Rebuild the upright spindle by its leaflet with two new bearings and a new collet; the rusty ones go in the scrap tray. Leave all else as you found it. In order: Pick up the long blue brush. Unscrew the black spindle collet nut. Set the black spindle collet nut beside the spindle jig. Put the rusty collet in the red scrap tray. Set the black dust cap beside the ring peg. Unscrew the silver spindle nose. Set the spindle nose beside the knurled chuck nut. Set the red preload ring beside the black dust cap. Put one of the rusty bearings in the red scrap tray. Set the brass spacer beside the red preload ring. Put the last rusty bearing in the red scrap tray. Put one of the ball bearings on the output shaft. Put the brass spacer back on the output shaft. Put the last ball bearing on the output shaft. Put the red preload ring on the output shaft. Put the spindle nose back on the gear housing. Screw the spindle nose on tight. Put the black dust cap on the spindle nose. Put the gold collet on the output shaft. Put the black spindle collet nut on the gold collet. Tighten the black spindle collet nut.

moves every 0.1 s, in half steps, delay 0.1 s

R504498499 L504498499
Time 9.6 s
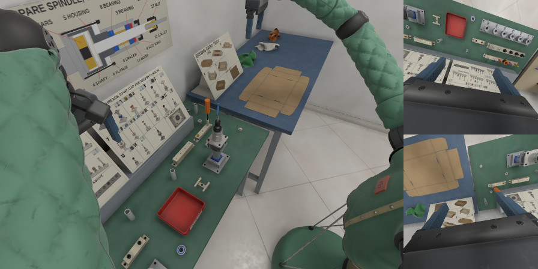C546 R553576471500600500449500414110e666576486 L445578311500600500449500414110e504578213

R506498499 L504496501
R511498502 L505496505 B501501501
R515496506500502500500 L510496510500502500500 B503502503
R519496507 L513498514 B504502505
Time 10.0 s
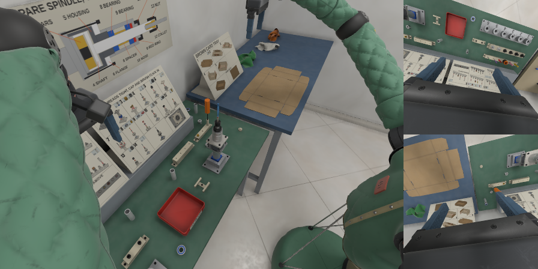C546 R554576471500600500449500414110e667577487 L446578312500600500449500414110e504577213

R526498508500502500500e514500502 L513498518500502500500 B505503506
R536498510500502500500e525498502 L518498521500502500500 B506504507
R543496513500504500500e529500503 L523496525500504500500 B507505508
R545496515500504500500e529500503 L525496528500504500500 B508506510
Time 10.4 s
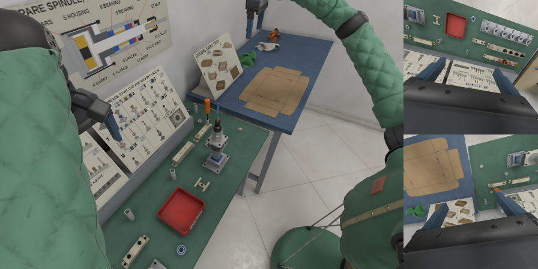C546 R554576472500600500449500414110e666577487 L446578312500600500449500414110e502577212

R547496516500504500500e535504504 L526498532500504500500 B509507511
R552496517500504500500e539504503 L527498536502504500500 B509507511
R556498519500506500500e545504504 L529498538502506500500 B510507512
R560496518500506500500e545502502 L531496539500506500500 B511507513
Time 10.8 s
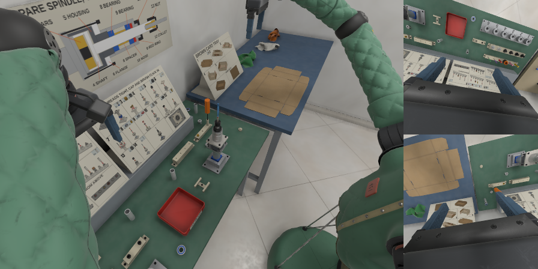C546 R554576472500600500449500414110e666577488 L446578312500600500449500414110e499576210

R560496520500506500500e547500502 L531496539500506500500 B511508513
R563498522500506500500e551500499 L531498541500506500500 B511508514
R562496520500506500500e551500499 L533498541 B511508514
R564496519e550498497 L533498541500504500500 B511508514
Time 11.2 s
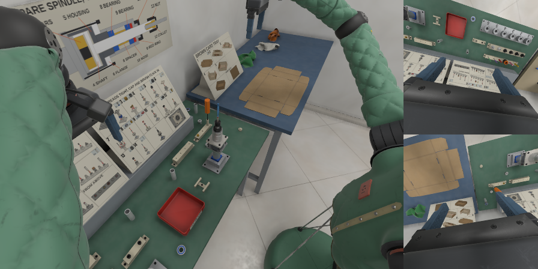C546 R554576472500600500448500414110e667577488 L446578312500600500449500414110e497574208

R562494520500504500500e548498498 L531498541500506500500 B511508513
R560496518500506500500e544498496 L531498539500506500500 B511508513
R556496519500506500500e544500496 L529498538502506500500 B511508513
R553496515502504500500e542496495 L528498534502506500500 B511508512
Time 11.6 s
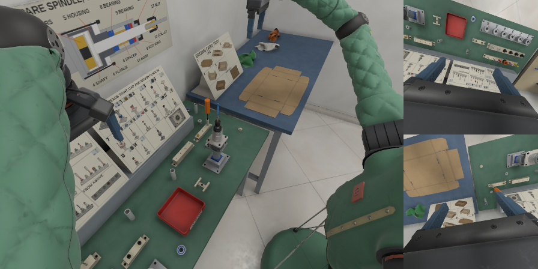C546 R554576472500600500449499414110e667578487 L446578312500600500449500414110e493572206

R551496514502504500500e539494493 L526498532500504500500 B510507511
R549496514500504500500e537496494 L525498530500504500500 B509506511
R543496513500504500500e530498495 L523498526 B507505510
R538496510500504500500e523494494 L520496523500504500500 B507505508
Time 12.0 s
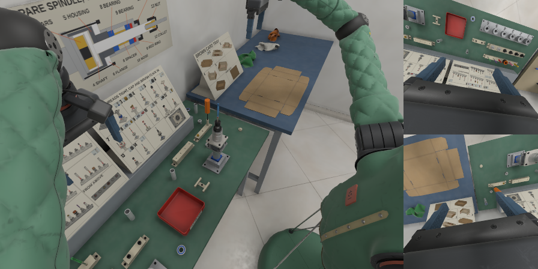C546 R554576472500600500449500414110e666578486 L446578312500600500449500414110e491571204

R532496507e519492495 L517496517 B506504507
R523496506500502500500e513494496 L510498512 B504503505
R519496505e506494497 L510498508502502500500 B503502504
R514496502e502494498 L509498507 B503502503
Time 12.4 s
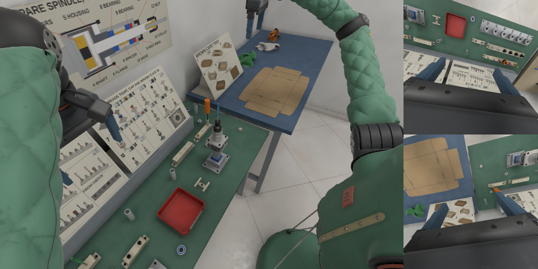C546 R554576472500600500449500414110e666578485 L446578312500600500449500414110e489570203

hold
hold
hold
R504496497
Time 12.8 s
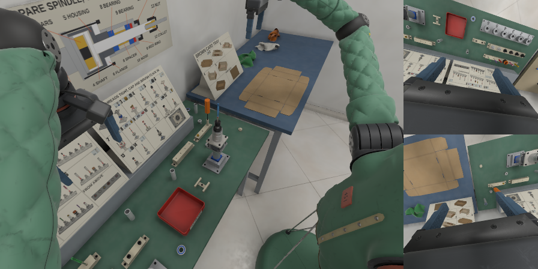C546 R553576471500600500449500414110e666578484 L446578312500600500449500414110e488570202

hold
hold
hold
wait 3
Re494492501 Le493498507
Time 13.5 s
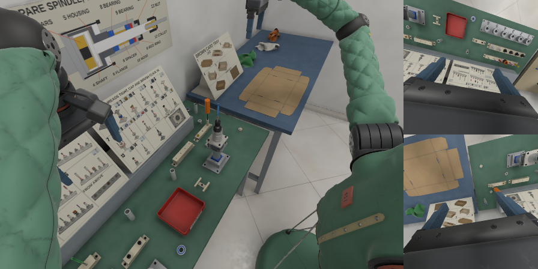C546 R554576471500600500449500414110e666578484 L446578312500600500449500414110e488570202

R502498498
Re494490503 Le493494505
Re494490503 L501500496e493494505
Re495484505 L502498498e490492504
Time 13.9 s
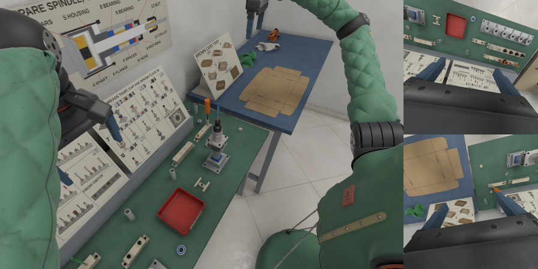C546 R554576472500600500449500414110e666578485 L446578312500600500449500414110e488569201

Re497488505 Le490494504
Re497484505 Le492490503
Re497484505 Le492488503
Re497482505 Le490486504
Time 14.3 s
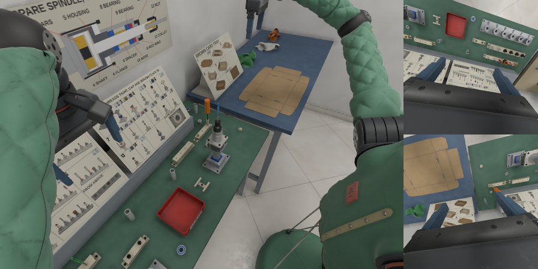C546 R554576472500600500449500414110e667576486 L446578312500600500449500414110e488566200

Re497482505 Le490486504
Re499480504 Le490486502
Re499478504 Le490484502
Re499478504 L501498496e490482502
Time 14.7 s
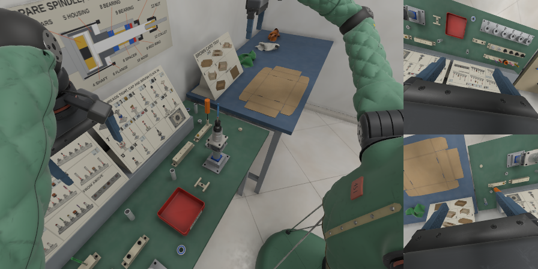C546 R554576472500600500449500414110e668573487 L446578312500600500449500414110e487562198

R501498496e499478504 Le492482501
Re497478505 Le490484502
Re499476504 Le490482502
Re499476504 Le490480504
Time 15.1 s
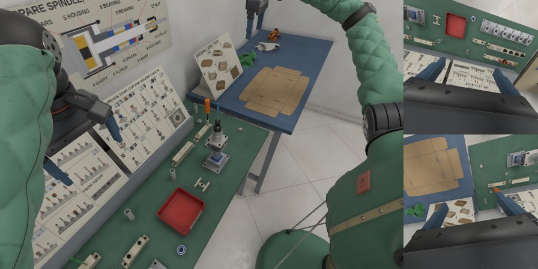C546 R554576472500600500449500414110e670569488 L446578312500600500449500414110e486558196

Re499476504 Le490482504
Re499476504 Le490482504
Re499474504 Le490480504
Re499472504 Le490480504
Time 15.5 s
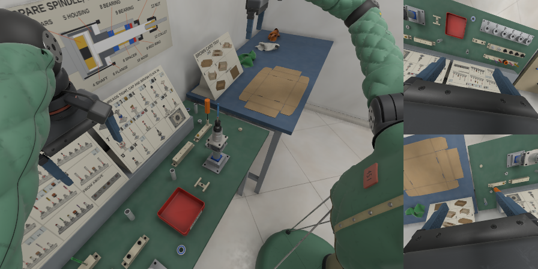C546 R554576472500600500449500414110e671566489 L446578312500600500449500414110e486553195

Re499472504 Le490480504
Re498470502 Le490478504
Re498470502 Le491478506
Re498470502 Le491480506
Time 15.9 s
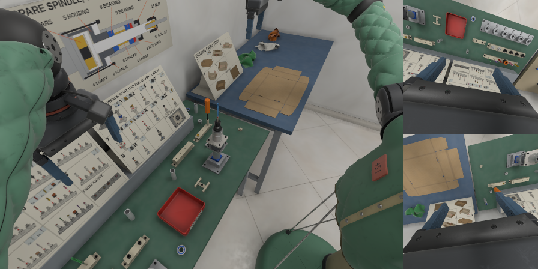C546 R554576471500600500449500414110e673560490 L446578312500600500449500414110e485547193

Re498470502 Le491480506
Re496468503 Le491480506
Re496468503 Le491478506
Re498466502 Le491478506
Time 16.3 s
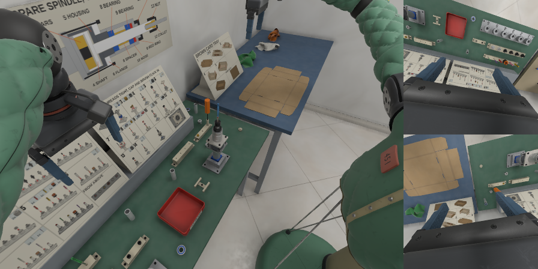C546 R554576472500600500449500414110e674556490 L446578312500600500449500414110e484542192

Re498464502 Le491478506
Re498462502 Le491478508
Re496464501 Le491478508
Re496464501 Le491478508
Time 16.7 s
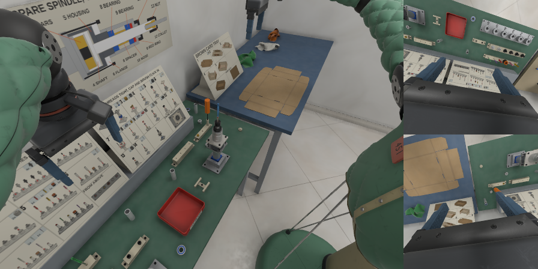C546 R554576471500600500449500414110e676551490 L446578312500600500449500414110e483536191

R504496497e496464501 Le491480508
Re496464501 Le492480510
Re494464501 Le492480510
Re492462501 Le492480510
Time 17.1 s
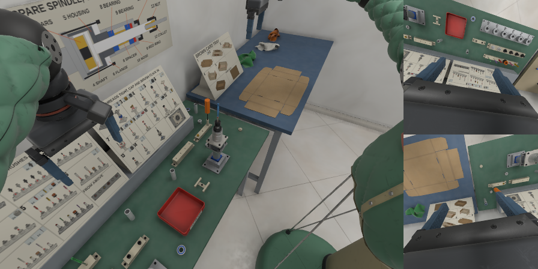C546 R554576472500600500449500414110e677547490 L446578312500600500449500414110e483532190

Re492460501 Le492480510
Re492460501 Le492482510
Re492462501 Le492484510
Re490466502 L502494498e492486510
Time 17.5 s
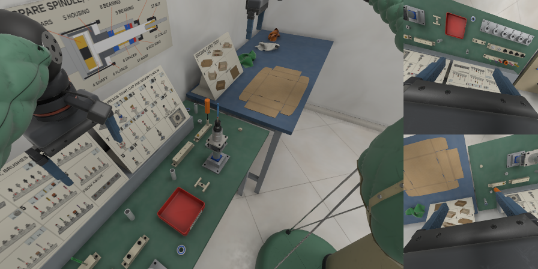C546 R554576472500600500449500414110e678542490 L446578312500600500449500414110e483527190

Le492488514
R501494496e490470502 Le494492511
Re488472502 Le494496511
Re488472502 L501496496e494496511
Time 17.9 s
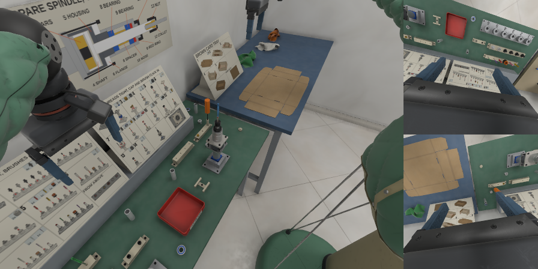C546 R554576471500600500449500414110e678538490 L446578312500600500449500414110e482524190

Re488476502 Le494496511
R502494498
Re488480502 Le494500511
hold
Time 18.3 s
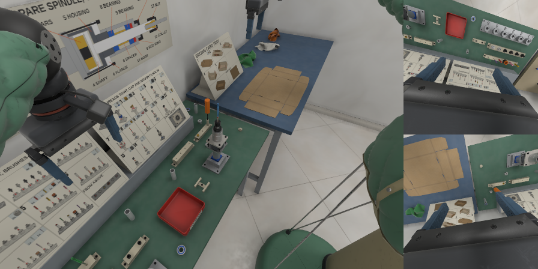C546 R554576472500600500449500414110e679537490 L446578312500600500449500414110e482523190

hold
hold
hold
L514500510500500500460
L527504526500500500460
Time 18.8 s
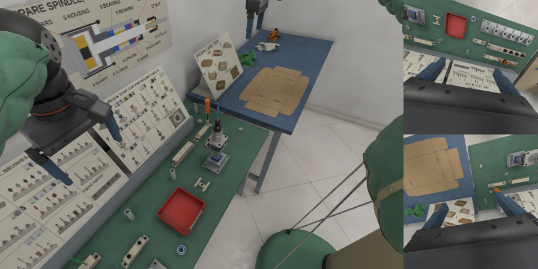C546 R554576472500600500449500414110e679536490 L446578312500600500449500414110e482523190

L540510546500500500460
L553514560500502500460
L563518570500502500460e473500570
L568518576500500500478e473498578
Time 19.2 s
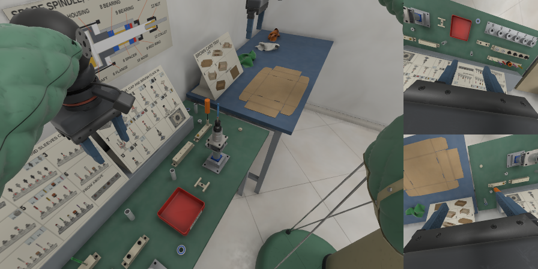C546 R554576472500600500449500414110e679536490 L453580321500600500448500414048e479523196

L570518577e474502582
R503496495 L570520575502502500500e476506583
L568518576
L568518578
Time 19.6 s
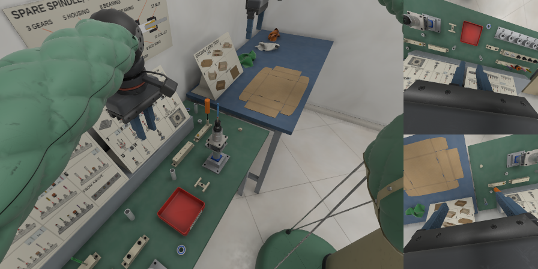C546 R554576472500600500449500414110e679536490 L470586340500600500448500415026e473522215

L568520578
L568520576e485508600
L570518577500502500500e489502599
L568516576e493504599
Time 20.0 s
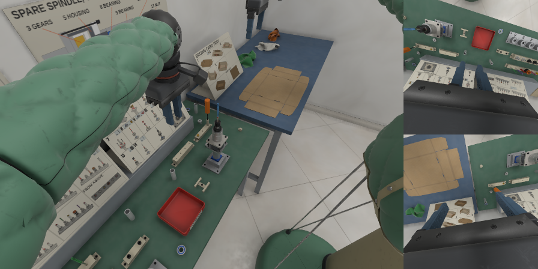C546 R554576472500600500449500414110e679536490 L482590355500600500447500415026e471523230

L570518577
L570518577
L568520576
L568522576502502500500e506516606
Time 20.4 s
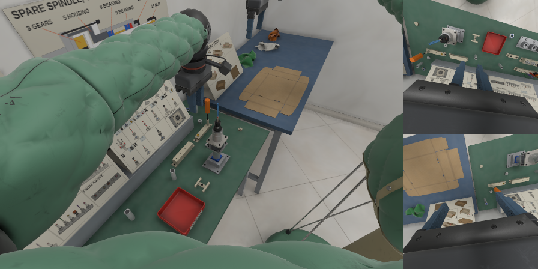C546 R554576472500600500449500414110e678536490 L497594373500600499447500415026e470524250

L563524570
L555524560
L542522543
L529516529
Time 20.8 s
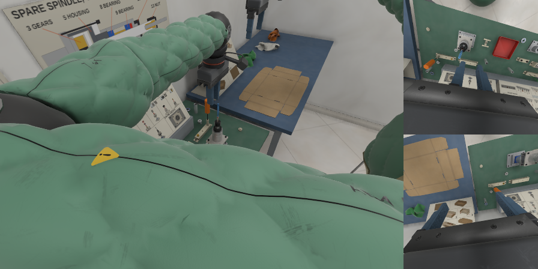C546 R554576472500600500449500414110e678536490 L510600388500600500446500416026e471527268

L515510514
L506506501
hold
hold
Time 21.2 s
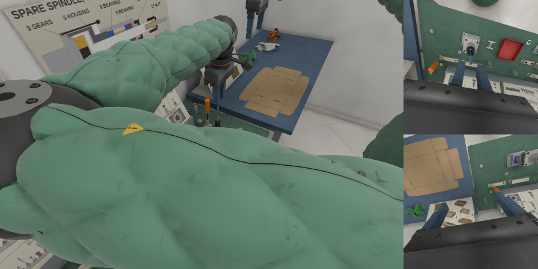C546 R554576472500600500449500414110e678535490 L514603393500600500446500416026e472529274

hold
hold
hold
hold
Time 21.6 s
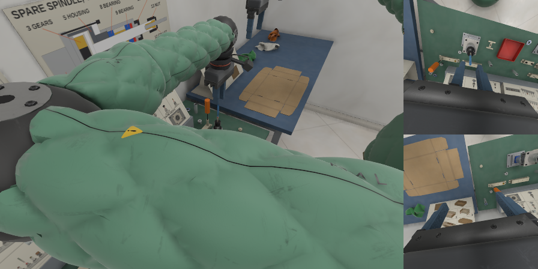C546 R554576472500600500449500414110e678536490 L514603393500600500446500416026e472529274

hold
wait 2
L501496494
L503494493
hold
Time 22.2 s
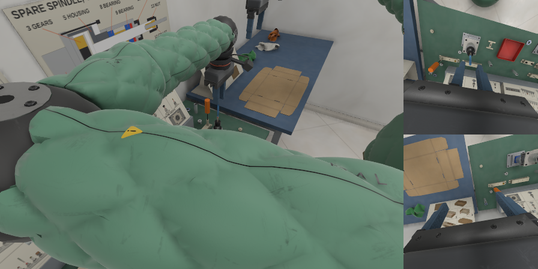C546 R554576472500600500449500414110e678536490 L514603392500600500446500416026e472529273

hold
hold
L500512500
L498530502e504518524
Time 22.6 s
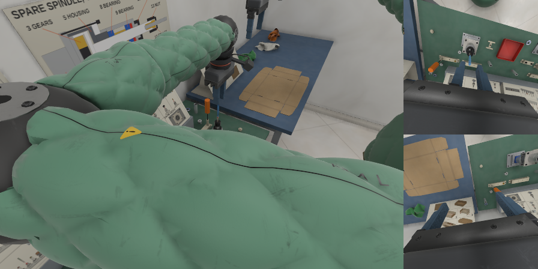C546 R554576472500600500449500414110e678536490 L514603392500600500446500416026e472529273

L498550502500500502500
L500562500
L502568498
L503568495
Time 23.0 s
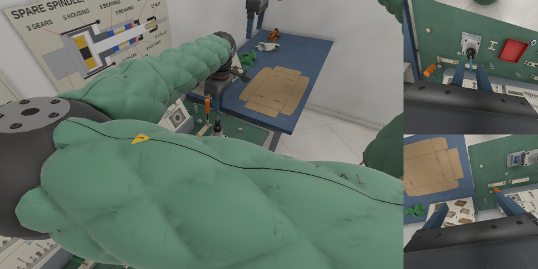C546 R554576472500600500449500414110e678536490 L513615393500600500446500416026e472533275

L501552496
L502534498500500500500
L502514498e502514514
Re490490502 L504504497e502504514
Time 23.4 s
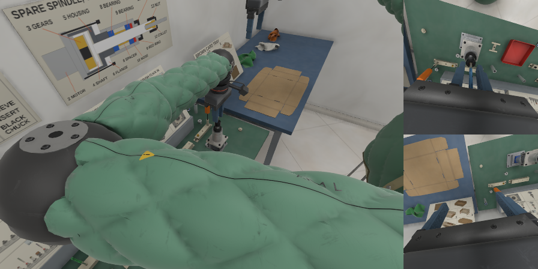C546 R554576472500600500449500414110e678536490 L513625393500600500446500416026e472541276

hold
L501500496500500500474
hold
hold
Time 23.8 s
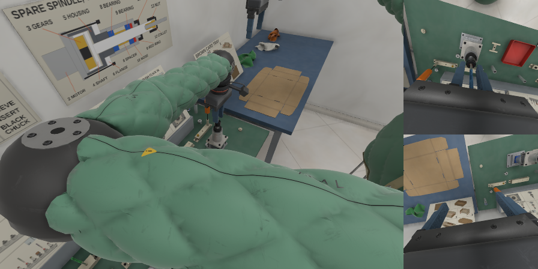C546 R554576472499600500449500414110e678536490 L513626393500600500446500416026e472540277

hold
hold
hold
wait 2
L502488498
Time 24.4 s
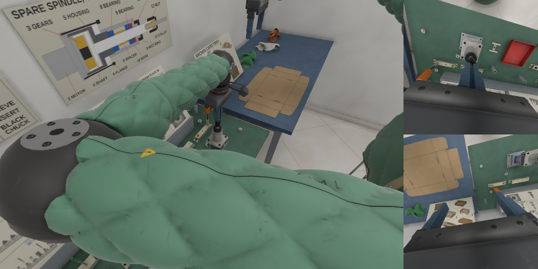C546 R554576472500600500449500414110e678536490 L513626393500600500446500416006e472541277

L500476498
L500458498
L499446496
L492442487
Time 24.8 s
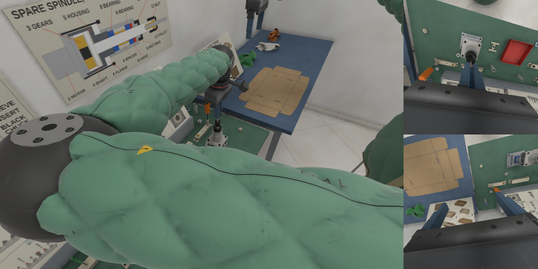C546 R554576472500600500449500414110e678536490 L513620393500600500446500416006e472539276

L480442477
L460462456e493482457
R499498494500502500460 L439480440e489492437
R496500487500506500460 L429490427e489500427
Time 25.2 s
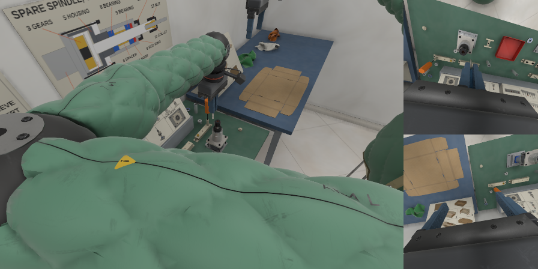C546 R554576472500600500449500414110e678536490 L507611387499600500446500416006e471533269

R492506479500512500460 L424494424e491504424
R489514469500522500460e476484504 L424494426e494506428
R485520460500530500471e466482506 L424494424e497502425
R480526453500534500500e457482507 L424494424
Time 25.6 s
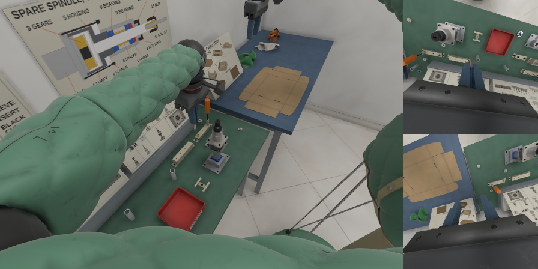C546 R551579467500600500439500421038e676534491 L490610371500600500446500416006e469532251

R477524449500536500500e453478508 L424492426
R477526447500538500500e451482509 L424492426
R477526447500538502500e448484507 L422494424
R477526447500538502500e444480506 L422494422
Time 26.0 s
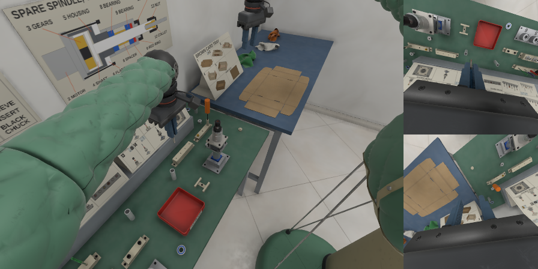C546 R546585457500600500420500440038e669531492 L473609356500600500446500416006e469531233

R477524449500538500500e442482506 L424494424
R477526447498538500500e438486505 L422492424
R477526447498538500500e440486504 L424494426
R477526447500538502500e436484503 L422492422
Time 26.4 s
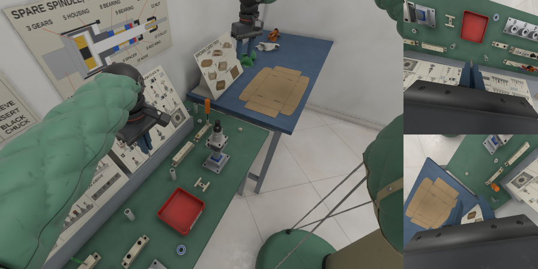C546 R541591446500600500406500465038e660529493 L457609340500600500446500416006e472532217

R477526447500538502500e431480500 L424494422
R477526449500538500500 L424494424
R477526449500538500500 L424494426
R477524449500538500500 L429494431
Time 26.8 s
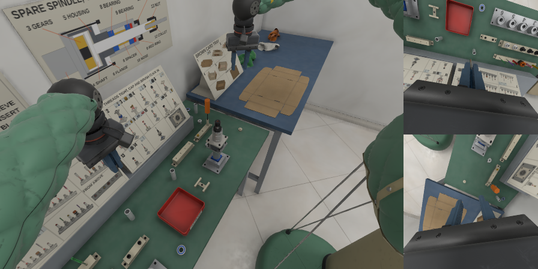C546 R535598435500600500400500493038e648525493 L440608324500600500446500416006e475533205

R477526447500538502500 L439494440e505506483
R477526449500538502500 L453494453e503502491
R477526449498536500500 L470494467e500500500
R477526449498536500500 L487498482e497506507
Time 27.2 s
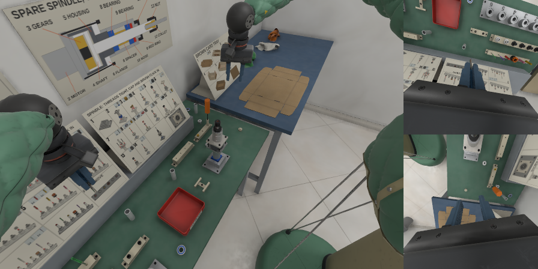C546 R529605423500600500403500525038e632521492 L427607312500600500446500416006e478533197

R477526449500538502500
R477526449500538502500
R474528446500538500500
R471530438500538500500e405494478
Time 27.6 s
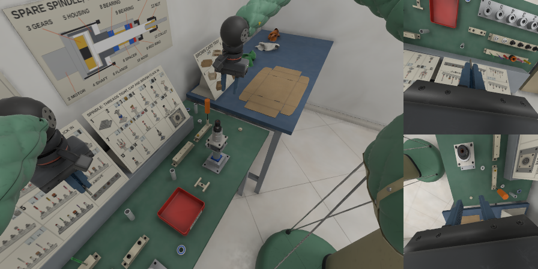C546 R524611414500600500412500547038e621520491 L426607312500600500446500416006e478533196

R468534430500536500500e398496473
R465536425500530500500e391500466
R465534427500522500500e394506463
R474526442e415508468
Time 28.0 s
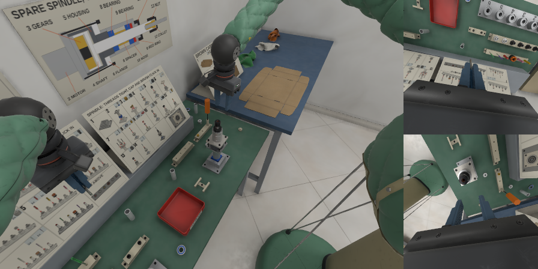C546 R516620398501600501427500569038e597519484 L426607312500600500446500416006e478533196

R483516462498504502500e446510479
R494506479
hold
hold
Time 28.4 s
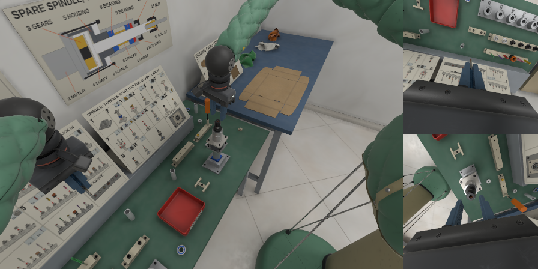C546 R513622393500600500429500570038e591520481 L426607311500600500446500416006e478533196

hold
hold
hold
hold
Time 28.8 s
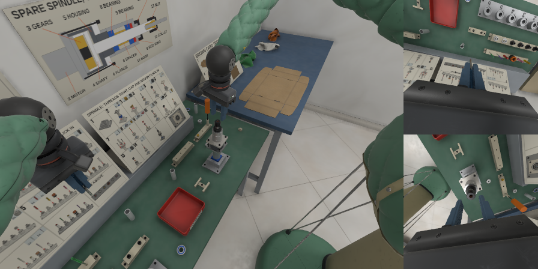C546 R513622393500600500428500570038e591520481 L426607311500600500446500416006e478533196

hold
R504494497 L504496501
hold
R504496499
hold
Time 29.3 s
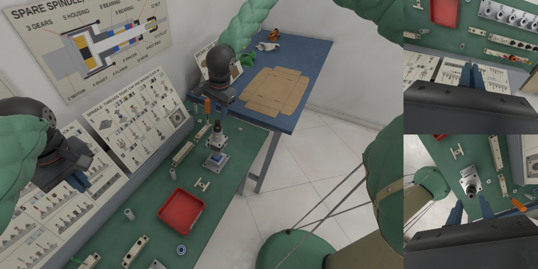C546 R513622392500600500428500570038e591520481 L426607312500600500446500416006e478533196

hold
R502514500
R502528502
R503538504
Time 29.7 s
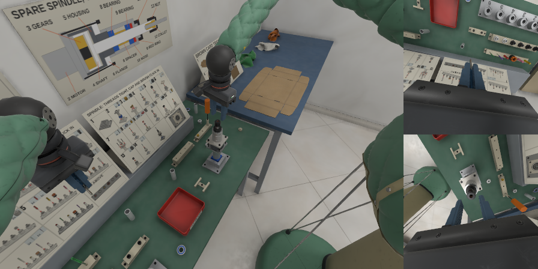C546 R514623393500600500428500570038e591520481 L426607312500600500446500416006e478533196

R503538504
R504530499
R502520500
hold
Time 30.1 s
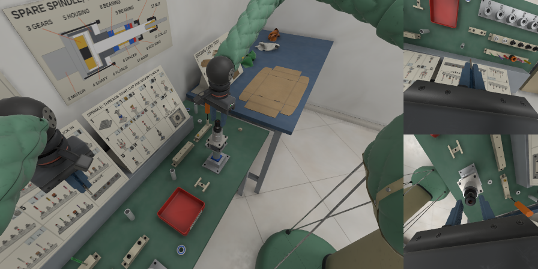C546 R514631393500600500428500570038e589525481 L426607312500600500446500416006e478533196

R502502500
hold
R502498500500500500463
hold
hold
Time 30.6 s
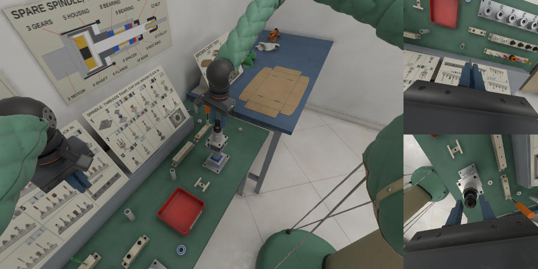C546 R514632393500600500428500570037e589526481 L426607312500600500446500416006e478533196

hold
hold
hold
hold
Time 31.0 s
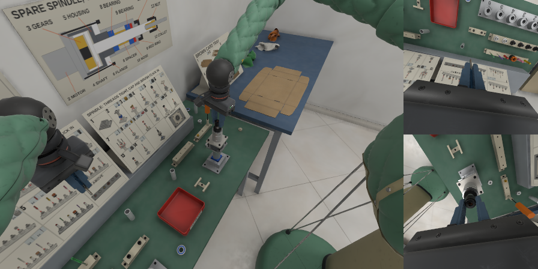C546 R514632393500600500428500570024e589526481 L426607312500600500446500416006e478533196

hold
R502502498e482498491
R502504498500494500500e482500491
R502506498500472500500
R502506498500446500500
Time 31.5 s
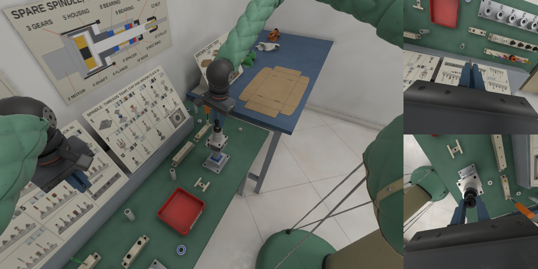C546 R513632393500600500427500569024e588525481 L426607312500600500446500416006e478533196

R502506500500416498500e482502491
R504506499500396498500
R504506497500390500500e485500493
R506506497500388500500
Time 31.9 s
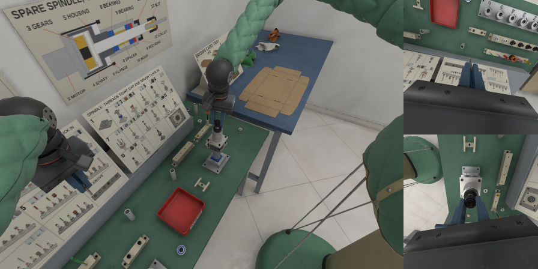C546 R513632393500600500401500510024e588523480 L426607312500600500446500416006e478533197

R506506499500386498500e482498491
R506506499500388498500
R506506499500388498500e482500491
R506506499502386498500
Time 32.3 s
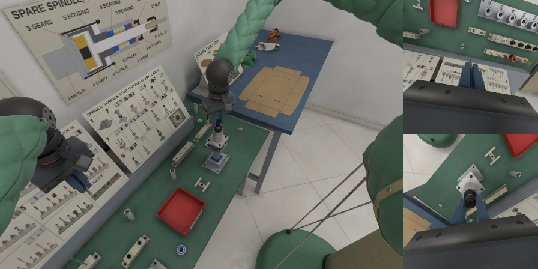C546 R513632393499600500418500442024e587522480 L426607312500600500446500416006e478533196

R506506499502386498500e483500493
R506506501500384498500
R506506501500386498500e487500494
R506506501502392498500
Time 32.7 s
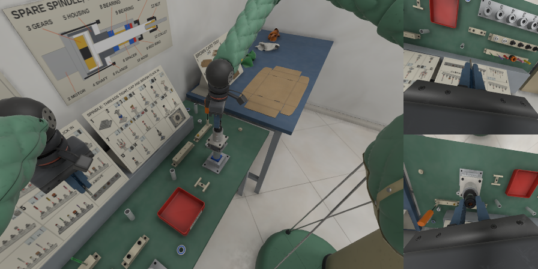C546 R513632393499600500488500401024e587521480 L426607312500600500446500416006e478533196

R506506501502404498500e480500489
R506506501502424498500
R506506501500458500500
R506506501500486500500
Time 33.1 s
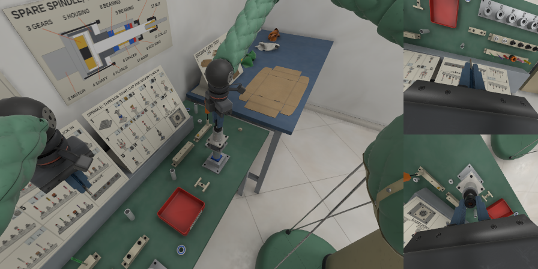C546 R513632393500600500557500418024e586519479 L426607312500600500446500416006e478533196

hold
hold
R504502501
R504498501502498498515
R504498501502498498514
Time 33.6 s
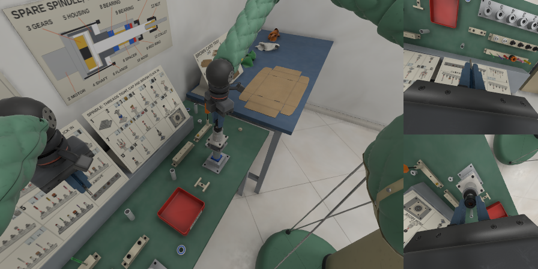C546 R513632393500600500559500419024e586519479 L426607312500600500446500416006e478533196

R504496499500500500500
hold
R504496499500504500500
R502498500500526500500
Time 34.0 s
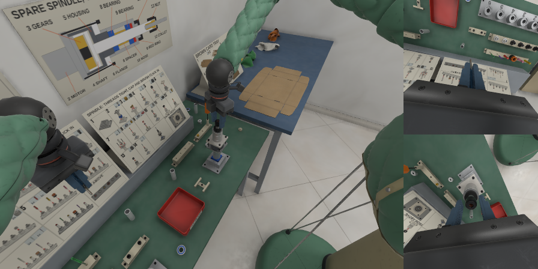C546 R513632393500600500559500419038e587519479 L426607312500600500446500416006e478533196

R502498498500554500500e487504494
R502498500500580500500
R502496500500596500500e491508497
R502498500500604500500
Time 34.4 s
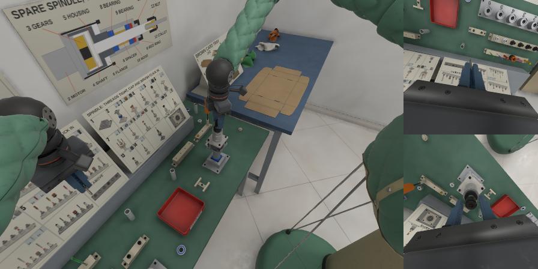C546 R513632393500600500518500402038e587520479 L426607312500600500446500416006e478533196

R502498500500606500500e489510496
R504498499500608500500
R504498499502608500500
R502498500502608500500e489510498
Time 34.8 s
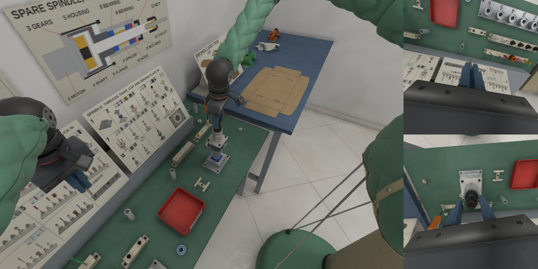C546 R513632393500600500452500412038e587521480 L426607312500600500446500416006e478533196

R502498500500606502500
R502498498500606502500e489510496
R504498497500608500500
R502496500500608500500e491510497
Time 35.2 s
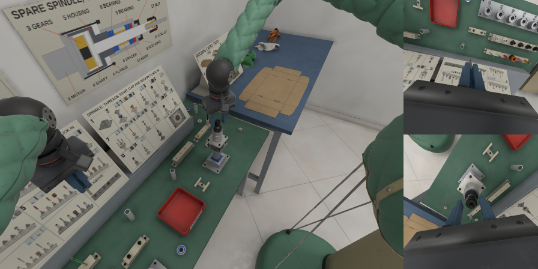C546 R513632393500600500404500472038e587522480 L426607312500600500446500416006e478533196

R502498500500606500500
R502498500500608502500e491510497
R502498500500608502500
R502496500500606500500e491510497
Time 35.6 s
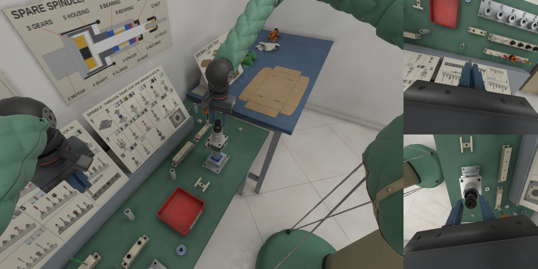C546 R513632393500600500413500549038e588524480 L426607312500600500446500416006e478533196

R504498499500606500500
R502498500500606500500e491512497
R502498500500608500500
R502498500500606500500e491512497
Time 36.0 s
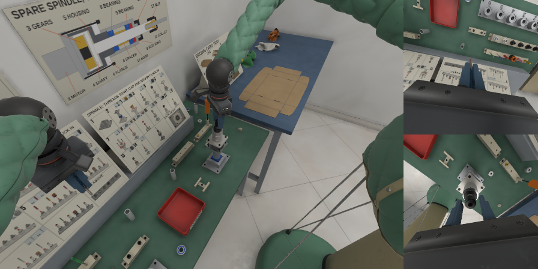C546 R513632393500600500473500596038e588525481 L426607312500600500446500416006e478533196

R504498499502606500500
R502496500502606500500e492510499
R502498498500606500500
R502498498500606502500e491510497
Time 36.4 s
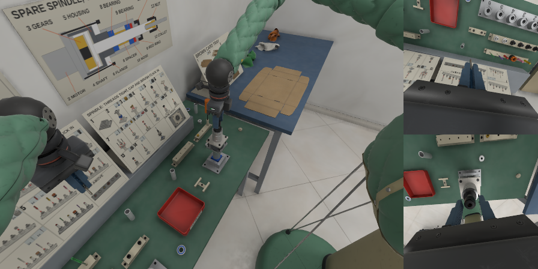C546 R513632393501600500550499587038e589527481 L426607312500600500446500416006e478533196

R504500499500606500500
R502496500500608500500e494510499
R502498500500602500500
R502496500502588500500e487508494
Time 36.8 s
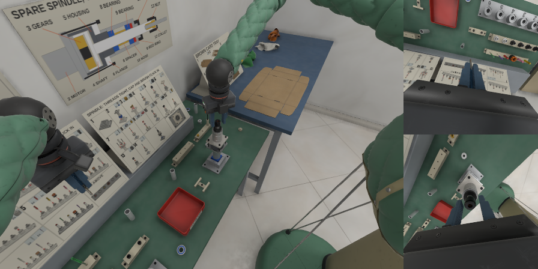C546 R513632393500600500597500526038e590529482 L426607312500600500446500416006e478533196

R502498500502568500500
R502498498500540500500
hold
R502498500500502500500
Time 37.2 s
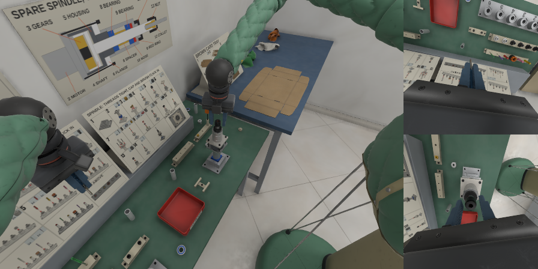C546 R513632393501600500597500476038e590530482 L426607312500600500446500416006e478533196

R502496500500500500463
hold
hold
hold
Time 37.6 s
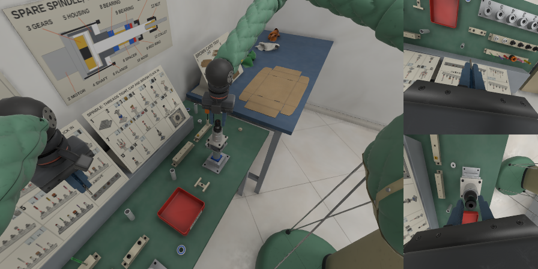C546 R513632393501600500597499475025e590530482 L426607312500600500446500416006e478533196

R504500499
R504504499
R504508499500496500500
R502508500500474500500
R504508499500446500500e485504493
R504508499500420500500e485498493
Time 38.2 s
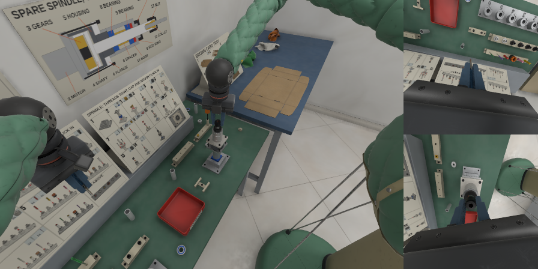C546 R513632393500600500599500487024e589529482 L426607312500600500446500416006e478533196

R504508499500402500500e485498493
R504508499500396500500e487500494
R504508499500390500500e487500494
R504508499500392500500e487502494
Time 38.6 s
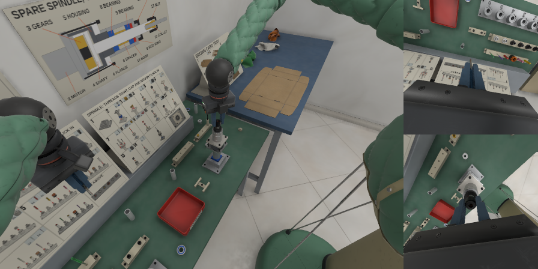C546 R513632393500600500584500555024e589527481 L426607312500600500446500416006e478533197

R506508499500392498500e482502491
R506508499500390498500e482500491
R506508501500392500500e489500496
R506508501500392500500e489502496
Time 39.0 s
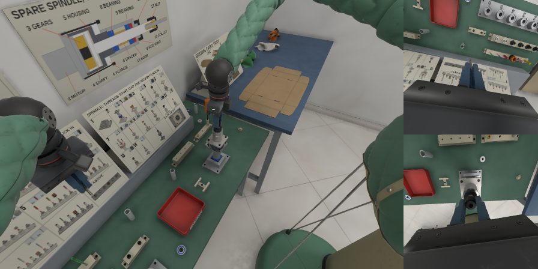C546 R513632393500600500520500598024e588525481 L426607312500600500446500416006e478533197

R506508501500392498500e485502493
R504508501500392498500e485502493
R504508501500392500500e487502494
R506508501500390500500e487502494
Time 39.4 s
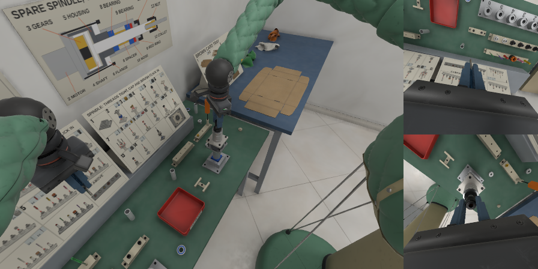C546 R513632393500600500453500589024e588524480 L426607312500600500446500416006e478533196

R505508503500392500500e489502496
R505508503500392498500e487502494
R504508501500392500500e487502494
R504508501502392500500e485502494
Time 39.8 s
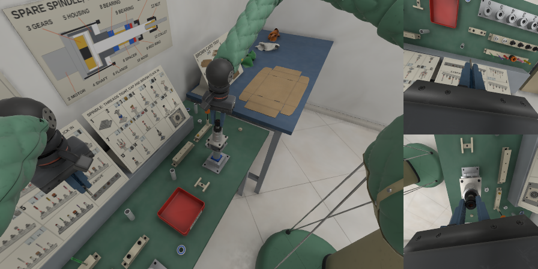C546 R513632393500600500404500529024e587522480 L426607312500600500446500416006e478533197

R505508503502394500500e485502493
R503508504500390500500e484502491
R503508504500392500500e487502494
R503508504502392500500e485502494
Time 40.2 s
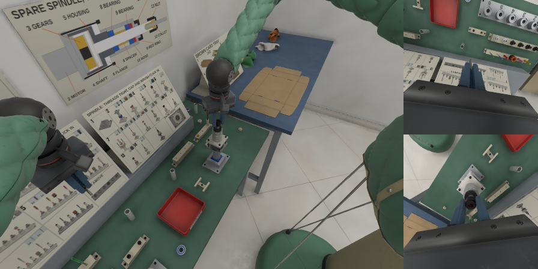C546 R513632393500600500418500443024e587520479 L426607312500600500446500416006e478533197

R504508501502392500500e485504494
R504508501500390500500e494534501
R502506502500394500500e499540506
R502506502500394500500
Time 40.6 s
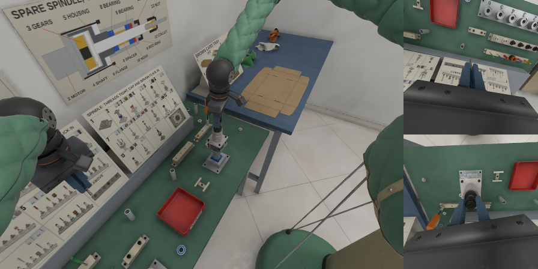C546 R513632393500600500473500404024e587522480 L426607312500600500446500416006e478533197

R502506502500396500500
R502506502500410500500e484502491
R502508500502430500500
R502508500502458500500
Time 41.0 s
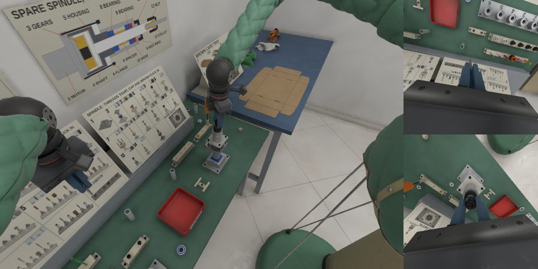C546 R513632393500600500544500410024e588523480 L426607312500600500446500416006e478533197

hold
hold
hold
R502502500
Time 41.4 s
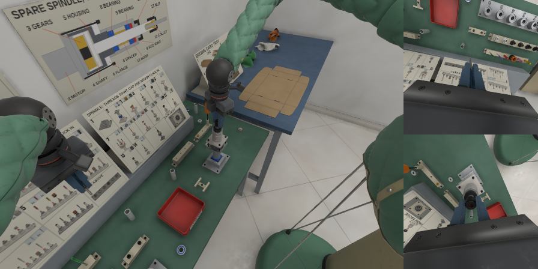C546 R513632393500600500559500419024e587523480 L426607312500600500446500416006e478533197

R502498500500500500514
R502496500500500500513
hold
hold
R504498499500504500500
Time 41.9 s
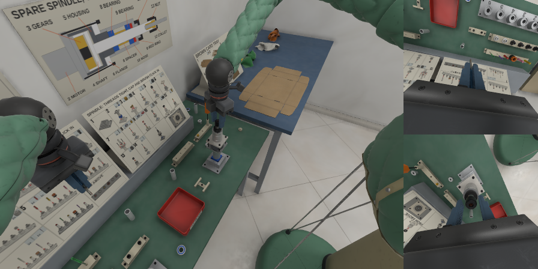C546 R513632393500600500559500419037e588523480 L426607312500600500446500416006e478533196

R504498499500526500500
R502498500500552500500e489506496
R502498500500578500500
R502498500500598500500e489510496
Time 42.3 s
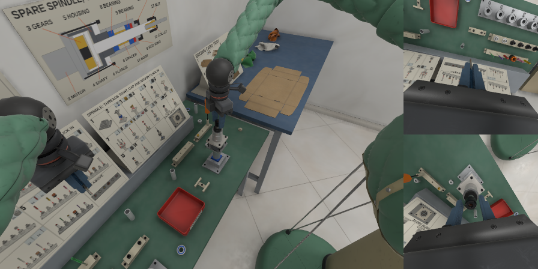C546 R514632393500600500543500410037e588523480 L426607312500600500446500416006e478533196

R502498500500604500500
R502498500500606500500
R504498499500608500500e494512499
R504498499502606500500
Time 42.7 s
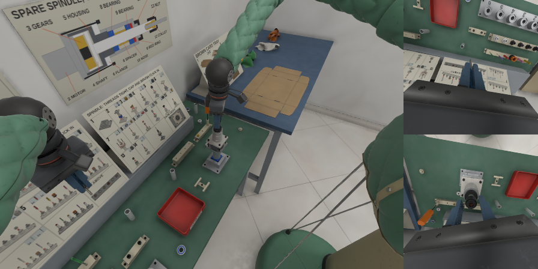C546 R513632393500600500470500405037e588525481 L426607312500600500446500416006e478533196

R502498500502608500500e487510494
R502500500500608502500
R502498500500606502500e494512499
R502496500500606500500
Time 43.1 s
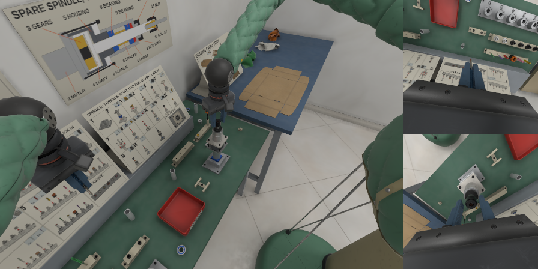C546 R513632393500600500411500455037e589526481 L426607312500600500446500416006e478533196

R502496498500608500500e492510499
R504498497500606500500
R504498499500606502500e491512495
R502500500500608502500
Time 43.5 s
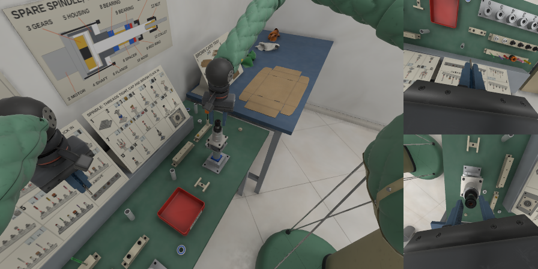C546 R513631393501600500405501530037e589528482 L426607312500600500446500416006e478533196

R502496500500604500500e494512499
R502498500500606500500
R502498500500606500500e491510497
R502498500500606500500
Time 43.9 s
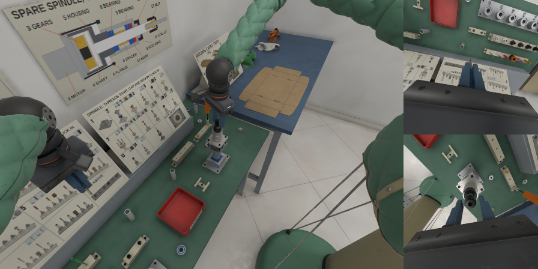C546 R513632393500600500455500589037e590530482 L426607312500600500446500416006e478533196

R502496500502606500500e489510496
R502498498502606500500
R502498498500608502500e494512499
R502498500500608502500
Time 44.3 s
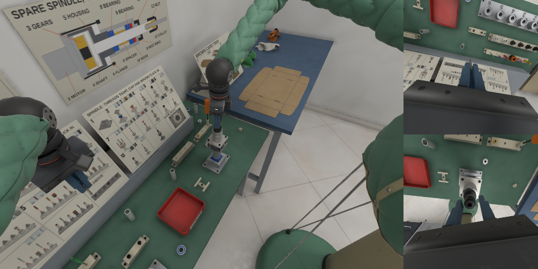C546 R513632393500600500540500592037e590532483 L426607312500600500446500416006e478533196

R504498499500608500500e494512499
R504498499500608500500
R502498500500606500500e494512499
R502498500500604500500
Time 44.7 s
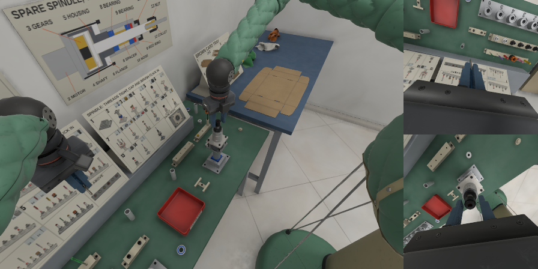C546 R514632393500600500590500545037e591533483 L426607312500600500446500416006e478533196

R502496498500588500500e491510497
R502498498500568500500
R502498500500540500500
hold
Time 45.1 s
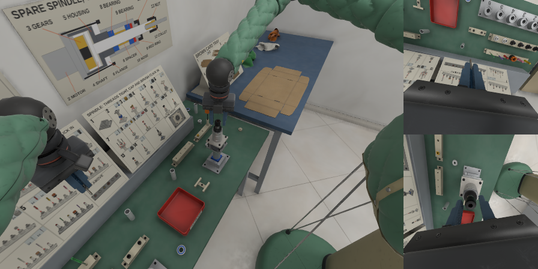C546 R513632393500600500597500477037e592535484 L426607312500600500446500416006e478533196

hold
R502496498500500500463
hold
hold
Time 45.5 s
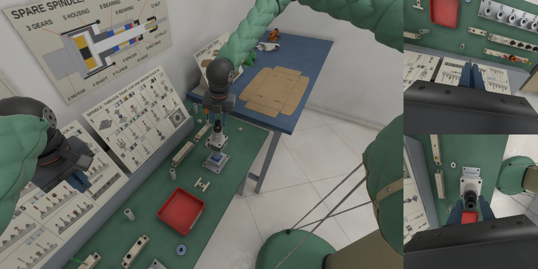C546 R513632393500600500597500475037e592535484 L426607312500600500446500416006e478533196

hold
R502498500
R502502500
R504506499500494500500
R504508499500472500500
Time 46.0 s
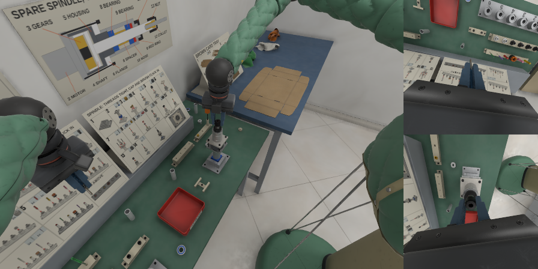C546 R513632393500600500597500476024e591535484 L426607312500600500446500416006e478533196

R502508500500446500500e482500491
R504508499500422500500e482492491
R504508499500402500500
R504508499500392500500
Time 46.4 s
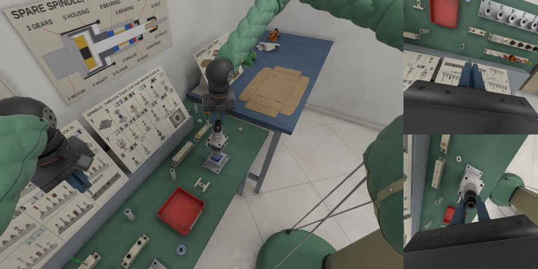C546 R513632393500600500598500519024e591533483 L426607312500600500446500416006e478533197

R504508499500392500500e487500494
R504508499500390500500e485496493
R504508499500392500500e485498493
R506508501500392500500e489500496
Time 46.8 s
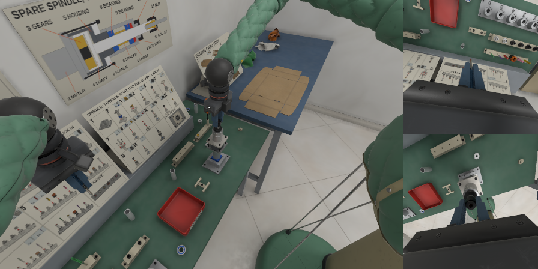C546 R513632393500600500556500583024e590532483 L426607312500600500446500416006e478533197

R506508501500392500500e489500496
R504508501500390500500e484502491
R504508501500392500500e484502491
R506508501500390500500e484500491
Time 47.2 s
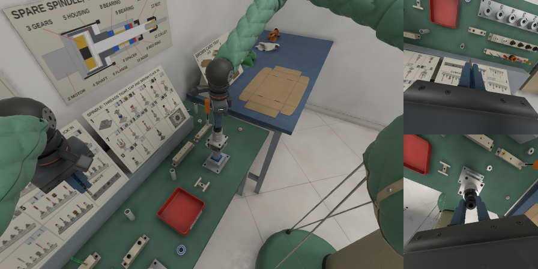C546 R513632393500600500481500598024e590530482 L426607312500600500446500416006e478533196

R506508501500390500500e485498493
R504508501500392500500e485500493
R504508501500392500500e487502494
R504508501502392500500e485502493
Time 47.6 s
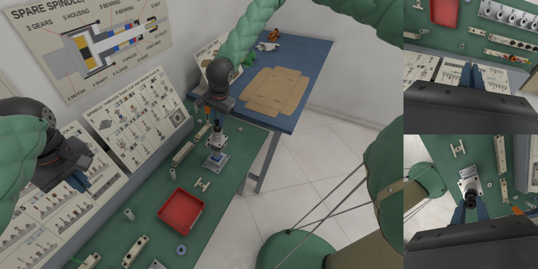C546 R513632393500600500417500556024e589527482 L426607312500600500446500416006e478533197

R505508503502390500500e485500493
R505506503500392498500e487500494
R505506503500394498500
R504506501500394500500e487502494
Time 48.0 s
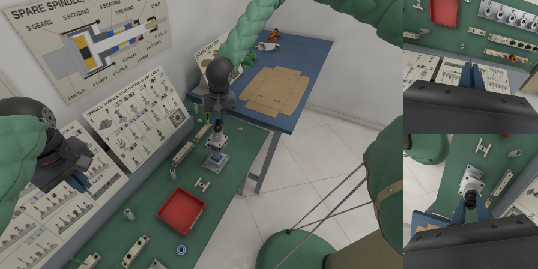C546 R513632393500600500402500480024e589526481 L426607312500600500446500416006e478533197

R504506501500392500500
R502506502500392500500e487498494
R502506502500390500500
R502506502500392500500e484498491
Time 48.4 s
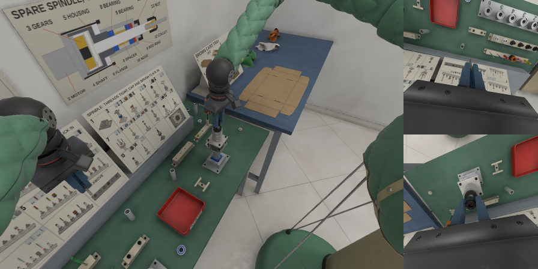C546 R513632393500600500446500416024e588525481 L426607312500600500446500416006e478533197

R502506502500392500500
R502506502500392500500
R502506502500396500500e485500493
R502506502500410500500
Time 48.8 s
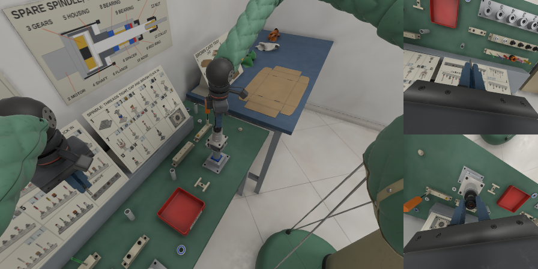C546 R513632393500600500530500404024e588523480 L426607312500600500446500416006e478533197

R502506500502430500500
R504506499502460500500
hold
R502506502500496500500
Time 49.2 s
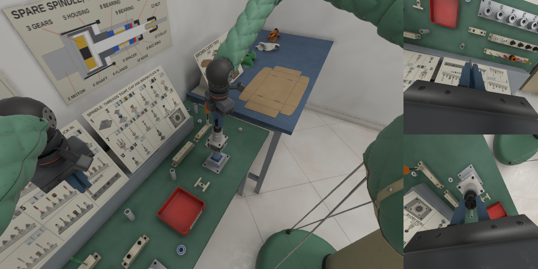C546 R513632393500600500559500419024e587522480 L426607312500600500446500416006e478533197

hold
hold
R502502500
R502496500500500500514
R502496500500500500513
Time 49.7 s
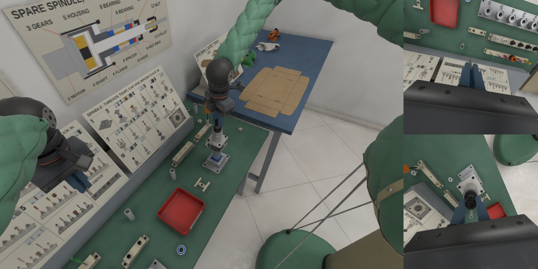C546 R513631393500600500560500420024e587522480 L426607312500600500446500416006e478533197

hold
hold
R504496499500504502500
R504498499500526500500e491502497
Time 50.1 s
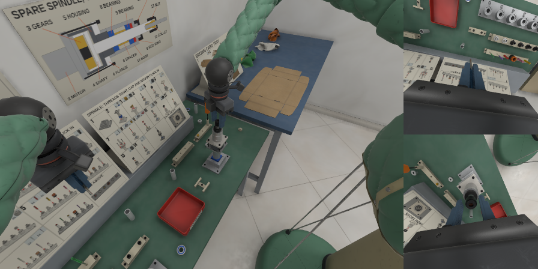C546 R513631393500600500559500419037e588522480 L426607312500600500446500416006e478533196

R502500500500554500500
R502500500500578500500
R502498500500598500500e491510497
R502498500500604500500
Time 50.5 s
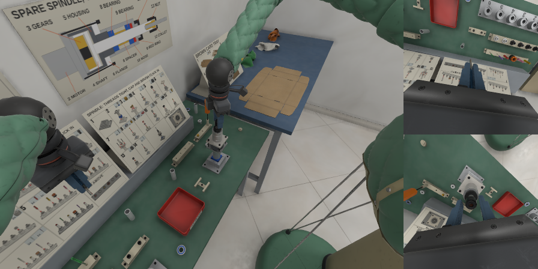C546 R514632393500600500519500402037e588523480 L426607312500600500446500416006e478533196

R502496500502606500500e487508494
R504498499500608500500
R502496498500608502500e491510497
R502498500500606502500
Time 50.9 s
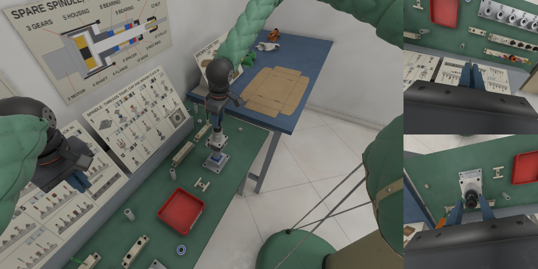C546 R514631393500600500443500418037e588524481 L426607312500600500446500416006e478533196

R502498500500606500500e489510496
R504500499500606500500
R502498500500608500500e489512496
R502498500500606500500
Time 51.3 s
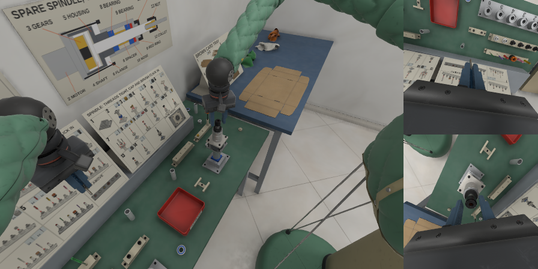C546 R513632393500600500400500492037e589525481 L426607312500600500446500416006e478533196

R502496500500608500500e491512497
R504498499500606500500
R502496498500606502500e491510497
R502498498500604502500
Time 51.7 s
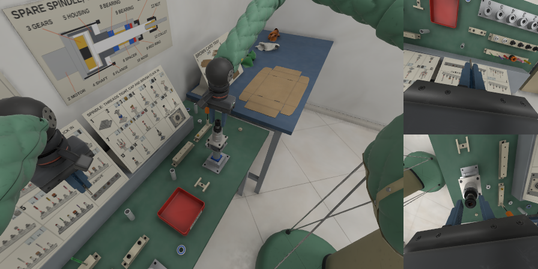C546 R513631393500600500424500565037e589527482 L426607312500600500446500416006e478533196

R502498500500608500500e491510497
R504500499500606500500
R502496500502606500500e489510496
R502498500500606500500
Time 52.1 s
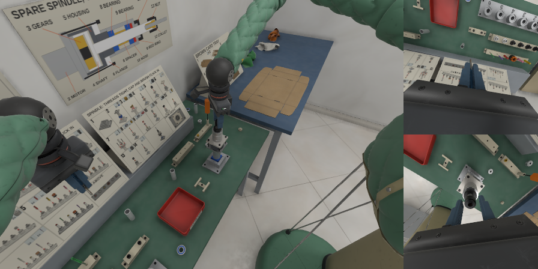C546 R514632393500600500482500598037e590528482 L426607312500600500446500416006e478533196

R502496500500608500500e494512499
R504498499500608500500
R502498498502608500500e487510496
R502498500500608500500
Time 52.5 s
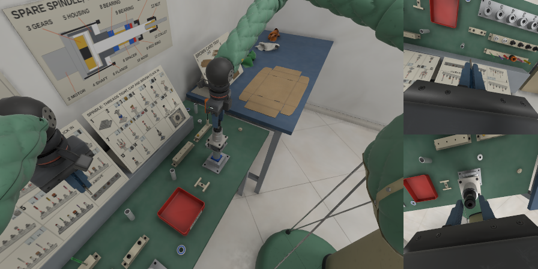C546 R514631393500600500558500582037e590530483 L426607312500600500446500416006e478533196

R502496500500606502500e491508495
R504498499500606500500
R502498498500604500500
R502498500500588500500e491510497
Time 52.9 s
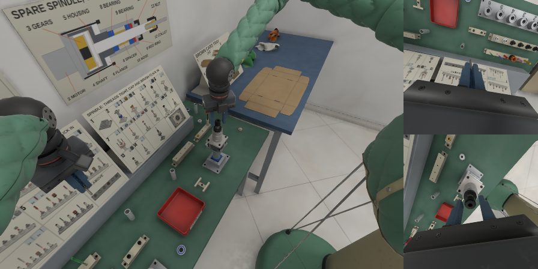C546 R514631393500600500599500517037e591532483 L426607312500600500446500416006e478533196

R502498500502570500500
R502498500500540500500
hold
hold
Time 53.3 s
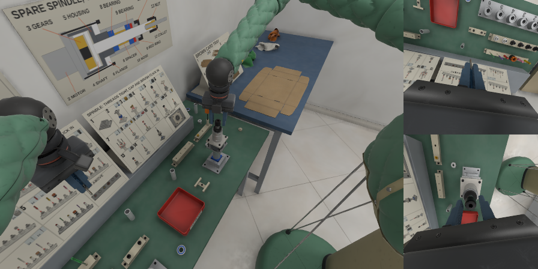C546 R513632393500600500597500475037e591533483 L426607312500600500446500416006e478533196

R502496498500500500463
hold
hold
hold
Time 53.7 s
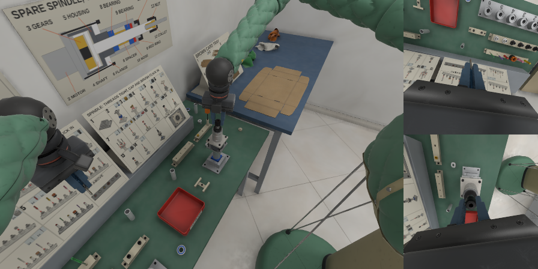C546 R513631393500600500597500475024e591533483 L426607312500600500446500416006e478533196

hold
R504502499
R504506499500496500500
R502508500500472500500
R502508500500446500500
R504508499500420500500e485498493
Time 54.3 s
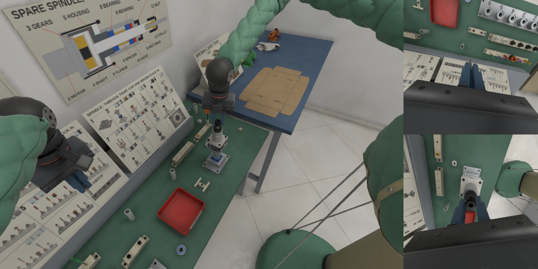C546 R513631393500600500600500494023e591533483 L426607312500600500446500416006e478533196

R504508499500400500500e485494493
R504508499500390500500e487496494
R504508499500390500500e487500494
R504508499500390500500e485500493
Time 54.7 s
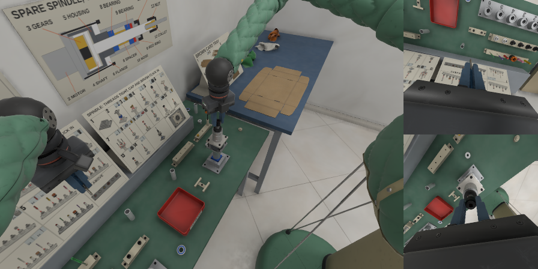C546 R513631393500600500583500556023e590531483 L426607312500600500446500416006e478533197

R504508499500388500500e485500493
R504508499500390500500e487502494
R506508501500392500500e486502492
R506508501500390500500e489500496
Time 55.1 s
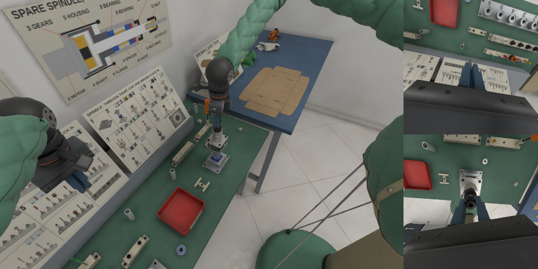C546 R513631393500600500516500599023e589529482 L426607312500600500446500416006e478533197

R504508501500390500500e487500494
R504508501500388498500e482500491
R504508501500390498500e485502493
R504508501500390500500e487502494
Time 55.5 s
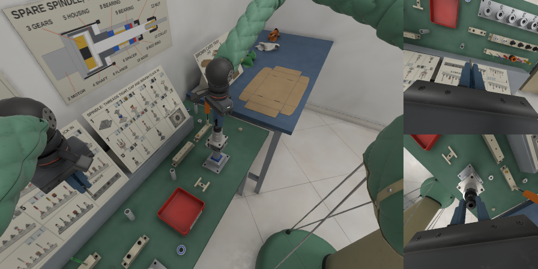C546 R513631393500600500432500573023e589527481 L426607312500600500446500416006e478533197

R504508501500390500500e487500494
R504508501500388500500e487500494
R505508503500390500500e486502492
R505506503500390500500e486502492
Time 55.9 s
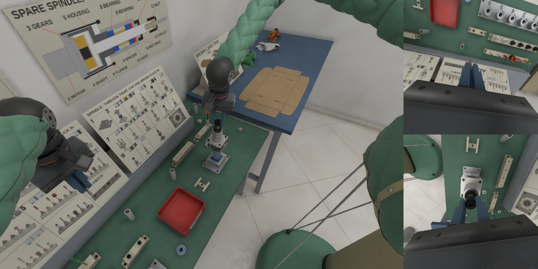C546 R513631393500600500401500512023e588525481 L426607312500600500446500416006e478533197

R504506501500390500500
R504506501502390500500e485502493
R504506501502388500500
R503506504500390498500e487500494
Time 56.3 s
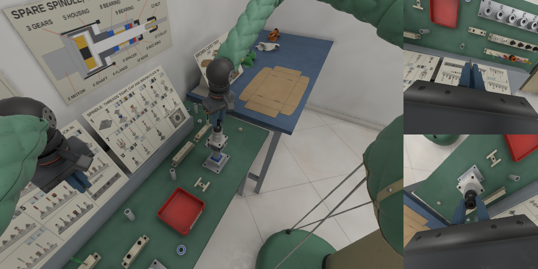C546 R513631393500600500422500437023e588524481 L426607312500600500446500416006e478533197

R502506502500388498500
R502506502500388500500e485498493
R504508501500390500500
R502508502500410500500
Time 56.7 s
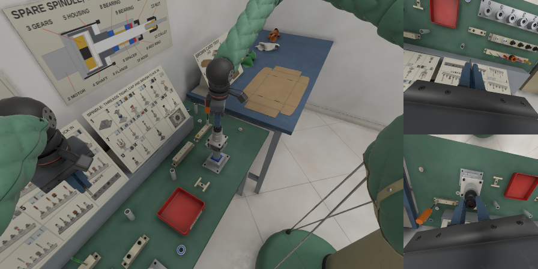C546 R513631393500600500492500400023e588522480 L426607312500600500446500416006e478533197

R502506502502428500500e485500493
R502502500502458500500
R502496500500482500500
R502490500500496500500
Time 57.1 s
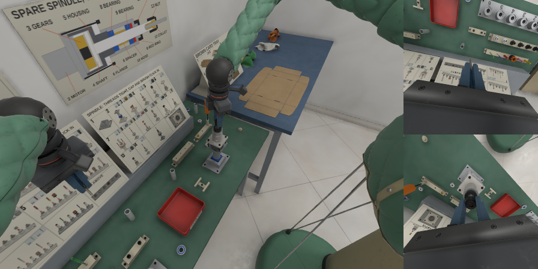C546 R513631393500600500534500406023e587521480 L426607312500600500446500416006e478533197

R504486499
hold
R504494499
hold
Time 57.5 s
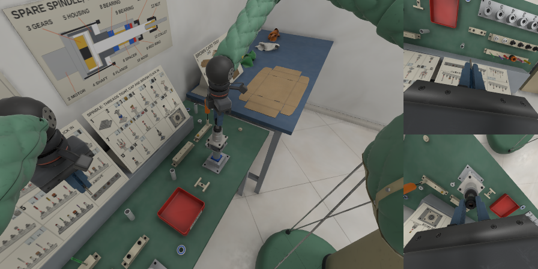C546 R514630393500600500535500406023e588520480 L426607312500600500446500416006e478533196

hold
R502480500
R507462503500502500500
R520456511500510500500
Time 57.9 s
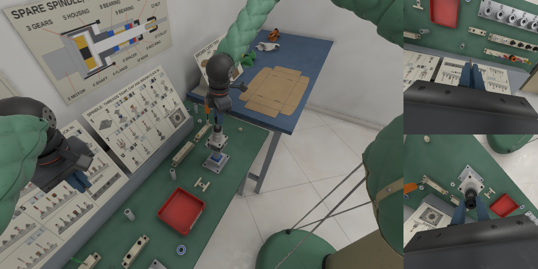C546 R513627393500600500535500406023e588520480 L426607312500600500446500416006e478533196

R538466520500518500500e535490512
R549486526500526500500
R552512532500532500500
R543542527500536500500e534558522
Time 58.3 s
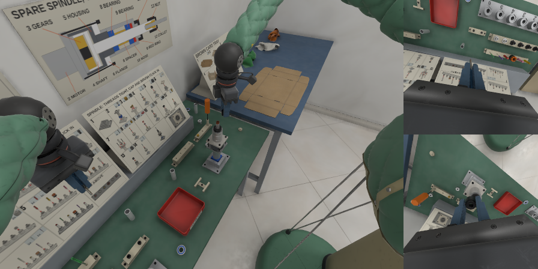C546 R523623399500600500517500401023e601519485 L426607312500600500446500416006e478533196

R534562521500538500500e519574517
R527574518500538500500
R527576516500538500500
R526574512500536500500
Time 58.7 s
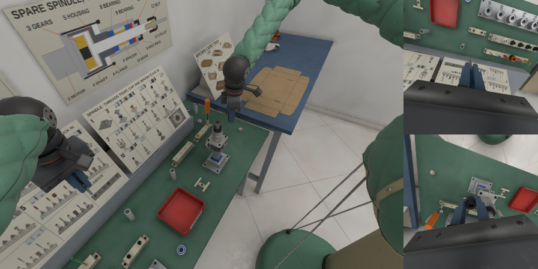C546 R528636403500600500492500400023e606529488 L426607312500600500446500416006e478533197

R526576510500538500500e503560506
R526576512502538500500e509572507 Le494506513
R527574514502538500500e509562505
R527576516500538502500e506552501
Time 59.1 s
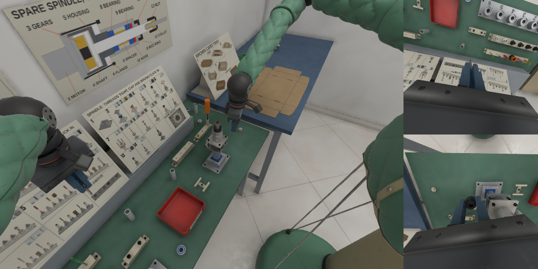C546 R533653405501600500465501406023e609542490 L426607312500600500446500416006e478533196

R527580514500536502500e504546501
R522584510500532502500e493550495
R518592509500528500500e485552493
R513600506500516500500e469552487
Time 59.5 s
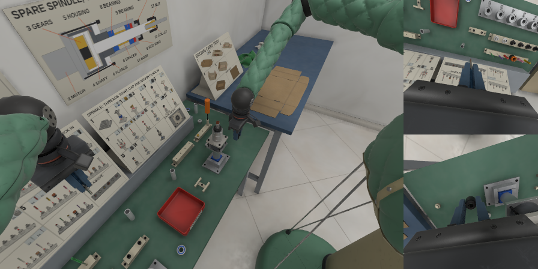C546 R538671409500600500442500419023e611552490 L426607312500600500446500416006e478533196

R504594501
R502578498
R502560498
R502538498
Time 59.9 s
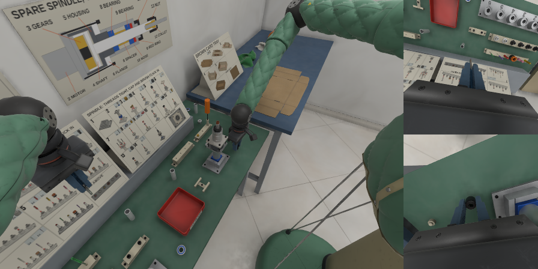C546 R539691409501600500438501421023e606562488 L426607312500600500446500416006e478533197

R502522498500500502515
R504508497500500500512
hold
hold
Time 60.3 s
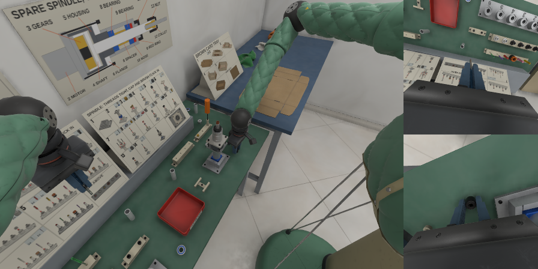C546 R539695409501600500438501421036e605566487 L426607312500600500446500416006e478533196

R500498500
hold
hold
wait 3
R502480498
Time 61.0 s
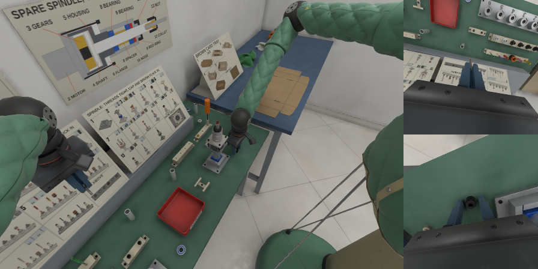C546 R539695409501600500438501421035e605566487 L426607312500600500446500416006e478533196

R502458498e499476504
R502430498
R500410498500500500490
R495396495
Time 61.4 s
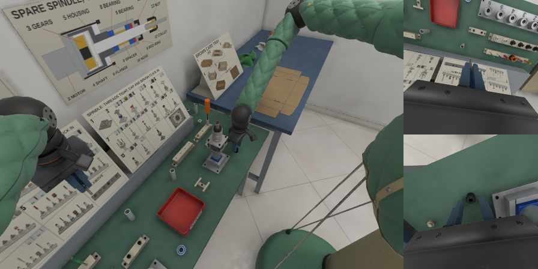C546 R539687409500600500438500421035e607561488 L426607312500600500446500416006e478533196

R490392492500498500500e509454507
R483392485e494448503
R477394482500496500500
R472396478
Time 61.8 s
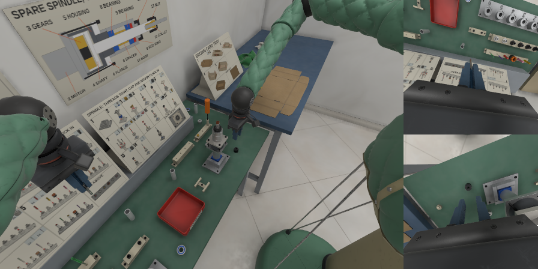C546 R537665408500600500439500421025e612550491 L426607312500600500446500416006e478533196

R470394479500496500500
R468392479500494500500e470454489
R470394479e467452487
R470396477500496498500e468454489
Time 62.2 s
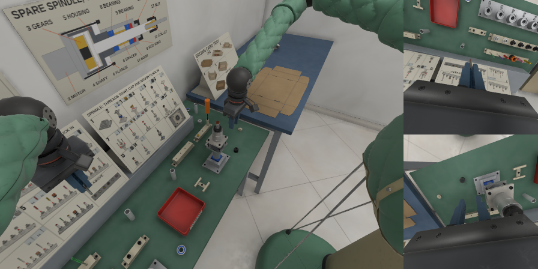C546 R530643404499600500442500419025e610541490 L426607312500600500446500416006e478533196

R467406475500494498500e461462484
R454430467e439466478
R445464461500496500500
R449498466
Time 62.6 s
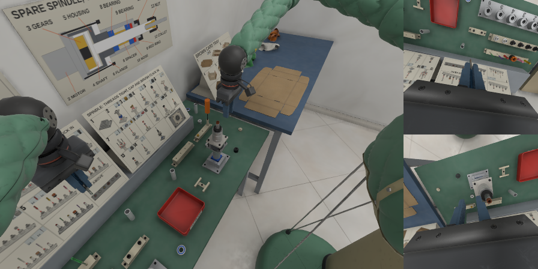C546 R522624398500600500445500417025e603532488 L426607312500600500446500416006e478534196

R463524476500498500500
R484536489
R497534496
R504520499500500502500
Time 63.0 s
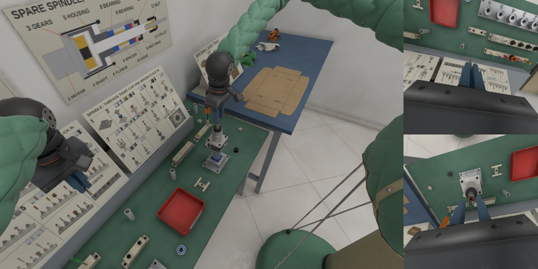C546 R513627393501600500446500416025e593533484 L426608312500600500446500416006e478533196

hold
hold
R502498500500500500475
hold
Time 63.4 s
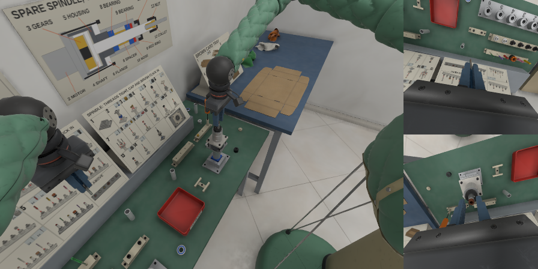C546 R514630393500600500446500416025e592534484 L426607312500600500446500416006e478533196

hold
hold
hold
hold
R502480500
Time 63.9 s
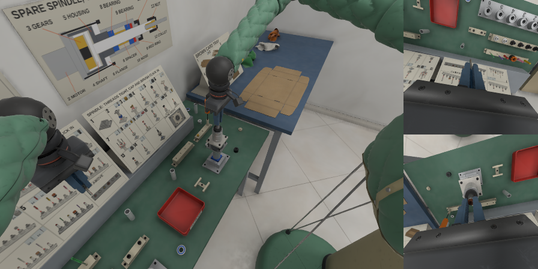C546 R513630393500600500446500416012e592534484 L426607312500600500446500416006e478533196

R502462498e493482495
R494456491
R488468480
R473494464
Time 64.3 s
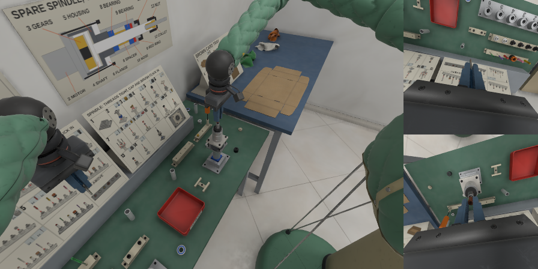C546 R513625392500600500446500416012e592531483 L426607312500600500446500416006e478533196

R463524452
R451544437
R445552430e399530444
R445554428e400532438
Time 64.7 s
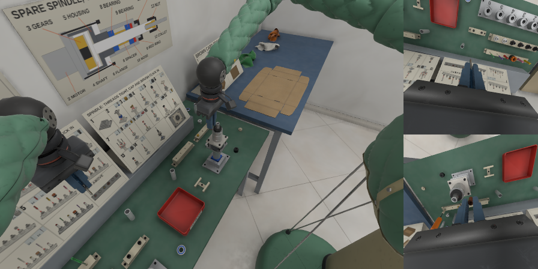C546 R503630381501600500446501416012e574534474 L426607312500600500446500416006e478533197

R445554426e404536435
R445554426
R445554426
R445556428
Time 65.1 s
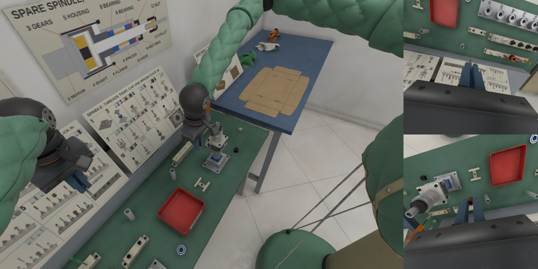C546 R491642365501600500446501416012e555542461 L426607312500600500446500416006e478533196

R445556428
R443556431
R443556431e431546419
R448558434500498502500e440550421
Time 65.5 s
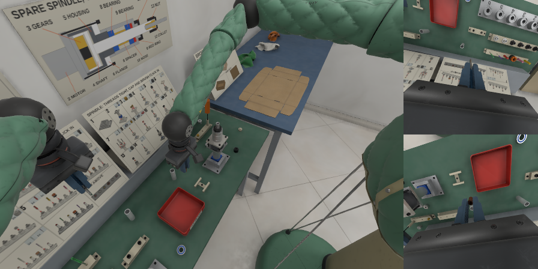C546 R478655350501600500446501416012e540551445 L426607311500600500446500416006e478533196

R453562439e448558424
R466572453e460560434
R476574468
R488560488
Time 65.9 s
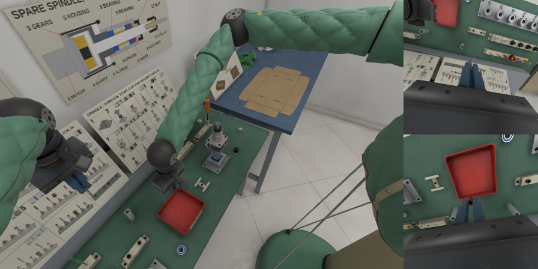C546 R469670338501600500447501415012e532561432 L426607311500600500446500416006e478533196

R497544496
R502518502
hold
R502496502
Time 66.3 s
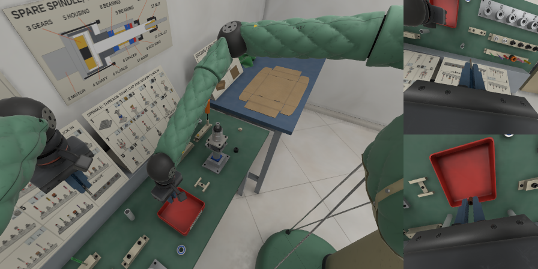C546 R468678337500600500447500415012e531565430 L426607312500600500446500416006e478533196

hold
hold
hold
R503498504
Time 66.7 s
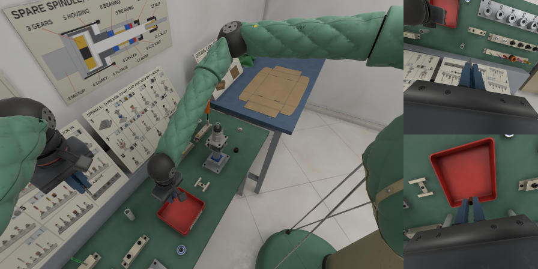C546 R468678337500600500447500415012e531565430 L426607311500600500446500416006e478533196

hold
hold
R502496502
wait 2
R502516502
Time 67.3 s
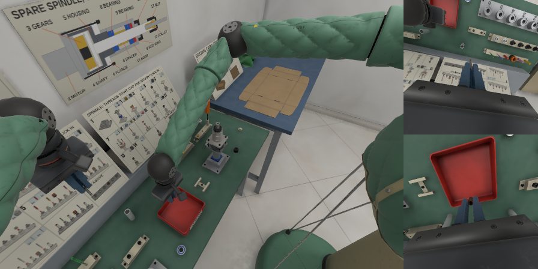C546 R468678337500600500447500415012e531565430 L426607311500600500446500416006e478533196

R502536502
R504550499
R502550500
R504538501
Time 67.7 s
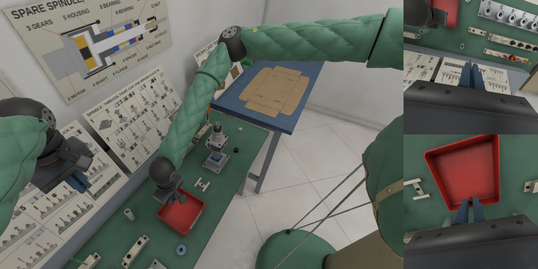C546 R467685337500600500447501415012e531570429 L426607311500600500446500416006e478533196

R502522502500500502514
R504510499500500500511
hold
hold
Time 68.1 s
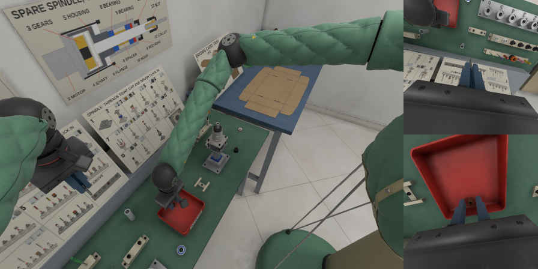C546 R468691337500600500447501415025e531574427 L426607312500600500446500416006e478533196

hold
hold
R502480502
R502458502
R505434505
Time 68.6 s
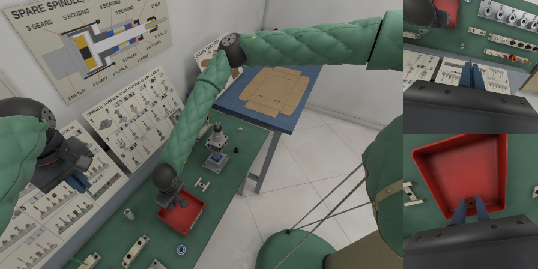C546 R468690337501600500447501415023e531573428 L426607311500600500446500416006e478533196

R510416508500500500523
R518406523
R533406537e522444547
R543416551
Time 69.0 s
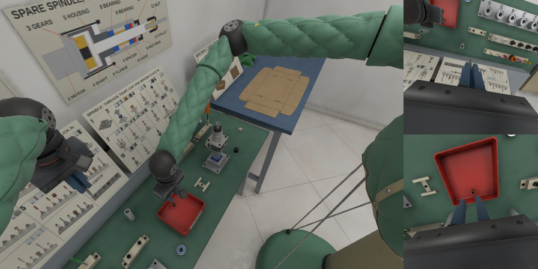C546 R470671340500600500447500415036e535559437 L426607311500600500446500416006e478533196

R549422559
R554430564
R556428565500500500500
R556430563
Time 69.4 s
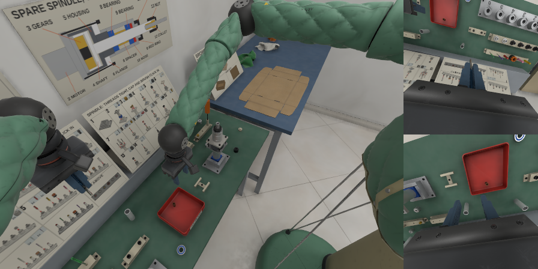C546 R479657351500600500447500415046e543551448 L426607312500600500446500416006e478533196

R554430564e557458557 Le493508517
R554430564e558458553
R554428566e564462554
R554430564e568464553
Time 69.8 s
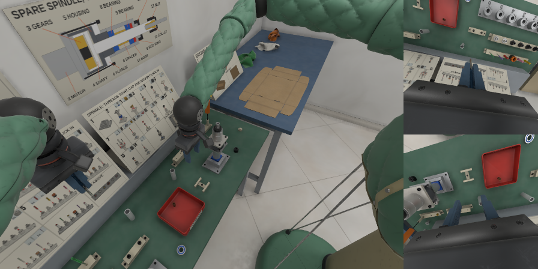C546 R491640366499600500447500415046e560538465 L426607311500600500446500416006e478532196

R556432567
R559434569
R559446569
R559466569500502498500
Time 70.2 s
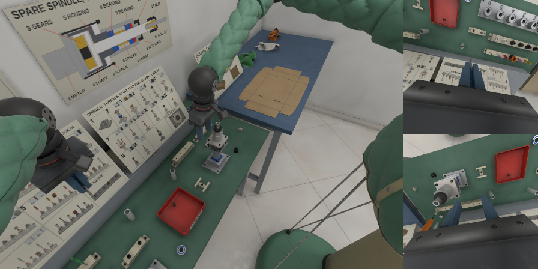C546 R501628379499600500447500415046e574533474 L426607312500600500446500416006e478532196

R554488566e574500538
R541518548e547510524
R523538526e516522509
R510552510e494530501
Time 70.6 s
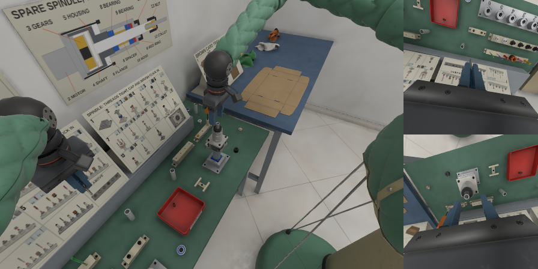C546 R512626392500600500446499416046e591532483 L426607312500600500446500416006e478533196

R502556502e478530492
R502544498
R504528497
R504508499
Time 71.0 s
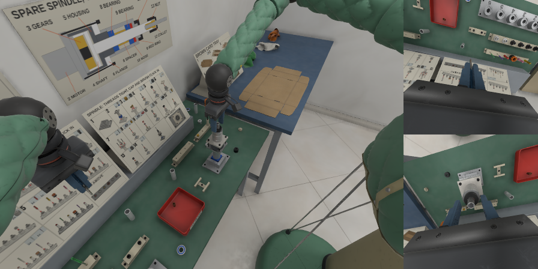C546 R513637393501600500446500416046e590537483 L426608312500600500446500416006e478533196

R504500499
hold
R502498500500500500460
R502498500500500500460
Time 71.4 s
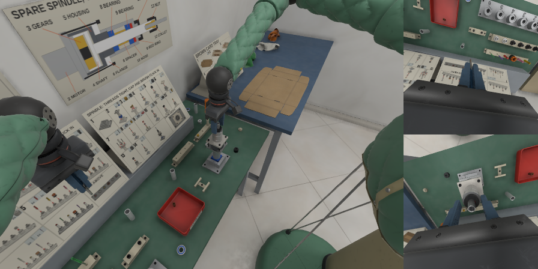C546 R513639393500600500446500416046e590538483 L426607312500600500446500416006e478533196

R502498500500500500460
R502498500500500500466
hold
hold
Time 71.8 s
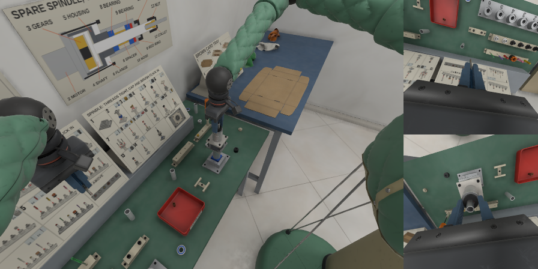C546 R513639393500600500446500416033e590538483 L426607312500600500446500416006e478533196

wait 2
R502486500
R502472500
R502452500
R504440501
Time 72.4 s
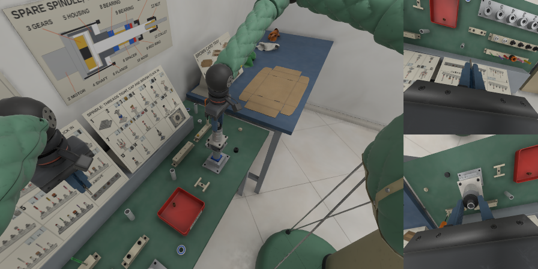C546 R513635393500600500446500416033e590537483 L426607312500600500446500416006e478533196

R508438513
R515452528e526480508
R525484549
R533520563
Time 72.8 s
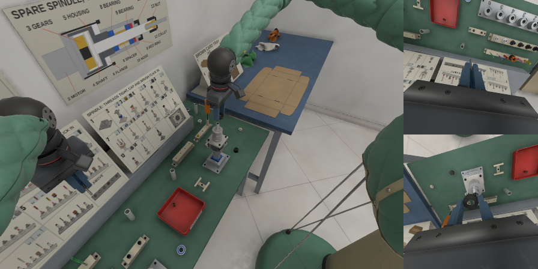C546 R515624397500600500446500416033e596532485 L426607312500600500446500416006e478533196

R536556569
R532576566e541538515
R531586564502500502500e535534512
R531584560
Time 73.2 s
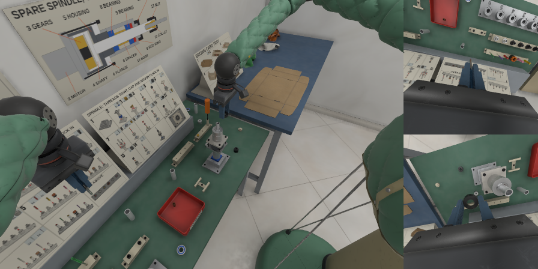C546 R522638412500600499446500416033e610537490 L426607312500600500446500416006e478533196

R531584562
R533588563
R531586562e521530504
R530584558
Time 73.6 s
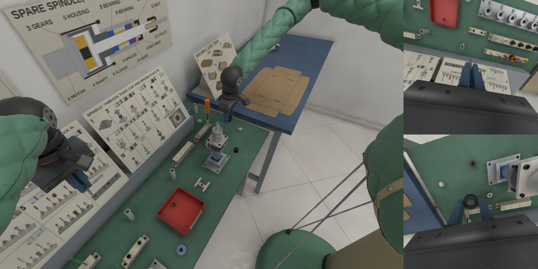C546 R529659427500600500446500416033e621546493 L426607312500600500446500416006e478533196

R525590552
R521592541
R514598524
R505594507
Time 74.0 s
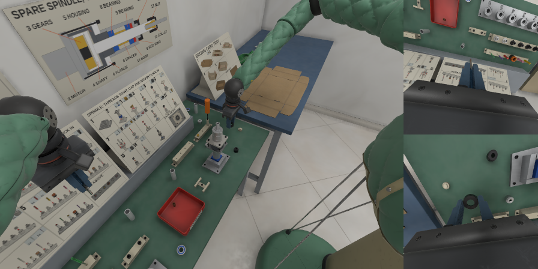C546 R533677436500600500446500416033e623551493 L426607312500600500446500416006e478533196

R502582498
R499562496e472548489
R502540498e482540491
R504522497500500500514
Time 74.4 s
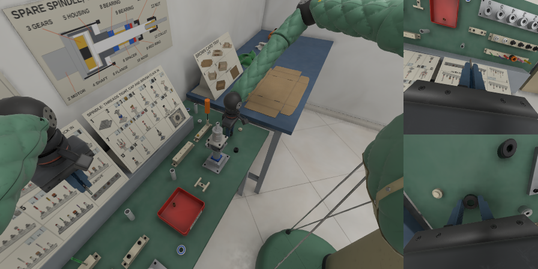C546 R533693436500600500446500416033e618560491 L426607312500600500446500416006e478533197

R502508498500500500511
hold
hold
hold
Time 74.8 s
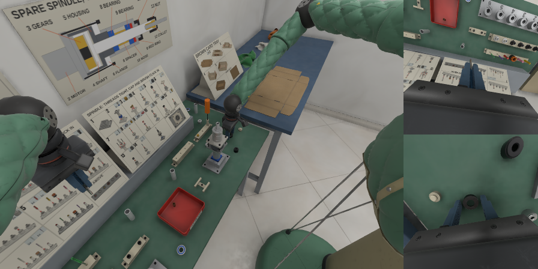C546 R533696436500600500446500416044e618563491 L426607312500600500446500416006e478533196

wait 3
R501496496
hold
R499496496
hold
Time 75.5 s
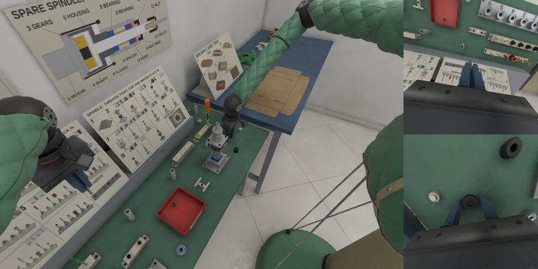C546 R533696436500600500446500416044e617563491 L426607312500600500446500416006e478533196

hold
R502478498
R502454498
R502428498
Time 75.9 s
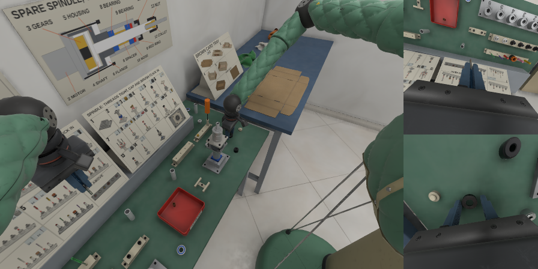C546 R533694436500600500446500416044e618563491 L426607312500600500446500416006e478533197

R503410493500504500511
R495404485500516500500e511466506
R490404475500528500500e498472502
R486422468500534500500e484480499
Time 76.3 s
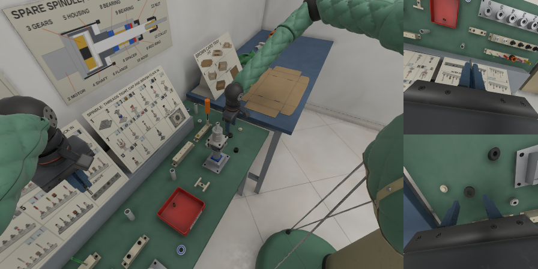C546 R532675434500600500440500420055e625554493 L426607312500600500446500416006e478533196

R486438464500538500500
R486450464500538500500
R486458466500538500500
R488460466500538500500
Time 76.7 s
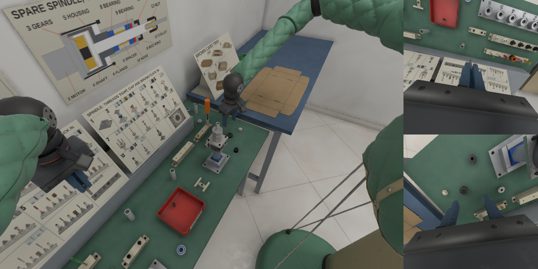C546 R530663428499600500423500437055e623552493 L426607312500600500446500416006e478533197

R488460464500538500500
R486460464500538500500
R484460464500540500500
R486460466500538500500e462492492
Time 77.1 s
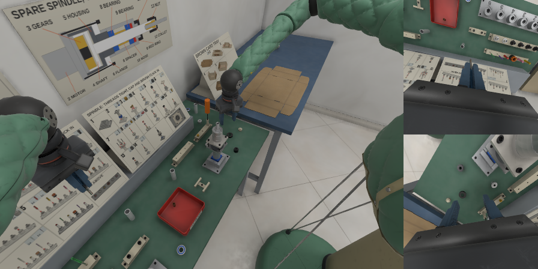C546 R526655421500600500408500461055e619551492 L426607312500600500446500416006e478533196

R488460466500538500500e462488492
R486460464500538500500
R486462464500538500500
R486460466500538500500
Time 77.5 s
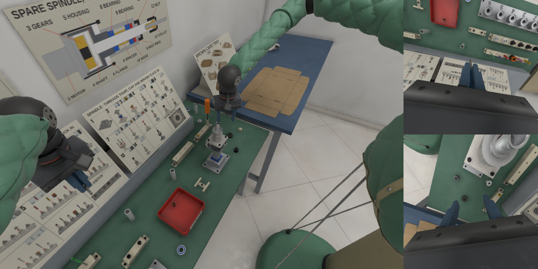C546 R523648414500600500401500489055e614549491 L426607312500600500446500416006e478533197

R488460466500538500500
R488460464500538500500
R486462466500538500500
R486462466498538500500e461492488
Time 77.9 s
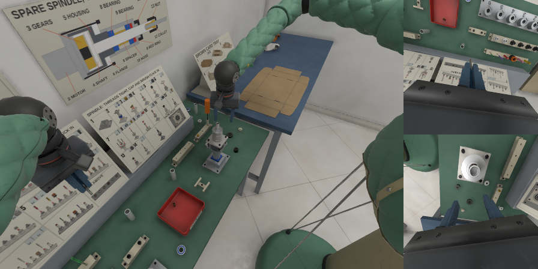C546 R519638406500600500402500522055e607548489 L426607312500600500446500416006e478533196

R486462466500538500500e457486487
R486460466500538500500
R486460464500538500500
R488462466500538500500
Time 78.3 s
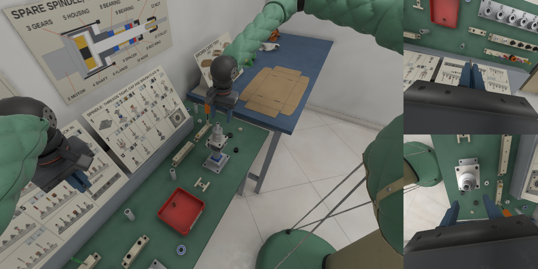C546 R516632400500600500411500545055e602545488 L426607312500600500446500416006e478533196

R491470471500534500500
R492486477500526500500
R495504485500518500500
R499532492
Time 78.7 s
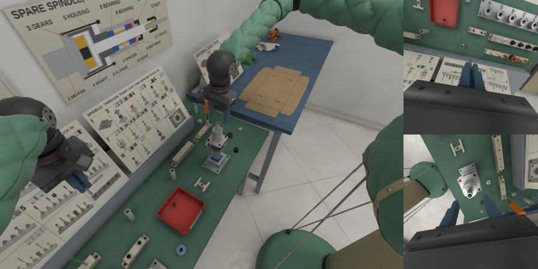C546 R514626394500600500424500565055e596544486 L426607312500600500446500416006e478533196

R499556496e481526493
R502568498e480534491
R502566500e482536491
R504548499e487524494
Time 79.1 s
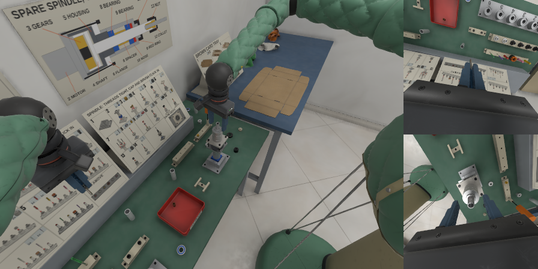C546 R513637393500600500427500568055e593549485 L426607312500600500446500416006e478533196

R504530499
R502512500
hold
hold
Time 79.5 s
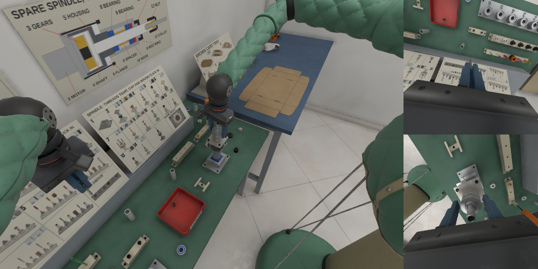C546 R513645393500600500427500568055e592552484 L426607312500600500446500416006e478533196

R502498498500502500460
R502498498500502500460
R502496500500500500460
R502496500500500500460
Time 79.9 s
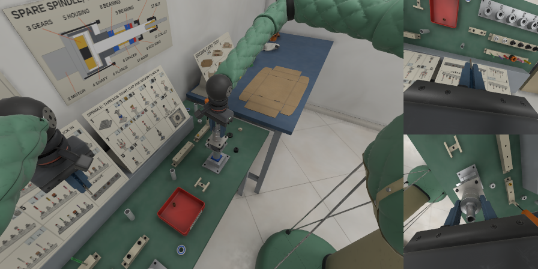C546 R513645393500600500427500569042e592552484 L426607312500600500446500416006e478533196

R502496500500500502490
R502496500500500502490
R502496500500500500490
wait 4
R502496500500472500500
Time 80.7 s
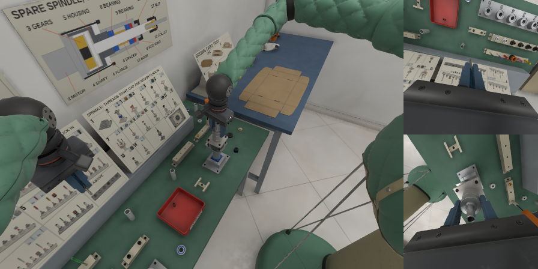C546 R513645393500600500427500569042e592552484 L426607312500600500446500416006e478533196

R502496500500442500500
R502496500500414500500e487488496
R502496500500398500500
R502496500500390500500e485486494
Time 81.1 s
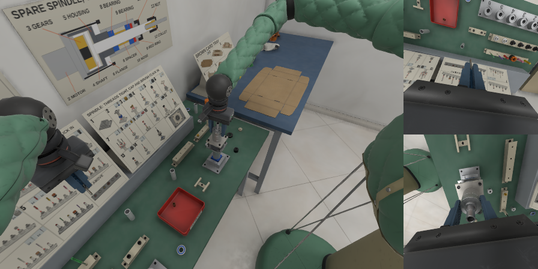C546 R513645393500600500407500538042e592551484 L426607312500600500446500416006e478533196

R502496500500388500500
R502496500500390500500e485484494
R502496500500390500500
R502496500500390500500e485484494
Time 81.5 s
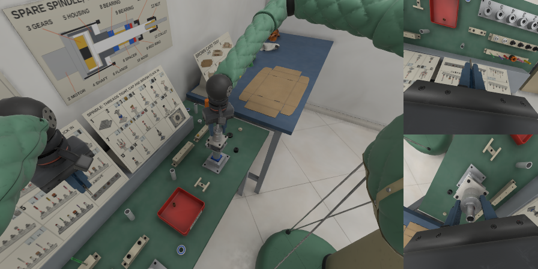C546 R513645393500600500409500458042e591547483 L426607312500600500446500416006e478533196

R502496500500390500500
R502496500500390500500e485488494
R502496500500390500500
R502496498500390500500e483484493 Le493506517
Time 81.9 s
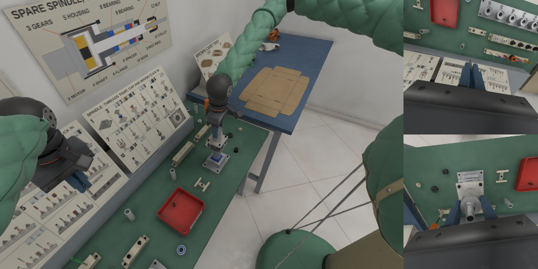C546 R513645393500600500477500403042e589543483 L426607312500600500446500416006e478533196

R502496498500390500500
R502496498500408500500
R502496498500430500500e487492494
R502496498500458500500
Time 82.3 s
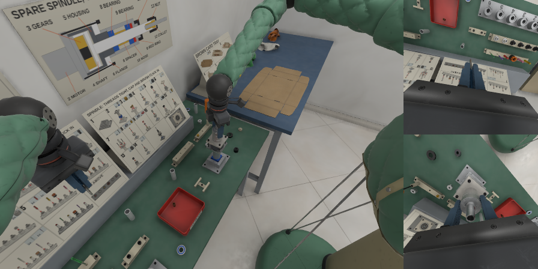C546 R513645393500600500542500409042e588541482 L426607312500600500446500416006e478533196

hold
hold
hold
R502496500500500500514
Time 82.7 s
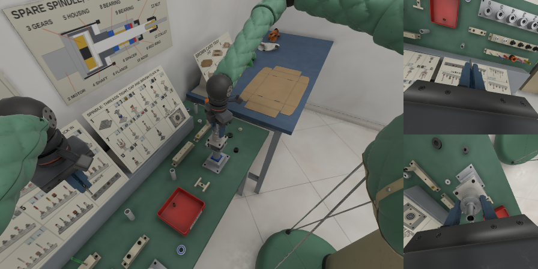C546 R513645393500600500558500418042e587539482 L426607312500600500446500416006e478533196

R502496500500500500513
hold
hold
R502498500500514500500
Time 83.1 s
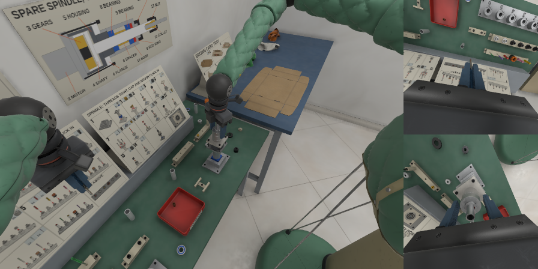C546 R513644393500600500558500418055e587539482 L426607312500600500446500416006e478533196

R502498500500540500500
R502498500500568500500
R504498499500590500500e496516499
R504498497500600502500
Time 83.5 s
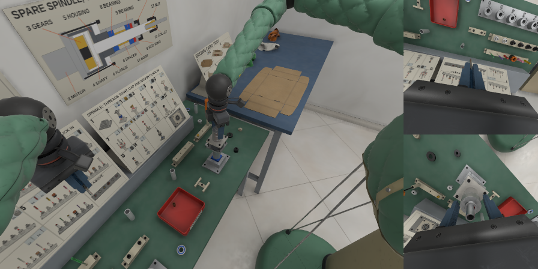C546 R513645393500600500525500403055e588541482 L426607312500600500446500416006e478533196

R502498498500606502500e496518499
R502498500500608500500
R502496500498606500500e498516498
R502498500498606500500
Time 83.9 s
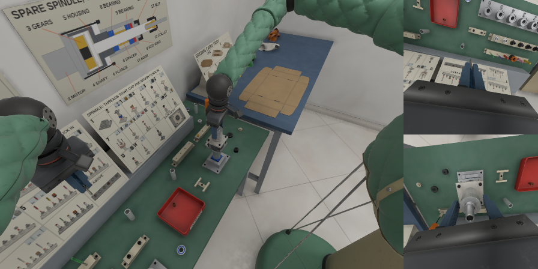C546 R513644393500600500450500413055e589544483 L426607312500600500446500416006e478533196

R502498500500608500500
R504498499500606500500
R504498499500604500500e495518497
R502498500500604500500
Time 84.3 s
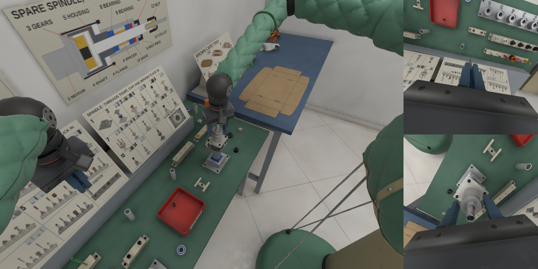C546 R513645393500600500403500475055e591548484 L426607312500600500446500416006e478532196

R500496498500606502500
R502498498500606502500e495518497
R502498500500608500500
R502496500500606500500
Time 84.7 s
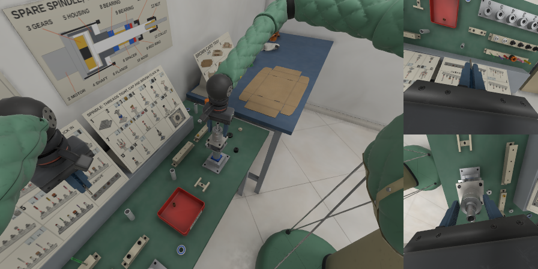C546 R513645393500600500414500551055e592551484 L426607312500600500446500416006e478533196

R504498499500604500500e495518497
R502498500500606500500
R502498500500606500500
R502498500500606500500e497522496
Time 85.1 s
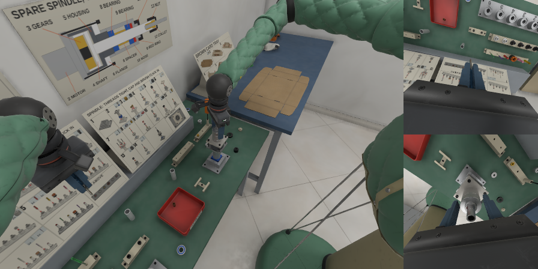C546 R513645393500600500476500597055e593554484 L426607312500600500446500416006e478533196

R502498500500606500500
R502496498500608500500e495516497
R504498497500604500500
R502498500500606500500
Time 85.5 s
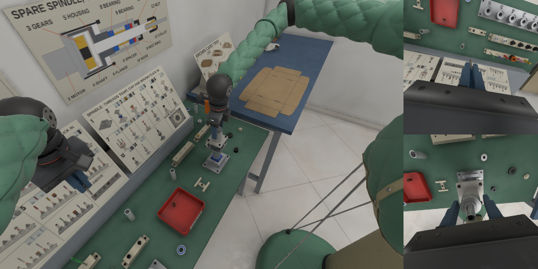C546 R513644393500600500551500586055e595558484 L426607312500600500446500416006e478533196

R502498500500606500500e495520495
R502498500500608500500
R502496498500606500500
R502498498500598500500e495520495
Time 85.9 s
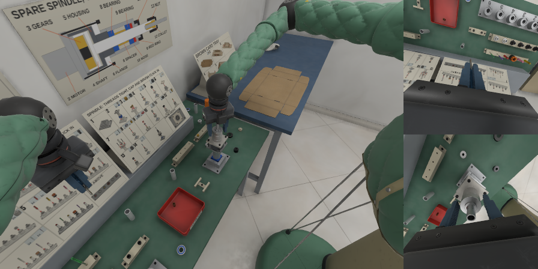C546 R513644393500600500599500515055e597563485 L426607312500600500446500416006e478533196

R502498498502582500500
R502498500500556500500
R504498499500524500500
hold
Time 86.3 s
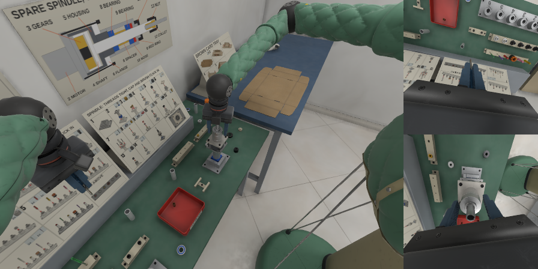C546 R513645393500600500596500473055e597565484 L426607312500600500446500416006e478533196

hold
R502498498500498500460
R502498498500498500460
R502498500500500500460
R502498500500500500460
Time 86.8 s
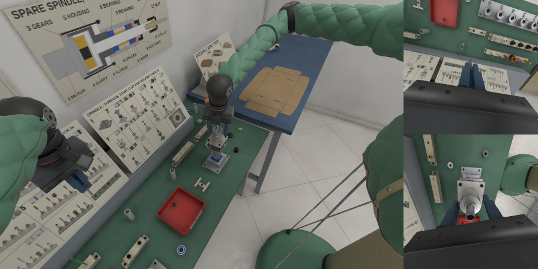C546 R513645393500600500596500473045e597565484 L426607312500600500446500416006e478533196

R502498500500500500490
R502498500500500500490
R502498500500486500490
R502498500500460500500
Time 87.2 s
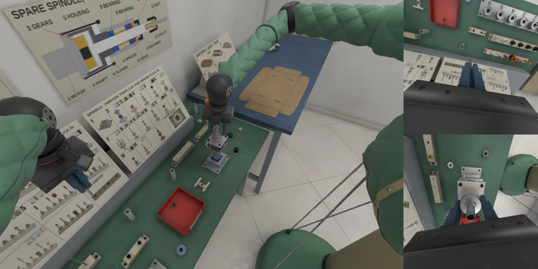C546 R513645393500600500597500477043e597565484 L426607312500600500446500416006e478533196

R502498500500434500500e487488498
R502498500500412500500
R502498500500398500500e485484496
R502498500500394500500
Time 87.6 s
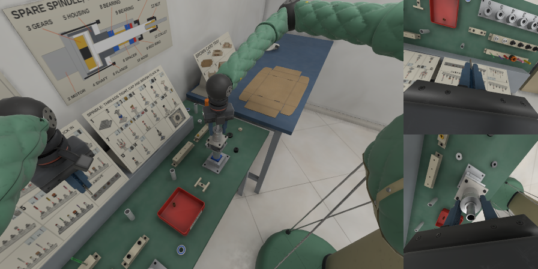C546 R513645393500600500596500527043e596563484 L426607312500600500446500416006e478533196

R502498500500394500500e485484496
R502498500500396500500
R502498500500392500500
R502498500500394500500e485484496
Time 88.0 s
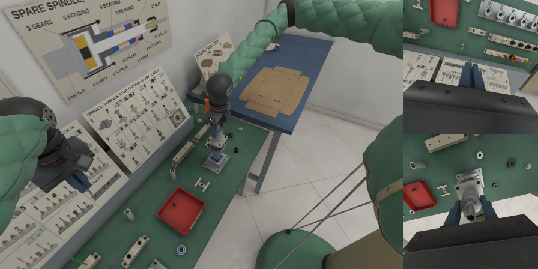C546 R513644393500600500549500587043e595559484 L426607312500600500446500416006e478533197

R502496500500394500500
R502498498500392500500
R502496498500392500500e483486493
R502498498500394500500
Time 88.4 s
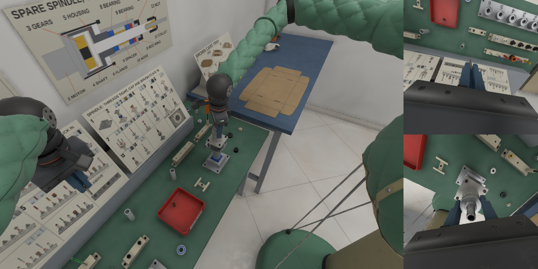C546 R513644393500600500472500596043e594556484 L426607312500600500446500416006e478533196

R502498500500394500500
R502498500500394500500e487486496
R502498498500394500500
R502496498500392500500
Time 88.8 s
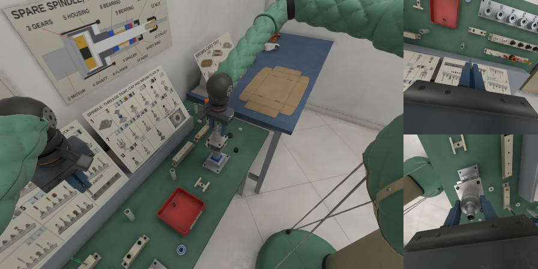C546 R513644393500600500413500549043e592552484 L426607312500600500446500416006e478533196

R502498498500392500500e485488494
R502498498500394500500
R502496498500392500500e483484493
R502496498500392500500
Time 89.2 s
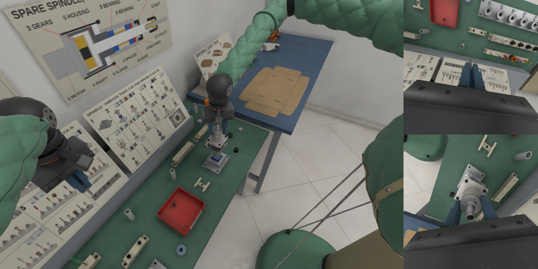C546 R513644393500600500404500472043e591548484 L426607312500600500446500416006e478533196

R504496497500392500500
R504496497500394500500e485484494
R502498498500394500500
R502498498500396500500
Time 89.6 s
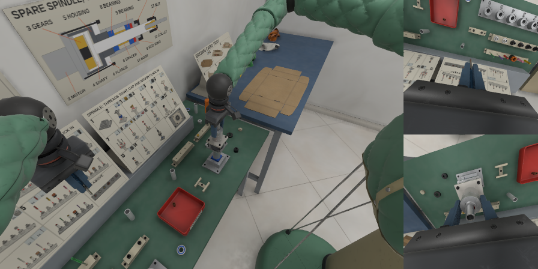C546 R513644393500600500453500412043e590545483 L426607312500600500446500416006e478533196

R504496499500396500500e485490493 Le493508517
R504496499500392500500
R502498500500402500500
R502498500500420500500e485488493
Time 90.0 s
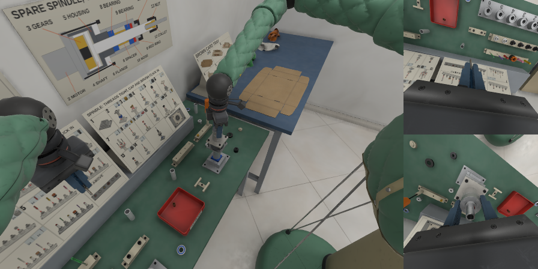C546 R513644393500600500528500404043e589541483 L426607312500600500446500416006e478533196

R502496500500444500500
R504498499500474500500
hold
hold
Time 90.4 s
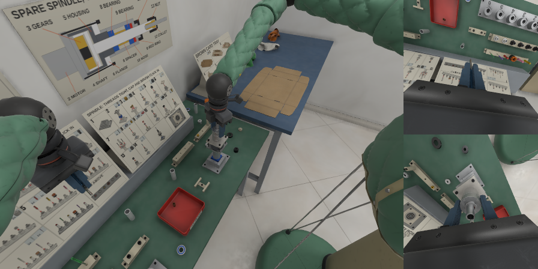C546 R513644393500600500558500419043e588539482 L426607312500600500446500416006e478533196

R504498499500502500514
R504498499500502500512
hold
hold
R500496498500504500500
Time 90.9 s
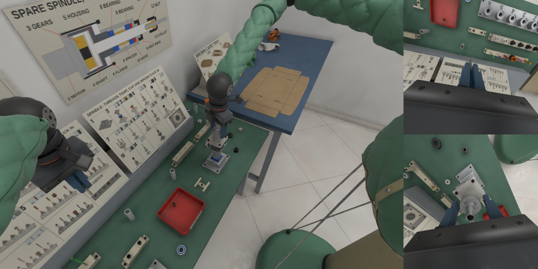C546 R513644393500600500558500418055e588539482 L426607312500600500446500416006e478533196

R500496498500526500500
R502498500500552500500
R504498499500578500500
R504498499500598500500e496518499
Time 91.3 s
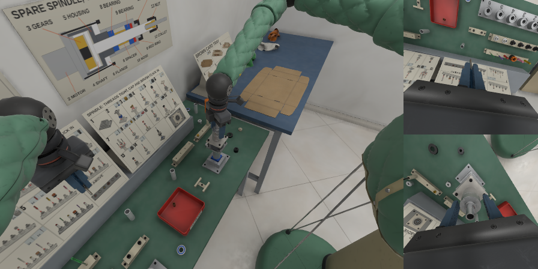C546 R513644393500600500534500406055e589541483 L426607312500600500446500416006e478533196

R502498500500604500500
R500498500500608500500
R502498500500606500500e495522497
R502496500500608500500
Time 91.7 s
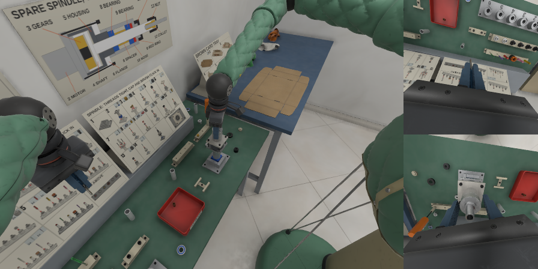C546 R513644393500600500468500405055e589544483 L426607312500600500446500416006e478533196

R502498500500608500500e496514499
R504500499500606500500
R502496498500604502500
R502496500500606500500e495518497
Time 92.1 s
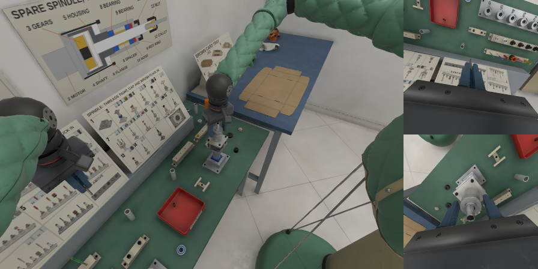C546 R513644393500600500410500457055e591547483 L426607312500600500446500416006e478533196

R504498499500608500500
R502498498500608500500
R502498498500604500500e495522497
R502498500500604500500
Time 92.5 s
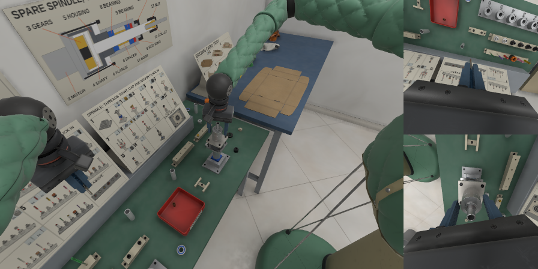C546 R513644393500600500406500534055e592551484 L426607312500600500446500416006e478533196

R502498500500608500500e495516497
R502498500500606500500
R502496500500608502500
R504498499502606500500e495520497
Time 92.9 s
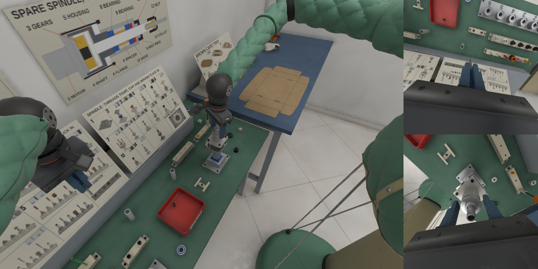C546 R513644393500600500457500590055e593554484 L426607312500600500446500416006e478533196

R502498500500608500500
R502498498500606500500
R502498500500606500500e497522496
R502498500500606500500
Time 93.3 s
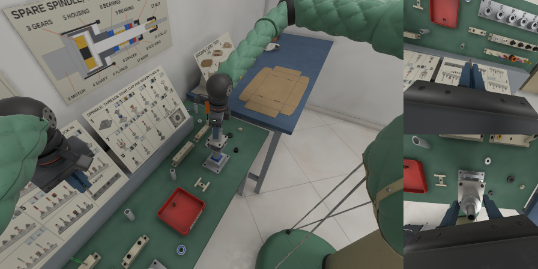C546 R513644393500600500534500594055e595558484 L426607312500600500446500416006e478533196

R502496500500606500500e495518495
R504498497500606500500
R502498498500604500500e495516497
R502498500500602500500
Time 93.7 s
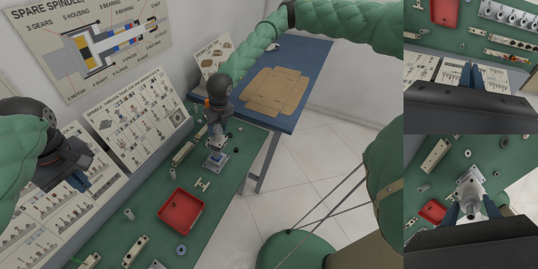C546 R513644393500600500591500542055e596561484 L426607312500600500446500416006e478533196

R502498500502590500500
R502498500500570500500
R502496498500538500500
R502498500500514500500
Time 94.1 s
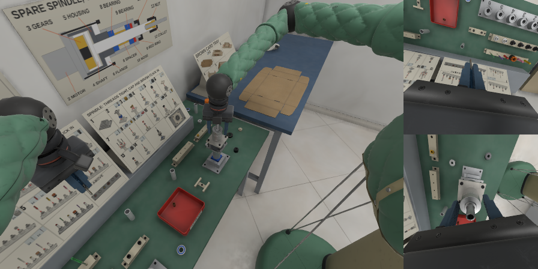C546 R513644393500600500598500479055e597565484 L426607312500600500446500416006e478533196

hold
R502498500500500500460
R502496498500500500460
R502496498500500500460
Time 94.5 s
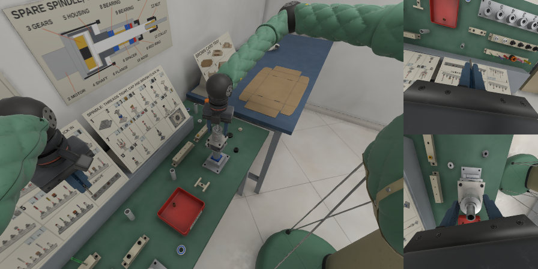C546 R513644393500600500596500473054e597565484 L426607312500600500446500416006e478533196

R502496498500498500490
R502496498500494500490
R502496498500474500490e487492496
R502496498500448500500
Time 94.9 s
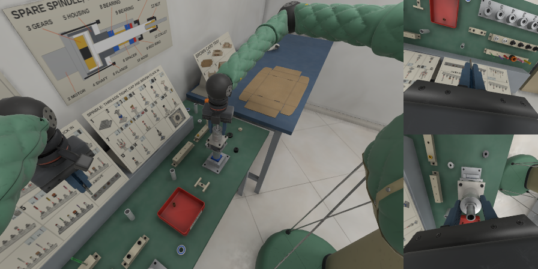C546 R513644393500600500597500474043e597565484 L426607312500600500446500416006e478533196

R502496498500420500500
R502496498500402500500e485488496
R502496500500394500500
R502496500500392500500e485484496
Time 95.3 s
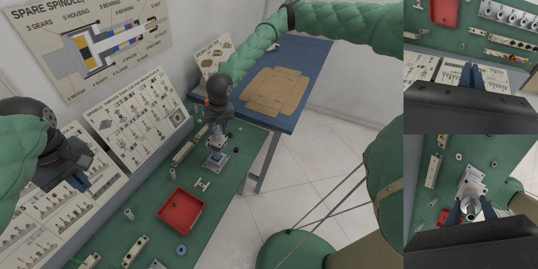C546 R513644393500600500596500526043e596562484 L426607312500600500446500416006e478533196

R502496500500394500500
R502496498500396500500e485484496
R504496497500392500500
R502496498500394500500e485484496
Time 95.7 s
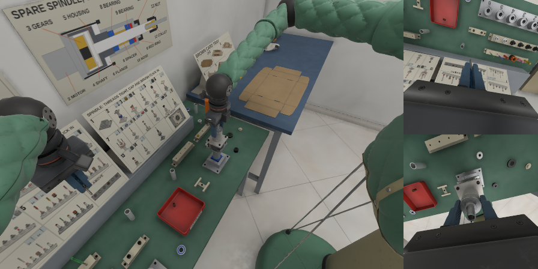C546 R513644393500600500549500587043e595558484 L426607312500600500446500416006e478533196

R502496500500392500500
R502496500500394500500
R502496498500394500500e485484496
R502496498500394500500
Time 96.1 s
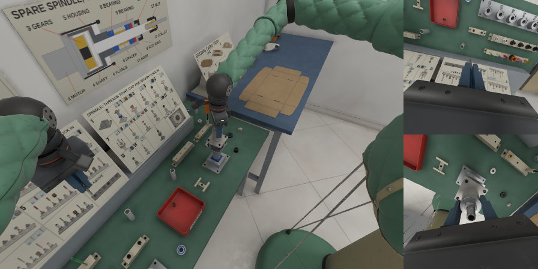C546 R513644393500600500472500596043e593555484 L426607312500600500446500416006e478533196

R502496500500392500500
R502496500500394500500e487484496
R502496500500394500500
R502496498500394500500
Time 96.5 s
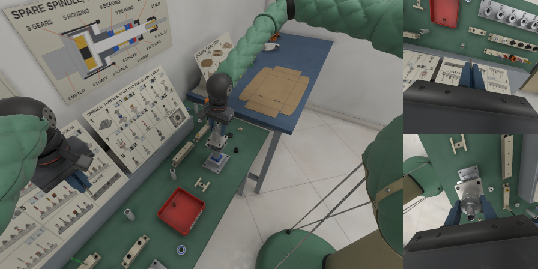C546 R513644393500600500408500539043e592550484 L426607312500600500446500416006e478533196

R502496498500394500500e485486494
R502496500500394500500
R502496500500392500500
R502496500500394500500e485488493 Le493508517
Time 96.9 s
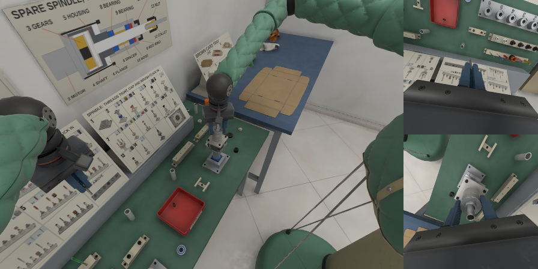C546 R513644393500600500407500462043e591547484 L426607312500600500446500416006e478532196

R502496500500394500500
R502496498500394500500
R502496498500394500500e483488493
R502496500500392500500
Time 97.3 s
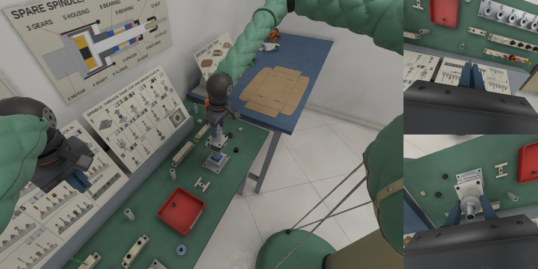C546 R513644393500600500452500412043e590545483 L426607312500600500446500416006e478532196

R502496500500390500500e485484493
R502496498500398500500
R502496498500412500500
R502496498500430500500e485492493
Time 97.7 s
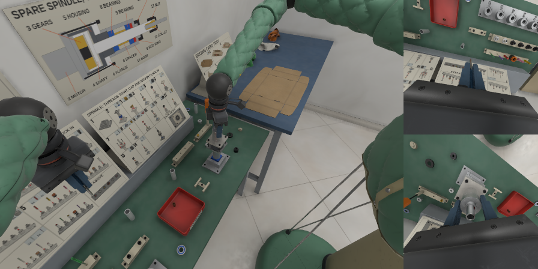C546 R513644393500600500536500407043e588541482 L426607312500600500446500416006e478533196

R502496500500460500500
hold
hold
hold
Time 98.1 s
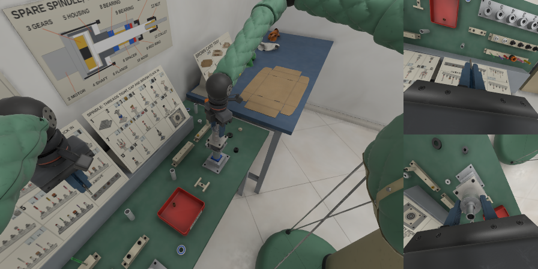C546 R513644393500600500558500418043e588539482 L426607312500600500446500416006e478532196

R502496498500500500514
R502496498500500500513
hold
hold
R504498499500504500500
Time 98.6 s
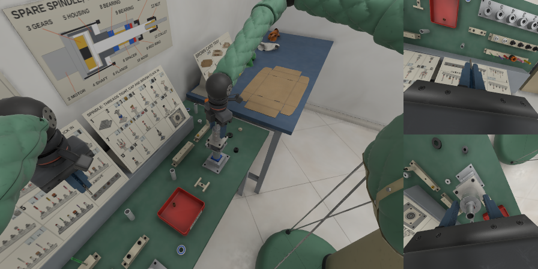C546 R513644393500600500558500418056e588539482 L426607312500600500446500416006e478532196

R504498499500526500500
R502498500500554500500
R502498500500578500500e493514497
R502498500500596502500
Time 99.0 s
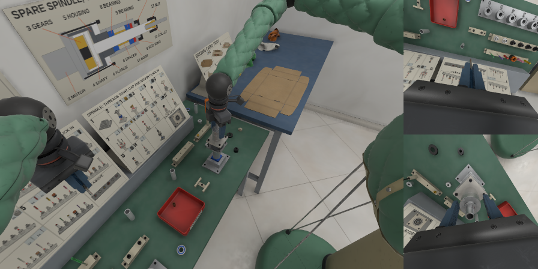C546 R513644393500600500540500408056e588541482 L426607312500600500446500416006e478532196

R502496500500606502500
R502498500500606500500e496518499
R502498500500606500500
R502496500500606500500
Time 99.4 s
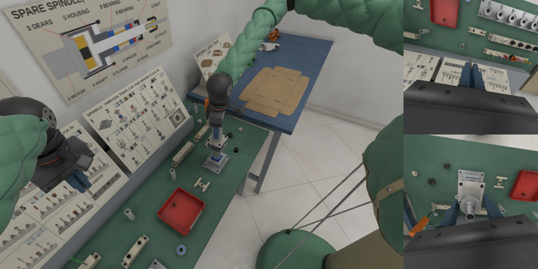C546 R513644393500600500468500405056e589543483 L426607312500600500446500416006e478532196

R504498499500608500500e495520497
R502498500500606500500
R502498500500608500500e495520497
R504500499500606500500
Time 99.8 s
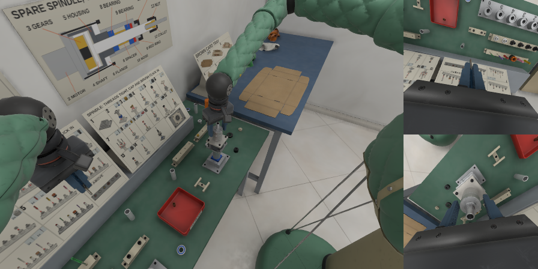C546 R513643393500600500410500456056e591547483 L426607312500600500446500416006e478532197

R502496498500608502500e495520497
R502498498500604502500
R502498500500608500500e495520497
R502496500500606500500
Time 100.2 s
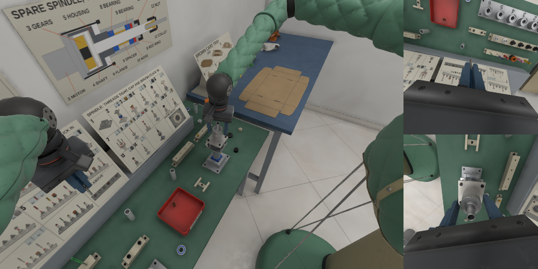C546 R513644393500600500409500542056e592551484 L426607312500600500446500416006e478533196

R502498500500606500500e493516495
R502498500500608502500
R502498500500608502500
R504498499500606500500e498518498
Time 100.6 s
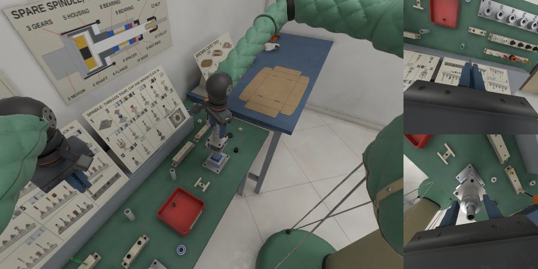C546 R513644393500600500457500590056e593553484 L426607312500600500446500416006e478533196

R502498500500606500500
R502498498500606500500
R502498498500606500500e495518497
R502496500500606500500
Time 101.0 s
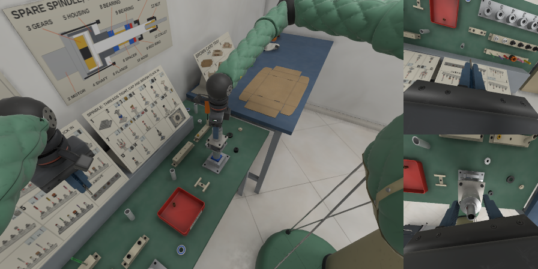C546 R513644393500600500534500594056e594557484 L426607312500600500446500416006e478533196

R502496500500606500500
R502498500500604500500e497522496
R502498498500604500500
R502498498500604500500e495520495
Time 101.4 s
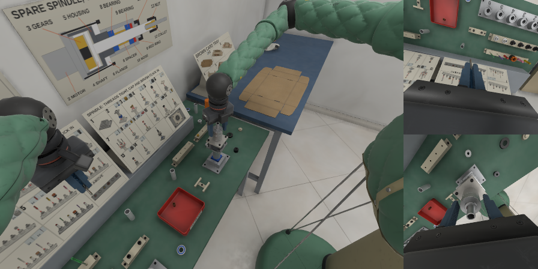C546 R513644393500600500591500543056e596561485 L426607312500600500446500416006e478533196

R504498499500590500500
R502498500500568500500
R502498498500538500500
hold
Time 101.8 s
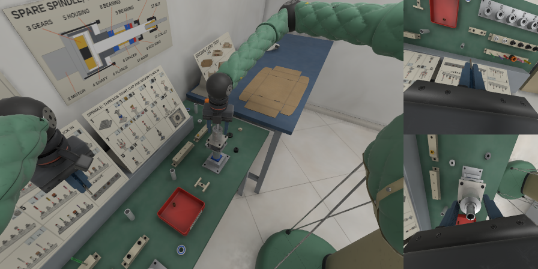C546 R513644393500600500598500478056e597564484 L426607312500600500446500416006e478533196

hold
R502498500500498500460
R502498500500500500460
R502496500500500500460
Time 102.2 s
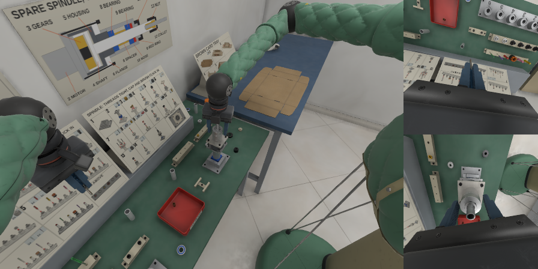C546 R513644393500600500596500473056e597565484 L426607312500600500446500416006e478533196

R502496500500500500460
R502496500500500500490
R502496500500500500490
R502496500500494500490
R502496500500472500500e487492496
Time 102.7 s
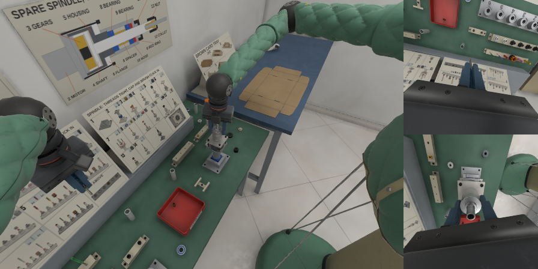C546 R513644393500600500596500473042e597565484 L426607312500600500446500416006e478533196

R502496500500446500500
R502496498500420502500
R502496500500402502500e485488494
R502496500500392500500
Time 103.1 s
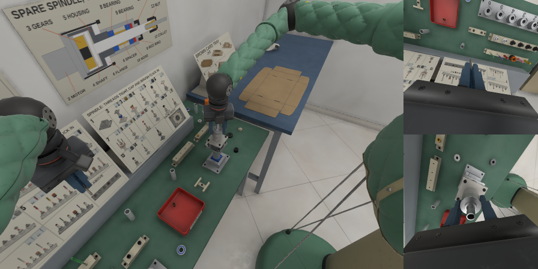C546 R513644393500600500598500519042e596563484 L426607312500600500446500416006e478532196

R502496500500390502500e485482496
R502496500500392502500
R502496498500390500500
R502496500500390500500e485486494
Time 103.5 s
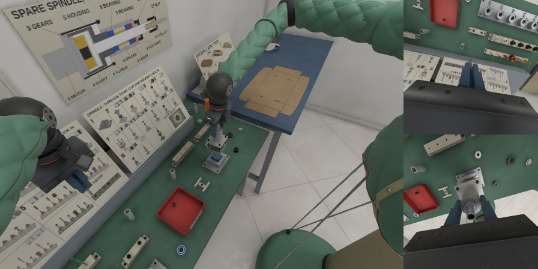C546 R513644393500600500554500584042e595559484 L426607312500600500446500416006e478533196

R502496500500392500500
R502496500500390500500e485486494
R502496498500390500500
R502496498500390500500e485482496
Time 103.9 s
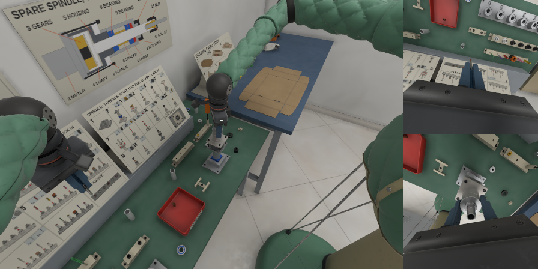C546 R513644393500600500467500594042e593554484 L426607312500600500446500416006e478532197

R502496498500390500500
R502496500500390500500
R502496498500388500500e485488494
R502496498500390500500
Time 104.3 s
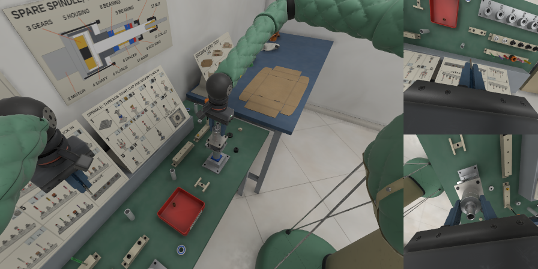C546 R513644393500600500413500550042e593552484 L426607312500600500446500416006e478532197

R502496498500388500500e483484493
R502496498500390500500
R502496498500390500500e485486494
R502496500500390500500
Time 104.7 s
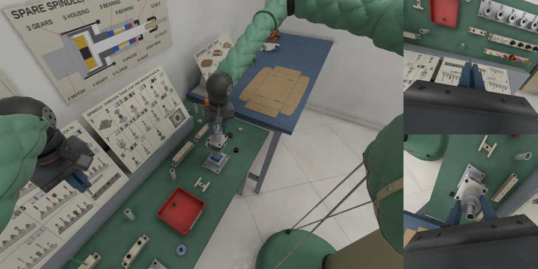C546 R513644393500600500404500471042e591548484 L426607312500600500446500416006e478532196

R502496498500390500500e483484493
R504496497500392500500
R502496498500390500500
R502496500500388500500e487488494
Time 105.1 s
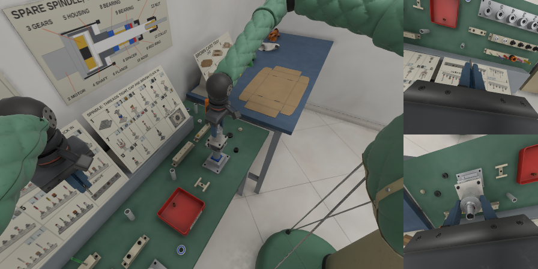C546 R513644393500600500455500411042e590544483 L426607312500600500446500416006e478533196

R502496500500392500500
R504496499500408500500
R504496497500430500500e487492494
R502490500500460500500
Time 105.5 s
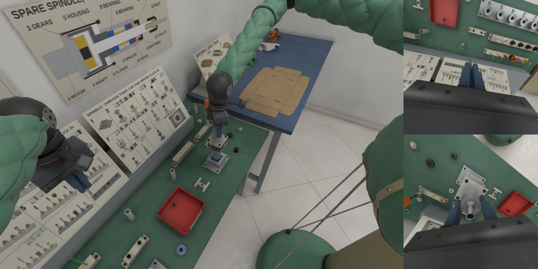C546 R513644393500600500525500403042e589542483 L426607312500600500446500416006e478533196

R502486500500486500500
R502488500
hold
hold
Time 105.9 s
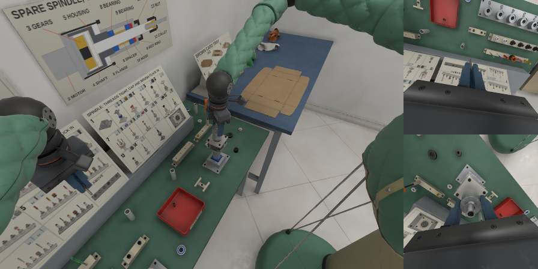C546 R513642393500600500537500407042e589540483 L426607312500600500446500416006e478533196

hold
R502478498
R502458498
R504436499
R504426499
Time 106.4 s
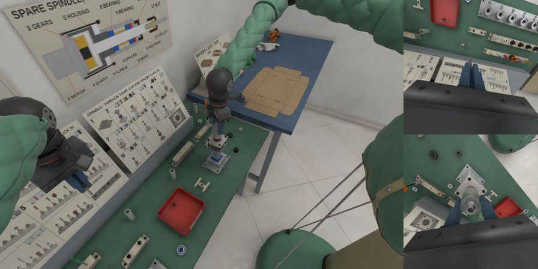C546 R513639393500600500536500407042e590538483 L426607312500600500446500416006e478533196

R502422498e502464498
R502424500e504464499
R502430512500506500500e513472502
R503442528500512500500
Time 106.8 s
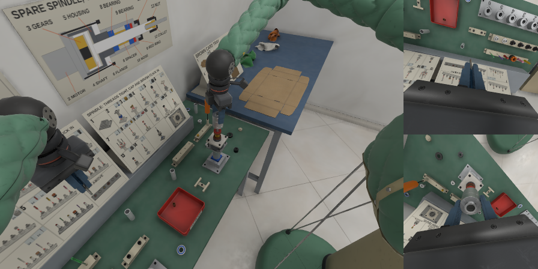C546 R513623393500600500536500407042e593530484 L426607312500600500446500416006e478532196

R505466550500522500500
R507492566500528500500
R507522566500534500500
R506546560500536500500e519524507
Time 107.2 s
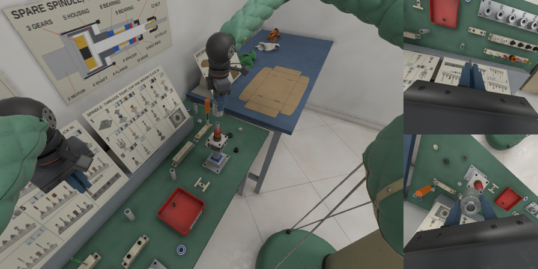C546 R514617404500600500519500402042e605530488 L426607312500600500446500416006e478533196

R504564546502536500500
R503574538502536500500
R504578534500538500500
R506578534500538500500e494538501
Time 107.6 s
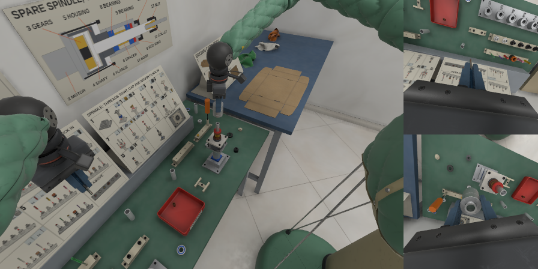C546 R514630414500600500495500400042e608535489 L426607312500600500446500416006e478533196

R506578535500536502500e494538499
R504578534500536502500e492536499
R504582536500538500500e489540498 Le493510515
R504578536500536500500e487538496
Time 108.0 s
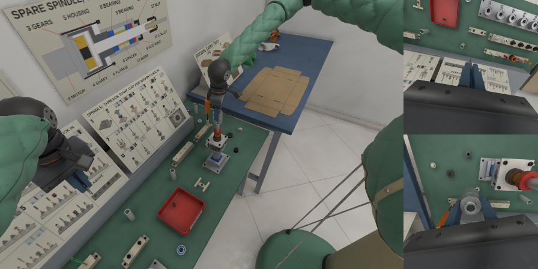C546 R515648421500600500468500405042e609543490 L426608312500600500446500416006e478534196

R505586530500530500500e481544493
R504596522500524502500e474550490
R502594510502514502500e465546488
R502590502e456546483
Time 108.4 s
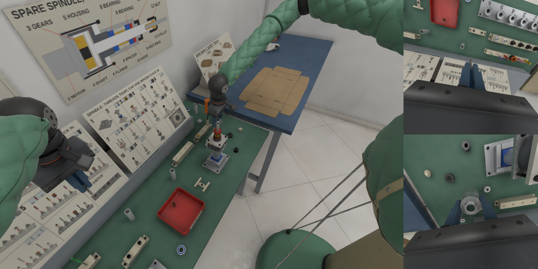C546 R515667428500600500448500415042e608551490 L426607312500600500446500416006e478534196

R502574498500500500500e458542483
R502556498e467534485
R502532498
R502522498500500502514
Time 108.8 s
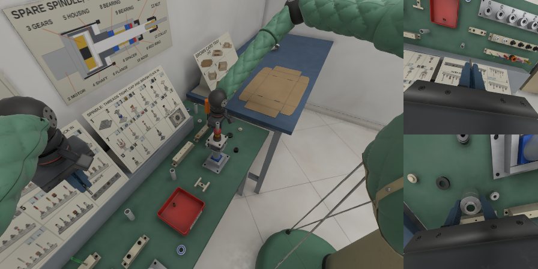C546 R515684429500600500446500416042e603558487 L426607312500600500446500416006e478533196

R504508497500500500512
hold
hold
R500498498
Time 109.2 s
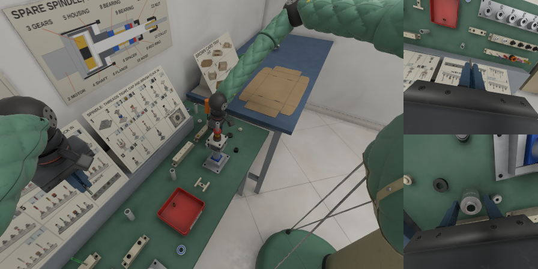C546 R516687429500600500446500416055e602560487 L426607312500600500446500416006e478533196

hold
hold
hold
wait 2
R502480498
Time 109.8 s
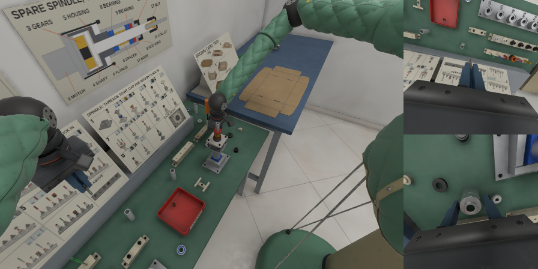C546 R515687429500600500446500416054e602560487 L426607312500600500446500416006e478533196

R502458498
R501432494
R502414489500500500490e503466504
R501400480
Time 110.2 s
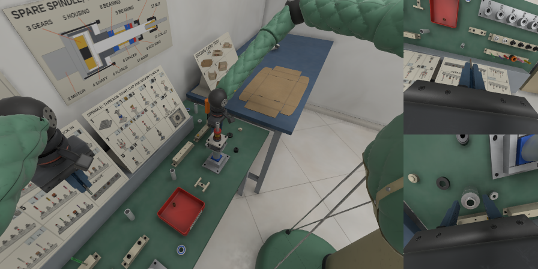C546 R515680428500600500446500416054e605557488 L426607312500600500446500416006e478533196

R501396469
R499396462
R498398456e483462497
R498396454e479458494
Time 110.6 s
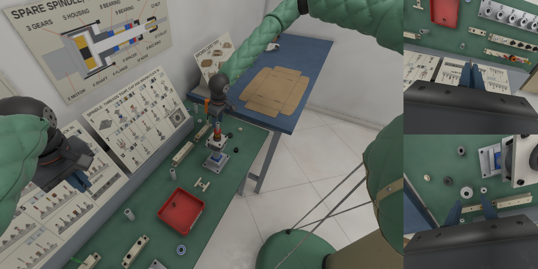C546 R515659423500600500446500416044e608548490 L426607312500600500446500416006e478533196

R498396454
R500398453
R500404451
R498416441e461466486
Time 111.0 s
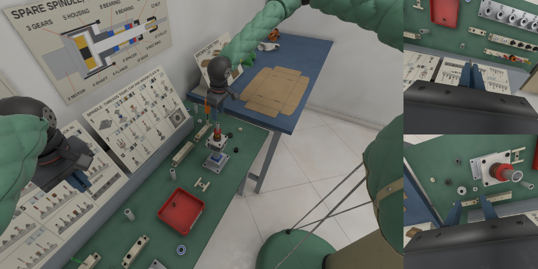C546 R514637413500600500446500416044e607539489 L426607312500600500446500416006e478533196

R496436432e448470483
R497466425e437486478
R498496427e430500473
R499528449
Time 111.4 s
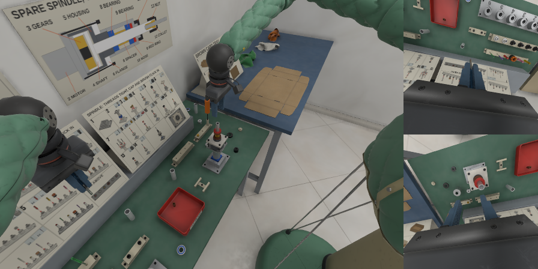C546 R514624398500600500446500416044e596533485 L426607312500600500446500416006e478533196

R500552476
R503562493
R504560497
R504546499
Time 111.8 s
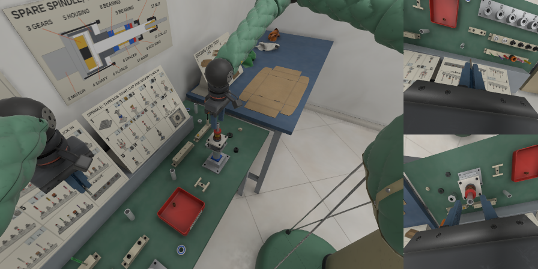C546 R513634393500600500446500416044e591538484 L426607312500600500446500416006e478534196

R504528499
R502512500
hold
hold
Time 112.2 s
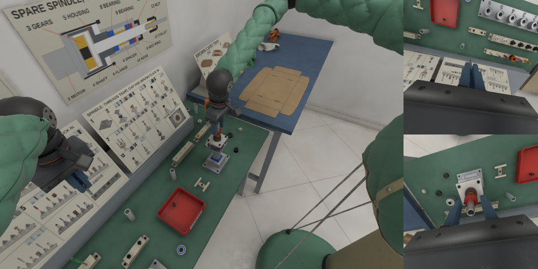C546 R513641393500600500446500416044e590542483 L426607312500600500446500416006e478534196

hold
R502496500500500500460
R502496500500500500460
R502498500500500500460
R502498500500500502471
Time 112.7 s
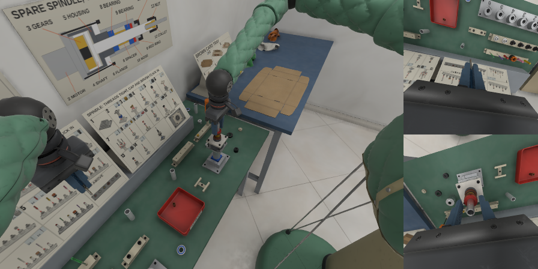C546 R513641393500600500446500416030e590542483 L426607312500600500446500416006e478534196

hold
hold
hold
hold
R502486498e486494492
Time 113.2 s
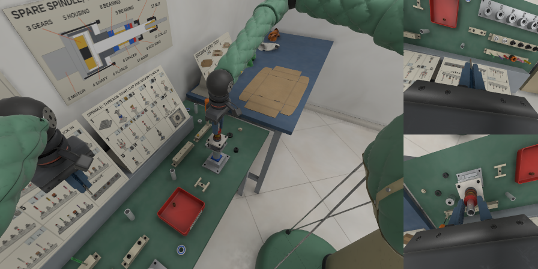C546 R513641393499600500446499416030e590542483 L426607312500600500446500416006e478534196

R502472498e489484496 Le493500519
R502452500
R504436499
R509434503
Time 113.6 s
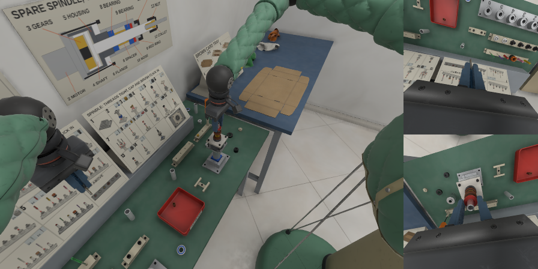C546 R513636393499600500446500416030e591538484 L426607312500600500446500416006e478532196

R514436512
R530466531
R545500547e552506517
R552542552e552522517
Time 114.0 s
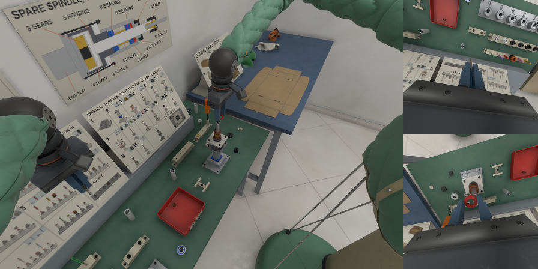C546 R518625397499600500446499416030e602534488 L426607312500600500446500416006e478533196

R549570550e543536513
R549588548e539540512
R547590549502500500500
R547588549
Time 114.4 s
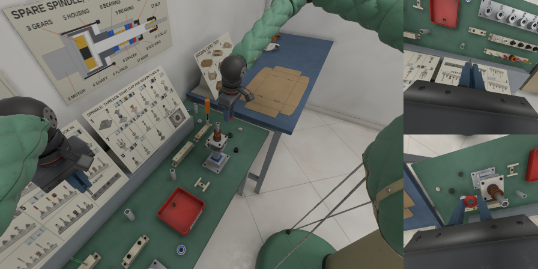C546 R526638407500600500446500416030e611540491 L426607312500600500446500416006e478533196

R547588547
R546588545500500500500
R547590547e529532505
R542594543e519530503
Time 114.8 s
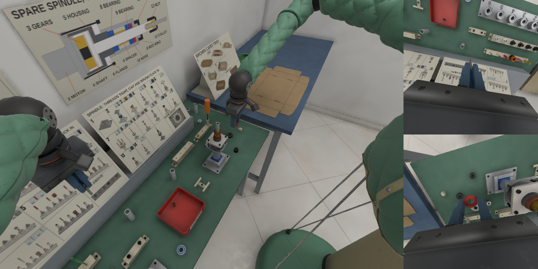C546 R536657417500600500446500416030e622548493 L426607312500600500446500416006e478533196

R534596533e500534498
R521602519e472538493
R507600505
R502582498
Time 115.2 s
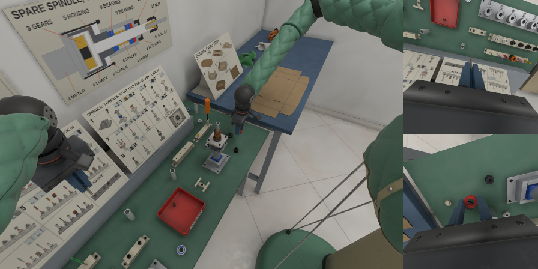C546 R543679425500600500446500416030e624555493 L426607312500600500446500416006e478533197

R502562498
R502538498
R504522497500500502515
R502508498500500500511
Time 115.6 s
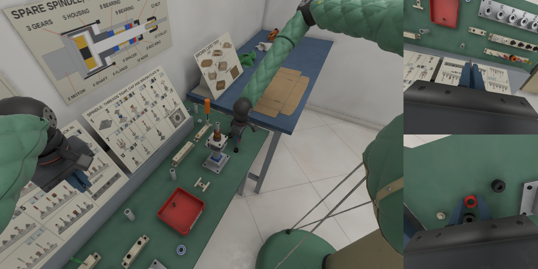C546 R543694425500600500446500416030e619562491 L426607312500600500446500416006e478533197

R502502498500500500500
R500498498
hold
hold
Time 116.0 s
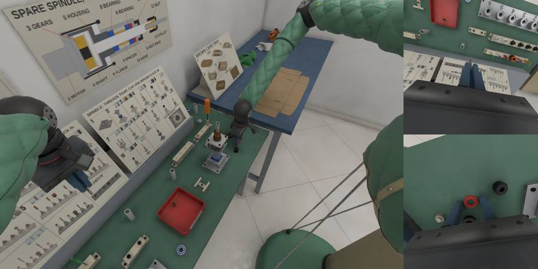C546 R543696425500600500446500416041e618563491 L426607312500600500446500416006e478533197

hold
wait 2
R502478498
R502456498
R502430498e509466507
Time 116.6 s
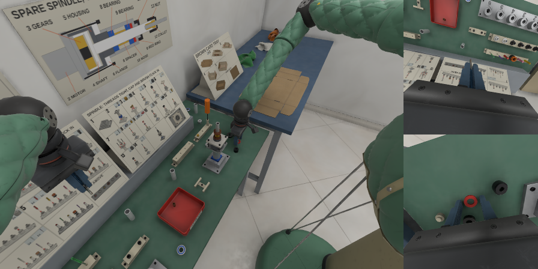C546 R543694425500600500446500416041e619562491 L426607312500600500446500416006e478533197

R502412498500500500503
R494398489
R487390482
R479392475
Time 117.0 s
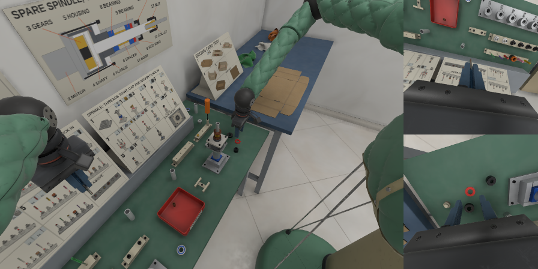C546 R543677424499600500446499416044e625555493 L426607312500600500446500416006e478533197

R472398468e469464495
R467400463
R464398457
R467402459
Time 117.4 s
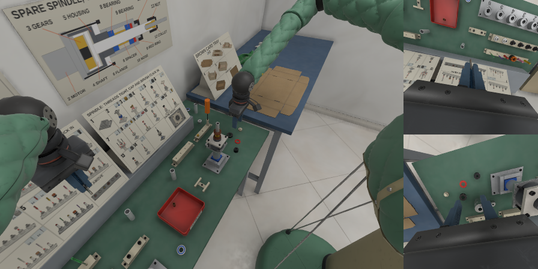C546 R537655418499600500446500416044e624547493 L426607312500600500446500416006e478533197

R465400459e450462490 Le494506515
R464404457e445460487
R461408452e436460485
R451428441 Le493510515
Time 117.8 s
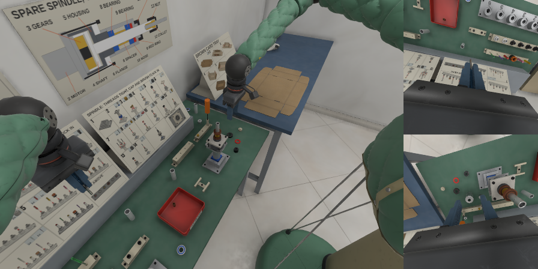C546 R529635410499600500446500416044e617539492 L426607312500600500446500416006e478533197

R440456433
R442486435
R450504446e411498469
R474536468e439514478
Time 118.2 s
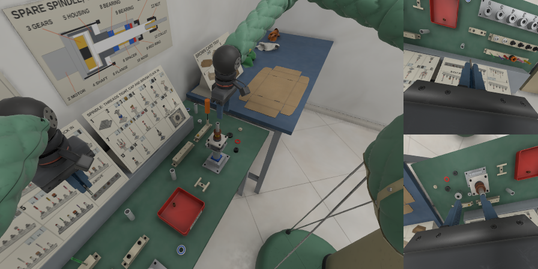C546 R517624397500600500446500416044e599534487 L426607312500600500446500416006e478533197

R491558485e459530485
R502566498e472540489
R504564499e474536488
R504548501 Le493504517
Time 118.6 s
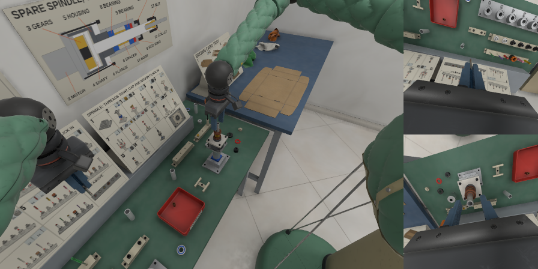C546 R513635393500600500446500416044e591538483 L426607312500600500446500416006e478533196

R502530500
R502512500
hold
hold
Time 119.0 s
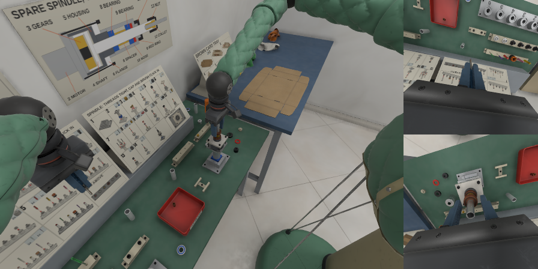C546 R513643393500600500446500416044e589541483 L426607312500600500446500416006e478533196

R502496500500500500460
R502496500500500500460
R500498500500500500460
R502498500500500500490
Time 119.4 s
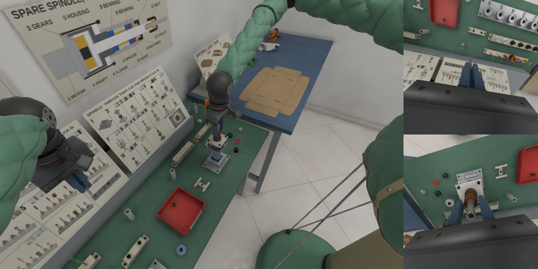C546 R513643393500600500446500416032e589541483 L426607312500600500446500416006e478533196

R502498498500500500490
R502498498500500500490
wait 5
R502498500
hold
hold
R502480500
R502460500
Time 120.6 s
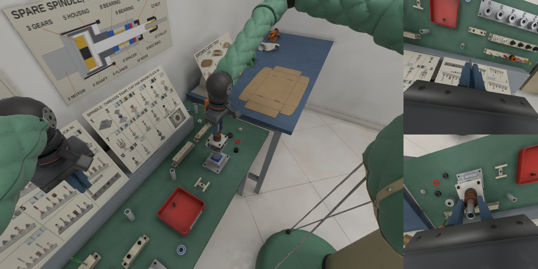C546 R513643393500600500446500416031e589541483 L426607312500600500446500416006e478533196

R502440500
R502430498
R498428488
R488438476
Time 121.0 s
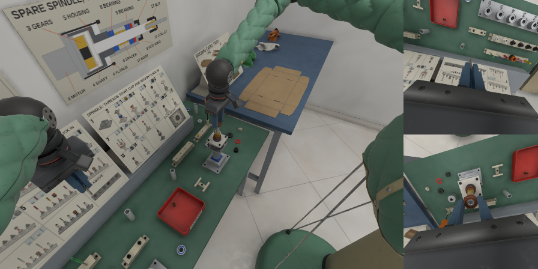C546 R513630393500600500446500416031e592536484 L426607312500600500446500416006e478533196

R471464452
R458492430e409496453
R452522419
R452542419
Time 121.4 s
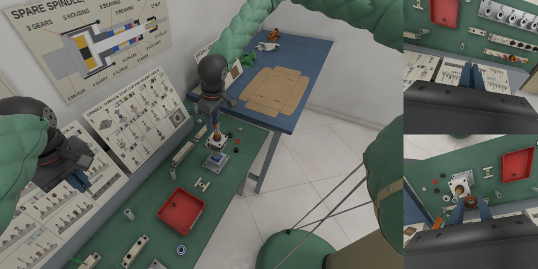C546 R506625381500600500446500416031e582533479 L426607312500600500446500416006e478533196

R454558421
R456564424
R457566426e413546434 Le493508517
R457566428e417546431
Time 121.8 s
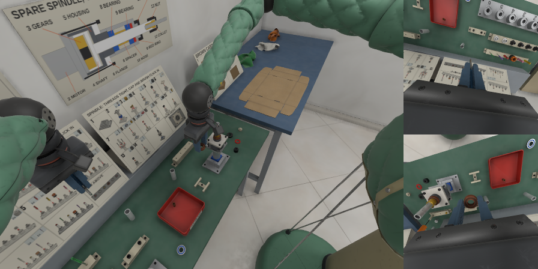C546 R496638365501600500446501416031e562539467 L426607312500600500446500416006e478533196

R457564428500498502500
R457566428
R457568428
R458566432
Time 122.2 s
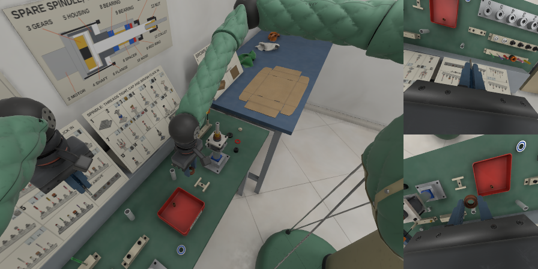C546 R484654347501600501447501415031e543551448 L426607311500600500446500416006e478533196

R460568432
R463574437e450560421
R472578454e464558435
R482578469
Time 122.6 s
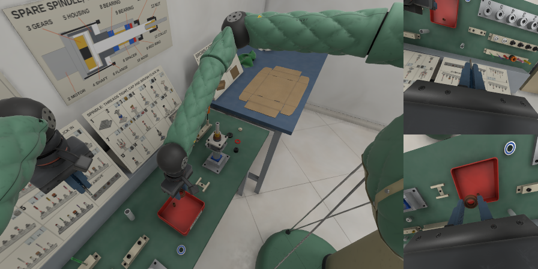C546 R477668335501600501447501415031e535560437 L426607311500600500446500416006e478533196

R494566487
R500544498
R502520502
R502506502
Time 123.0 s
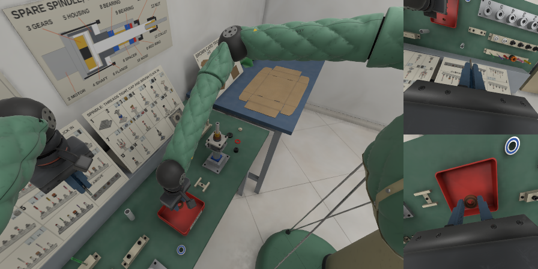C546 R475681332500600500447500415031e532569430 L426607312500600500446500416006e478532197

hold
hold
hold
hold
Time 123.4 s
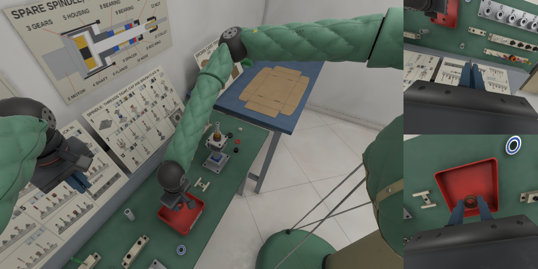C546 R475681332500600500447500415031e532569430 L426607311500600500446500416006e478532196

R503496504
hold
R503496504
hold
hold
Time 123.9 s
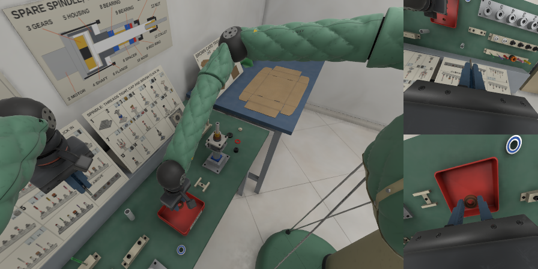C546 R475681332500600500447500415031e532569430 L426607312500600500446500416006e478532197

hold
R502516500
R504536499
R504548501
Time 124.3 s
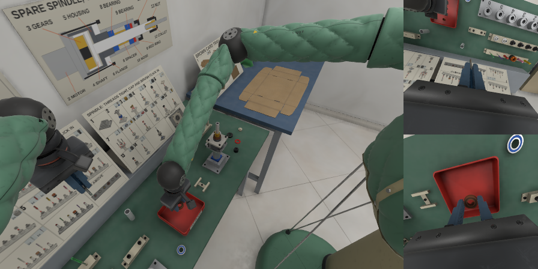C546 R475684332500600500447500415031e532570430 L426607311500600500446500416006e478532196

R502548502
R502538500
R504524499500500502514
R504510501500500502511
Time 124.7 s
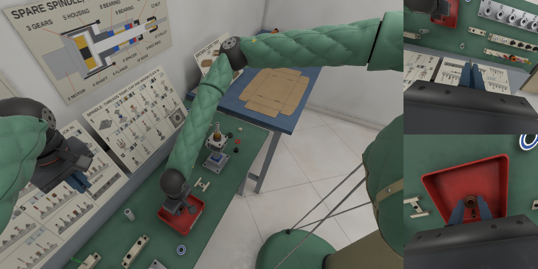C546 R475693332500600500447500415031e532576427 L426607312500600500446500416006e478532197

hold
hold
hold
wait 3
R502480500
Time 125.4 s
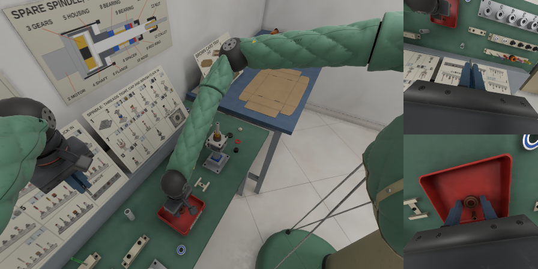C546 R475694332500600500447500415042e533577427 L426607311500600500446500416006e478532197

R502458500
R503432504
R507414507500500498491
R511400518e505444528
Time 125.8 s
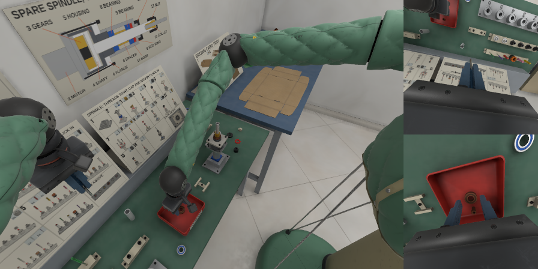C546 R475684333500600500447500415042e533570431 L426607311500600500446500416006e478532197

R522400531e515440542
R533406549e527448552
R543418562500500500500e539456560
R544424569e545456563
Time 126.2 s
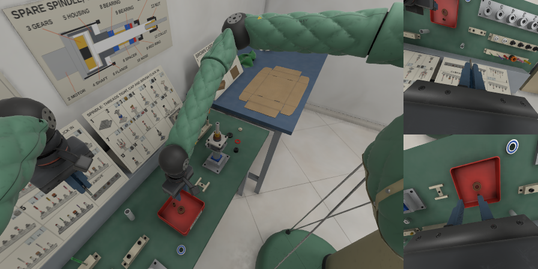C546 R480665340500600500447500415033e539557443 L426607311500600500446500416006e478532197

R547426573e552454566
R547428571
R547426571
R547428571
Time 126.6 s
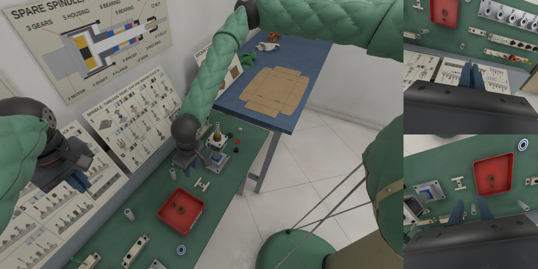C546 R488651353499600500447500415033e548548454 L426607312500600500446500416006e478533196

R547430571
R547428573e568458553
R549428575
R549434575
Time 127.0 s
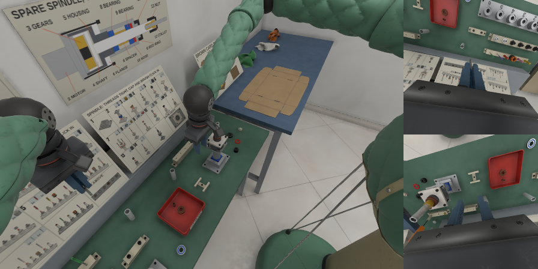C546 R499634370499600500447500415033e568536471 L426607312500600500446500416006e478532196

R552442578
R550460579
R549484573e573498536
R536514555e549508524
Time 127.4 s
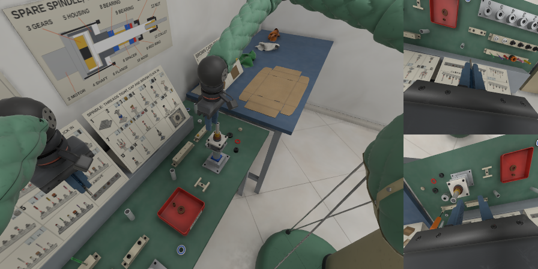C546 R508624385499600500447500415033e584533480 L426607312500600500446500416006e478532196

R522538535
R511562514
R502576502
R502576498e472540489
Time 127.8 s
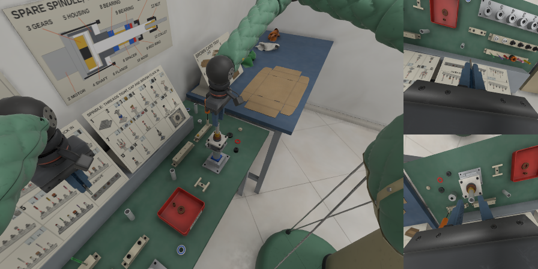C546 R513632393500600500447500415033e592536484 L426607312500600500446500416006e478533196

R504566497e474534488
R502544500e480526491
R504528499e485520494
R502510498
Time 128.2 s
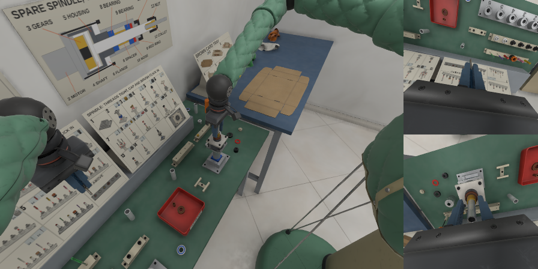C546 R513646393500600500447500415033e589543483 L426608312500600500446500416006e478533196

hold
R502498500
R502496500500502500467
hold
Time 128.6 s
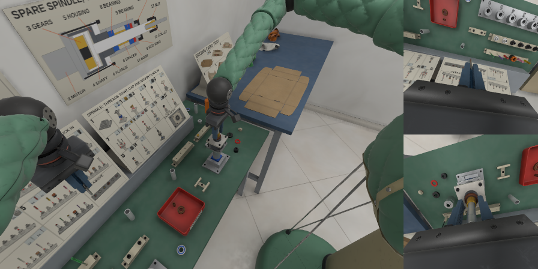C546 R513648393500600500446500416033e588544483 L426607312500600500446500416006e478533196

R502498500500500500500
hold
hold
hold
R502478500
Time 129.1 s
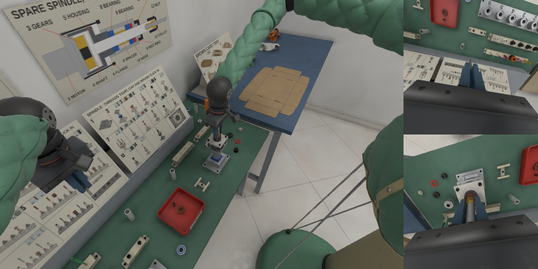C546 R513648393500600500446500416020e588544483 L426607312500600500446500416006e478533196

R502458500
R502438500
R504426499
R504418501e506462501
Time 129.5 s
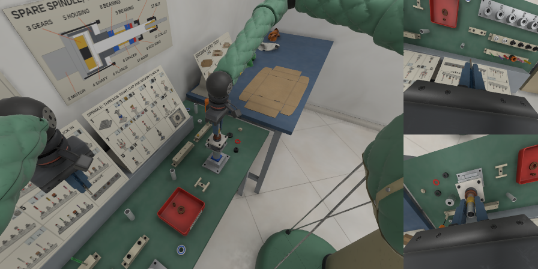C546 R513641393500600500446500416020e590541483 L426607312500600500446500416006e478533196

R505424505e506464499
R516440522
R529466540
R535504549
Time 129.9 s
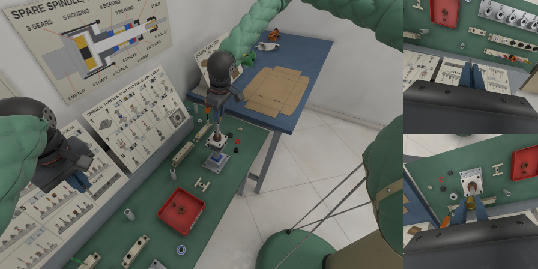C546 R515625396500600500446500416020e599533486 L426607312500600500446500416006e478533196

R533540551
R530576544e522538508
R524596534e507542503
R519604529e498546500
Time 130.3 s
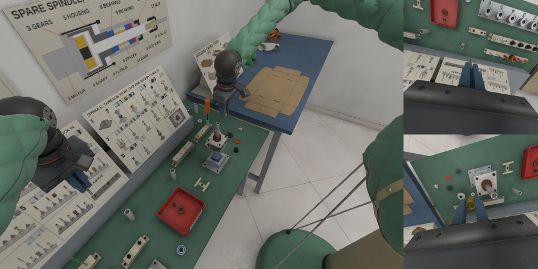C546 R522636406500600500446500416020e607540489 L426607312500600500446500416006e478533196

R519602527e498546500 Le494506513
R521600527e496542499
R523606526e496548499
R519604525e487548494
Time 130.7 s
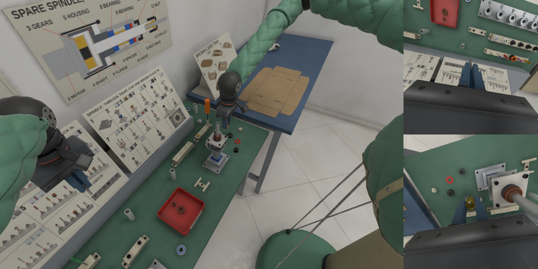C546 R525656412500600500446500416020e609546490 L426607312500600500446500416006e478533196

R516604520
R510606510
R502600502
R502582498e458544481
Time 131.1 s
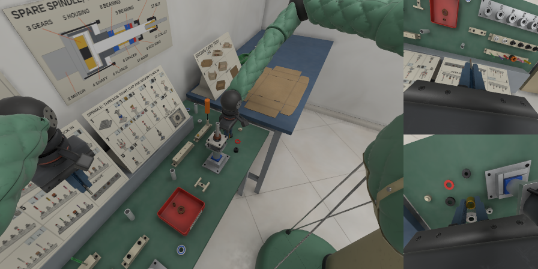C546 R528679416501600500446500416020e607557489 L426607312500600500446500416006e478533196

R502560498
R502538500
R504524497500500500514
R502508498500500502511
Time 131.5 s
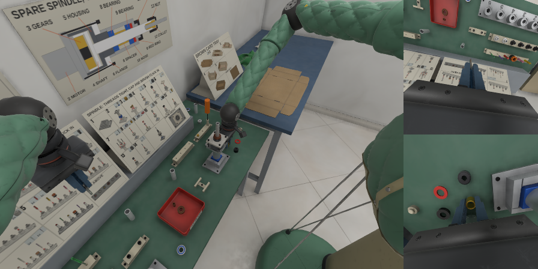C546 R528694416500600500446500416020e602564487 L426607312500600500446500416006e478533196

hold
R502498500500500500500
hold
hold
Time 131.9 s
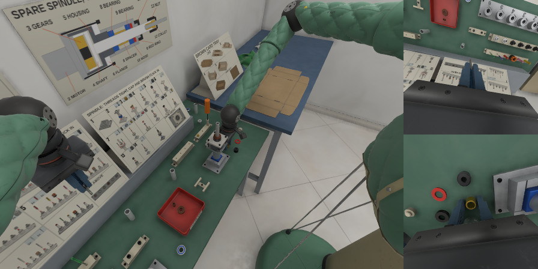C546 R528695416500600500446500416031e602565486 L426607312500600500446500416006e478533196

R500496498
hold
hold
R501496496
hold
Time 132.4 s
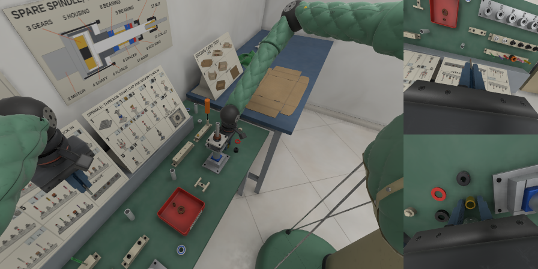C546 R528695416500600500446500416031e602565486 L426607312500600500446500416006e478533196

hold
hold
R502478498
R502456498
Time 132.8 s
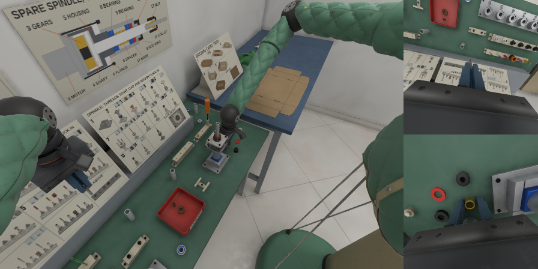C546 R528695416500600500446500416031e602565486 L426607312500600500446500416006e478533196

R500428498
R500408498500500500513e512460508
R501394494e512452508
R496386490e512450508
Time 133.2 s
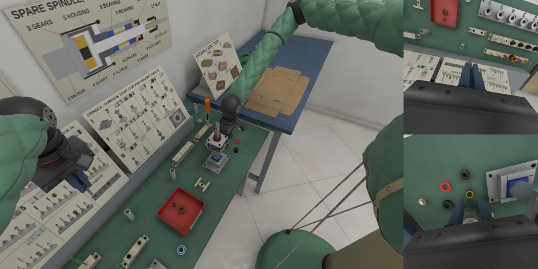C546 R527679416500600500446500416031e606558488 L426607312500600500446500416006e478533196

R493386485e505452505
R491384481e498456500
R488388480e492456499
R488388478
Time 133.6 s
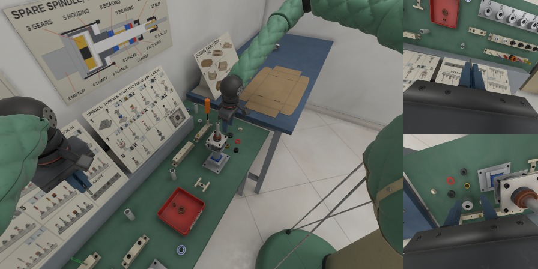C546 R526655413500600500446500416044e610548490 L426607312500600500446500416006e478533196

R490392475
R485388474
R482402465e463462486
R472422454e442462480
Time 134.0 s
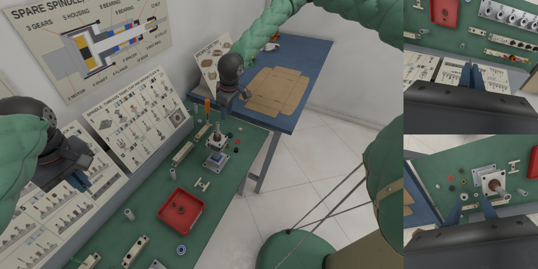C546 R523632408500600500446500416044e611539490 L426607312500600500446500416006e478533196

R463452437
R458484432
R468520447
R483546471
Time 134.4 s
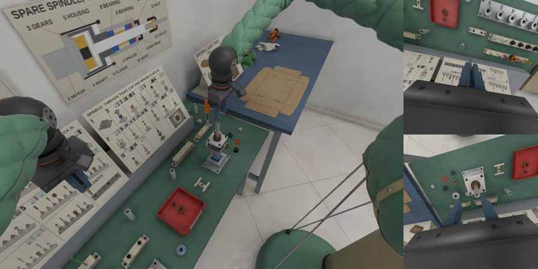C546 R514625395500600500446500416044e598533486 L426607312500600500446500416006e478533197

R498568486e461532486
R504582497
R504580499
R502572500
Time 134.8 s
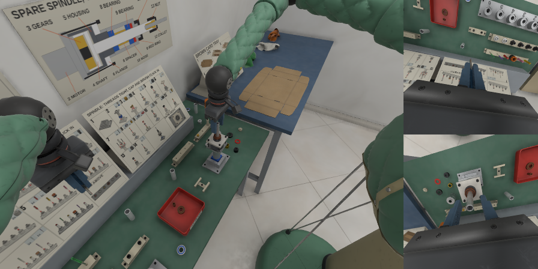C546 R513640393500600500446500416044e590538483 L426607312500600500446500416006e478533196

R500548500
R502532500
R504512499
R504502499
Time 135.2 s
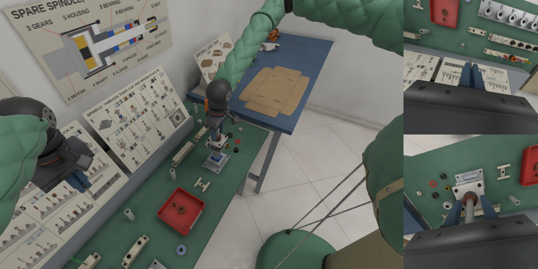C546 R513650393500600500446500416044e588545482 L426607312500600500446500416006e478533196

hold
R502496498500500500460
R502496500500500500460
R500498500500500500460
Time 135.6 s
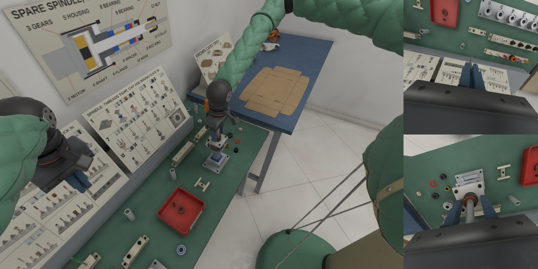C546 R513650393500600500446500416044e588546482 L426607312500600500446500416006e478533196

R502498500500500500460
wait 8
R504500499
hold
hold
R504482499e491490497
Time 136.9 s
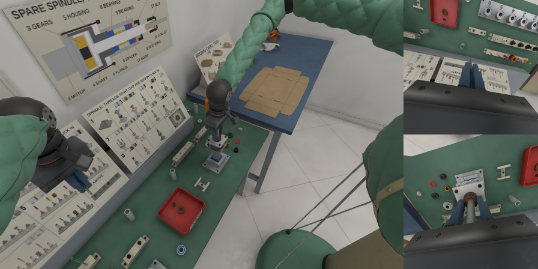C546 R513650393500600500446500416031e588546482 L426607312500600500446500416006e478533196

R504462499
R502440500
R502426500
R502422500
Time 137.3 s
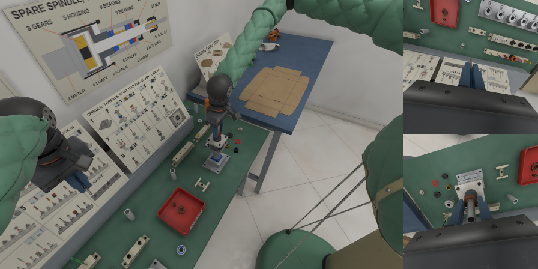C546 R513643393500600500446500416031e589542483 L426607312500600500446500416006e478533196

R502422498e504464501
R498430486e489466494
R489444469
R476470443
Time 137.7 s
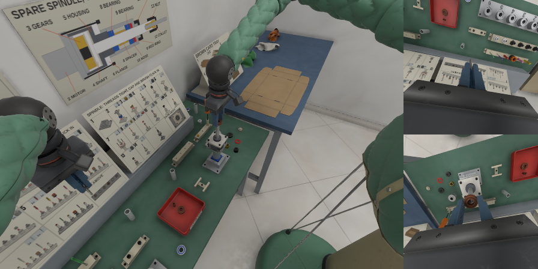C546 R513628392500600500446500416031e591534483 L426607312500600500446500416006e478533196

R466496421
R464526411e397516445
R464546411e398526440
R467558414e404538439
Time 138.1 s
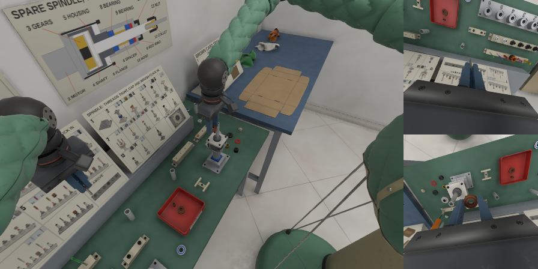C546 R507626377501600500446500416031e576533476 L426607312500600500446500416006e478533197

R470562418e410550436
R470564422e416550435
R470566422e421552432 Le493506517
R468564422e425554430 Le493506517
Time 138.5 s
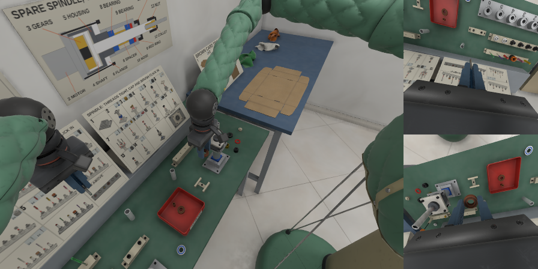C546 R499640360501600500446501416031e557541463 L426607311500600500446500416006e478533196

R468566420e428558425
R468562422
R471564424
R471568428
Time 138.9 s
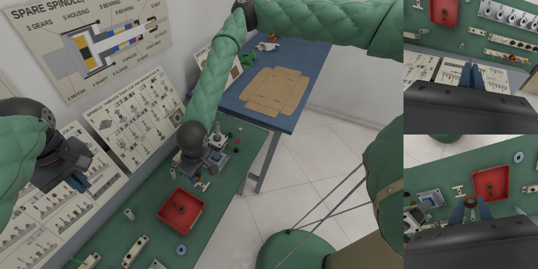C546 R491655342501600500446501416031e542551447 L426607311500600500446500416006e478532196

R472574432
R481576450
R488576468
R495564485
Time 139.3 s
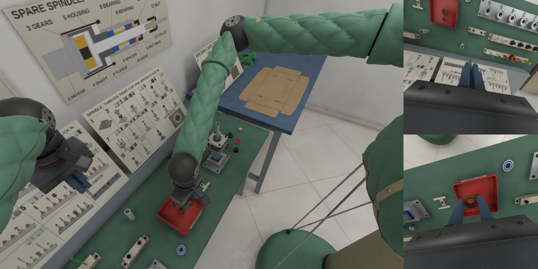C546 R485671328501600500446501416031e533564433 L426607311500600500446500416006e478532197

R501544496
R502520502
hold
hold
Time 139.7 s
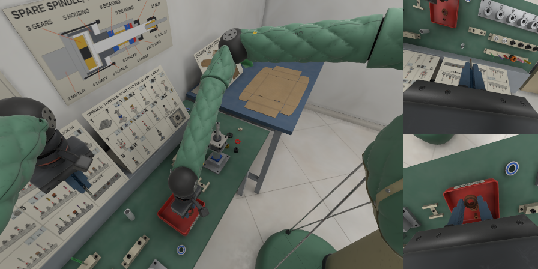C546 R485681326500600500446500416031e532571429 L426607312500600500446500416006e478532197

hold
hold
hold
R503496504
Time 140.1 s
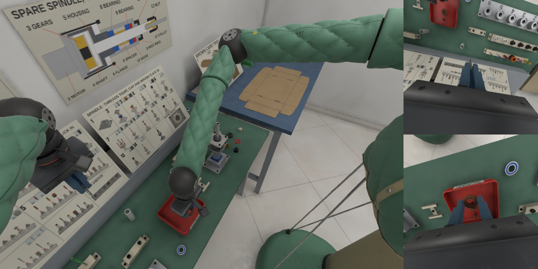C546 R484681326500600500446500416031e532571429 L426607311500600500446500416006e478532196

hold
hold
hold
R502516500e494510487
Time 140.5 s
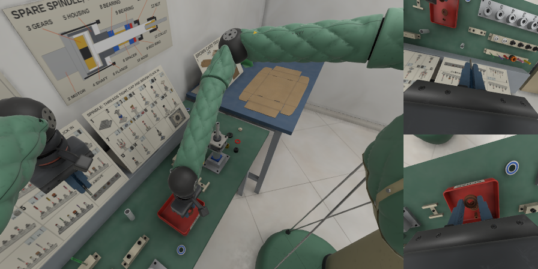C546 R484681326500600500446500416031e532571430 L426607312500600500446500416006e478532197

R502536500e495524483
R502548502
R502550502
R504540501
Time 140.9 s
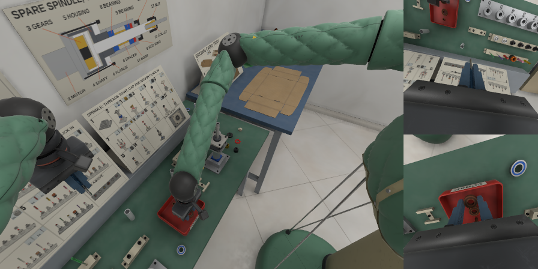C546 R484689326501600500446500416031e532574428 L426607311500600500446500416006e478532197

R502524502500498502514
R504510499500498502511
hold
hold
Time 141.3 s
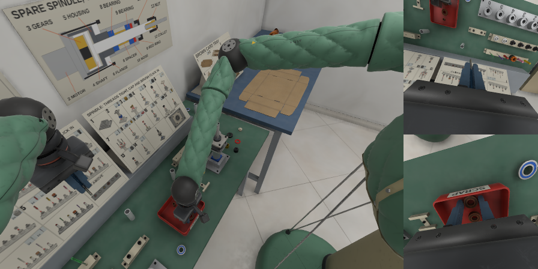C546 R485694326500600500447500415044e532578426 L426607312500600500446500416006e478532197

hold
hold
hold
hold
R502496502
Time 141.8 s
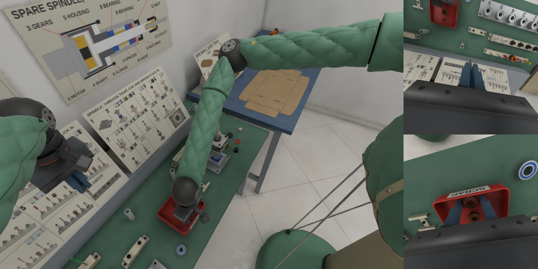C546 R485694326500600500447500415042e532578426 L426607312500600500446500416006e478532197

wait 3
R502478502
R502456500
R502430498500502500500
R501414492500506500504
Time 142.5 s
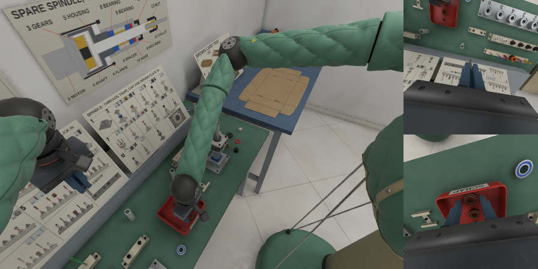C546 R484690326500600500447500415042e532575427 L426607311500600500446500416006e478532197

R496416476500516500500
R493438459500526500500
R490462445500532498500
R487480439500536500500
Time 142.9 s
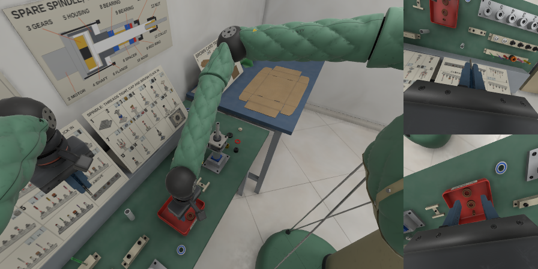C546 R483674321500600500438500422046e530568427 L426607311500600500446500416006e478532196

R489492435500538500500e474520442
R489498435500538500500
R489500439500538500500
R488508445500536502500
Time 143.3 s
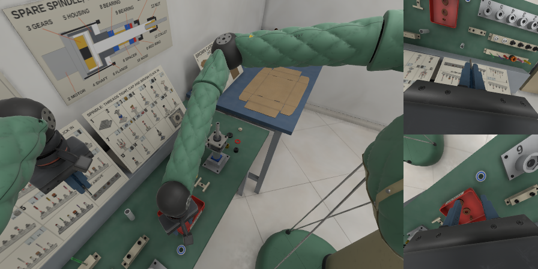C546 R480673306500600500417501445046e524572413 L426607311500600500446500416006e478532197

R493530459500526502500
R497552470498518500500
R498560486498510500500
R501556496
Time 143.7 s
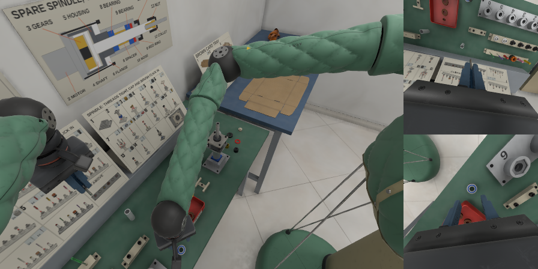C546 R478679298500600500408500460046e523577407 L426607311500600500446500416006e478532197

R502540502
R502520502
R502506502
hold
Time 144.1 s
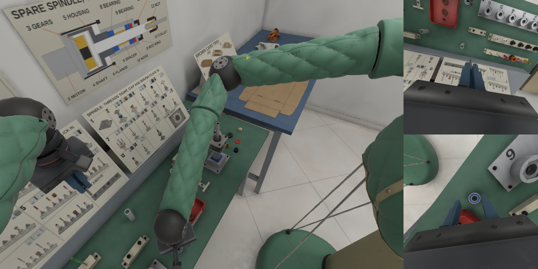C546 R478689297500600500408500461046e523583404 L426607312500600500446500416006e478532197

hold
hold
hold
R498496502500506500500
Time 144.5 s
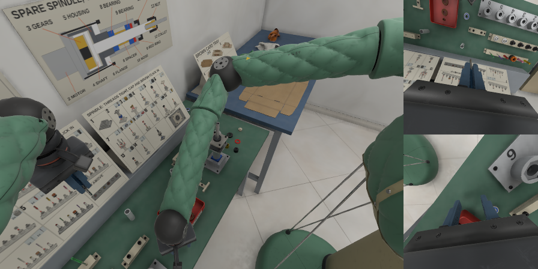C546 R478689297500600500408500461046e523583404 L426607311500600500446500416006e478532197

R493494505500512500500
R487492508500520500500
R481490509500526500500
R479490510500530502500
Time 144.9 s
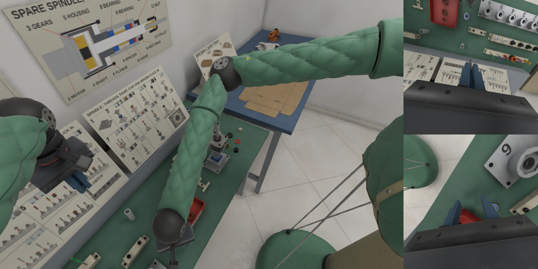C546 R476688298500600500405500469046e524584405 L426607311500600500446500416006e478532197

R478488512500532502500
R480490512500530500500
R484492511500526500500
R489498508500518500500
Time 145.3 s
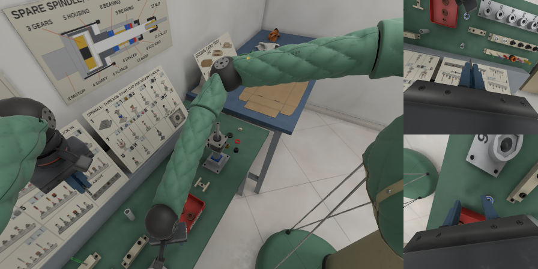C546 R471686300500600500400500490046e524584405 L426607311500600500446500416006e478532197

R495504505500510500500
R500510502
R502510500
hold
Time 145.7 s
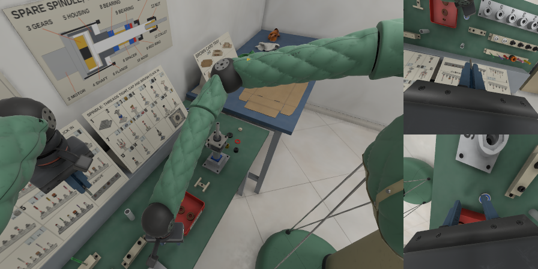C546 R469688301500600500400500500046e524586405 L426607311500600500446500416006e478532197

hold
R502498502
R502498502
hold
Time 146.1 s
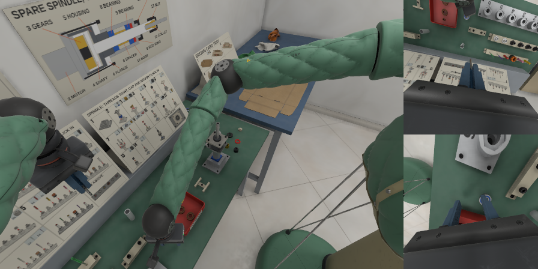C546 R469689301500600500400500500046e524586405 L426607311500600500446500416006e478532197

R500496502500494500500
R500496502500486500500
R498494502500476502500
R497494505500470502500
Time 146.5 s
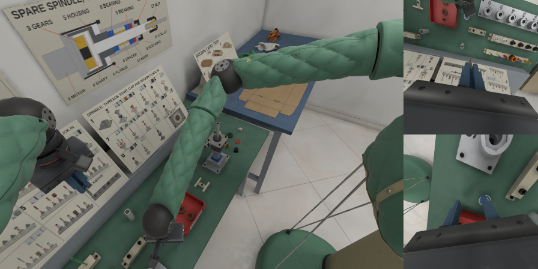C546 R469689301500600500400500495046e524586405 L426607311500600500446500416006e478532197

R497494505500464500500
R496496503500462500500
R496494503500460500500
R497494505500462500500
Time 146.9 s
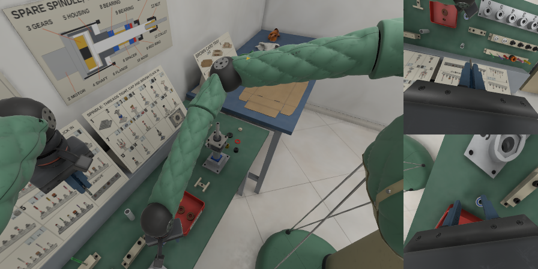C546 R467688302500600500405500470046e523583404 L426607311500600500446500416006e478532197

R497494505500462500500
R497494505500462500500
R497494505500460500500
R495494505500460500500
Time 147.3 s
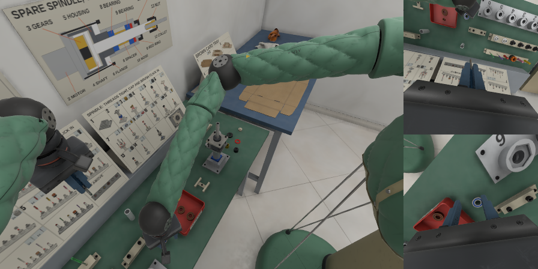C546 R466688303500600500417500444046e523581404 L426607311500600500446500416006e478532197

R496494503500460500500
R496494503500462500500
R496494503500462500500
R495494505500462500500
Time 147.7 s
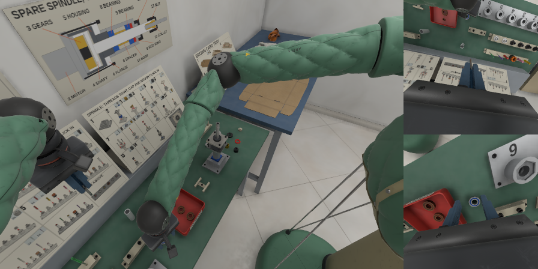C546 R465687303500600500437500422046e522579404 L426607311500600500446500416006e478532197

R497494505500462500500
R497494505500460500500
R497494505500460500500
R495494505500462500500
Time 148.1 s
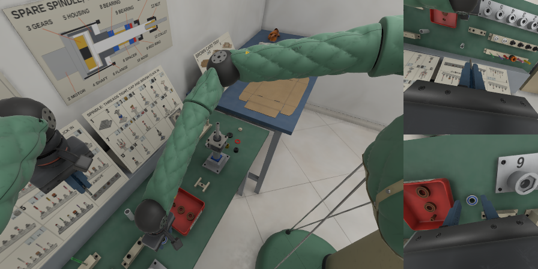C546 R463687304500600500462500408046e521577403 L426607311500600500446500416006e478532197

R495496505500462500500
R497496505500462500500
R497494505500462500500
R497494505500462500500
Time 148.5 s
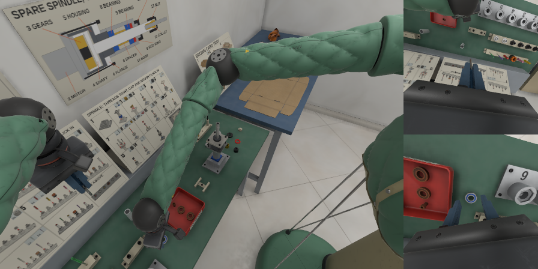C546 R462686305500600500490500401046e521576403 L426607311500600500446500416006e478532197

R497494505500464500500
R496496503500468500500
R498500502500476500500
R500504502500486500500
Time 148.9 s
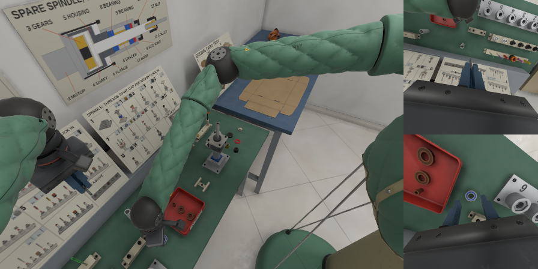C546 R461686305500600500516500401046e520574402 L426607311500600500446500416006e478532197

R501510504
R502512502
hold
hold
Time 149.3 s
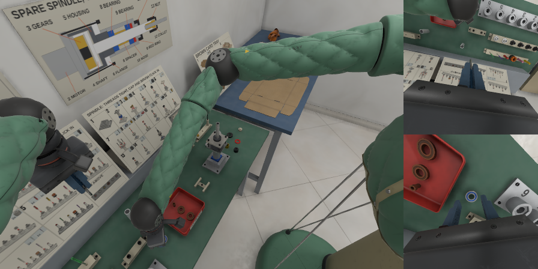C546 R460689306500600500523500403046e520576402 L426607311500600500446500416006e478532197

hold
R502514500
R502528500
R504530497
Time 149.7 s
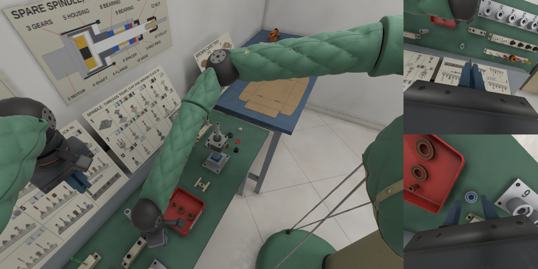C546 R460690306500600500522500403046e520577401 L426607311500600500446500416006e478532197

R502522498e501522480
R502510500498498502500e500514486
hold
R504498501500500500500
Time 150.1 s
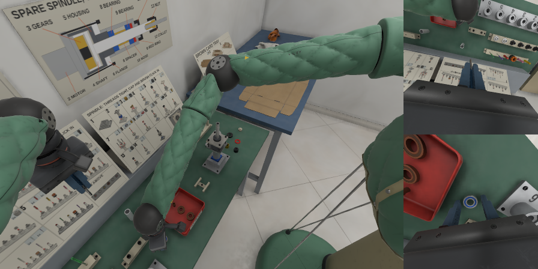C546 R460695305500600500523500403046e520579399 L426607311500600500446500416006e478532197

R504498501500500500460
R502496502500500500460
R502496502500500500460
R502496500500500500460
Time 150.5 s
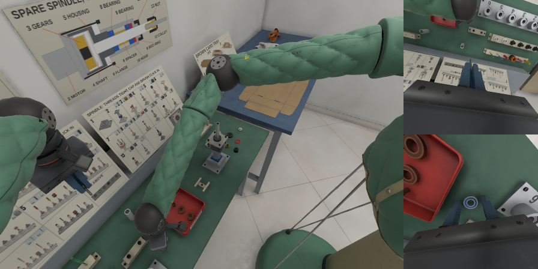C546 R460695305500600500523500403045e521579400 L426607311500600500446500416006e478532197

R504498499500500500490
R502498500500500500490
R502498502500500500490
hold
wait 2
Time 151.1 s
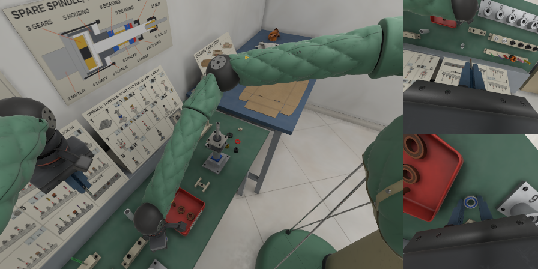C546 R460695305500600500523500403031e520580399 L426607311500600500446500416006e478532197

hold
R502480502
R504458501
R502430502
R505412503500502500500
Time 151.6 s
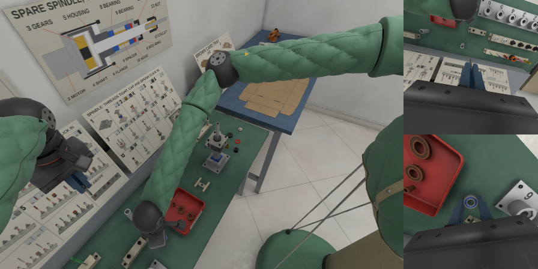C546 R460688305500600500523500403031e520575402 L426607312500600500446500416006e478532197

R513402518500506500500
R525404536500508500500
R536416557500514500500
R545430573500520500500
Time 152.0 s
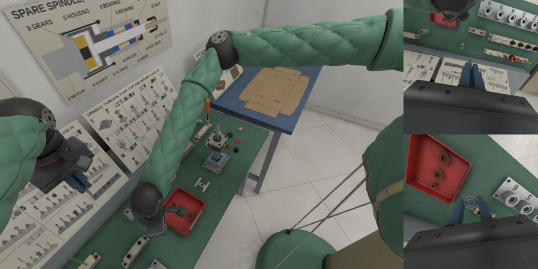C546 R463671310499600500519500402031e521565409 L426607311500600500446500416006e478532197

R551444585500522498500
R553448586500522498500e541466582
R555450586500522498500
R555450586500522500500
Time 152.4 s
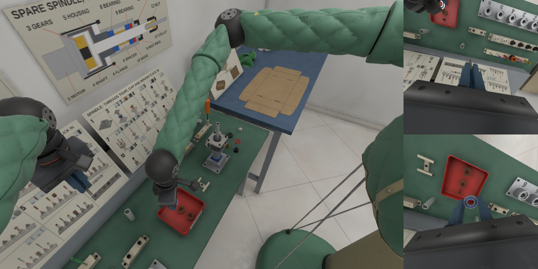C546 R474659328499600500503500400031e529555428 L426607312500600500446500416006e478532197

R553452584500522500500
R553450586502522498500
R554448588502522498500
R553450586500522498500e563472572
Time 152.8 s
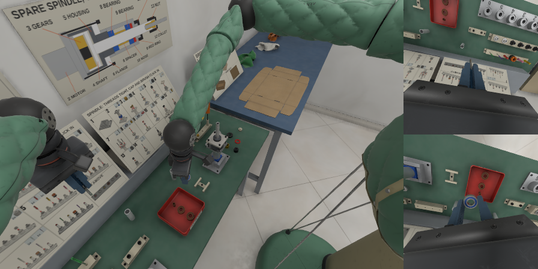C546 R485648345500600500487500401031e541547446 L426607311500600500446500416006e478533196

R554452588500524500500e569470569 Le493506517
R553450586500524500500e572470567
R555450586500522498500 Le494514513
R553450584500522498500
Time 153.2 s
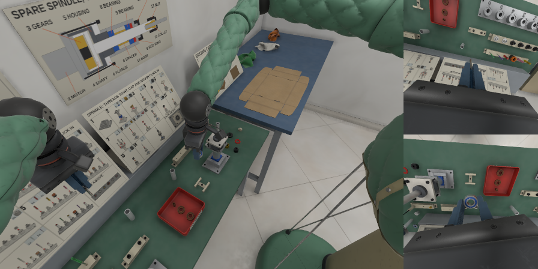C546 R496638364499600500470499405031e557540462 L426607312500600500446500416006e478532196

R555452586502522500500
R551448583502522500500e582474551
R548454579500520500500e583478547
R545458573500518500500e580486541
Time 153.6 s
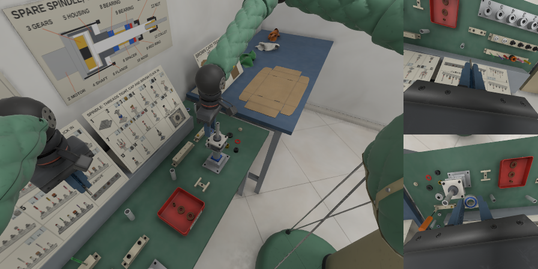C546 R508627384499600500454500411031e582533479 L426607312500600500446500416006e478533196

R536472557500514498500e557496527
R525488538500510498500
R514512520500506500500
R505526507
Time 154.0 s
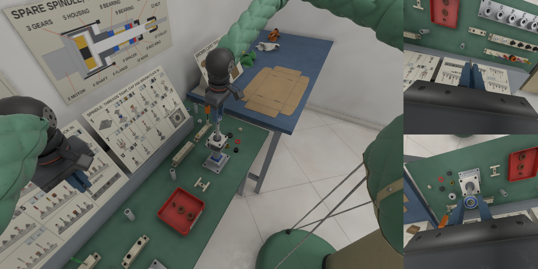C546 R513625393500600499447499415031e593533484 L426607312500600500446500416006e478533196

R502526500
R502516498
hold
hold
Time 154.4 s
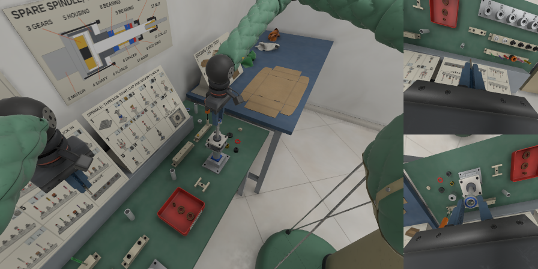C546 R513629393500600500446500416031e593535484 L426607312500600500446500416006e478533197

R504498499
hold
hold
hold
R500498498
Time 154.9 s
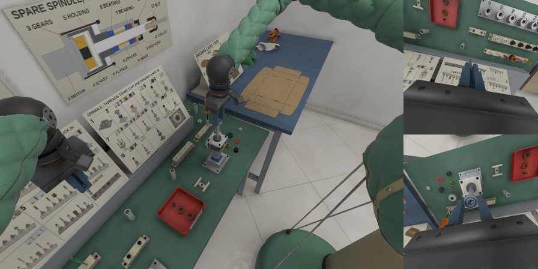C546 R513629393500600500446499416031e593535484 L426607312500600500446500416006e478533196

R499498496
hold
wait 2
R504498499
R504502499
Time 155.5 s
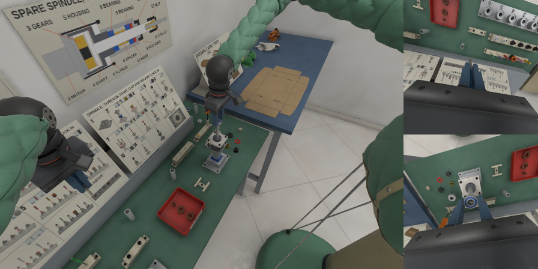C546 R513629393500600500447499416031e592535484 L426607312500600500446500416006e478533196

R502506500
R502506500
R502504500
hold
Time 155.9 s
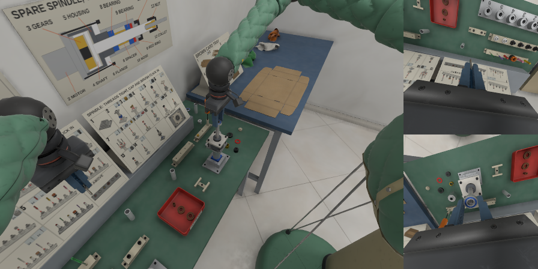C546 R513631393500600500447499416031e592536484 L426607312500600500446500416006e478533196

hold
hold
R504518497
R504538497
R502556500e474528488
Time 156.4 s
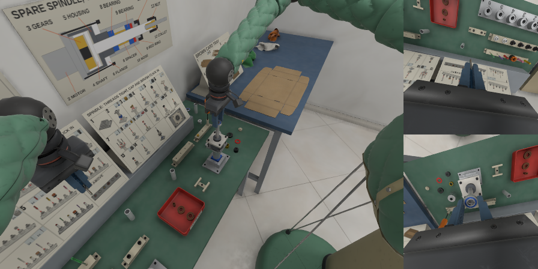C546 R513632393500600500446499416031e592537484 L426607312500600500446500416006e478533196

R500560500e474530488
R502558500e478530492
R504548499
R502534500
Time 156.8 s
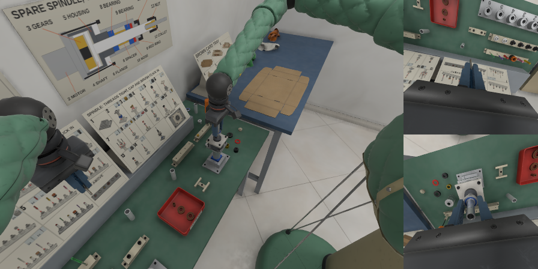C546 R513645393500600500446500416031e589542483 L426607312500600500446500416006e478532197

R502520500
hold
hold
hold
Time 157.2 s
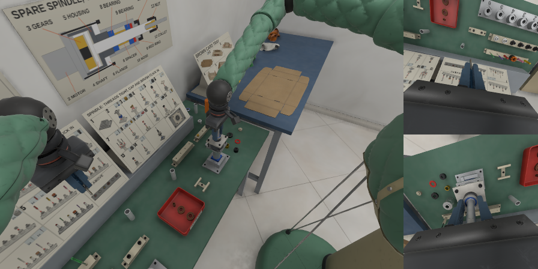C546 R513650393500600500446500416031e588545482 L426607312500600500446500416006e478532196

R502500498500500500515
R502500498500500500511
hold
hold
R502494500
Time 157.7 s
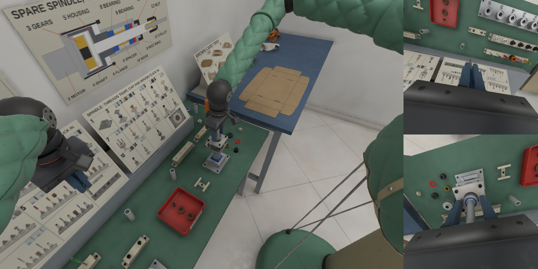C546 R513651393500600500446500416042e588545482 L426607312500600500446500416006e478532197

R504480499
R504460499
R502436500
R502418500e507462503
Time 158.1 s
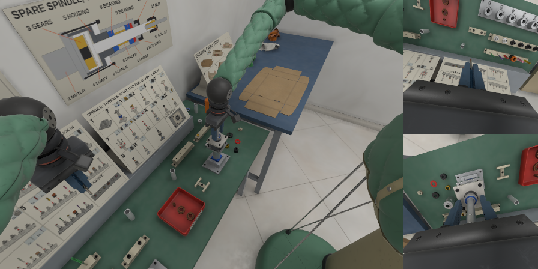C546 R513647393500600500446499416042e589543483 L426607312500600500446500416006e478532196

R502406502e506458499
R507406505502500500493e513462502
R518424521e530472509
R529452540e550484520
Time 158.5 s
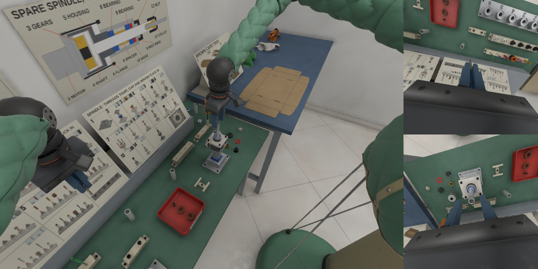C546 R514629393499600500447500415042e593534484 L426607312500600500446500416006e478533196

R535488549e550504518
R531526547e537518514
R525562536e517534507
R519582529e505540503
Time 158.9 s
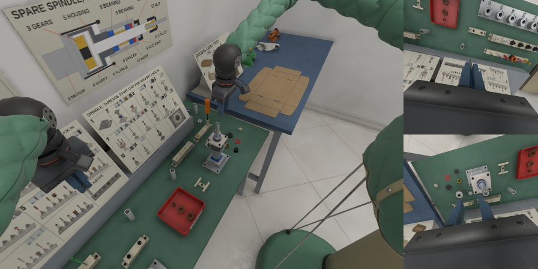C546 R520626402500600500447500415035e605534488 L426607312500600500446500416006e478533196

R519596525e498544502
R517594526e496540501
R521600525
R521600525
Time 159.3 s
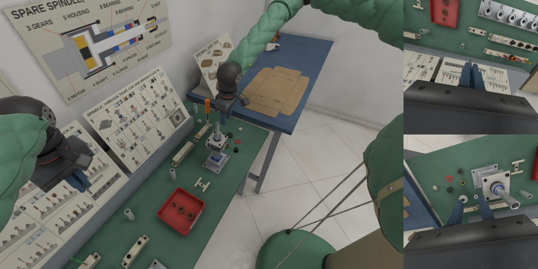C546 R523645409500600500447500415035e608541490 L426607312500600500446500416006e478532197

R521596525
R520598523e487544494
R513594516e478542492
R508588511e472542489
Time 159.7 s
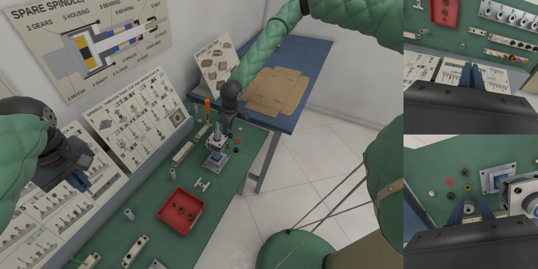C546 R527667414500600500447500415035e609551490 L426607312500600500446500416006e478533196

R505574503e472538489
R502550500e472526489
R502532498e478520492
R502518498e483516493
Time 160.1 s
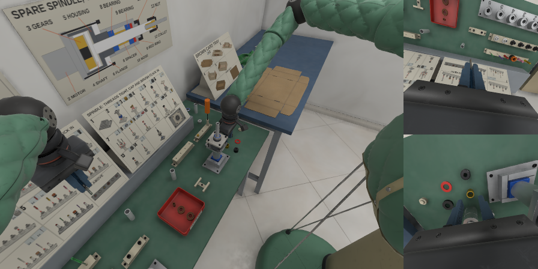C546 R528683416500600500447500416035e605558488 L426607312500600500446500416006e478533197

hold
hold
hold
R504510497
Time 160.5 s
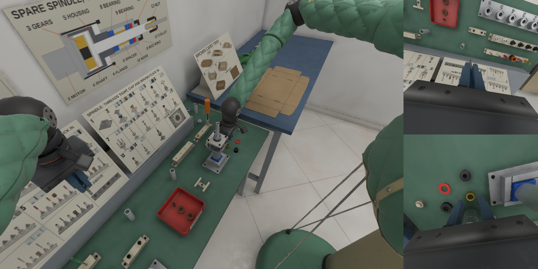C546 R528686416500600500447500415035e604560488 L426607312500600500446500416006e478533196

R506524497
R506532497
R504532497
R504528497
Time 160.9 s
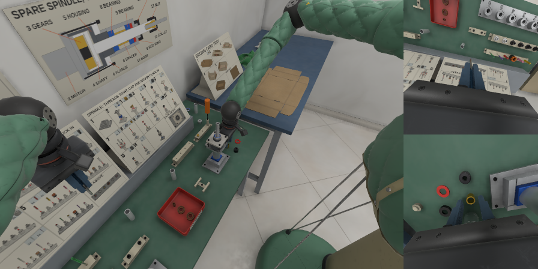C546 R528691416500600500447500415035e603562487 L426607312500600500446500416006e478533196

R502520498
hold
hold
R504498499500500500465
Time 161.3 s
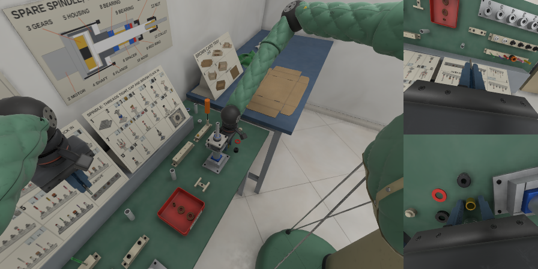C546 R528695416500600500447500416035e602565486 L426607312500600500446500416006e478533196

hold
R502498498
hold
hold
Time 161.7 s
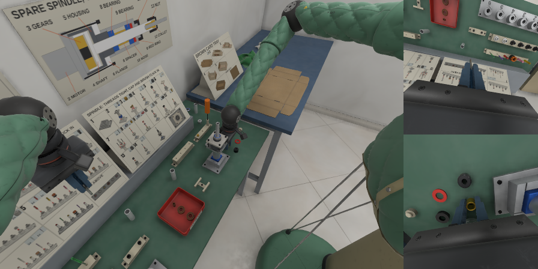C546 R529695416500600500446500416020e602565486 L426607312500600500446500416006e478533196

R502496500
hold
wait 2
R502480498
R502460498
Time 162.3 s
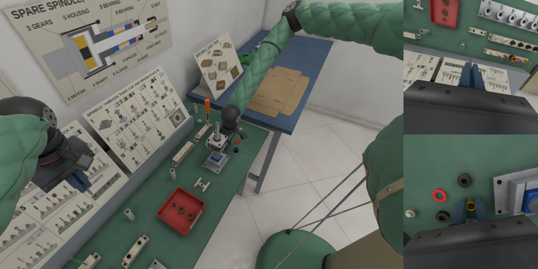C546 R529695416500600500447500416020e602565486 L426607312500600500446500416006e478533196

R502434498e503466506
R502414498
R499400494
R496396489
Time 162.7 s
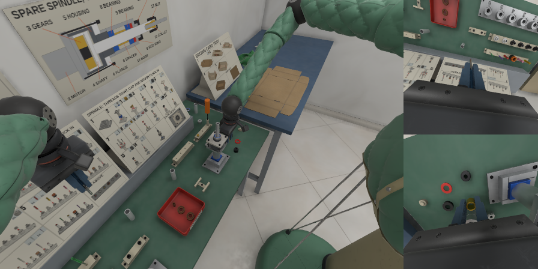C546 R529680415499600500446500416020e606558488 L426607312500600500446500416006e478533196

R491394485e501454504
R486392478e490454500
R485394472e486456498
R485394470e483462497
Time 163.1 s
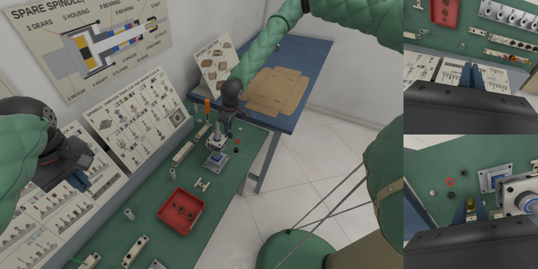C546 R526658412499600500447500415020e609548490 L426607312500600500446500416006e478533196

R483394471e479460494 Le494502515
R483396471e476462492
R482396469e474460490
R482400467e470460489
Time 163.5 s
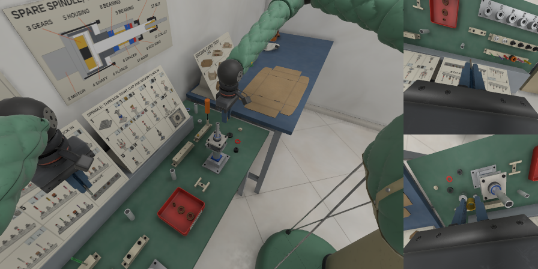C546 R522636406499600500446500416020e608540490 L426607312500600500446500416006e478532197

R479424459e452470482
R471448452e437478476
R469480451e433492477
R474504456e437504476 Le494514511
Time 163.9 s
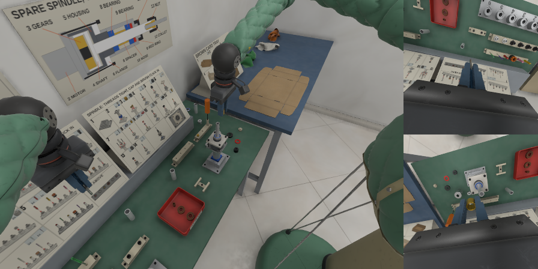C546 R517622397500600500447500415020e601532487 L426607312500600500446500416006e478532197

R485522474e457514485
R496532489e472518491
R504526497
R506516501
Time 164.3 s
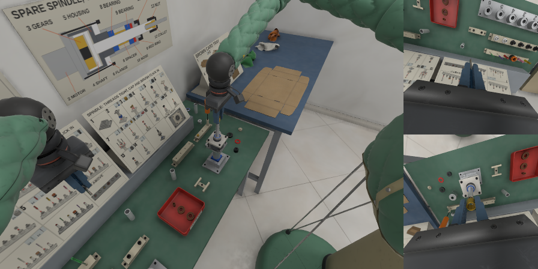C546 R514628392500600500446500416020e593533484 L426607312500600500446500416006e478533196

hold
hold
hold
R500500498
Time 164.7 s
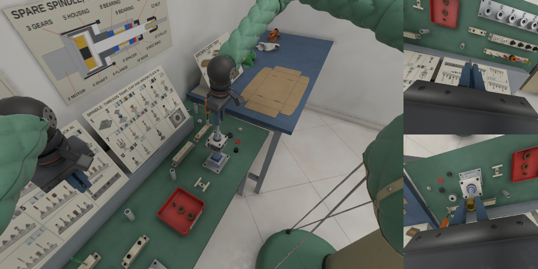C546 R514629393500600500447500416020e592534484 L426607312500600500446500416006e478533196

R500504498
R502506498
R502506500
hold
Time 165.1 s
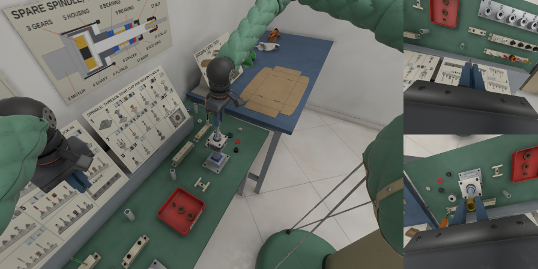C546 R514631392500600500447500416020e592535484 L426607312500600500446500416006e478533196

R502500500
hold
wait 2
R502514500
R502532500
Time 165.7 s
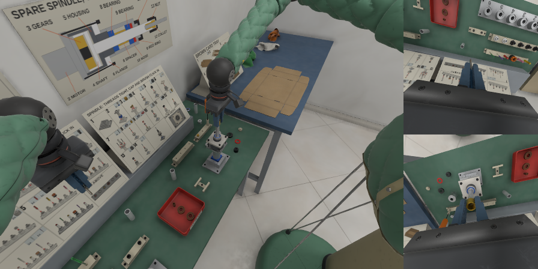C546 R514631393500600500447500416020e592535484 L426607312500600500446500416006e478533196

R502550500
R502556500
R504552497
R504542499e483522493
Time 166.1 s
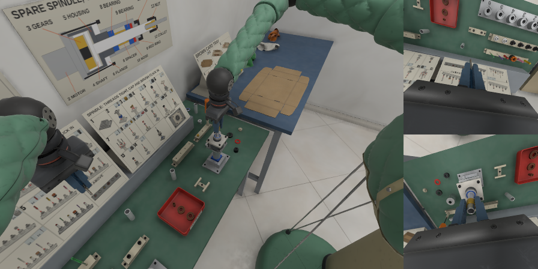C546 R514641393500600500446500416020e590541483 L426607312500600500446500416006e478533196

R502526500e483514493
R502516498e485512493
Re487508494
hold
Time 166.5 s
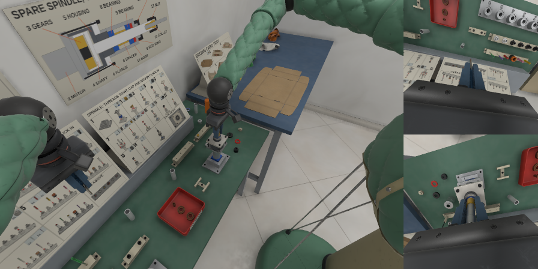C546 R514648392500600500446500416020e588544482 L426607312500600500446500416006e478533196

R502498500
hold
R502498500500500500515
R502498500500500500511
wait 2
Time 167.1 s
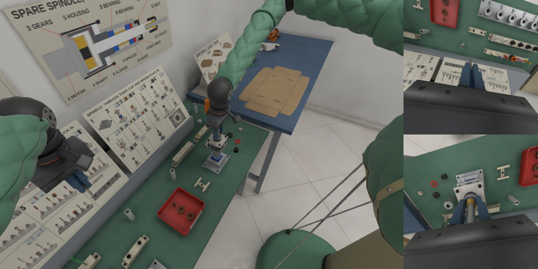C546 R514648392500600500446500416035e588544482 L426607312500600500446500416006e478533196

R502494500
R502478500
R502458500
R502432498
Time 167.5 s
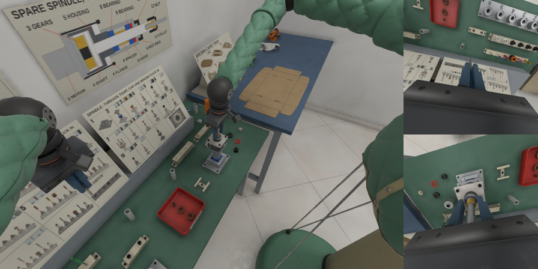C546 R514647393500600500447500416031e588543482 L426607312500600500446500416006e478533196

R502414500500500500515e506462501
R501410506e511458502
R495418517e513466502
R483440545e521480506
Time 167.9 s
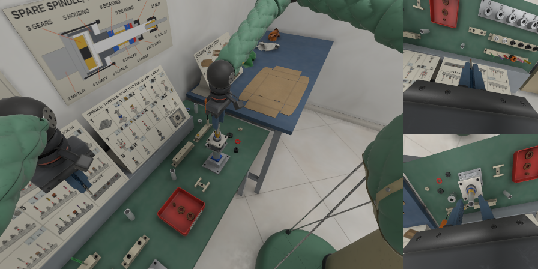C546 R514631393499600500447500415045e592535484 L426607312500600500446500416006e478533196

R472466574e526492508
R463488594e528502511
R462504598e517510507
R462522596
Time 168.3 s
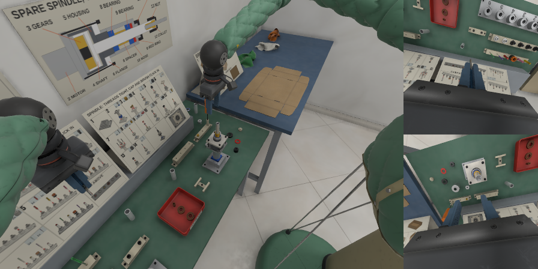C546 R508623407500600500447500415046e600532487 L426607312500600500446500416006e478533196

R463538594
R467548589
R466552587
R464552585e479524494
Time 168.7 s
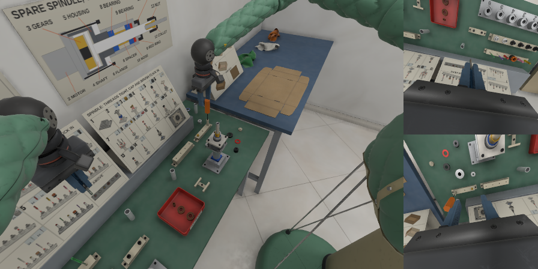C546 R500630427500600500447500415046e604536488 L426607312500600500446500416006e478533196

R464554587e474524492
R464552585e470528491
R466552587
R466554585
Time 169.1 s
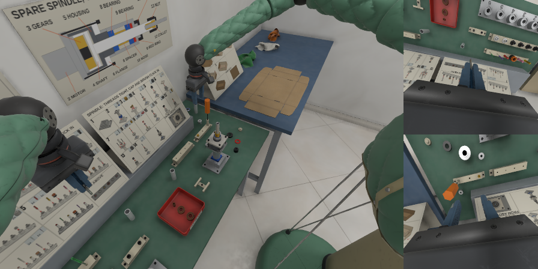C546 R492642446500600500447500415046e603540488 L426607312500600500446500416006e478533196

R466554587
R464554587
R464552585
R463550581e445538477
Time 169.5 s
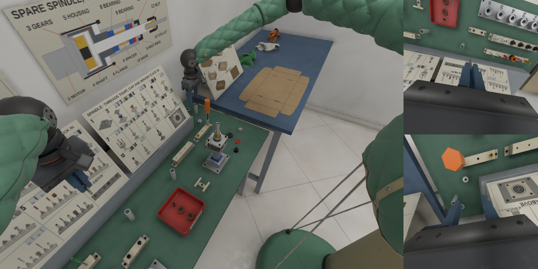C546 R484655466500600500447500416046e599547487 L426607312500600500446500416006e478533196

R466552583e441540474
R466552583
R467558579
R475570557
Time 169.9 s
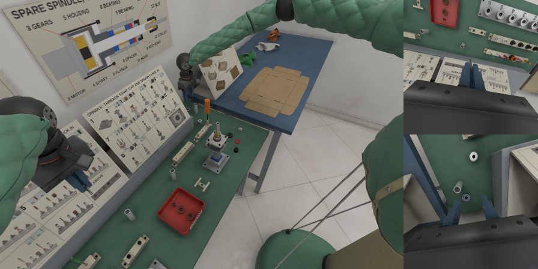C546 R476667484500600500447500415046e591554483 L426607312500600500446500416006e478533196

R486582537
R494574513
R498556500
R501536496
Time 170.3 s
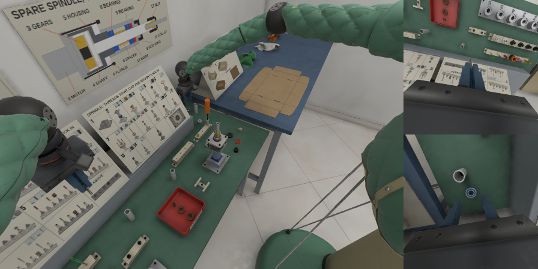C546 R472683494500600500447500415046e583565478 L426607312500600500446500416006e478533196

R503518495
R501504496
hold
hold
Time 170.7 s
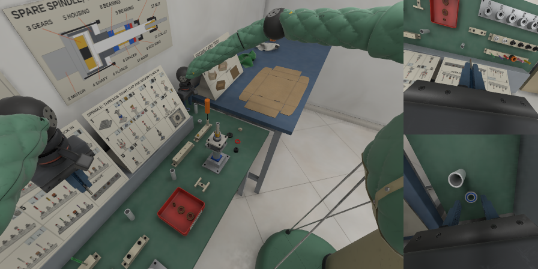C546 R472689494500600500446500416046e582569477 L426607312500600500446500416006e478533196

hold
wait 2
R504494497
hold
hold
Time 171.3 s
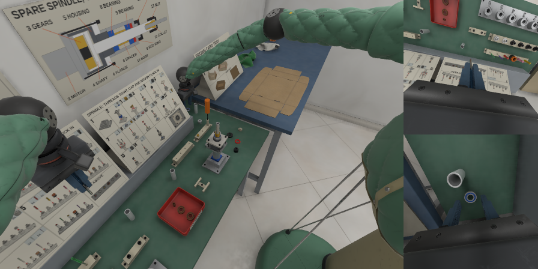C546 R472689493500600500447500415046e582568477 L426607312500600500446500416006e478533196

hold
R502510498
R502526498
R502530498
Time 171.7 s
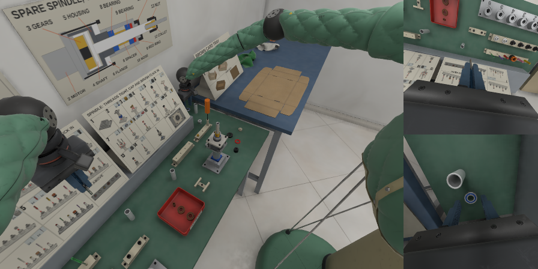C546 R472691493500600500447500415046e582569477 L426607312500600500446500416006e478533196

R502522500
R502508500
hold
R504494497500500500460
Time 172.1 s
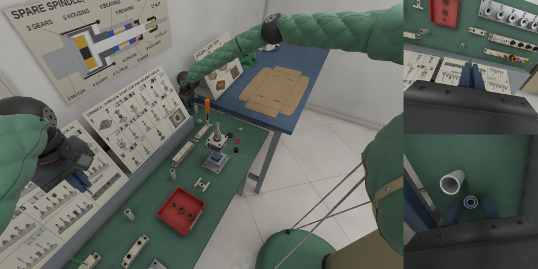C546 R472695494500600500447500415046e580573475 L426607312500600500446500416006e478533196

R504496497500500500460
R502496498500500500460
R502496498500500500460
hold
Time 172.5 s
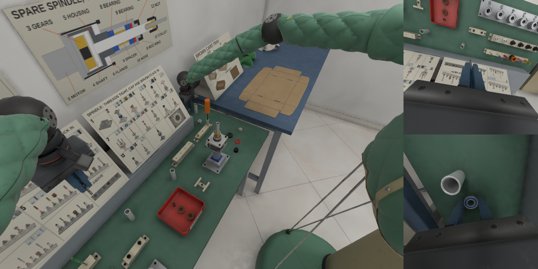C546 R472695494500600500447500415031e580573475 L426607312500600500446500416006e478533196

hold
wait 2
R502476498e478500488
R502454498
R502426498
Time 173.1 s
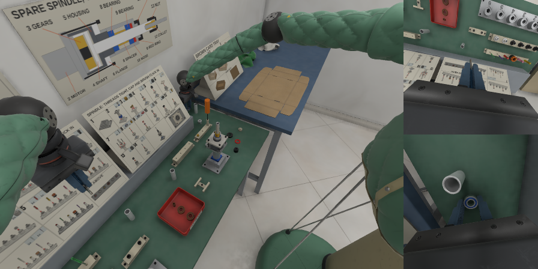C546 R472693494500600500447500415031e580571475 L426607312500600500446500416006e478533196

R505408493
R508396478
R517396458
R528410436e515456514
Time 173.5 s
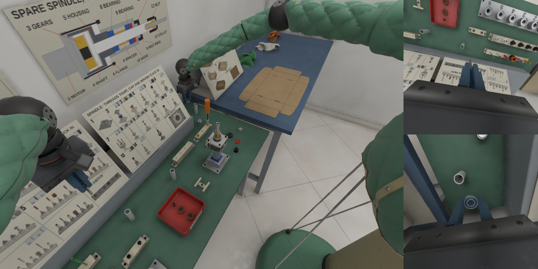C546 R473674491499600500447500416031e586561480 L426607312500600500446500416006e478533196

R535424419e516456511
R539436408e516466509
R538438404
R539442406
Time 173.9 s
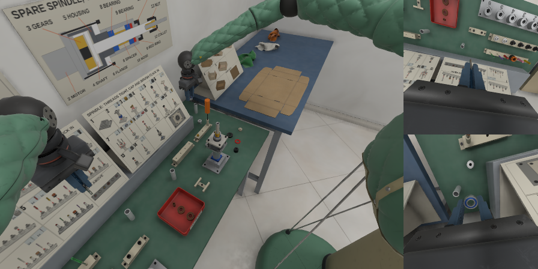C546 R481658471499600500447500415031e597548486 L426607312500600500446500416006e478533196

R539442406
R539442408
R539442406
R539442406e493476497
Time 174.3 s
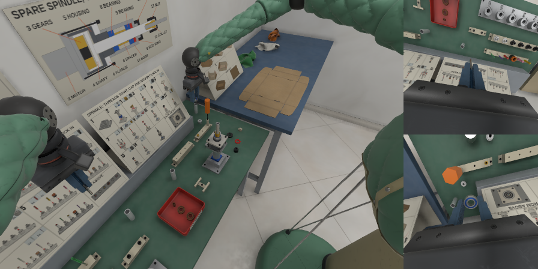C546 R488647455499600500447500416031e602544488 L426607312500600500446500416006e478533196

R539442406
R539440406
R538440404
R539444406
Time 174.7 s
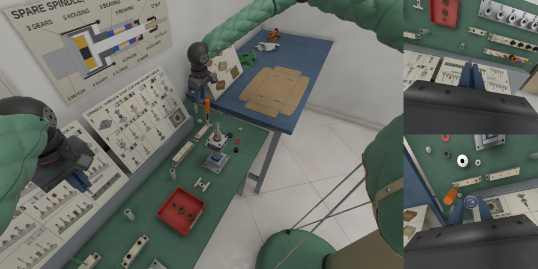C546 R496635435499600500446500416031e604538488 L426607312500600500446500416006e478533196

R538444404e472478489
R540448402
R541458399
R541474399
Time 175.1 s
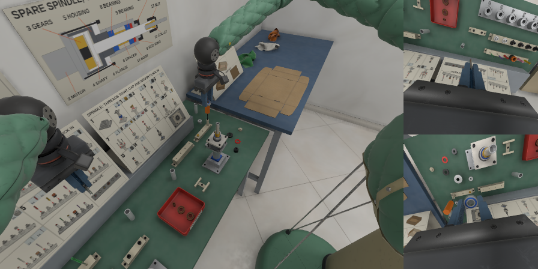C546 R504624415499600500446500416031e603533488 L426607312500600500446500416006e478533196

R541484399
R536496413e448498479
R529506432e454500482
R518522462
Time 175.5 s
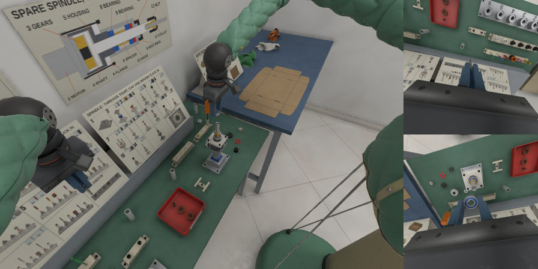C546 R512622396500600500447500416031e596531485 L426607312500600500446500416006e478533196

R509534484
R504530497
R502518500
R502506500
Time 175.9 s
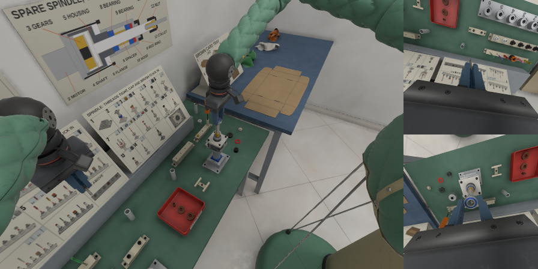C546 R513628393500600500447500416031e592534484 L426607312500600500446500416006e478533196

hold
hold
R502500500
R502504500
R502506500
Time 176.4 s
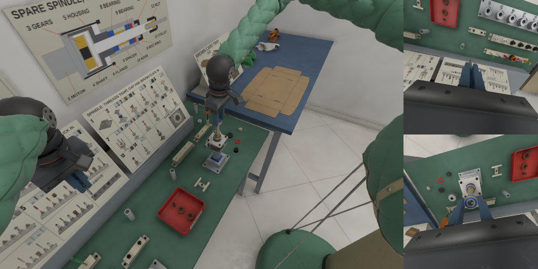C546 R513629393500600500447500415031e592534484 L426607312500600500446500416006e478533196

R502506500
R504506499
hold
R502498498
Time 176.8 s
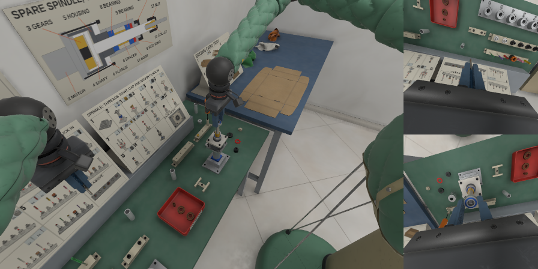C546 R514631393500600500447500415031e592535484 L426607312500600500446500416006e478533196

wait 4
R502498500
hold
hold
R504510499
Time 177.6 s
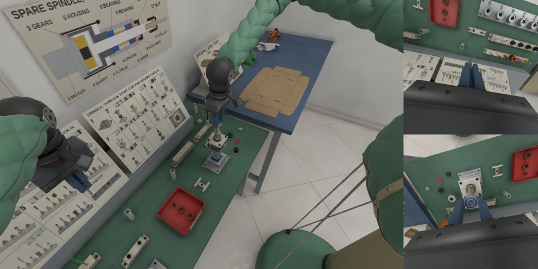C546 R513631393500600500447500415031e592535484 L426607312500600500446500416006e478533196

R504524499
R502538500e481516493
R502542500e478518492
R502534500e483520493
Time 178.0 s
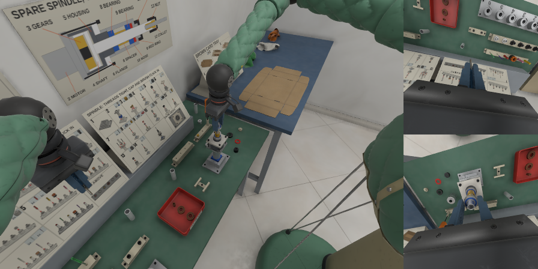C546 R513637393500600500447500415031e591537483 L426607312500600500446500416006e478533196

R504526499
R502514500
R502508500
R502504500
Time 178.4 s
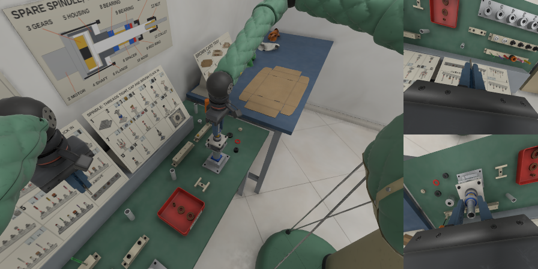C546 R514643393500600500447500415031e589541483 L426607312500600500446500416006e478533196

hold
hold
R502500498500500500515
R502500498500500500511
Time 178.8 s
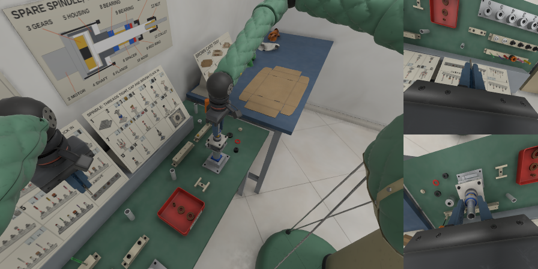C546 R514643393500600500447500415037e589541483 L426607312500600500446500416006e478533196

R502500500
hold
R502494500
R502480498
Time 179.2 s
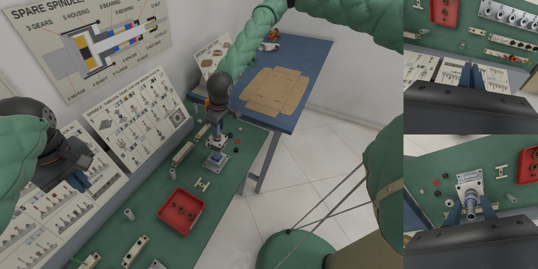C546 R513644393500600500447500415042e589541483 L426607312500600500446500416006e478533196

R502460500
R502436500
R506420501500500500503
R514418510e521464506
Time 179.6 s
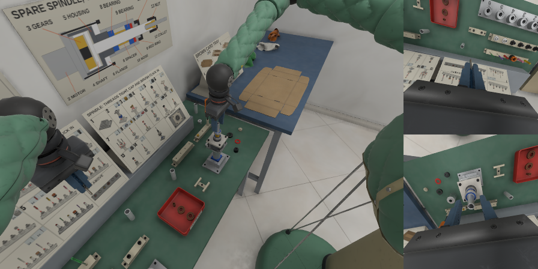C546 R513634393500600500447500415042e591538483 L426607312500600500446500416006e478533196

R522432523e532468511
R534468535
R544504543
R547544547
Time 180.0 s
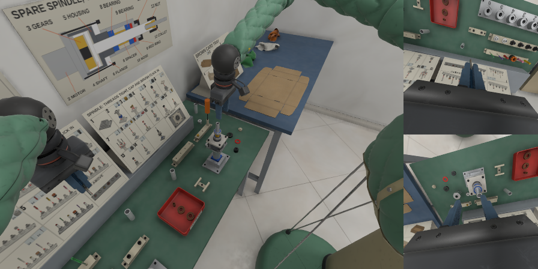C546 R520624400500600500446499416045e604533488 L426607312500600500446500416006e478533196

R542570545
R540584544e530540509
R542586543e532538509
R544584541e530538507
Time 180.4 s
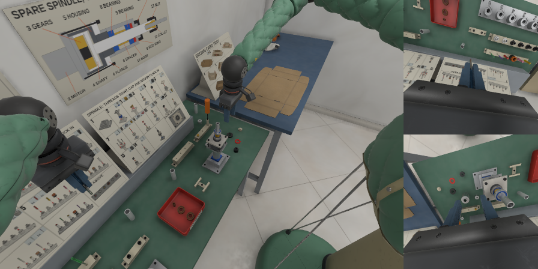C546 R527639408500600499447500415045e612538491 L426607312500600500446500416006e478533196

R544586543e528534507
R544586543
R544586543
R539586540
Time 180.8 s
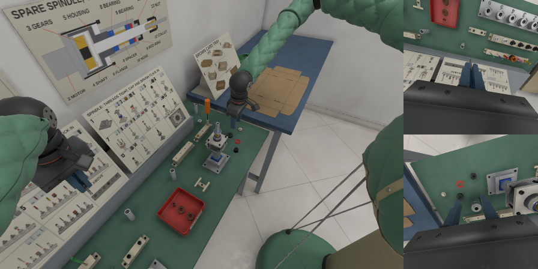C546 R537658418500600499447500415045e621546493 L426607312500600500446500416006e478533196

R537592536
R524592524e483534495
R512588512
R504574501e470544491
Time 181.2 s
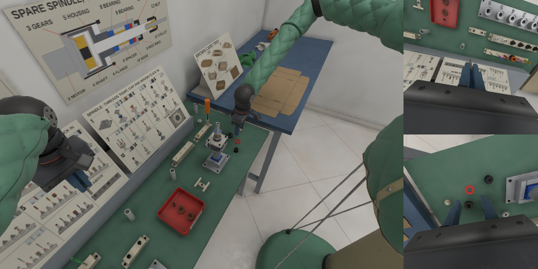C546 R543678425500600499447500415045e625553493 L426607312500600500446500416006e478533197

R502554498e482550491
R504532497e487532494
R504518499e485520494
R502506498
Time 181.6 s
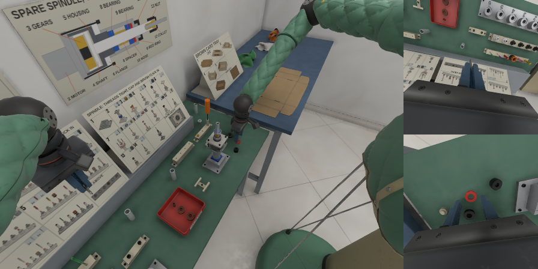C546 R543689425500600499447500416045e623561492 L426607312500600500446500416006e478533197

hold
hold
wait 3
R502496498
hold
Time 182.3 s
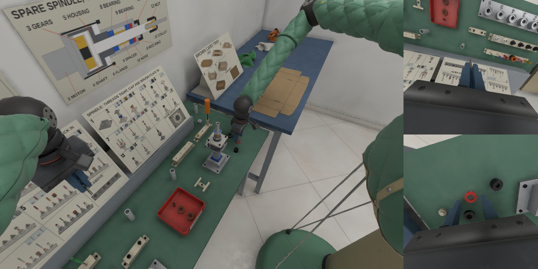C546 R543690425500600500447500415045e623562492 L426607312500600500446500416006e478533197

hold
R500510498
R500524498
R502526498
R502518500
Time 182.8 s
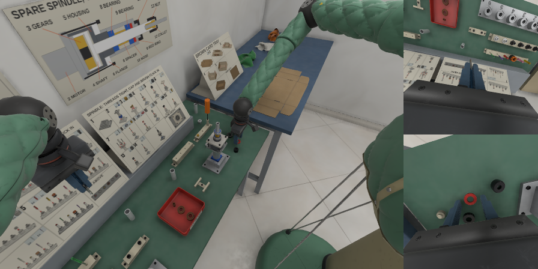C546 R543694425500600499447500415045e621564491 L426607312500600500446500416006e478533197

R502508500
hold
hold
R502496498502502500460
R502498498502502500460
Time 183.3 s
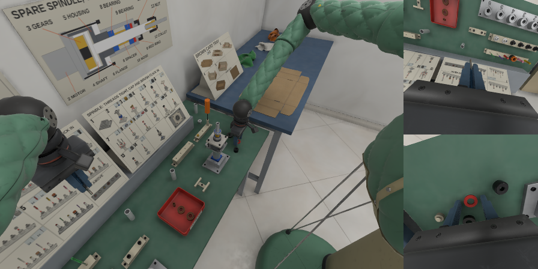C546 R543696425500600499447500415045e621565491 L426607312500600500446500416006e478533197

R502498498500500500460
R502498498500498500466
hold
hold
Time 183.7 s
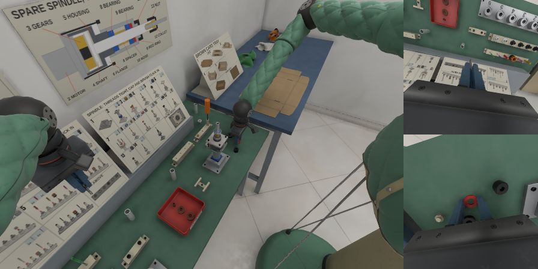C546 R543696425500600500446500416030e620565491 L426607312500600500446500416006e478533197

hold
hold
R502478498
R502456498
R500428498
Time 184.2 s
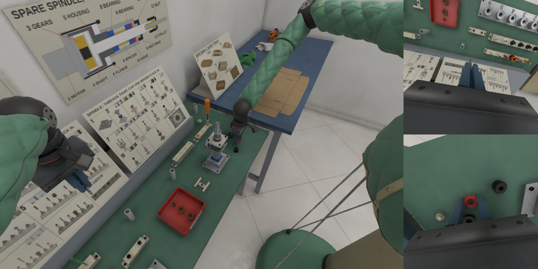C546 R543692425500600500447500416030e622563492 L426607312500600500446500416006e478533197

R499412496e515464507
R492396489e509458507
R484392480e499460504
R474394468e480468499
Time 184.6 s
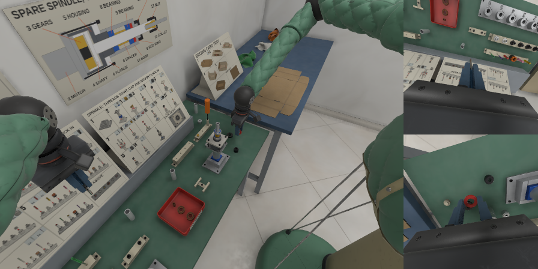C546 R542674424500600500446500416030e627557493 L426607312500600500446500416006e478533196

R465400459e463472496
R460406454e448472493
R457406451e442468492
R459404448e437466489
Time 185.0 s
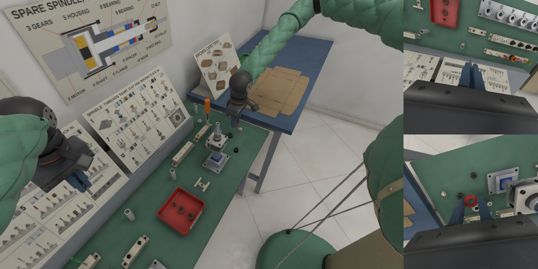C546 R534654416500600500446500416030e623550493 L426607312500600500446500416006e478533197

R459406450
R459406450
R459408450
R457418451e429466478
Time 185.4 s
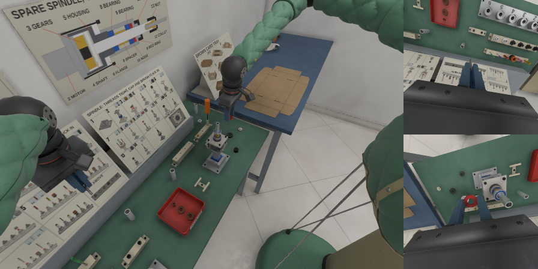C546 R525634406500600500446500416030e612542491 L426607312500600500446500416006e478533197

R455430449
R457462451
R462492456
R477520472
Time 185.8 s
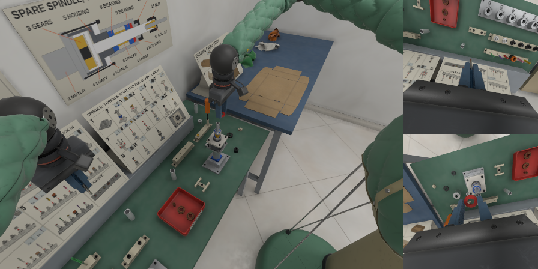C546 R515623395500600500447500415030e599536487 L426607312500600500446500416006e478534196

R492534487
R502528498
R504516501
hold
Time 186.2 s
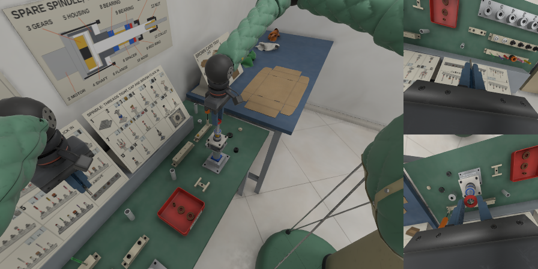C546 R513629393500600500447500416030e593539484 L426607312500600500446500416006e478534196

R502502500
hold
hold
hold
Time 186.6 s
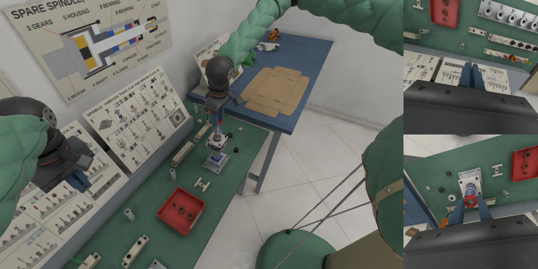C546 R513630393500600500447500416030e593540484 L426607312500600500446500416006e478534196

hold
R504496501
hold
hold
hold
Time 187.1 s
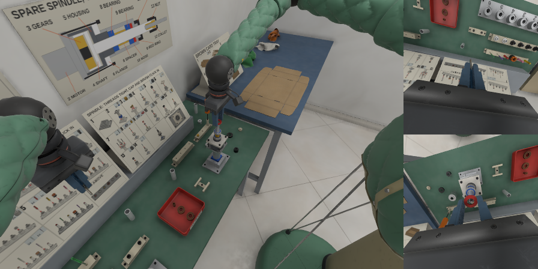C546 R513629393500600500446500416030e593540485 L426607312500600500446500416006e478534196

R502500500
R502504500e487502494
R502508500e485502493
R502506498
R504504497
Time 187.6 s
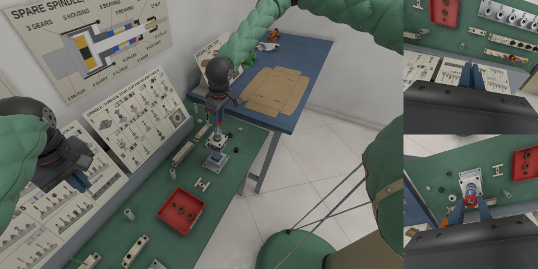C546 R513631393500600500446500416030e593539484 L426607312500600500446500416006e478533196

hold
R502498500
R502498500
hold
R502506500
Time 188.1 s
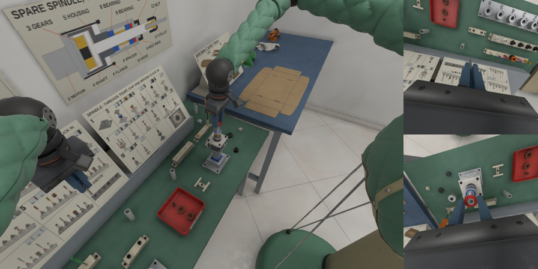C546 R513632393500600500446500416030e593540484 L426607312500600500446500416006e478534196

R502522500
R502534500
R502538500
R502532500
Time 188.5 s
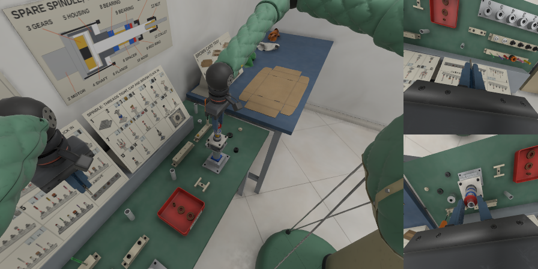C546 R513636393500600500446500416030e592542484 L426607312500600500446500416006e478534196

R502522498
R502510498
hold
R504500499
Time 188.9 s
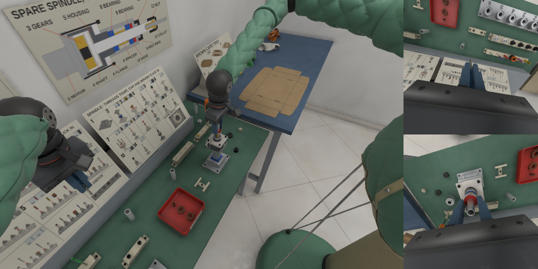C546 R513641393500600500447500416030e591545484 L426607312500600500446500416006e478534196

hold
hold
R502498500
hold
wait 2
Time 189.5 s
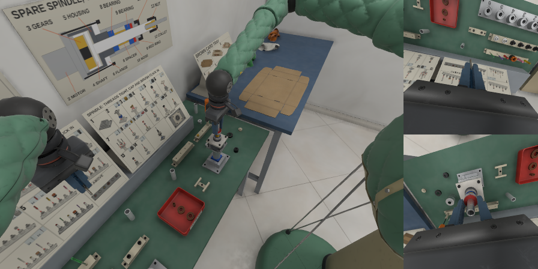C546 R513641393500600500447500416030e591545484 L426607312500600500446500416006e478534196

R502498500500500500515
R502498500500500500511
hold
hold
R502490500
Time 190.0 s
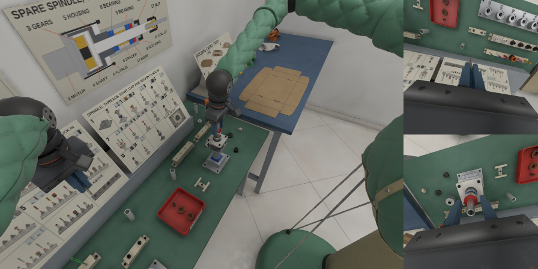C546 R513641393500600500447500416041e591545484 L426607312500600500446500416006e478534196

R502476500
R504456499
R504432499
R503424508500500500516
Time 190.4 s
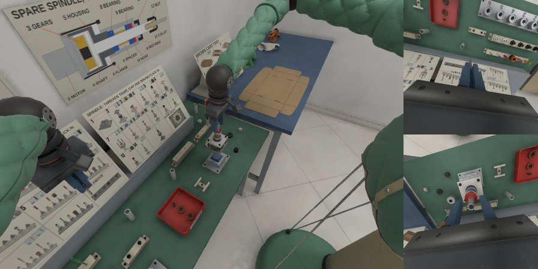C546 R513635393500600500446500416041e592543484 L426607312500600500446500416006e478534196

R503438528e524472510
R505464552
R505496574
R508532584
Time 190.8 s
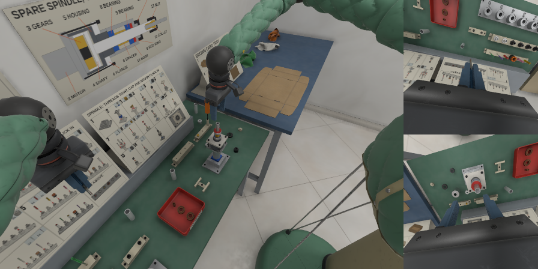C546 R514625403500600500447500415057e602538488 L426607312500600500446500416006e478533196

R507564574
R506584560e513536506
R505592552e502532502
R505592550
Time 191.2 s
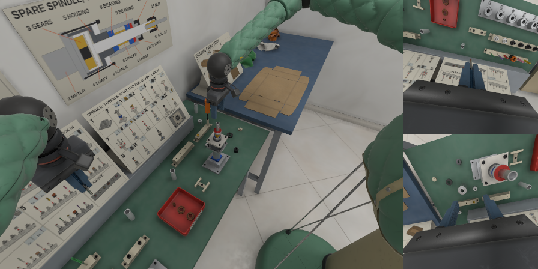C546 R515642417501600499447500416057e609544490 L426607312500600500446500416006e478533196

R505594550
R506590546
R504592538e485538494
R504584524e476534492
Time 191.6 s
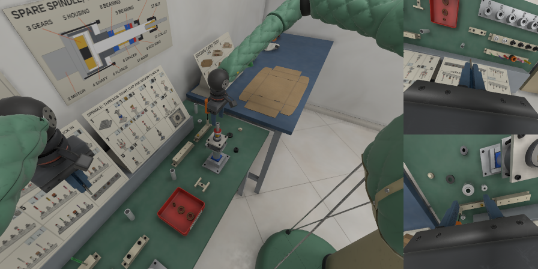C546 R515660427501600500446500416057e611551490 L426607312500600500446500416006e478534196

R501568508e472530491
R502550500
R500528498
R502514498
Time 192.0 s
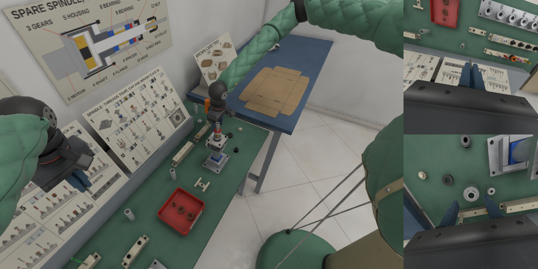C546 R515674429501600500446500416057e609556489 L426607312500600500446500416006e478533196

hold
hold
R502496498
hold
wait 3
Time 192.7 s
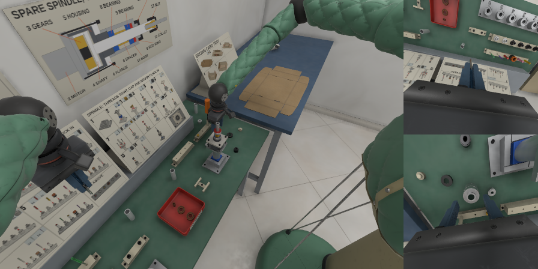C546 R515675429500600500446500416057e608557489 L426607312500600500446500416006e478533196

R501496496
hold
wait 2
R500512498
R502530498
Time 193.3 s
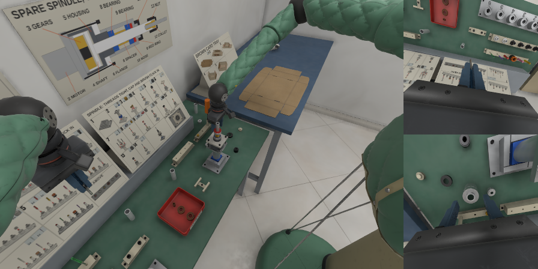C546 R515675428500600500446500416057e608557489 L426607312500600500446500416006e478533196

R502542498
R502546498
R502536498
R504524497
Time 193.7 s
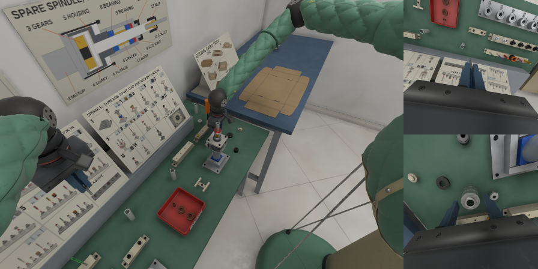C546 R515684428500600500446500416057e605562488 L426607312500600500446500416006e478533196

R504510497
hold
hold
R502498498500500502460
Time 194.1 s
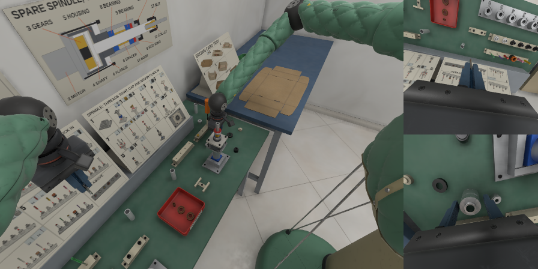C546 R515687428500600500446500416057e604564487 L426607312500600500446500416006e478533196

R500498498500500502460
R502498500500500500460
R502496498500500500460
hold
hold
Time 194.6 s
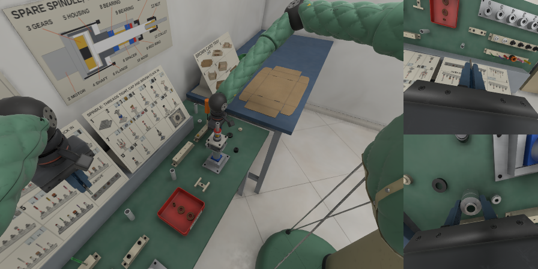C546 R515688428500600500446500416042e605564487 L426607312500600500446500416006e478533196

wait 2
R502478498e485490496
R502458498
R500432498
R502412498
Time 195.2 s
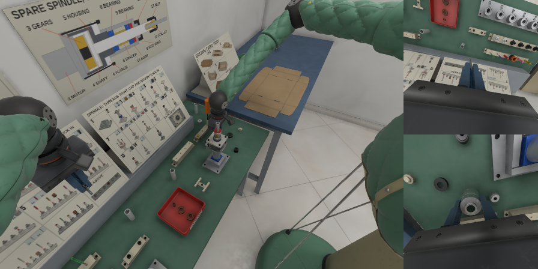C546 R515684428499600500446500416042e605561488 L426607312500600500446500416006e478533196

R501396492500492500500
R502394486502482498500e501456504
R500400478502474498500e490458500
R497408472500468500500e485466496
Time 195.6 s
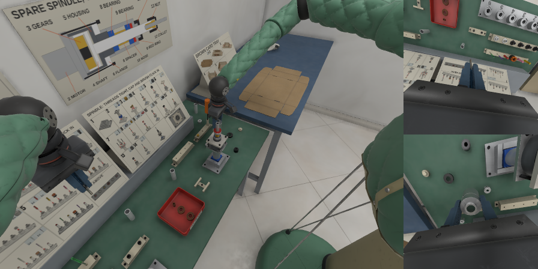C546 R515664427500600500452500412042e610553490 L426607312500600500446500416006e478533196

R498418468500464500500e485470496
R498424468500462500500
R499426470500462500500
R501432469500464498500
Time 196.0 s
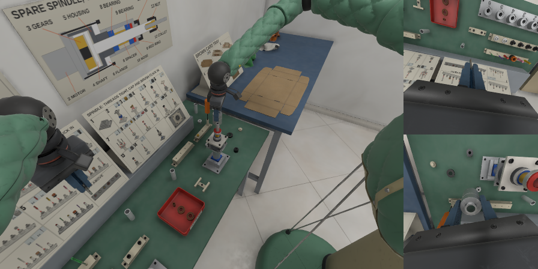C546 R515646421500600500476500403042e611545490 L426607312500600500446500416006e478533196

R501426469500464500500
R500428467500462500500e479468494
R499428470500462500500
R498426468500462500500
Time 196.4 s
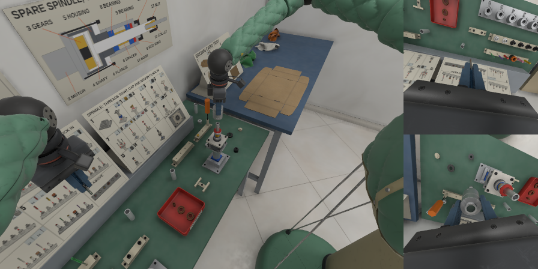C546 R515632415500600500503500400042e610539490 L426607312500600500446500416006e478533196

R500432467500464500500
R500436464500464500500
R500450455500464500500
R499464445502464500500e448480481
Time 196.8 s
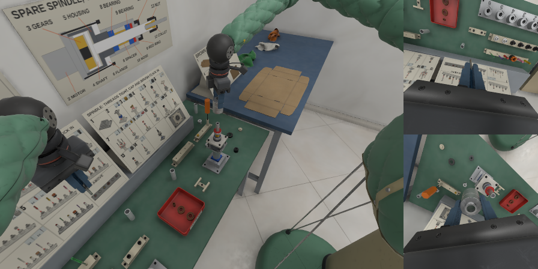C546 R514617407500600500533500406042e606532489 L426607312500600500446500416006e478533196

R498480441502466500500e441484478
R496494444500472500500
R498510456498478500500
R503526471500486500500
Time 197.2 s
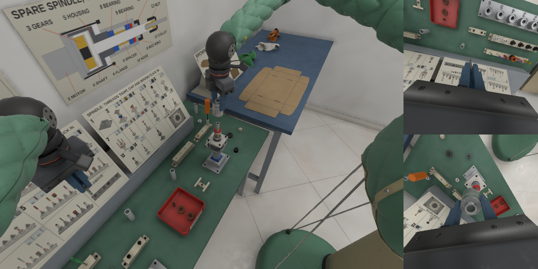C546 R513614397500600500552501415042e599530486 L426607312500600500446500416006e478534196

R504540487500494500500
R503550495
R502550500e479524494
R502544500
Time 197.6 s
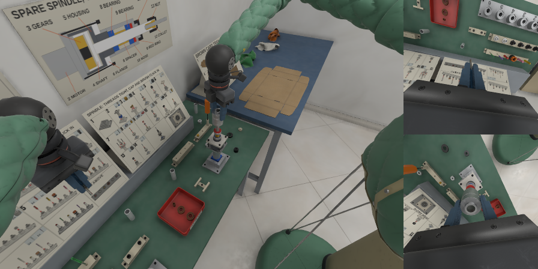C546 R513623393500600500558500418042e594534484 L426607312500600500446500416006e478534196

R502530500
R502516500
R502504498
hold
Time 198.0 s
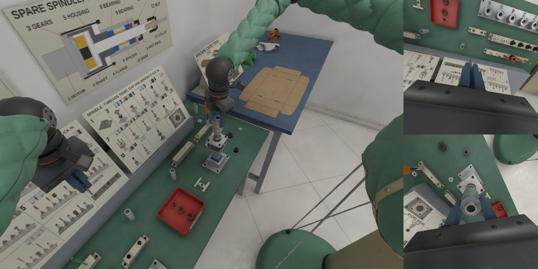C546 R513631393500600500558500418042e592537484 L426607312500600500446500416006e478533196

hold
hold
R502498500
R502502500
R502506500
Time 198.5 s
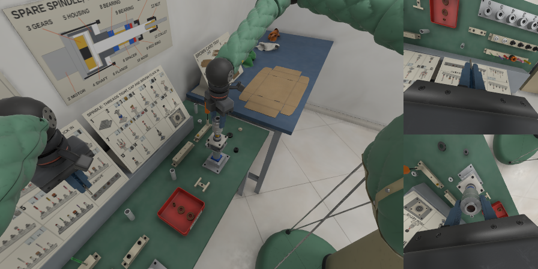C546 R513631393500600500558500418042e592538484 L426607312500600500446500416006e478533196

R502506500
R502506500
R504506499
R504506497
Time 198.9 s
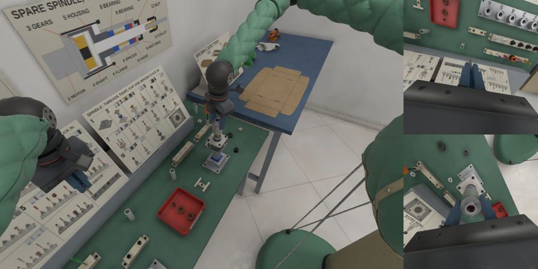C546 R513634393500600500558500418042e592539484 L426607312500600500446500416006e478533196

R502506498
R502508500
R502508500
R504504499
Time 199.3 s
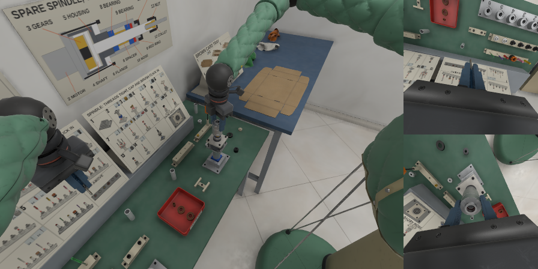C546 R513636393500600500558500418042e591540484 L426607312500600500446500416006e478533196

hold
hold
hold
R502510498
R502522498
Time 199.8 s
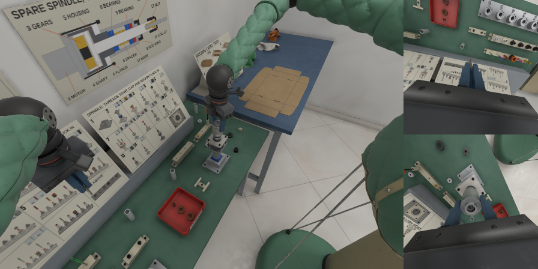C546 R513637393500600500558500418042e591541484 L426607312500600500446500416006e478533196

R502526500
R502522500
R502518500
R502510500
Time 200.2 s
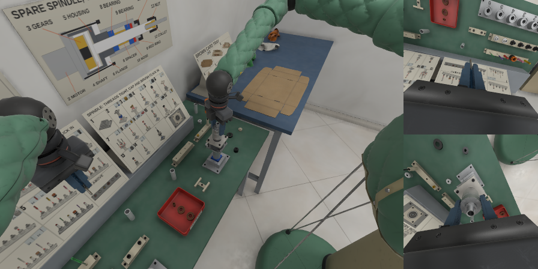C546 R513642393500600500558500418042e590544483 L426607312500600500446500416006e478533196

R502502500
hold
hold
hold
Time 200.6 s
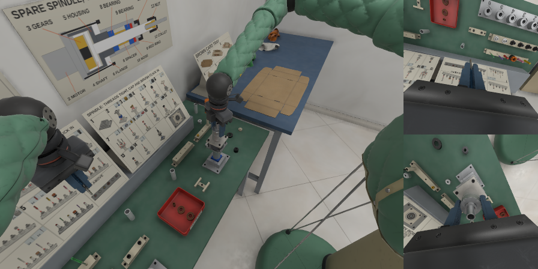C546 R513644393500600500558500418042e590544483 L426607312500600500446500416006e478533196

R502500500500526500500e489506496
R502500500500554500500
R502500500500580500500e493512497
R502500500500598500500
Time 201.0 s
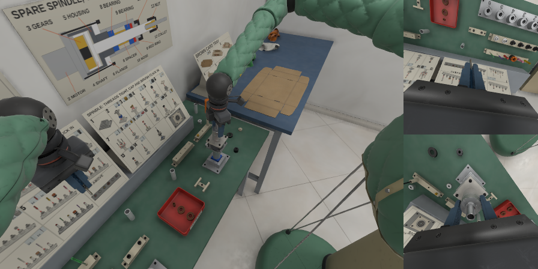C546 R513644393500600500535500407042e590545483 L426607312500600500446500416006e478534196

R502500500500608500500
R502500500500608500500e495524497
R502500500500608500500
R502500500500608500500e493520495
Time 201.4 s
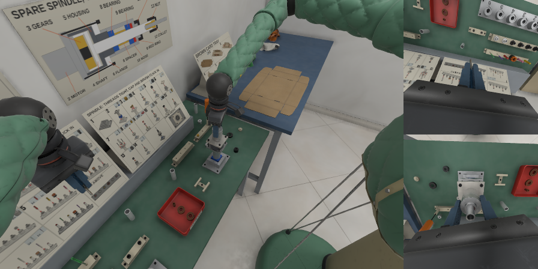C546 R513644393500600500459500409042e591548484 L426607312500600500446500416006e478534196

R502500500500606500500
R502500500500608500500
R502500500500608500500e495520497
R502500500500606500500
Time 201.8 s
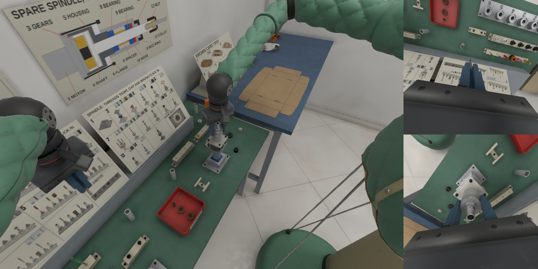C546 R513644393500600500406500465042e593552484 L426607312500600500446500416006e478534196

R502500500500606500500
R502500502500606500500e495522495
R504500501500608500500
R504500499500608500500e495518497
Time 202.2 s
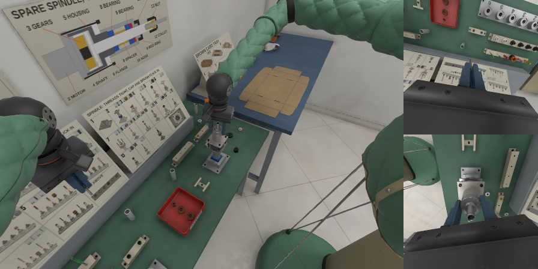C546 R513644393500600500409500541042e594555484 L426607312500600500446500416006e478533196

R504500499500604500500
R502500500500604500500
R504500499500608500500e495522495
R504500499500608500500
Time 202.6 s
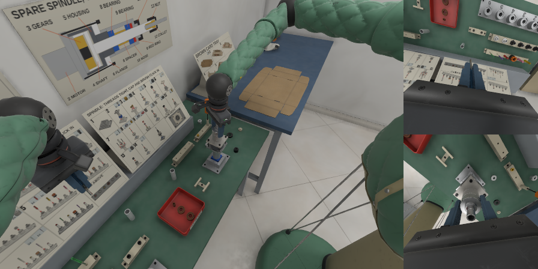C546 R513644393500600500464500593042e595559485 L426607312500600500446500416006e478534196

R504500499500608500500e497522496
R504500499500608500500
R504500499500606500500e495520495
R504500499500604500500
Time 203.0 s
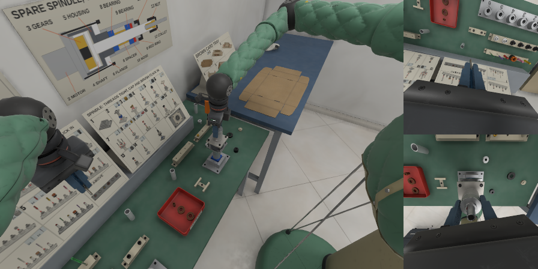C546 R513644393500600500541500591042e596562485 L426607312500600500446500416006e478533196

R502500500500608500500e495522495
R504500499500606500500
R504500499500606500500e495518495
R504500499500602500500
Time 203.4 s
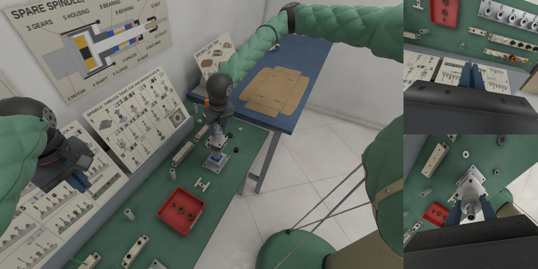C546 R513644393500600500594500534042e597566485 L426607312500600500446500416006e478534196

R502500500500588500500
R504500497500570500500
R504500497500538500500
R502500500500514500500
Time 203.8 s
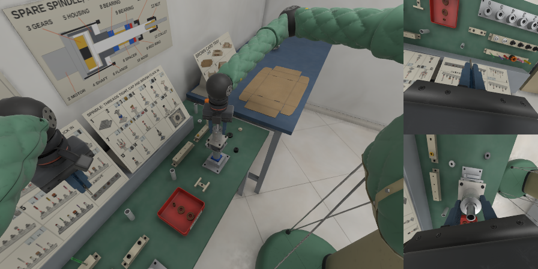C546 R513644393500600500597500477042e598569484 L426607312500600500446500416006e478534196

hold
hold
R504498497
R504498497500498500514
hold
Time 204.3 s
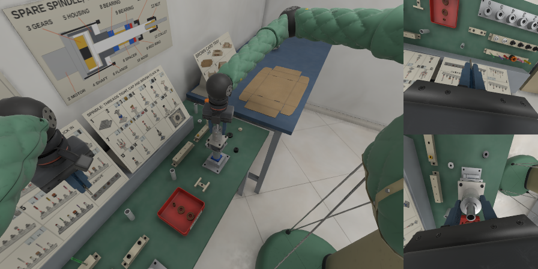C546 R513644393500600500597500474042e598570484 L426607312500600500446500416006e478534196

R502498500
hold
R502496500500496500500
R502496498500474500500e487490498
R502496498500448500500
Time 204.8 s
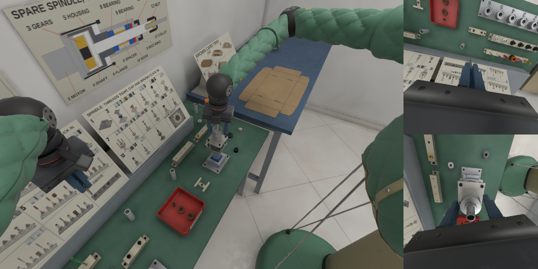C546 R513644393500600500597500476056e598570484 L426607312500600500446500416006e478534196

R502496498500422500500
R504498497500402500500
R502496500500394502500e485482496
R502496500500392502500
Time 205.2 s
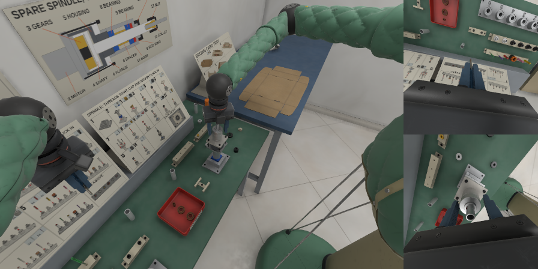C546 R513644393500600500596500528056e597567484 L426607312500600500446500416006e478534196

R502498500500394500500
R502498500500394500500e487490496
R502496500500396500500
R502496498500394500500e483484495
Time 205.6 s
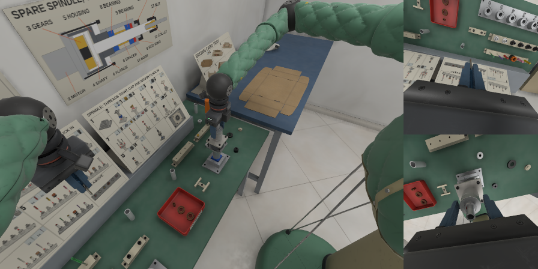C546 R513644393500600500547500588056e596563485 L426607312500600500446500416006e478534196

R502498498500392500500
R502498500500394500500
R504498499500394500500e485488494
R502496500500392500500
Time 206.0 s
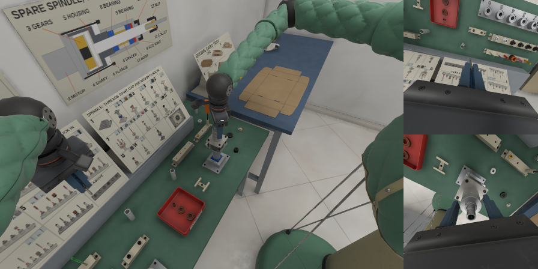C546 R513644393500600500471500596056e595560485 L426607312500600500446500416006e478533196

R502496500500392500500e483482495
R502498500500396500500
R500496500500392500500
R502498500500394500500e485486494
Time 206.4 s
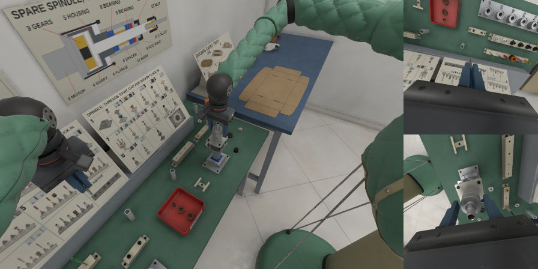C546 R513644393500600500411500546056e594555484 L426607312500600500446500416006e478534196

R502498500500394500500
R502496500500394500500
R504498497500394500500e485488494
R502496498500392500500
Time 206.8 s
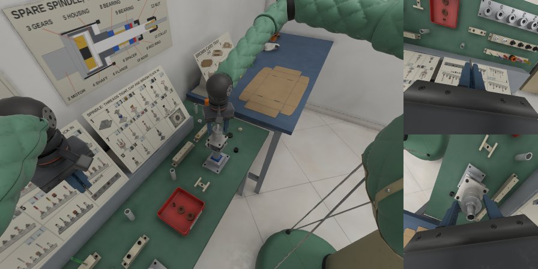C546 R513644393500600500408500461056e592551484 L426607312500600500446500416006e478534196

R502496500500394500500
R502498500500392500500e485490493
R502498500500394500500
R502498498500394500500e480486491
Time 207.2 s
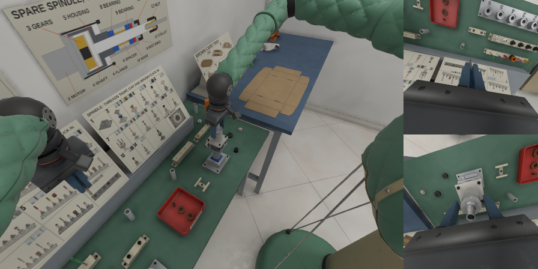C546 R513644393500600500454500411056e592549484 L426607312500600500446500416006e478533196

R504498497500394500500
R502496500500396500500
R502496500500412500500e485490494
R502498500502432500500
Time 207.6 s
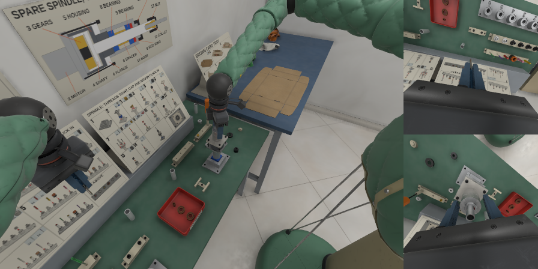C546 R513644393500600500530500405056e591546484 L426607312500600500446500416006e478534196

R502498500500462500500
R502498500500486500500
hold
R502496500500500500460
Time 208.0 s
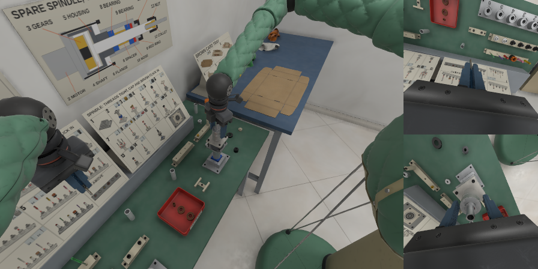C546 R513644393500600500559500419056e590544483 L426607312500600500446500416006e478534196

R502496500500500500460
R502496500500500500460
R502498500500500500460
R502498500500500502490
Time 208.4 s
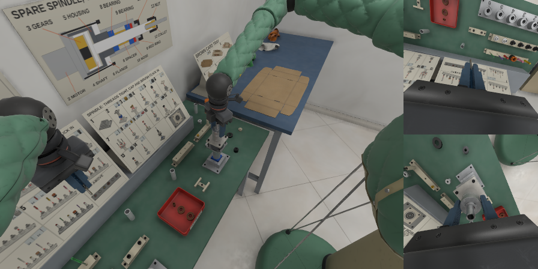C546 R513644393500600500559500419043e590544483 L426607312500600500446500416006e478534196

R502498498500500502490
R502498500500506500490
R502498500500526500500
R502498500500552500500e491510495
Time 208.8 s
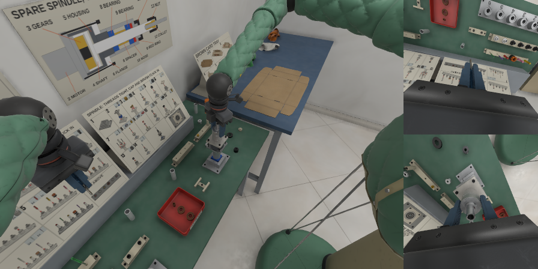C546 R513644393500600500556500417043e590545483 L426607312500600500446500416006e478534196

R502498498500580500500
R502498500500598500500
R502498500500604500500e496514499
R502498500500608500500
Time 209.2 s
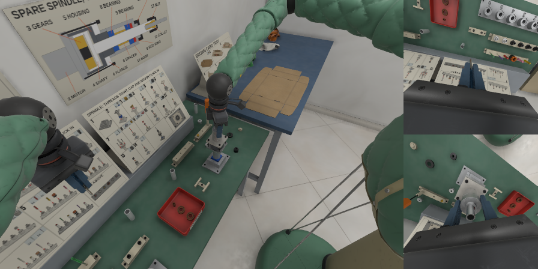C546 R513644393500600500509500400043e591547484 L426607312500600500446500416006e478534196

R502498500500606500500
R502498500500606500500
R502498500500606500500e493514497
R502498500500608500500
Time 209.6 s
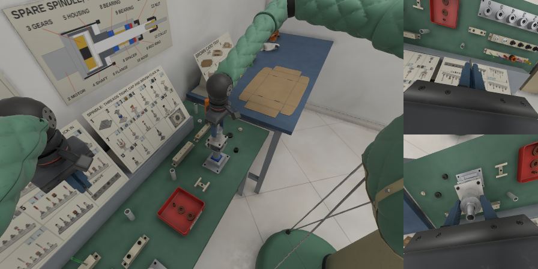C546 R513644393500600500436500424043e592550484 L426607312500600500446500416006e478533196

R502498500500606500500
R504498499500606500500
R504498499500606500500e495516497
R504498499500608500500
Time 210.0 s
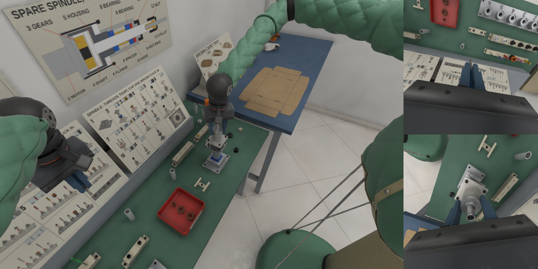C546 R513644393500600500400500492043e593553484 L426607312500600500446500416006e478534196

R504498499500606500500
R504498499500606500500e497524496
R502498500500608500500
R502498500500606500500e495518497
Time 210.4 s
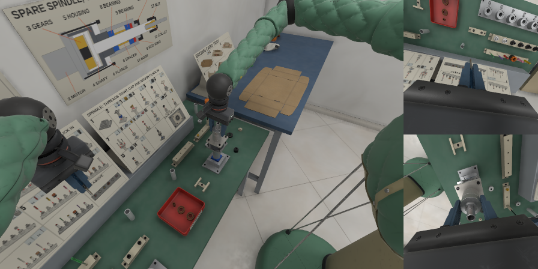C546 R513644393500600500431500572043e595558485 L426607312500600500446500416006e478533196

R504498499500606500500
R504498499500606500500e495516497
R504498499500606500500
R504498499500608500500
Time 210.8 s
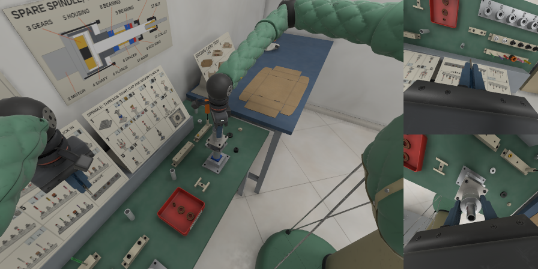C546 R513644393500600500503500600043e596561485 L426607312500600500446500416006e478534196

R504498499500606500500e495524493
R502498500500606500500
R502498500500608500500e493520493
R502498498500608500500
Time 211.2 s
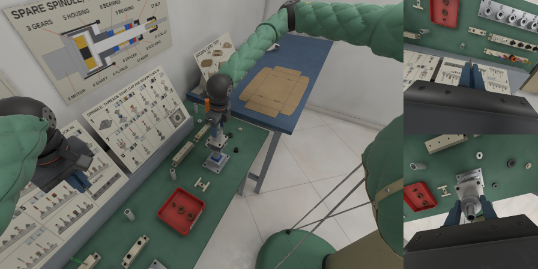C546 R513644393500600500566500575043e597564485 L426607312500600500446500416006e478533196

R504498497500606500500e495520495
R504498499500602500500
R502498500500588500500
R502498500500568500500e493512495
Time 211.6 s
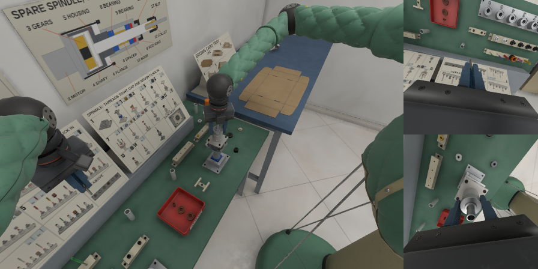C546 R513644393500600500600500507043e598568484 L426607312500600500446500416006e478533196

R502498498500540500500
hold
R502498498500502500500
hold
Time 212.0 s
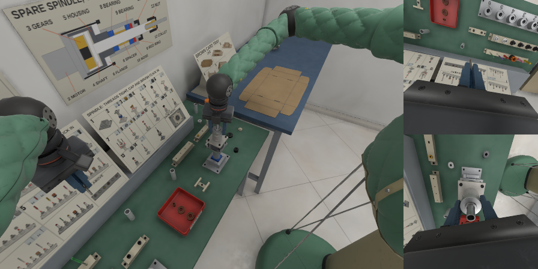C546 R513644393500600500597500475043e598569484 L426607312500600500446500416006e478534196

R504498499500500500514
R504498497500500500513
hold
hold
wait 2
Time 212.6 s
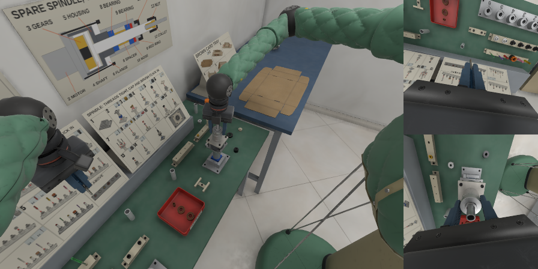C546 R513644393500600500597500474043e598569484 L426607312500600500446500416006e478534196

R502498500
hold
R502498500500496500500
R502498498500474500500
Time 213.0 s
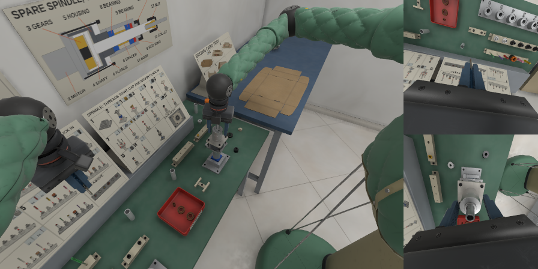C546 R513644393500600500597500474056e598569484 L426607312500600500446500416006e478534196

R502496500500446500500
R502496500500420500500e485486496
R502498500500402500500
R502498498500396500500
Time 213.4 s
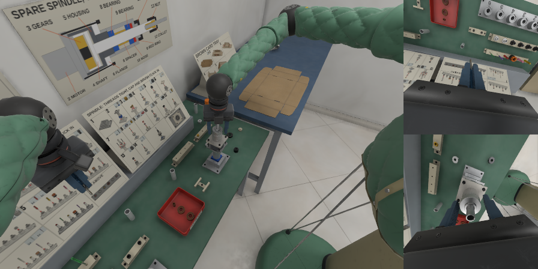C546 R513644393500600500599500510056e598567484 L426607312500600500446500416006e478534196

R502498498500396500500e485488496
R502496500500392500500
R502496500500394502500e485482496
R502498500500392502500
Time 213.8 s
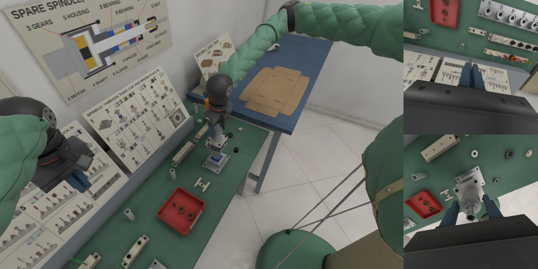C546 R513644393500600500564500577056e596564484 L426607312500600500446500416006e478533196

R502496498500392500500
R502496500500392500500e485486494
R502498500500394500500
R502498500500392500500
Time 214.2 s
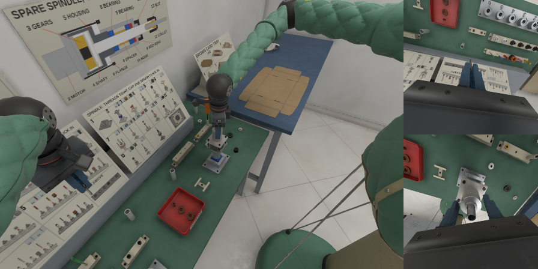C546 R513644393500600500491500600056e595560485 L426607312500600500446500416006e478534196

R502498498500392500500e485486496
R502496500500394500500
R504496499500394500500
R502496500500392500500e485486494
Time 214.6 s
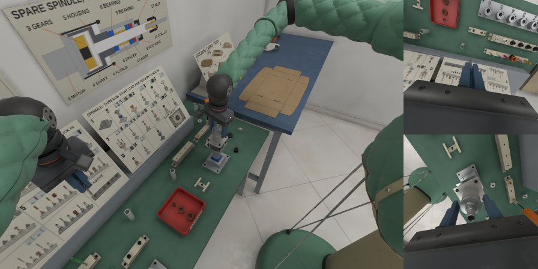C546 R513644393500600500423500564056e594556484 L426607312500600500446500416006e478534196

R502498500500394500500
R502498500500394500500
R504498499500392500500e485486494
R502498500500394500500
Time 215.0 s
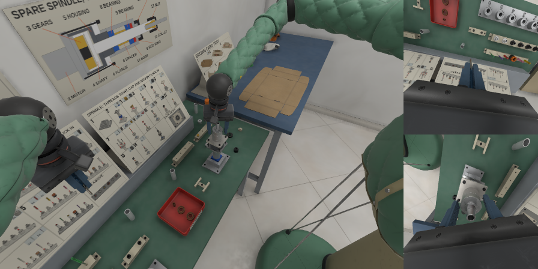C546 R513644393500600500401500489056e593553484 L426607312500600500446500416006e478533196

R502496498500394500500
R502496498500394500500e482490491
R502496500500392500500
R502498500500392500500e483486493
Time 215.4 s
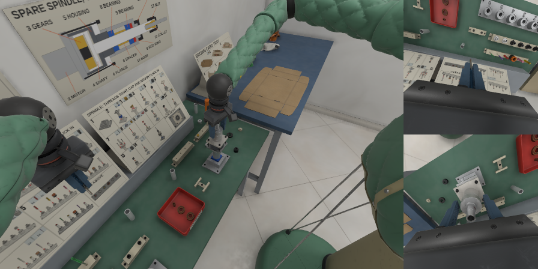C546 R513644393500600500437500422056e592550484 L426607312500600500446500416006e478533196

R504500499502394500500
R502496498502394500500e483484495
R500494498500398500500
R502498500500410500500
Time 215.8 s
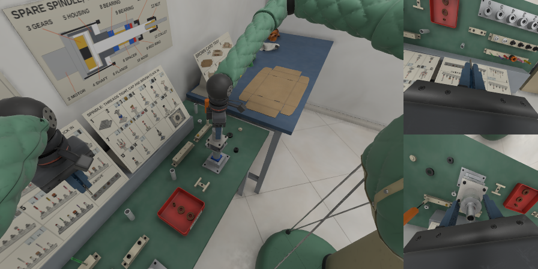C546 R513644393500600500511500401056e590546483 L426607312500600500446500416006e478534196

R504498499500430500500
R502498500500460500500
hold
hold
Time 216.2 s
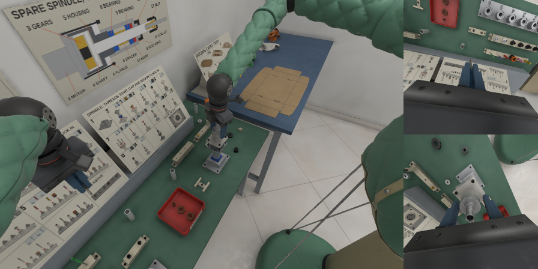C546 R513644393500600500559500419056e590545483 L426607312500600500446500416006e478534196

R502496500500500500460
R502496500500500500460
R502496500500500500460
R504498499500500500460
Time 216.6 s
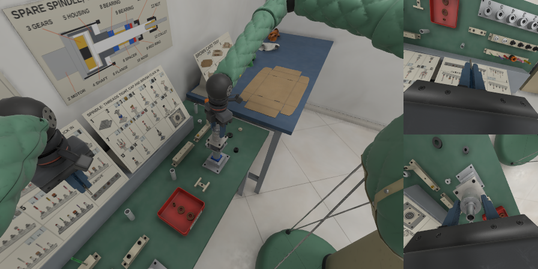C546 R513644393500600500559500419043e590545483 L426607312500600500446500416006e478534196

R504498499500506500490e489500496
R502498500500528500490e489502496
R502498498500552500490
R504498499500578500500
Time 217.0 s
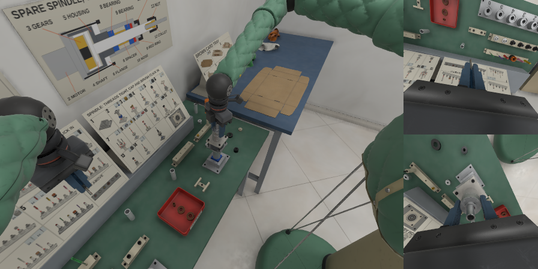C546 R513644393500600500552500415043e590544483 L426607312500600500446500416006e478533196

R502498500500596500500e496516499
R502498500500604500500
R502498498500606500500
R502498500500608500500e495520497
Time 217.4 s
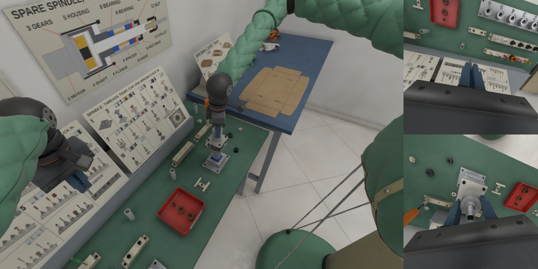C546 R513644393500600500489500401043e591547484 L426607312500600500446500416006e478534196

R504498499500606500500
R504498499500606500500
R502498500500606500500e495520497
R502498500500606500500
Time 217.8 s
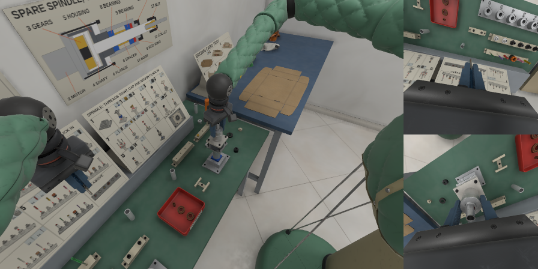C546 R513644393500600500422500438043e592551484 L426607312500600500446500416006e478533196

R504498499500608500500
R504498499500606500500e495518497
R504498499500606500500
R504498499500606500500
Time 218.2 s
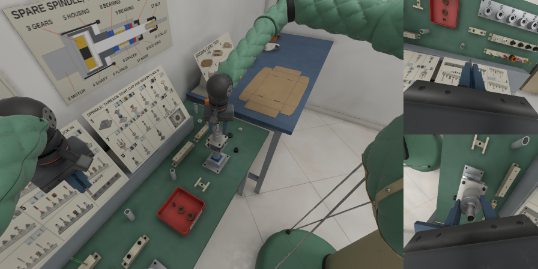C546 R513645393500600500401500512043e593554484 L426607312500600500446500416006e478533196

R504498499500608500500e495518497
R504498499500606500500
R502498500500608500500
R502498500500608500500e495518497
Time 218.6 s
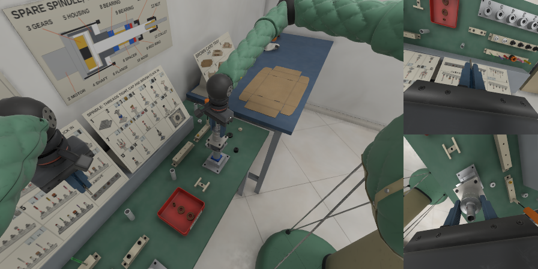C546 R513645393499600500438500579043e595557485 L426607312500600500446500416006e478534196

R504498499500606500500
R504498499500608500500
R504498499500608500500e495520495
R502498500500608500500
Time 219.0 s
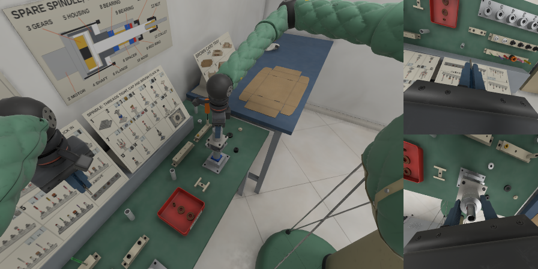C546 R513645393500600500512500599043e596561485 L426607312500600500446500416006e478534196

R502498500500606500500
R502498500500606500500e495522495
R504498497500608500500
R504498497500606500500
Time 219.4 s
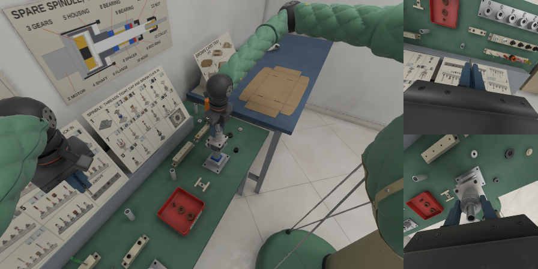C546 R513645393500600500585500553043e597566484 L426607312500600500446500416006e478534196

R504498499500604500500e497520494
R502498500500590500500
R502498500500570500500
R502498500500538500500
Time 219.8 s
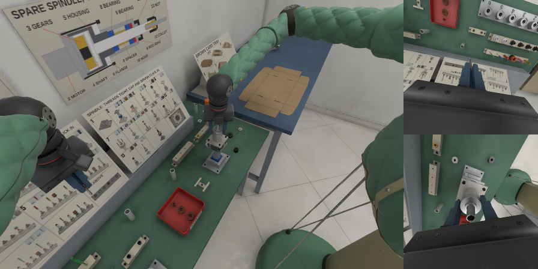C546 R513645393500600500600500492043e598568484 L426607312500600500446500416006e478533196

R502498500500514500500
hold
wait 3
R504498499500500500515
R504498499500500500512
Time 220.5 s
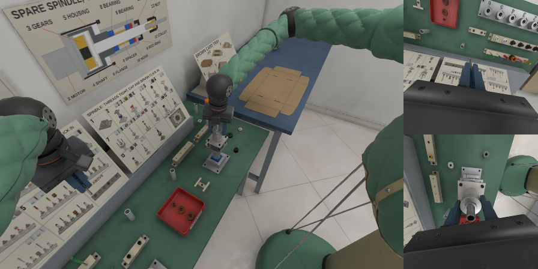C546 R513645393500600500597500475043e598570484 L426607312500600500446500416006e478533196

hold
hold
R502498498500486500500
R500498498500460500500e485492496
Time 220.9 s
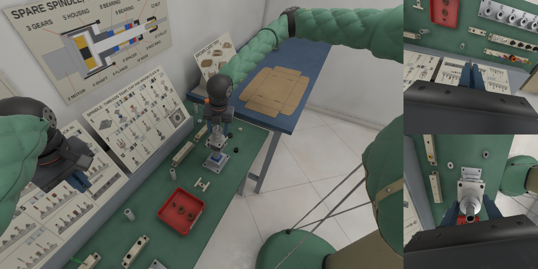C546 R513645393500600500597500475055e599570484 L426607312500600500446500416006e478533196

R500496498500434500500
R502496500500410500500
R504498499500396500500e487486498
R502496500500394500500
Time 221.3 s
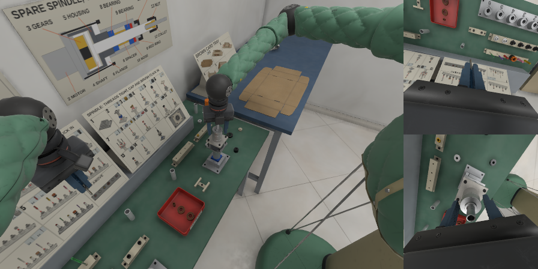C546 R513645393500600500598500519055e598568484 L426607312500600500446500416006e478533196

R502496498500394500500e483482497
R502498498500394500500
R502498500500392500500
R502496500500394500500e485484496
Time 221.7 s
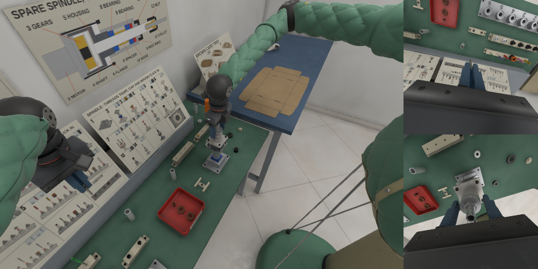C546 R513645393500600500556500583055e596563484 L426607312500600500446500416006e478533196

R502496500500394500500
R502496500500392500500
R504498499500394500500e487488496
R502498500498392500500
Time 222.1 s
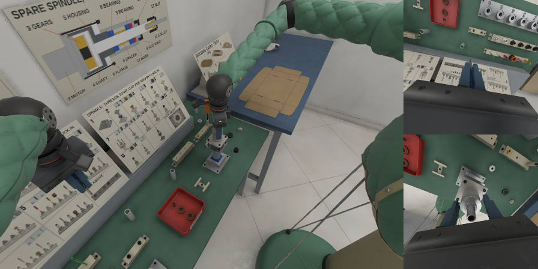C546 R513645393500600501481500598055e595560484 L426607312500600500446500416006e478534196

R500496498498394500500e485486494
R502498500500394500500
R502496500500392500500e483486493
R504498499500392500500
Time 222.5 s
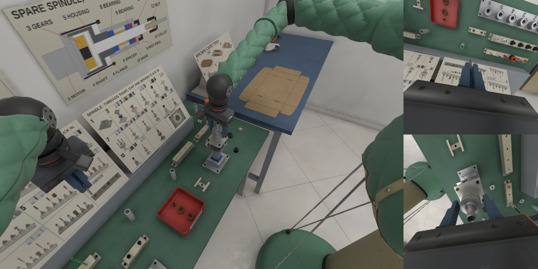C546 R513645393500600500417500555055e594556484 L426607312500600500446500416006e478533196

R502498498500394500500e485484496
R502498500500394500500
R502496500500394500500
R502496500500394500500e485486494
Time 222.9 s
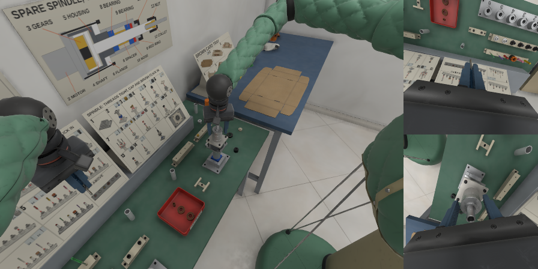C546 R513645393500600500402500480055e593553484 L426607312500600500446500416006e478533196

R502496500500392500500
R502496498500394500500
R504498497500394500500e485488494
R502498500500394500500
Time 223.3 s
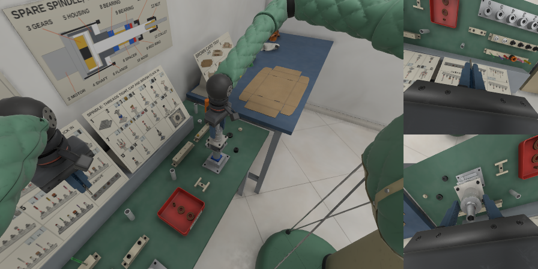C546 R513645393500600500446500416055e592550484 L426607312500600500446500416006e478534196

R502498500500394500500e482488491
R502496500500392500500
R502498500500402500500
R502500500500418500500e485494494
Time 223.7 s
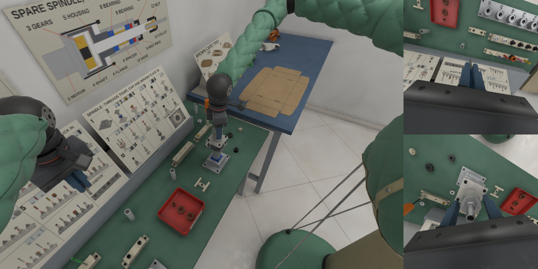C546 R513644393500600500520500402055e590546483 L426607312500600500446500416006e478533196

R502496498500444500500
hold
R502496500500494502500
hold
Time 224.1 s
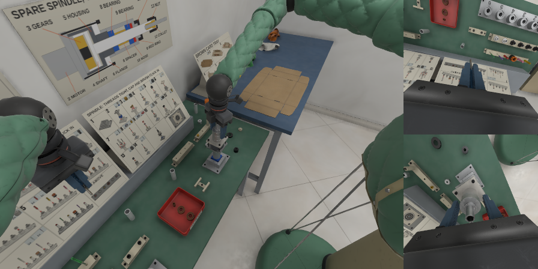C546 R513645393500600500559500419055e590544483 L426607312500600500446500416006e478533196

R502498500500500500460
R502498500502502500460
R502498500502502500460
R502496500500500500460
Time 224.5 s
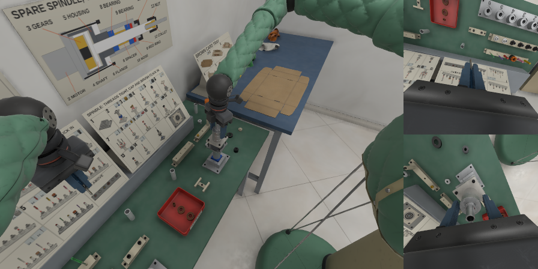C546 R513645393500600500559501419042e589544483 L426607312500600500446500416006e478533196

R502496500500500500490
R504496499500500500490
R504498499500512500490
R502498498500536500500
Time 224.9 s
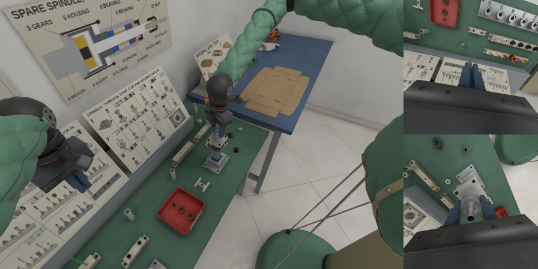C546 R513645393500600500558500419042e590544483 L426607312500600500446500416006e478533196

R502498498500562500500e494510499
R502498500500580500500
R502498500500592500500
R502498500500598500500e498516500
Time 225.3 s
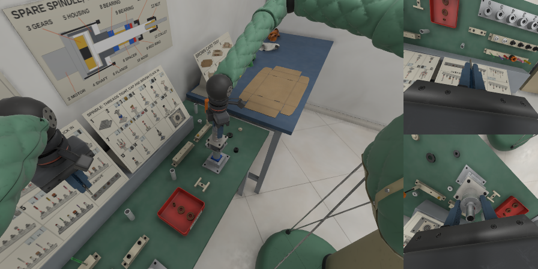C546 R513645393500600500522500403042e590546483 L426607312500600500446500416006e478534196

R502498500500596500500
R502498500500596500500
R502498500500590502500e498518498
R502498500500574502500
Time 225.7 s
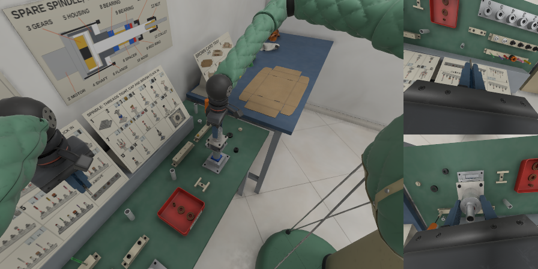C546 R513645393500600500452500412042e591549484 L426607312500600500446500416006e478534196

R502498500500550500500
R502498500500524500500
hold
hold
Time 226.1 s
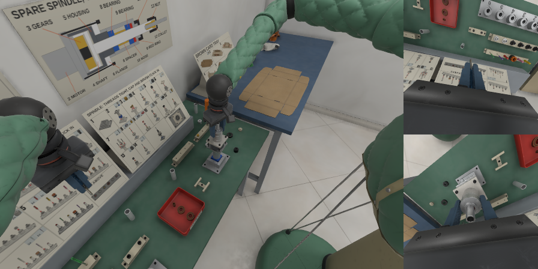C546 R513645393500600500423500436042e592551484 L426607312500600500446500416006e478533196

R502498500500514500500
R502498500500528500500
R504498499500532500500e491506495
R504498499500532500500
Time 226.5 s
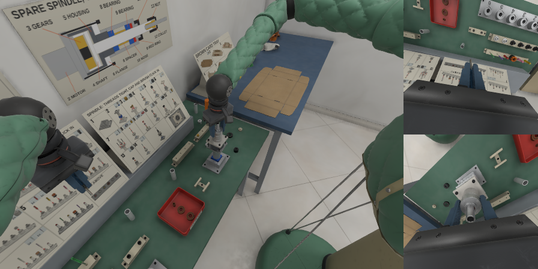C546 R513645393500600500417500445042e592552484 L426607312500600500446500416006e478533196

R502498500500534500500
R502498500500536500500
R504498499500534500500
R504498499500534500500
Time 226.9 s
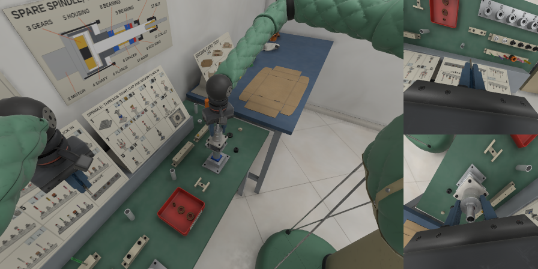C546 R513645393500600500406500466042e592552484 L426607312500600500446500416006e478533196

R502498500500536500500e491502497
R502498500500534500500
R502498502500526500500
R502498502500518500500
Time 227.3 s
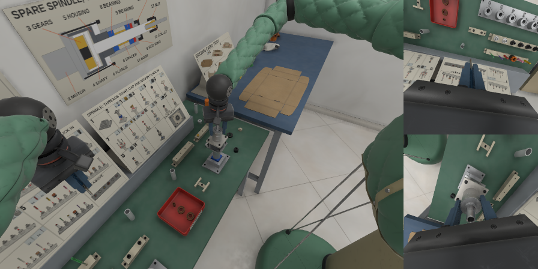C546 R513645393500600500401500490042e593553484 L426607312500600500446500416006e478534196

R502498502502514500500
R502498502502512500500
R502498500500500500500
hold
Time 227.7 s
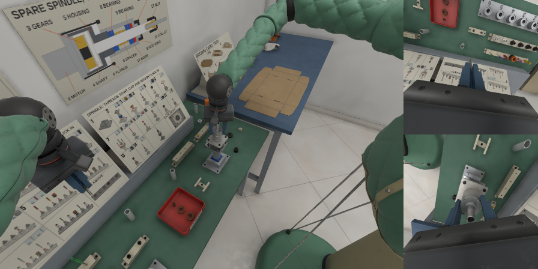C546 R513645393500600500400500499041e593553484 L426607312500600500446500416006e478533196

hold
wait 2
R502498500500500500514
R502498500500500500512
hold
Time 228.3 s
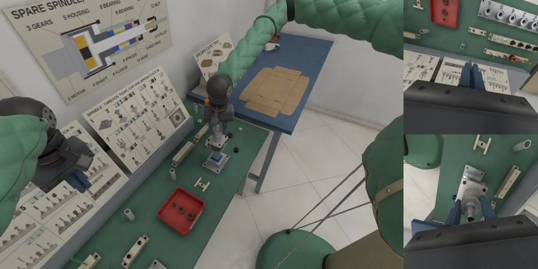C546 R513645393500600500400500498043e593553484 L426607312500600500446500416006e478533196

hold
R502494500500498500500
R504480499500494500500
R504462499500490500500
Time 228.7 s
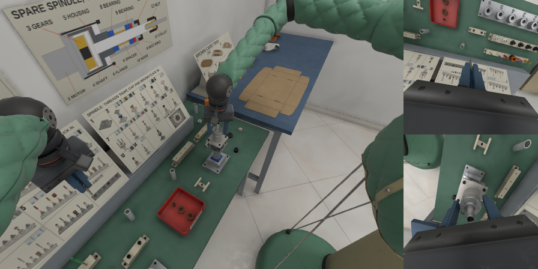C546 R513645393500600500400500497054e593553484 L426607312500600500446500416006e478533196

R502438500500482500500
R502422500500476500494
R505420505500474500500e507462505
R511434514500474500500e513466506 Le493506517
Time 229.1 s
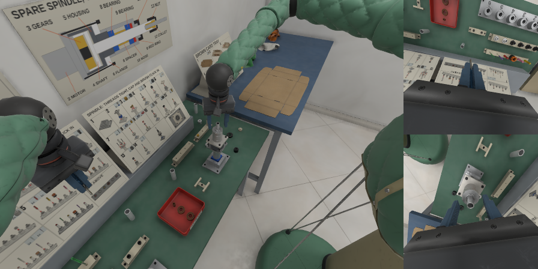C546 R513631393500600500402500482048e596546486 L426607312500600500446500416006e478533196

R520464535500474500500
R528494558500474500500
R532534566500472500500
R534564565500468500500
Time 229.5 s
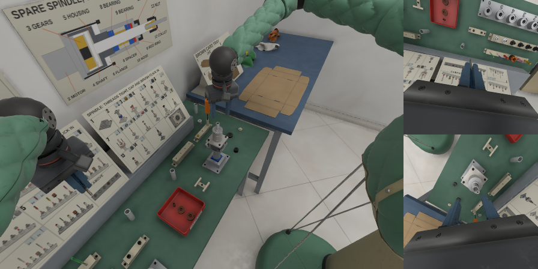C546 R517625400500600500406500466048e604544489 L426607312500600500446500416006e478533196

R531580562500468500500e542530511
R528580558500468500500e536526508
R531584560502466500500e529524505
R530584558502466500500
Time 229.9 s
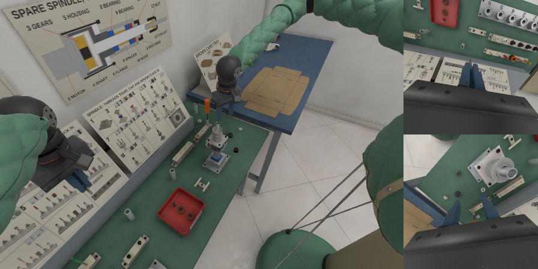C546 R523641414500600499417499445048e616549492 L426607312500600500446500416006e478533197

R528580558500468502500
R528578558500468502500
R530580556500470500500
R528584554500470500500e506522499
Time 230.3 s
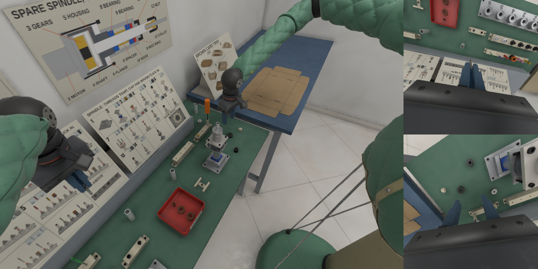C546 R530662428500600499435500424048e627555493 L426607312500600500446500416006e478533196

R521590541500478500500e489526496
R512590522502486500500e472534493
R505574507e466532492
R502558500e466528492
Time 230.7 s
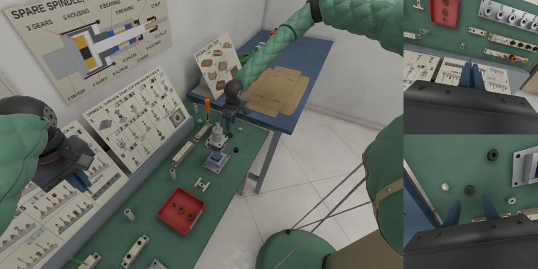C546 R533681436501600499446500416048e625561492 L426607312500600500446500416006e478533197

R502534498500500502500e477520494
R504518497e481512495
R502504498
hold
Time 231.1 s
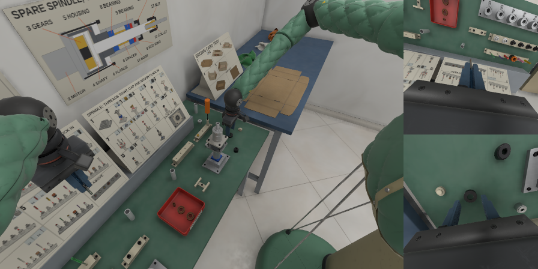C546 R533688436500600499447500415048e624563492 L426607312500600500446500416006e478533196

hold
hold
R502514498
R502528500
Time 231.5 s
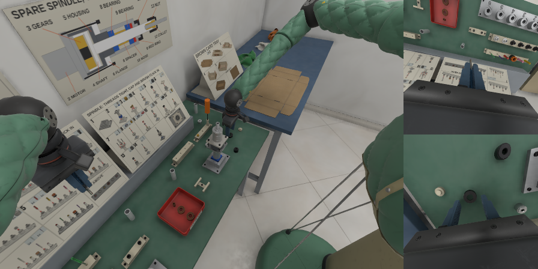C546 R533689436500600500447500415048e623563492 L426607312500600500446500416006e478533197

R504532499
R504522497
R502512498
hold
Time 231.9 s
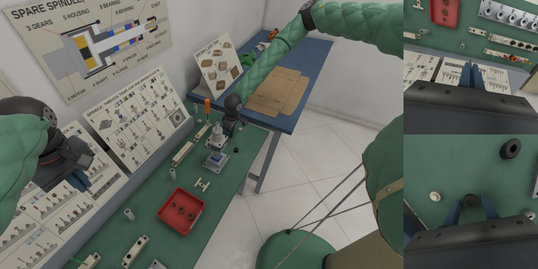C546 R533695436500600499447500415048e621566491 L426607312500600500446500416006e478533197

hold
R502496498502502500460
R502496498502502500460
R502496498500500500460
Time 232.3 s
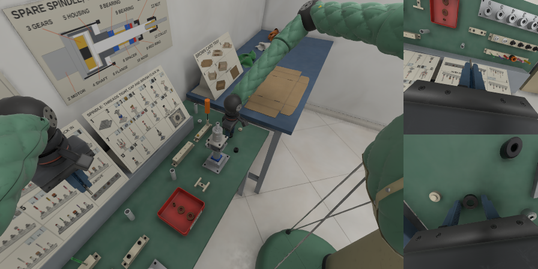C546 R533696436500600500446500416037e621566491 L426607312500600500446500416006e478533196

R502496498500500500490
R502496498500500500490
R502498498500500500490
hold
hold
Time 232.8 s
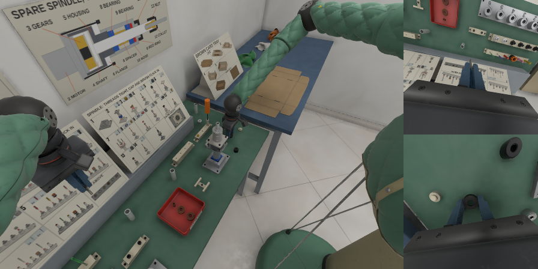C546 R534696436500600500446500416033e621566491 L426607312500600500446500416006e478533197

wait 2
R502478498
R502454498
R502428498
R499408494e514464508
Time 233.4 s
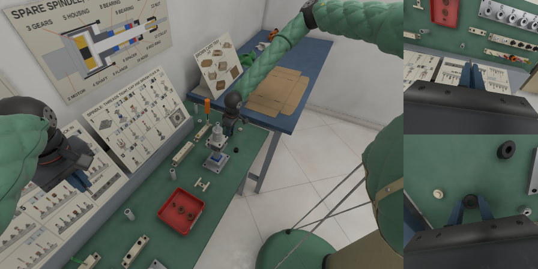C546 R534687436500600500446500416033e624563492 L426607312500600500446500416006e478533196

R495394485e507458507
R489390473
R481394459
R477404447
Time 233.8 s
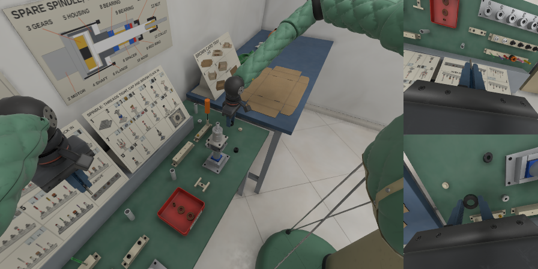C546 R532668433500600500446500416033e628556493 L426607312500600500446500416006e478533196

R473404438e452476494
R473408436e446470493
R470406434
R472406434
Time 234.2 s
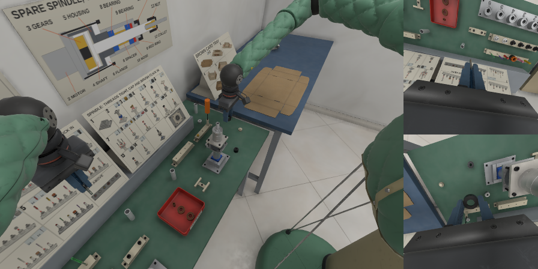C546 R526648420500600500446500416033e622551493 L426607312500600500446500416006e478534197

R474408433
R473410436e436468485 Le494506513
R470416434e430466482
R472432432e423474475
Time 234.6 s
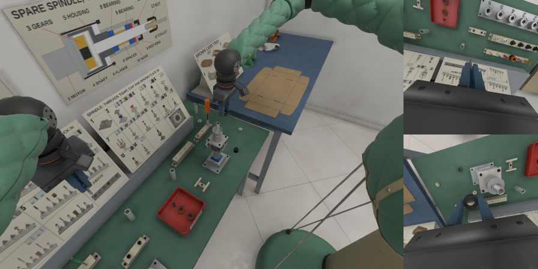C546 R520629407500600500446500416033e611544491 L426607312500600500446500416006e478533196

R472462434e425488476
R474490442e429502476
R485518462e448510483
R497536484
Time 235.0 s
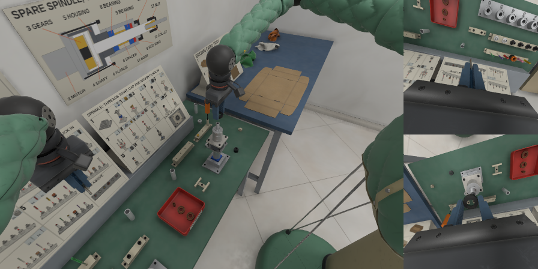C546 R514623394500600500446500416033e597540486 L426607312500600500446500416006e478533196

R502530498
R504520501
hold
hold
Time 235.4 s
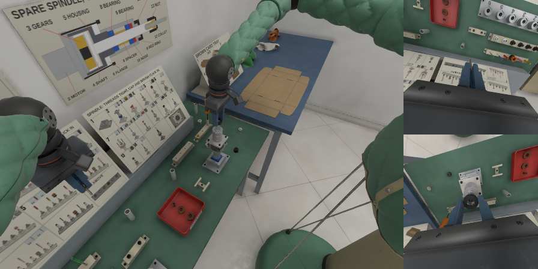C546 R514629393500600500446500416033e594543485 L426607312500600500446500416006e478533196

hold
R500498498
hold
hold
R502498500
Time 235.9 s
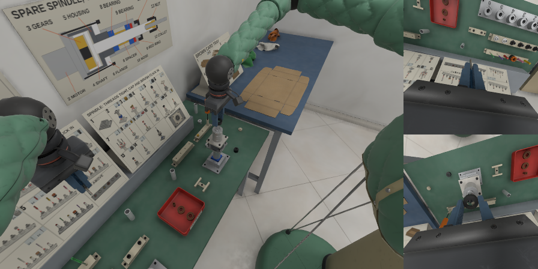C546 R513629393500600500446500416033e594543485 L426607312500600500446500416006e478533196

R504502499
R504506499
R502508500
hold
R502500498
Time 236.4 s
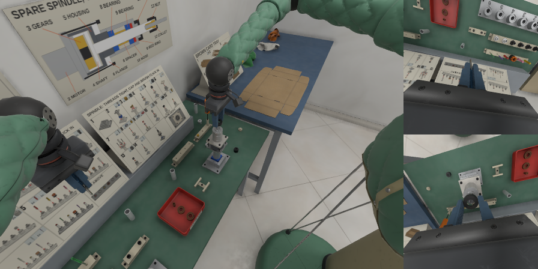C546 R513631393500600500446500416033e594544485 L426607312500600500446500416006e478533196

hold
hold
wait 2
R502512500
R502524500
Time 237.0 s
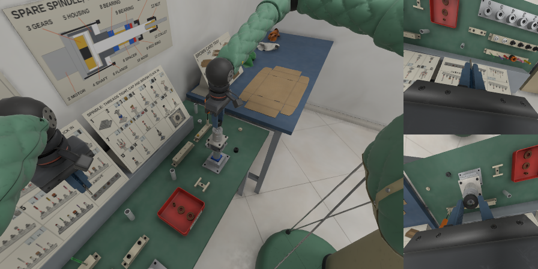C546 R513631393500600500446500416033e594544485 L426607312500600500446500416006e478533196

R502530500
R502524500
R504520499500498502500
R504514499
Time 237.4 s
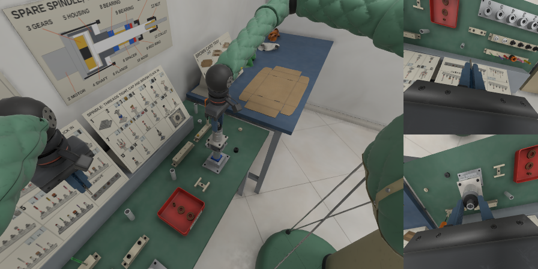C546 R513637393500600500446500416033e593547484 L426607312500600500446500416006e478533196

R504512499
R502512500
R502512500
hold
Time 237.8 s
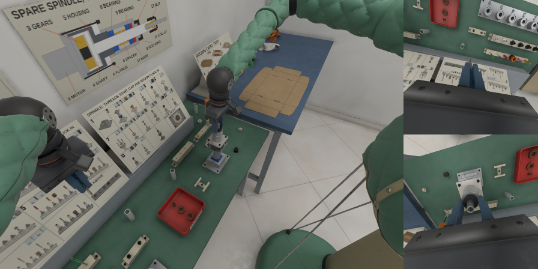C546 R513639393499600500447500415033e593548484 L426607312500600500446500416006e478533196

hold
hold
R504504499
R504498499500500500514
R504498499500500500511
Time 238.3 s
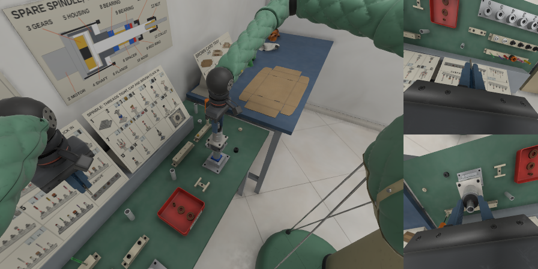C546 R513639393499600500447500415033e593548484 L426607312500600500446500416006e478533197

hold
hold
R502492498
R502478498e491490497
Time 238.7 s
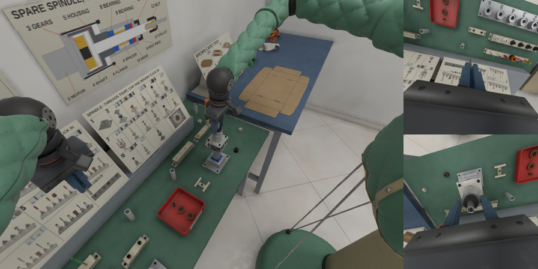C546 R513639393500600500447500415044e593548485 L426607312500600500446500416006e478533196

R502460500e493482497
R502442502e498476500 Le493508517
R499432506500500500483e502474500
R488446522e507480503
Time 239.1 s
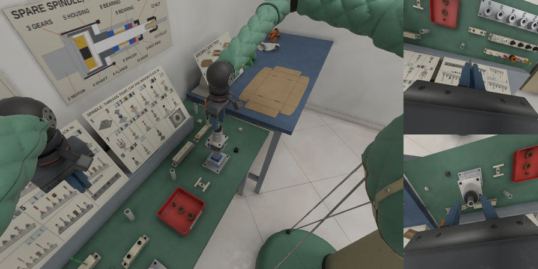C546 R513632393499600500447500415044e594544485 L426607312500600500446500416006e478533196

R477472541e507490503
R469510554
R468546560
R468572560
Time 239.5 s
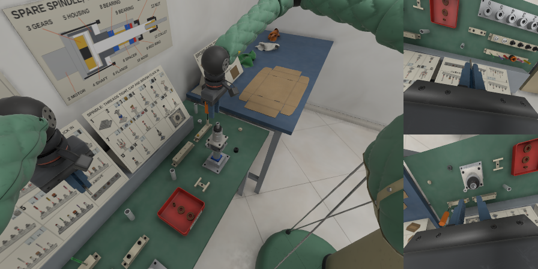C546 R509626401499600500447500415027e597541486 L426607312500600500446500416006e478533196

R467578558
R471580554
R469582554e476534490
R469582554
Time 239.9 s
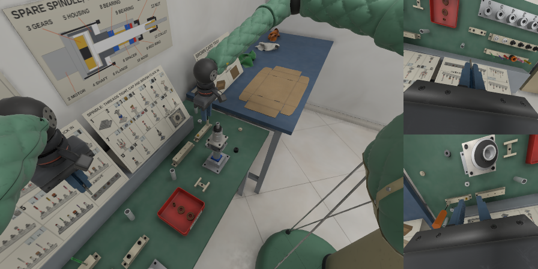C546 R501645415500600500447500415027e597550486 L426607312500600500446500416006e478533196

R469580554
R469578554
R471584554
R477586543
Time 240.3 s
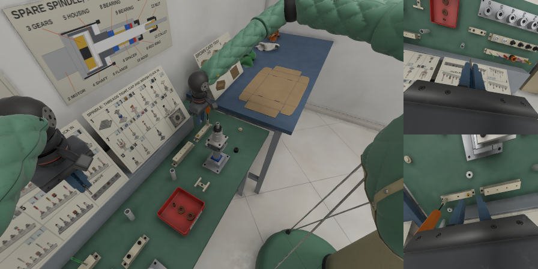C546 R494661425500600500447500415027e595555485 L426607312500600500446500416006e478534196

R483582529e466542479
R491572516e466536479
R498552502
R504536497
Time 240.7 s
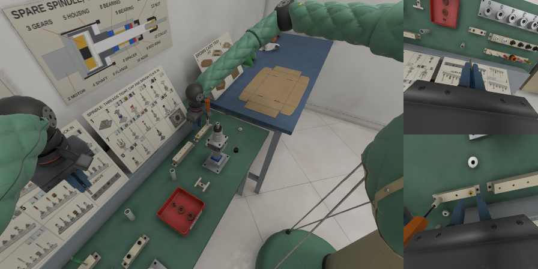C546 R490678433500600500447500415027e591563482 L426607312500600500446500416006e478533196

R502516498
R502506500
hold
hold
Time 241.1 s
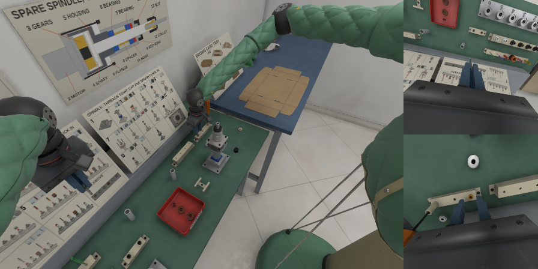C546 R490684433500600500447500415027e590566482 L426607312500600500446500416006e478533196

hold
R502512498
R502528498
R502530498
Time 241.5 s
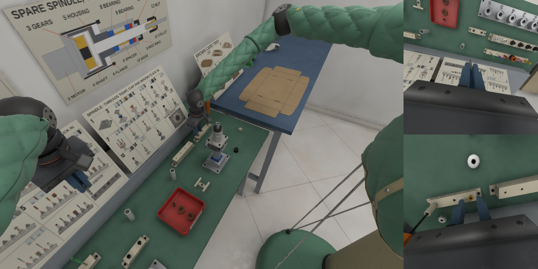C546 R490687433500600500447500415027e589568481 L426607312500600500446500416006e478533196

R502522498
R502510500
hold
hold
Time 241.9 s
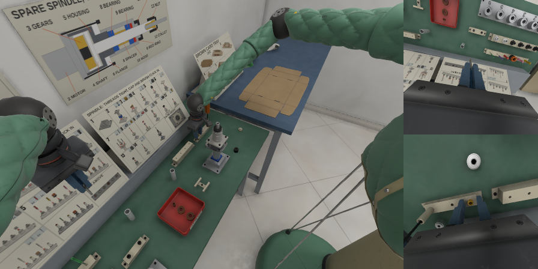C546 R490691433500600500447500415027e588569480 L426607312500600500446500416006e478533196

R502496500500502500473
hold
hold
hold
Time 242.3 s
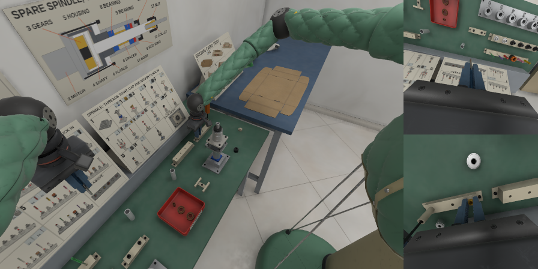C546 R490691433500600500446500416012e589569480 L426607312500600500446500416006e478533196

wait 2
R502484498
R502468498
R502450500
R502438498
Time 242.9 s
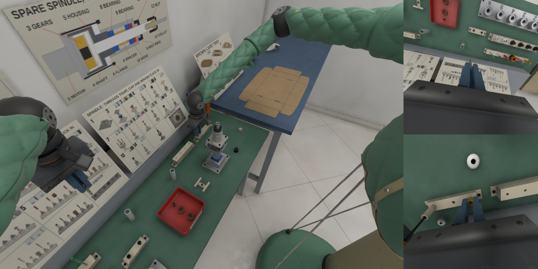C546 R490687433500600500446500416012e589568481 L426607312500600500446500416006e478533196

R503416493e499468504
R508406488e501460506
R516402475e505460507
R527408455e501466504
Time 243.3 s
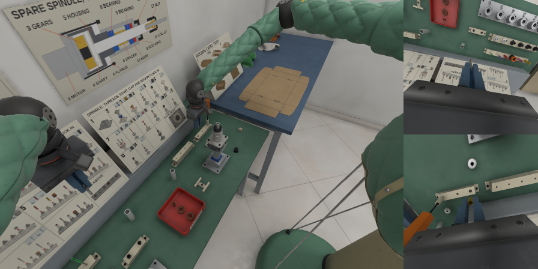C546 R492667430499600500446500416012e594558484 L426607312500600500446500416006e478533196

R533412444
R536418439
R537420435
R538422437
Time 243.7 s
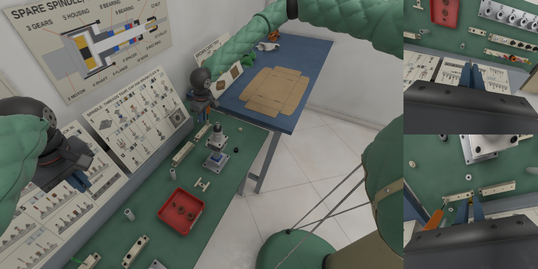C546 R498651419499600500446500416012e597552486 L426607312500600500446500416006e478534196

R540420436
R538420437e487470496
R538422437
R538420437
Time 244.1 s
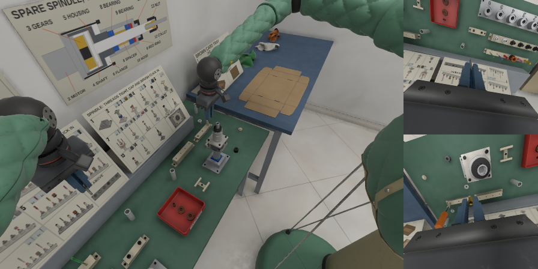C546 R507633404499600500446500416012e598544486 L426607312500600500446500416006e478533196

R535432443
R528440451
R521464466500500498500
R514484475
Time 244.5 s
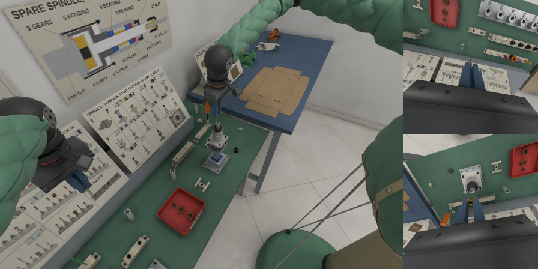C546 R512621395499600500446500416012e597540486 L426607312500600500446500416006e478533196

R508510488e480504491
R505524495
R504522497
R504516499
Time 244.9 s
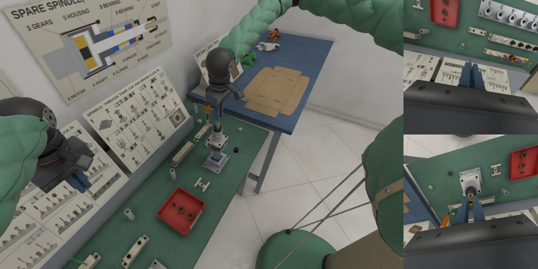C546 R513624393500600500446500416012e595540485 L426607312500600500446500416006e478534196

R502506500
hold
hold
R502500500
R502504500
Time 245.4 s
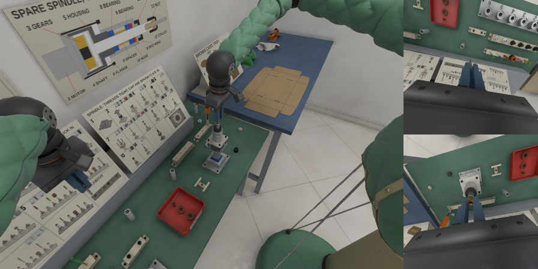C546 R514626393500600500446500416012e595541485 L426607312500600500446500416006e478533196

R502506500
R502506498
R502504498
hold
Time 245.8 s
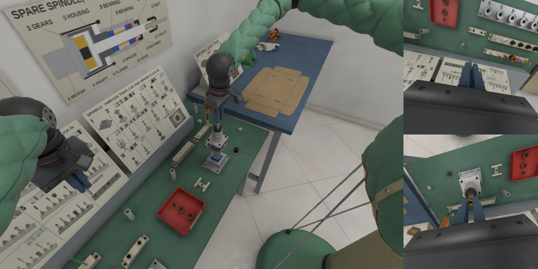C546 R513627393500600500446500416012e594542485 L426607312500600500446500416006e478534196

hold
hold
R502502500
R502508500
R502512500
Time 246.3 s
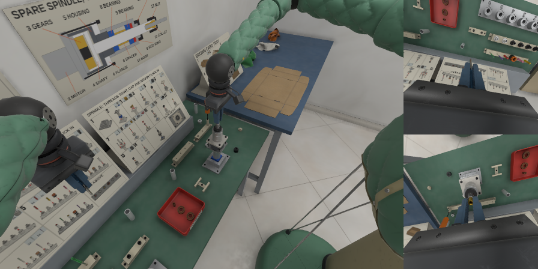C546 R513628393500600500446500416012e594542485 L426607312500600500446500416006e478534196

R502508500
R502504500
hold
hold
R502498500
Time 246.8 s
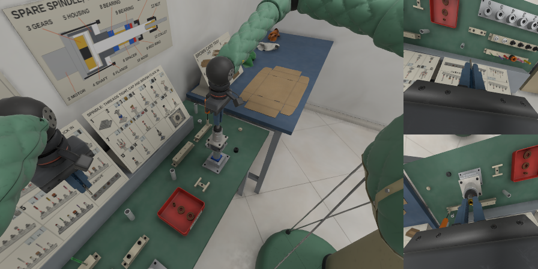C546 R513630393500600500446500416012e594544485 L426607312500600500446500416006e478533196

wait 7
R502498500500500500515
R502498500500500500511
hold
hold
hold
hold
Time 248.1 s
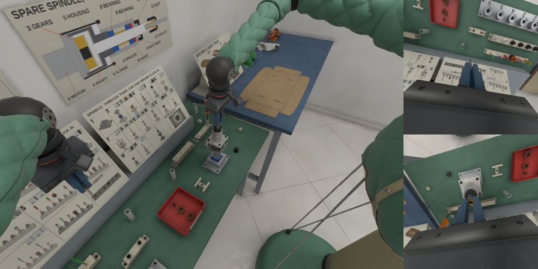C546 R513630393500600500446500416012e594544485 L426607312500600500446500416006e478534196

hold
hold
R504492497
R504478497
R506466501500500500516
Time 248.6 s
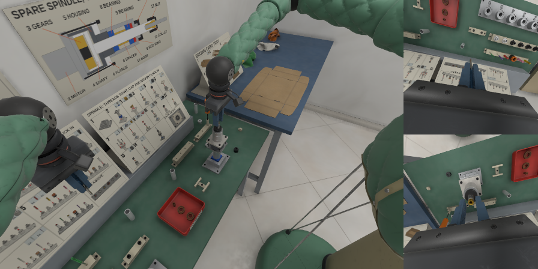C546 R514630393500600500446500416023e594544485 L426607312500600500446500416006e478534196

R522460512
R541466523
R554494531
R557528535
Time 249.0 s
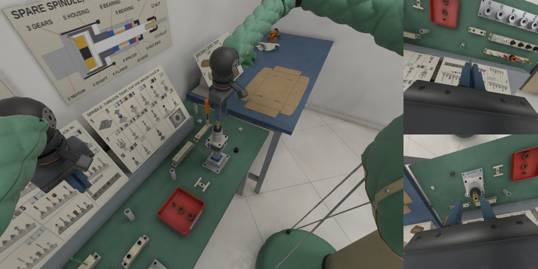C546 R518623395500600500446500416039e601541487 L426607312500600500446500416006e478533196

R548562530e537528512
R538586522e519536505
R531596517e511538504
R531602517
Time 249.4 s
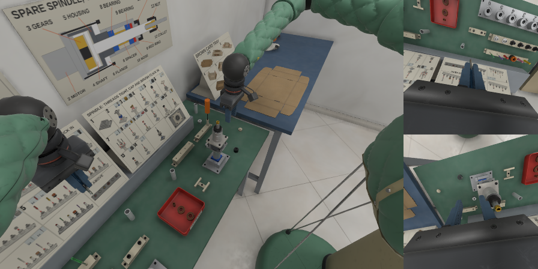C546 R527634402500600500446500416039e611546491 L426607312500600500446500416006e478533196

R531596517
R533596517
R533596517e504540497
R531598517e499538496
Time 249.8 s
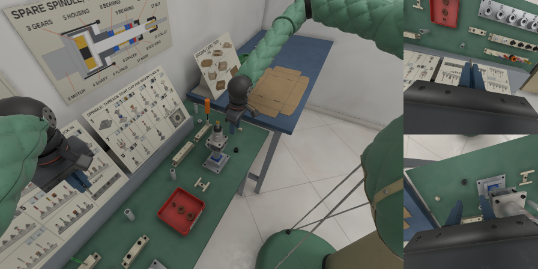C546 R534656406500600500446500416039e615555491 L426607312500600500446500416006e478534196

R524598512e488542492
R513590506e480542491
R504570501
R502550500
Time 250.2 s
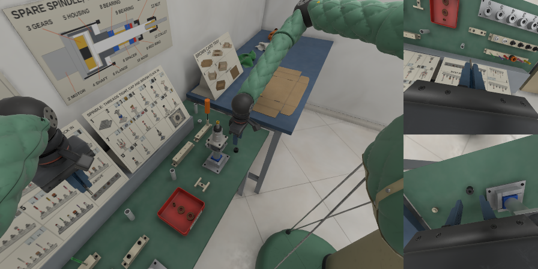C546 R539679409500600500446500416039e614565490 L426607312500600500446500416006e478534197

R502530498
R504516497
hold
hold
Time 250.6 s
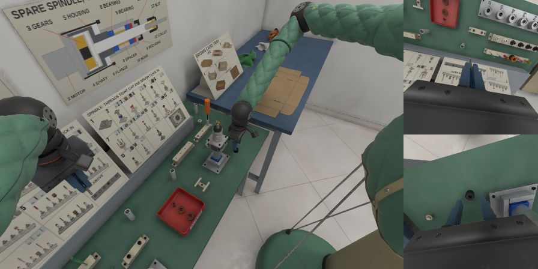C546 R539686409500600500446500416039e613567489 L426607312500600500446500416006e478534196

hold
R502500500
R502510500
R502522500
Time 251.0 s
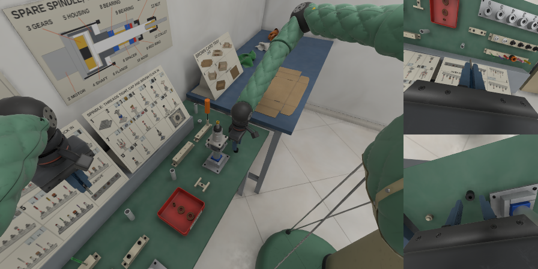C546 R539686409500600500446500416039e613568489 L426607312500600500446500416006e478534196

R504532499
R504534499
R504528497
R502518498
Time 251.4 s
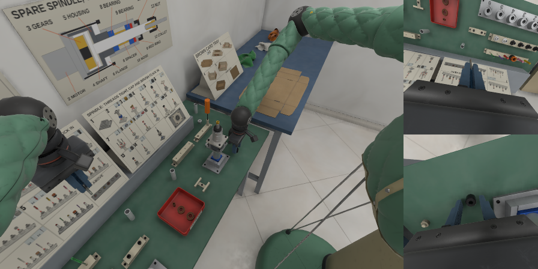C546 R539693409500600500446500416039e612571488 L426607312500600500446500416006e478534196

R502508498
hold
hold
R502496500500500500461
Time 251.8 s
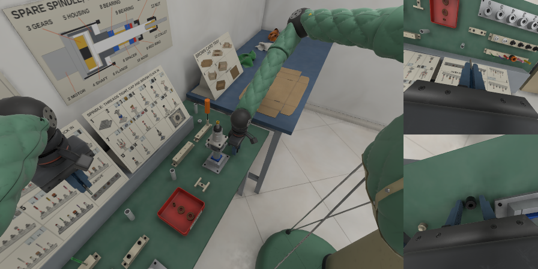C546 R539696409500600500446500416039e611572488 L426607312500600500446500416006e478534196

hold
hold
hold
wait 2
R502478498e490488500
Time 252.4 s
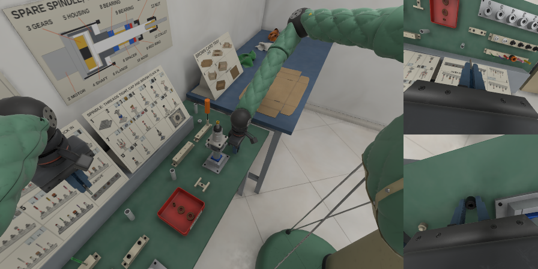C546 R539695409500600500446500416024e611572488 L426607312500600500446500416006e478534196

R502456498
R500428498500498500500
R500408498500496500500
R495394493500488500500
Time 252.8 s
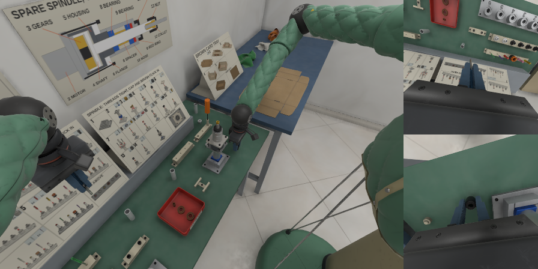C546 R539687409500600500446500416024e613568489 L426607312500600500446500416006e478533196

R488392488500478500500e495452505
R479400485502470500500e480454501
R475412484502464500500e476458500
R475424482500462500500e469462495
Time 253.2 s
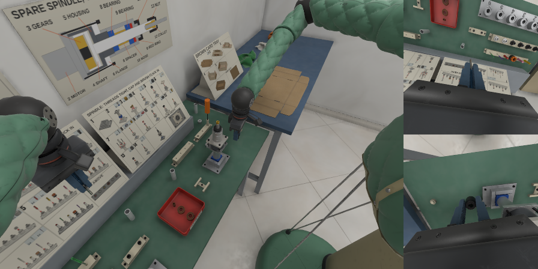C546 R536666407499600500459500409024e615558491 L426607312500600500446500416006e478534196

R477428482500462500500e468468493
R477432482500462498500e466468494
R477432482500462500500
R477434482500462500500
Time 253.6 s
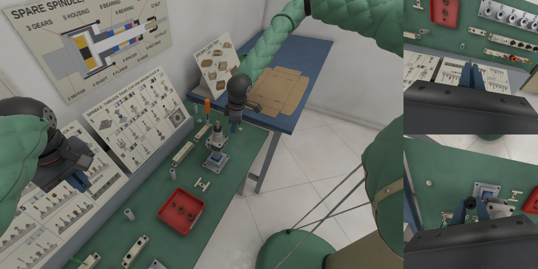C546 R530649404500600500490500401024e610548490 L426607312500600500446500416006e478534196

R477434482500462500500
R475432482500462500500
R475434482500462500500
R475434482502462500500e461466486
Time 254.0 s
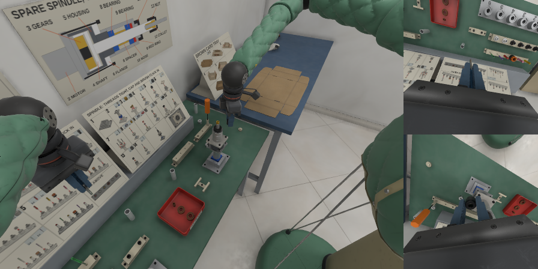C546 R525637401500600500515500401024e607543489 L426607312500600500446500416006e478534196

R477434482502462500500e466464490
R474438480500462500500e465472488
R472450478500464500500e461476486
R470476479500470500500
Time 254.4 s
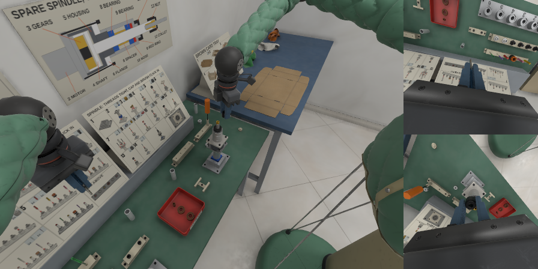C546 R520623397500600500542500409024e602536487 L426607312500600500446500416006e478533196

R470496479500476500500
R482522487500488500500
R493532493500496500500
R502528498
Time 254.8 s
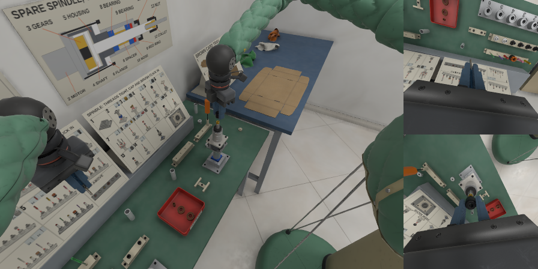C546 R514623393500600500557500418024e594535485 L426607312500600500446500416006e478533197

R504516499
R504506501500500502500
R502500500
hold
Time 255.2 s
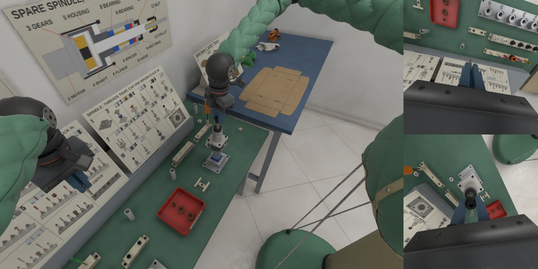C546 R514627393500600500558500418024e594537485 L426607312500600500446500416006e478533196

hold
hold
R502500500
R502506500
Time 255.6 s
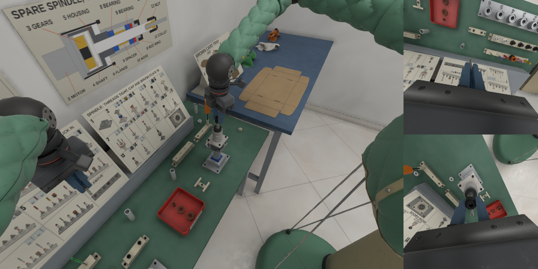C546 R513627393500600500558500418024e593537484 L426607312500600500446500416006e478533196

R502508500
R502508500
R502508500
R502508498
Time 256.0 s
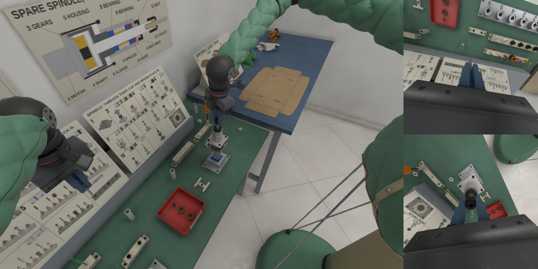C546 R513630393500600500558500418024e593538484 L426607312500600500446500416006e478533196

R502508498
R502508500
hold
hold
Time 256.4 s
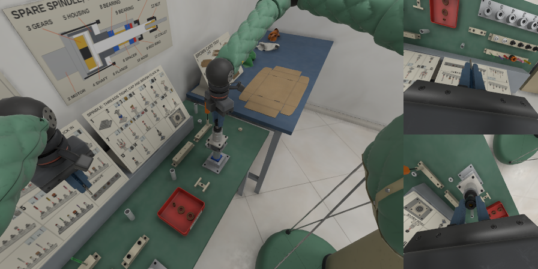C546 R513631393500600500558500418024e593540484 L426607312500600500446500416006e478533196

R502504500
R502506500500504500500
R502506500500526500500
R502506500500552500500e489506496
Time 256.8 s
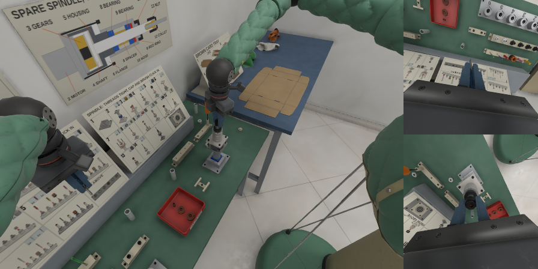C546 R513632393500600500555500417024e593540484 L426607312500600500446500416006e478533196

R502506500500580500500
R502506500500598500500
R502506500500604500500e494516499
R502506500500608500500
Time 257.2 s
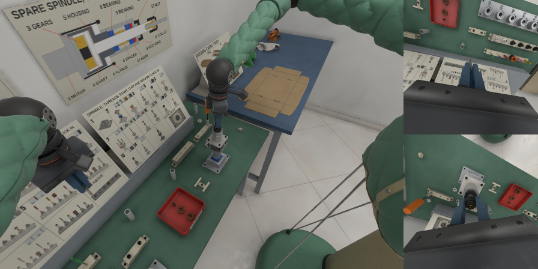C546 R513632393500600500498500400024e593541484 L426607312500600500446500416006e478534197

R502506500500608500500
R502506500500608500500e493520497
R502506500500606500500
R502506500500606500500e493516497
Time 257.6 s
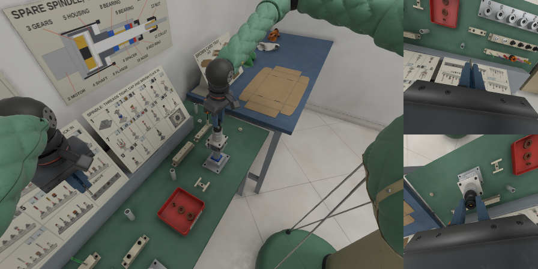C546 R513632393500600500427500431024e593543485 L426607312500600500446500416006e478533197

R502506500500608502500
R502508500500610502500e493516497
R502508500500608500500e494514499
R502508500500608500500e491518495
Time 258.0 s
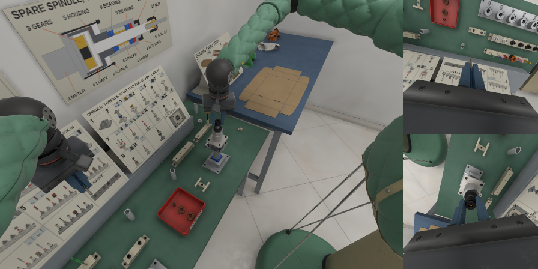C546 R513632393500600500400500503024e594545485 L426607312500600500446500416006e478534197

R502506500500608500500e496522499
R502506500500608500500
R502508500500608500500e493518497
R502508500500606500500e493516497
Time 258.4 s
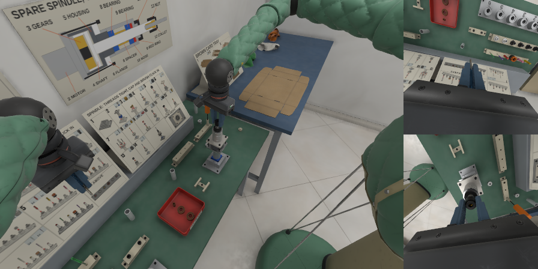C546 R513632393500600500431500573024e594548485 L426607312500600500446500416006e478534197

R502506500500610500500e496518499
R502506500500610500500
R502506500500608500500e493522495
R502508500500606500500
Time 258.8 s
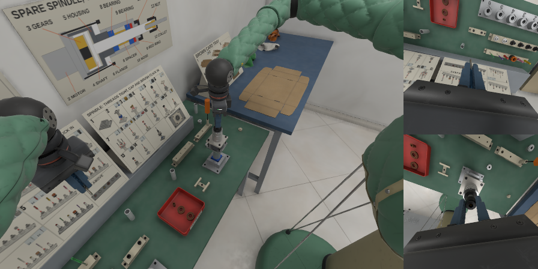C546 R513632393500600500504500600024e595550485 L426607312500600500446500416006e478534196

R502508500500606500500e493514497
R502508500500606500500
R502508500500606500500
R502508500500608500500e495522497
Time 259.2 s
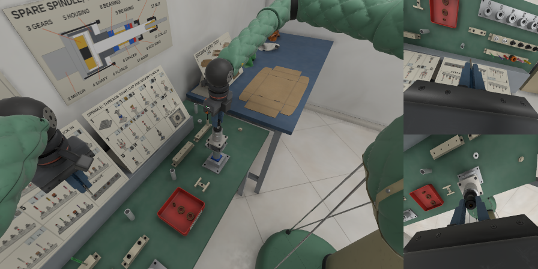C546 R513632393500600500580500560024e596553485 L426607312500600500446500416006e478534197

R502508500500608500500e493520495
R502508500500606500500e495520497
R504508499500592500500e495518497
R504508499500570500500e493516495
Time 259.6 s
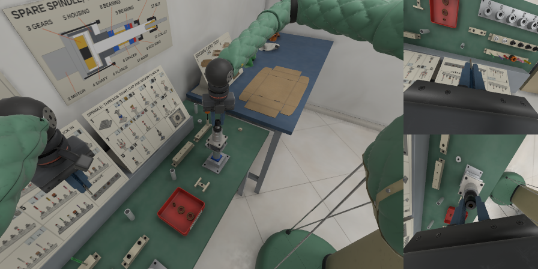C546 R513632393500600500600500498024e596555485 L426607312500600500446500416006e478534197

R502508500500540500500e493512497
hold
hold
hold
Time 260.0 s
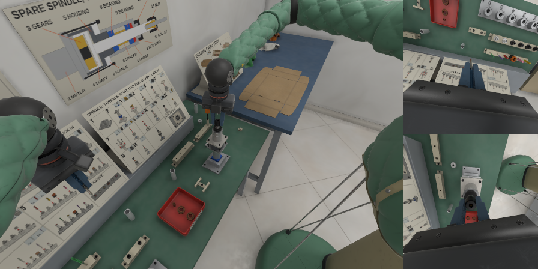C546 R513632393500600500596500474024e597556486 L426607312500600500446500416006e478534197

R502502500
R502498500500500500514
hold
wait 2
R504496497500496502500
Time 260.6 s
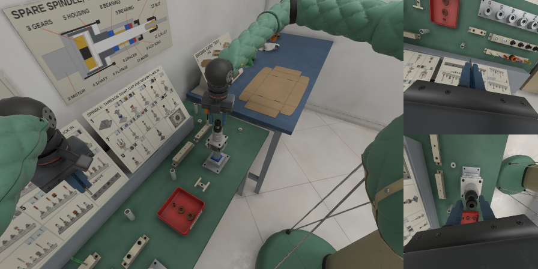C546 R513632393500600500596499474038e597556486 L426607312500600500446500416006e478534196

R504496497500474502500
R504496497500448500500
R502496500500420500500e487494494
R500498500500402500500
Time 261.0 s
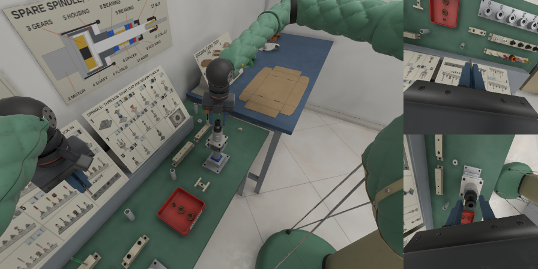C546 R513632393500600500600500493038e597556486 L426607312500600500446500416006e478533196

R502498498500396500500e487492496
R504498497500394500500
R502496500500394502500e487490494
R502496500500396502500
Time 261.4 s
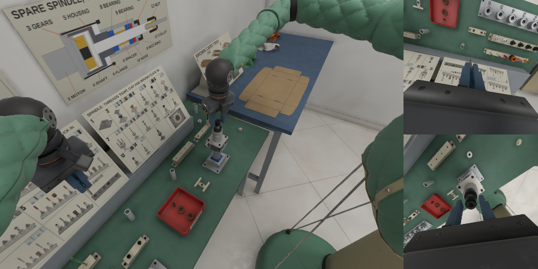C546 R513632393500600500578500563038e596554485 L426607312500600500446500416006e478533196

R502496500500394500500e489490498
R502498500500392500500
R502498498500392500500e485490494
R502498498500394500500
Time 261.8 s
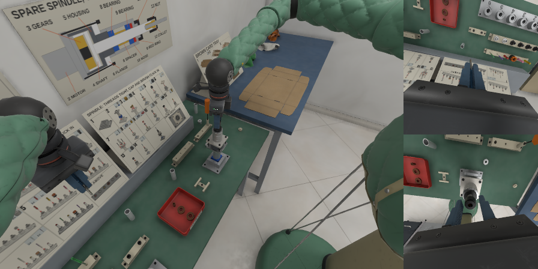C546 R513632393500600500511500599038e596551485 L426607312500600500446500416006e478534196

R502498500500394500500
R502498500500394500500e489490498
R502496500500392500500
R502496498500392500500
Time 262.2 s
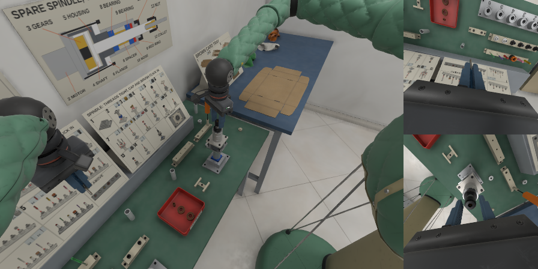C546 R513632393500600500438500578038e595548485 L426607312500600500446500416006e478534196

R502496498500394500500e489494496
R502498500500394500500
R502498500500394500500e487488496
R504502499500392500500
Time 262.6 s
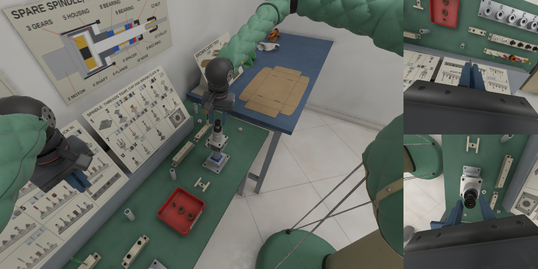C546 R513632393500600500400500501038e594545485 L426607312500600500446500416006e478533196

R502496498500392500500
R502496498500392500500e489492496
R504498499500394500500
R502496500500394500500
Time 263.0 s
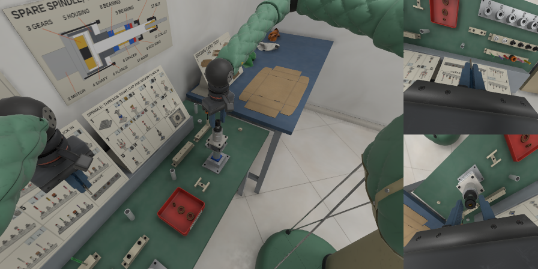C546 R513632393500600500423500436038e594544485 L426607312500600500446500416006e478533196

R502498500500394500500e489492496
R502498500500394500500
R502496500500394500500
R502496500500396500500e489492496
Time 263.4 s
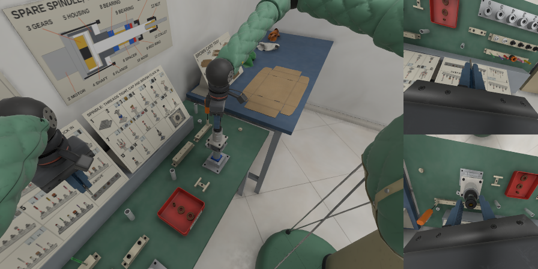C546 R513632393500600500501500400038e593542485 L426607312500600500446500416006e478534196

R502498500500412500500
R502498498500432500500
R502498498500462500500
R502496500500486500500
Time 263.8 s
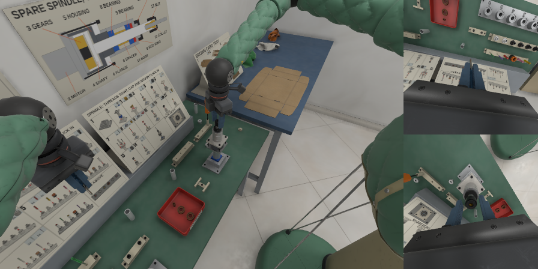C546 R513632393500600500553500415038e593540484 L426607312500600500446500416006e478534196

hold
R502498500500500500463
hold
hold
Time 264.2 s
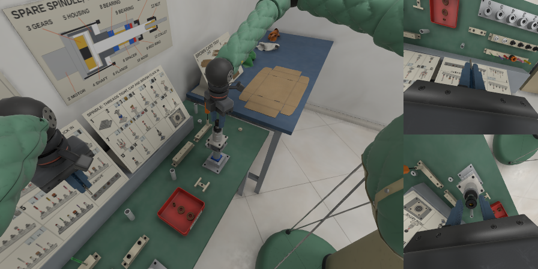C546 R513632393500600500558500419038e593540484 L426607312500600500446500416006e478534196

hold
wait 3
R504502499
R504506499500504500500
R502506500500526500500
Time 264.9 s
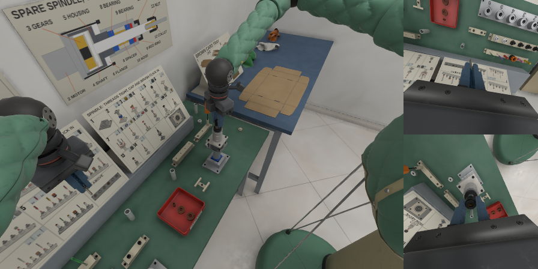C546 R513632393500600500558500419024e593540484 L426607312500600500446500416006e478534196

R502506500500554500500e489510496
R502506500500580500500
R502506500500598500500e491512497
R502506500500608500500
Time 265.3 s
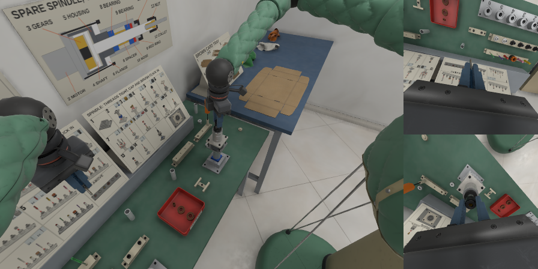C546 R513632393500600500527500404024e593541484 L426607312500600500446500416006e478534197

R502506500500606500500
R502506500500608500500e496520501
R502506500500606500500
R502506500500608500500e491514497
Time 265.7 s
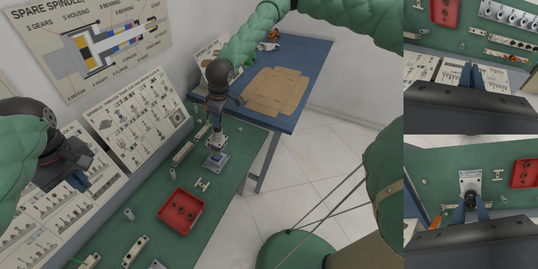C546 R513632393500600500451500413024e593543485 L426607312500600500446500416006e478533197

R502506500500610502500
R502506500500610502500
R502506500500608500500e493520497
R502506500500610500500
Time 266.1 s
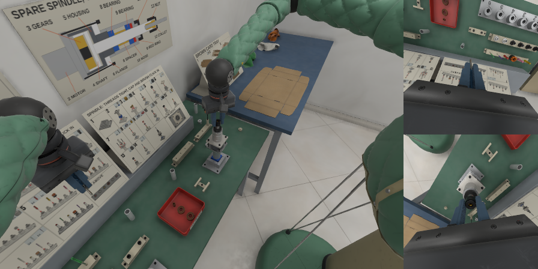C546 R513632393500600500404500473024e594546485 L426607312500600500446500416006e478534197

R502506500500608502500e496516499
R502506500500608502500
R502506500500610500500e493516497
R502506500500608500500
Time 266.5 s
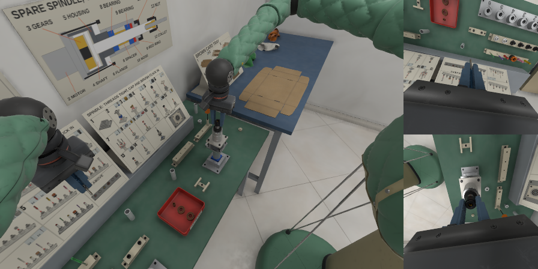C546 R513632393500600500413500550024e595548485 L426607312500600500446500416006e478534196

R502508500500608500500
R502508498500608500500e491518495
R502508500500608500500e493514497
R502508500500608500500e493516497
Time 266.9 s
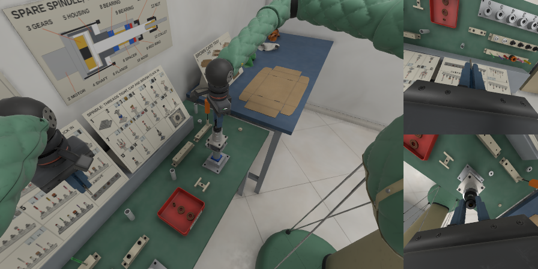C546 R513632393500600500484500599024e595551485 L426607312500600500446500416006e478533197

R502508500500606500500
R502508500500608500500
R502508500500610500500
R502508500500608500500e493520495
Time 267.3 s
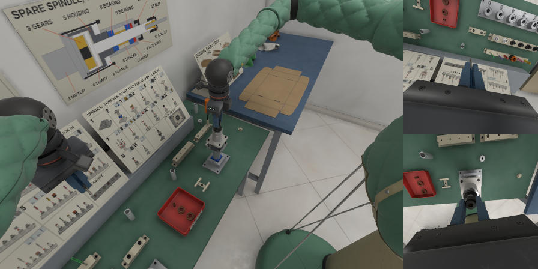C546 R513632393500600500550500586024e596553485 L426607312500600500446500416006e478534197

R502508500500606500500e493516495
R502508500500608500500e491516493
R502508500500606500500e495520497
R502508500500590500500e493520495
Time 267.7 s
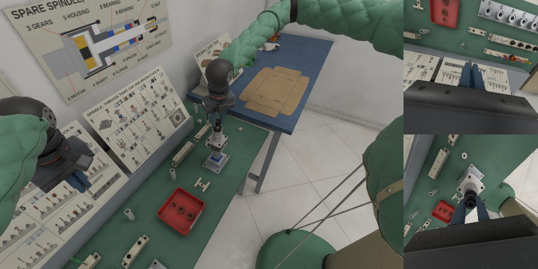C546 R513632393500600500597500525024e596555485 L426607312500600500446500416006e478533197

R502508500500570500500
R502508500500540500500
hold
hold
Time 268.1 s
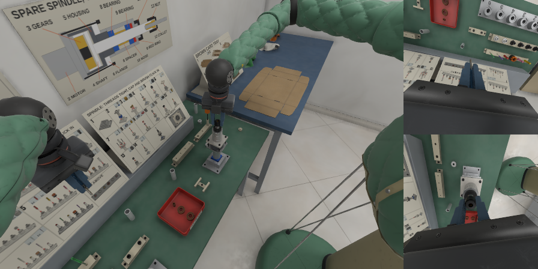C546 R513632393500600500597500475024e597557485 L426607312500600500446500416006e478534197

hold
R504504499
R504500499500500500515
R502498500500500500513
hold
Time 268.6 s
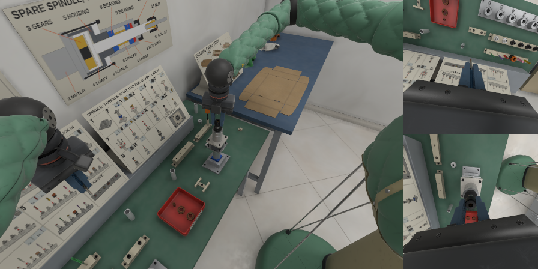C546 R513632393500600500597500474034e597557485 L426607312500600500446500416006e478534197

hold
R504496499500496500500
R504496499500474500500
R502498500500448500500
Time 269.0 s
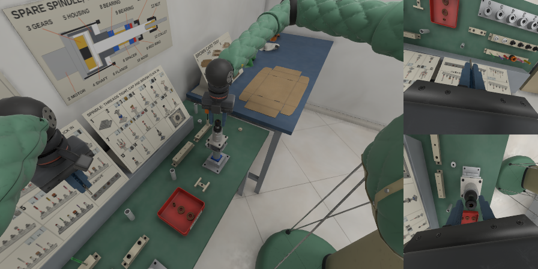C546 R513632393500600500597500477037e597557486 L426607312500600500446500416006e478534196

R502498498500422500500e487492496
R502498498500404502500
R502496500500396502500e487490494
R502498500500394500500
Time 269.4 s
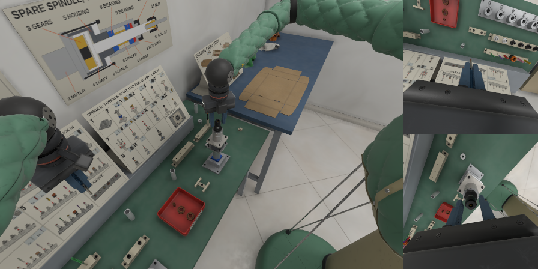C546 R513632393500600500593500537037e597556486 L426607312500600500446500416006e478533196

R502496500500394500500e487488496
R504498499500392500500
R502496498500394500500
R502498498500394500500e487492496
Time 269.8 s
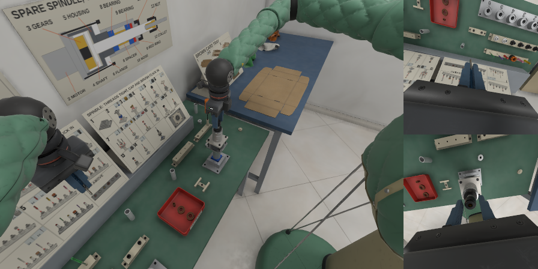C546 R513632393500600500529500596037e596553485 L426607312500600500446500416006e478534196

R502498500500396502500
R502498500500392502500
R502498500500394500500e485492493
R502496498500392500500
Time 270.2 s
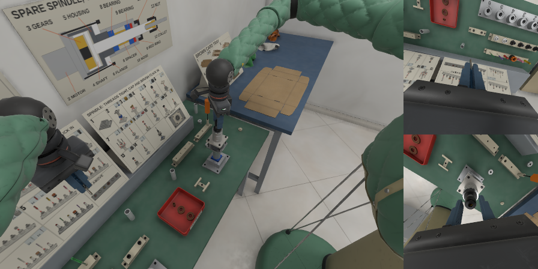C546 R513632393500600500462500593037e596551485 L426607312500600500446500416006e478534196

R502496498500394500500
R504500499500392500500e487494494
R502498500500392500500
R502496498500394500500
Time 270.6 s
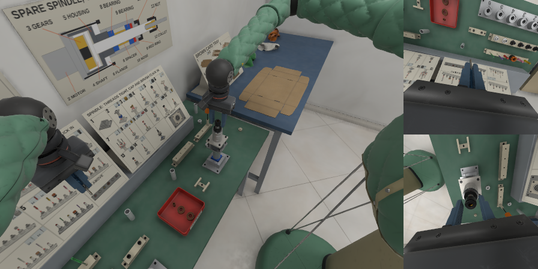C546 R513632393500600500408500539037e595548485 L426607312500600500446500416006e478533196

R502496498500392500500e487490496
R502498500500394500500
R502498500500396500500
R502498500500394500500e489494498
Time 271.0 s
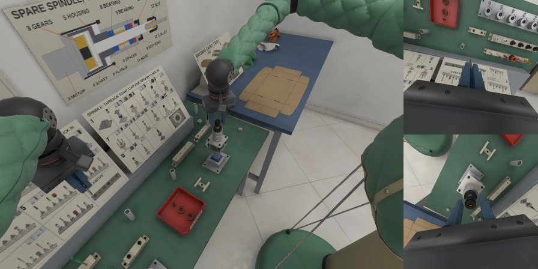C546 R513632393500600500407500462037e594546485 L426607312500600500446500416006e478534196

R502498500500392500500
R502496500500392500500e487488494
R504498499500394500500
R502496500500394500500
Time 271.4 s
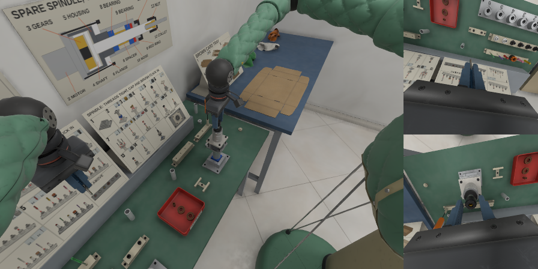C546 R513632393500600500462500407037e594544485 L426607312500600500446500416006e478534196

R502498500500394500500e487494494
R502498500500396500500
R502496498500412500500
R502498498500432500500e485496493
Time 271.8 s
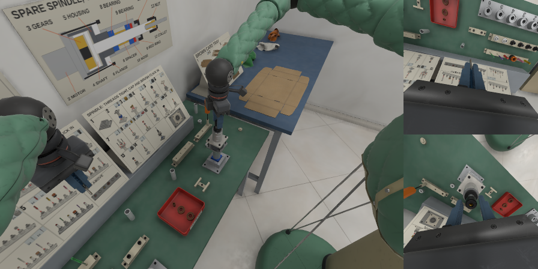C546 R513632393500600500544499410037e593542485 L426607312500600500446500416006e478533196

R502498500500462502500
hold
hold
R502498500500500500464
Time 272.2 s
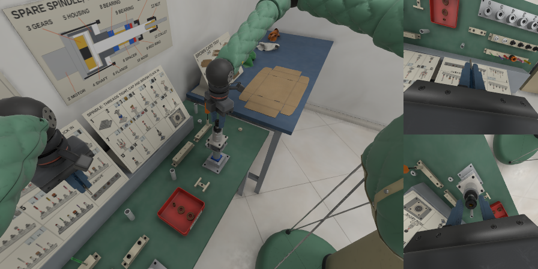C546 R513632393500600500558500419037e593540484 L426607312500600500446500416006e478534196

hold
hold
hold
hold
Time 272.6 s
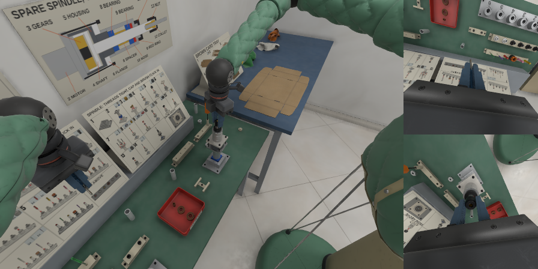C546 R513632393500600500558500419024e593541484 L426607312500600500446500416006e478534196

R504502497
R504506497500506500500
R502506500500526500500
R502506500500552498500
R502506500500580498500
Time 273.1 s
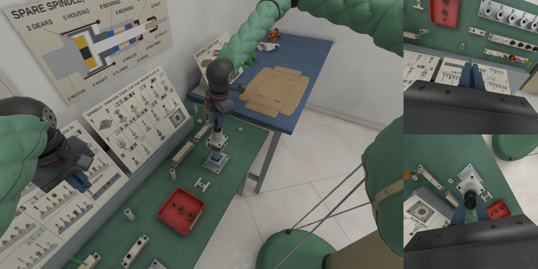C546 R513632393500600500542500409024e593542484 L426607312500600500446500416006e478534196

R502506500500598500500e491512497
R502506500500606500500
R502506500500606500500
R502506500500608500500e494520499
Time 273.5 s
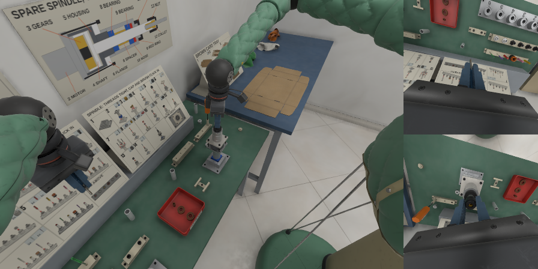C546 R513632393500600500469500405024e593544485 L426607312500600500446500416006e478533197

R502506500500610500500
R502506500500610500500e494514499
R502506500500608500500
R502506500500608500500
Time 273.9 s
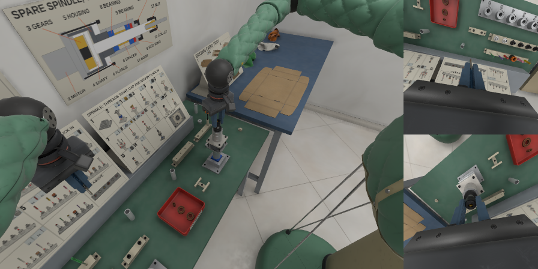C546 R513632393500600500415500447024e594545485 L426607312500600500446500416006e478534197

R502506500500608500500e493518497
R504506499500606500500
R504506499500610500500
R502506500500610502500e493520495
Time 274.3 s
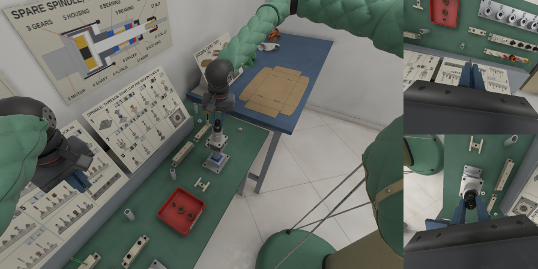C546 R513632393500600500402500522024e594547485 L426607312500600500446500416006e478534196

R502506500500608500500
R502506500500608500500e493518497
R504506499500610502500
R502506500500608500500e496518499
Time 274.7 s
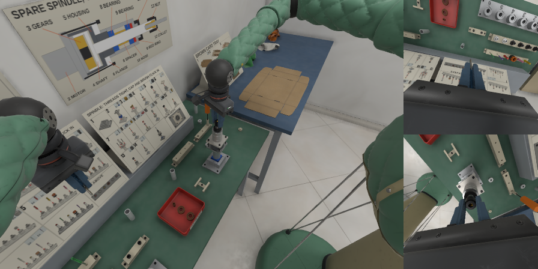C546 R513632393500600500447500585024e595550485 L426608312500600500446500416006e478533197

R502506500500606500500
R502506500500606500500e493520495
R502506500500606500500
R502506500500608500500e493514497
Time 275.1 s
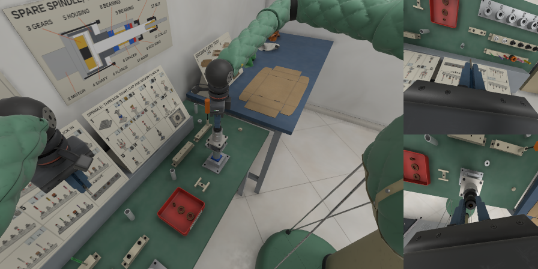C546 R513632393500600500533500594024e596554485 L426607312500600500446500416006e478533197

R502506500500606500500
R502506500500606500500
R502506500500610500500e495518497
R504508499500610500500
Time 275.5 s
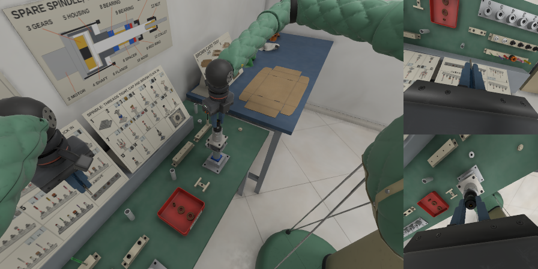C546 R513632393500600500585500552024e596556485 L426607312500600500446500416006e478534196

R502508500500604500500
R502506500500590500500
R502506500500570500500e491516493
R502506500500542500500
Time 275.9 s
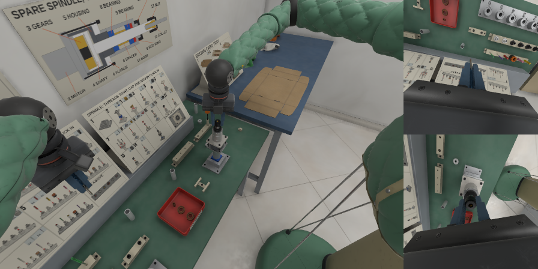C546 R513632393500600500599500485024e597558485 L426607312500600500446500416006e478534197

hold
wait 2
R502504500
R502500500500502500514
R502500500500502500513
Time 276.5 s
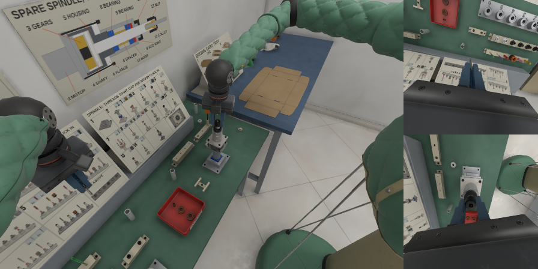C546 R513632393500600500597500474024e597559485 L426607312500600500446500416006e478534197

hold
hold
R504496497500494500500
R504496497500472500500
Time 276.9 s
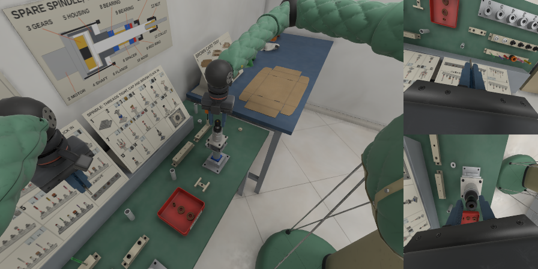C546 R513633393500600500596500473037e597559485 L426607312500600500446500416006e478534196

R504496499500448502500e489490496
R502496500500422502500
R500496500500402500500
R502498498500394500500
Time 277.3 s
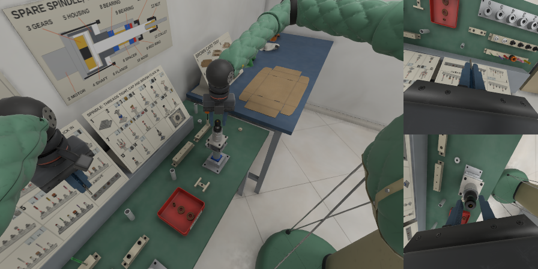C546 R513632393500600500600500508037e597557486 L426607312500600500446500416006e478533196

R502496500500396500500e487488496
R504496499500392500500
R502496498500392500500
R504500497500392500500e487492496
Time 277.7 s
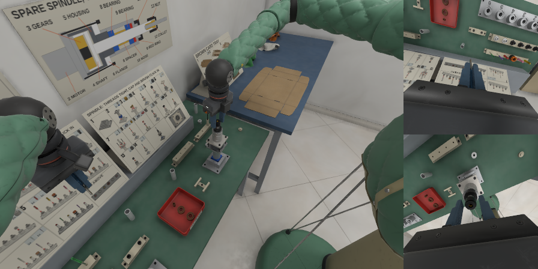C546 R513632393500600500565500576037e596554486 L426607312500600500446500416006e478533196

R502498500500394502500
R502496500500394502500
R502498500500392500500e487494494
R502498500500394500500
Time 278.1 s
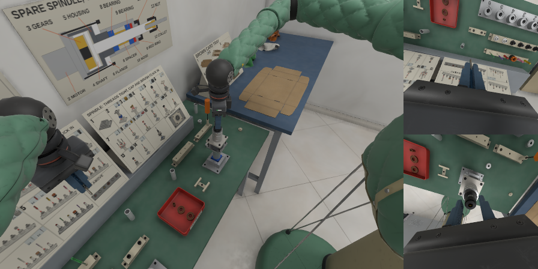C546 R513632393500600500491500600037e596552486 L426607312500600500446500416006e478534196

R502498498500392500500e485490494
R502498498500392500500
R502496500500392500500e487492494
R502496500500394500500
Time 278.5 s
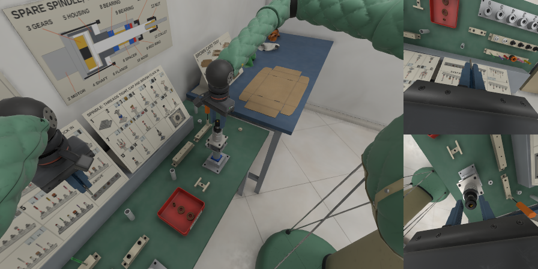C546 R513632393500600500423500564037e595550485 L426607312500600500446500416006e478534196

R502498500500394500500e487488496
R502498498500394500500
R502496498500396500500
R502496500500394500500e489492496
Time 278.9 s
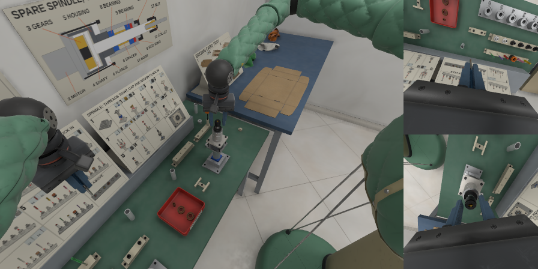C546 R513632393500600500401500490037e594547485 L426607312500600500446500416006e478534196

R502498500500392500500
R502496500500394500500
R504498499500392500500e487494496
R502498500500394500500
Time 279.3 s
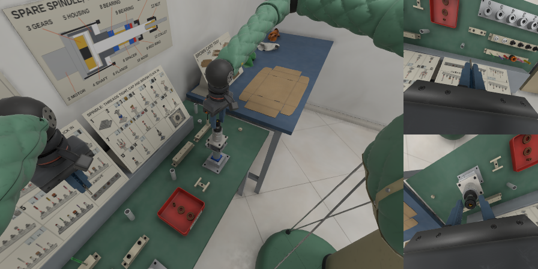C546 R513632393500600500437500422037e594545485 L426607312500600500446500416006e478533196

R502498498500392500500
R504498499500394500500e487492494 Le493508517
R502496500500398500500
R502496500500410500500
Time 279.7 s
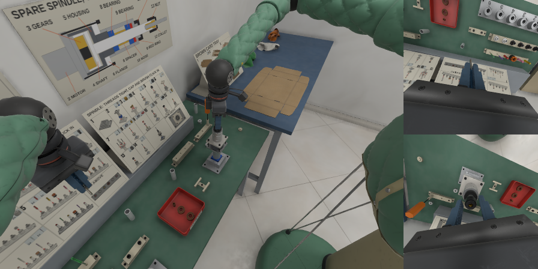C546 R513632393500600500510500401037e593543485 L426607312500600500446500416006e478533196

R502498500500430500500
R502498500500462500500
hold
hold
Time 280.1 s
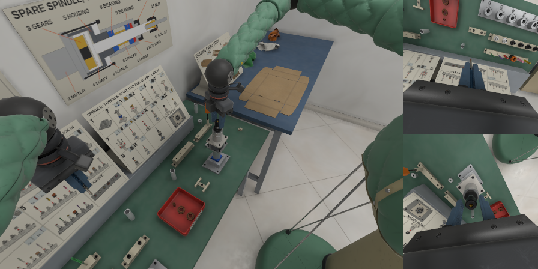C546 R513632393500600500557500418037e593542485 L426607312500600500446500416006e478533196

R502498498500500500463
hold
hold
hold
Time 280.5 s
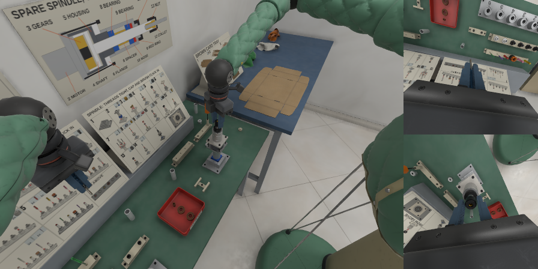C546 R513632393500600500558499419024e593542484 L426607312500600500446500416006e478533196

hold
R504502499e489496496
R504506499500504502500e491502497
R502506500500526500500e491510497
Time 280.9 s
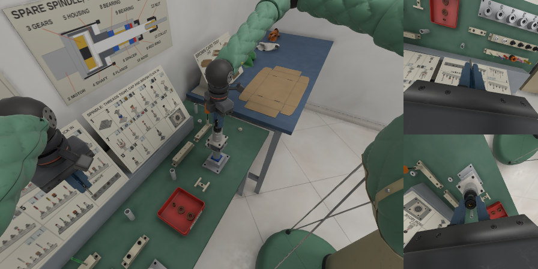C546 R513632393500600500558500419024e593541484 L426607312500600500446500416006e478533196

R502506500500550500500
R504506499500576500500
R504506499500592500500e493516497
R504506499500602500500
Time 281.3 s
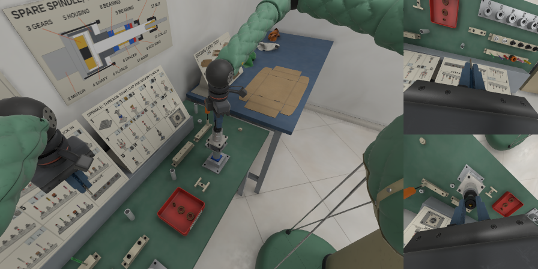C546 R513632393500600500519500402024e593543485 L426607312500600500446500416006e478533197

R504506499500602500500
R504506499500604500500e491516497
R504506499500604500500
R504506499500602500500
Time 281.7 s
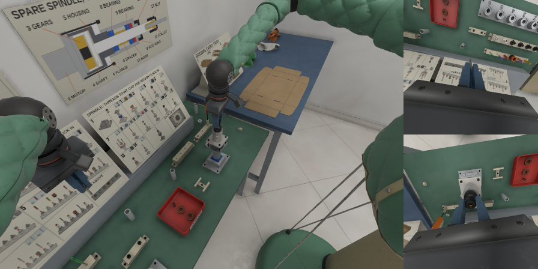C546 R513632393500600500447500415024e594545485 L426607312500600500446500416006e478533196

R504506499500602500500e493520497
R504508499500604500500
R502508498498602500500e491514495
R502506498498604500500e491512495
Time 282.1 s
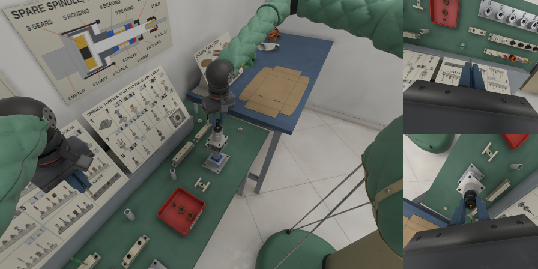C546 R513633393500600500404500473024e594547485 L426607312500600500446500416006e478534196

R502506500500600500500
R504506499500586500500
R504504499500566500500
R502504500500540500500
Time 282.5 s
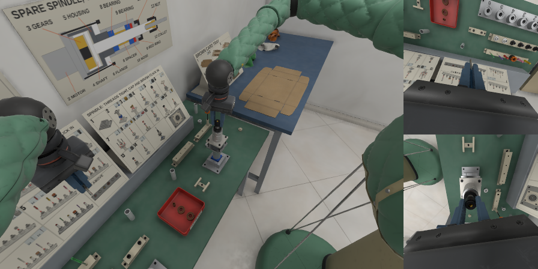C546 R513633393500600500408500538024e595549485 L426607312500600500446500416006e478534196

hold
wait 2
R504502499
R504500499500500500514
hold
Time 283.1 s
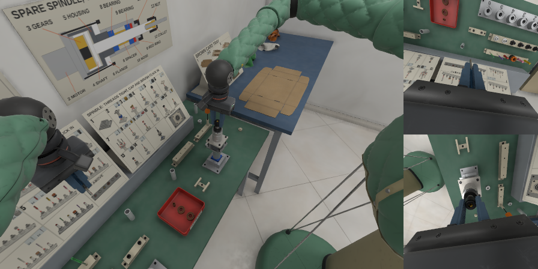C546 R513633393500600500413500549023e595550485 L426607312500600500446500416006e478533196

hold
hold
R502494498
R502482498500494500500
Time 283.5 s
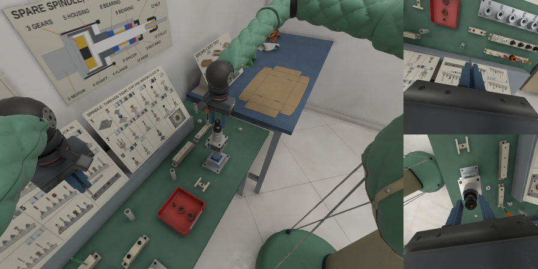C546 R513633393500600500413500549037e595550485 L426607312500600500446500416006e478533196

R502468500500488500500
R505452503500480500500e500476500 Le493508517
R512446508500474500500e507470505
R527454526500470500500
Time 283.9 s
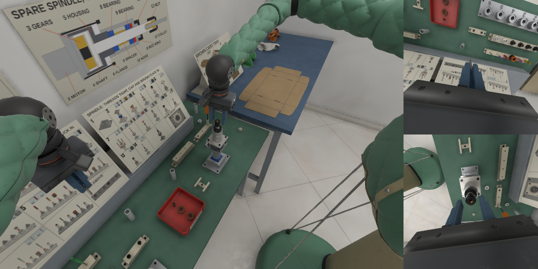C546 R513627393500600500409500541037e596547486 L426607312500600500446500416006e478533196

R542470545500466500500 L506496501
R555482560500466500500 L518496513
R560488565500466500500 L531496527
R563492570500464500500 L551498546
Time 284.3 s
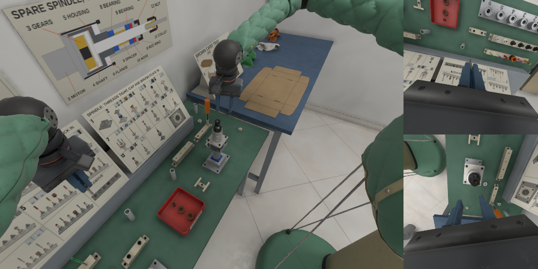C546 R523620403500600500401500515037e615544492 L428607313500600500446500416006e477533198

R561492569500464500500e592500517 L565498558
R558492567500466500500e587496511 L575498568e481500556
R560490567502464498500 L582498573e480498562
R562490566502464498500 L584498575e480498570
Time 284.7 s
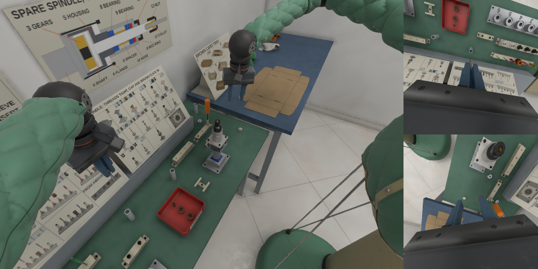C546 R534619417499600499400499492037e632543494 L440607325499600500446499416006e475533204

R562492564500464500500 L584500573e481506568
R560492565500464500500 L584498575e482506572
R560490565502464500500 L586498574e483500580
R555490558502468500500 L581498571
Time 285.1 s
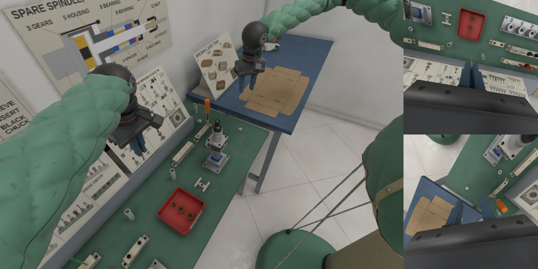C546 R546618431500600499406500466037e655544495 L458607341499600500446499416006e472532216

R550492552500472500500 L584498573
R537494538500478500500 L584498573
R524496524502486500500 L582498573e492504593
R512496510502492500500 L582500573e494502596
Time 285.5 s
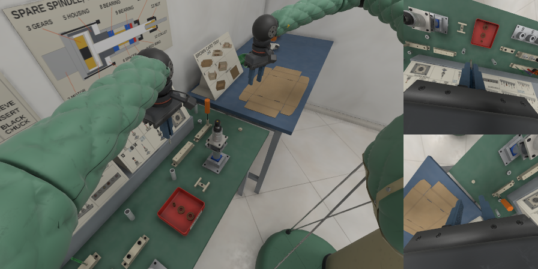C546 R556617443499600499415499447037e672546492 L475607357499600500446499416006e469532232

R504496501 L582498573e498498596
L583498571
L583496571
L584496573
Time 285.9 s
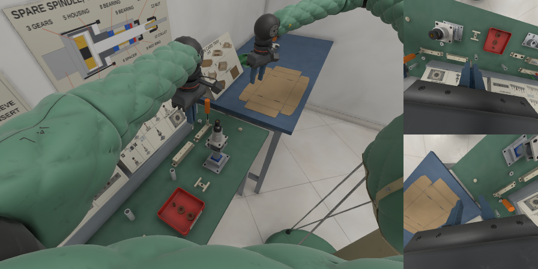C546 R558617445500600500417500444037e674546492 L492608374500600500446499416006e469530251

L581498569e511508598
L571500561e513506587
L555504547e512510571
L533522527e509524551
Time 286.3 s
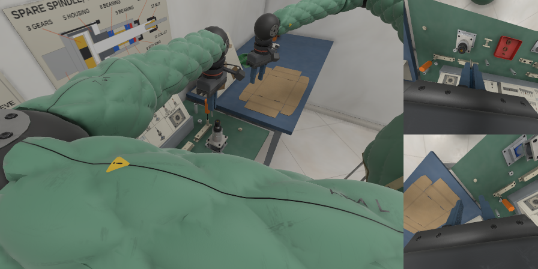C546 R558617445500600500417500444037e674546492 L509608389500600500446499416006e471530270

L516532509e503530528
L506532499e500528514
L502518498e503516516
L502508498
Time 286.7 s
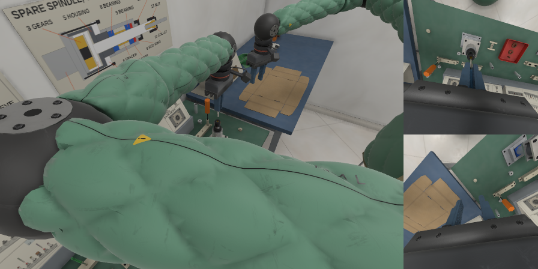C546 R558617444500600500417500444037e674546492 L513615393500600500446500416006e472535276

hold
hold
hold
hold
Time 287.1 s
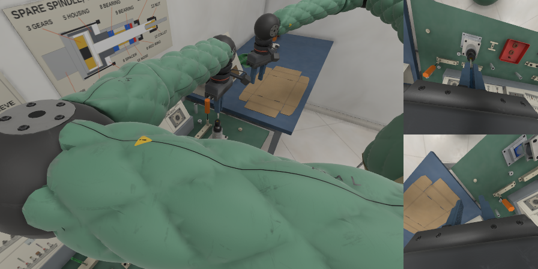C546 R558617445500600500417500444037e674546492 L514615393500600500446500416006e472534276

hold
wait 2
L501496496
hold
hold
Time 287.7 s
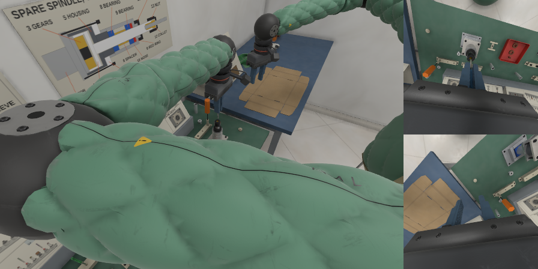C546 R558617445500600500417500444037e674546492 L513615393500600500446500416006e472534276

L501498496
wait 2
L502500498
L500504498
L500506498
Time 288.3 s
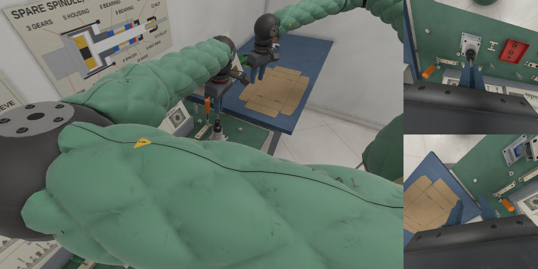C546 R558617444500600500417500444037e674546492 L513616393500600500446500416006e472535276

L502506498
L502508498
L502508498
L501506496
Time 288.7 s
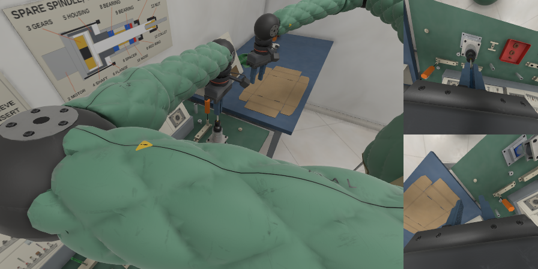C546 R558617445500600500417500444037e674546492 L513618393500600500446500416006e472536276

L501506496500502500500
L502504498500510500500
L502502498500520500500
L502502498500526500500
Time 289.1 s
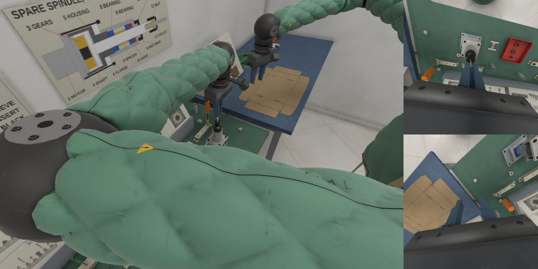C546 R558617444500600500417500444037e674546492 L513620393500600500442500419006e472537276

L502502498500528500500
L502500498500526500500
L501500496500526500500e501506508
L501500496500528500500
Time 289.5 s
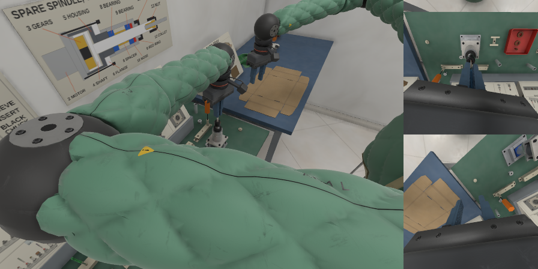C546 R558617445500600500417500444037e674546492 L513620393500600500427500432006e472538276

L502500498500528500500
L502502498500526500500
L502500498502524500500
L501498496502516500500
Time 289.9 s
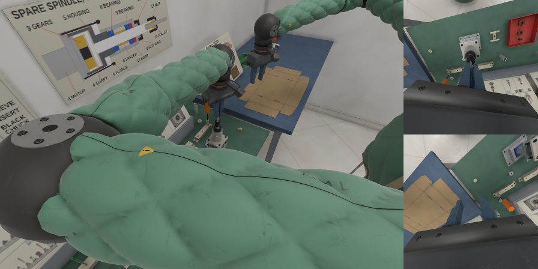C546 R558617445500600500417500444037e674546492 L513621393500600500415500448006e472539276

hold
L502498498
hold
hold
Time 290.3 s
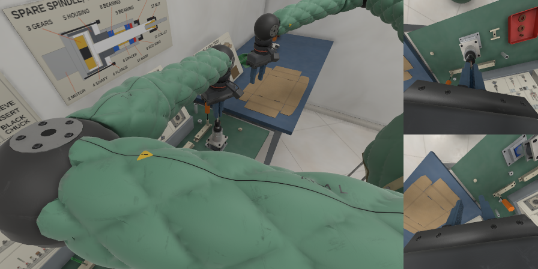C546 R558617444500600500417500444037e674546492 L513622393500600500412500452006e472539276

hold
L502506498
L502514498e502512512
L501518496e502512512
Re490504502 L501514496
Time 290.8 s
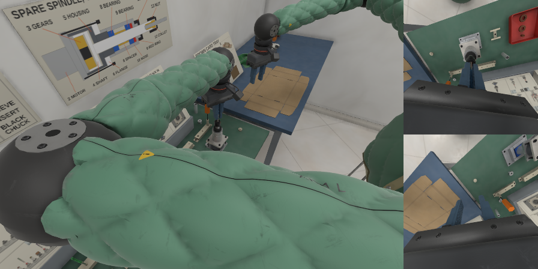C546 R558617445500600500417500444037e674545492 L513624393500600500412500452006e472540276

L501514496
L502510498
hold
hold
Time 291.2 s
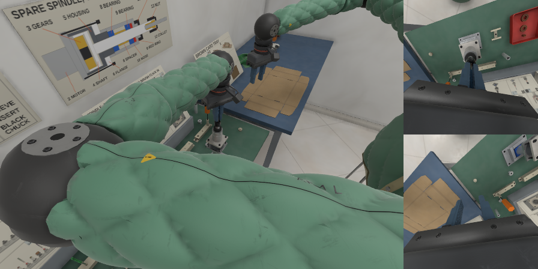C546 R558616444500600500417500444037e674546492 L513626393500600500412500452006e472542276

hold
hold
L501502496
L501498496500500500524
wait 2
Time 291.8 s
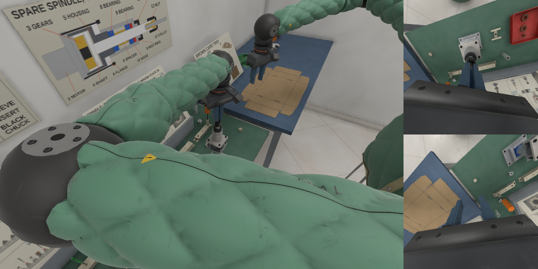C546 R558617445500600500417500444037e674546492 L513626393500600500412500452021e472542276

hold
L502494498
L502480498
L502464498e504480511
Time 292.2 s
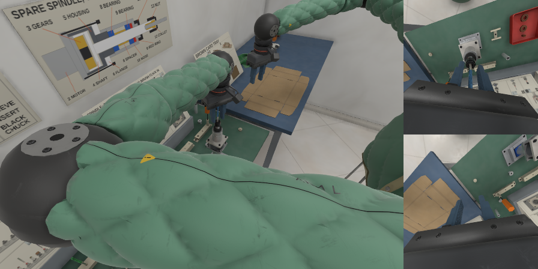C546 R558617444500600500417500444037e674546492 L513626393500600500412500452030e472542276

L502442498e503472508
L502424498e502468502
L501410496e505458503
L499410492
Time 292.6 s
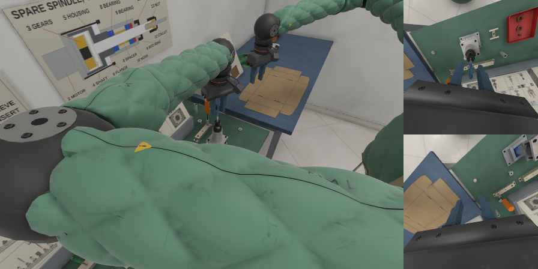C546 R558617445500600500417500444037e674546492 L513615393500600500412500452030e472535275

L487426482
L470444467
L451466450
L437478440
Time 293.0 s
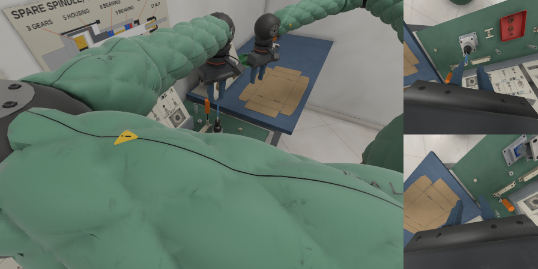C546 R558617445500600500417500444037e674546492 L510600390500600500412500452030e472527269

L437486438e491500439
L445488442e495498448
L460488458
L473492472
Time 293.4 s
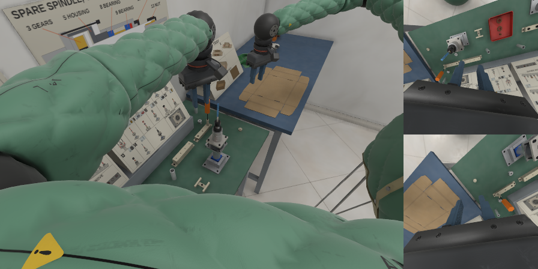C546 R558616444500600500417500444037e674545492 L497596378500600501412500452030e470525254

L487494486
L497498492
hold
hold
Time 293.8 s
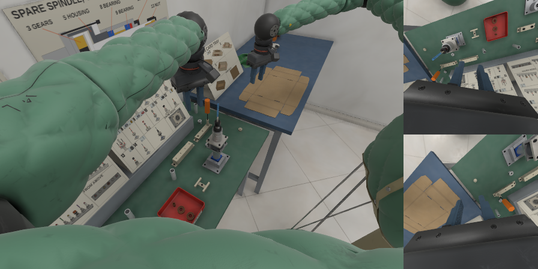C546 R558617445500600500417500444037e674546492 L493596374500600500412500452030e470525250

hold
hold
hold
hold
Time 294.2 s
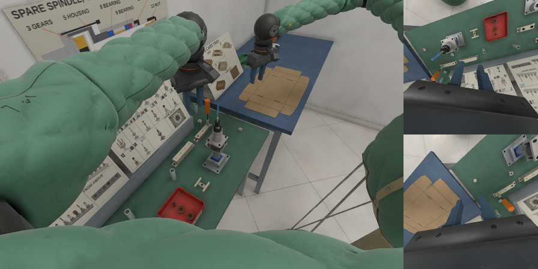C546 R558617444500600500417500444037e674546492 L493596374500600500412500452030e470525250

hold
hold
hold
hold
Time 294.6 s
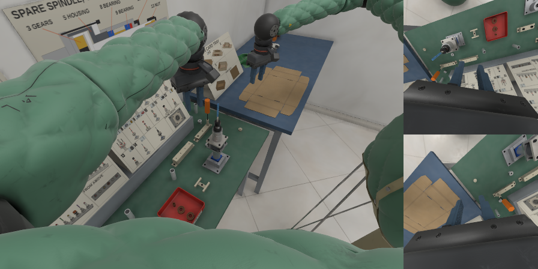C546 R558617445500600500417500444037e674546492 L493596374500600500412500452030e470525250

hold
hold
hold
hold
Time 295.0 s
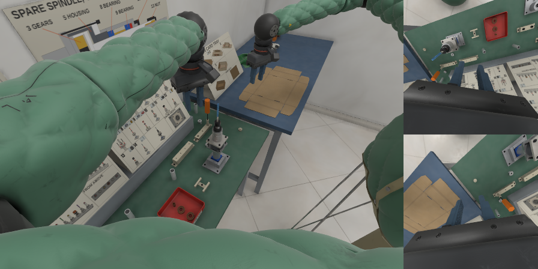C546 R558617445500600500417500444037e674546492 L493596374500600500412500452030e470525250

done
